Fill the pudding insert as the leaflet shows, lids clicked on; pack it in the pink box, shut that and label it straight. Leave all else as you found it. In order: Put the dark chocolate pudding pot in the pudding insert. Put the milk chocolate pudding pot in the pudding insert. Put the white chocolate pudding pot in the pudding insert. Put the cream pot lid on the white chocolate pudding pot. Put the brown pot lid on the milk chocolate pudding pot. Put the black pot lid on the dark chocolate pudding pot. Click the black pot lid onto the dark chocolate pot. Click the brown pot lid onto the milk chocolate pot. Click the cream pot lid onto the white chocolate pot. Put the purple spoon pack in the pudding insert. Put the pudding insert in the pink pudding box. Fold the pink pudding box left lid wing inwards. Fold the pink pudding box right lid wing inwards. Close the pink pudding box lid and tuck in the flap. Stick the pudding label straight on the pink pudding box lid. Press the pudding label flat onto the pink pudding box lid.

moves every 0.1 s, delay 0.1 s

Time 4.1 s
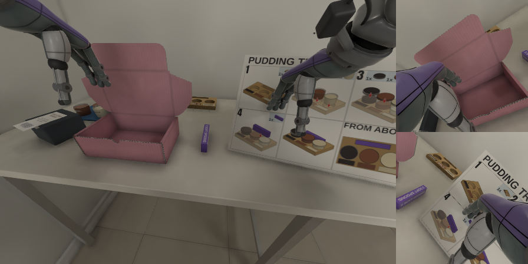C533 R549537322500600500499500600096t515488623i521606624m504606625r487607622e611521266 L443522323500600500501500400096t515512623i521394624m504394625r487393622e389513263

hold
R500498500 L500498500
R500494499e499499502 L500494499e502500504
R500488499e498497504 L500488499e503498507
R500483500e497492503 L500483500e504493507
R500479500e496488503 L500479500e505489506
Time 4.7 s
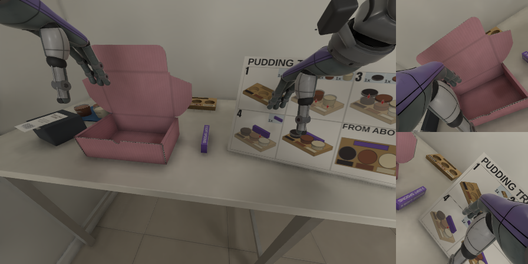C533 R549537322500600500499500600096t515488623i521606624m504606625r487607622e611521267 L443521323500600500501500400096t515512623i521394624m504394625r487393622e389514265

R500477500e496487503 L500477499e506489507
R500477500501500500500e496485502 L500477499501500500500e505487505
R500480500e498485501 L500480500e503487503
R500481500e498484500 L500481500e503485502
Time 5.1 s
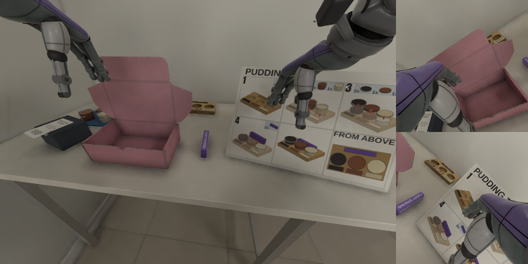C533 R549535324500600501499499600096t515488623i521606624m504606625r487607622e609524270 L443519325500600500501500400096t515512623i521394624m504394625r487393622e391517269

R500479500e498482500 L500480500e503483502
R500477500e497480500 L500478500e504482502
R500479500e498482500 L500479500e504483502
R500481500e498483500 L500481500e503484502
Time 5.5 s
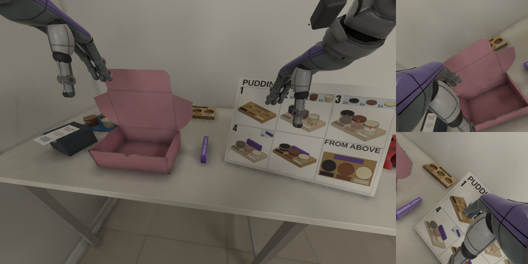C533 R549535326500600501500499600096t515488623i521606624m504606625r487607622e608525272 L443520327500600501501501400096t515512623i521394624m504394625r487393622e393519272

R500479500e498481500 L500478500e504482502
R500478500e498480499 L500477500e504481502
R500478500e498480499 L500478500e503481501
R500476500e498478499 L500476500e504480501
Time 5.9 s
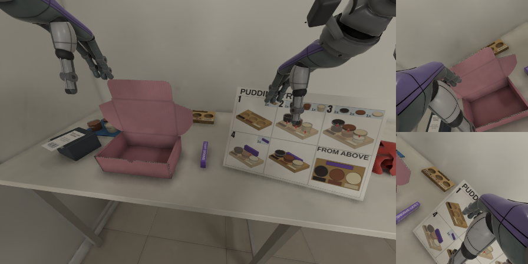C533 R549534328500600501500499600096t515488623i521606624m504606625r487607622e607526274 L443519328500600501501501400096t515512623i521394624m504394625r487393622e394521275

R500479500e498482499 L500480500e504483502
R500478500e498481499 L500478500e503481501
R500477500e498479499 L500477500e503480500
R500477500e498478498 L500477500e504481501
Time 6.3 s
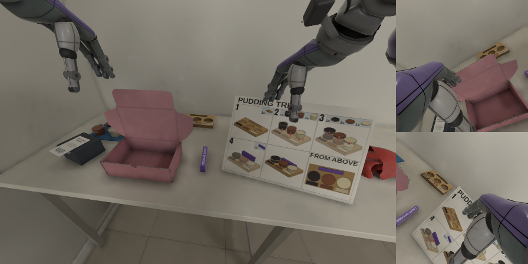C533 R549534330500600501499499600096t515488623i521606624m504606625r487607622e606527276 L443519330500600501501501400096t515512623i521394624m504394625r487393622e396522277

R500479500e498479497 L500479500e504482501
R500478500e498478497 L501477500e504480500
R500480500e499478496 L500480501e504480498
R500484500e500479494 L500485501e502484497
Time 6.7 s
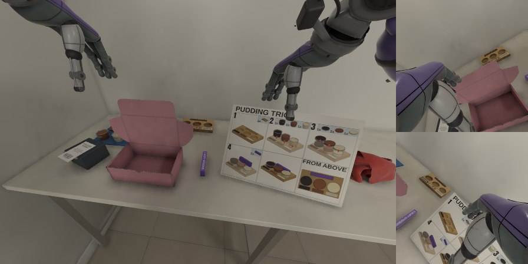C533 R549535333500600501500499600096t515488623i521606624m504606625r487607622e605528278 L443520333500600501501501400096t515512623i521394624m504394625r487393622e397524280

R500490501e500486496 L500491501e503491499
R500498501499500500500 L500497501499500500500e503500502
R500502501 L500502501
L500499501
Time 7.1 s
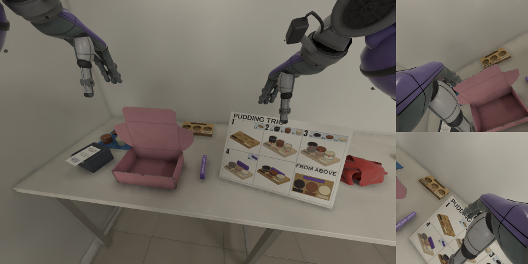C533 R549539336500600500500500600096t515488623i521606624m504606625r487607622e605530279 L443524337500600500500500400096t515512623i521394624m504394625r487393622e398528283

hold
hold
L500500493500503500500e494498494
L499501486500507500500e487495486
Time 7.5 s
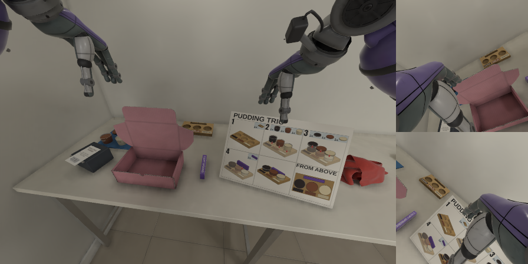C533 R549539336500600500500500600096t515488623i521606624m504606625r487607622e605530279 L443523337500600500501500400096t515512623i521394624m504394625r487393622e399528283

L497502475500512500500e479495477
L497503467501516500500e475495470
L497506462500518500500e474500467
L497504459500519500500e476503467
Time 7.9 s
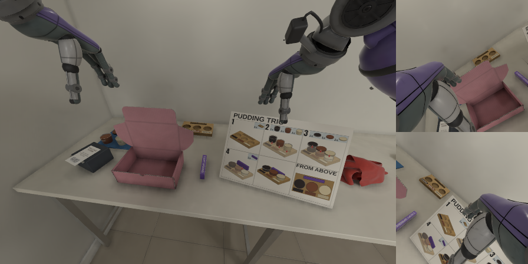C533 R549539336500600500500500600096t515488623i521606624m504606625r487607622e605530279 L442525328500600500485500401096t515512623i521394624m504394625r487393622e391527275

L497506459499520500500
L497506460499520500500
L497505461499520499500
R500500500 L497505460500520499500
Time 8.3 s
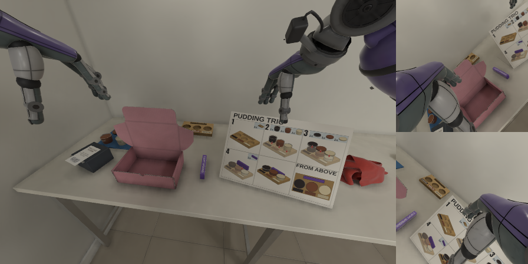C533 R549539336500600500500500600096t515488623i521606624m504606625r487607622e605530279 L441527314499600501462500407096t515512623i521394624m504394625r487393622e382529263

L497505461500519500500
L497505463499517500500
L498504471499514500500
L498502480499510500500
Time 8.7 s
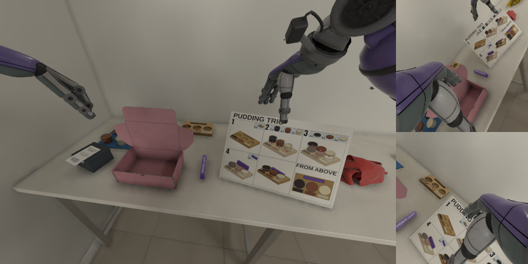C533 R549539336500600500500500600096t515488623i521606624m504606625r487607622e605530279 L440529296500600501437501423096t515512623i521394624m504394625r487393622e377532250

L499501490499505500500
hold
hold
hold
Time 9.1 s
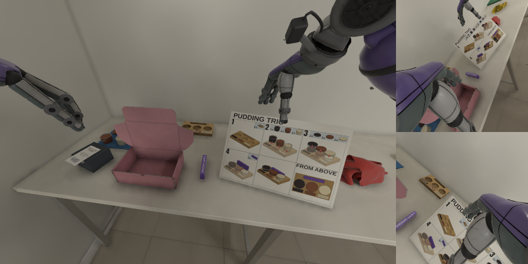C533 R549539336500600500500500600096t515488623i521606624m504606625r487607622e605530279 L439530290500600500430500429096t515512623i521394624m504394625r487393622e375532245

hold
Ri501500500r500492501
Ri502500500m501500500r500462496
Rm502500500r502437471
Ri502500500m502500500r502447450
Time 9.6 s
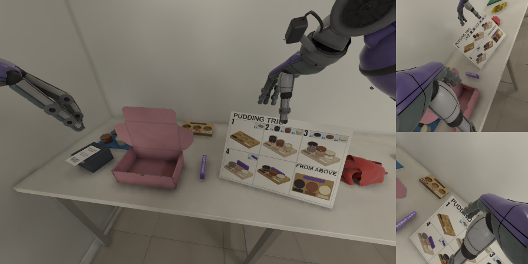C533 R549539336500600500500500600096t515488623i522605624m504606625r487593623e605530279 L439530290500600500430500429096t515512623i521394624m504394625r487393622e376532245

Rr503473454
Rr501496473
hold
Rr500501496
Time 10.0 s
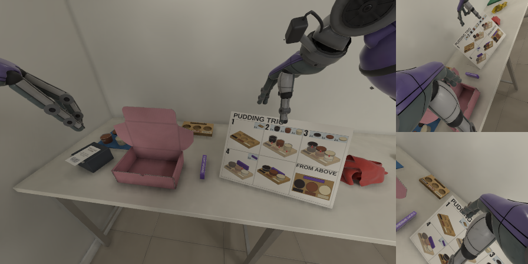C533 R549539336500600500500500600096t515488623i524605624m506606625r490540569e605530279 L439530290500600500430500429096t515512623i521394624m504394625r487393622e376532245

hold
R504501499499501502500
R509504496498504504500
R516507493497507507500e511513489
R523509490496510510500e514515484
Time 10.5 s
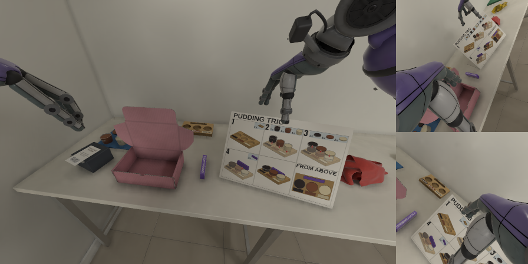C533 R550539335498600499501501600096t515488623i524605624m506606625r490540566e607531278 L439530290500600500430500429096t515512623i521394624m504394625r487393622e376532245

R530511487495513512500e519517476
R535511483494517513500e522515469
R539511479494519514500e522515464
R543509474493521514500e523510456
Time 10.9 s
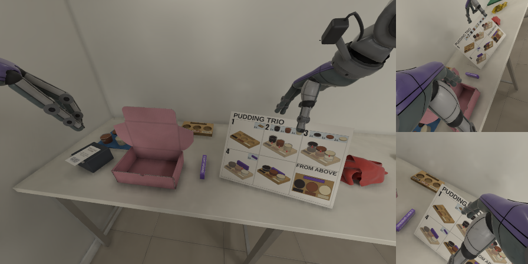C533 R562544330480598494519509598096t515488623i524605624m506606625r490540566e614538268 L439530290500600500430500429096t515512623i521394624m504394625r487393622e375532245

R545507469493524512500e522505451
R544502465494525510500e519498447
R540498461494526508500e514489445
R535491460494526505500e510479446
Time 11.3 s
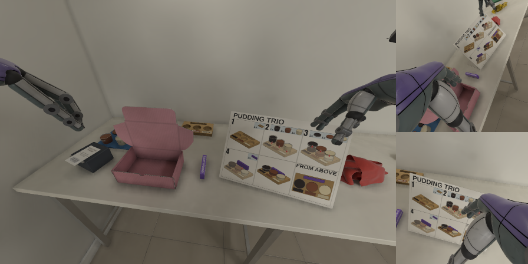C533 R579546317461592496547523585096t515488623i524605624m506606625r490540566e623540248 L439530290500600500430500429096t515512623i521394624m504394625r487393622e375532245

R528487460494526501500e504470449
R519483463495523498500e499463456
R509479466495521495500e493454462
R499479471495518492500e487450472
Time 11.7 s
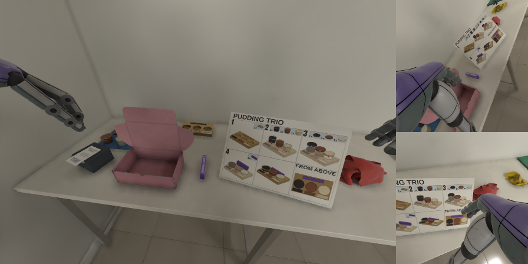C533 R591542302458590505573531561096t515488623i524605624m506606625r490540566e625528226 L439530291500600500430500429096t515512623i521394624m504394625r487393622e375532245

R490478477496516490500e482445480
R483481483496513489500e478444488
R478485488495509490500e476449497
R475489492495507490500e475454504
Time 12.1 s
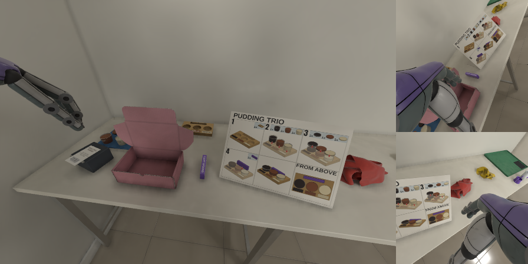C533 R588533291472596508589523540096t515488623i524605624m506606625r490540566e618505217 L439530290500600500430500429096t515512623i521394624m504394625r487393622e376532246

R474493495496505490500e475460509
R475497496496503491500e477467511
R477500497496502493500e479473512
R481501498497501494500e483480511
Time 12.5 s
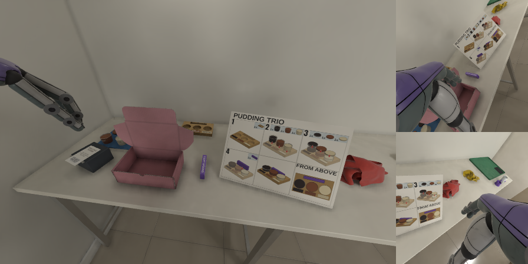C533 R578530288487599504594511531096t515488623i524605624m506606625r490540566e608488220 L439530290500600500430500429096t515512623i521394624m504394625r487393622e376532245

R487501499498500496500e488487509
R492501499499500498500e494493505
hold
hold
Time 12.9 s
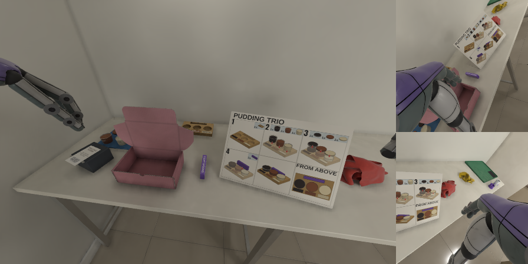C533 R572530288494600500595505530096t515488623i524605624m506606625r490540566e602481224 L439530290500600500430500429096t515512623i521394624m504394625r487393622e376532245

R500500500
hold
hold
B503502504
B509505512
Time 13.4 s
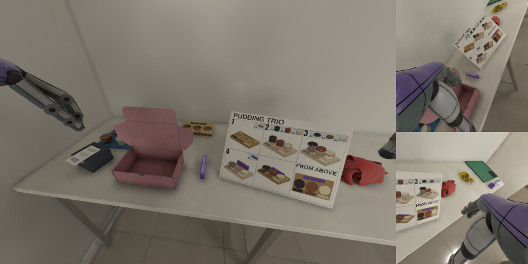C533 R572530288494600501595506530096t515488623i524605624m506606625r490540566e602481224 L439530290500600500430500429096t515512623i521394624m504394625r487393622e376532245

B517510524
B525514535
B532519545
B538523554
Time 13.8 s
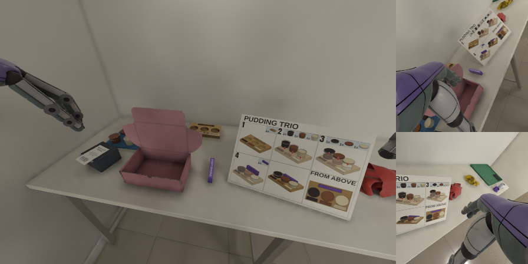C533 R572530288494600501595506530096t515488623i524605624m506606625r490540566e602481225 L439530290500600500430500429096t515512623i521394624m504394625r487393622e375532246

B543527561
B548531570
B552534575
B555536580
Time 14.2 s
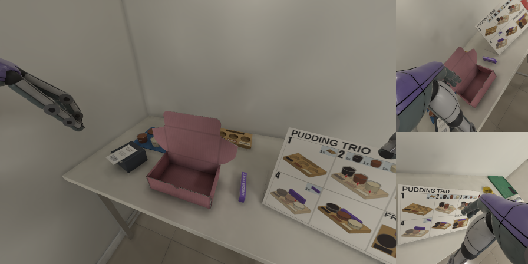C533 R572530288494600501595506530096t515488623i524605624m506606625r490540566e602481225 L439530290500600500430500429096t515512623i521394624m504394625r487393622e375532246

B556537582
B557537584
B557538584
B557537583
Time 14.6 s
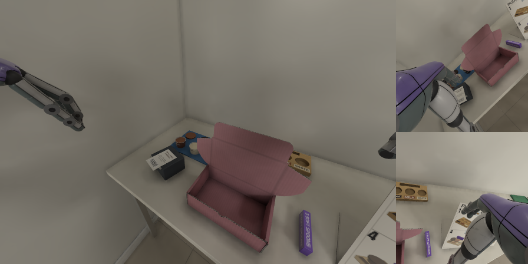C533 R572530288494600500595506530096t515488623i524605624m506606625r490540566e602481224 L439530290500600500430500429096t515512623i521394624m504394625r487393622e375532245

B554536579
B551533573
B546530567
B542527562
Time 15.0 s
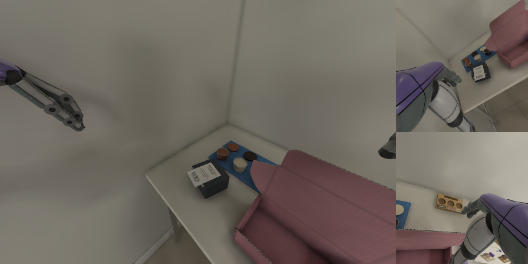C533 R572530288494600500595506530096t515488623i524605624m506606625r490540566e602481224 L439530290500600500430500429096t515512623i521394624m504394625r487393622e376532244

B537523554
B531518545
B524514534
B516509522
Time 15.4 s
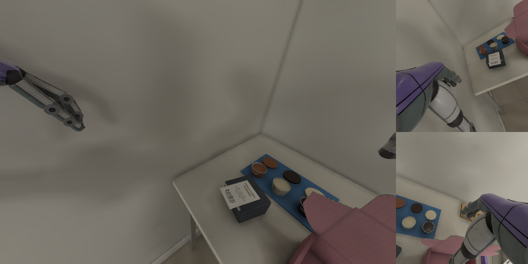C533 R572530287494600500595506530096t515488623i524605624m506606625r490540566e602481224 L439530290500600500430500429096t515512623i521394624m504394625r487393622e376532245

B508504511
hold
hold
hold
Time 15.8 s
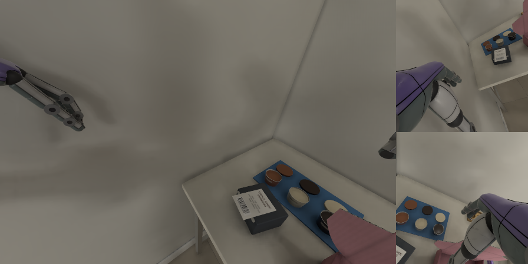C533 R572530288494600500595506530096t515488623i524605624m506606625r490540566e602481224 L439530290500600500430500429096t515512623i521394624m504394625r487393622e376532245

hold
hold
hold
hold
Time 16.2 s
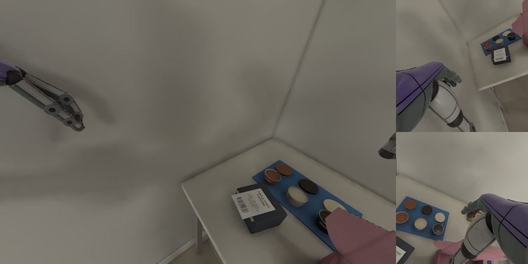C533 R572530288494600501595506530096t515488623i524605624m506606625r490540566e602481224 L439530290500600500430500429096t515512623i521394624m504394625r487393622e376532245

R501501500i500498501
R505507501500503500500t500505501i500492501m500495500
R510515502500507500500i500493501
R517527504499512500500t500504501i500495500m500495500
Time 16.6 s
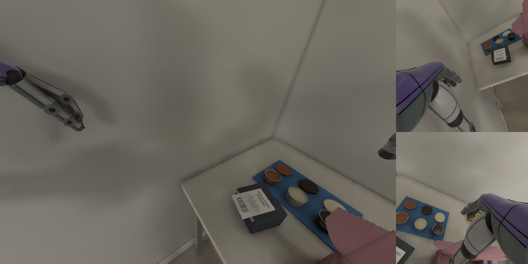C533 R573531288494600501596506528096t515489623i524602625m506605625r490540566e602482225 L439530290500600500430500429096t515512623i521394624m504394625r487393622e376532245

R523536505499516499500t500505501m500495500
R527542506499519499500t500506501i500499500m500498500r500500499
R526544506499520499500t500502500m500498500
R523547508500520499500t500503500i500498500m500498500
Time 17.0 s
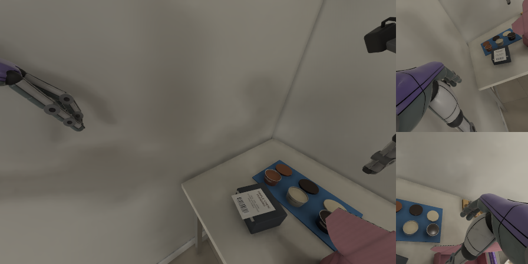C533 R582545290494600500600506507087t515496625i524597625m506599625r490540566e605485229 L439530290500600500430500429096t515512623i521394624m504394625r487393622e376532245

R521548510501519499500t500508501i500495501m500494500r500500498
R519549511501519499500t500499500i500501500m500499500r500500501
R519552511500520498500r500500501
R518551511500519498500t500495499
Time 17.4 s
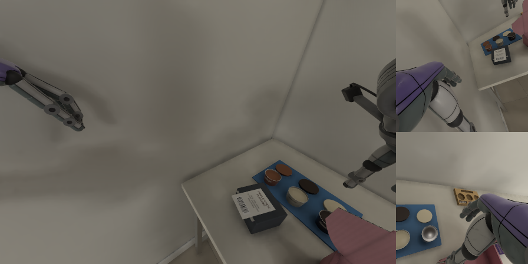C533 R590563293495600502598505482079t515501625i524594626m506595625r490540565e607489241 L439530290500600500430500429096t515512623i521394624m504394625r487393622e376532245

R517553511501519498500
R515552509500519499500
R515553508499519499500
R514552507499518499500
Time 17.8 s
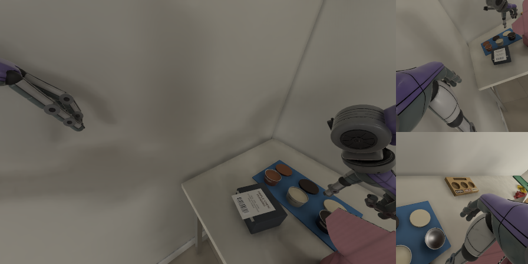C533 R598587298498600502588502453086t515496624i524597626m506597625r490540566e607496257 L439530290500600500430500429096t515512623i521394624m504394625r487393622e376532245

R513549506499517499500
R510539505499513499500
R507528503500509500500
R503514502501505500500
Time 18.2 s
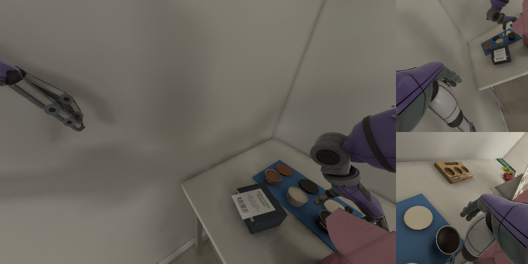C533 R603606300500600500575500434086t515496624i524597626m506597625r490540566e606508270 L439530290500600500430500429096t515512623i521394624m504394625r487393622e376532245

hold
hold
hold
R500507500t500503500i500498500m500497500
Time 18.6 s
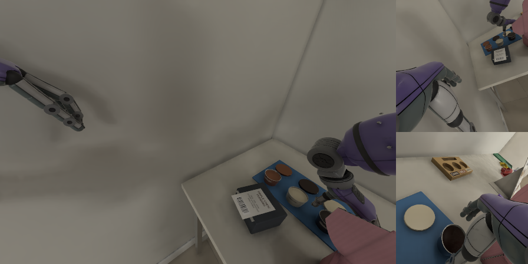C533 R604611301500600500571500429086t515496624i524597626m506597625r490540566e605510272 L439530290500600500430500429096t515512623i521394624m504394625r487393622e376532245

R500514500t500508500i500492500m500492500
R499518499t500512500i500489500m500488500
R499516499t500511500i500489500m500488500
R500510500t500511500i500489500m500488500
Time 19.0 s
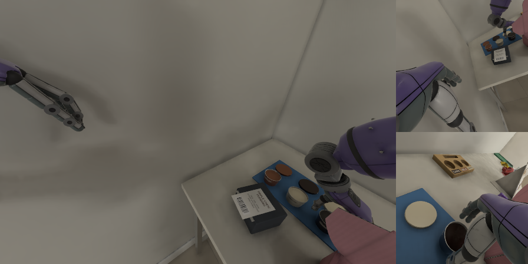C533 R604615301500600500571500430071t515504625i524590626m506589625r490540566e605512274 L439530290500600500430500429096t515512623i521394624m504394625r487393622e375532245

Rt500511500i500489500m500489500
Rt500504500i500495500m501500500
Rt500502500i499500500m500499500
Rt500509499i499498499m500497499r500500498
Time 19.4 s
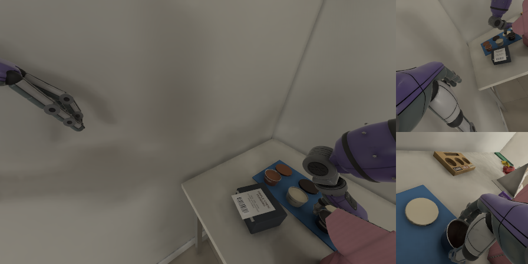C533 R604618301500600500571500430055t515510625i524580626m506580626r490540566e605514275 L439530290500600500430500429096t515512623i521394624m504394625r487393622e376532245

Rt501514498i499495499m500493498r500500497
Rt501514498i500493499m500493498
Rt501515498i500491499m500491498r500500497
Rr500500497
hold
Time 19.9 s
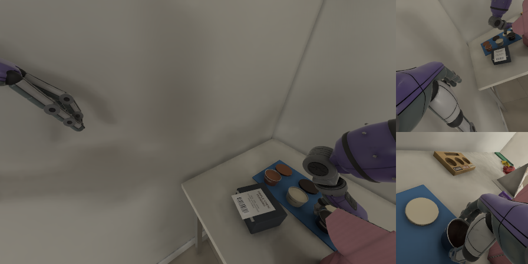C533 R604618301500600500571500430054t515512624i524580625m506580625r490540562e605514275 L439530290500600500430500429096t515512623i521394624m504394625r487393622e375532245

R500499500t501515499r500500497
R502495499
R506490498
R516482495i499493500r500501498
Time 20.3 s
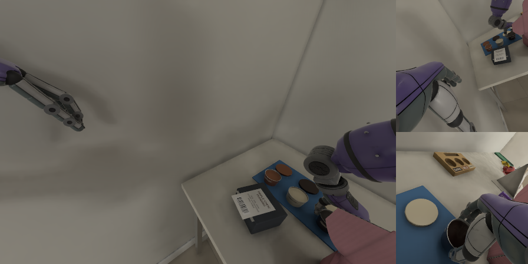C533 R604617300500600500571500430054t515511624i524580625m506580625r490541559e605513274 L439530290500600500430500429096t515512623i521394624m504394625r487393622e376532245

R526475492500501500500
R534472488500502501500
R539473486499502501500r500501498
R542475486499502500500
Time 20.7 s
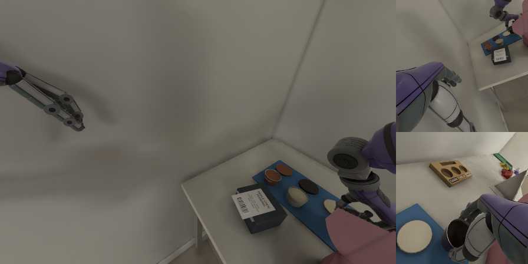C533 R616607297499600501570501428054t515511624i524580626m506580625r490542557e610509264 L439530290500600500430500429096t515512623i521394624m504394625r487393622e375532245

R543479487499502500500
R544488487
R547497487
R549504487499499498500
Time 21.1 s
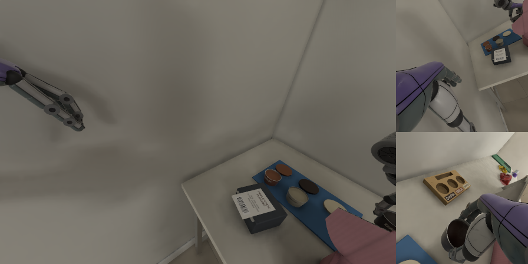C533 R634600291498600500568501427054t515511624i524580626m506580625r490542556e616508250 L439530290500600500430500429096t515512623i521394624m504394625r487393622e376532245

R550508487
R548509486
R548510485
R547511484
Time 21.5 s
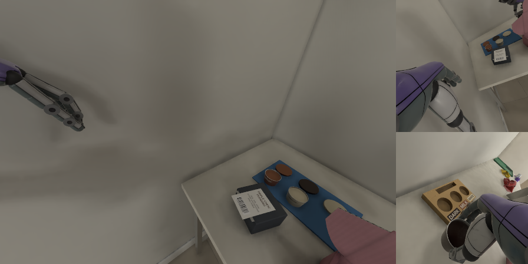C533 R654603285499600499569500428054t515511624i524580626m506580625r490542556e619512245 L439530290500600500430500429096t515512623i521394624m504394625r487393622e375532245

R547513482
R545513482
R542512484501500498500
R534509487
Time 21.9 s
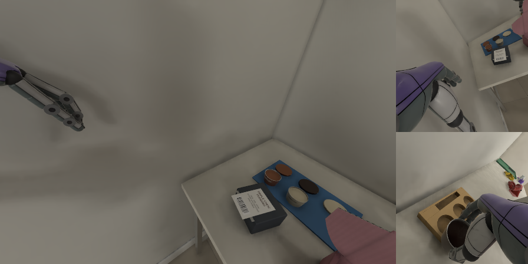C533 R673609278499600499569500428054t515511624i524580626m506580625r490542556e622520242 L439530290500600500430500429096t515512623i521394624m504394625r487393622e375532245

R523506491501500499500
R511502496
hold
hold
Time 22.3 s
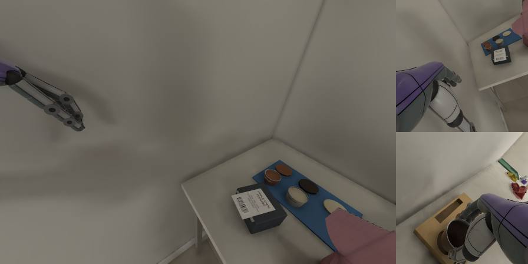C533 R682611274499600500569500428054t515511624i524580626m506580625r490542556e624525241 L439530290500600500430500429096t515512623i521394624m504394625r487393622e375532245

hold
R500505500
R500510500
R500516499
R501517499
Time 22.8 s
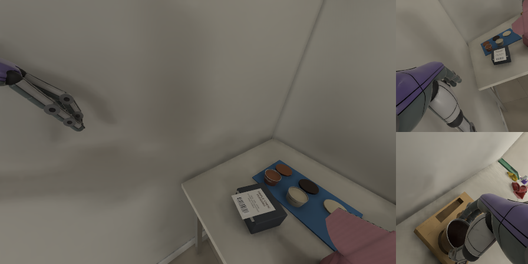C533 R682613274500600500569500427054t515511624i524580626m506580625r490542556e624527241 L439530290500600500430500429096t515512623i521394624m504394625r487393622e376532245

R500516499
R500511500
hold
R500502500
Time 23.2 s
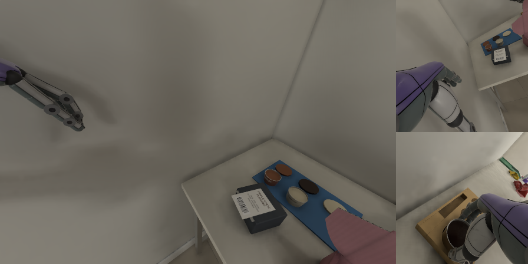C533 R682619274500600500569500428054t515511624i524580626m506580625r490542556e624531242 L439530290500600500430500429096t515512623i521394624m504394625r487393622e375532245

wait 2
Rt501512499i499494499m500494499r500501500
Rt500504500i500498500m500498500r500501500
Rt500499500i500501500m500501500r500499500
Rt500499500i500501500m500501500r500499500
Rt500498500i500502500m500502500
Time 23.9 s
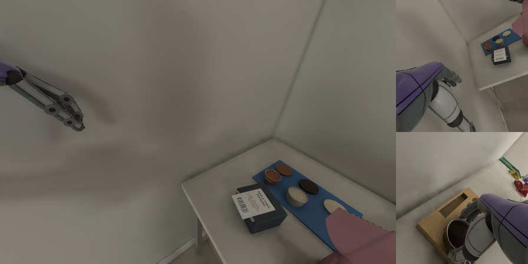C533 R682619274500600500569500428057t515510624i524581626m506581625r490542556e624532242 L439530290500600500430500429096t515512623i521394624m504394625r487393622e376532245

Rt500498500i500503500m500502500
Rt500495500i500506500m500506500r500500502
Rt500496500i500506500m500506500r500499505
Rr500498506
Rr500498506
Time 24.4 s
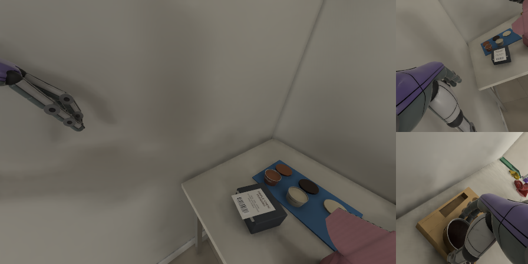C533 R682620274500600500569500428067t515505624i524588626m506587625r490541559e624532242 L439530290500600500430500429096t515512623i521394624m504394625r487393622e376532245

Rr500499505
Rr500500504
Ri499500500
hold
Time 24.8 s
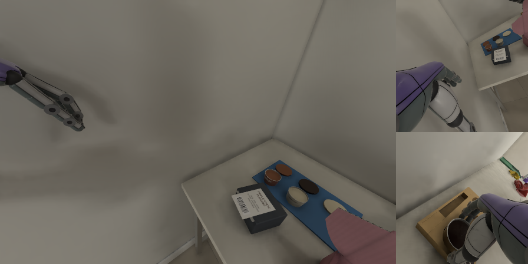C533 R682620274500600500569500428069t515505624i524588626m506588625r490540565e624532242 L439530290500600500430500429096t515512623i521394624m504394625r487393622e376532245

hold
R500494501t500494500i500506500m500506500
R498488502500499500500t500492500i500509500m500509500
R489482508500496500500t500493500
R480478515499494500500
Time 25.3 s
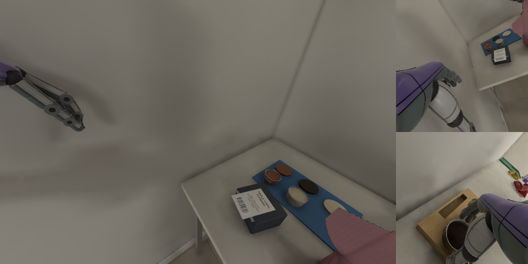C533 R681617274500600500569500428079t515500625i524594626m506593625r490540566e624530241 L439530290500600500430500429096t515512623i521394624m504394625r487393622e375532245

R470477522499491499500
R462479527499488499500
R458482529499487500500e494479506
R457486530499488501500
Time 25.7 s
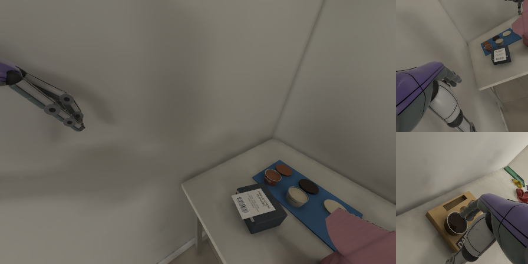C533 R670608283501600499578499437086t515496624i523597626m506597625r490540566e622519242 L439530290500600500430500429096t515512623i521394624m504394625r487393622e376532245

R455493530499489501500
R454499529499490500500
R453502529499491500500
R453502530499491500500
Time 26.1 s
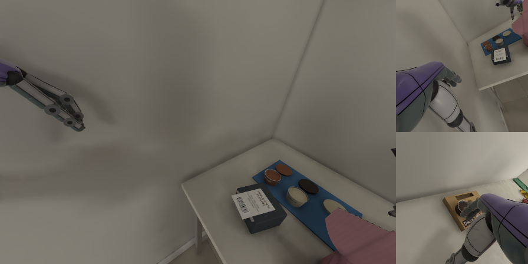C533 R651605295502600498587497451086t515496624i523597626m506597625r490540566e619515248 L439530290500600500430500429096t515512623i521394624m504394625r487393622e375532245

R452503530500491501500
R452503529500491501500
R452503528500492501500
R453503528499492500500
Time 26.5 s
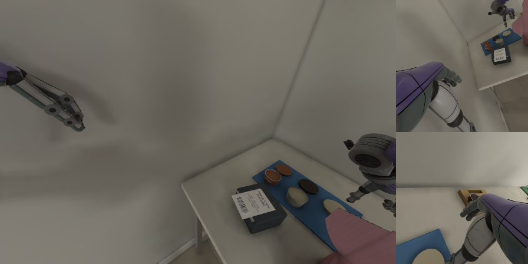C533 R632606307502600497593497462086t515496624i523597626m506597625r490540566e614512260 L439530290500600500430500429096t515512623i521394624m504394625r487393622e376532245

R452503530500491500500
R453503530500490501500
R453504530500490501500e480507527
R455504530501490501500e486514522
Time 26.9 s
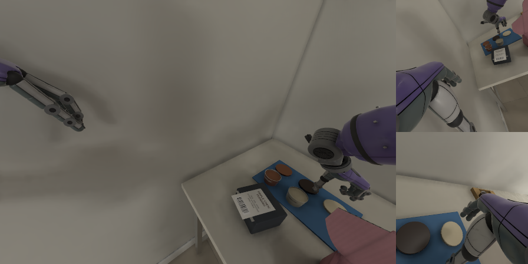C533 R612607319503600497597496475086t515496624i523597626m506597625r490540566e603510275 L439530290500600500430500429096t515512623i521394624m504394625r487393622e376532245

R455505532501490502500e489520520
R456504533502489502500e487520520
R457506531502489502500e485520520
R459505530502490502500e481516519 Le500501501
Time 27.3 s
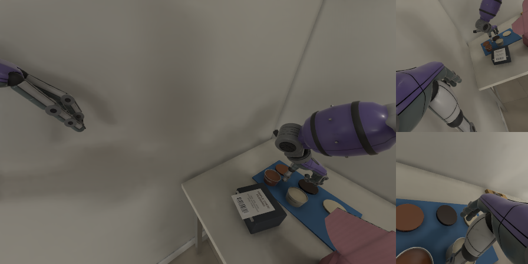C533 R593609333502600498599498489086t515496624i523597626m506597625r490540566e597518284 L439530290500600500430500429096t515512623i521394624m504394625r487393622e375532245

R467503524501492502500e484512515
R478501517501495501500e491509508
R489503507501497501500e497508504
Re501502500
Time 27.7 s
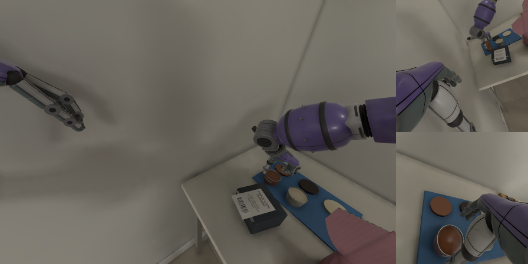C533 R579611343500600499600500500086t515496624i523597626m506597625r490540566e591523291 L439530290500600500430500429096t515512623i521394624m504394625r487393622e376532245

hold
hold
hold
hold
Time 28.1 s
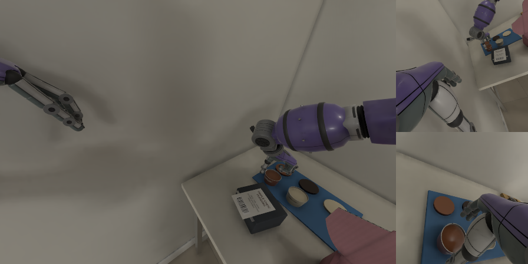C533 R578610343500600500600500502086t515496624i523597626m506597625r490540566e591524291 L439530290500600500430500429096t515512623i521394624m504394625r487393622e376532246

R501507500t500505500i500495500m500494500
R501514501t500511500i500489500m500489500
R500519501t500511500i500489500m500488500
R500517501t500511500i500489500m500488500
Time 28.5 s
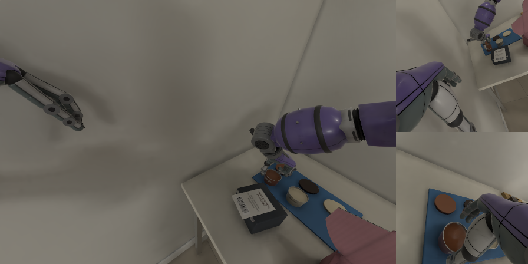C533 R579614343499600500600501502071t515504625i523589626m506589625r490540566e590525291 L439530290500600500430500429096t515512623i521394624m504394625r487393622e376532246

R500511500t500511500i500489500m500488500
Rt500510500i500489500m500494500
Rt500499500i500501500m500500499
Rt500505499i500500499m500498499r500500499
Rt501511499i499497499m500495499r500500497
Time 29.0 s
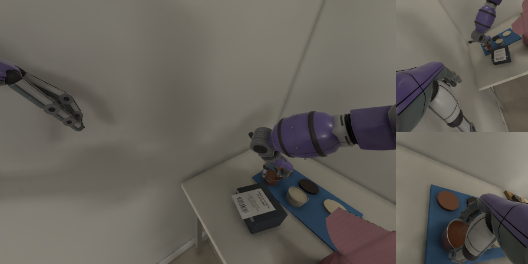C533 R578618344500600500600500502056t515510625i524581626m506581625r490540566e589527293 L439530290500600500430500429096t515512623i521394624m504394625r487393622e376532246

Rt501515498i499494499m500493499
Rt501513499r500500497
Rt501515499i500491500m500491499r500500497
hold
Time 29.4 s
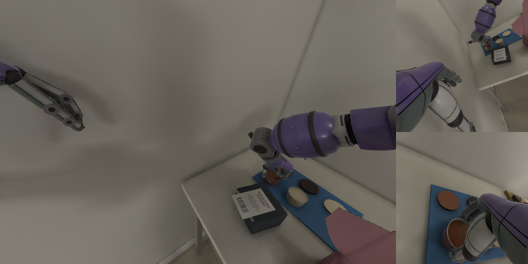C533 R578618344500600500600500502054t515512624i523581625m506580625r490540562e589528293 L439530290500600500430500429096t515512623i521394624m504394625r487393622e376532246

Rr500500497
R500499500
R501494498i499493499r500501497
R503486495500500499500
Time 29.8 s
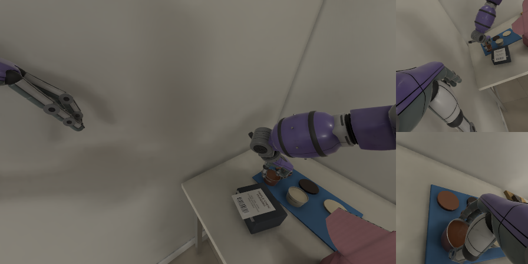C533 R578618343500600500600500502054t515511625i524580626m506579625r490540559e589527292 L439530290500600500430500429096t515512623i521394624m504394625r487393622e376532245

R508473489499500499500e515486487
R513462483498500498500r500501499
R517455478
R518454474498501498500
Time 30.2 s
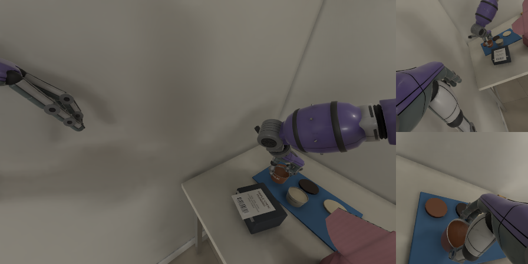C533 R582608339501600499600499502054t515511625i524580625m506579625r490541557e594522288 L439530290500600500430500429096t515512623i521394624m504394625r487393622e376532245

R519454473498501498500t500516498r500501499
R518455474498501498500e522484469
R519454474498501498500e522487467
R519453474497501498500e517483467
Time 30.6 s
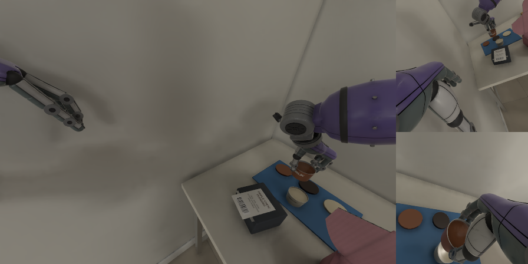C533 R590587327504600498600496501053t515511624i524580625m506579625r490543556e604512275 L439530290500600500430500429096t515512623i521394624m504394625r487393622e376532245

R519453474497500497500e510475467
R519454474e504469465
R519454474498501498500e500466463
R521457474498501498500e498468462
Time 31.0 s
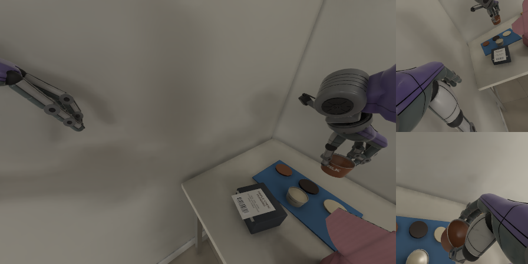C533 R598567316507600495600493501053t515511624i524580625m506580625r490543556e610503260 L439530290500600500430500429096t515512623i521394624m504394625r487393622e376532245

R527469476e501478462
R534483477e505488461
R543500478500500500500e509498461
R549511479501499501500e515511460
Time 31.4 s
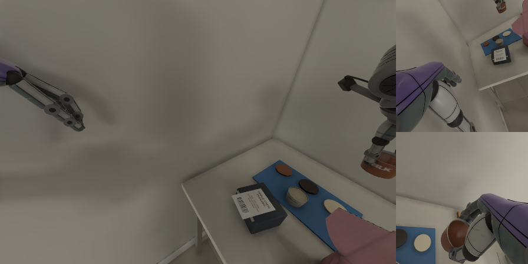C533 R610557306508600494600492501053t515511624i524580625m506579625r490543556e611495244 L439530290500600500430500429096t515512623i521394624m504394625r487393622e376532245

R551517479502499502500e519523461
R550519480502499502500e516523463
R549520480502499501500e508515467
R549521478
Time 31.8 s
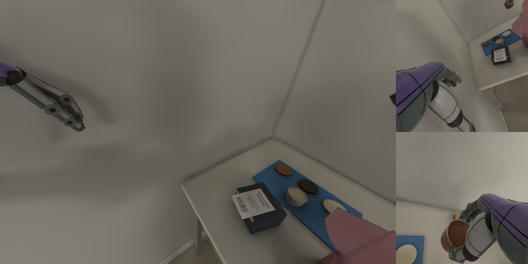C533 R630564298504600497600496502053t515511624i524580625m506580625r490543556e617502228 L439530290500600500430500429096t515512623i521394624m504394625r487393622e375532245

R547524476501500500500
R544527474501501500500
R540530473501502500500
R539530473501502500500
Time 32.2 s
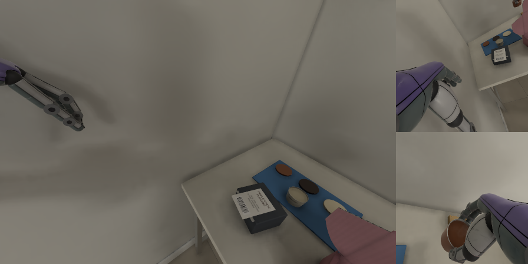C533 R648575288503600498600497502053t515511624i524580625m506580625r490543556e617503217 L439530290500600500430500429096t515512623i521394624m504394625r487393622e375532245

R539531473501502500500
R539532472
R538531472500502500500
R538531472
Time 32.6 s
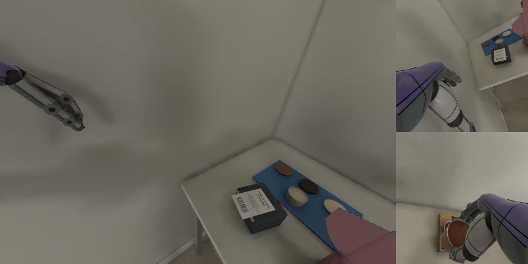C533 R664589277502600499600498500053t515511624i524580625m506580625r490543556e617505214 L439530290500600500430500429096t515512623i521394624m504394625r487393622e376532245

R538531473501502500500t502515498i499493499
R539532473
R538530473501502500500
R536529474
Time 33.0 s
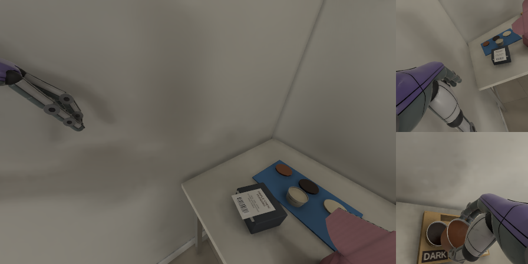C533 R680602266501600500600499498053t516511624i524580625m506579625r490543556e620510215 L439530290500600500430500429096t515512623i521394624m504394625r487393622e376532245

R528522480500501500500
R520516486500501500500
R511507493t500516498m500492498
hold
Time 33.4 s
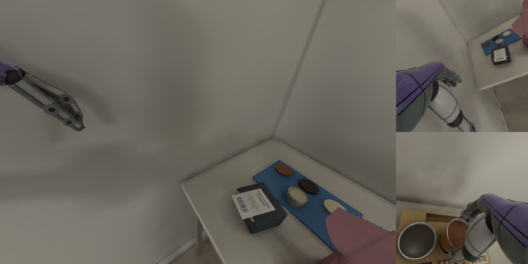C533 R690611258500600500600500496053t516511624i524580625m506579625r490543556e622516217 L439530290500600500430500429096t515512623i521394624m504394625r487393622e375532245

hold
hold
R501504499t499515498
R501509499
R501516499
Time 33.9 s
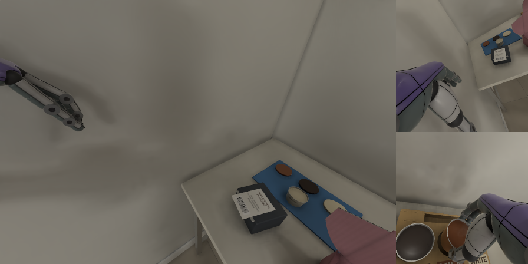C533 R691611258500600500600500496053t516511624i524580625m506579625r490543556e623517218 L439530290500600500430500429096t515512623i521394624m504394625r487393622e376532245

R501518500e504514503
R500516500
R500511500
hold
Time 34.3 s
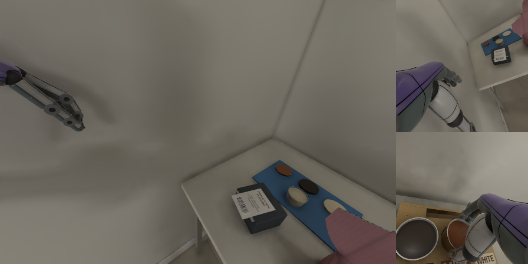C533 R691618258500600500600500496053t515511624i524580625m506579625r490543556e624522219 L439530290500600500430500429096t515512623i521394624m504394625r487393622e375532245

R500502500
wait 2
Rt501512499i499495500m500494499
Rt500504500i500498500m500498500
Rt500499500i500501500m500501500
Rt500499500i500501500m500501500
Rt500498500i500502500m500502500
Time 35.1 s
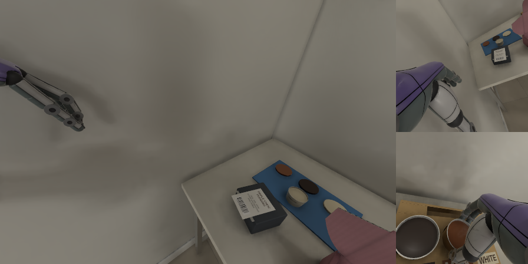C533 R691619258500600500600500496057t515509624i524581625m506581625r490543556e624523220 L439530290500600500430500429096t515512623i521394624m504394625r487393622e376532245

Rt500498500i500502500m500502500
Rt500495500i500506500m500507500r500499502
Rt500496500i500506500r500499505
Rt500498500m500505500r500499505
Rr500499506
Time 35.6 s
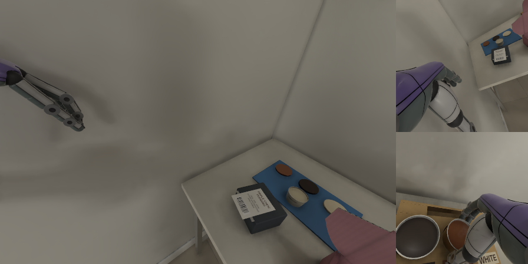C533 R691620258500600500600500496067t515505624i524587625m506587625r490542559e624523220 L439530290500600500430500429096t515512623i521394624m504394625r487393622e376532245

Rr500499505
Rr500499504
hold
Rr500500501
Rr500500501
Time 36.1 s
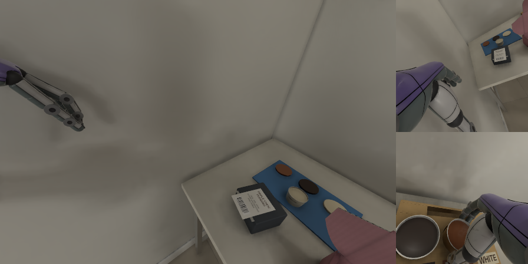C533 R691620258500600500600500496068t515505624i524588625m506588625r490540565e624523220 L439530290500600500430500429096t515512623i521394624m504394625r487393622e376532245

R500499500t500498500i500502500m500502500
R499494500t500492500i500508500m500508500
R498488501t500492500i500509500m500509500
R491479504t500494500
R483470508
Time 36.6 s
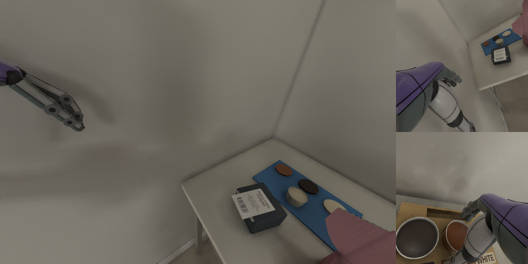C533 R691617258500600500600500496081t515499624i524595625m506595625r490540566e624521219 L439530290500600500430500429096t515512623i521394624m504394625r487393622e376532245

R473466512500499500500
R466464515
R462463517500499501500e488475486
R462463517e488478487
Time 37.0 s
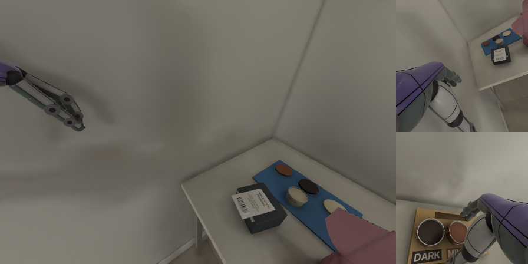C533 R679602263501600500600499497086t515496624i524597625m506597625r490540566e620511214 L439530290500600500430500429096t515512623i521394624m504394625r487393622e376532245

R462464517499499501500e488480490
R462464518499498501500e489481493
R462466519
R463469521500499501500
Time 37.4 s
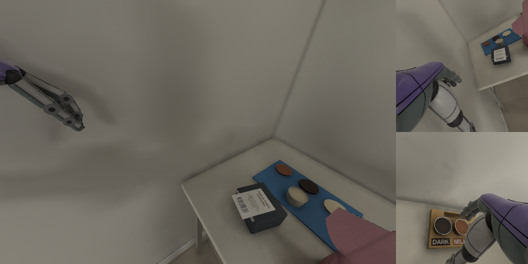C533 R663587271501600499600499499086t515496624i524597625m506597625r490540566e615502210 L439530290500600500430500429096t515512623i521394624m504394625r487393622e376532246

R463477527
R464484534499499501500
R464491540
R465494543499499500500
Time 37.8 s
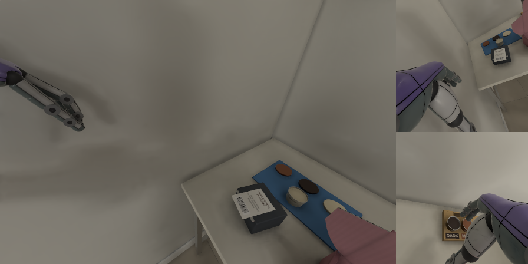C533 R648578283500600499600500500086t515496624i524597625m506597625r490540566e614499213 L439530290500600500430500429096t515512623i521394624m504394625r487393622e376532246

R466495542500498500500
R464497542
R464504536500499500500
R463513532500499501500
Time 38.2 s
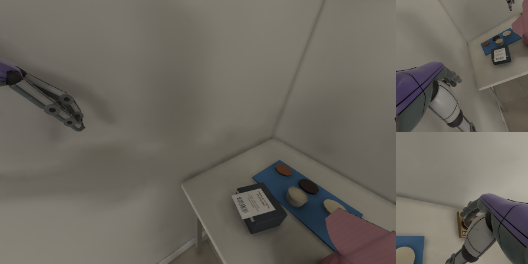C533 R633576300501600498600499502086t515496624i524597625m506597625r490540566e619506226 L439530290500600500430500429096t515512623i521394624m504394625r487393622e376532246

R464523525
R463531521501499500500
R462534519501498500500
R460535519
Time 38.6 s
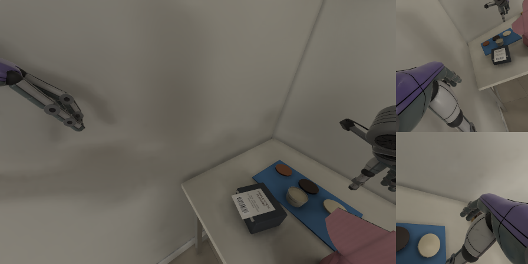C533 R618586310501600498600499503086t515496624i524597625m506597625r490540566e620513242 L439530290499600500430500429096t515512623i521394624m504394625r487393622e375532246

R461535518501498501500
R462535518502498501500
R462535517
R465532516501499501500
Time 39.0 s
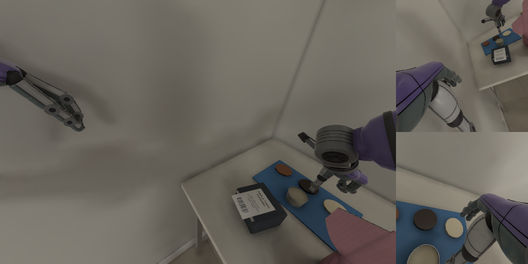C533 R602601317501600499600499505086t515496624i524597625m506597625r490540566e612510262 L439530290499600500430500429096t515512623i521394624m504394625r487393622e376532245

R471527513501499501500
R481518509501499501500
R490509504
hold
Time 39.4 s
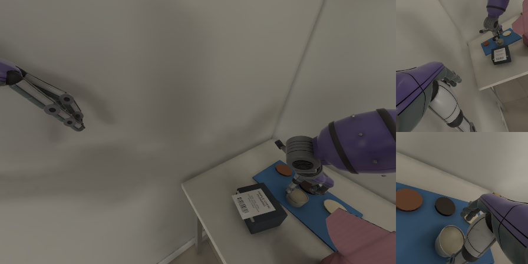C533 R592611322500600500600500506086t515496624i524597625m506597625r490540566e603513277 L439530290500600500430500429096t515512623i521394624m504394625r487393622e376532245

hold
hold
hold
hold
R500503500t500506500i500494500m500495500
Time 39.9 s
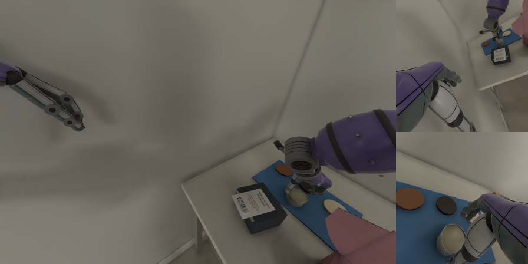C533 R591611322500600500600500506086t515496624i524597625m506597625r490540566e602513277 L439530290500600500430500429096t515512623i521394624m504394625r487393622e376532245

R500507500t500512500i500489500m500489500
R500513501t500512500i500488500m500488500
R500516501t500512500i500488500m500488500
R499515500t500511500i500488500m500488500
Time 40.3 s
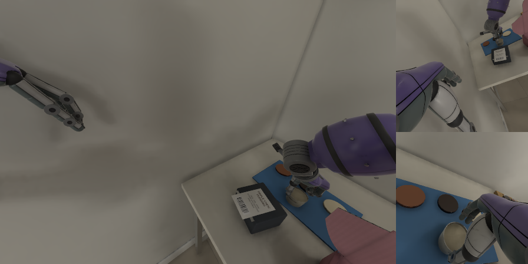C533 R591615322500600500600500506063t515508624i524586625m506586625r490540566e602515279 L439530290500600500430500429096t515512623i521394624m504394625r487393622e376532245

R499510500t500501500i500499500m500499500
R500506500t500505500i499499500m500500499r500500499
R500503500t501512499i499498500m500498499r500500497
Rt501514499i499495500m500495499
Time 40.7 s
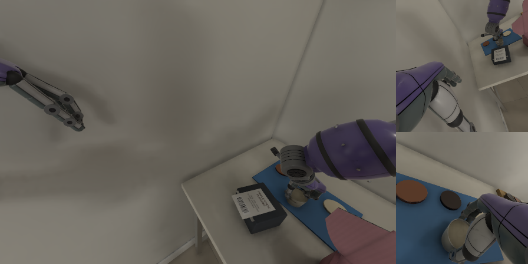C533 R591618322500600500600500506056t515511624i524582626m506582625r490540566e601517281 L439530290500600500430500429096t515512623i521394624m504394625r487393622e376532245

Rt501512499r500500497
Rt501513499i500490499m500491499r500500497
hold
Rt500514498r500500497
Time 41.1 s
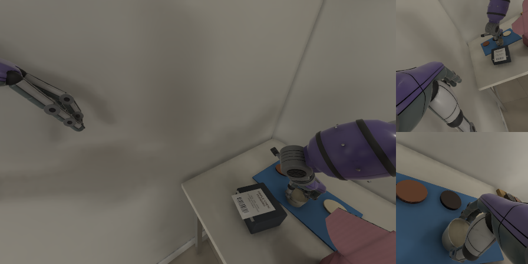C533 R591618322500600500600500506054t515513624i524581626m506582625r490540561e600517281 L439530290500600500430500429096t515512623i521394624m504394625r487393622e376532245

Ri499492499
Rr500501497
hold
R501499500
R503495499r500501498
R507488497
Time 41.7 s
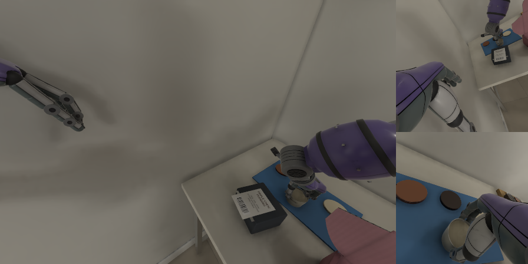C533 R592618322500600500600500506053t515512624i524580625m506581625r490541558e601517281 L439530290500600500430500429096t515512623i521394624m504394625r487393622e376532245

R516479493499502500500
R527473489499503501500e523490468
R536469486498504501500e528492459
R540469484498504501500
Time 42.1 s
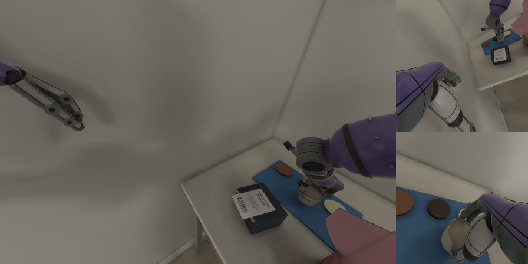C533 R598610320500600500600501504053t515512624i524580625m506581625r490542556e606514273 L439530290500600500430500429096t515512623i521394624m504394625r487393622e376532245

R541468483498505501500
R542468483498505500500
R542468483498505500500t502515499r500501500
R542468483498505500500
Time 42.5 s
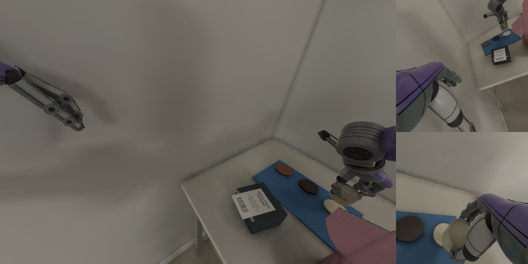C533 R614597313497600497600503498053t515512624i524580625m506581625r490542556e617513254 L439530290500600500430500429096t515512623i521394624m504394625r487393622e376532245

R542469483498505501500
R542469483498504501500
R542470482498504500500
R542473480498505499500
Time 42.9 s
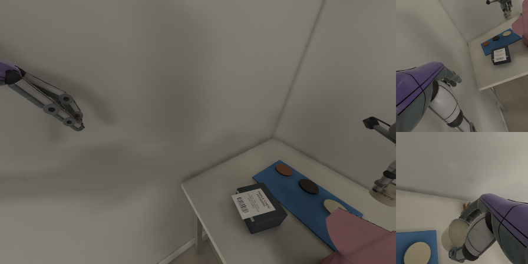C533 R633583305495600495599505491053t516512625i524580625m506581625r490543556e622517238 L439530290500600500430500429096t515512623i521394624m504394625r487393622e375532245

R542481475498505499500
R540491470499504499500
R539500466499503499500
R539504463499503499500
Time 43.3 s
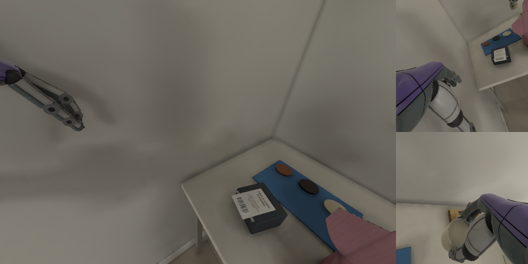C533 R650577294495600494599504485053t516512625i524580625m506581625r490543556e622513228 L439530290500600500430500429096t515512623i521394624m504394625r487393622e376532245

R540507461499503499500
R539507461
R538507462499502499500t500516498m500493499
R538507462499503499500
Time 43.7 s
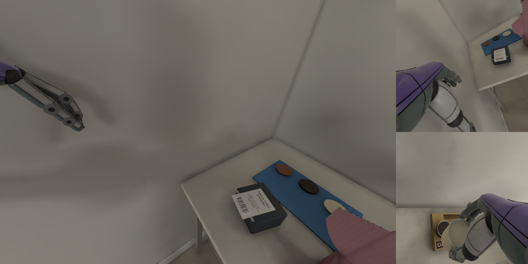C533 R665580280495600493598504482053t516512625i524580625m506581625r490543556e619507219 L439530290500600500430500429096t515512623i521394624m504394625r487393622e376532245

R537509463500504499500
R536513463500504499500
R532520466501505498500
R529529468502506498500
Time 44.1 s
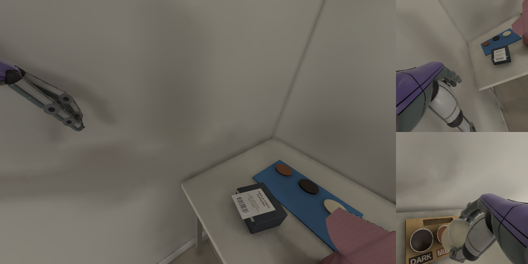C533 R680584264495600493597503477053t515513625i524580625m506581625r490543556e618506215 L439530290500600500430500429096t515512623i521394624m504394625r487393622e376532245

R525535470503507497500
R524539471503507497500
R523538472503508497500
R521536474503507498500
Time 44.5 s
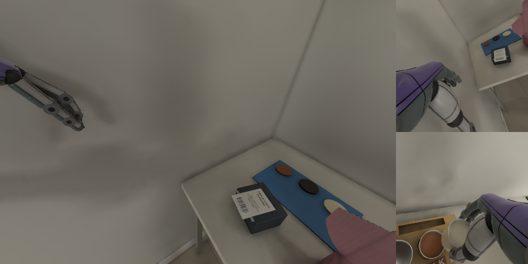C533 R693600250498600497594501467053t515513625i524580625m506581625r490543556e621512216 L439530290500600500430500429096t515512623i521394624m504394625r487393622e376532245

R516528479502506498500
R511520486501504498500
R505510493
hold
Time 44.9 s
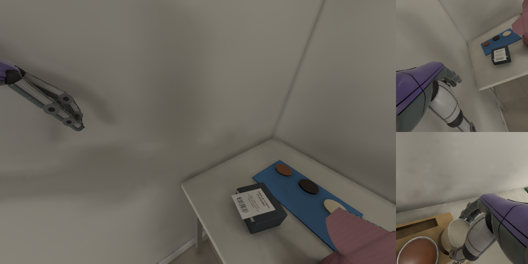C533 R699611242500600500592500460053t515513625i524580625m506581625r490543556e623519218 L439530290500600500430500429096t515512623i521394624m504394625r487393622e375532246

hold
hold
R500504501
R500509500
R500515500
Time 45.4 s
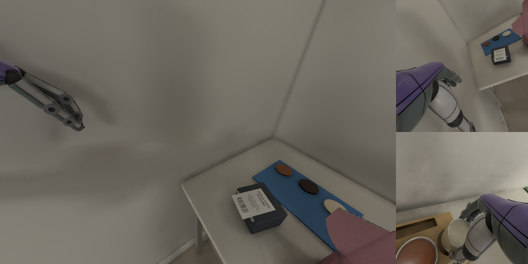C533 R699611242500600500592500460053t515513625i524580625m506581625r490543556e624520219 L439530290500600500430500429096t515512623i521394624m504394625r487393622e376532246

R501518499
R500516500
R500511500
R500505500
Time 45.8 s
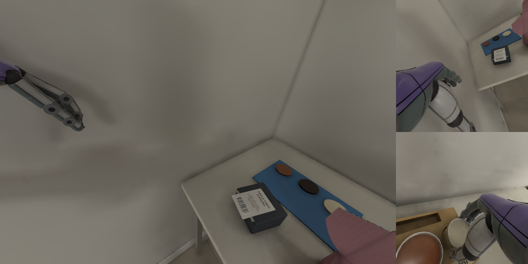C533 R699617242500600500592500460053t515513625i524580625m506581625r490543556e625524221 L439530290500600500430500429096t515512623i521394624m504394625r487393622e376532246

R500502500
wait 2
Rt500508500i499496500m500496500
Rt500499500i500499500m500499500
Ri500501500m500501500
Rt500499500i500502500m500502500
Rt500499500i500502500m500503500
Rt500498500i500503500m500503500
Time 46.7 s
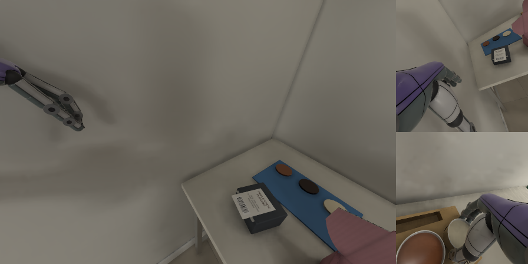C533 R699619242500600500592500460058t515510625i524583625m506583626r490543556e625525221 L439530290500600500430500429096t515512623i521394624m504394625r487393622e376532246

Rt500494500i500506500m500505500r500498504
Rt500495500r500499505
Rt500497500r500499505
Rr500499505
Rr500499505
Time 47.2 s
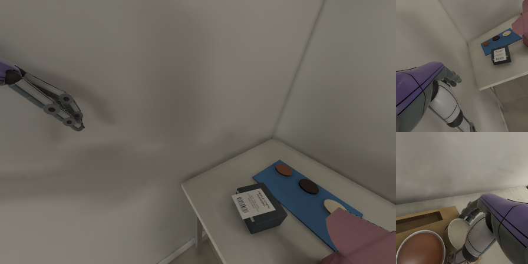C533 R699619242500600500592500460068t515505625i524588625m506588626r490542561e625525221 L439530290500600500430500429096t515512623i521394624m504394625r487393622e376532246

Rr500499504
hold
hold
R499495500t500494500i500506500m500506500e500498496
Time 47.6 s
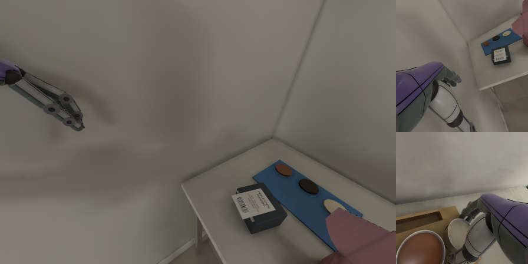C533 R699619242500600500592500460068t515505625i524588625m506588626r490540566e625525221 L439530290500600500430500429096t515512623i521394624m504394625r487393622e376532246

R498487501e498493491
R492477505e496484489
R483470510
R474464515
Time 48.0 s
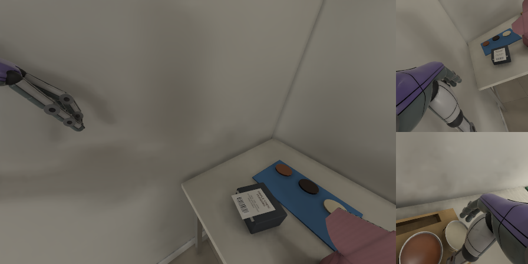C533 R697613243500600500592499460080t515499625i524594625m506594626r490540566e624522219 L439530290500600500430500429096t515512623i521394624m504394625r487393622e375532246

R468462518500499500500
R465461520
R465463521500498500500
R465468525
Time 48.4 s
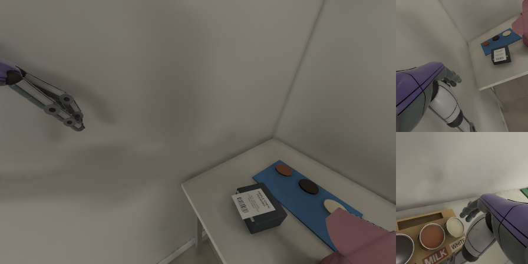C533 R684597251501600500592499461080t515499625i524594625m506594626r490540566e619509213 L439530290500600500430500429096t515512623i521394624m504394625r487393622e376532246

R465473530
R465482535500498501500e499496503
R466489540
R465492544500498502500
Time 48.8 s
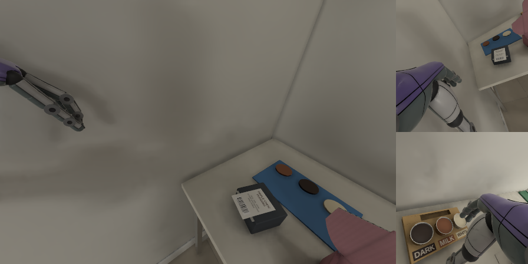C533 R670587263502600500593498463080t515499625i524594625m506594626r490540566e616503213 L439530290500600500430500429096t515512623i521394624m504394625r487393622e376532246

R466493544499498502500
R467494544
R466494544500498501500
R467494544500497501500
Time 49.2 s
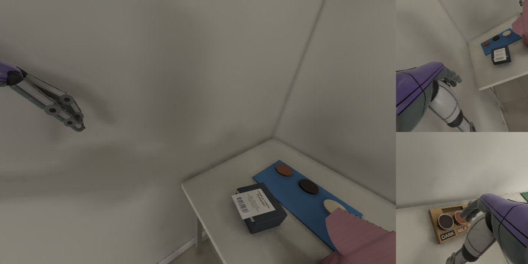C533 R656584282501600499594499465080t515499625i524594625m506594626r490540566e619507220 L439530290500600500430500429096t515512623i521394624m504394625r487393622e376532245

R468495541
R475500532500498501500e510537521
R483505520e507532514
R487508514500499501500e505530511
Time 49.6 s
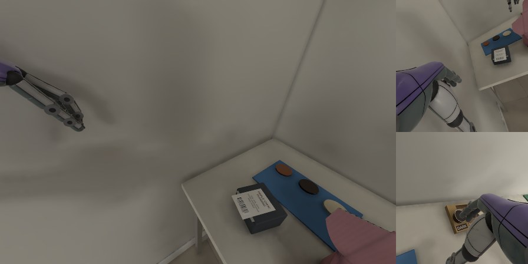C533 R645583296500600498595500468080t515499625i524594625m506594626r490540566e624519230 L439530290500600500430500429096t515512623i521394624m504394625r487393622e376532245

R488508513e503524512
R487513514500499500500e500510515
R485524514e495486521
R480535516501498500500e492479528
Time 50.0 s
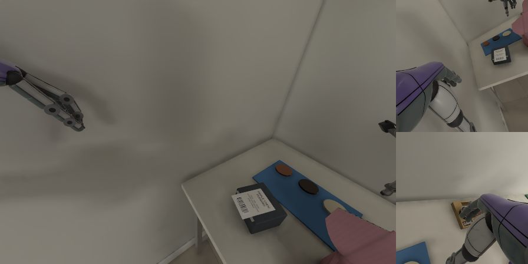C533 R639587302499600498595500469080t515499625i524594625m506594626r490540566e625528236 L439530290500600500430500429096t515512623i521394624m504394625r487393622e375532245

R478543517501498500500e489482536
R477546516501498500500
R477548516501498500500
R479544515
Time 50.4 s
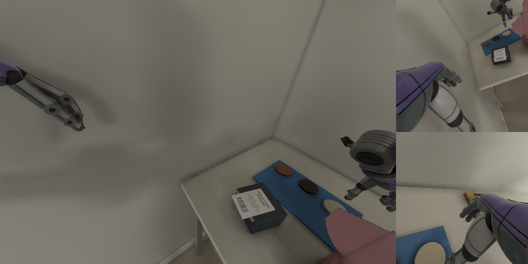C533 R630605309500600499596499472080t515499625i524594625m506594625r490540566e620521250 L439530290500600500430500429096t515512623i521394624m504394625r487393622e376532246

R482537512501498501500
R488524508
R494512504
hold
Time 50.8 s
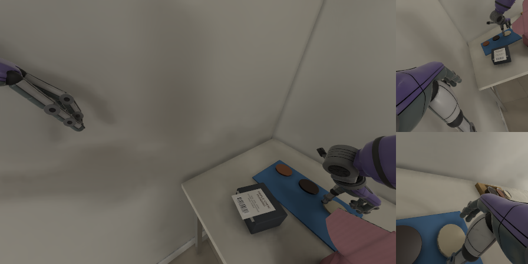C533 R623618313500600500596500474080t515499625i524594625m506594625r490540566e615522264 L439530290500600500430500429096t515512623i521394624m504394625r487393622e376532245

R500500500
hold
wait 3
R501499500
hold
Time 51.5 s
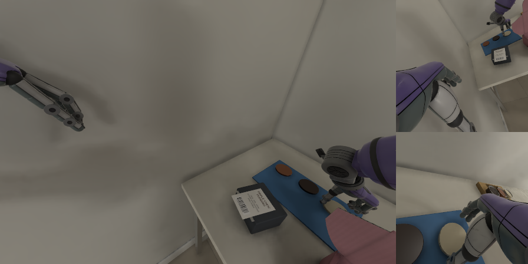C533 R623619313500600500596500474080t515499625i524594625m506594625r490540566e614522265 L439530290500600500430500429096t515512623i521394624m504394625r487393622e376532246

hold
hold
R500506500500500499500
R500512500
R500515500
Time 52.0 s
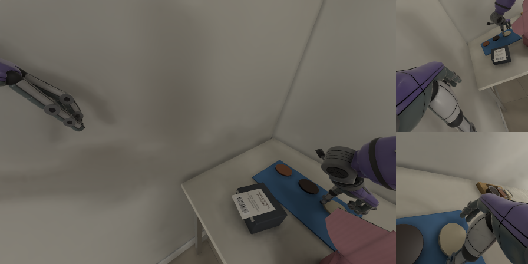C533 R623620313500600500596500474080t515499625i524594625m506594625r490540566e614523265 L439530290500600500430500429096t515512623i521394624m504394625r487393622e376532246

R499513500500500499500
R500508500
R500503500
hold
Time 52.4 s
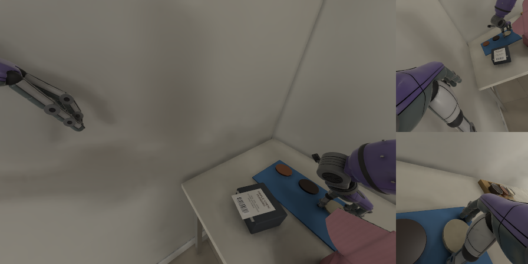C533 R623624313502600500596498473081t514499625i524594625m506594625r490540566e613525269 L439530290500600500430500429096t515512623i521394624m504394625r487393622e376532246

hold
R500501500t501502500i500497500m500497500
Rt501507500i500492500m500492500
Rt500511500i500488500m500488500
Rt500512500i500490500m500489500
Rt500510500i500495500m500495500
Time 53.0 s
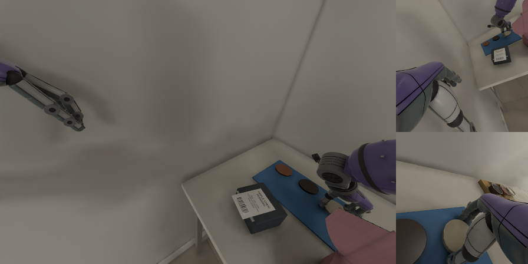C533 R623624313501600500596499474066t515504624i524585625m506585625r490540566e613525269 L439530290500600500430500429096t515512623i521394624m504394625r487393622e376532246

Rt500502500i499500500m500500499
Rt501505500i499498500m500498499r500500498
Rr500500497
Rt501506500i500496500m500497500
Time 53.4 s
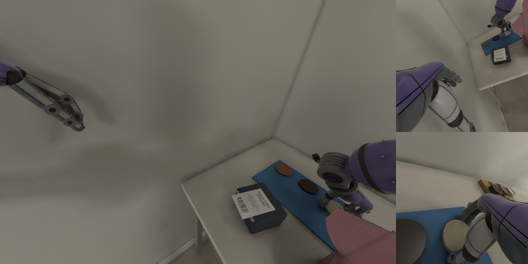C533 R623624313501600500596499474065t515505624i524584625m506584625r490540565e613525268 L439530290500600500430500429096t515512623i521394624m504394625r487393622e376532246

Rt500507500m500497500r500500497
hold
Rm500497500r500500497
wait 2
R502498499r500501499
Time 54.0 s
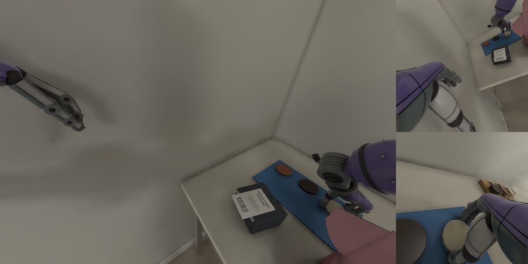C533 R623624313501600500596499474064t515505624i524584626m506584625r490540560e613525268 L439530290500600500430500429096t515512623i521394624m504394625r487393622e376532246

R505493498
R515485494
R525479489499500499500
R535474484498499498500e518498462
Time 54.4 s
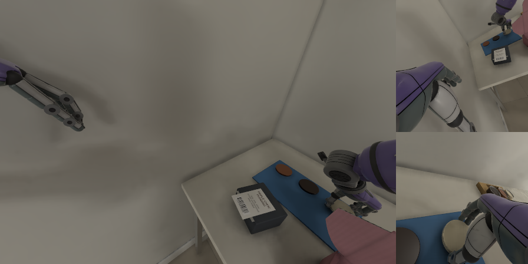C533 R628620312502600500596498474064t515505624i524584626m506584625r490541559e614523265 L439530290500600500430500429096t515512623i521394624m504394625r487393622e376532245

R540472483
R544471481498500498500
R543471481
R538475483498500498500e512522460
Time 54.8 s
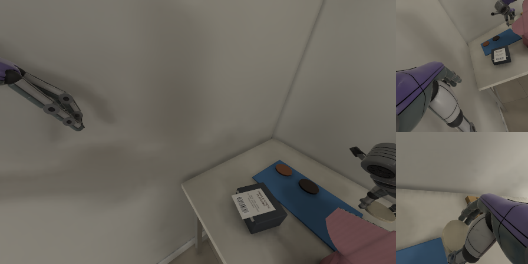C533 R644608304504600497597496474064t515505624i524584626m506584625r490541559e622524248 L439530290500600500430500429096t515512623i521394624m504394625r487393622e376532246

R531480486e506513472
R529482486498499498500e500488485
R532484480499498499500 Le499501502
R535490471499498500500
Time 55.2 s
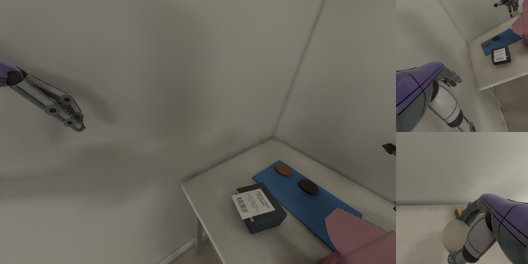C533 R658600298505600496597494476064t515505624i524584626m506584625r490541559e624527236 L439530290500600500430500429096t515512623i521394624m504394625r487393622e375532245

R535499463500497501500
R533512456499495502500
R530516455500494503500
R529517454500494503500
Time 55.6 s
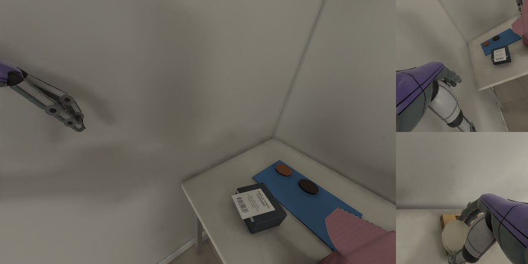C533 R670601285503600496598496481064t515505624i524584626m506584625r490541559e622514231 L439530290500600500430500429096t515512623i521394624m504394625r487393622e376533246

R529517454500494503500
R530516454500494503500
R530512455500494502500
R532509454501494501500
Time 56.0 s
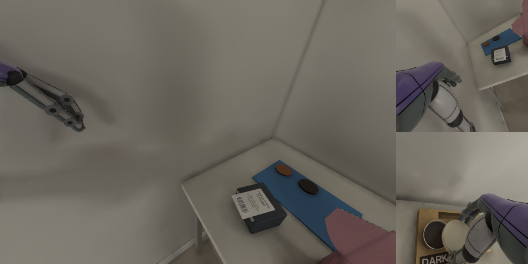C533 R682608267499600496599501489064t515505624i524584626m506584625r490541559e621510227 L439530290500600500430500429096t515512623i521394624m504394625r487393622e376533246

R532505455502494499500
R531502458503495498500
R524500467502496498500
R516500478501497499500
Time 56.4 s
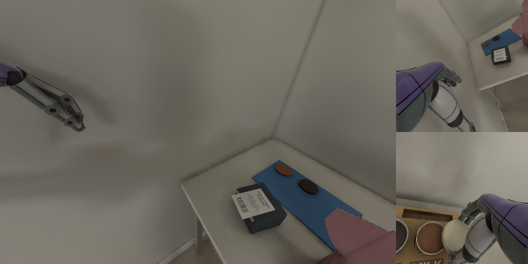C533 R696610246499600499600501499064t515505624i524584626m506584625r490541559e621512223 L439530290500600500430500429096t515512623i521394624m504394625r487393622e376533246

R509500489
hold
R501500500500500499500
hold
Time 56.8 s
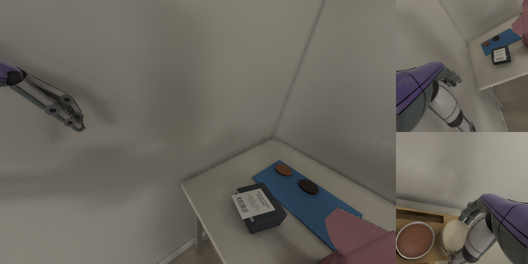C533 R699610242500600500600500501064t515505624i524584626m506584625r490541559e622514221 L439530290500600500430500429096t515512623i521394624m504394625r487393622e376533246

R500500500
R500500499e500501496
R499502499500500497500e499499500
R496504500500500494500e499497501
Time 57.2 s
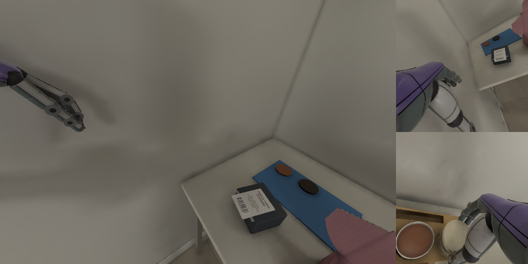C533 R699610242501600500600499501064t515505624i524584626m506584625r490541559e622513221 L439530290500600500430500429096t515512623i521394624m504394625r487393622e376532246

R494505501500500492500e499500493
R495506500500500491500e500505482
R496508501501500490500e501511480
R498506502501500493500e501509487
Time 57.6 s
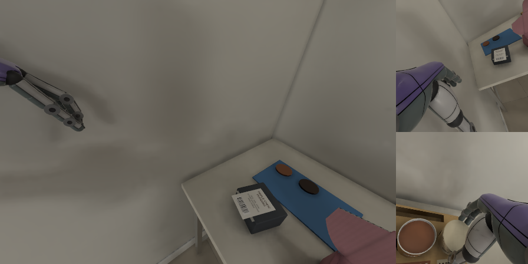C533 R698613242512599500599488501064t515505624i524584626m506584625r490541559e622514218 L439530290500600500430500429096t515512623i521394624m504394625r487393622e376533246

R499506502
R502503500
R505502500
R506502499500500504500
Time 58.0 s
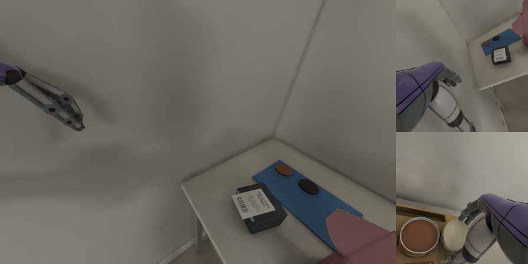C533 R698614242517599500599483501064t515505624i524584626m506584625r490541559e622516214 L439530290500600500430500429096t515512623i521394624m504394625r487393622e376532246

R504503500499500508500
R502503500499500510500
R501504500500500509500
R502503501501500507500
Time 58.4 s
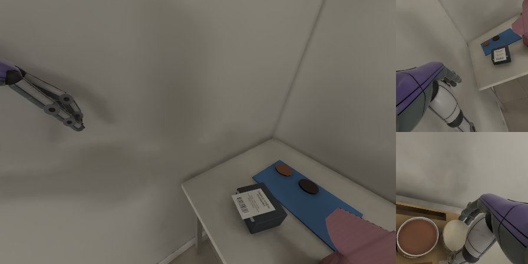C533 R699615242506600499600494501064t515505624i524584626m506584625r490541559e623516221 L439530290500600500430500429096t515512623i521394624m504394625r487393622e376532246

R501503501
hold
hold
hold
R500502502
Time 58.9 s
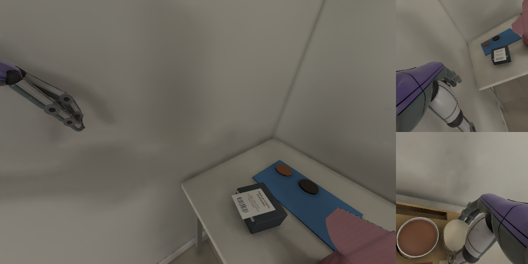C533 R700616242502600500600498501064t515505624i524584625m506584625r490541559e623516226 L439530290500600500430500429096t515512623i521394624m504394625r487393622e376532246

R500502503
R499502503500500501500t502507501
R499502501
R499502498
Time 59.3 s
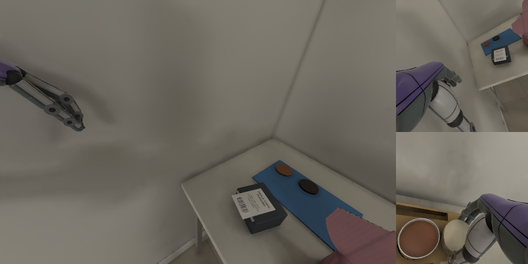C533 R700616243502600500600498501064t515505624i524584625m506584625r490541559e623517226 L439530290500600500430500429096t515512623i521394624m504394625r487393622e376532246

R499502495
hold
Rt499507500
R499502500
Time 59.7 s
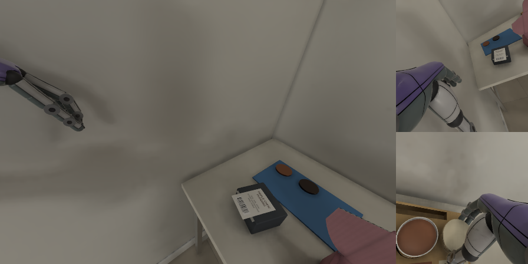C533 R700616242501600500600499501064t516505625i524584625m506583625r490541559e623516226 L439530290500600500430500429096t515512623i521394624m504394625r487393622e376532246

R499502502
hold
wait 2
R500502502
R500502504
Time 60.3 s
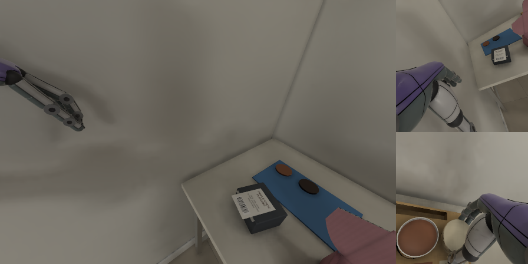C533 R700616242501600500600499501064t515505625i524584625m506584625r490541559e623516226 L439530290500600500430500429096t515512623i521394624m504394625r487393622e376532246

hold
R499502501
R499501497
R499501494
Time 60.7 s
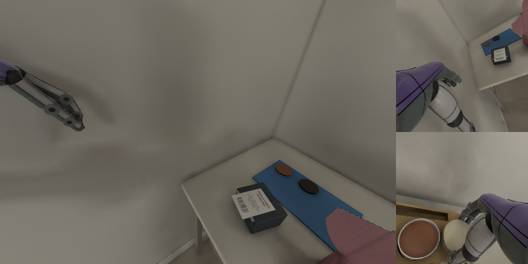C533 R700616243501600500600499501064t515505625i524584625m506584625r490541559e623517226 L439530290500600500430500429096t515512623i521394624m504394625r487393622e376532246

R499502494
R499501498
R499500501
R500500503
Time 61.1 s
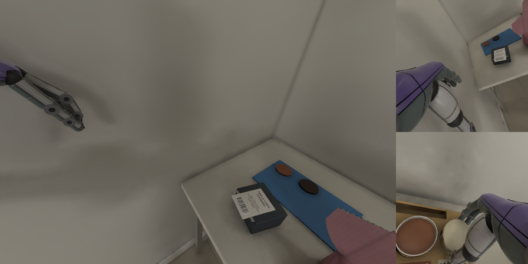C533 R699616241501600500600499501064t515506625i524584626m506584625r490541559e623517226 L439530290500600500430500429096t515512623i521394624m504394625r487393622e376532246

R500501503
hold
hold
hold
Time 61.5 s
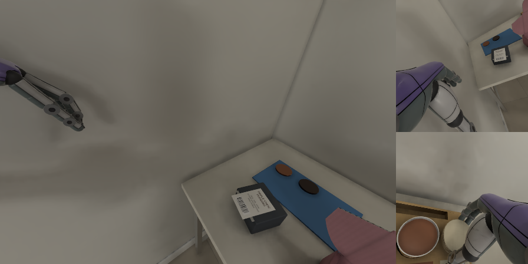C533 R699616242501600500600499501064t515505625i524584626m506584625r490541559e623517226 L439530290500600500430500429096t515512623i521394624m504394625r487393622e376532246

hold
Rt500505500i500497500
Rt500502500i500499500m500499500
Rt500499500i500501500m500501500
Rt500499500i500502500m500502500
Rt500498500i500502500m500502500
Rt500498500i500503500m500503500
Rt500495500i500507500m500507500r500500501
Rt500497500m500507500r500499504
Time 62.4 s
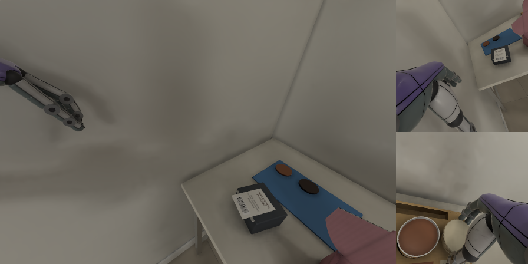C533 R699616242501600500600499501069t515503625i524587626m506586625r490541559e623517226 L439530290500600500430500429096t515512623i521394624m504394625r487393622e376532246

Rr500499505
Rr500499505
hold
hold
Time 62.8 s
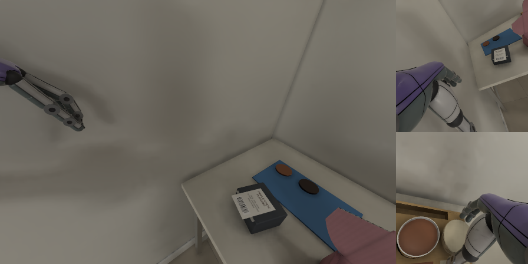C533 R699616242501600500600499501078t514500625i524592626m506593625r490540564e623517226 L439530290500600500430500429096t515512623i521394624m504394625r487393622e376532246

R498494503t501499500i500502500m500501500r500500501
R494488507e496488498
R485483518500499500500e494481498
R476483528499498500500
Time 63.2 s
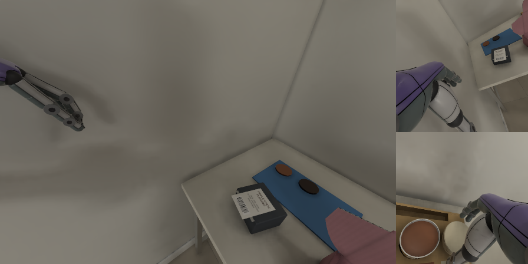C533 R698614243501600500600499501080t515499625i524594626m506594625r490540566e622514226 L439530290500600500430500429096t515512623i521394624m504394625r487393622e376532246

R470483536499498500500
R466485541499498500500
R465486542499498501500
R465487541499498501500
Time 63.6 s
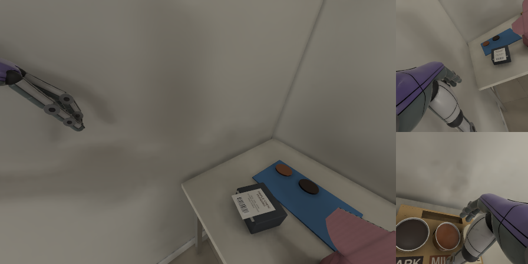C533 R687607257502600499600498503080t515499625i524594626m506594625r490540566e619506226 L439530290500600500430500429096t515512623i521394624m504394625r487393622e376532246

R465487542499498501500
R465488542499497501500
R465491543500496500500
R464496543500494500500e502505507
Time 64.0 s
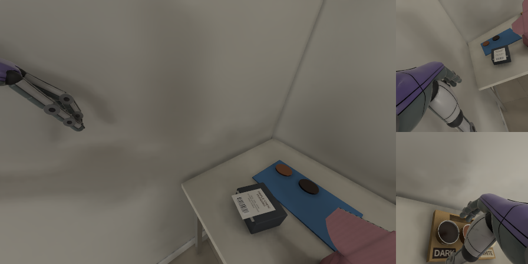C533 R673601275501600497600499507080t515499625i524594626m506594625r490540566e617502229 L439530290500600500430500429096t515512623i521394624m504394625r487393622e376532246

R464500543500492501500
R465503542501491501500
R463504544501491501500
R463504544501491501500
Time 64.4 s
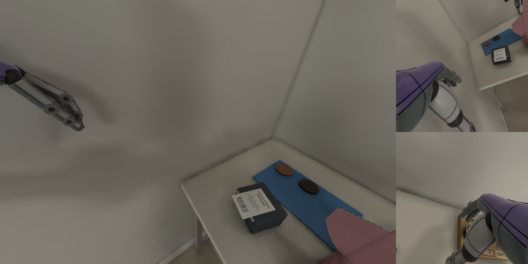C533 R660600290502600497599499515080t515499625i524594626m506594625r490540566e618505232 L439530290500600500430500429096t515512623i521394624m504394625r487393622e376532246

R463504544501491501500
R464505543501491500500
R465505542501491500500e504525522
R465505543501491501500e496512533
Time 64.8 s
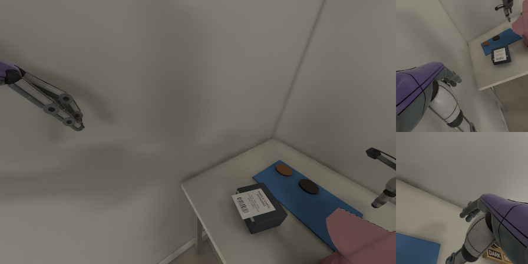C533 R644602308501600498596499527080t515499625i524594626m506594625r490540566e622515239 L439530290500600500430500429096t515512623i521394624m504394625r487393622e376532246

R464507543501492501500
R463512542501493501500
R463515541501494501500
R463516540501495501500
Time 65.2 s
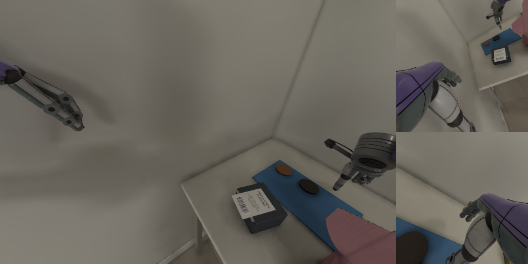C533 R628606328501600499592499539080t515499625i524594626m506594625r490540566e617516256 L439530290500600500430500429096t515512623i521394624m504394625r487393622e376532246

R463517541501495501500
R463517541501495500500
R464517539501495500500
R466516537501495501500
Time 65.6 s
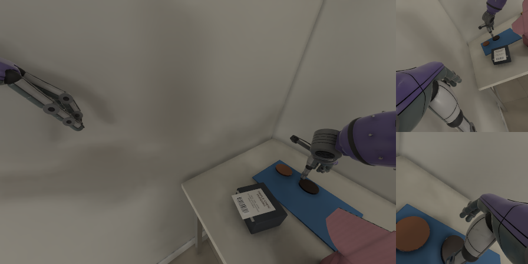C533 R613613344501600499589500546080t515499625i524594626m506594625r490540566e605517276 L439530290500600500430500429096t515512623i521394624m504394625r487393622e376532246

R473513530501496501500e480517523
R481508521501497500500e490517513
R492504509e498512505
R498501503
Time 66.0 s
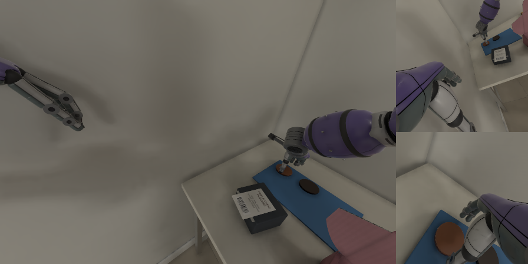C533 R601618357500600500586500551080t515499625i524594626m506594625r490540566e596524287 L439530290500600500430500429096t515512623i521394624m504394625r487393622e376532246

hold
hold
R500505499
R500511499
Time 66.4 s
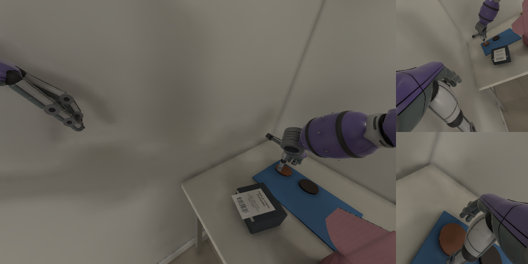C533 R601619358500600500586500551080t515499625i524594626m506594625r490540566e596525287 L439530290500600500430500429096t515512623i521394624m504394625r487393622e376532246

R500515499500500499500
R500514500
R500509500
hold
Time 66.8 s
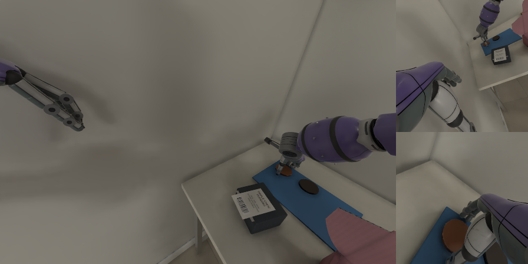C533 R601624358501600500586499551080t515499625i524594626m506594625r490540566e595528288 L439530290500600500430500429096t515512623i521394624m504394625r487393622e376532246

hold
Rt500505500i500495500m500494500
Rt500511500i500490500m500489500
Rt500512500i500489500m500488500
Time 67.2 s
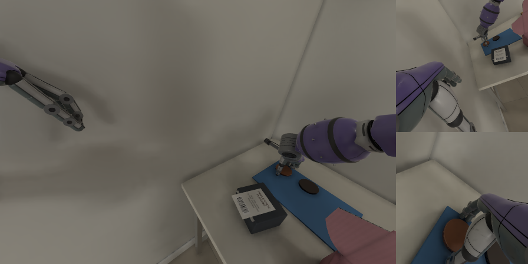C533 R601624358501600500586499551076t515501624i524591626m506592625r490540566e595528289 L439530290500600500430500429096t515512623i521394624m504394625r487393622e376532246

Rt500511500i500491500m500495500
Rt500499500m499500500
Rt500504500i499499500m500498500
Rt500506500m500497500r500500497
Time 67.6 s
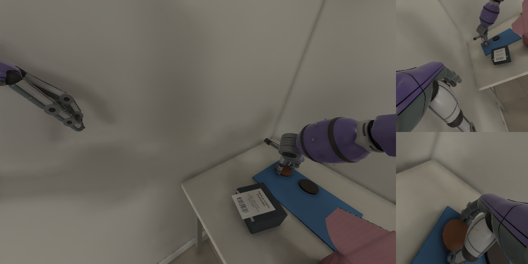C533 R601624358501600500586499551064t515506624i524584626m506585625r490540566e595528289 L439530290500600500430500429096t515512623i521394624m504394625r487393622e376532246

hold
Rt500507500i500498500m500497500r500500497
Ri500497500m500496500r500500497
hold
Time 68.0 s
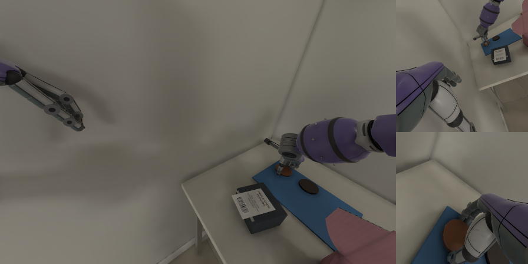C533 R601624358501600500586499551064t515506624i524585626m506585625r490540563e595528289 L439530290500600500430500429096t515512623i521394624m504394625r487393622e376532246

hold
R501498499r500501498
R502492497
R506479491501502500500
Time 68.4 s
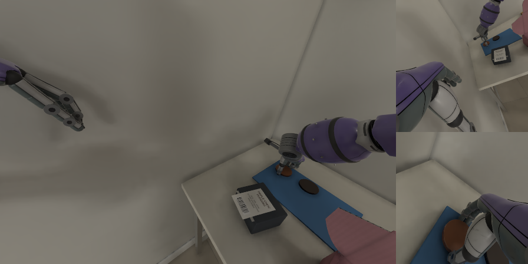C533 R601624357501600500586499551064t515506624i524584626m506584626r490541560e595528288 L439530290500600500430500429096t515512623i521394624m504394625r487393622e376532246

R510467485501504499500
R515458478501506499500
R517454474501506499500
R518452472501507499500e525477463
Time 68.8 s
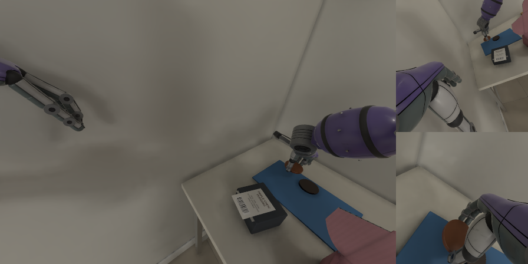C533 R606610351502600502589497546064t515506624i524584626m506584626r490541559e600520282 L439530290500600500430500429096t515512623i521394624m504394625r487393622e376532246

R518453472501507499500e523482462
R518452473500507499500e521485461
R518452472500507499500
R518452473500507499500
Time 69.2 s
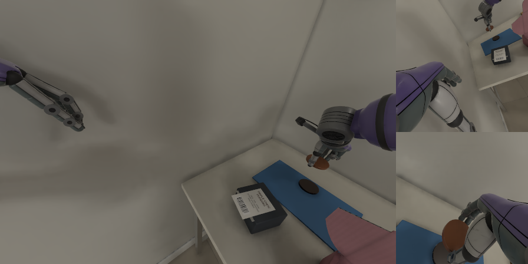C533 R612592341504600504592495538064t515506624i524584626m506584626r490541559e610511266 L439530290500600500430500429096t515512623i521394624m504394625r487393622e376533246

R518453473500507499500
R518453473500507498500
R518453473500507498500
R518452472500507499500
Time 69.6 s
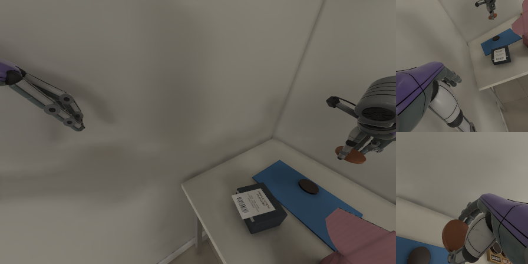C533 R619573330506600505595493529064t515506624i524584626m506584626r490541559e617509250 L439530290500600500430500429096t515512623i521394624m504394625r487393622e376533246

R518452472500507499500e509506472
R519451472501507498500
R519453473501507498500
R519453473500507499500e497486478
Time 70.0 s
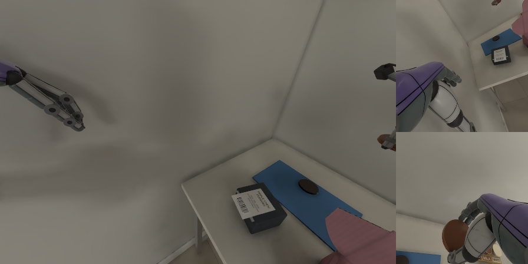C533 R627553318508600506598491520064t515506624i524584626m506584626r490541559e620511238 L439530290500600500430500429096t515512623i521394624m504394625r487393622e376533246

R519455473499506499500e490472476
R525464473499506500500e488471474
R532478472498505502500e494487476
R542495472497504504500e502505480
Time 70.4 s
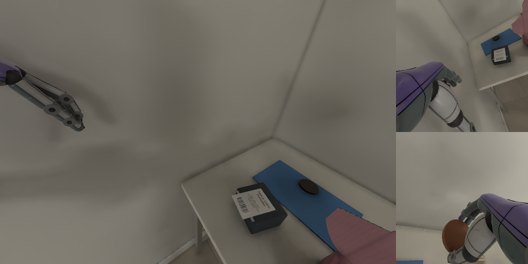C533 R637534306508599505599491510064t515506624i524584626m506584626r490541559e618503228 L439530290500600500430500429096t515512623i521394624m504394625r487393622e376532246

R548507473495502505500e506514484
R550513473494502506500e506516488
R549515473494502506500
R546518473496502505500
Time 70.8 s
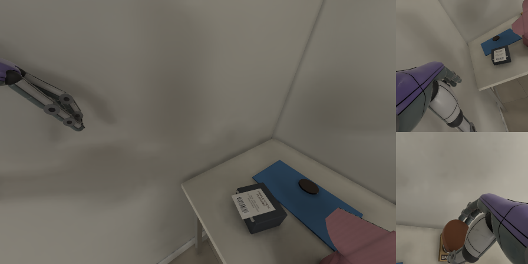C533 R655537294500600499600500507064t515506624i524584626m506584626r490541559e619507220 L439530290500600500430500429096t515512623i521394624m504394625r487393622e376532246

R542522474497501504500
R534533476498500502500
R524541478
R519548478500499499500
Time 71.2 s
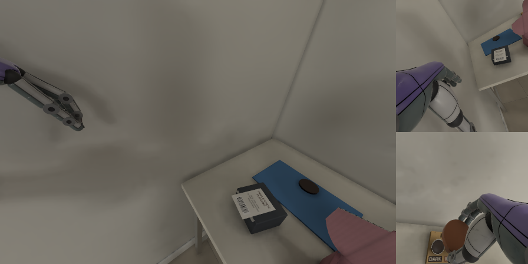C533 R670545284494600495600506506064t515506624i524584626m506584626r490541559e621512216 L439530290500600500430500429096t515512623i521394624m504394625r487393622e376532246

R516549479501498498500
R515552478
R515552478501499499500
R515552479502499499500
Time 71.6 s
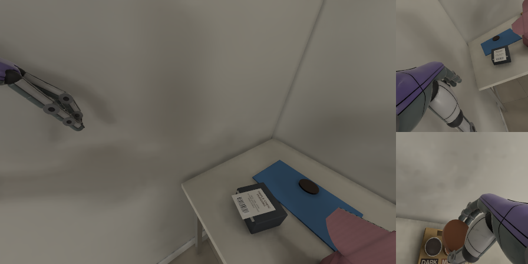C533 R678569274496600496600504508064t515506624i524584626m506584626r490541559e620514208 L439530290500600500430500429096t515512623i521394624m504394625r487393622e376532246

R516551479502498498500e501509492
R516550479501498498500e502511495
R515550479501498499500e503511499
R515550479501499499500e504511503
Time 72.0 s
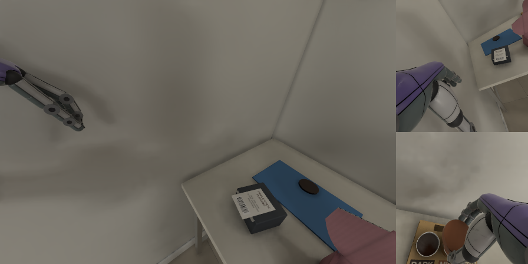C533 R685590266498600498599502511064t515506624i524584626m506584626r490541559e620517205 L439530290500600500430500429096t515512623i521394624m504394625r487393622e376532246

R514548480502499498500e504512504
R511537485
R508525489501499499500
R504512495
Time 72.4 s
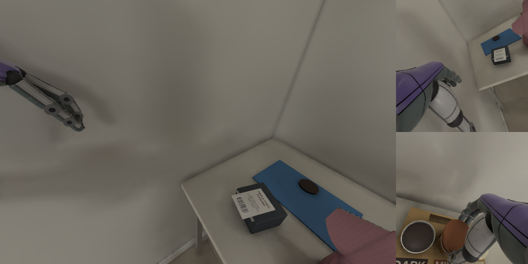C533 R690608259499600500599501513064t515506624i524584626m506584626r490541559e621522206 L439530290500600500430500429096t515512623i521394624m504394625r487393622e376533246

R501504498
hold
hold
R499503499500500494500
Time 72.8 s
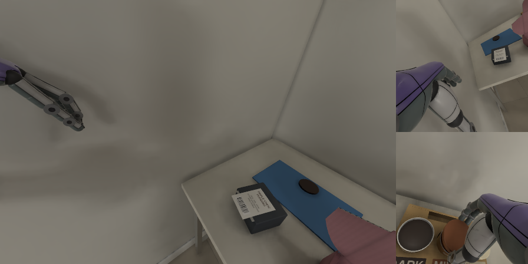C533 R690610258500600500599500513064t515506624i524584626m506584626r490541559e622523207 L439530290500600500430500429096t515512623i521394624m504394625r487393622e376532246

R498507499501500489500
R497508499501500488500
R497507500502500490500
R497506500501500493500
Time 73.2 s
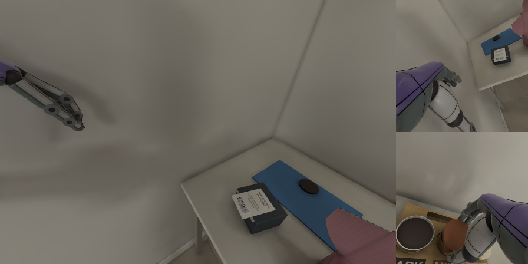C533 R690612257513599501598487513064t515506624i524584626m506584626r490541559e622523206 L439530290500600500430500429096t515512623i521394624m504394625r487393622e376532246

R499505500
R502503501
R505502501500500501500
R505503500500500505500
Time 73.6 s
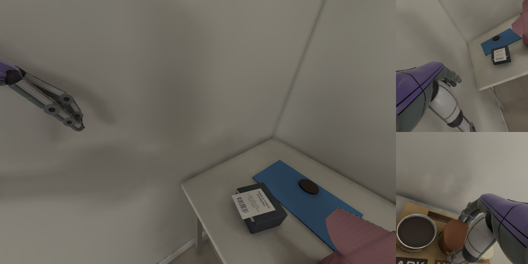C533 R690614258517598502598483513064t515506624i524584626m506584626r490541559e622525206 L439530290500600500430500429096t515512623i521394624m504394625r487393622e376532246

R504504500499500509500
R503504501498500511500
R503504501498500510500
R502503501499500506500
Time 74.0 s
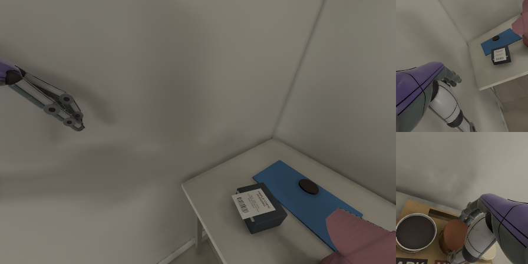C533 R691616258505600500599495513064t515506624i524584626m506584626r490541559e623524209 L439530290500600500430500429096t515512623i521394624m504394625r487393622e376532246

hold
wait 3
R500501499
hold
hold
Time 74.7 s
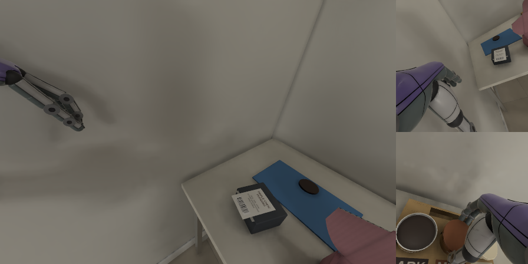C533 R692616258502600500599498513064t515506624i524584626m506584626r490541559e623525211 L439530290500600500430500429096t515512623i521394624m504394625r487393622e376532246

Rt499505500i500498500m500497499r500501500
Rt500502500i500499500m500499500r500501500
Rt500499500i500501500m500501500r500499500
Rt500499500i500502500m500502500r500499500
Rt500498500i500502500m500502500
Rt500497500i500503500m500503500
Rt500495500i500506500m500507500r500500501
Rt500497500i500506500r500500504
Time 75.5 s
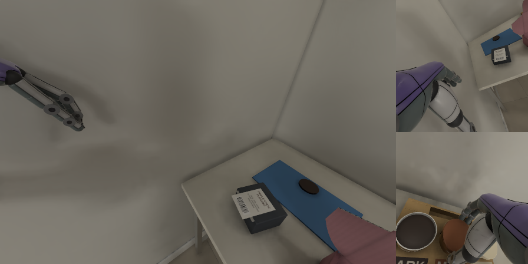C533 R692616258502600500599498513069t515503624i524587626m506587625r490541559e623525211 L439530290500600500430500429096t515512623i521394624m504394625r487393622e376532246

Rr500500505
Rr500500505
hold
hold
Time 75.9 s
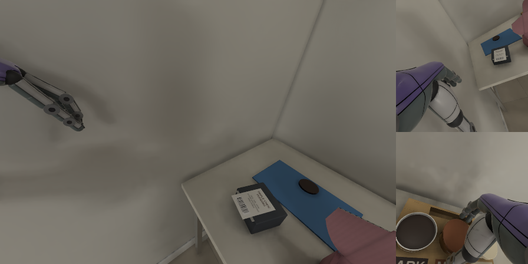C533 R692616258502600500599498513078t515500624i524592626m506593625r490541564e623525211 L439530290500600500430500429096t515512623i521394624m504394625r487393622e376532246

R499494501500499500500t500499500i500502500m500501500
R497488502500497499500
R493482503500493497500m500501500
R489481505499489496500e494489484
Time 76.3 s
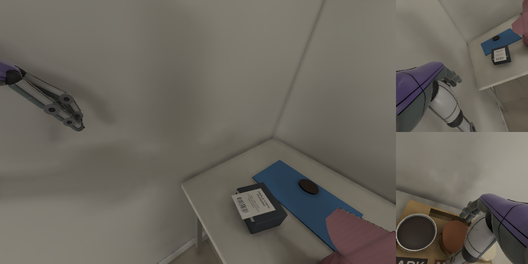C533 R691615258502600500599498514079t515500624i524594626m506593625r490541566e623523210 L439530290500600500430500429096t515512623i521394624m504394625r487393622e376532246

R486480507499485494500
R484482508499484493500
R483483508499483493500
R483482508499483493500
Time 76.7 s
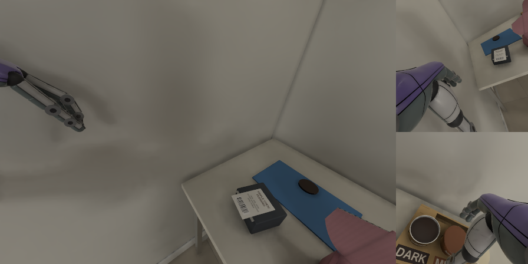C533 R686607261511599500594490534080t515499624i524594626m506594625r490541566e620519203 L439530290500600500430500429096t515512623i521394624m504394625r487393622e376533246

R484482508499482493500
R484483510499482493500
R484484515499482494500
R484486521498483495500
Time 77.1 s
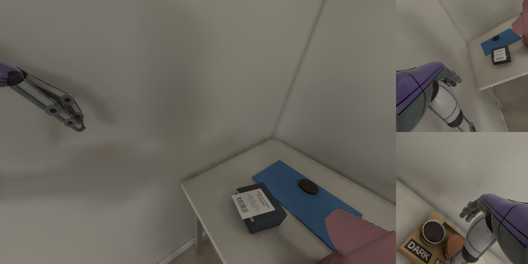C533 R681600264520598501583483553080t515499624i524594626m506594625r490541566e616515197 L439530290500600500430500429096t515512623i521394624m504394625r487393622e376533246

R484488532498482495500
R485490542499482496500
R485492548499481498500
R485492550498481498500
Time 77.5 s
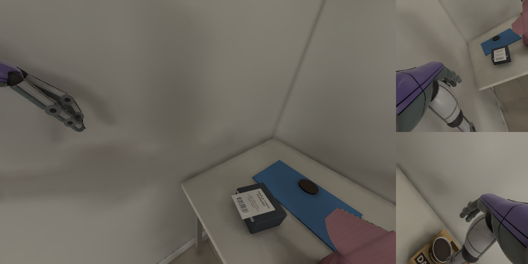C533 R674594277527596506562478575080t515499624i524594626m506594625r490541566e617513200 L439530290500600500430500429096t515512623i521394624m504394625r487393622e376533246

R485492551498481497500
R484493548499482498500
R480498545498484499500
R474505540498485501500
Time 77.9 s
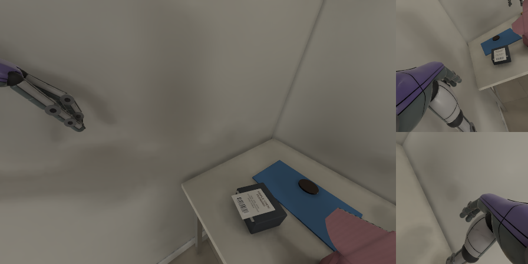C533 R667590298528595510539479589080t515499624i524594626m506594625r490541566e619510213 L439530290500600500430500429096t515512623i521394624m504394625r487393622e376533246

R468514533497487503500
R463520529496488505500e502504528
R460523526496489506500
R459525526496489507500
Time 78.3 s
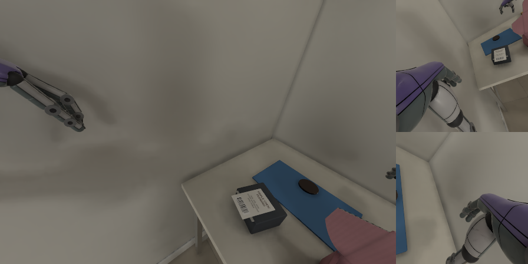C533 R654595312523597510522484596080t515499624i524594626m506594625r490541566e620509226 L439530290500600500430500429096t515512623i521394624m504394625r487393622e376533246

R460524525496489507500
R460525525496489506500
R460524526496489506500
R460524525495489506500
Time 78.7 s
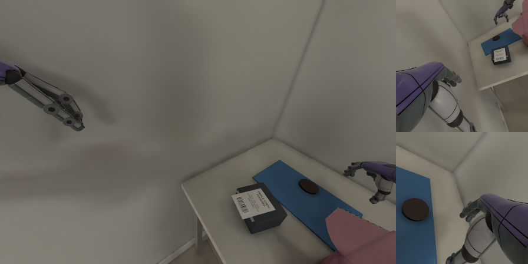C533 R637605323513599507507492599080t515499624i524594626m506594625r490541566e620510241 L439530290500600500430500429096t515512623i521394624m504394625r487393622e376532246

R460525525495489507500
R461525523496490506500
R471519517497492505500
R481512511498495503500
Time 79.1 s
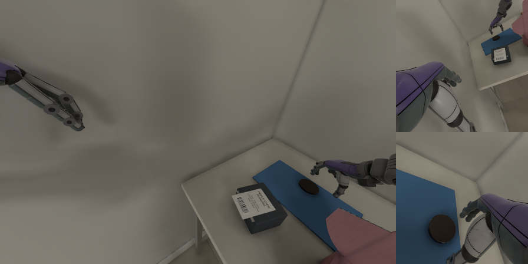C533 R620615333503600502493499600080t515499624i524594626m506594625r490541566e610509265 L439530290500600500430500429096t515512623i521394624m504394625r487393622e376532246

R490506505499497502500
hold
R501500500
R501500500
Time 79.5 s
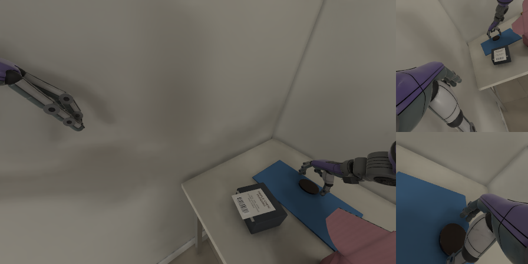C533 R615619336500600500487500599080t515499624i524594626m506594625r490541566e606511272 L439530290500600500430500429096t515512623i521394624m504394625r487393622e376532246

R500501500
R500506500
R500512499501500500500
R501515499
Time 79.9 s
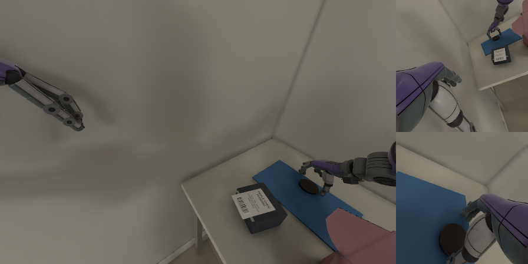C533 R615619336500600500488500599080t515499624i524594626m506594625r490541566e606512272 L439530290500600500430500429096t515512623i521394624m504394625r487393622e376532246

R501514499
R501508500501500500500
R500503500
Rm500501500
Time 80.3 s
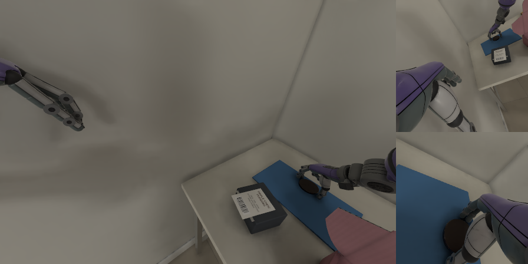C533 R615624336500600501487499599080t515499624i524594626m506593625r490541566e609517270 L439530290500600500430500429096t515512623i521394624m504394625r487393622e376532246

Rm500501500
Rt500504500i500498500m500497500
Rt500510500i500493500m500492500
Rt500513500i500489499m500488500
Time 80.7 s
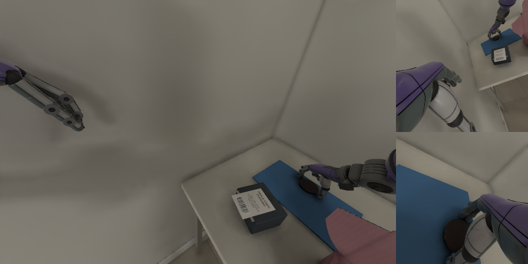C533 R615624336500600501488499599080t515499624i524594626m506594625r490541566e610517270 L439530290500600500430500429096t515512623i521394624m504394625r487393622e376532246

Rt500513500i500489499m500489500
Rt500506500i499500500m500499500
Rt500508501i499501501m500499500r500500498
Rr500500497
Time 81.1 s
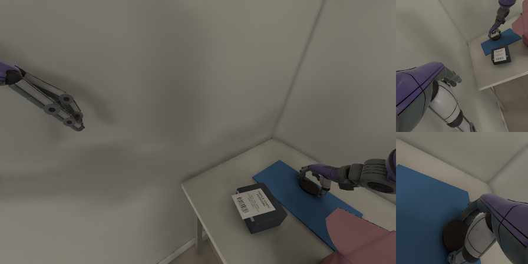C533 R615624336500600501488499599065t515505624i524586625m506585625r490541566e610517270 L439530290500600500430500429096t515512623i521394624m504394625r487393622e376532246

Rt500509500i500498500m500497500
Rm500496500r500500497
Rr500500497
Rt501508500m500497500
R501502500r500501498
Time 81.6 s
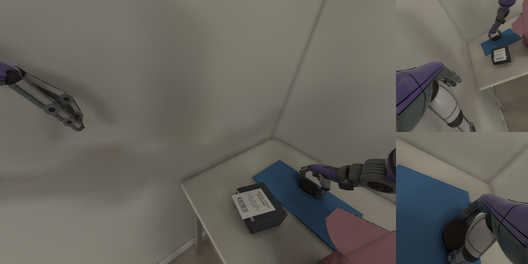C533 R615624336500600501488499599064t515506624i524585626m506585625r490541561e609517270 L439530290500600500430500429096t515512623i521394624m504394625r487393622e376532246

R502499499500501500500
R504495498
R510486493500504500500
R517478487500508500500i500497500m500495499
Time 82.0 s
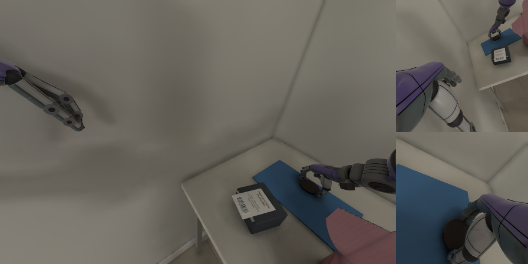C533 R616623335500600501488499599064t515507624i524586625m506586626r490542559e609516269 L439530290500600500430500429096t515512623i521394624m504394625r487393622e376532246

R524471480500511500500
R530469476499513500500
R533468475499514500500
R533469474499515500500
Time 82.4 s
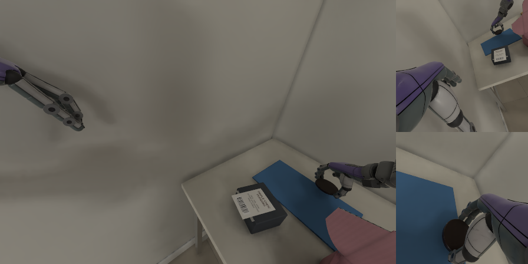C533 R625613328500600501502499600063t515507624i524586625m506585625r490542559e610506262 L439530290500600500430500429096t515512623i521394624m504394625r487393622e376532246

R534476472499515500500
R536484468499515500500
R538494465499515500500
R537500465499515499500
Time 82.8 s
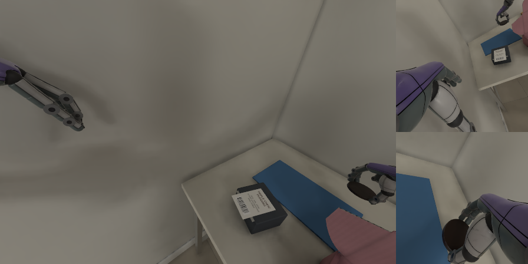C533 R639603316500600500524500597063t515507624i524586625m506585625r490542559e608497256 L439530290500600500430500429096t515512623i521394624m504394625r487393622e376532246

R538503463499516499500
R537503463500516499500
R538504464500516499500
R538506463500516500500
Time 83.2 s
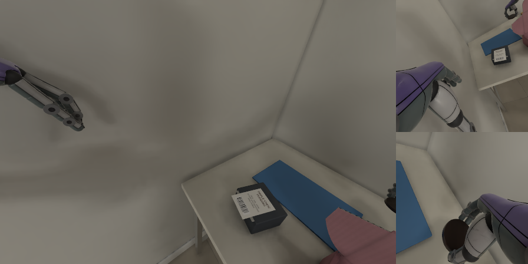C533 R655603301500600500545500589063t515507624i524586625m506585625r490542559e612498247 L439530290500600500430500429096t515512623i521394624m504394625r487393622e376532246

R538508463499516500500
R537509464500517500500
R535511465500517500500
R534511466500516500500
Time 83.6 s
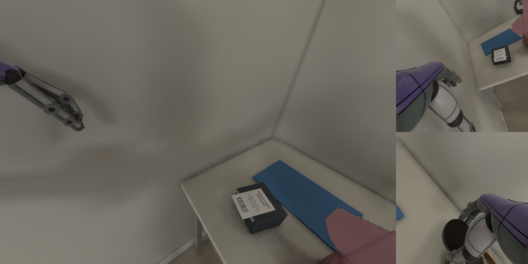C533 R668606288500600500562500579063t515507624i524586625m506585625r490542559e615501243 L439530290500600500430500429096t515512623i521394624m504394625r487393622e376532246

R527509474500512500500
R518506483500508499500
R509503491500505499500
hold
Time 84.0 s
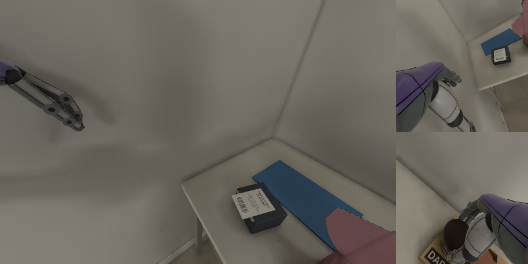C533 R681610275499600500577500564063t515507624i524586625m506585625r490542559e618507242 L439530290500600500430500429096t515512623i521394624m504394625r487393622e376532246

Rt499507500
hold
hold
hold
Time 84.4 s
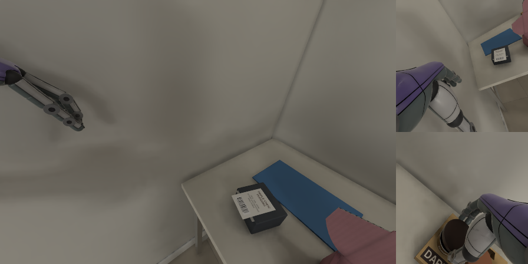C533 R682610274500600500578500562063t515507624i524586625m506585625r490542559e618507241 L439530290500600500430500429096t515512623i521394624m504394625r487393622e376532246

R500501500502500497500e502501494
R497504499505500495500e502501493
R496506498506500493500e500501502
R497507498506500492500
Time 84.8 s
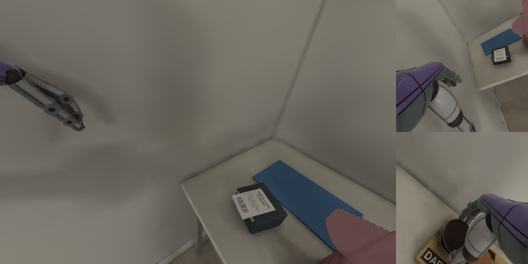C533 R682611274503600502578496562063t515507624i524585625m506585625r490542559e619507240 L439530290500600500430500429096t515512623i521394624m504394625r487393622e376532246

R499506498505500492500
R499506498503500495500
R500505499
R502504501
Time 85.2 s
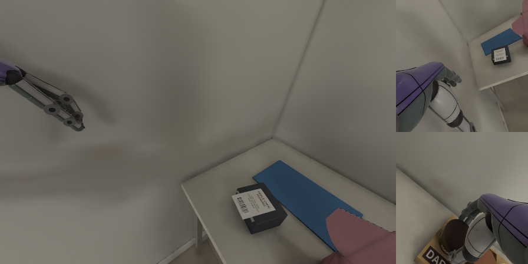C533 R681613274513599510577483562063t515507624i524585625m506585625r490542559e618509244 L439530290500600500430500429096t515512623i521394624m504394625r487393622e376532246

R504502503500500501500
R503502504497500504500
R503503503495500507500
R502504502494500508500t501507500i499498500
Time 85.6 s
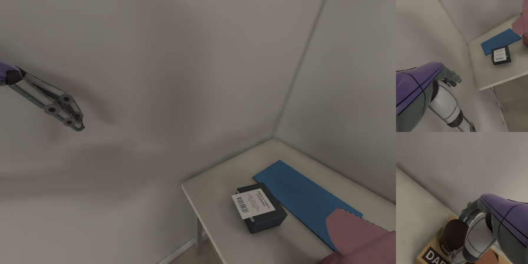C533 R682615274511599509577485562063t514507624i524585625m506585625r490542559e619510243 L439530290500600500430500429096t515512623i521394624m504394625r487393622e376532246

R502504500494500508500e506507480
R502503500496500505500e504506485
hold
R500500500499500500500
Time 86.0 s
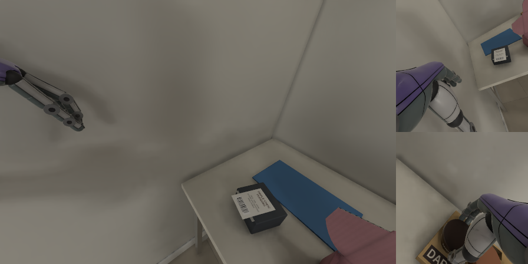C533 R682616275501600502578498562063t515507624i523585625m506585625r490542559e621513236 L439530290500600500430500429096t515512623i521394624m504394625r487393622e376532246

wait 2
Rm501496500
Rt500503500i500499500m500498500
Rt500499500i500501500m499500500
Rm500501500
Rt500498500i500502500m500502500
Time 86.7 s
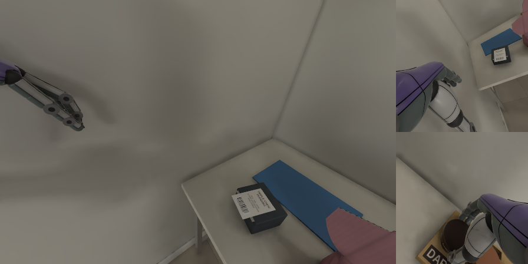C533 R682616275501600501578499562066t515506624i523586625m506586625r490542559e621512236 L439530290500600500430500429096t515512623i521394624m504394625r487393622e376532246

Rt500498500i500503500m500502500
Rt500497500i500504500m500503500
Rt500495500i500505500m500506500r500499503
Rt500496500i500504500r500499505
Rr500499505
Rr500500504
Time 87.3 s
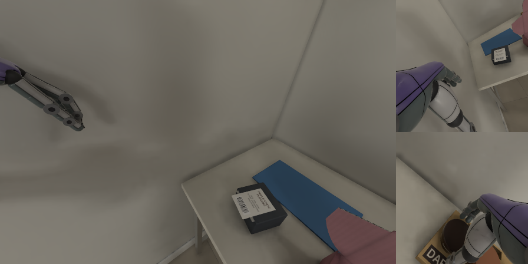C533 R682616275501600501578499562077t515501624i523592626m506592625r490541562e621512236 L439530290500600500430500429096t515512623i521394624m504394625r487393622e376532246

Rr500500502
hold
hold
R500497500t500504500i500497500m500497500
R500493500500499500500t500509500i500492500m500491500
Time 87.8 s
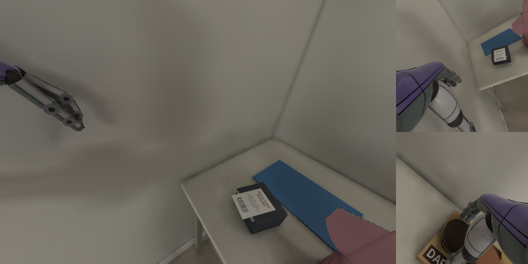C533 R682616275501600501578499562078t515500624i523593626m506593625r490541566e621512236 L439530290500600500430500429096t515512623i521394624m504394625r487393622e376532246

R500490499500497500500t500512500i500489500m500488500
R499490499500496501500t500512500i500489500m500488500
R499492499499495501500t500511500i500488500m500488500
R499496500499496501500t500510500i500494500m500495500
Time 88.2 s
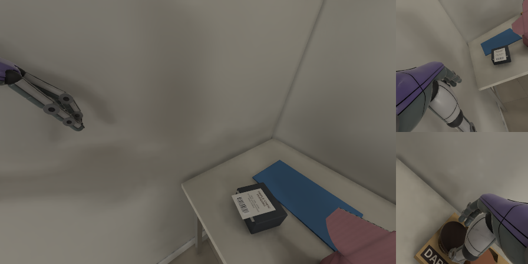C533 R682612274500600501576499566052t515513624i523580626m506580625r490541566e620510239 L439530290500600500430500429096t515512623i521394624m504394625r487393622e376532246

Rt500502500i500495500m500495500
Rt500502500i500497500m500497500
Ri500498500m500499500
Rt500507499i500496499m500497499r500500499
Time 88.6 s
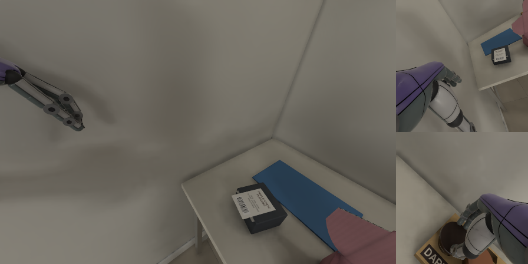C533 R682612274500600500574500568040t515519624i523573626m506573625r490541566e619509241 L439530290500600500430500429096t515512623i521394624m504394625r487393622e376532246

R500501500t499500500i500499500m500499500r500500501
R500506500t500505499i500496499m500496499r500500499
R500511500t500499500i500501500m500501500r500500501
R500511500
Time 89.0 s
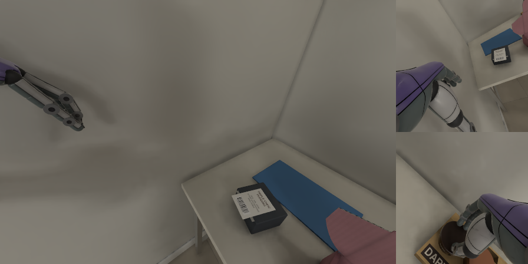C533 R682613274500600500574500568033t515523624i523570625m506571625r490541565e619509241 L439530290500600500430500429096t515512623i521394624m504394625r487393622e376532246

R500508499m500502501
R500510499i501503501
R500512499t500498501i501503501
R500514499i501504501
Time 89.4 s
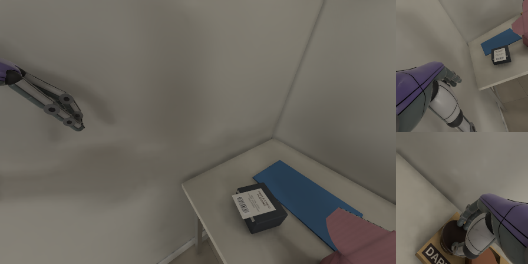C533 R682614275500600500574499568033t515522624i523570625m506571625r490541566e621511240 L439530290500600500430500429096t515512623i521394624m504394625r487393622e376533246

R500515499m501502501
Rt500498501i501505501m501503501
Ri501506501
Rt500497501
Rm500503502
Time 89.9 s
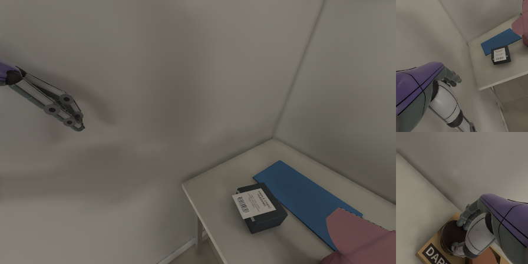C533 R682614275500600500574500568033t515523624i524570625m507572625r490541566e621512240 L439530290500600500430500429096t515512623i521394624m504394625r487393622e376533246

R501514498t500495502i501509502m500505502
R502504497t500494502
R504494493t500493501i501510501m500506501
R512491481t499492501m500505501
R518491469t500499500i500500499m500501500
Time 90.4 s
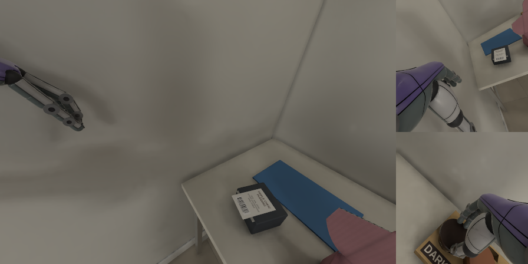C533 R682613273500600500574501568043t515519625i524578626m506576626r490541566e620510240 L439530290500600500430500429096t515512623i521394624m504394625r487393622e376532246

R519497463t500502499i499495499m500498499
R518503466t500503499m500497499
R511509479t500502499i499496500
R505512492
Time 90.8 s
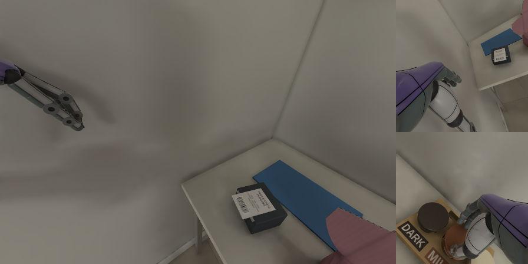C533 R690612259500600500574500568042t515519625i524575625m506575625r490541566e621513239 L439530290500600500430500429096t515512623i521394624m504394625r487393622e376532246

R501510499i500499500m500499500
R499510499t500501500
R500512499
R500514499t500502500
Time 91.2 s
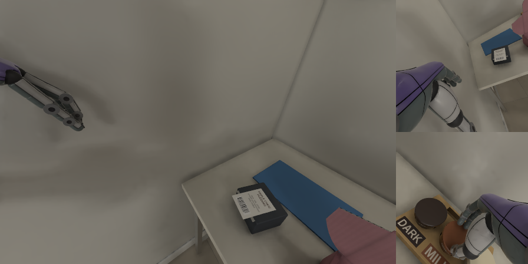C533 R691614258500600500574499568040t515518624i523573625m506574625r490541566e623516237 L439530290500600500430500429096t515512623i521394624m504394625r487393622e376532246

R499515499i500502501m500501501
R499516499t500503500m500502501
Rt500504500i501503501
hold
Rm500503501
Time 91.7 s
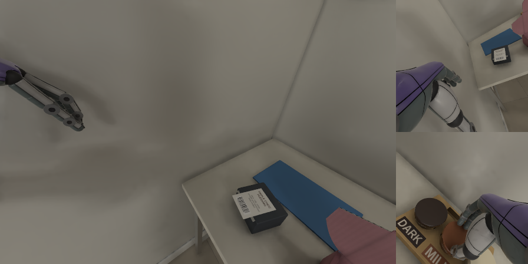C533 R692614259501600500574499568040t515518624i524572625m506573625r490541566e623516238 L439530290500600500430500429096t515512623i521394624m504394625r487393622e377532246

Rt501505500i501504501
R500514498t501503500i501506501m500505501
R500505497m500505501
R503495493t501503500i501507501m500505501
R511491481t500501500i500505500m500504501
R517490469t500499500i500501500m500501500
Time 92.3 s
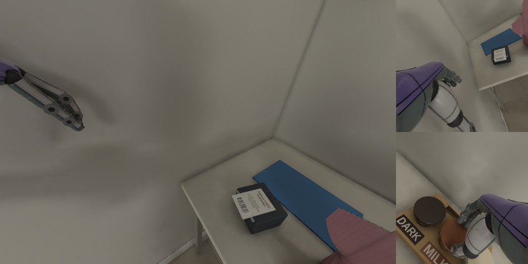C533 R691613256500600500574500568043t516521624i525579626m506578626r490541566e622515237 L439530290500600500430500429096t515512623i521394624m504394625r487393622e375532246

R518497464t500497500i499497499m500498499
R517503466m500497499
R511510479
R505512492i500499500
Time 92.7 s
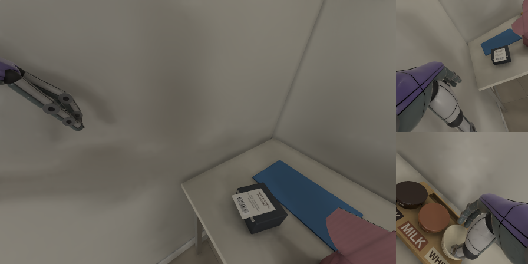C533 R699612242499600500574500568043t515518624i524577625m506576625r490541566e624521234 L439530290500600500430500429096t515512623i521394624m504394625r487393622e376532246

R501511499
R500510499
R500512499t499501500
R500514499
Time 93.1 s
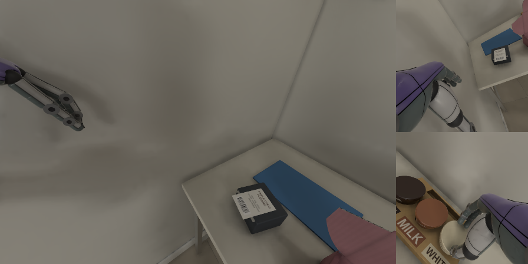C533 R700614242500600500574500568043t516517624i524575625m506575625r490541566e625525233 L439530290500600500430500429096t515512623i521394624m504394625r487393622e376532246

R499516499m500501501
R499517499i500502501m500502501
Rt499503500
hold
Rt499504500i500503501m500503501
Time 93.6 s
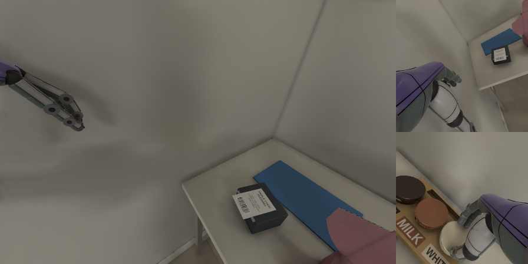C533 R701614242501600500574499568044t515516624i523574625m506575625r490541566e626525233 L439530290500600500430500429096t515512623i521394624m504394625r487393622e377533246

hold
R499516498t499502501i500506501m500506501
R499509498i501507501m500506501
R497499497499498501500i501507501m500506501
R490485495499495500500i501507500
R482470492498492499500t500498500
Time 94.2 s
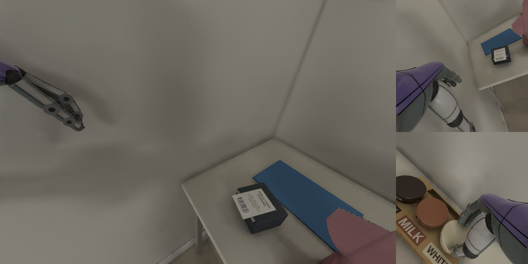C533 R699614241500600500573501568046t515518625i524579626m506580626r490541566e625524233 L439530290500600500430500429096t515512623i521394624m504394625r487393622e376532246

R473460488497489498500i500498500m500498500e487456504
R466461484496486499500t501498500i499496500
R463463482495484499500
R463465482495484499500t500499499m500498499
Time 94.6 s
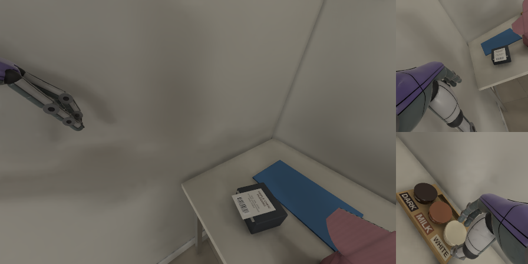C533 R689600236502600496562501578048t515517625i524580626m506580626r490541566e620508235 L439530290500600500430500429096t515512623i521394624m504394625r487393622e376532246

R462465482495484499500
R462467481496484500500
R463474476497483501500
R464482470499483502500
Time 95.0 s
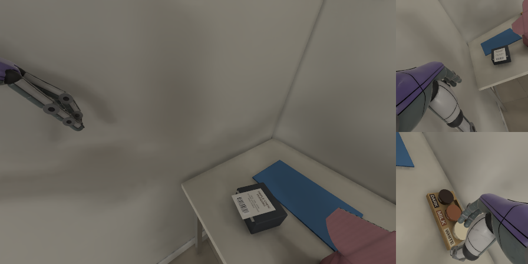C533 R674586229507599491543506590048t515516624i523578626m506578625r490541566e611493236 L439530290500600500430500429096t515512623i521394624m504394625r487393622e376532246

R464491464501483504500
R464497460502482505500
R463500458503482505500
R464500458503482505500
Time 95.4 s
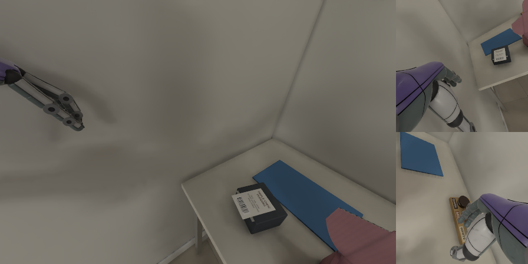C533 R659581215506600493519506598048t515516624i523578626m506578625r490541566e609489229 L439530290500600500430500429096t515512623i521394624m504394625r487393622e376532246

R464500459503482505500
R464501458502481505500
R465504461502482505500
R466508466502483504500e501507474
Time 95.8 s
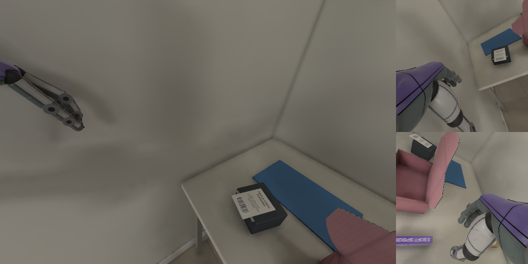C533 R644581198501600498494502600048t515516624i523578626m506578625r490541566e610491219 L439530290500600500430500429096t515512623i521394624m504394625r487393622e376532246

R470520478501486503500e499505476
R473532490500488501500
R476542501500490500500e505512489
R477546507499491500500e500510480
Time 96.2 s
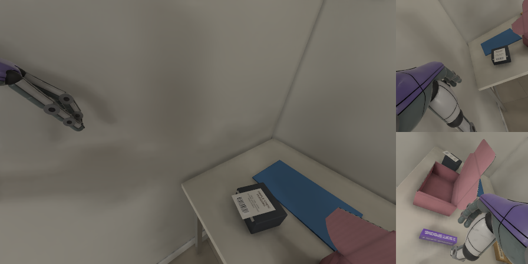C533 R631589189498600501473499596048t515516624i523578626m506578625r490541566e611495210 L439530290500600500430500429096t515512623i521394624m504394625r487393622e376533246

R478548509499491499500e496509470
R480544508499492498500e494510467
R484534506499494499500e496511475
R489524505499496500500e498510483
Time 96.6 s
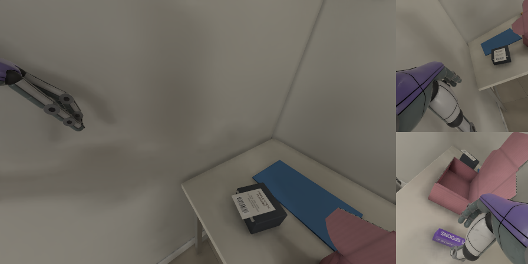C533 R623608192500600500462500592048t515516624i523578626m506578625r490541566e610499199 L439530290500600500430500429096t515512623i521394624m504394625r487393622e376533246

R495512502500498500500
R498504501
hold
hold
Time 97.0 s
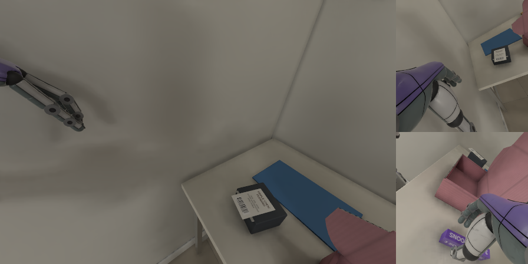C533 R620615193500600500458500591048t515516624i523578626m506578625r490541566e609502194 L439530290500600500430500429096t515512623i521394624m504394625r487393622e376533246

R500506500500497500500t500502500i500497499m500498500
R500512501500494500500t500505500i500494499m500495500e503510496
R500516501500493500500i500495500e503512494
R500515501500494500500t500504500i500496500m500496500e503511495
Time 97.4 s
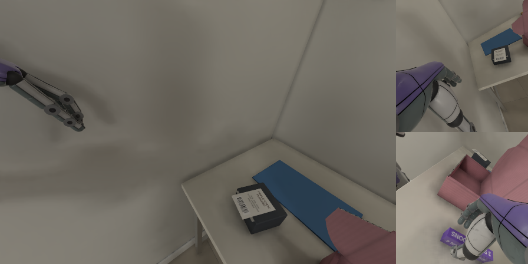C533 R619618193500600500453500588041t515519624i523574625m506575625r490541566e610504194 L439530290500600500430500429096t515512623i521394624m504394625r487393622e376532246

R500510501499496500500t500503500i500496500m500496500e502507497
Rt500503500i500496500m500496500e500502499
Rt500503500i500496500m500496500
Rt500503500i500496500m500496500
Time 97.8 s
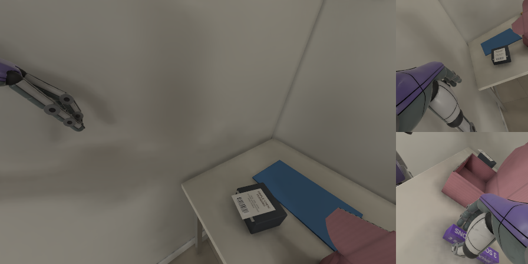C533 R620621193500600500449500586032t515522624i523569625m506570625r490541566e611507192 L439530290500600500430500429096t515512623i521394624m504394625r487393622e376532246

Rt500504500i500496500m500496500
Ri500496500m500496500
Rt500504500i500496500m500496500
Rt500504500i500496500m500496500
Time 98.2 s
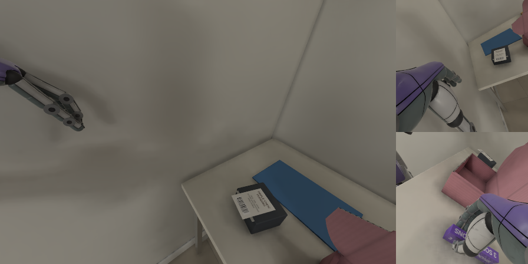C533 R620621193500600499449500586024t515526624i523565625m506565625r490541566e611507192 L439530290500600500430500429096t515512623i521394624m504394625r487393622e376532246

Rt500504500i500496500m500496500
Rt500504500i500496500m500495500
Rt500499500i501500500m501500500
Rt501506498i500498499m500498498r500500499
R500500499t501513496i499495498m500495497r500500497
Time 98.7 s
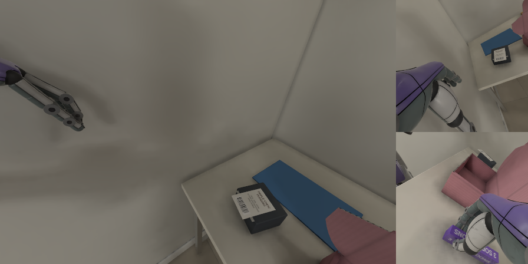C533 R620621193500600499449500586019t515528624i524561625m507561626r490541566e611507192 L439530290500600500430500429096t515512623i521394624m504394625r487393622e376532246

R502496500500500499500t502518495i498493498m499492497
R505491500500502498500t501516495r500500497
R512484501500505495500i499492498r500500497
R520478501500509492500t501515496i499491497r500500497
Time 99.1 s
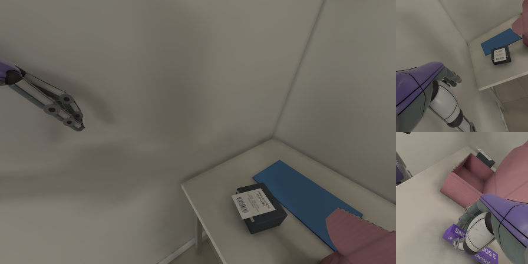C533 R621619193502600499451502587015t515531624i523561625m506561625r490541563e610506192 L439530290500600500430500429096t515512623i521394624m504394625r487393622e376532246

R528474501500512490500m500492496r500500497
R531475502500513488500r500500497
R534475502499514487500
R534474502499514487500r500501497
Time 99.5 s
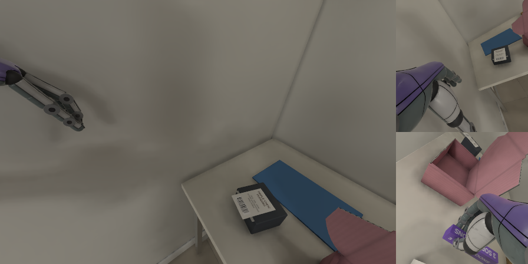C533 R633608194517599497467509594015t515531624i523560625m507561625r490541559e605497191 L439530290500600500430500429096t515512623i521394624m504394625r487393622e376532246

R533475505500514488500
R532478509501514489500
R532482519502514491500t501516495i499493498m499493497r499501499
R532485530504515493500
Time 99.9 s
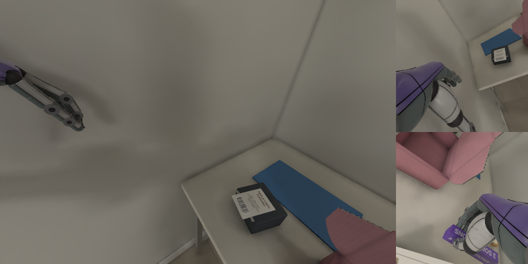C533 R648598196531595492489512599015t515531624i523560625m507561625r490542556e599491191 L439530290500600500430500429096t515512623i521394624m504394625r487393622e376532246

R532489539506516495500
R531491542507516496500
R531491543507516496500
R531491543507516496500
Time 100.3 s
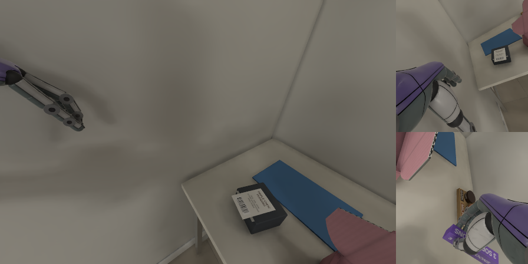C533 R661594212535593491512505599015t515531624i523561625m506561625r489542556e599489193 L439530290500600500430500429096t515512623i521394624m504394625r487393622e376532246

R531491544507516496500
R531492544507516496500
R531492544507516496500
R531492544507516496500
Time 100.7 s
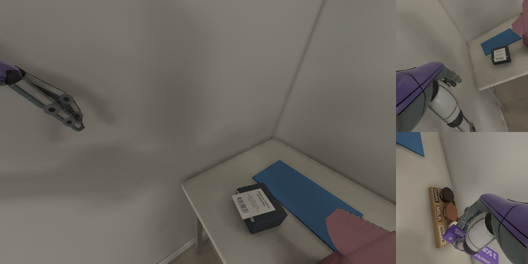C533 R674590230538592492534494594015t515531624i523561625m506561625r489542556e602492194 L439530290500600500430500429096t515512623i521394624m504394625r487393622e376532246

R530492543507516497500e514542477
R529495541508515498500e518548483
R526503538509515499500e520551492
R521513535509514501500e520551500
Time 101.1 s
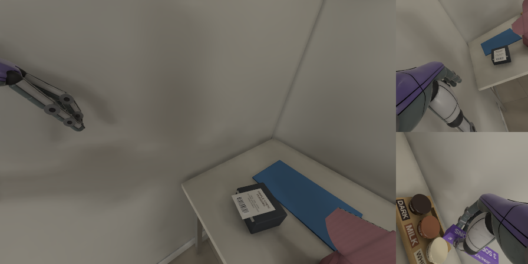C533 R686588247538592493554484582015t515531624i523561625m506561625r489542556e608506188 L439530290500600500430500429096t515512623i521394624m504394625r487393622e376533246

R516521531510514503500
R513526529511514505500
R511529528512514506500
R510529527512513506500
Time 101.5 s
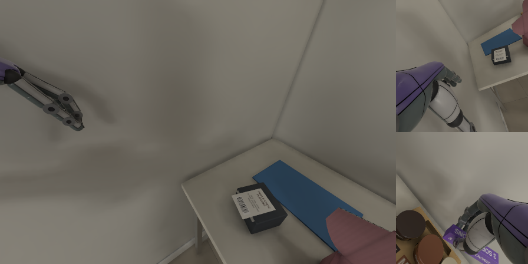C533 R692597259531595499571477567015t515531624i523561625m506561625r489542556e615524190 L439530290500600500430500429096t515512623i521394624m504394625r487393622e376532246

R510529526511512505500
R510527525510512505500
R508521520508510504500
R505514514506506503500
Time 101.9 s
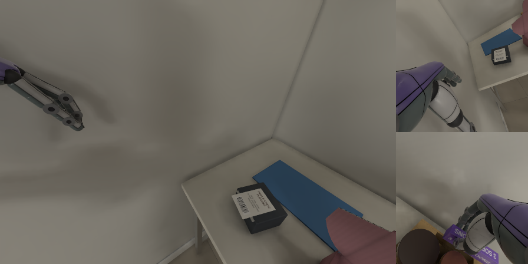C533 R696608270524597509583475549015t515531624i523561625m506561625r489542556e621537199 L439530290500600500430500429096t515512623i521394624m504394625r487393622e376532246

R502507507503503501500
hold
hold
hold
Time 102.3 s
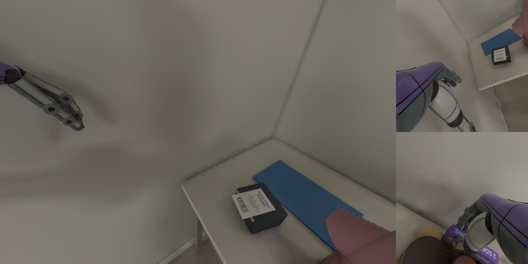C533 R697611273523597512586474545015t515531624i523561625m506561625r489542556e622540203 L439530290500600500430500429096t515512623i521394624m504394625r487393622e376532246

R501503498502499501500
R502506497504498501500
R501509497
R500509498
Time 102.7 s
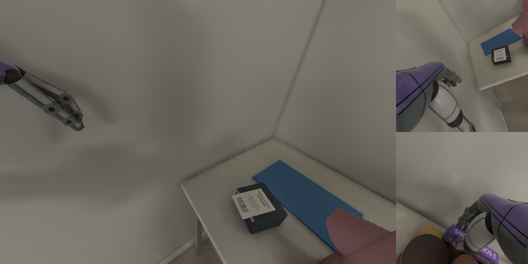C533 R697613272522596515585474545015t515531624i523561625m506561625r489542556e622540203 L439530290500600500430500429096t515512623i521394624m504394625r487393622e376532246

R501506498501500500500
R502502497500500500500
R501503498497500499500
R499504501495500498500e500505501
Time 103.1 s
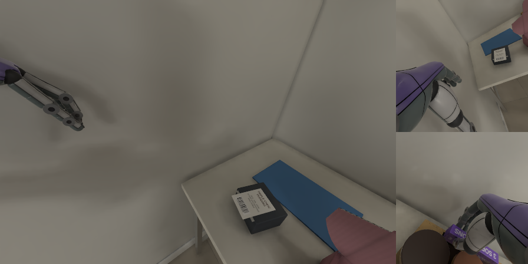C533 R698615271522596516585474545015t515531624i523561625m506561625r489542556e622541203 L439530290500600500430500429096t515512623i521394624m504394625r487393622e376532246

R498503501t500515495i499492497m500493498r500501500e500506500
R498501499498500500500
R500501499496500506500
R504502501493500512500
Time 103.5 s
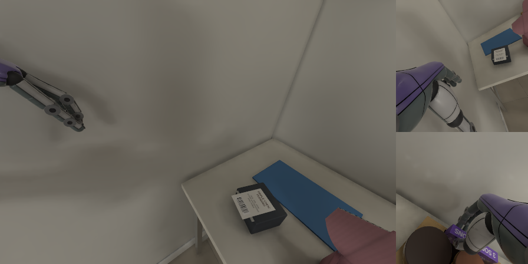C533 R697616271522597511585475547015t515531624i524561625m506561625r489543556e622543203 L439530290500600500430500429096t515512623i521394624m504394625r487393622e376533246

R506505504492500515500
R507508505492500515500
R504508505495500510500
R501508503
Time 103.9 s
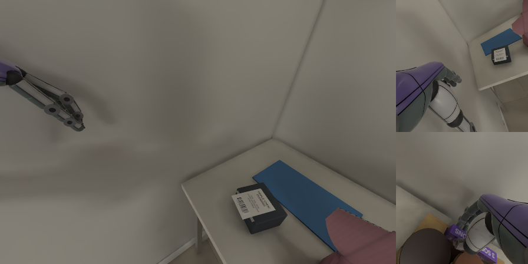C533 R699619272503600500588498548015t515531624i524561625m506561626r489543556e625537215 L439530290500600500430500429096t515512623i521394624m504394625r487393622e376532246

hold
R500502500
hold
hold
Rt501512496i499493498m500494497
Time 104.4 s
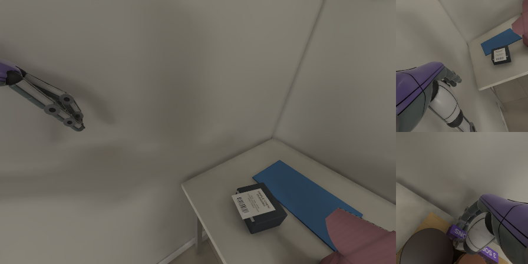C533 R699620273501600499588499548015t515531624i524561625m506561625r489543556e626538219 L439530290500600500430500429096t515512623i521394624m504394625r487393622e376533246

Rt500505499i500498499m500498499
Rt500499500i500501500m500501500
Rt500499500
Rt500499500i500502500m500502500
Rt500498500i500503500m500503500
Rt500497500i500504500m500504500
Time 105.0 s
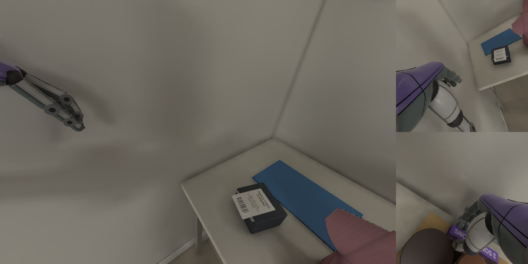C533 R699620273501600499588499548019t515528624i524562625m506562625r489543556e626538219 L439530290500600500430500429096t515512623i521394624m504394625r487393622e376533246

hold
Rt500499500i500502500m500504500r500498504
Ri500502500m500502500r501497506
Rr501497507
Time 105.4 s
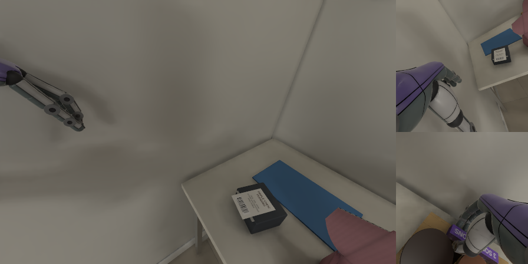C533 R699620273501600499588499548026t515526624i524566625m506567625r489543557e626538219 L439530290500600500430500429096t515512623i521394624m504394625r487393622e376533246

Rr500499506
Rr500500504
hold
Rr500500501
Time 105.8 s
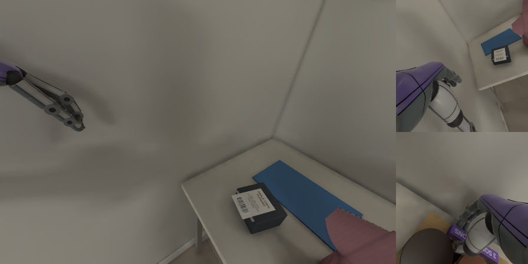C533 R699620273501600499588499548027t515526624i524568625m506568625r490540565e626538219 L439530290500600500430500429096t515512623i521394624m504394625r487393622e376533246

Rt500497500i500503500m500503500
R499494500t500492500i500508500m500508500
R498487499t500487500i500513500m500513500
R493482495498503500500t500483500i500516500m500516500
R488480490495506499500t500482500i500517500m500517500e496491478
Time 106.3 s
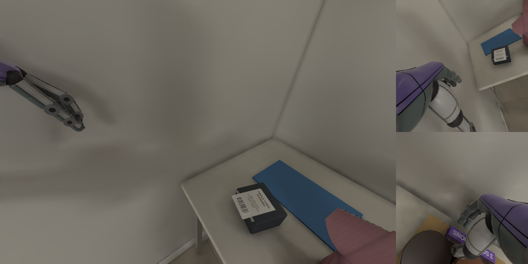C533 R698617272501600499588500548047t515516624i524578625m507578626r490540566e625538217 L439530290500600500430500429096t515512623i521394624m504394625r487393622e376533246

R483483487495509496500t500481500i500518500m500518500e496491476
R482489486497509494500t500481499i500517500m500518500
R486497490502505492500i500509500
R491501493507501490500i500504499
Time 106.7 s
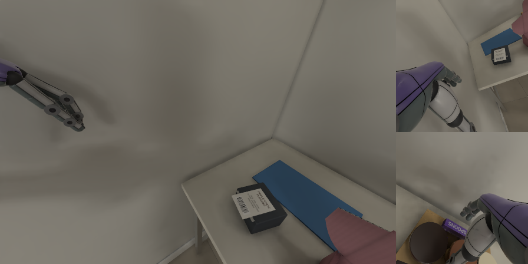C533 R692611267507600494593496537094t515492624i524602625m507601626r490540566e624534208 L439530290500600500430500429096t515512623i521394624m504394625r487393622e376533246

R496502489510496492500t500499500i500502500
R498501483509493495500
R500500480506492498500
R500499482503492500500
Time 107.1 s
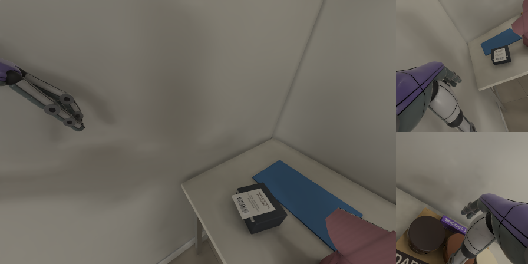C533 R690611262517598506589482541096t515489623i524604625m507604626r490540566e620533198 L439530290500600500430500429096t515512623i521394624m504394625r487393622e376533246

R501498487
hold
hold
hold
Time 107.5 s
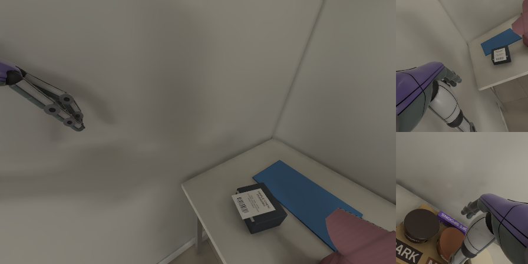C533 R691611258517598509587481546096t515489623i524604625m507604626r490540566e618530194 L439530290500600500430500429096t515512623i521394624m504394625r487393622e376533246

Ri500501500
Rt500494498i499508497m499504498r500500505
Rt499485493i498516492m499513493r499506525
Rt500479487i497520486m498517489r497543547
Rt501481485i498518485m498517488r495580536
Rt502488489i499511489m499512491r497581511
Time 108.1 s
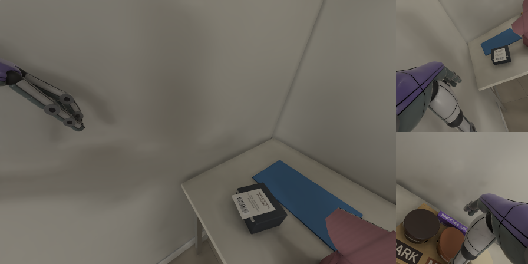C533 R691611258517598509587481546096t514479619i523615620m506612621r490542583e619530194 L439530290500600500430500429096t515512623i521394624m504394625r487393622e376533246

Rt500495494m499510493r501550491
Rr502519491
hold
R500504500t500504505i500495504m500495504r501497503
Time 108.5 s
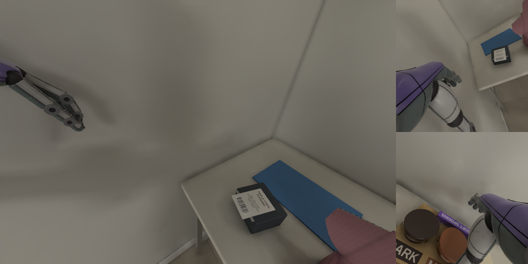C533 R691611258517598509587481546096t515464606i521630607m504630609r487629606e619530194 L439530290500600500430500429096t515512623i521394624m504394625r487393622e376533246

R500512500t500504505
R500521500
R500527500t500500499m500499500
R500527500t500506503i500496503m500498501
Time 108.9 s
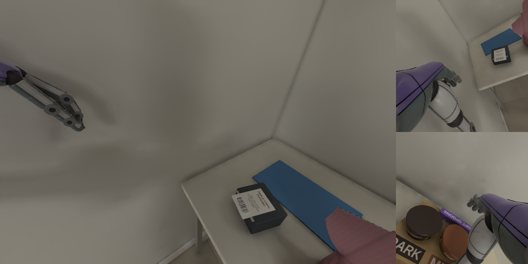C533 R691615258516598509587481546096t515468611i521625611m504625613r488626609e619533195 L439530290500600500430500429096t515512623i521394624m504394625r487393622e376533246

R500523500500499500500t500501501i500501500m501500500
R500515499t500504502i500497501m500498501
Rt500497499i500501499m500501500
Rt500498499
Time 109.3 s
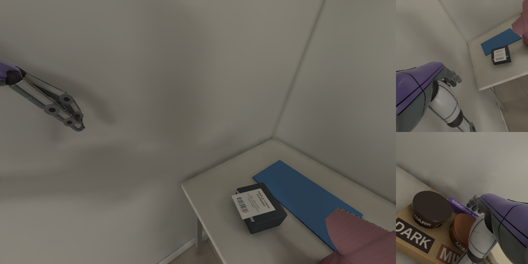C533 R691624258516598509587481547096t515471612i521624612m504624613r488626609e620540197 L439530290500600500430500429096t515512623i521394624m504394625r487393622e376533246

R500501500
hold
Rt500505503i500496503m500495504r500495504
Rt500509506i500490507m500489508r500490508
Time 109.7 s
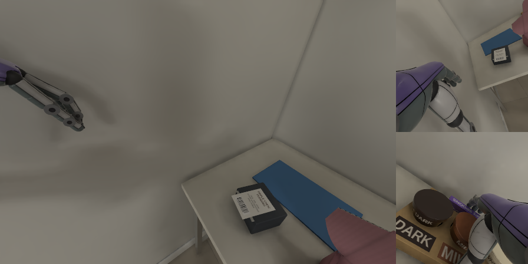C533 R691625258516598509587481547096t515468611i521624612m504625613r488626609e620540197 L439530290500600500430500429096t515512623i521394624m504394625r487393622e376533246

Rt500512507i500489508m500488508r500488509
Rt500503503i500494505m500487508r500488508
Rt500499499i500499500m500500499r500498501
Rt500506503i500495501m500499498r500497501
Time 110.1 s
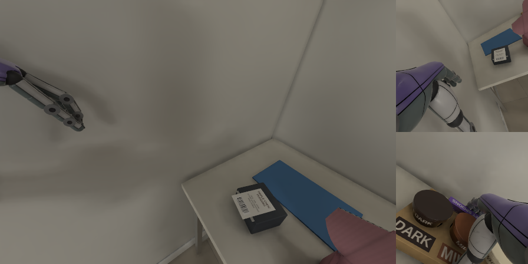C533 R691625258517598509586481547096t515473615i521619617m504616621r488617617e620540197 L439530290500600500430500429096t515512623i521394624m504394625r487393622e376533246

Rt500518507i500490503m500497498r500498500
Rt500526510i500485505m500493501r500495502
Rm500492502r500495502
Rt501525507i499482507m500488504r500494502
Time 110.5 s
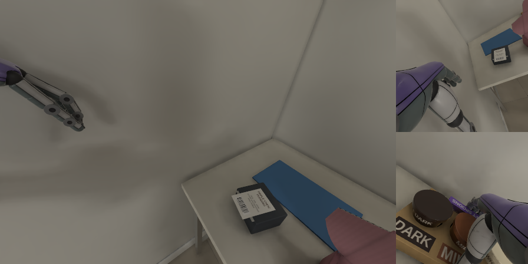C533 R691625258517598509586481547096t515477617i521616617m504615619r488616617e620540197 L439530290500600500430500429096t515512623i521394624m504394625r487393622e376533246

Rm500488504
Rt500524506
Ri500482506r500496501
hold
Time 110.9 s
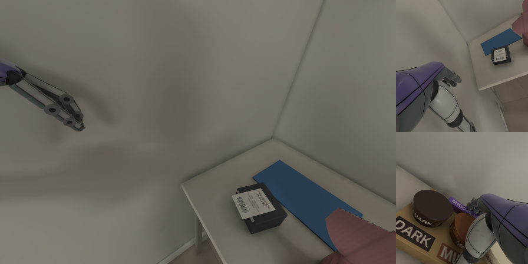C533 R691625258517598509586481547096t516478618i521615618m504613621r488614617e620540197 L439530290500600500430500429096t515512623i521394624m504394625r487393622e376533246

hold
Rr500498501
hold
Rr500497501
hold
hold
hold
hold
Rr501497501
Rt499523506
hold
Rr500497501
hold
hold
hold
hold
hold
hold
hold
hold
Rt499522506
hold
hold
hold
hold
Rm500489502
hold
Ri499482506m500489503
hold
hold
hold
Rt499522506
hold
hold
hold
Rt499521506
hold
hold
hold
hold
hold
hold
Rm501489502
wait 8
Rt500521506
hold
hold
Rm500489503
Rt499520506
hold
hold
Rm500489502
hold
hold
hold
hold
hold
Rt500520506
hold
hold
hold
hold
hold
Rr500497501
hold
hold
hold
hold
hold
hold
hold
R499498500
R499492500499501501500e498495496
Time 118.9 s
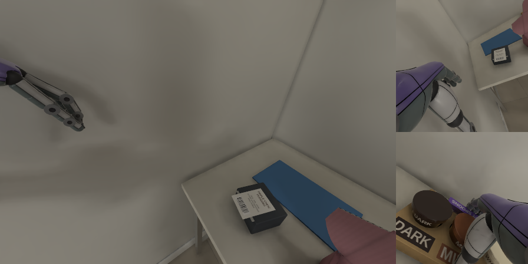C533 R691625258517598510586480547096t515478618i521614619m504613622r488614617e620541196 L439530290500600500430500429096t515512623i521394624m504394625r487393622e376533246

R498479500500503501500t498520506e498486495
R497465500500505501500e496477492
R495455499500506502500e494471490
R494447499500508502500t497521506i500484505e492471488
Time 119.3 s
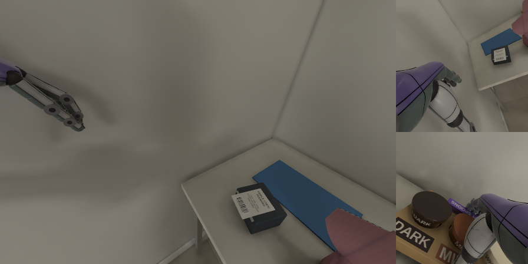C533 R690618258516598509588481543096t516477617i521613619m504612622r488613618e619536194 L439530290500600500430500429096t515512623i521394624m504394625r487393622e375532246

R494445499500509502500e491472489
R493445500500509502500e491475491
R492446501500509503500e492478493 Le499498497
R490448503500510503500e493481495
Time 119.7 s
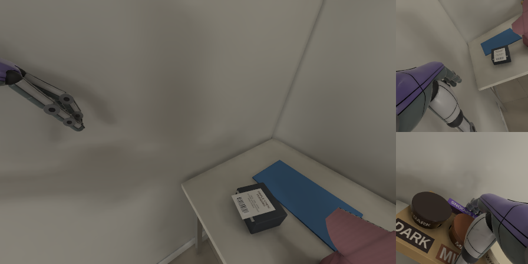C533 R687596258515599507593484532096t515477617i521613619m504612622r488613618e615525190 L439530290500600500430500429096t515512623i521394624m504394625r487393622e376532246

R486449507500512503500e496484499
R482452510500514503500e498486504
R479453514500515504500m501490502e501487509
R477454515500516504500e503489513
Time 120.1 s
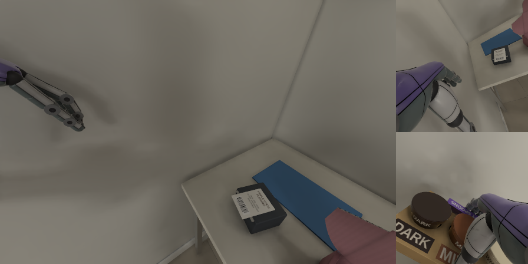C533 R681576260511599505598488516096t515477617i521613619m504612622r488613618e613518189 L439530290500600500430500429096t515512623i521394624m504394625r487393622e375532245

R476453516500516504500e505490516
R477454515500516504500e506491520
R478454515500516504500t499521506e507491523
R479458514500515504500i499484505e508493525
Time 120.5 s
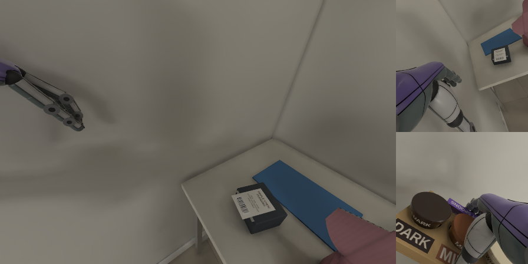C533 R672557266506600503600494494096t515477617i521613619m504612622r488613618e615513196 L439530290500600500430500429096t515512623i521394624m504394625r487393622e375532245

R483467511500512503500e506494521
R488476507501509502500e502491515
R494487503e499492508
hold
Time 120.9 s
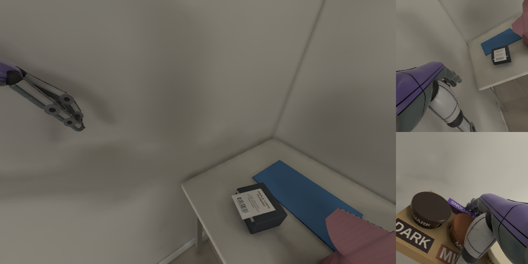C533 R665545271503600502597498478096t515477617i521613619m504612622r488613618e617510204 L439530290500600500430500429096t515512623i521394624m504394625r487393622e375532245

R500498500500500500500
hold
hold
hold
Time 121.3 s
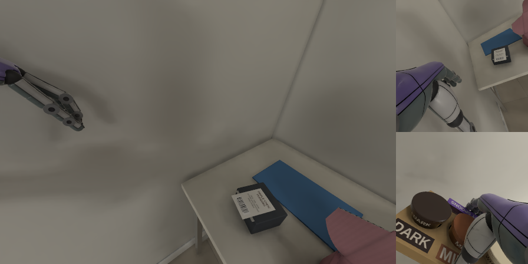C533 R664543271502600503597499475096t515477617i521613619m504612622r488613618e617509204 L439530290500600500430500429096t515512623i521394624m504394625r487393622e375532245

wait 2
B496501500
B488503500
B477506500
B467508500
B458510500
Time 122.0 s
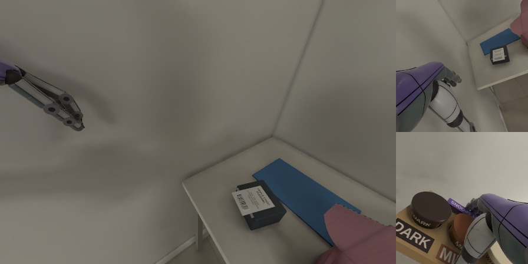C533 R664543271502600502597499475096t515477617i521613619m504612622r488613618e617509203 L439530290500600500430499429096t515512623i521394624m504394625r487393622e375532244

B451512501
B444514501
B438516501
R499498498r500497501 B434517500
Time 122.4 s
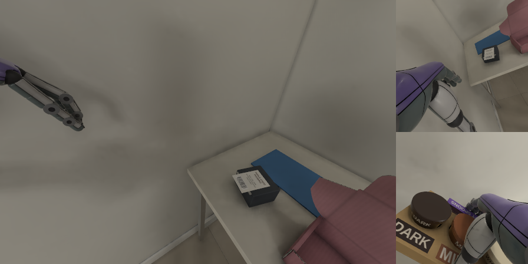C533 R664543271502600503597499475096t515477617i521613619m504612622r488613618e617509204 L439530290500600500430500429096t515512623i521394624m504394625r487393622e375532245

B431517500
B431517500
Rt499521506 B430518501
B432517501
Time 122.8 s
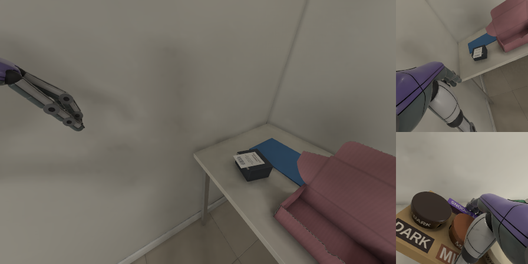C533 R664543271502600503597498475096t515477617i521613619m504612622r488613618e617509204 L439530290500600500430500429096t515512623i521394624m504394625r487393622e375532245

B435516501
B441515500
B447514500
B454512500
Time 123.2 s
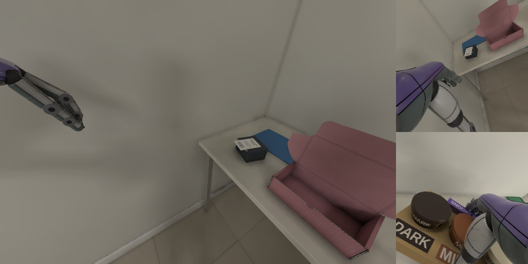C533 R664543271502600503597499475096t515477617i521613619m504612622r488613618e617509205 L439530290500600500430500429096t515512623i521394624m504394625r487393622e376532246

B461510501
B470507501
B480504500
B490502500
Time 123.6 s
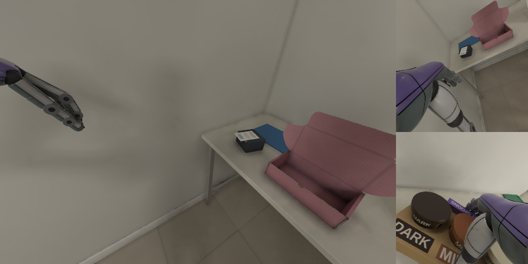C533 R664542271502600503597498475096t515477617i521613619m504612622r488613618e617509205 L439530290500600501430500429096t515512623i521394624m504394625r487393622e376532246

hold
hold
Ri499485505
hold
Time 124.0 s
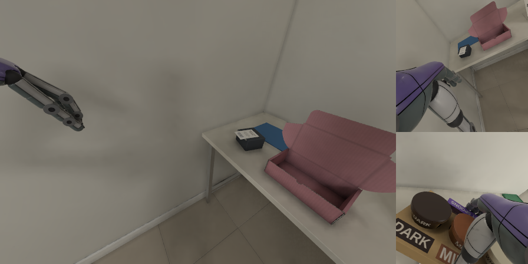C533 R664543271502600503597499475096t515477617i521613619m504612622r488613618e617509204 L439530290500600500430500429096t515512623i521394624m504394625r487393622e375532245

Rt499521506
hold
hold
R500500500
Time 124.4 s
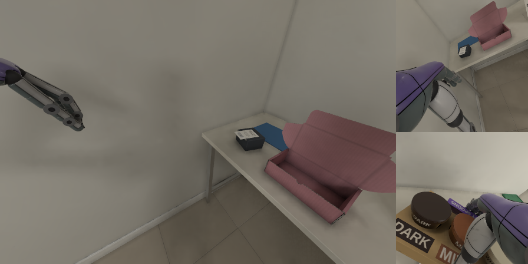C533 R664543271502600503597499475096t515477617i521614619m504612622r488613618e617509205 L439530290500600500430500429096t515512623i521394624m504394625r487393622e375532245

hold
hold
R499498500
hold
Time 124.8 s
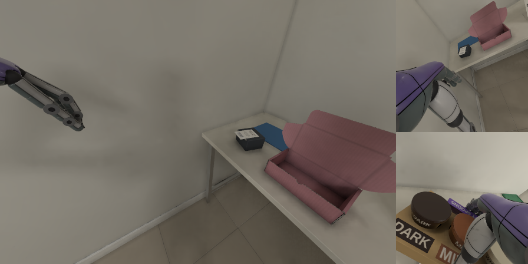C533 R664543271502600503597499475096t515477617i521614619m504612622r488613618e617509204 L439530290500600500430500429096t515512623i521394624m504394625r487393622e375532245

hold
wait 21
R493499506500498499500
R485499513500496497500r501496501
R473499522501494495500
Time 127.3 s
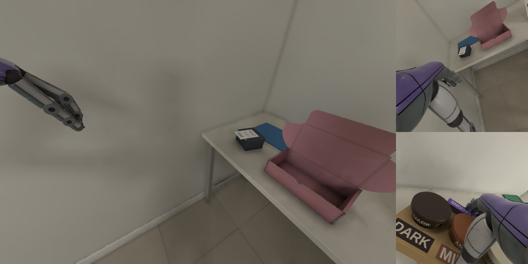C533 R663543272503600503597498476096t515477617i521614619m504612622r488613618e617509205 L439530290500600500430500429096t515512623i521394624m504394625r487393622e375532245

R465499529501492494500e499490510
R459499535501490493500i499485504r500497501e500489516
R458499535501490492500e499487520
R457500536502490492500t498521506e498487524
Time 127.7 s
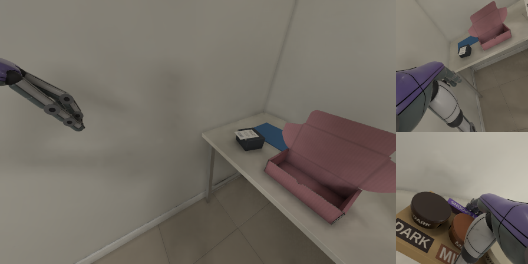C533 R648543285512599505599488489096t516477617i521613619m504612622r488613618e617506209 L439530290500600500430500429096t515512623i521394624m504394625r487393622e375532245

R458500535502490493500e498487527
R458499536502489493500e493480530
R457499536501489492500e490477533
R458499536501489492500e488479536
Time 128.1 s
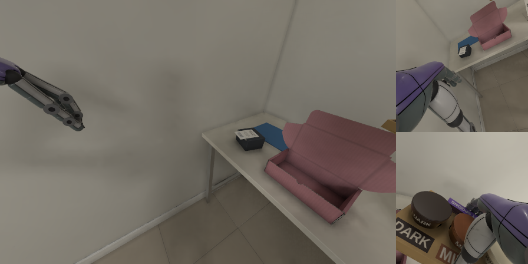C533 R631544300523597509597477503096t516477617i521613619m504612622r488613618e616500220 L439530290499600500430500429096t515512623i521394624m504394625r487393622e375532245

R457499536502489493500
R458499536502490493500
R460502535502490493500
R466511532501490493500e482489539
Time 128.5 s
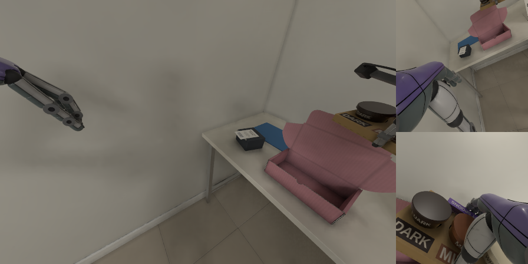C533 R614544315532594515593466516096t516477617i521613619m504612622r488613618e610491236 L439530290499600500430500429096t515512623i521394624m504394625r487393622e375532245

R473521528501490493500e488499536
R482535523502490493500e492506535
R489544519502490493500e494511534
R493549517501491493500
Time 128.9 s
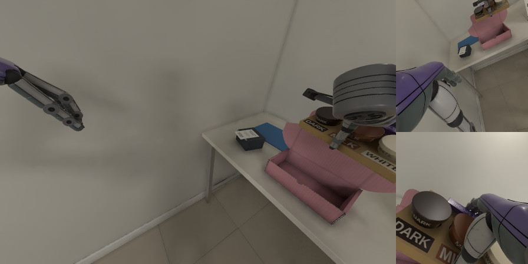C533 R605555326539590521585456528096t516477617i521613619m504612622r488613618e604489252 L439530290500600500430500429096t515512623i521394624m504394625r487393622e376532245

R494550517501491494500t497521506m500491502e497524536
R499550516501492494500e503532532
R505550515501492495500e502533528
R511548514502493496500m501491501e499530525
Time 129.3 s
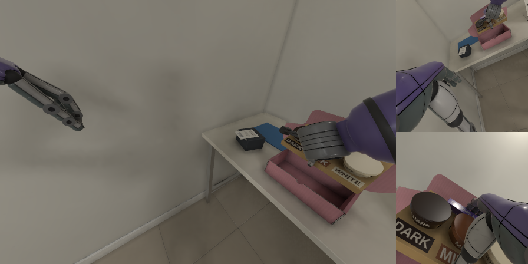C533 R603573333544586526578449537096t515477617i521613619m504612622r488613618e602499267 L439530290500600500430500429096t515512623i521394624m504394625r487393622e376532245

R514543513501495496500t498521506e498526521
R513534510501496497500
R510524507501497498500
R506510503
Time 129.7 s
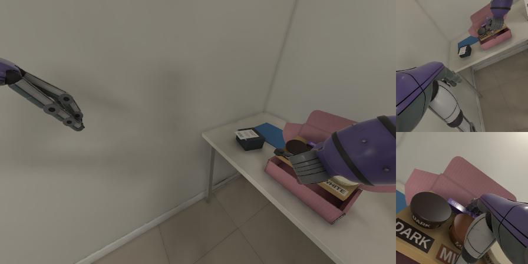C533 R608593339546583531572445543096t515477617i521613619m504612622r488613618e601510277 L439530290500600500430500429096t515512623i521394624m504394625r487393622e375532245

hold
Rm500491502
hold
hold
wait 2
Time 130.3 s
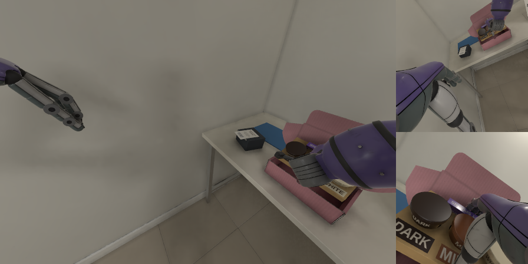C533 R609595339546583532571444543096t515477617i521613619m504612622r488613618e601512278 L439530290500600500430500429096t515512623i521394624m504394625r487393622e375532245

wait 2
Rt498520506
R500500500500500499500
R501505500501500498500t498521506
R502511501501500496500
R502518501502500495500
R501522501502500496500
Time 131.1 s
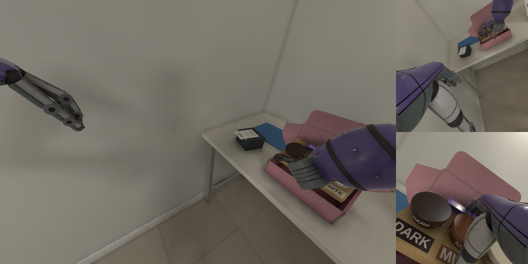C533 R610597340548581533569442542096t515477617i521613619m504612622r488613618e600514280 L439530290500600500430500429096t515512623i521394624m504394625r487393622e375532245

R500523500502500497500
R500522500
R500523500499500501500
R500523500498500504500
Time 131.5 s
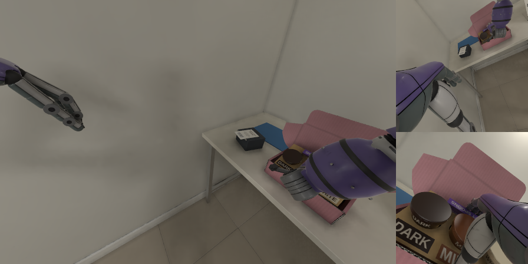C533 R610607340552578535567437540096t515477617i521613619m504612622r488613618e597522286 L439530290500600500430500429096t515512623i521394624m504394625r487393622e375532245

R501522501497500506500
R502521501495500509500
R502518501494500510500
R503515501493500512500
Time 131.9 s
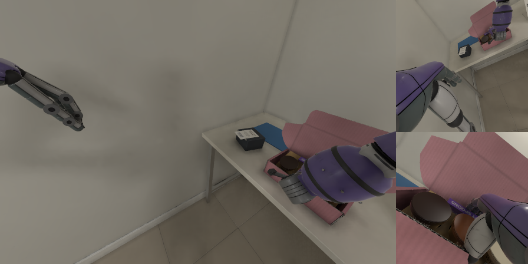C533 R611617340546583531571445543096t515477617i521613619m504612622r488613618e597527287 L439530290500600500430500429096t515512623i521394624m504394625r487393622e375532245

R503514500491500514500t500520506r500496502
R503514500490500514500
R502511500492500513500
R501508500495500509500r500495502
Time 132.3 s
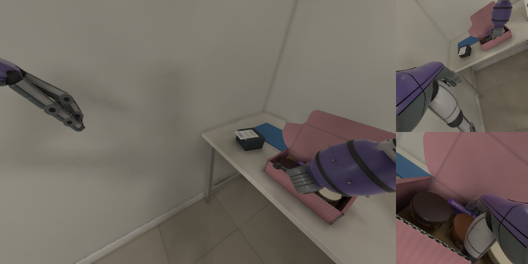C533 R611621341529594520580465548096t515478618i521613619m504612622r488613618e601525283 L439530290500600500430500429096t515512623i521394624m504394625r487393622e376532245

R500504500498499504500
R500502499499499501500
hold
Rt498520506
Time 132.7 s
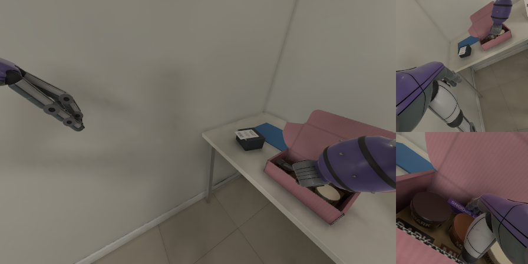C533 R611623341520597516583475550096t516477618i521613619m504612622r488613618e603524281 L439530290500600500430500429096t515512623i521394624m504394625r487393622e376532245

Rt500516506i500490504m501493501r500496501
Rt499504501i500497501m500498500r500499500
Rt500499500i500501500m500501500r500501500
Rt497500500r500501500
R501501500i500499500
Rm500500499r500499500
Rm500499499
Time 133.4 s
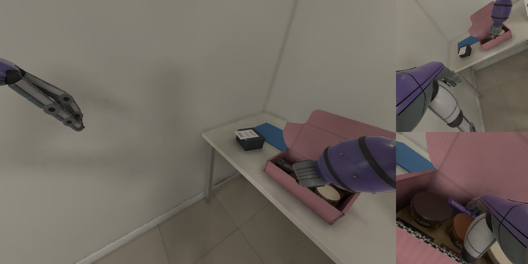C533 R611623341520597515583475550096t515475617i521616618m504614622r488615617e603524281 L439530290500600500430500429096t515512623i521394624m504394625r487393622e376532245

hold
R500498499502500496500t498502500e500504501
R499494499504500493500i500498501
R499489499504500493500t499502500
R498485500504500494500
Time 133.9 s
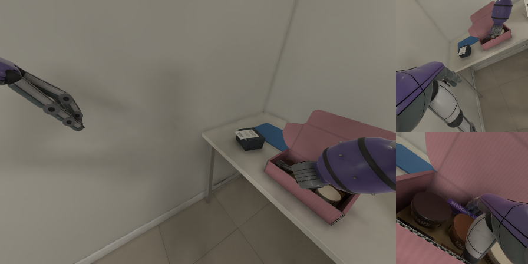C533 R611622340524596517582471549096t515476617i521615618m504615621r488615617e603524280 L439530290500600500430500429096t515512623i521394624m504394625r487393622e376532245

R499486500i500498501
R499490500t501501501
R499494500
hold
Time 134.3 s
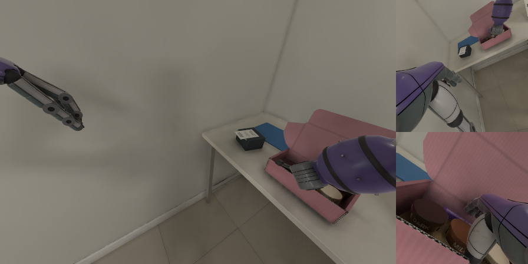C533 R611617340529594521580465548096t515476617i521613619m504613621r488614617e602522280 L439530290500600500430500429096t515512623i521394624m504394625r487393622e376532245

hold
R500498500t499503501i500504499m500501500
R500496500i500499502m500497503r500496503
R501493500499500501500t499502500
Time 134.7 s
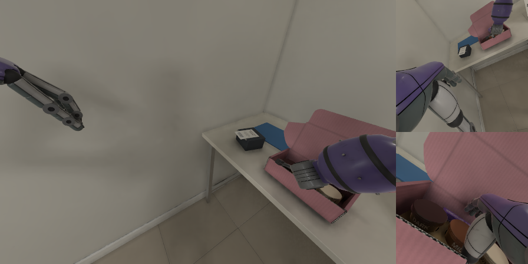C533 R611617340529594521580465548096t516476617i521615619m504613621r488614618e603522280 L439530290500600500430500429096t515512623i521394624m504394625r487393622e376532245

R501486500498500503500i500494504m500495503r500496502
R501478500497500504500t499506502i500497501m500500499r500496502
R500469500497500505500t500509504i500496501m500500499
R499463500498500504500i500497500
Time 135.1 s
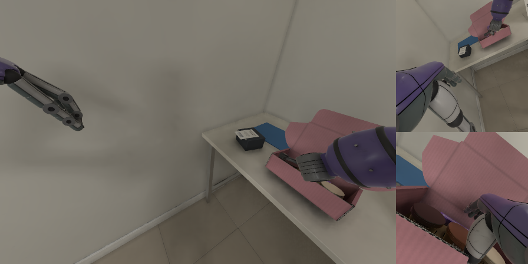C533 R611610340525595518581469549096t515476617i521609623m504610623r488608621e604518277 L439530290500600500430500429096t515512623i521394624m504394625r487393622e375532245

R495460498498500503500t499509503i500501499
R492463495498500502500i500503498
R490472494i500504498
R491480495i501504497
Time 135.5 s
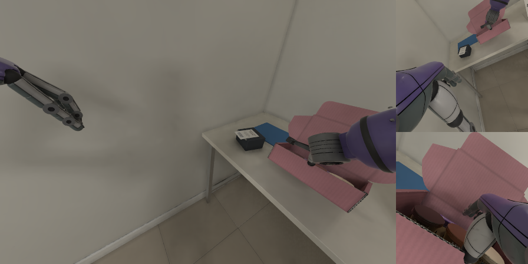C533 R609596339520597516583475550096t515479619i520604625m504610623r488607622e607509269 L439530290500600500430500429096t515512623i521394624m504394625r487393622e376532245

R495490497i501504497
R498496499i500504497
Ri500504497
Ri500504497
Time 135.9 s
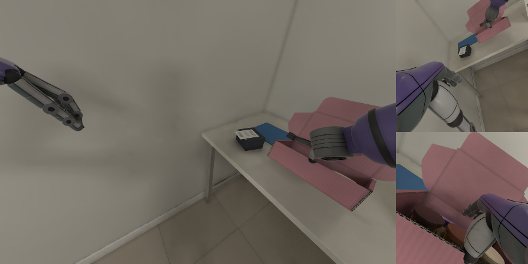C533 R607592338520597515583475550096t515479619i521604625m504610623r488607622e607506267 L439530290500600500430500429096t515512623i521394624m504394625r487393622e375532245

Ri500504497
R500499500i500504497
R501501501i500504497
R502504501i501504497
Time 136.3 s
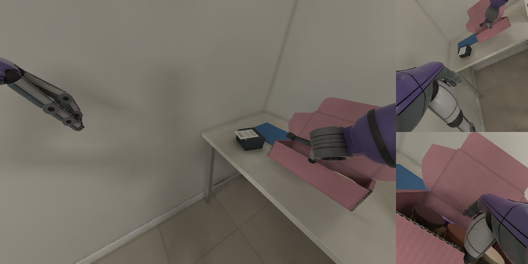C533 R607593338520597515583475550096t515479619i520604625m504610623r488607622e607506267 L439530290500600500430500429096t515512623i521394624m504394625r487393622e375532245

R503508502500500499500i501504497
R504512503501500498500i501504497
R505515503501500497500i500504497
R505516504501500497500i500504497
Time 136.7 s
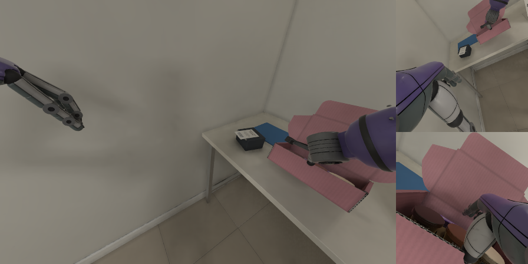C533 R609597339522596516582473550096t515479619i521604625m504610623r488607622e606508269 L439530290500600500430500429096t515512623i521394624m504394625r487393622e376532245

R505516504501499497500i500504497
R505515503i500504497
R505515502501500498500i500504497
R504514502501500497500i500504497
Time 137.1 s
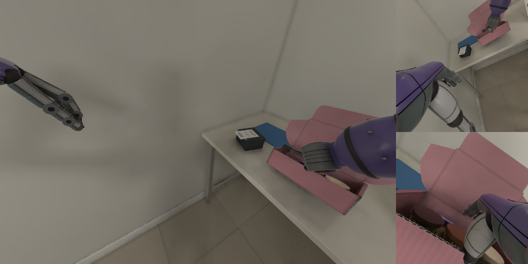C533 R611604341525595517581470550096t515479619i521604625m504610623r488607622e605512274 L439530290500600500430500429096t515512623i521394624m504394625r487393622e375532245

R502512501
R500510500
R498508499
R497508498i500504497
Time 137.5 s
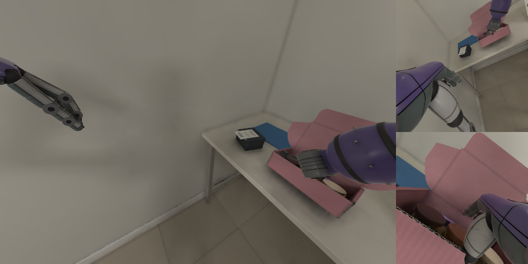C533 R612609341527595518580467550096t516479619i520604625m504610623r488607622e603516277 L439530290500600500430500429096t515512623i521394624m504394625r487393622e375532245

R496507498i500504497
R496507497i501504497
R496507497i501504497e500505502
R496507498i501504497e501508502
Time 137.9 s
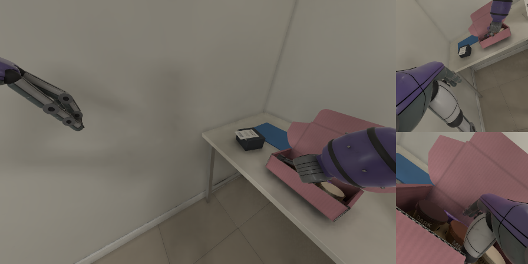C533 R611613341527595518580467550096t516480619i520604625m504610623r488607622e603518279 L439530290500600500430500429096t515512623i521394624m504394625r487393622e376532245

R497508498i500504497e499506503
R497508497i500504497e498504504
R496508497i500504497e497504504
R496506498i500504497e498504503
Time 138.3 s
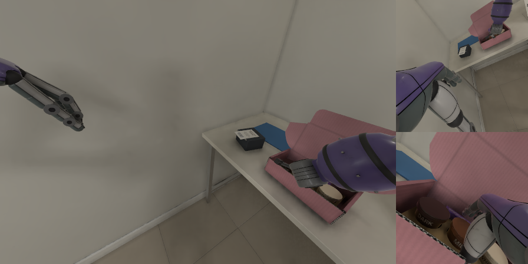C533 R610617340528594518580467550096t516482620i521604625m504610623r488607622e602521280 L439530290500600500430500429096t515512623i521394624m504394625r487393622e375532245

R497504499
R498502499i500504497
Ri500504497
Ri500504497
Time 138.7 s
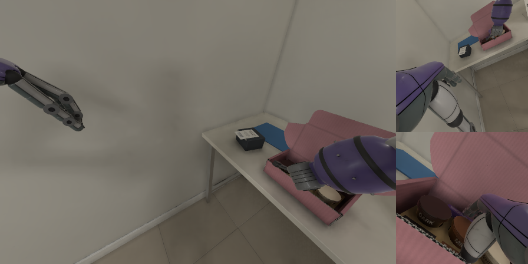C533 R609619339528594518580467550096t516483620i520604625m504610623r488607622e601523281 L439530290500600500430500429096t515512623i521394624m504394625r487393622e375532245

R500499500i500504497
Ri501504497
Ri501504497
R500500500t498500500i501507496m500502499r500503498
Rt498497498i500511494m500505497r500507496
R500501500t497495498i500512494m500506497r500509495
R499501499t497496498i500512494r500507496
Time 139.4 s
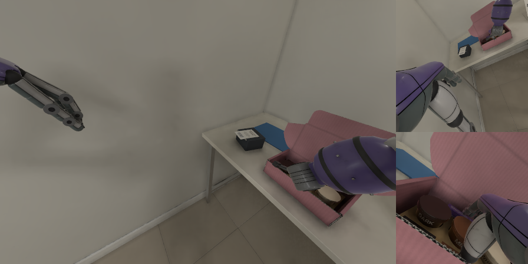C533 R609620339528594518580467550096t515481619i521607624m504612622r488610620e601523282 L439530290500600500430500429096t515512623i521394624m504394625r487393622e375532245

R499501499i500509495
Rt498499498m500501499
hold
Rt500499499
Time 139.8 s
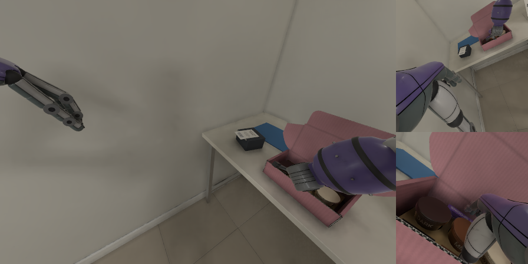C533 R608620339528594518580467550096t513478618i521615620m504616620r488617616e601523282 L439530290500600500430500429096t515512623i521394624m504394625r487393622e376532245

Rt503499499i501504497
Rt502499499i501504497
Rt504499499
Rt502499499i500504497
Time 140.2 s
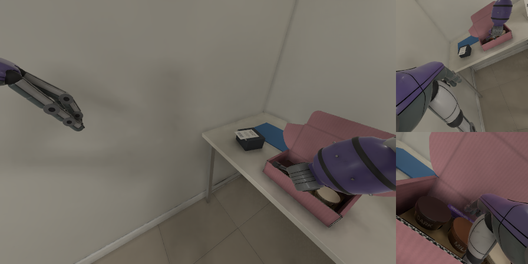C533 R609620339527595517580467550096t515477616i521615620m504617619r488617616e601523282 L439530290500600500430500429096t515512623i521394624m504394625r487393622e375532245

Rt500499500i500504497
R501499501499500502500i500504497
R501498501498500503500i500504497
R501497501t503499499i500504497
R500495500t504499500i500504497
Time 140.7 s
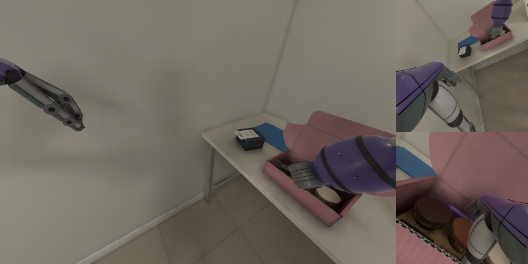C533 R609620339525595516581470551096t515477616i521615620m504616619r488617616e602523281 L439530290500600500430500429096t515512623i521394624m504394625r487393622e375532245

R500495500i500504497
R500495500t502500500
R500495500
R500496500i501504497m500501500
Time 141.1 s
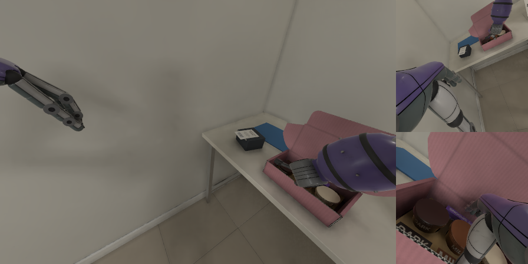C533 R609618339525595516581470551096t519477617i521616620m504616619r488617616e602521280 L439530290500600500430500429096t515512623i521394624m504394625r487393622e375532245

R500498500t499500500i501504497
Ri500504497
Rt498500500i500503497
Ri500503497
Ri500503497
Rt498499500i500504497
Rm501501500
Rt498500500
R500500501
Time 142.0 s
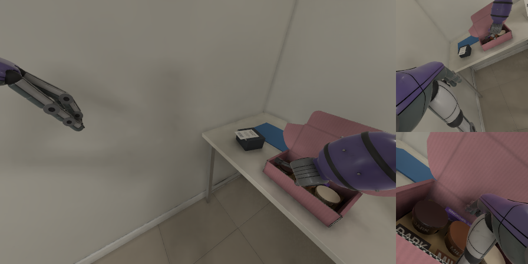C533 R609617339525595516581470551096t516477617i521615620m504617619r488617616e602520280 L439530290500600500430500429096t515512623i521394624m504394625r487393622e376532245

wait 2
R500499500i500500499m500499500r500499501
R500497500t500505503i500491504m500495503r500494503
R500494500t500509505
R500486500t500504503m500495503r500494503
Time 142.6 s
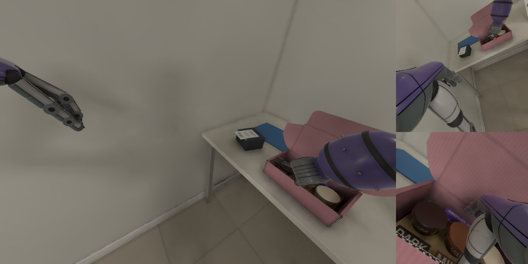C533 R609616340525595516581470551096t515480619i520608623m504614621r488614618e602520280 L439530290500600500430500429096t515512623i521394624m504394625r487393622e376532245

R500478500m500495503r500496503
R499468499t500503501m500496502r500497502
R497463497t500506501i500498500m500499500
R491461495t500517504i500493502m500496500
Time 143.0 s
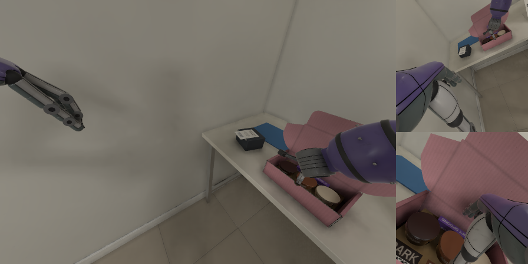C533 R608606339525595516581470551096t515485621i520605625m504608624r488609621e604515276 L439530290500600500430500429096t515512623i521394624m504394625r487393622e376532245

R486463493t500501501i501502499m499500500
R485470493t500503501i501502499m500498501
R489481494t500508501i500499500m500496501e501491492
R494491496t500495499i500508498m500500501
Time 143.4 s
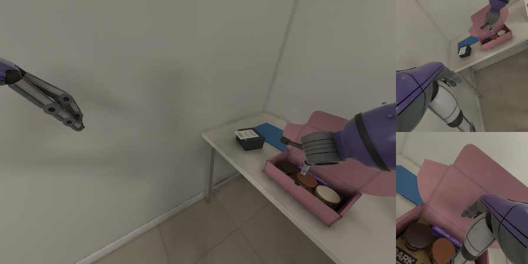C533 R603592337525595516581470551095t515492624i521598626m504607624r488608621e604506270 L439530290500600500430500429096t515512623i521394624m504394625r487393622e376532245

hold
hold
hold
hold
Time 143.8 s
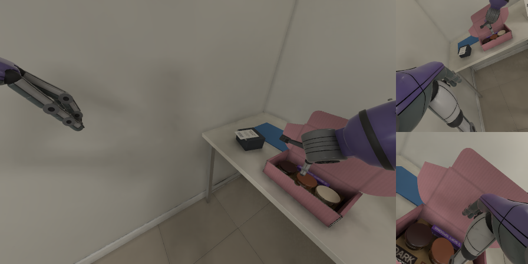C533 R602591336525595516581470551096t515487623i521605625m504607625r488608621e605505269 L439530290500600500430500429096t515512623i521394624m504394625r487393622e376532245

R500500500500501501500
R501500499501502504500
R502500497502505507500e504497493
R503501494503508511500e504494490
R504501493505511514500e506495487
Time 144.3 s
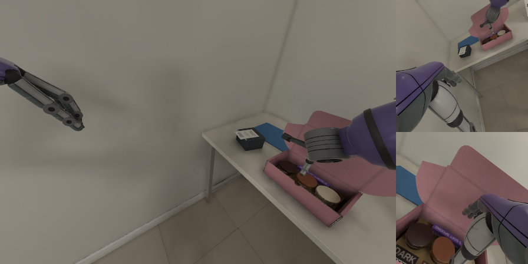C533 R603591335521596516584474548096t515486623i521605625m504607625r488608621e606505267 L439530290500600500430500429096t515512623i521394624m504394625r487393622e376532245

R503502492506513518500e509497483
R501501491508516523500e511497479
R498500491510519527500e512498475
R495499493511522531500e513500473
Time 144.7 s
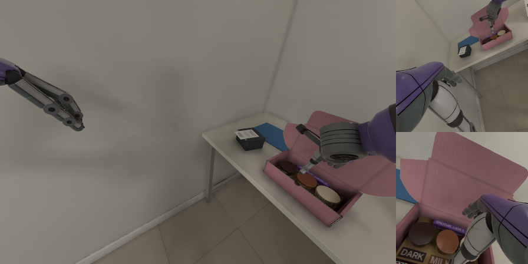C533 R603592332499597523595494529096t515486623i521605625m504607625r488608621e609503261 L439530290500600500430500429096t515512623i521394624m504394625r487393622e376532245

R491497495512524535500e513502472
R487492499515527539500e514504469
R484489502516529542500e514509470
R481484507516530547500e515513468
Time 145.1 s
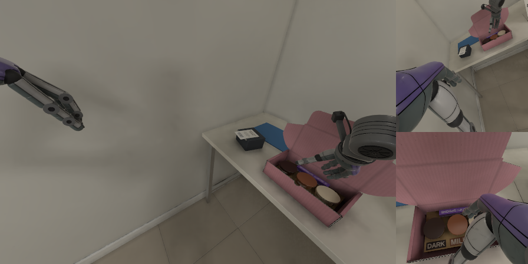C533 R599590331469585542595532503096t515486623i521605624m504607625r488608621e615504249 L439530290500600500430500429096t515512623i521394624m504394625r487393622e376532245

R479476512516531551500e514517470
R480470516516533554500e513522474
R483464519516533556500e512525476
R487458521515532560500e511528480
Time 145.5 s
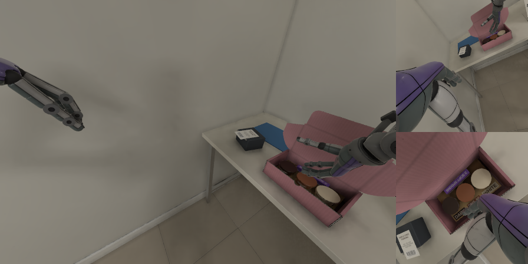C533 R590580336451541577548586484096t515486623i521605624m504607625r488608621e620510237 L439530290500600500430500429096t515512623i521394624m504394625r487393622e376532245

R492454522514530563500e510532484
R497451523512529565500e509534489
R502455521510526565500
R506458520509523566500
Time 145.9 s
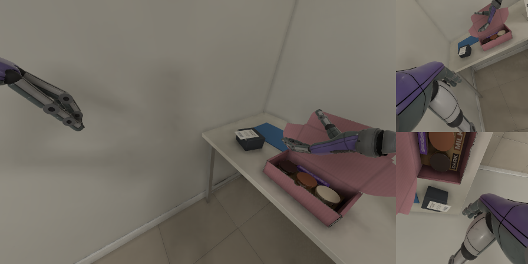C533 R587561346481490598459591501096t515486623i521605624m504607625r488608621e624523230 L439530290500600500430500429096t515512623i521394624m504394625r487393622e376532245

R509464519507520565500
R509469519506517564500
R508477517504515561500
R505483517502513559500e498525522
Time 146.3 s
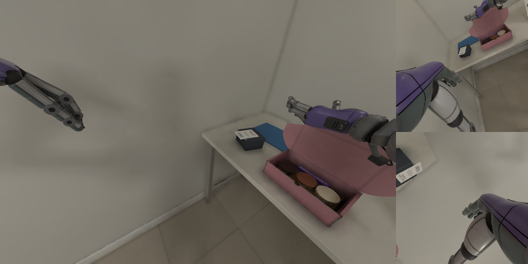C533 R592542355533487593407509534096t515486623i521605624m504607625r488608621e626535233 L439530290500600500430500429096t515512623i521394624m504394625r487393622e375532245

R501488516500511556500e496519524
R497491516500509553500e495512526
R493497514499508547500e494509526
R491500512497507542500e494504524
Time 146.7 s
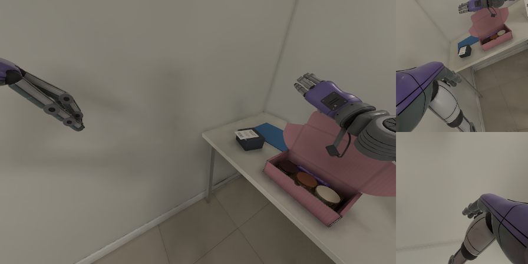C533 R594538361546521587436441548096t515486623i521605624m504607625r488608621e624543242 L439530290500600500430500429096t515512623i521394624m504394625r487393622e376532245

R488502510496506537500e493501524
R487501508496506532500e494499521
R486502506496505528500e494496519
R486502504496505524500e494496517
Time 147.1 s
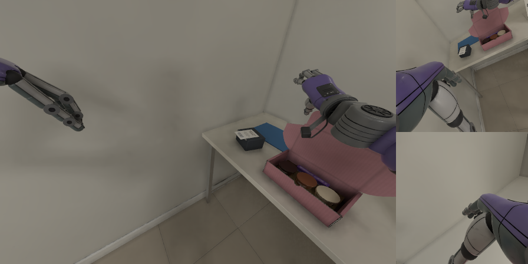C533 R589540365535547581480419556096t515486623i521605624m504607625r488608621e622544252 L439530290500600500430500429096t515512623i521394624m504394625r487393622e376532245

R487502503496504520500e494496515
R488502502496504516500e495496513
R491502502497503512500e496495510
R493501501498502508500e498496506
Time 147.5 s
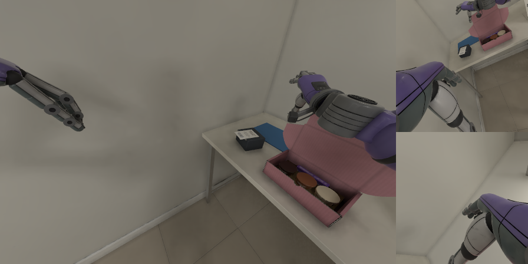C533 R583542367523561576509421561096t515486623i521605624m504607625r488608621e619543258 L439530290500600500430500429096t515512623i521394624m504394625r487393622e376532245

R497500500498501504500
R498500500499501502500
hold
hold
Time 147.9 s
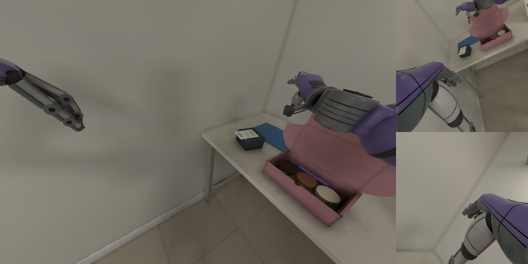C533 R581542367520564574516423562096t515486623i521605624m504607625r488608621e618541260 L439530290500600500430500429096t515512623i521394624m504394625r487393622e376532245

hold
B500500499
B501501493
B503504484
B505506473
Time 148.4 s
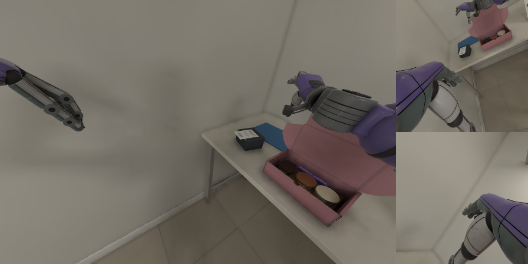C533 R581542367520564574517423562096t515486623i521605624m504607625r488608621e618541260 L439530290500600500430500429096t515512623i521394624m504394625r487393622e375532245

B507509463
B508511453
B510513444
B511513437
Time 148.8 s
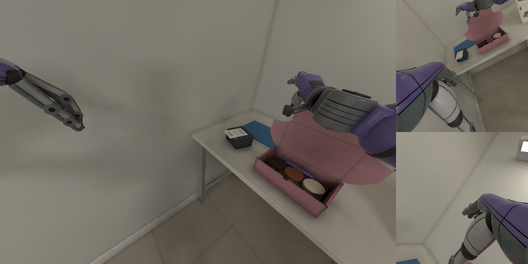C533 R581542367520564574517423562096t515486623i521605624m504607625r488608621e618541260 L439530290500600500430500429096t515512623i521394624m504394625r487393622e375532245

B513515429
R500501501 B514516425
B514517422
B515518418
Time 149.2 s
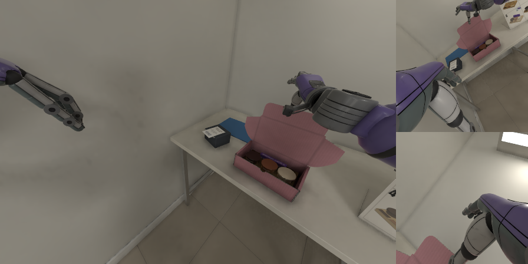C533 R581542367520564574517423562096t515486623i521605624m504607625r488608621e618541260 L439530290500600500430500429096t515512623i521394624m504394625r487393622e375532245

B516518415
B516518414
B515518417
B514518419
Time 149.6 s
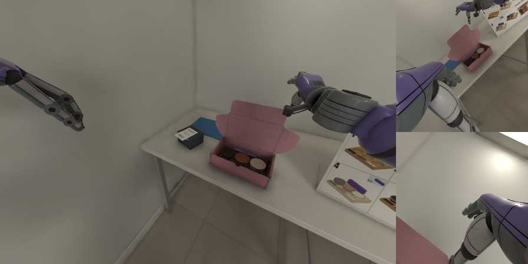C533 R581542367520564574516423562096t515486623i521605624m504607625r488608621e619542260 L439530290500600500430500429096t515512623i521394624m504394625r487393622e376532245

B514517423
B513515428
B512514435
B510512444
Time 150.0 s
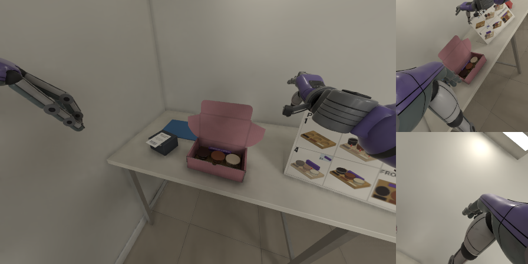C533 R581542367520564574517423562096t515486623i521605624m504607625r488608621e619542260 L439530290500600500430500429096t515512623i521394624m504394625r487393622e376532246

B509511451
B507509460
B505507471
B503504481
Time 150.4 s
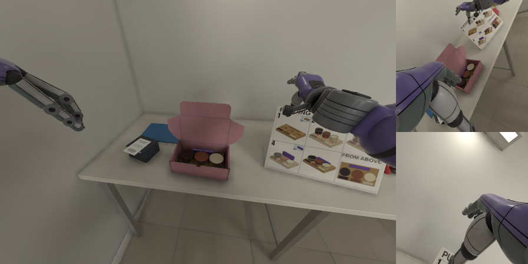C533 R581542367520564574517423562096t515486623i521605624m504607625r488608621e618542260 L439530290500600500430500429096t515512623i521394624m504394625r487393622e376532245

hold
hold
hold
hold
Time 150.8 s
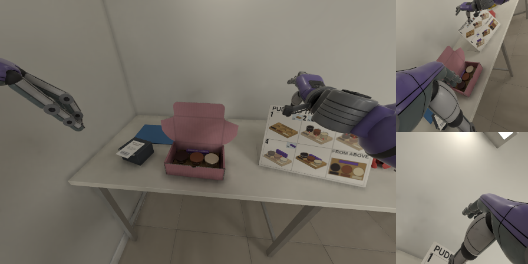C533 R581542367520564574517423562096t515486623i521605624m504607625r488608621e618542260 L439530290500600500430500429096t515512623i521394624m504394625r487393622e376532245

hold
hold
hold
R499502500500500502500t500506502i500494501m500494500r500495501 L500502504500498498500t500495501i500505501m500505500r500505500
R496505500501500505500t500511502i500489501m500488500r500489501 L500505510500496495500t500490501i500510501m500511500r500511500
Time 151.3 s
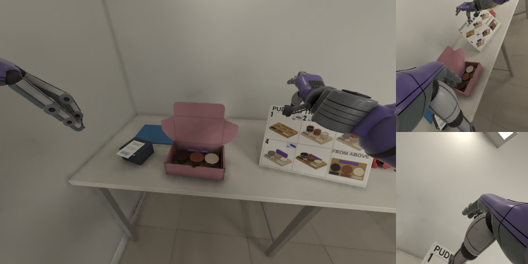C533 R581542367520564574517423562096t515487623i521605625m504607625r488608621e618542260 L439530290500600500430500429096t515512623i521395624m504394625r487393622e376532245

R493508501501500509500t500512501i500489500m500488500r500489500 L501510518499492491500t500489501i500512501m500512500r500512500
R492511501501500513500t500511500m500488500r500488500 L501513524499490487500t500487500i500512500m500512500r500512500
R491512501501501514500t500510500i500493499m500488500r500488500 L501515527499488485500t500488500i500511500m500512500r500512500
R491513501502501515500t500512500i500489500m500488500r500488500 L501515528499487485500t500488500i500511500m500512500r500512500
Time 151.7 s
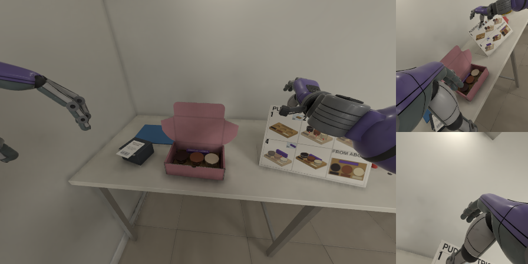C533 R578545367512565575526425561078t515500624i521592625m504594625r488595621e618543261 L440534297511599499437507422077t515499624i521408626m504407625r488407622e375534241

R490513501502500515500t500512500i500488500m500488500r500488500 L501515528499487485500t500488500i500511500m500512500r500512500
R490514501501500515500t500511500i500490500m500495500r500490500 L501516528499487485500t500496500i500501500m500501500r500505500
R490513501501500514500t500503500i500495500m500495500r500495500 L501516528500487485500t500487499i500506500m500502500r500504500
R490513501502500514500t500503500i500497500m500497500r500497500 L502516528500488485500t500499500i500504500m500504500r500503500
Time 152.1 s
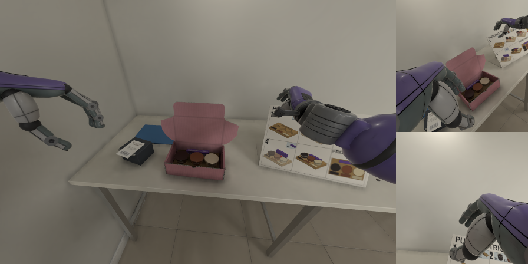C533 R573551368497565576543432559049t515515625i521578625m504580625r488579622e617546262 L441541310535594502457517411052t515486624i521419626m504419625r488420622e374535236

R490514501502500515500t500501500m500499500 L502517529500488485500t500498500i500503500m500502500
R490514501501501515500t501510498i500493499m500497499e498506503 L503518530499487485500t501488498i500508499m500506499
R490513501501501515500t500501500i500499500m500499500e498504503 L503518532499487485500t500501500i500501500m500502500
R490513501502500514500i500501500e497506503 L503518532499487485500t500503500i500499500
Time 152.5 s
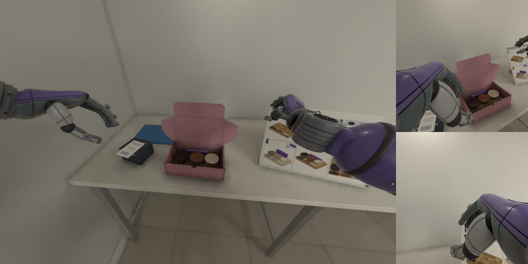C533 R568556368484561578557441557040t515520624i521573625m504576625r488577622e616549263 L443547322553585508478523405036t516476624i521427625m504424625r488423622e373536235

R490515501502500514500t499497501e497510502 L502518532500487485500
R490515501502500515500t500499500 L503519532500487484500
R490513501501500515500 L503519532499487484500
R490514501501501515500 L504519532499487484500
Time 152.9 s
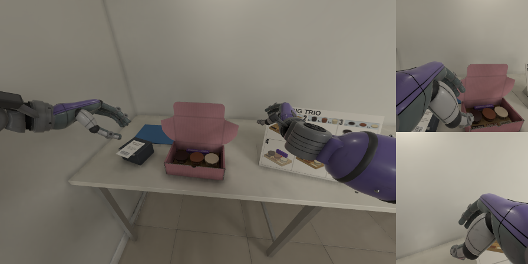C533 R564562368472554579568453556044t515517624i521576625m504576625r488577622e615553264 L445554336568571518500524403044t515482624i521424625m504424625r488423622e374540239

R491514501501501515500 L504518532499487485500
R490515501502500515500 L504519532499487485500
R490514501502500514500 L503519532499487485500e508517520
R489514501502500514500 L503520531499487485500
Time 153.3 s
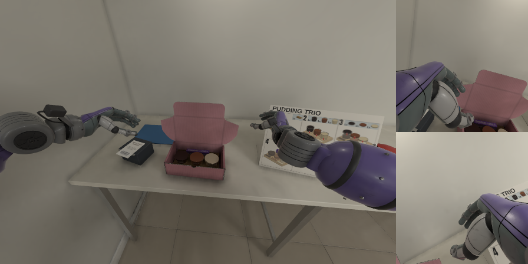C533 R559567369462545581577468555044t515517624i521576625m504576625r488577622e613558265 L447561349577556530522520405044t515483624i521424625m504424625r488423622e376547247

R489514501501500515500 L503520531499487485500
R490515501501501515500 L503520529499487486500
R490514501502501515500 L503519529499487486500
R489515501502500514500 L503520529499487485500
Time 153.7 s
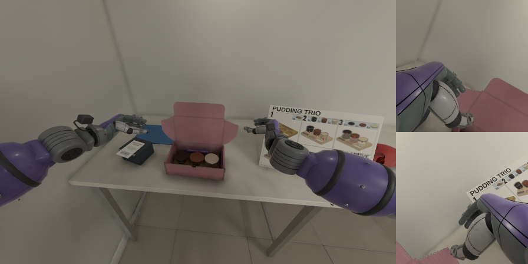C533 R555573369454534582583484554044t515517624i521576625m504576625r488577622e610563266 L448569362581541543542511410044t515483624i521424625m504424625r488423622e381557254

R489514501502500514500e491520499 L503520529499486484500
R490514501501500515500e489525497 L502519528499486485500
R489515500501500515500e487528495 L502520528499486485500
R490513500502501513500e486526495 L503518526500488486500
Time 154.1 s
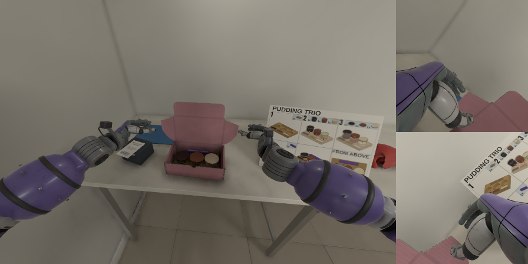C533 R551578370448524582584498553044t515517624i521576625m504576625r488577622e607572265 L449576373579526555557500418044t515483624i521424625m504424625r488423622e392575260

R492511501502501511500e487522495 L503516521500490489500
R495508501501500508500e491516496 L502511515499493493500
Re495509497 L500505508499496496500
L500501503
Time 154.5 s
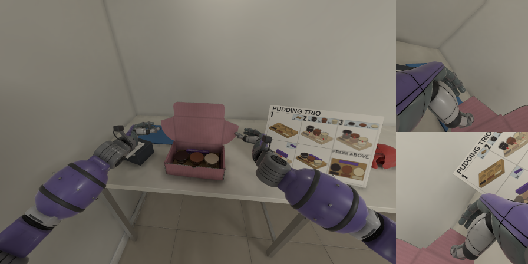C533 R547582370446513583584511553044t515517624i521576625m504576625r488577622e602581263 L450582382574514566567489427044t515483624i521424625m504424625r488423622e404587264

hold
hold
R499500508t500503500i500498500m500497500r500497500 L502500507t500498500i500503500m500503500r500503500
R499500517t500505500i500496500m500495500r500495500e487510507 L505500515t500495500i500505500m500505500r500505500
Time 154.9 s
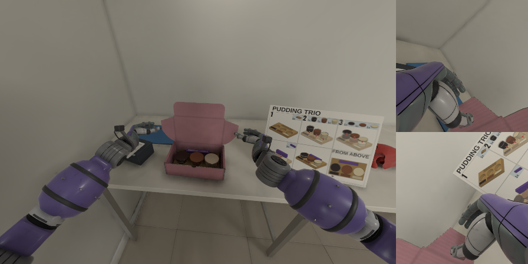C533 R547582370446513583584511553044t515517624i521576625m504576625r488577622e601582263 L450582383574514566567489427044t515483624i521424625m504424625r488423622e405588265

R499500526i500496500m500495500r500495500e478516510 L508500524i500505500m500505500r500505500
R499501529t500504500i500496500m500495500r500495500e475516512 L510500528500499500500t500496500i500505500m500505500r500505500
R496500523t500504500i500496500m500495500r500495500e478511511 L510499521t500497500i500505500m500505500r500505500
R493500513i500496500m500495500r500495500e483509508 L510500511t500497500i500505500m500505500r500505500
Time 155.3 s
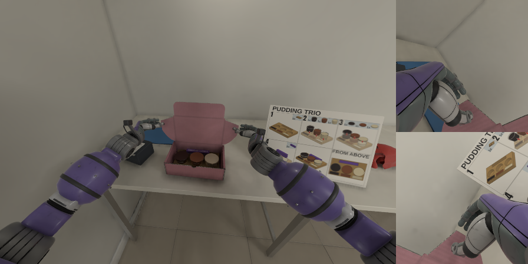C533 R546582380445513583584511553033t515523624i521571625m504570625r488571622e594586267 L454582392573513567568489427032t515478624i521430626m504431625r488430622e411586272

R492499503t500504500i500496500m500495500r500495500e488508503 L508499501t500497500i500505500m500505500r500505500
R494499497t500504500i500496500m500495500r500495500e492508498 L505500496t500497500i500505500m500505500r500505500
R495499494t500504500i500496500m500495500r500495500e494508496 L503500493t499496500i500506500m500505500r500505500
R497500494t500504500i500496500m500495500r499500500e495507495 L502499493i500506500m500505500r500500499
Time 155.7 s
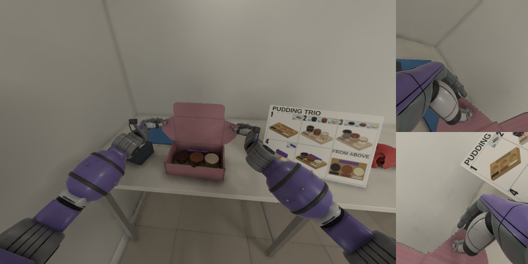C533 R544582382446513583584511553023t515527624i521566625m504563625r488565622e589590269 L456582393573513567568489428023t516474624i521436626m504437625r488435622e414587274

R497500494t500504500i500496500m500495500r500501500 L502500493t500496500i500506500m500505500r500499500
R497500494t500499500i500495500m500495500 L501500494t500496500i500506500m500505500
R497500495i500495500m500495500 L501501494t500496500i500506500m500505500
R498500496i500495500m500495500 L500500496t500496500i500506500m500506500
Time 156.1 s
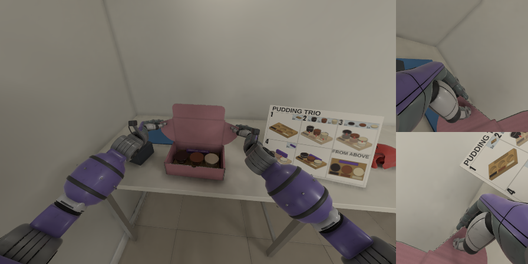C533 R542582379446513583584511553015t515529624i521560625m504558626r488566622e588592267 L457582390573513567568489428012t515470624i521444626m504443626r488434622e413589272

Ri500495500m500494500 Lt500498499i500503499m500501499r500502499
Ri500495500m500500499 L501499499t501491497i500506497m500502498r500503499
Ri500495500m500501499 Lt502484495i499508496m500502498
Rt500503500i500499500m500497499r500499500 Lt502483495i499507497m500504498
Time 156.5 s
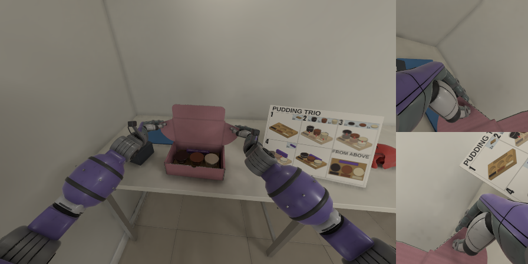C533 R542582379446513583584511553012t515528624i521555626m504555626r488565622e588592266 L457582389573513567568489428007t514468624i521448625m504444625r487435622e413589271

Rt500508498i500497498m500495499r500498499 Lm500505498r500503499
Rt500509498i500496498m500495499 Li500506498m500506498
Rt501508498i500496498m500495498 Li500507498
Rt501508498 Lt503485495
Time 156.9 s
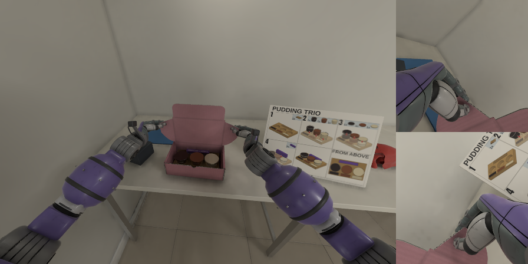C533 R542582379446513583584511553007t515532624i521553625m504553626r488564621e588592266 L457582389573513567568489427004t514466623i521449624m504445625r487437621e413589271

Rt501509497i500496498m501494497 Lm501506497
Rt501510497i500497499
Rt501511497i500497499
Rt501513496i499496498m500493496r500499500
R497500497500502500500i499495498 L502501497500498500500
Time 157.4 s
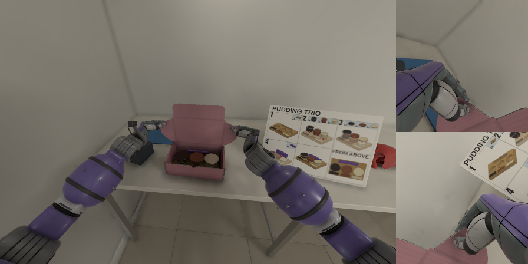C533 R542582379445513583584511553004t515533623i521551624m505553626r488563621e588592266 L457582389573513567568489427003t514466624i521450625m504446625r487437621e413589271

R493500493500506499500t502514496i499494498m500492496 L505500492500495501500
R487500489500509499500t502513496i500495499r500499500 L509500486500492502500
R482499487500511498500m501491496 L514500483500489502500t503485495i499507497m500506497
R478499488499512498500t502510497m501490496e470512507 L518499483500487502500e532524491
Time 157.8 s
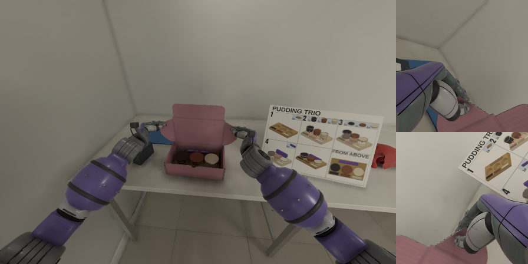C533 R540582376452514586587510547001t515536623i520551624m504553625r488562621e584595266 L458582387569515571572490432001t515463623i521449625m504446625r487438621e416593269

R475499490500513498500i500494497m501490495r500499500e465510510 L522499485501487502500t503489497i499509497m500508497e536521494
R474499494500513498500e462508512 L524500488501487502500e538517497
R474499496500513498500t501509497m500493497e460506512 L525500490501487501500
R479502493500510499500t500510496i499496498r500499500 L520503488500490501500t502488495m501504498
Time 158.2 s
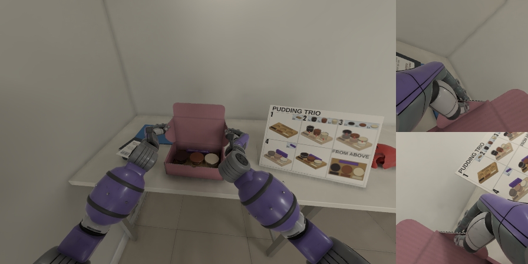C533 R532582372468516594595507531000t516536623i521550624m504550624r488561621e571599269 L465582381554516582584493446000t516463623i522450625m504448624r487438621e429602266

R485506486500505500500t500511496 L512506484500495501500
R489511482 L506511480t501486495m500503499
R492515479 L503515479
R494518480m502491495r500499500 L502517480
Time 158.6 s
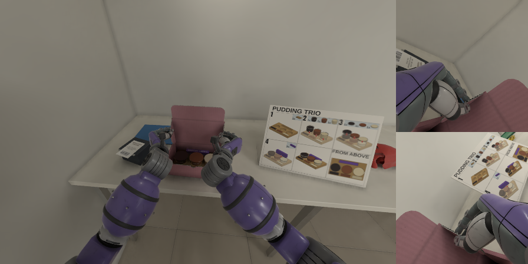C533 R527584368479516596598506521001t515536623i521551624m503552626r488560621e563602269 L468584375545516588589495455001t516464624i522449626m504448625r487438621e437606262

R495520480e506508484 L501519481e495508479
R496521482e506507485 L501521483e494507479
R497523483e506507485 L500523484e495506480
R498522486 L500522487e496505482
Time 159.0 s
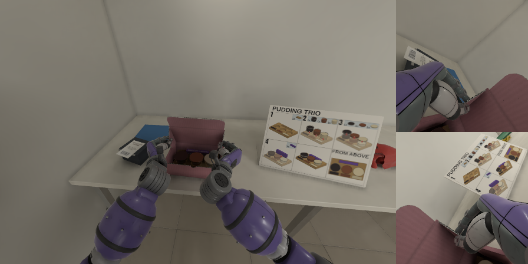C533 R526591360478516596598506521001t515536623i521551624m505552626r488560621e565605262 L467591367545516588589495455000t515464624i522448626m504449625r487438621e435610253

R499518490 L500518491e498504487
R499512494 L501511495i498510495e499502492
L502506498e499501497
Le500499501
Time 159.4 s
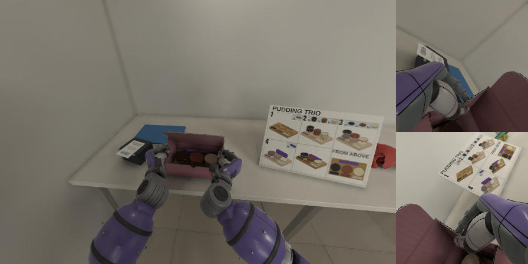C533 R526597355478516596598506521000t515536623i521551624m505551625r488560621e566607258 L466597363545516588589494455000t515464624i522449626m504449625r487438621e434611246

hold
Rt502510497i500496499r500499500
Rt501504499i500498500m500497499
Rt500499500i500501500m500501500r500501500
Rr500502500 L503501500500500500500
Rt500498500i500502500m500502500r500503500
Rt500498500i500502500m500502500r500503500
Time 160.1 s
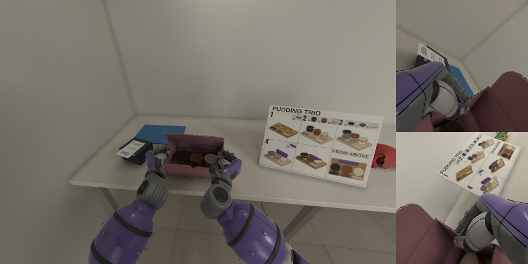C533 R526598355478516596597506522003t515534623i521553624m505553625r488560621e566607257 L466598363545516588589495455000t514463624i521448625m504449625r487438621e434612246

Rt500496500i500504500m500504500r500504500
Rt500490500i500514500m500518500r500510500
Rt500485501i500520500m499525500r500512501
Rt500482501i499526499m499527498r500513501
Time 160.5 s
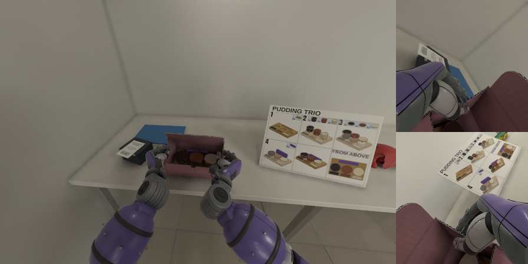C533 R526598355477516596597506522015t515530623i521559624m505560626r488566621e566607257 L466598363545516588589495455000t515463624i521448625m504449625r487438621e435612246

Rt500488501i500515501m499512499r500511500
Rt500495500i500505501m500502500r500506500
Rm500496501r500502500
Rt500501500
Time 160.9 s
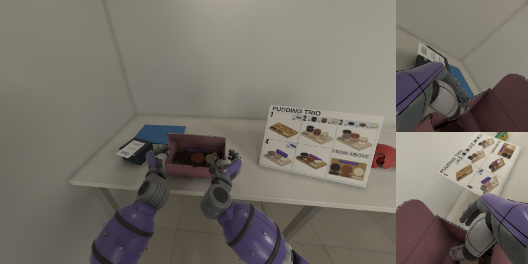C533 R526598355477516596597506522054t515513624i521581625m504582625r488580622e566607257 L467598363545516588589495455000t515463624i521449625m504448625r487438621e435612246

hold
R500500499
hold
R500500495
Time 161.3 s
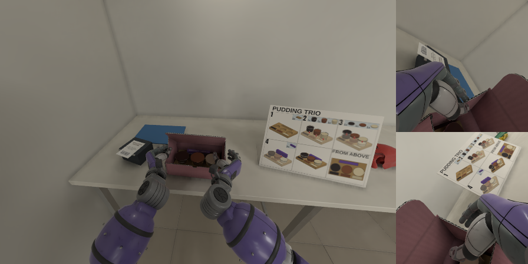C533 R526598355477516596597506522050t515514624i521580625m504579625r488580622e566607257 L467598363545516588589495455000t515463624i521449625m504448625r487438621e435612246

R500500490
R502501481
R505500472
R512498467500500499500e519502478
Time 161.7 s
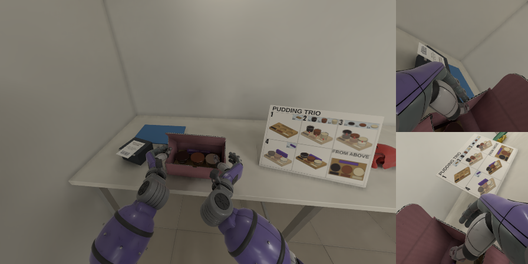C533 R526598351477516596597506522050t515514624i521580625m504579625r488580622e567608255 L467598362545516588589495455000t515463624i521449625m504448625r487438621e435612246

R521493468499499498500e528498479
R518482480497496495500e527493490
R507469494495493492500e518490508
R495458506494491489500e508487525
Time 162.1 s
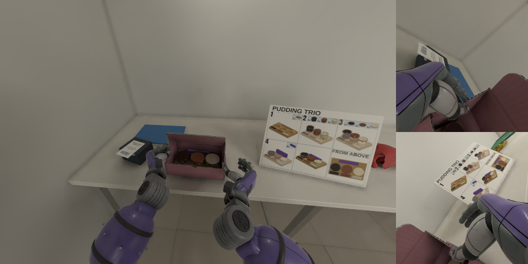C533 R532593338475520595597502525050t515514624i521580625m504579625r488580622e577608247 L467598363545516588589495455000t515463624i521449625m504448625r487438621e434612246

R489454511493489486500e502486535
R487452513493488485500e498482541
R487453513492488486500e496479543 Lt504486495
R487455513492489486500e493476543
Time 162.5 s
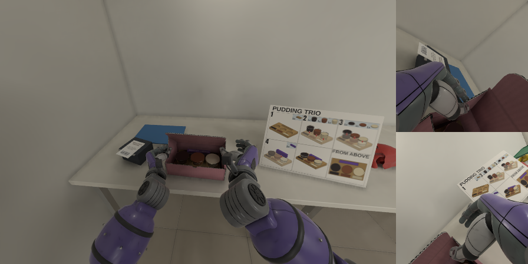C533 R528574342466535587591487540050t515514624i521580625m504579625r488580622e579602260 L467598362545516588589495455000t515463624i521449625m504448625r487438621e435612246

R485461513492489486500e492474541
R485471514492489486500e494474535
R485480515492488486500e495476530
R485486517492489485500e495477525
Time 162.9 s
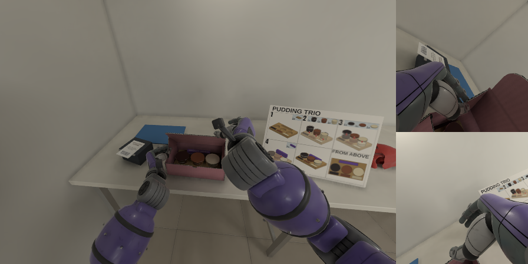C533 R521561348462552576579476556050t515514624i521580625m504579625r488580622e575592277 L467598363545516588589495455000t515463624i521449625m504448625r487438621e435612246

R485488516492489485500e494477523
R484487516493489486500e493475522
R484489517492489486500
R484488517492489485500
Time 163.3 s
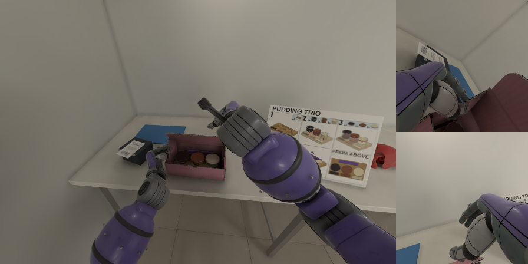C533 R515556354464568563563468571050t515514624i521580625m504579625r488580622e573581287 L467598362545516588589495455000t515463624i521449625m504448625r487438621e435612246

R484488516492489485500
R484490515492489486500
R484493515492489486500
R484500513492489486500
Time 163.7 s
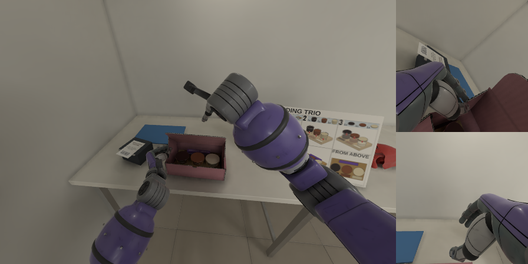C533 R508552360471582549544466583050t515514624i521580625m504579625r488580622e568571295 L467598362545516588589495455000t515463624i521449625m504448625r487438621e435612246

R485508510493489486500
R485515508492489486500
R486517507492490486500
R485517507492489486500
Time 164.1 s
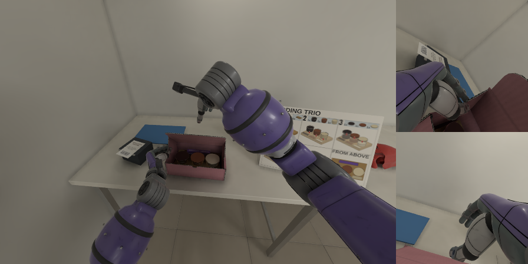C533 R503556363481591537526468591050t515514624i521580625m504579625r488580622e563564299 L467598362545516588589495455000t515463624i521449625m504448625r487438621e435612246

R485518506492489486500
R486518503493491488500
R488519499494493490500
R491519492497495493500e498502500
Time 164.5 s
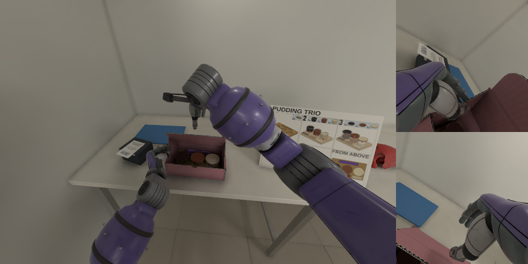C533 R498563365495597524506476597050t515514624i521580625m504579625r488580622e558560301 L467598362545516588589495455000t515463624i521449625m504448625r487438621e435612246

R495521486500497497500
R498523484503499500500
R499526486504500500500
R499530491505500500500
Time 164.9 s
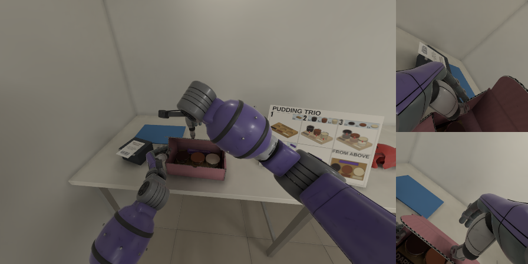C533 R495571360500597523500477597048t515517624i521580625m504579625r488580622e559564300 L467598362545517588589494455000t514463623i521449625m504448625r487438621e435612246

R500531497506500500500t500495500 Lt504487495i499508497
R501529501507500500500t501493501
R501523504508501500500t501493501 Lt505486495
R501515504t501493501 Lt506486495m501504498
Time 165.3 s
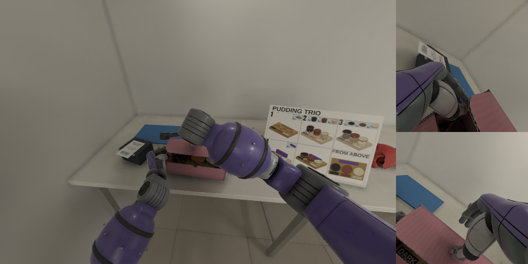C533 R495582359499594533500467594047t514517624i521580625m504579625r488580622e562571296 L467598362545516588589494455000t513463623i520449625m504448625r487438621e435612246

R500509502503500500500 L499498500
R501505501t501495500 Lt506489496i500506497m501503498
Lt505491497i500505498m500502499
hold
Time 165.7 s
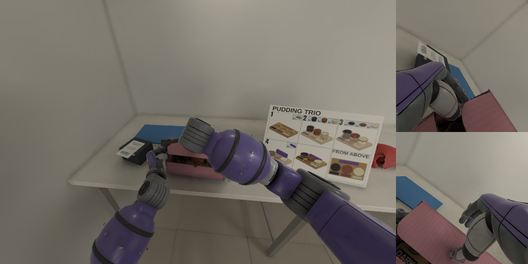C533 R495584359500593536500464593053t515512624i521580625m504579625r488580622e563574295 L467598363545516588589495455000t514464623i520450625m505448625r487438621e435612246

Rt501499501 Lt502495499i500502500m500501500
Lt499500500i499500500m501500500
Rt500501501 Lt500501500i500499500m500499500r500499500
Lt501501500i500499500m500498500r500498500
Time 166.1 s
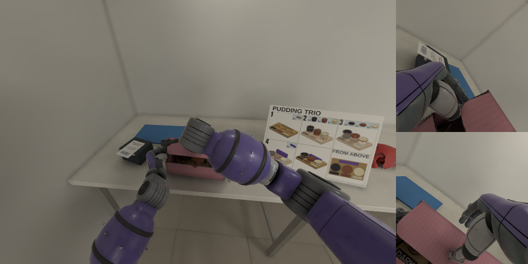C533 R495584359500593536500464593053t516511625i521580625m504579625r488580622e563574295 L467598363545516588589495455002t512465624i520448625m505448625r487438621e435612246

Rt499502500 Lt502502500i500498500m500497500r500497500
Lt502504500i500496500m500496500r500495500
Rt499503499 Lt503511500i500486500m500488500r500490501
Lt504514500m500488500
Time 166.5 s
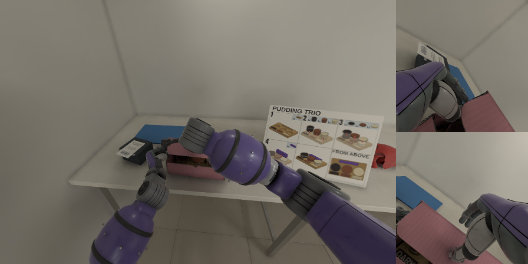C533 R495584359500593536500464593053t515512625i521580625m504579625r488580622e563574295 L467598363546516588589495455008t512467624i520445625m505444625r487434621e435612246

Rt500504499 Lt504514500i501490500r500495501
Lt503510500m499497500r500501500
Rt503502500 Lr500503500
Lt502503501r500504500
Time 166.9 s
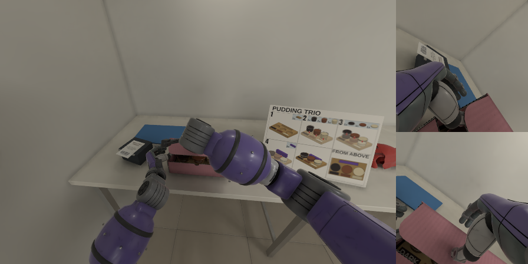C533 R495584359500593536500464593050t513514624i521580625m504579625r488580622e563574295 L467598362546516588589495455033t515481623i521433625m504433625r487428622e434612246

Lt502501501r500503500
Rt504502501 Lt501500501r500502500
Lt501498501
Rt504502501
Rt504501500 Lt501497500
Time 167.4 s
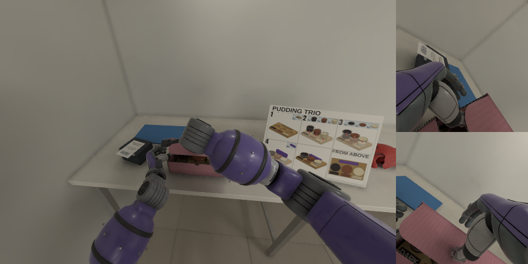C533 R495584359500593536500464593050t514515624i521580625m504579625r488580622e563574295 L467598362546516588589495455033t516481625i521433625m504433625r487432622e434612246

hold
Rt504500500 Lt500497500
hold
Lt500498500
hold
L499500500
Rt502500500
L499500495
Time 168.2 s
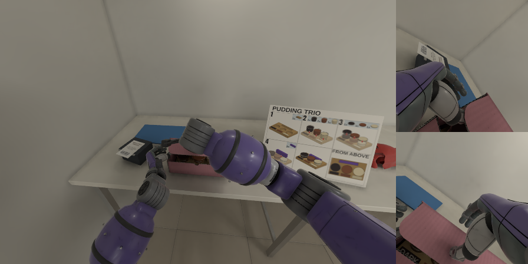C533 R495584359500593536500464593050t516515624i521580625m504579625r488580622e563574295 L467598362546516588589495455029t515477625i521433625m504433625r487432622e435612246

L498501489t500499499
R500502501499500500500 L493501481e488500483
R500502501 L486500474
R501504504494501500500 L476499473t500499500
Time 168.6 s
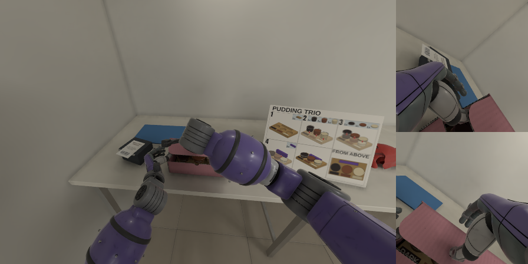C533 R495585359500593536500464593050t516514624i521580625m504579625r488580622e563574295 L465598358545516588589495455028t515476624i521433625m504433625r487432622e432612242

R503508507488502500500 L466498476500501501500t500498500
R504510511484503500500t500501501 L464497484501502506500e462488479
R503512512483502500500e490489508 L469498494503504512500e463485487
R502513511486500500500 L473499500504505515500e467484492
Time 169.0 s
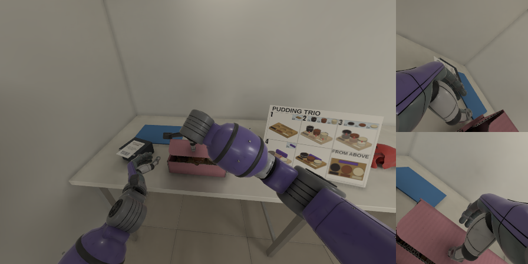C533 R496587361501598521502479598052t518512625i521580625m504579625r488580622e560572296 L453597348546517587589498454026t516474624i521433625m504433625r487432622e420609232

R503514508492500501500t498505500 L476500502504506517500e471484493
R501515502500500500500t498505499 L477499502505506518500e474484494
R500515496507500500500t498504499i500498500m500499500r500497500 L478500502505506518500e477485494
R500512495508500500500t499508499i500496500m500497500r500494500 L479500502505505518500e481486495
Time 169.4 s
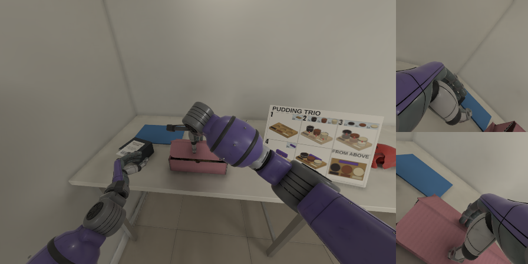C533 R497592363500600509502491600054t517511625i521580625m504580625r488580622e558570297 L443597348548523584582521447026t516474624i521433625m504433625r487432622e408603229

R500508497506500500500 L481500503505505518500e485489496
R500504500 L484501504505506517500
L486503504505506517500
Rt499508499i500497499m500497499r500498500 L487502505506506518500
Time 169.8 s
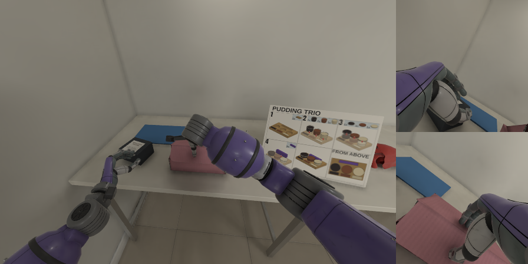C533 R496595362500599517502483599052t516512624i521577625m504579625r488574622e560574295 L435597349548530582569545443026t516474624i521433625m504433625r487432622e401598227

L488502505506506518500
L487501505506506518500
Rt500505500i500499500m500498500 L487501504505505517500
Rt500504500m500499500 L487503504505505517500
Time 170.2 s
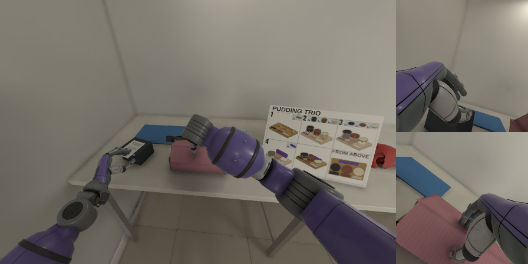C533 R497595362500599517502483599050t516512624i521576625m504578625r488573622e560574295 L430598351547535581550565443026t516474624i521433625m504433625r487432622e405601226

Rt500503500i500500501 L487504504505505518500e547526511
Rt500502500i500501500 L486506505505505518500e536517516
Ri500501500 L483508506505505517500
L480511506506505517500
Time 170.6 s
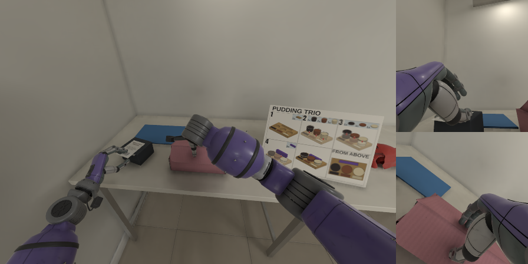C533 R496595362500599517502483599051t516511624i521577625m504578625r488572622e560574295 L424599353543541580527579445026t516474624i521433625m504433625r487432622e420610230

Rr500499500 L478512506507505518500
L478513507506505518500
L477514507506505518500
L479512506505504516500
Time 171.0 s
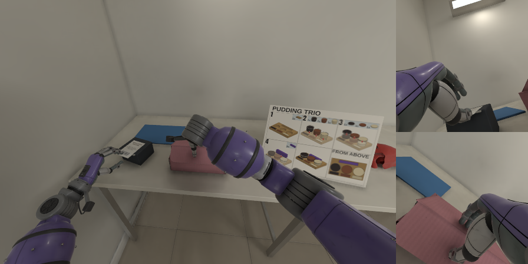C533 R496596362500599516502484599051t516511624i521577625m504577625r488572622e560574295 L415605355538544581502588452026t516474624i521433625m504433625r487432622e422610238

L482510505504503513500
L489506504503502508500
hold
hold
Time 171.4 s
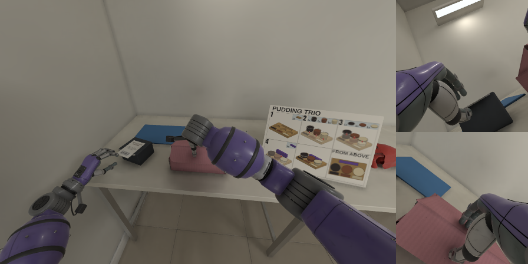C533 R497596362500599516502484599051t516511624i521577625m504577625r488572622e560574295 L408609357534545583483589458026t516474624i521433625m504433625r487432622e419607245

L506495504497501502500t499502500i500498500m500497500r500498500
L513489508494503505500t499508500i500492500m500492500r500492500
L520481513491505507500t500513500i500487500m500487500r500488500
Ri500501500m500502500r500504500 L526476516489506509500t500517500i500483500m500484500r500484500e476484507
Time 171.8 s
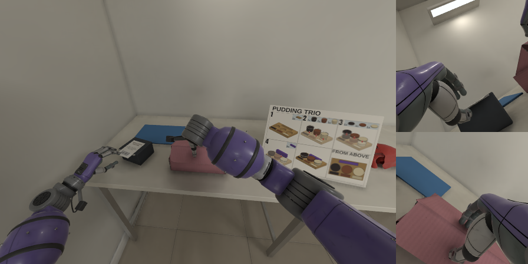C533 R497596362500599516502484599051t516511624i521577625m504577625r488572622e560574295 L410607359534549580479587456031t515476624i521430625m504430625r487429622e417606245

Ri500499500m500499500r499500500 L529474518488506509500t500518500i500483500m500483500r500484500e474479513
Ri500501500m500502500r500508500 L530476518487506509500t500518500i500483500m500482500r500483500e474475519
Rt499504500i500502500r500506500 L531482521487506509500t500518500i500486500m500482500r500483500
L531489524487505509500i500488500r500489500
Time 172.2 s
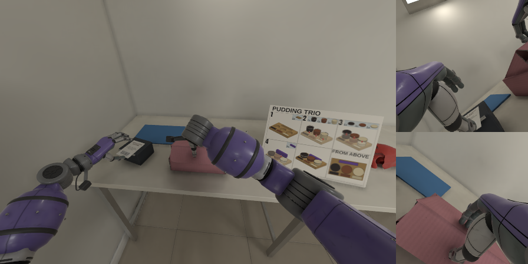C533 R496596362500599517502483599052t516511624i521577625m504578625r487573622e560574295 L420599365534564569466577446068t515495624i521411626m504412625r487412622e407598250

Rt499505500 L531497526487504509500r500493500
Rt499506500 L532501527487503508500
L533502529487502508500
Rt499506500 L533503529488502508500
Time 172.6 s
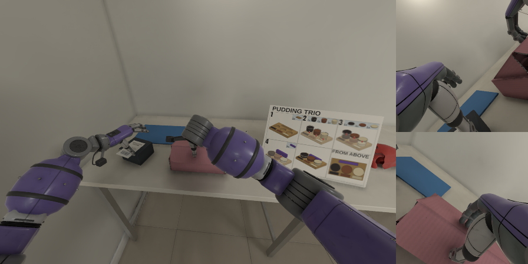C533 R496596362500599517502483599053t515511624i521579625m504579625r488579622e560574295 L433596374528579554453560435096t515509624i521397625m504397625r487397622e405588264

L532503527488502509500
L534505526487503509500
L536505521488503508500
L539508518488504508500
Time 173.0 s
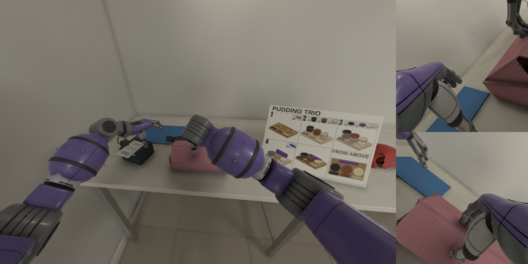C533 R496596362500599517502483599051t515514625i521579625m504579625r488579622e560574295 L447598386519592535444539427096t515510624i521397625m504397625r487396622e414579282

L539510514489504509500
L539511513489504509500
L534513510490503507500
L528515507493502505500
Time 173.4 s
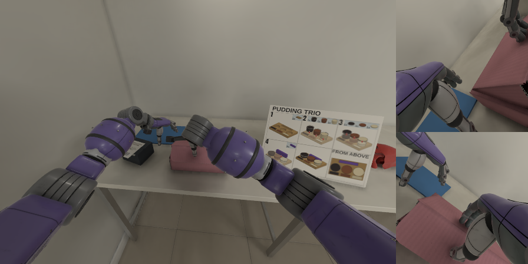C533 R496596362500599517502483599050t515514625i521579625m504579625r488579622e560574295 L463602391509598518436519426096t515510624i521397625m504397625r487396622e430569295

L519519503496501503500
Rt500504499 L512522499
L506519496
L504513494
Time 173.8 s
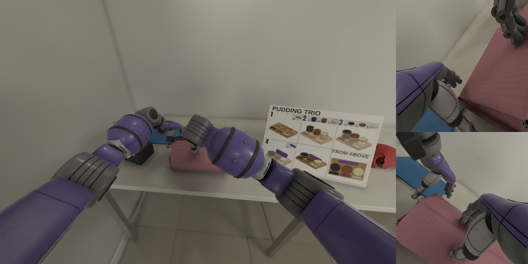C533 R496596362500599517502483599050t515514624i521579625m504579625r488579622e560574295 L472610392504599510434510426096t515510624i521397625m504397625r487396622e440565299

L503506494
L501504495
Rt501505500 L500502497
hold
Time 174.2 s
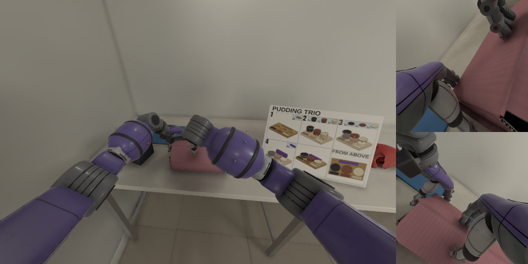C533 R497596362500599517502483599051t515514624i521579625m504580625r488579622e560574295 L473613390504599511434511426096t515510624i520395624m504397625r487396622e438569297

hold
Li502503501
Li502504501
R500500501504498500500
R499498502508496500500t501505500 Li502504502
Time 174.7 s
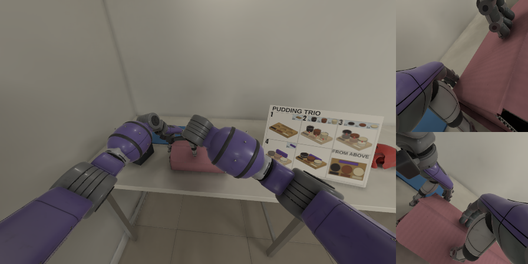C533 R497596362500599517502483599051t515514624i521579625m504580625r488579622e560574295 L473613390504599511434511425096t515510624i520395624m504397625r487396622e438569297

R499496505509495500500 Li502504502
R500495508506495500500 Li502505502
R501496511500496500500 Li502506502
R501497514495499500500t500507500 Li502507502
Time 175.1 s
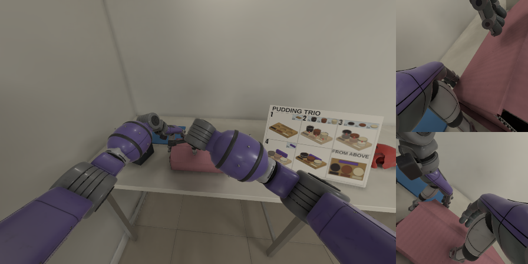C533 R496594364499597525495475597052t516512624i521579625m504580625r488579622e563575294 L473613390504599511434511425096t515510624i520394624m504397625r487396622e438569297

R501499515491500500500 Li502507502
R501501515489500500500t499510500
R501502514490500500500 Li503507502
R500503511493500500500t502514499 Li503508502
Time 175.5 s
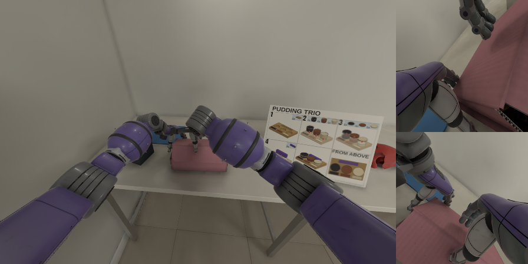C533 R497594369499599511495489599057t513508625i521579625m504580625r488579622e559570297 L473613390504599511435511425096t515510624i520395624m504397625r487396622e438569297

Rt503517499 Li503509503
Rt504519499 Li504510503
R500501503501500500500t505522498 Li504512503
Rt505523498 Li504513503
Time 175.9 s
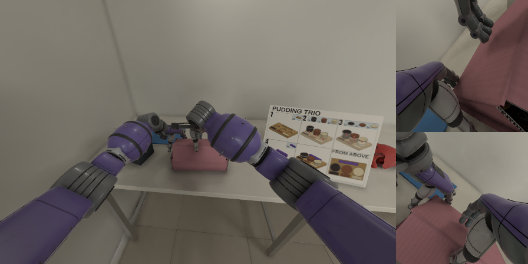C533 R497594370499600506495494600059t512506624i521579625m504580625r488579622e556568299 L473613391504599511435511425096t515510624i520395624m504397625r487396622e438569297

Rt506524497 Li504513503
Rt506524497 Li504513503
Rt507524497 Li504513503
Rt507524497
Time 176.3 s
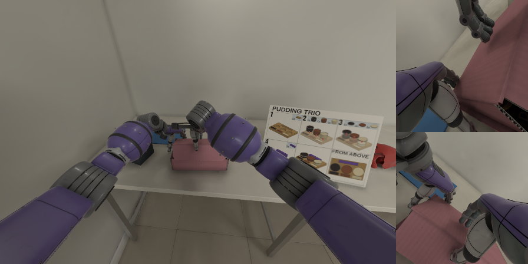C533 R497594370500600506494494600055t513510624i521579625m504580625r488579622e556568299 L472613391504599511435511425096t515510624i520398625m504397625r487396622e438569297

Rt507524497 Li505513503
Rt507524497
Rt508524497
Rt508524497 Li505513503
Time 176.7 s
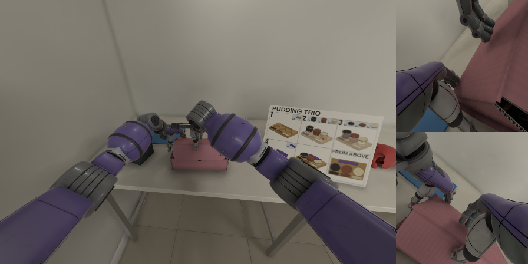C533 R497594370500600506494494600052t513513624i521579625m504580625r488579622e556568299 L472613391504599511435511424096t515510624i520398625m504397625r487396622e438569297

hold
Rt508523497 Li505513503
Rt509522497
Rt509521497
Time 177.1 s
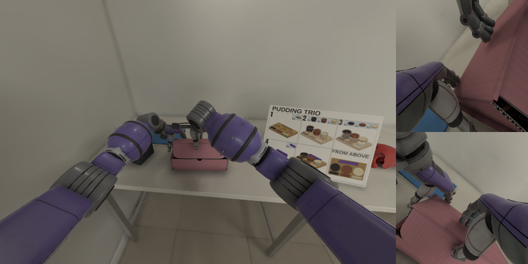C533 R497594370500600506494494600048t514516624i521579625m504580625r488579622e557568298 L472613391504599511435511424096t515510624i520398625m504397625r487396622e438569297

Rt509519497 Li505513503
hold
Rt509517497 Li506512503
hold
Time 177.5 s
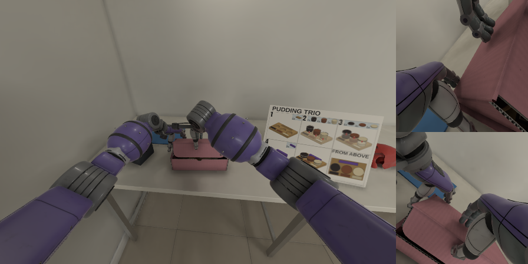C533 R497594370500600506494494600047t514518624i521579625m504580625r488579622e557568298 L472613391504599511436511424096t515510624i520399626m504397625r487396622e438569297

R498502505t509516497
R498503506t509515497
R497505506504500500500
R497508503507500500500t508515497
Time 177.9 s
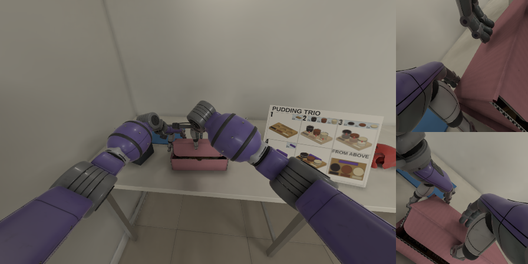C533 R497595371500600506494494600048t515517624i521579625m504580625r488579622e556568299 L472613391504599512436511424096t515510624i521399626m504397625r487396622e438569297

R498511500509501500500t507515498
R499511498510501500500
R499510497510500500500t502512498
R500510497509500500500t501509499 Li504511502
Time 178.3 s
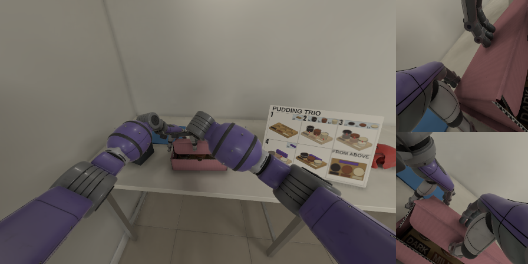C533 R497598371500598518495482598044t521521624i521579625m504580625r488579622e559572296 L472613391504599512436512424096t515510624i522399626m504397625r487396622e438569297

R500507499t500507499
Rt499506500m500499501 Li504509502
Rt498505500i500500501 Li503508502
Rt497504500 Li503509502
R500503500t497501500i500502500m500502500r500503500
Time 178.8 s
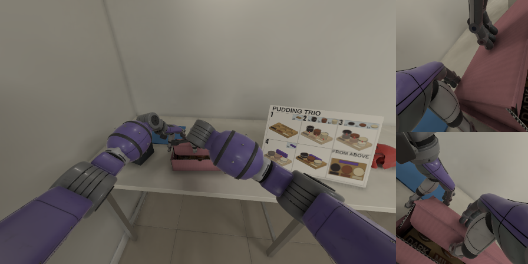C533 R497599370500597524495476597046t519519624i521580626m504580626r488579622e561575294 L473613391504599511435512425096t515510624i522400626m504397625r487396622e438569297

R500504498499500500500t497494500i501508500m500508500r500508500 L502503497i503509502
R500506496498500500500t497487500i501515499m500515499r500513500
R501506495497500500500t497486500i501515499m500515499e503499500 Li502507501
R501505494496500500500t498489500i500511499m500507500 Li502505501
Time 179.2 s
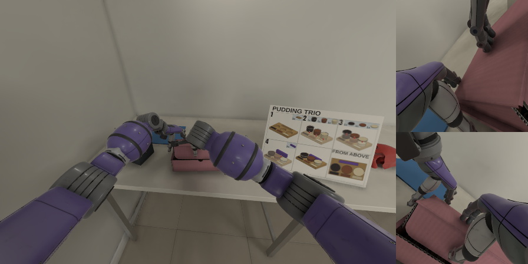C533 R497600369500597523495478597063t516510625i521588626m504588625r487587622e561576294 L473613390505599511435512425095t515510624i522403627m504397625r487396622e438569297

R500504493496500500500t498493500i500502500m500499500 Li501503500
R500503493497500500500t500498500i499497501
R500504493497500500500t501501500i499494501m500494501 Li500501500
R500504494497500500500i499494501m500493501
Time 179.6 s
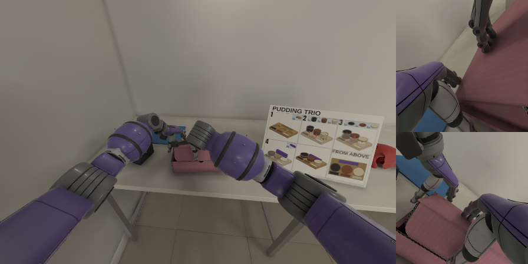C533 R497602366500598518495482598083t514499625i521597625m504597625r487593622e561575294 L473613390504599511434511426093t515510624i523407627m504397625r487396622e438570296

R500504496i500493501m500493501 Li498493499
Ri500495500m501494500 Li498490498
Ri500495500m501494500 Li498491498
Rm501493500
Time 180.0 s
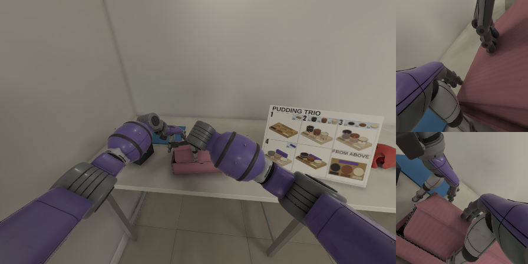C533 R497602365500599517495483598078t515501625i521593625m504595625r487593622e562575294 L473613390504599511434511426096t515510624i522399626m504397625r487396622e438570296

R500504498498500500500 L500497501t500494501i500504500m500504500r500503500
R500506498497500500500m500493500 L498490501t500489500i500511500m500510500r500508500
R500507497496500500500 L496482502t500487500i500512500m500512500r500511500
R500509497495500500500m500494500 L492477502501500500500t500489500i500510500m500512500r500511500
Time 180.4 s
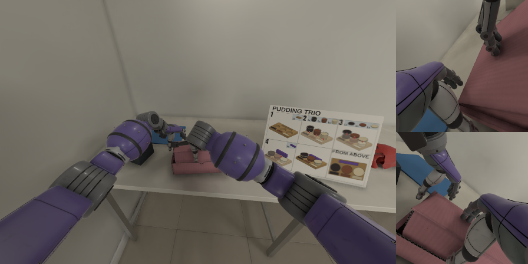C533 R497602365500599516495484599076t515501625i521591625m504592625r487593622e561575294 L473611390504599511434511426082t515501625i521406626m504404625r487402622e437569297

R500510497494500500500 L486475499503499498500t500489500i500512500m500512500r500511500
R500510497493500499500 L476481491507498495500t500488500i500511500m500512500r500511500
R500507497494500499500i500499500 L467490484511496492500t500489500i500511500m500512500r500511500
R500500498i500502500 L462494480513496490500t500490500i500512500m500512500r500512500
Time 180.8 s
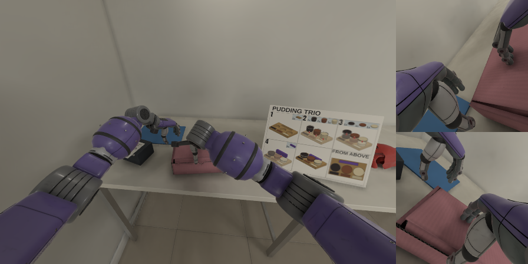C533 R497605364500600509495491599075t515501625i521590625m504592625r487593622e560575294 L465602388508598518436519425053t515487624i521420626m504419625r487416622e430570294

R502494495499499500500 L461495479513496490500t500491500i500512500m500512500r500512500
R507491488501496501500 L460495478513496490500t500491500i500506500m500505500r500511499
R512491480502494501500i500501500m500503500 L461495479514496490500t500497500i500504500m500504500r500506499e472523459
R515495476502493501500m500505500 L461495479513497491500t500497500r500503500e477520460
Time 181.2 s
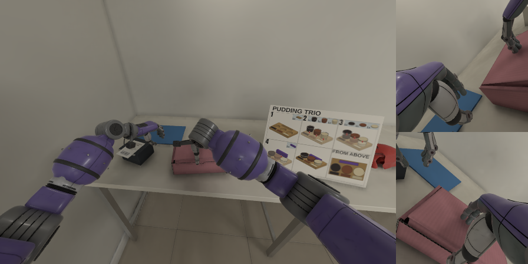C533 R499603360500600509491491599073t515501625i521591625m504587625r487593622e563575294 L450599380520591537445541428030t515476625i521431626m504430625r487430622e413581278

R513499477501494500500 L461495479513497491500t500497499i500504499
R507506484500496500500 L461495480513497491500t500499500i500500499
R503512491 L461496480513497491500t500499500i500499500
R501515496 L461498480513497491500
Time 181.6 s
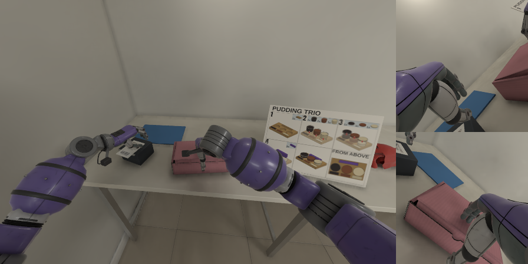C533 R503603352498599510484490598076t515501625i521592626m504592625r487593622e572578289 L434596373528579554455561435026t515474624i521434625m504432625r487432622e404589263

R500513498 L463502480513496491500
R500512499 L466513480512495491500
R500510499e502501498 L470522481512494491500
L471529481512493491500
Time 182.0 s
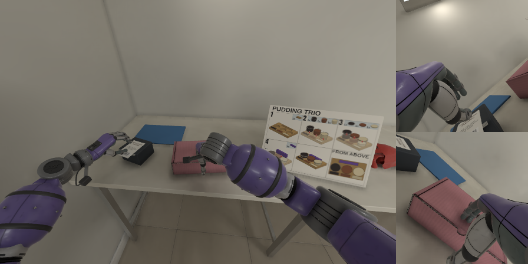C533 R503608351498599510484489598077t515501625i521592626m504593625r487593622e573580287 L420598365534564569467577445027t515474624i521432625m504432625r487432622e404596250

R500503500 L473530481512493491500
Rm499499501 L478526484510494492500
L485519488507496494500
Rm500498501 L492511494504498497500
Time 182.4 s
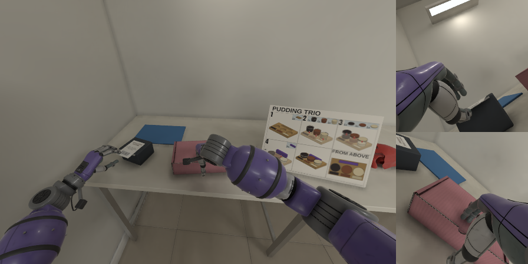C533 R503609351498599510484489598077t515501625i521592626m504593625r487593622e573580287 L409607358534548581481588456027t515474624i521432625m504432625r487432622e415605244

hold
Rm500498500 L501501501
L501501500
R500500500t500503500i500497500m500496500r500497500 L501501502t500496500i500504500m500504500r500505500
R501492500t500509500i500491500m500491500r500491500 L503502507t500495500i500505500m500505500r500506500
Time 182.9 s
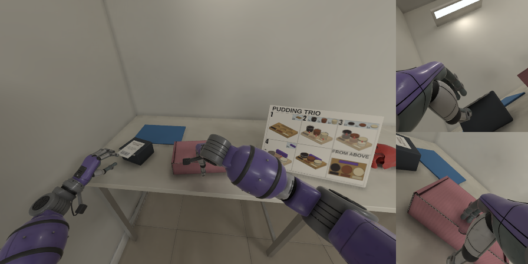C533 R503609351498599511484489598077t515501625i521592626m504593625r487593622e573580287 L408609357533545583483589458027t515474624i521432625m504432625r487432622e418606243

R502484502500500500500t500511500i500489500m500488500r500488500 L506503514500501500500i500505500m500505500r500506500
R507478509501499500500t500511500i500489500m500488500r500488500 L508503519t500496500i500506500m500505500r500506500
R514478517502498501500t500510500i500488500m500488500r500488500 L508502520t500496500i500505500m500505500r500506500
R524482528503497501500t500510500i500488500m500488500r500488500 L507501516t500496500i500506500m500505500r500506500
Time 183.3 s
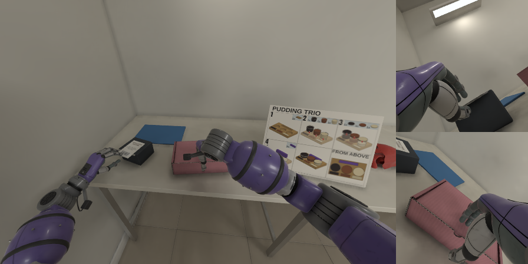C533 R504604353498599511484489598055t515511625i521581626m504581626r488581622e574578289 L410610362534545582483589459016t515469624i521438626m504438625r487439622e418605248

R531487536503496501500t500509500i500494500m500495500r500495500 L505500511t500496500i500506500m500505500r500506500
R534489540504495501500t500509500i500495500m500494500r500494500 L502500505t500496500i500506500m500506500r500506500
R533489540505495501500t500501499i500497499m500498499 Lt500496500i500506500m500506500
R534489540505496501500t500500499i500499500m500499500r500499500e511485502 Lt500495500m500505500
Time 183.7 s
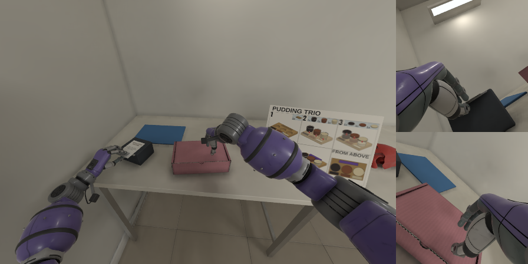C533 R515597366496599515478485596033t515523625i521570626m504571626r488571622e579573289 L412610367534545582482589459004t515464624i521446626m504445626r487447622e419604253

R531490537504496501500t500501500i500499500m500499500r500499500 Lt500495500i500502499m500501499
R527491531504496501500t500506500i500498500m500498500 Lt500496498i500505498m501502498r500504499
R519494523503497501500t501510499i500495499m500497499 Lt501492497i499507498m501504498
R510496513t500501500i500499500m500499500 Lt501487495i499508497
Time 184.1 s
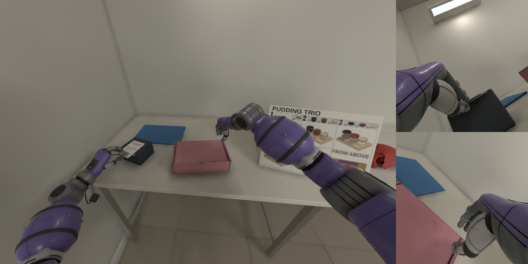C533 R528593382494598520472479594028t515525624i521568625m504568625r488568622e582567291 L412610367534545582482589458000t515463625i521448626m504447625r487449622e419604253

Ri500501500
R500500500 Lr501502499
L500502500r501503499
hold
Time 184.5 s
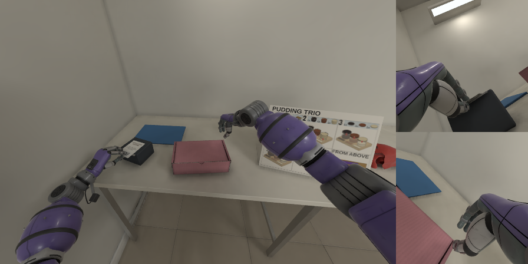C533 R531592385493598521471478593025t515527624i521566625m504567625r488568622e582566291 L412610367534545583482589459000t515462624i521448626m504448625r487450622e419604253

hold
hold
Le495499497
Le490498495
L499501498
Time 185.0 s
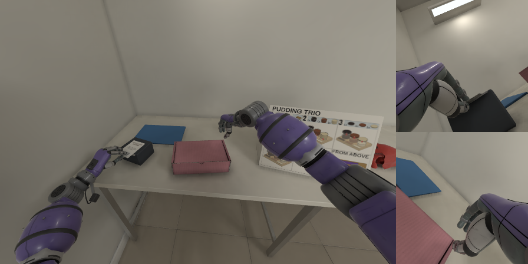C533 R531592385493597521472478593026t515526624i521567625m504567625r488568622e582566291 L412610367534545583483589459000t515462624i521448626m504448625r487450622e419604253

L498500496e491498493
L496499491
L494496484
L490491475
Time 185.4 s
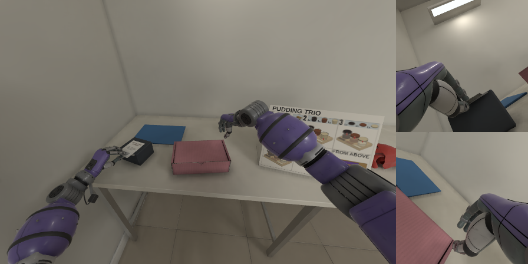C533 R531592385493598521472478593026t515526624i521567625m504567625r488568622e582566290 L412609365534545583482589459000t515461624i521448626m504448626r487450623e415603250

L487484470
L489475475
L491464480
L501462489500499499500
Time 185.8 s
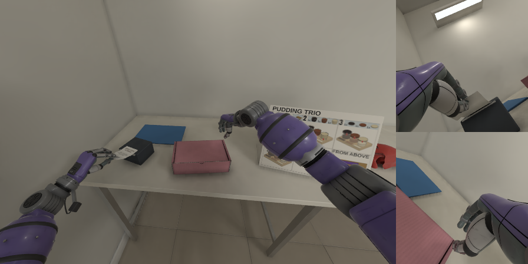C533 R531592385493597521472478593026t515526624i521567625m504567625r488568622e582566291 L407601355534545582482589458000t515460624i521449626m504448626r488453621e410603239

L513465497501497498500
R500500500 L530479508502494496500
L544492516503491494500e521514503
L551500519503490493500e531519509
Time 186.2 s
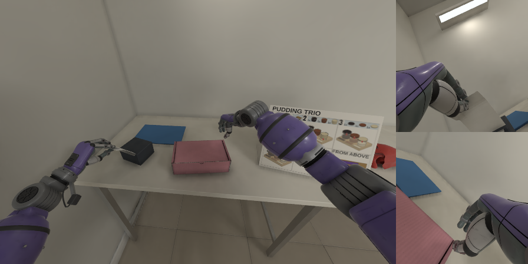C533 R531592385493597521472478593026t515526624i521567625m504567625r488568622e582566291 L415590355531543585489590458000t515460624i521449626m504448626r488453621e406601234

L553501520503490493500
L553501518503490495500
L555502517502491497500
L555501514502492499500
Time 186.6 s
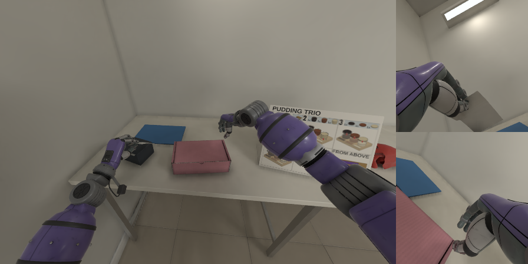C533 R531592385493597521472478593026t515526624i521567625m504567625r488568622e582566291 L436590363521537590502592461000t515460624i521449626m504448626r488453621e418608238

L556501513502493500500t501492497m500504498
L556501511501493501500e536507517
L556500511500493502500e530503519
L555500510500494502500e523499522
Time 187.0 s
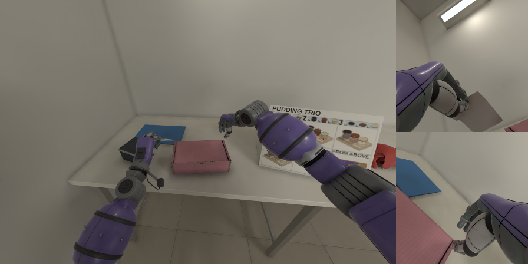C533 R531592385493597521472478593026t515526624i521567625m504567625r488568622e582566291 L459590369511536593506593464000t515460624i521449626m504448625r488453621e432611245

L555500509500494502500e517495525
L556498503498495502500e513492526
L557496496496496503500e512491526
L554497492494496504500e512491525
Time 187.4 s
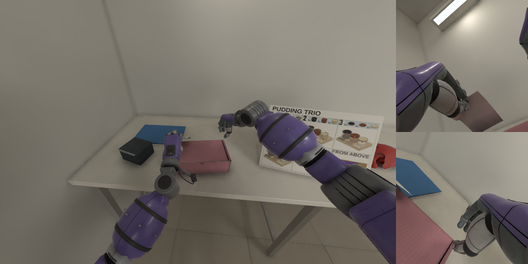C533 R531592385493597521472478593026t515526624i521567625m504567625r488568622e582566291 L482589371502537593506593463000t515460624i521449626m504448625r488453621e441610255

L553498491493497505500e518491524
L542503492494498504500e520494515
L526510494496499503500
L513518495
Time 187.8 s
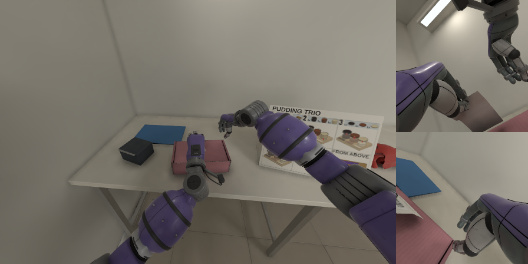C533 R531592385493597521472478593026t515526624i521567625m504567625r488568622e582566291 L501590367496544590503590456000t515460624i521449626m504448625r488453621e448607263

L505523496499500500500
L501525494
L500525492
L500520493
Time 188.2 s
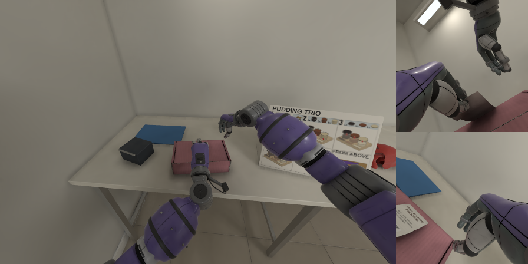C533 R531592385493597521472478593026t515526624i521567625m504567625r488568622e582566291 L503599365495545589502589455000t515460624i521449626m504448625r488453621e450608261

L500516494
L500509497
hold
hold
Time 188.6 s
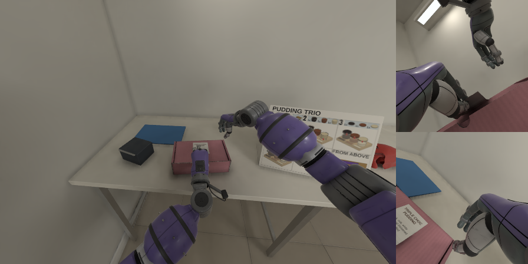C533 R531592385493597521472478593026t515526624i521567625m504567625r488568622e582566291 L503605363496545589502589455000t515460624i521449626m504449625r488453621e450609258

R491502501
R481505503 L501500500500499500500
R467508504 L501500500500498500500
R458510506 L502500500500498500500
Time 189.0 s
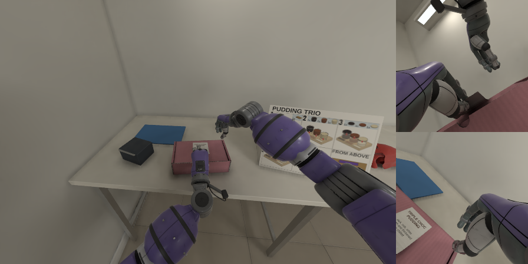C533 R527593385493598521472478593026t515526624i521567625m504567625r488568622e579567292 L503605363495545589502589455000t515460624i521449626m504449625r488453621e450609258

R452511506 L502500500500498500500
R454512506 L502500500
R461514504
R473515503e479501504
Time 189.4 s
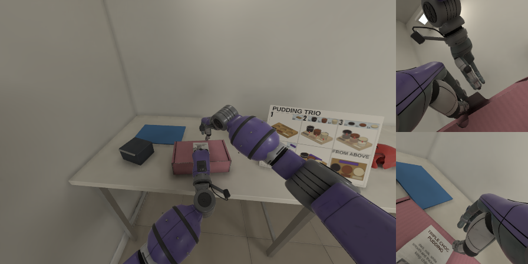C533 R507598388493598521471478593026t515526624i521567625m504567625r488568622e565568297 L504605363493545589504589455000t515460624i521449626m504449625r488453621e452609258

R485517502
R495516501
R500514500 Lr500502499
R500510500
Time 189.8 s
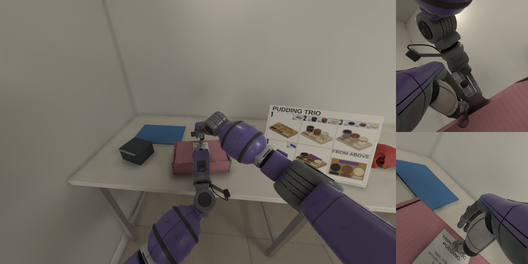C533 R501605389494598521472478593026t515526624i521567625m504567625r488568622e559569297 L504605363493545589504589455000t514460624i521450626m504449625r488453621e452609258

R500506500
hold
hold
R501504501 Lt501493498i500505498m500502499
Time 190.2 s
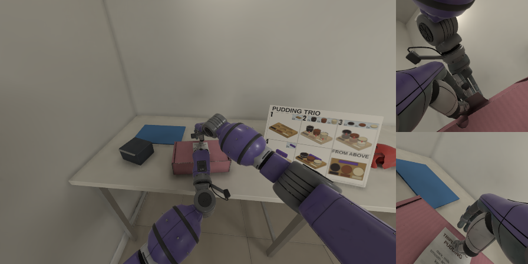C533 R501606389493597521472478593025t515527624i521567625m504567625r488568622e558570297 L504605363493545589504589455000t515460624i521449626m504449625r487454621e452609259

Rt500499501 L500499501t500498499i500502499m500501499r501500500
L500498501t500501500i500499500m500499500r500499500
L500497501t500501500m500498500r500498500
L500496501t500502500i500498500m500498500r499497500
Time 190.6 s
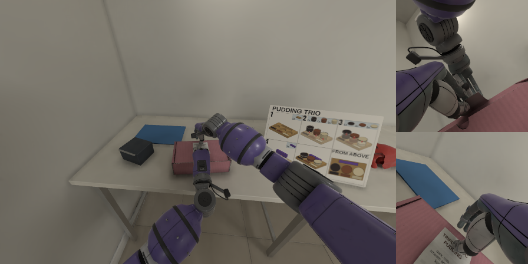C533 R501606389493597521472478593025t515527624i521567625m504567625r488568622e558570297 L504604363493545589504589455000t515461624i521449626m504448625r488453621e452609259

Rt500498500 L500496501t500503500i500497500m500497500r500497500
L500497500t500506500i500492500m500493500r500493500
L500497500t500511500i500488500m500489500r500486501
L500498499t500511500r500489500
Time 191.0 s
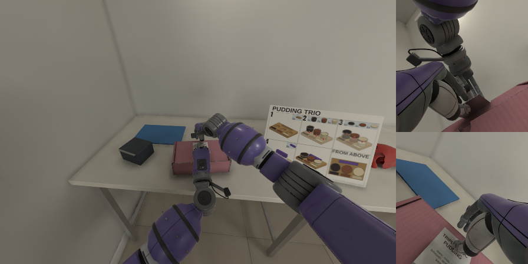C533 R501606389493598521472478593026t515526624i521567625m504567625r488568622e559570297 L504603363493545589504589455009t515467624i521443625m504443625r488447621e452609259

Rt500499501 L500499498t500509499m500495500r500491501
L500500496
L501499495
L501499495t499500500r500499500
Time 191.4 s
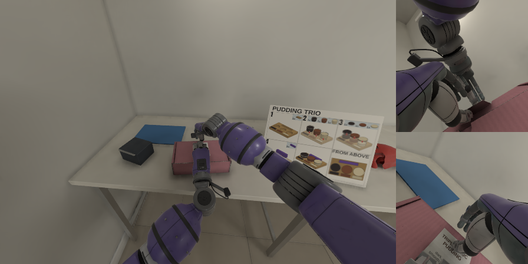C533 R501605389493598521472478593026t515526625i521567625m504567625r488568622e558570297 L504602363493545589504589455027t515477624i521435625m504436625r487436622e452609259

L501500495t500499500
L501500495t500498500
L501500495t500497500
Rt499500500 L501500495t500497500
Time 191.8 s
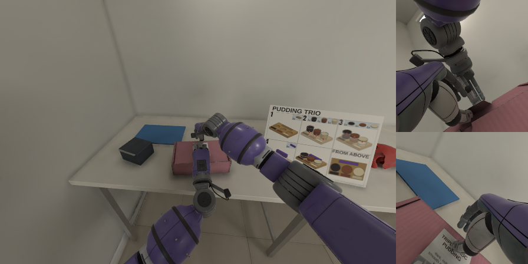C533 R501605389493598521471478593027t515525625i521567625m504567625r488568622e558570297 L504602362493545589504589455026t515477624i521435625m504436625r487436622e452609258

L501500494t499497500
Rt499501500 L501500494t499497500
L501500495
L501500496
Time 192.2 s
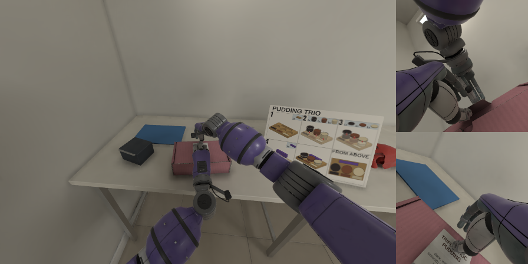C533 R501605389493598521472478593026t515526625i521567625m504567625r488568622e558570297 L504602360493545589504589455023t515473624i521435625m504436625r487436622e451610257

Lt500498500
L500501500
hold
hold
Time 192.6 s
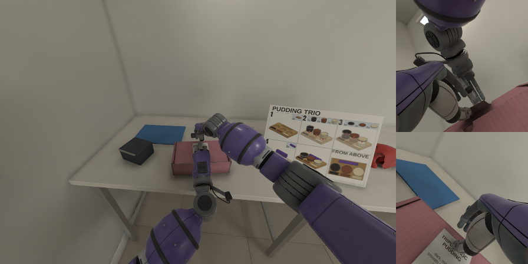C533 R501605389493598521472478593026t515526625i521567625m504567625r488568622e558570297 L504602359493545589504589455021t515471624i521435625m504436625r487436622e451610256

hold
hold
L500501502
hold
L500501501
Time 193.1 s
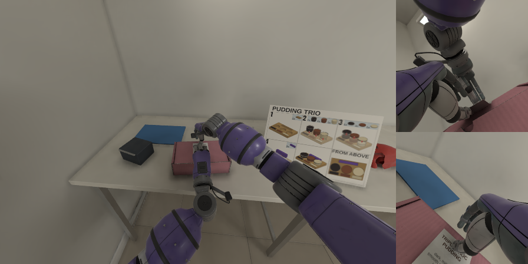C533 R501605389493598521472478593026t515526625i521567625m504567625r488568622e558570298 L504602359493545589504589455021t515471624i521435625m504436625r487436622e451610256

Rt500500499
hold
R502505501
R507504500 L500500499
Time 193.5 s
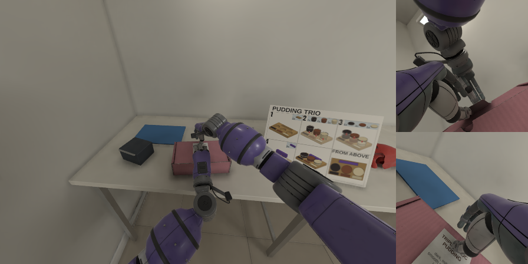C533 R501606389493598521472478593026t515526624i521567625m504567625r488568622e558570297 L504602359493545589504589455021t515471624i521435625m504436625r487436622e451610256

R512503499t499500501 L500500497e497500500
R514503500 L500500496
R513502501t497497501 L500499495
R510503502t497496501 L500499489
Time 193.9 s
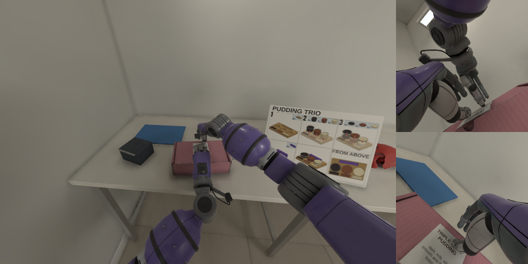C533 R505606388493597521472478593023t517529624i521567625m504567625r488568622e561571297 L504602358493545589504589455021t515471624i521435625m504436625r487436622e451610256

R507503501t497495501 L500497483
R501503500t497495501 L495495478
R495503499 L488493477
R489503498t497495501 L473491476
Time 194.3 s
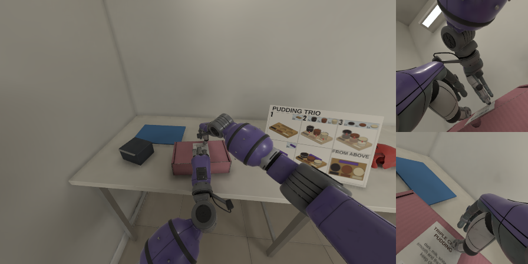C533 R506606389493597521472478593024t515528624i521567625m504567625r488568622e562571296 L503600351493545589504589455021t515471624i521435625m504436625r487436622e449612251

R484504498t499495501 L459489476e461501478
R480504498t502495501 L452488477e455497478
R479504498t504495501 L451488478e455494477
R483504497t505496501 L455489479e457491477
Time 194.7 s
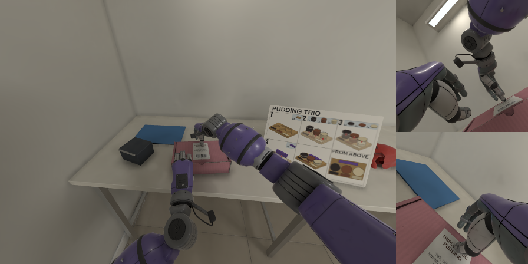C533 R501606388493597521472478593026t510526624i521567625m504567625r488568622e558571297 L489596342493545589504589455021t515471624i521435625m504436625r487436622e434613242

R488504496t507497501 L461490481e462489480
R492504494t507497501 L476494489
R495505491t507497501 L490498496
R498504489t506497501
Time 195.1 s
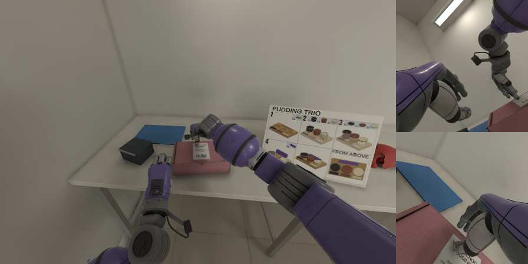C533 R496606386494597521471478593026t514526624i521567625m504567625r488568622e556571297 L473592334493545589504589455021t515471624i521435625m504436625r487436622e419609234

R500504488 L500501501
R501504488
R501504489
R502504489t500494500
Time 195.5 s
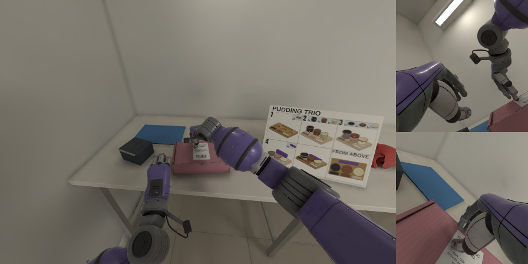C533 R495606382493597522472477593024t518528624i521567625m504567625r488568622e558573296 L473593334493545589504589455021t515471624i521435625m504436625r487436622e419609234

R503504490t499494500
R506503493t498493501
R509503496t497493501
R511503498
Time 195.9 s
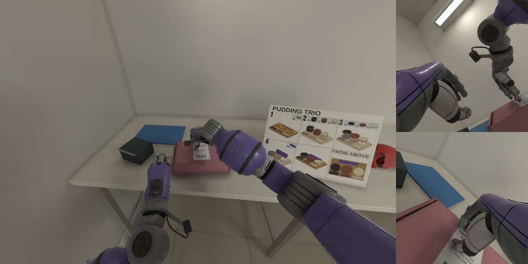C533 R497606378493597522472477593025t518527624i521567625m504567625r488568622e561575294 L473593334493545589504589455021t515471624i521435625m504436625r487436622e419609234

R512503499t496494501
R512503500t495494501
R511504500t495495501
R508504500t495496501
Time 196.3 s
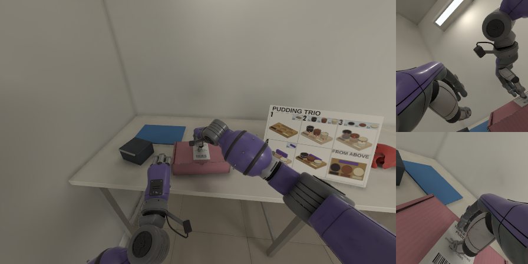C533 R501606378493597521472477593027t517525624i521567625m504567625r488568622e565576293 L473593334493545589504589455021t515471624i521435625m504436625r487436622e419609234

Rt495496501
Rt494496501
R502504501
R503504501t494496500
R507504502t494496500
R511504504e508497499
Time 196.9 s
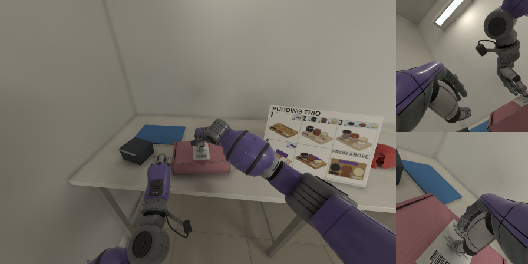C533 R502606378493597521472478593027t516526625i521567625m504567625r488568622e566575293 L473593334493545589504589455021t515471624i521435625m504436625r487436622e419609234

R513504507t495497500
R514504511t496497500
R512504514
R510504516t497498500
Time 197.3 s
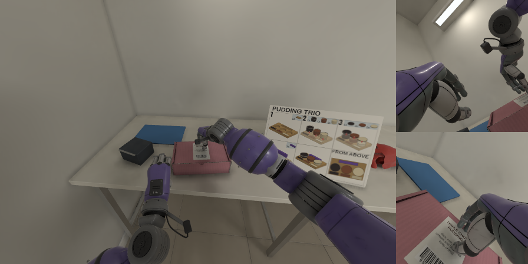C533 R505606381493597521472478593028t514525625i521567625m504567625r488568622e567574294 L473593334493545589504589455021t515471624i521435625m504436625r487436622e419609234

R507504514t498499500
R505505509t498501500
R504505499t499501500
R504505489t499502500
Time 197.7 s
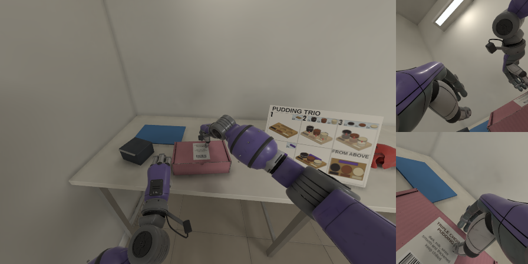C533 R508605386493598521472478593030t513523625i521567625m504567625r488568622e566572295 L473593334493545589504589455021t515471624i521435625m504436625r487436622e419609234

R504505483t499501500
R503504482
R502504482t501496501
R501503481t501495501
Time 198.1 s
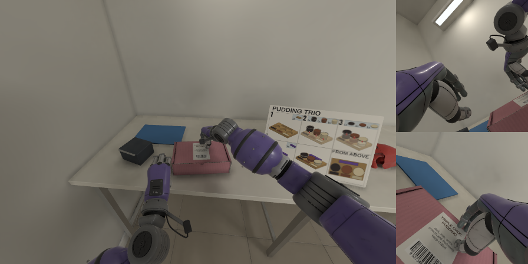C533 R509606380493597522472477593023t512530624i521567625m504567625r488568622e570575292 L473593334493545589504589455021t515471624i521435625m504436625r487436622e419609234

R501503483t502494501
R501503484t502493501
R501503486t502493501
R500503487t502492502
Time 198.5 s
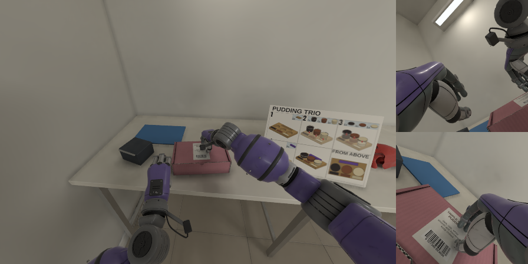C533 R509606373493597522472477593023t514529624i521567625m504567625r488568622e574577289 L473593334493545589504589455021t515471624i521435625m504436625r487436622e419609234

R497503490
R494503493
R492504495t502493501
R491504496e496500502
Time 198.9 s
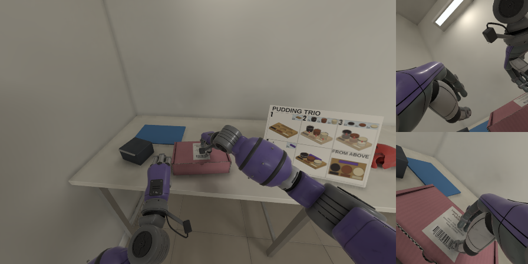C533 R508606369493597522472477593025t514527624i521567625m504567625r488568622e575578288 L473593334493545589504589455021t515471624i521435625m504436625r487436622e419609234

R490504497
R490504499
R490504499t504495501
R490504499
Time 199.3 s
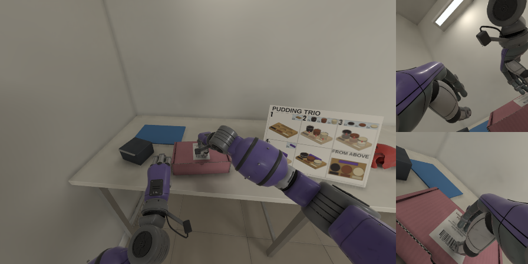C533 R505606369493597521472478593028t513524624i521567625m504567625r488568622e573578289 L473593334493545589504589455021t515471624i521435625m504436625r487436622e419609234

R490505499t504497501
R490505499t505498501
R491505499t505499501
R490505499t505500500
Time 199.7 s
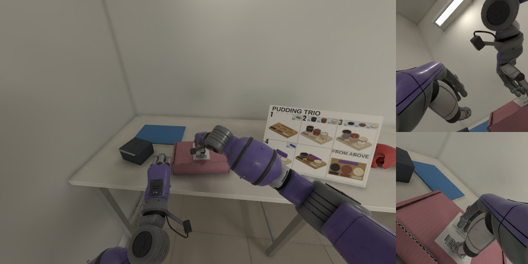C533 R501606368494597521472478593029t513523625i521567625m504567625r488568622e570578290 L473593334493545589504589455021t515471624i521435625m504436625r487436622e419609234

R490505498
R490505498t505500500
R491504498
R492504498
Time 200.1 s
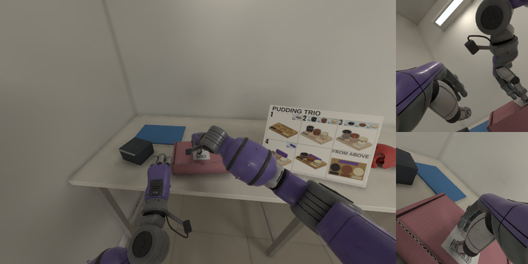C533 R498606368494597521471478593027t515526624i521567625m504567625r488568622e568579291 L473593334493545589504589455021t515471624i521435625m504436625r487436622e419609234

R495504499
hold
hold
R500498500t502495501i500504500m500504500r500503500 L499500500t500503500i500497500m500497500r500497500
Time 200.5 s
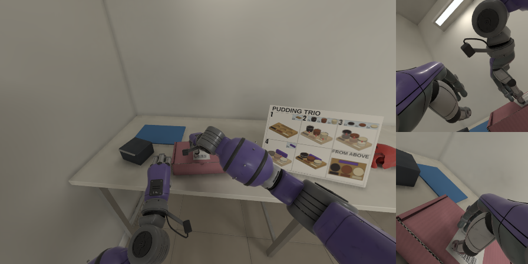C533 R496606368493597521472478593026t516526624i521567625m504567625r488568622e566579291 L473593334493545589504589455021t515471624i521435625m504436625r487436622e419609234

R502492500t502488501i500509500m500509500r500509500 L499499499t500508500i500492500m500491500r500491500
R509482500t501483500i500513500m500512500r500512500 L498498498t500512500i500488500m500488500r500489500
R518475500t498491499m500509500 L497497496r500490500
R529472501t497497499i500505500e524486500 L496496496
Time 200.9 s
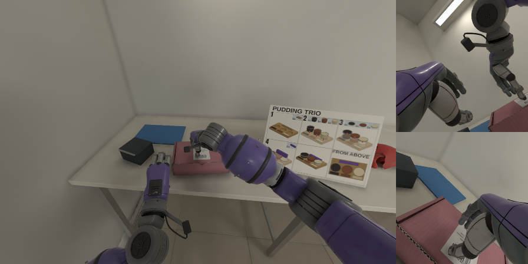C533 R498601367493597521472478593050t518513625i521578625m504577625r487578622e568578291 L473592333493545589504589455039t515480625i521426626m504426625r487426622e419609233

R537475501e530485497 L496496496
R543477501 L497496496
R544478501 L497496496
R544478501t500501500 L496496496
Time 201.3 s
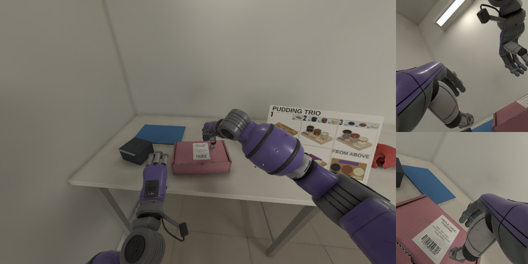C533 R514591368493597522472477593053t515513624i521580625m504580625r487580622e579572290 L471590332493545589504589455045t515483624i521423625m504423625r487422622e417608232

R540479501 L496497496
R531484501 L497498497
R520489501 L499498498
R510495501
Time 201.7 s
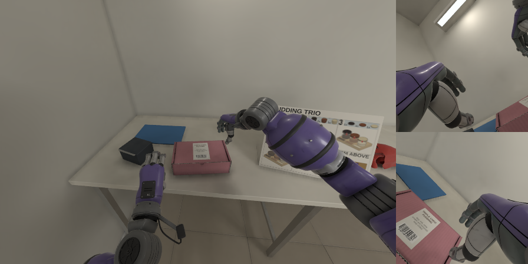C533 R528583368493597521472477593052t515513624i521580625m504580625r487580622e589568286 L470589330493545589504589455045t515483624i521423625m504423625r487422622e415607231

L500500500
R500501500
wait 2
R500500500
hold
L500500499
hold
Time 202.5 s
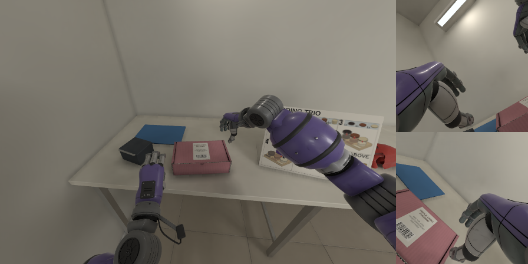C533 R530582368493597521472478593052t515514624i521580625m504580625r487580622e591567285 L470589330493545589504589455045t515483624i521423625m504423625r487422622e415607231

hold
hold
hold
hold
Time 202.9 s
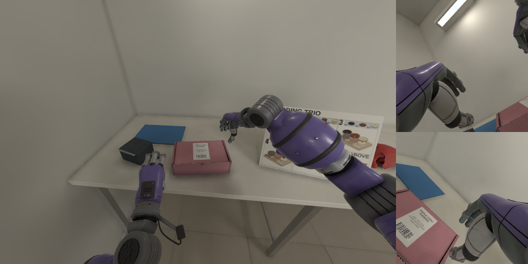C533 R530582368493597521472478593052t515514624i521580625m504580625r487580622e591567285 L470589330493545589504589455045t515483624i521423625m504423625r487422622e415607231

hold
hold
hold
hold
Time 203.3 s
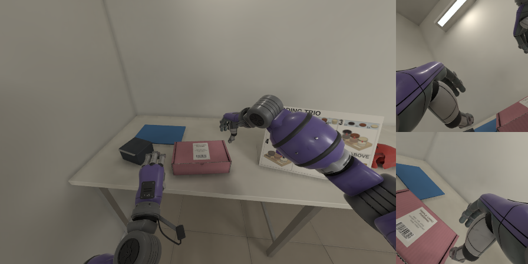C533 R530582368493597521472478593052t515514624i521580625m504580625r487580622e591567285 L470589330493545589504589455045t515483624i521423625m504423625r487422622e415607231

done
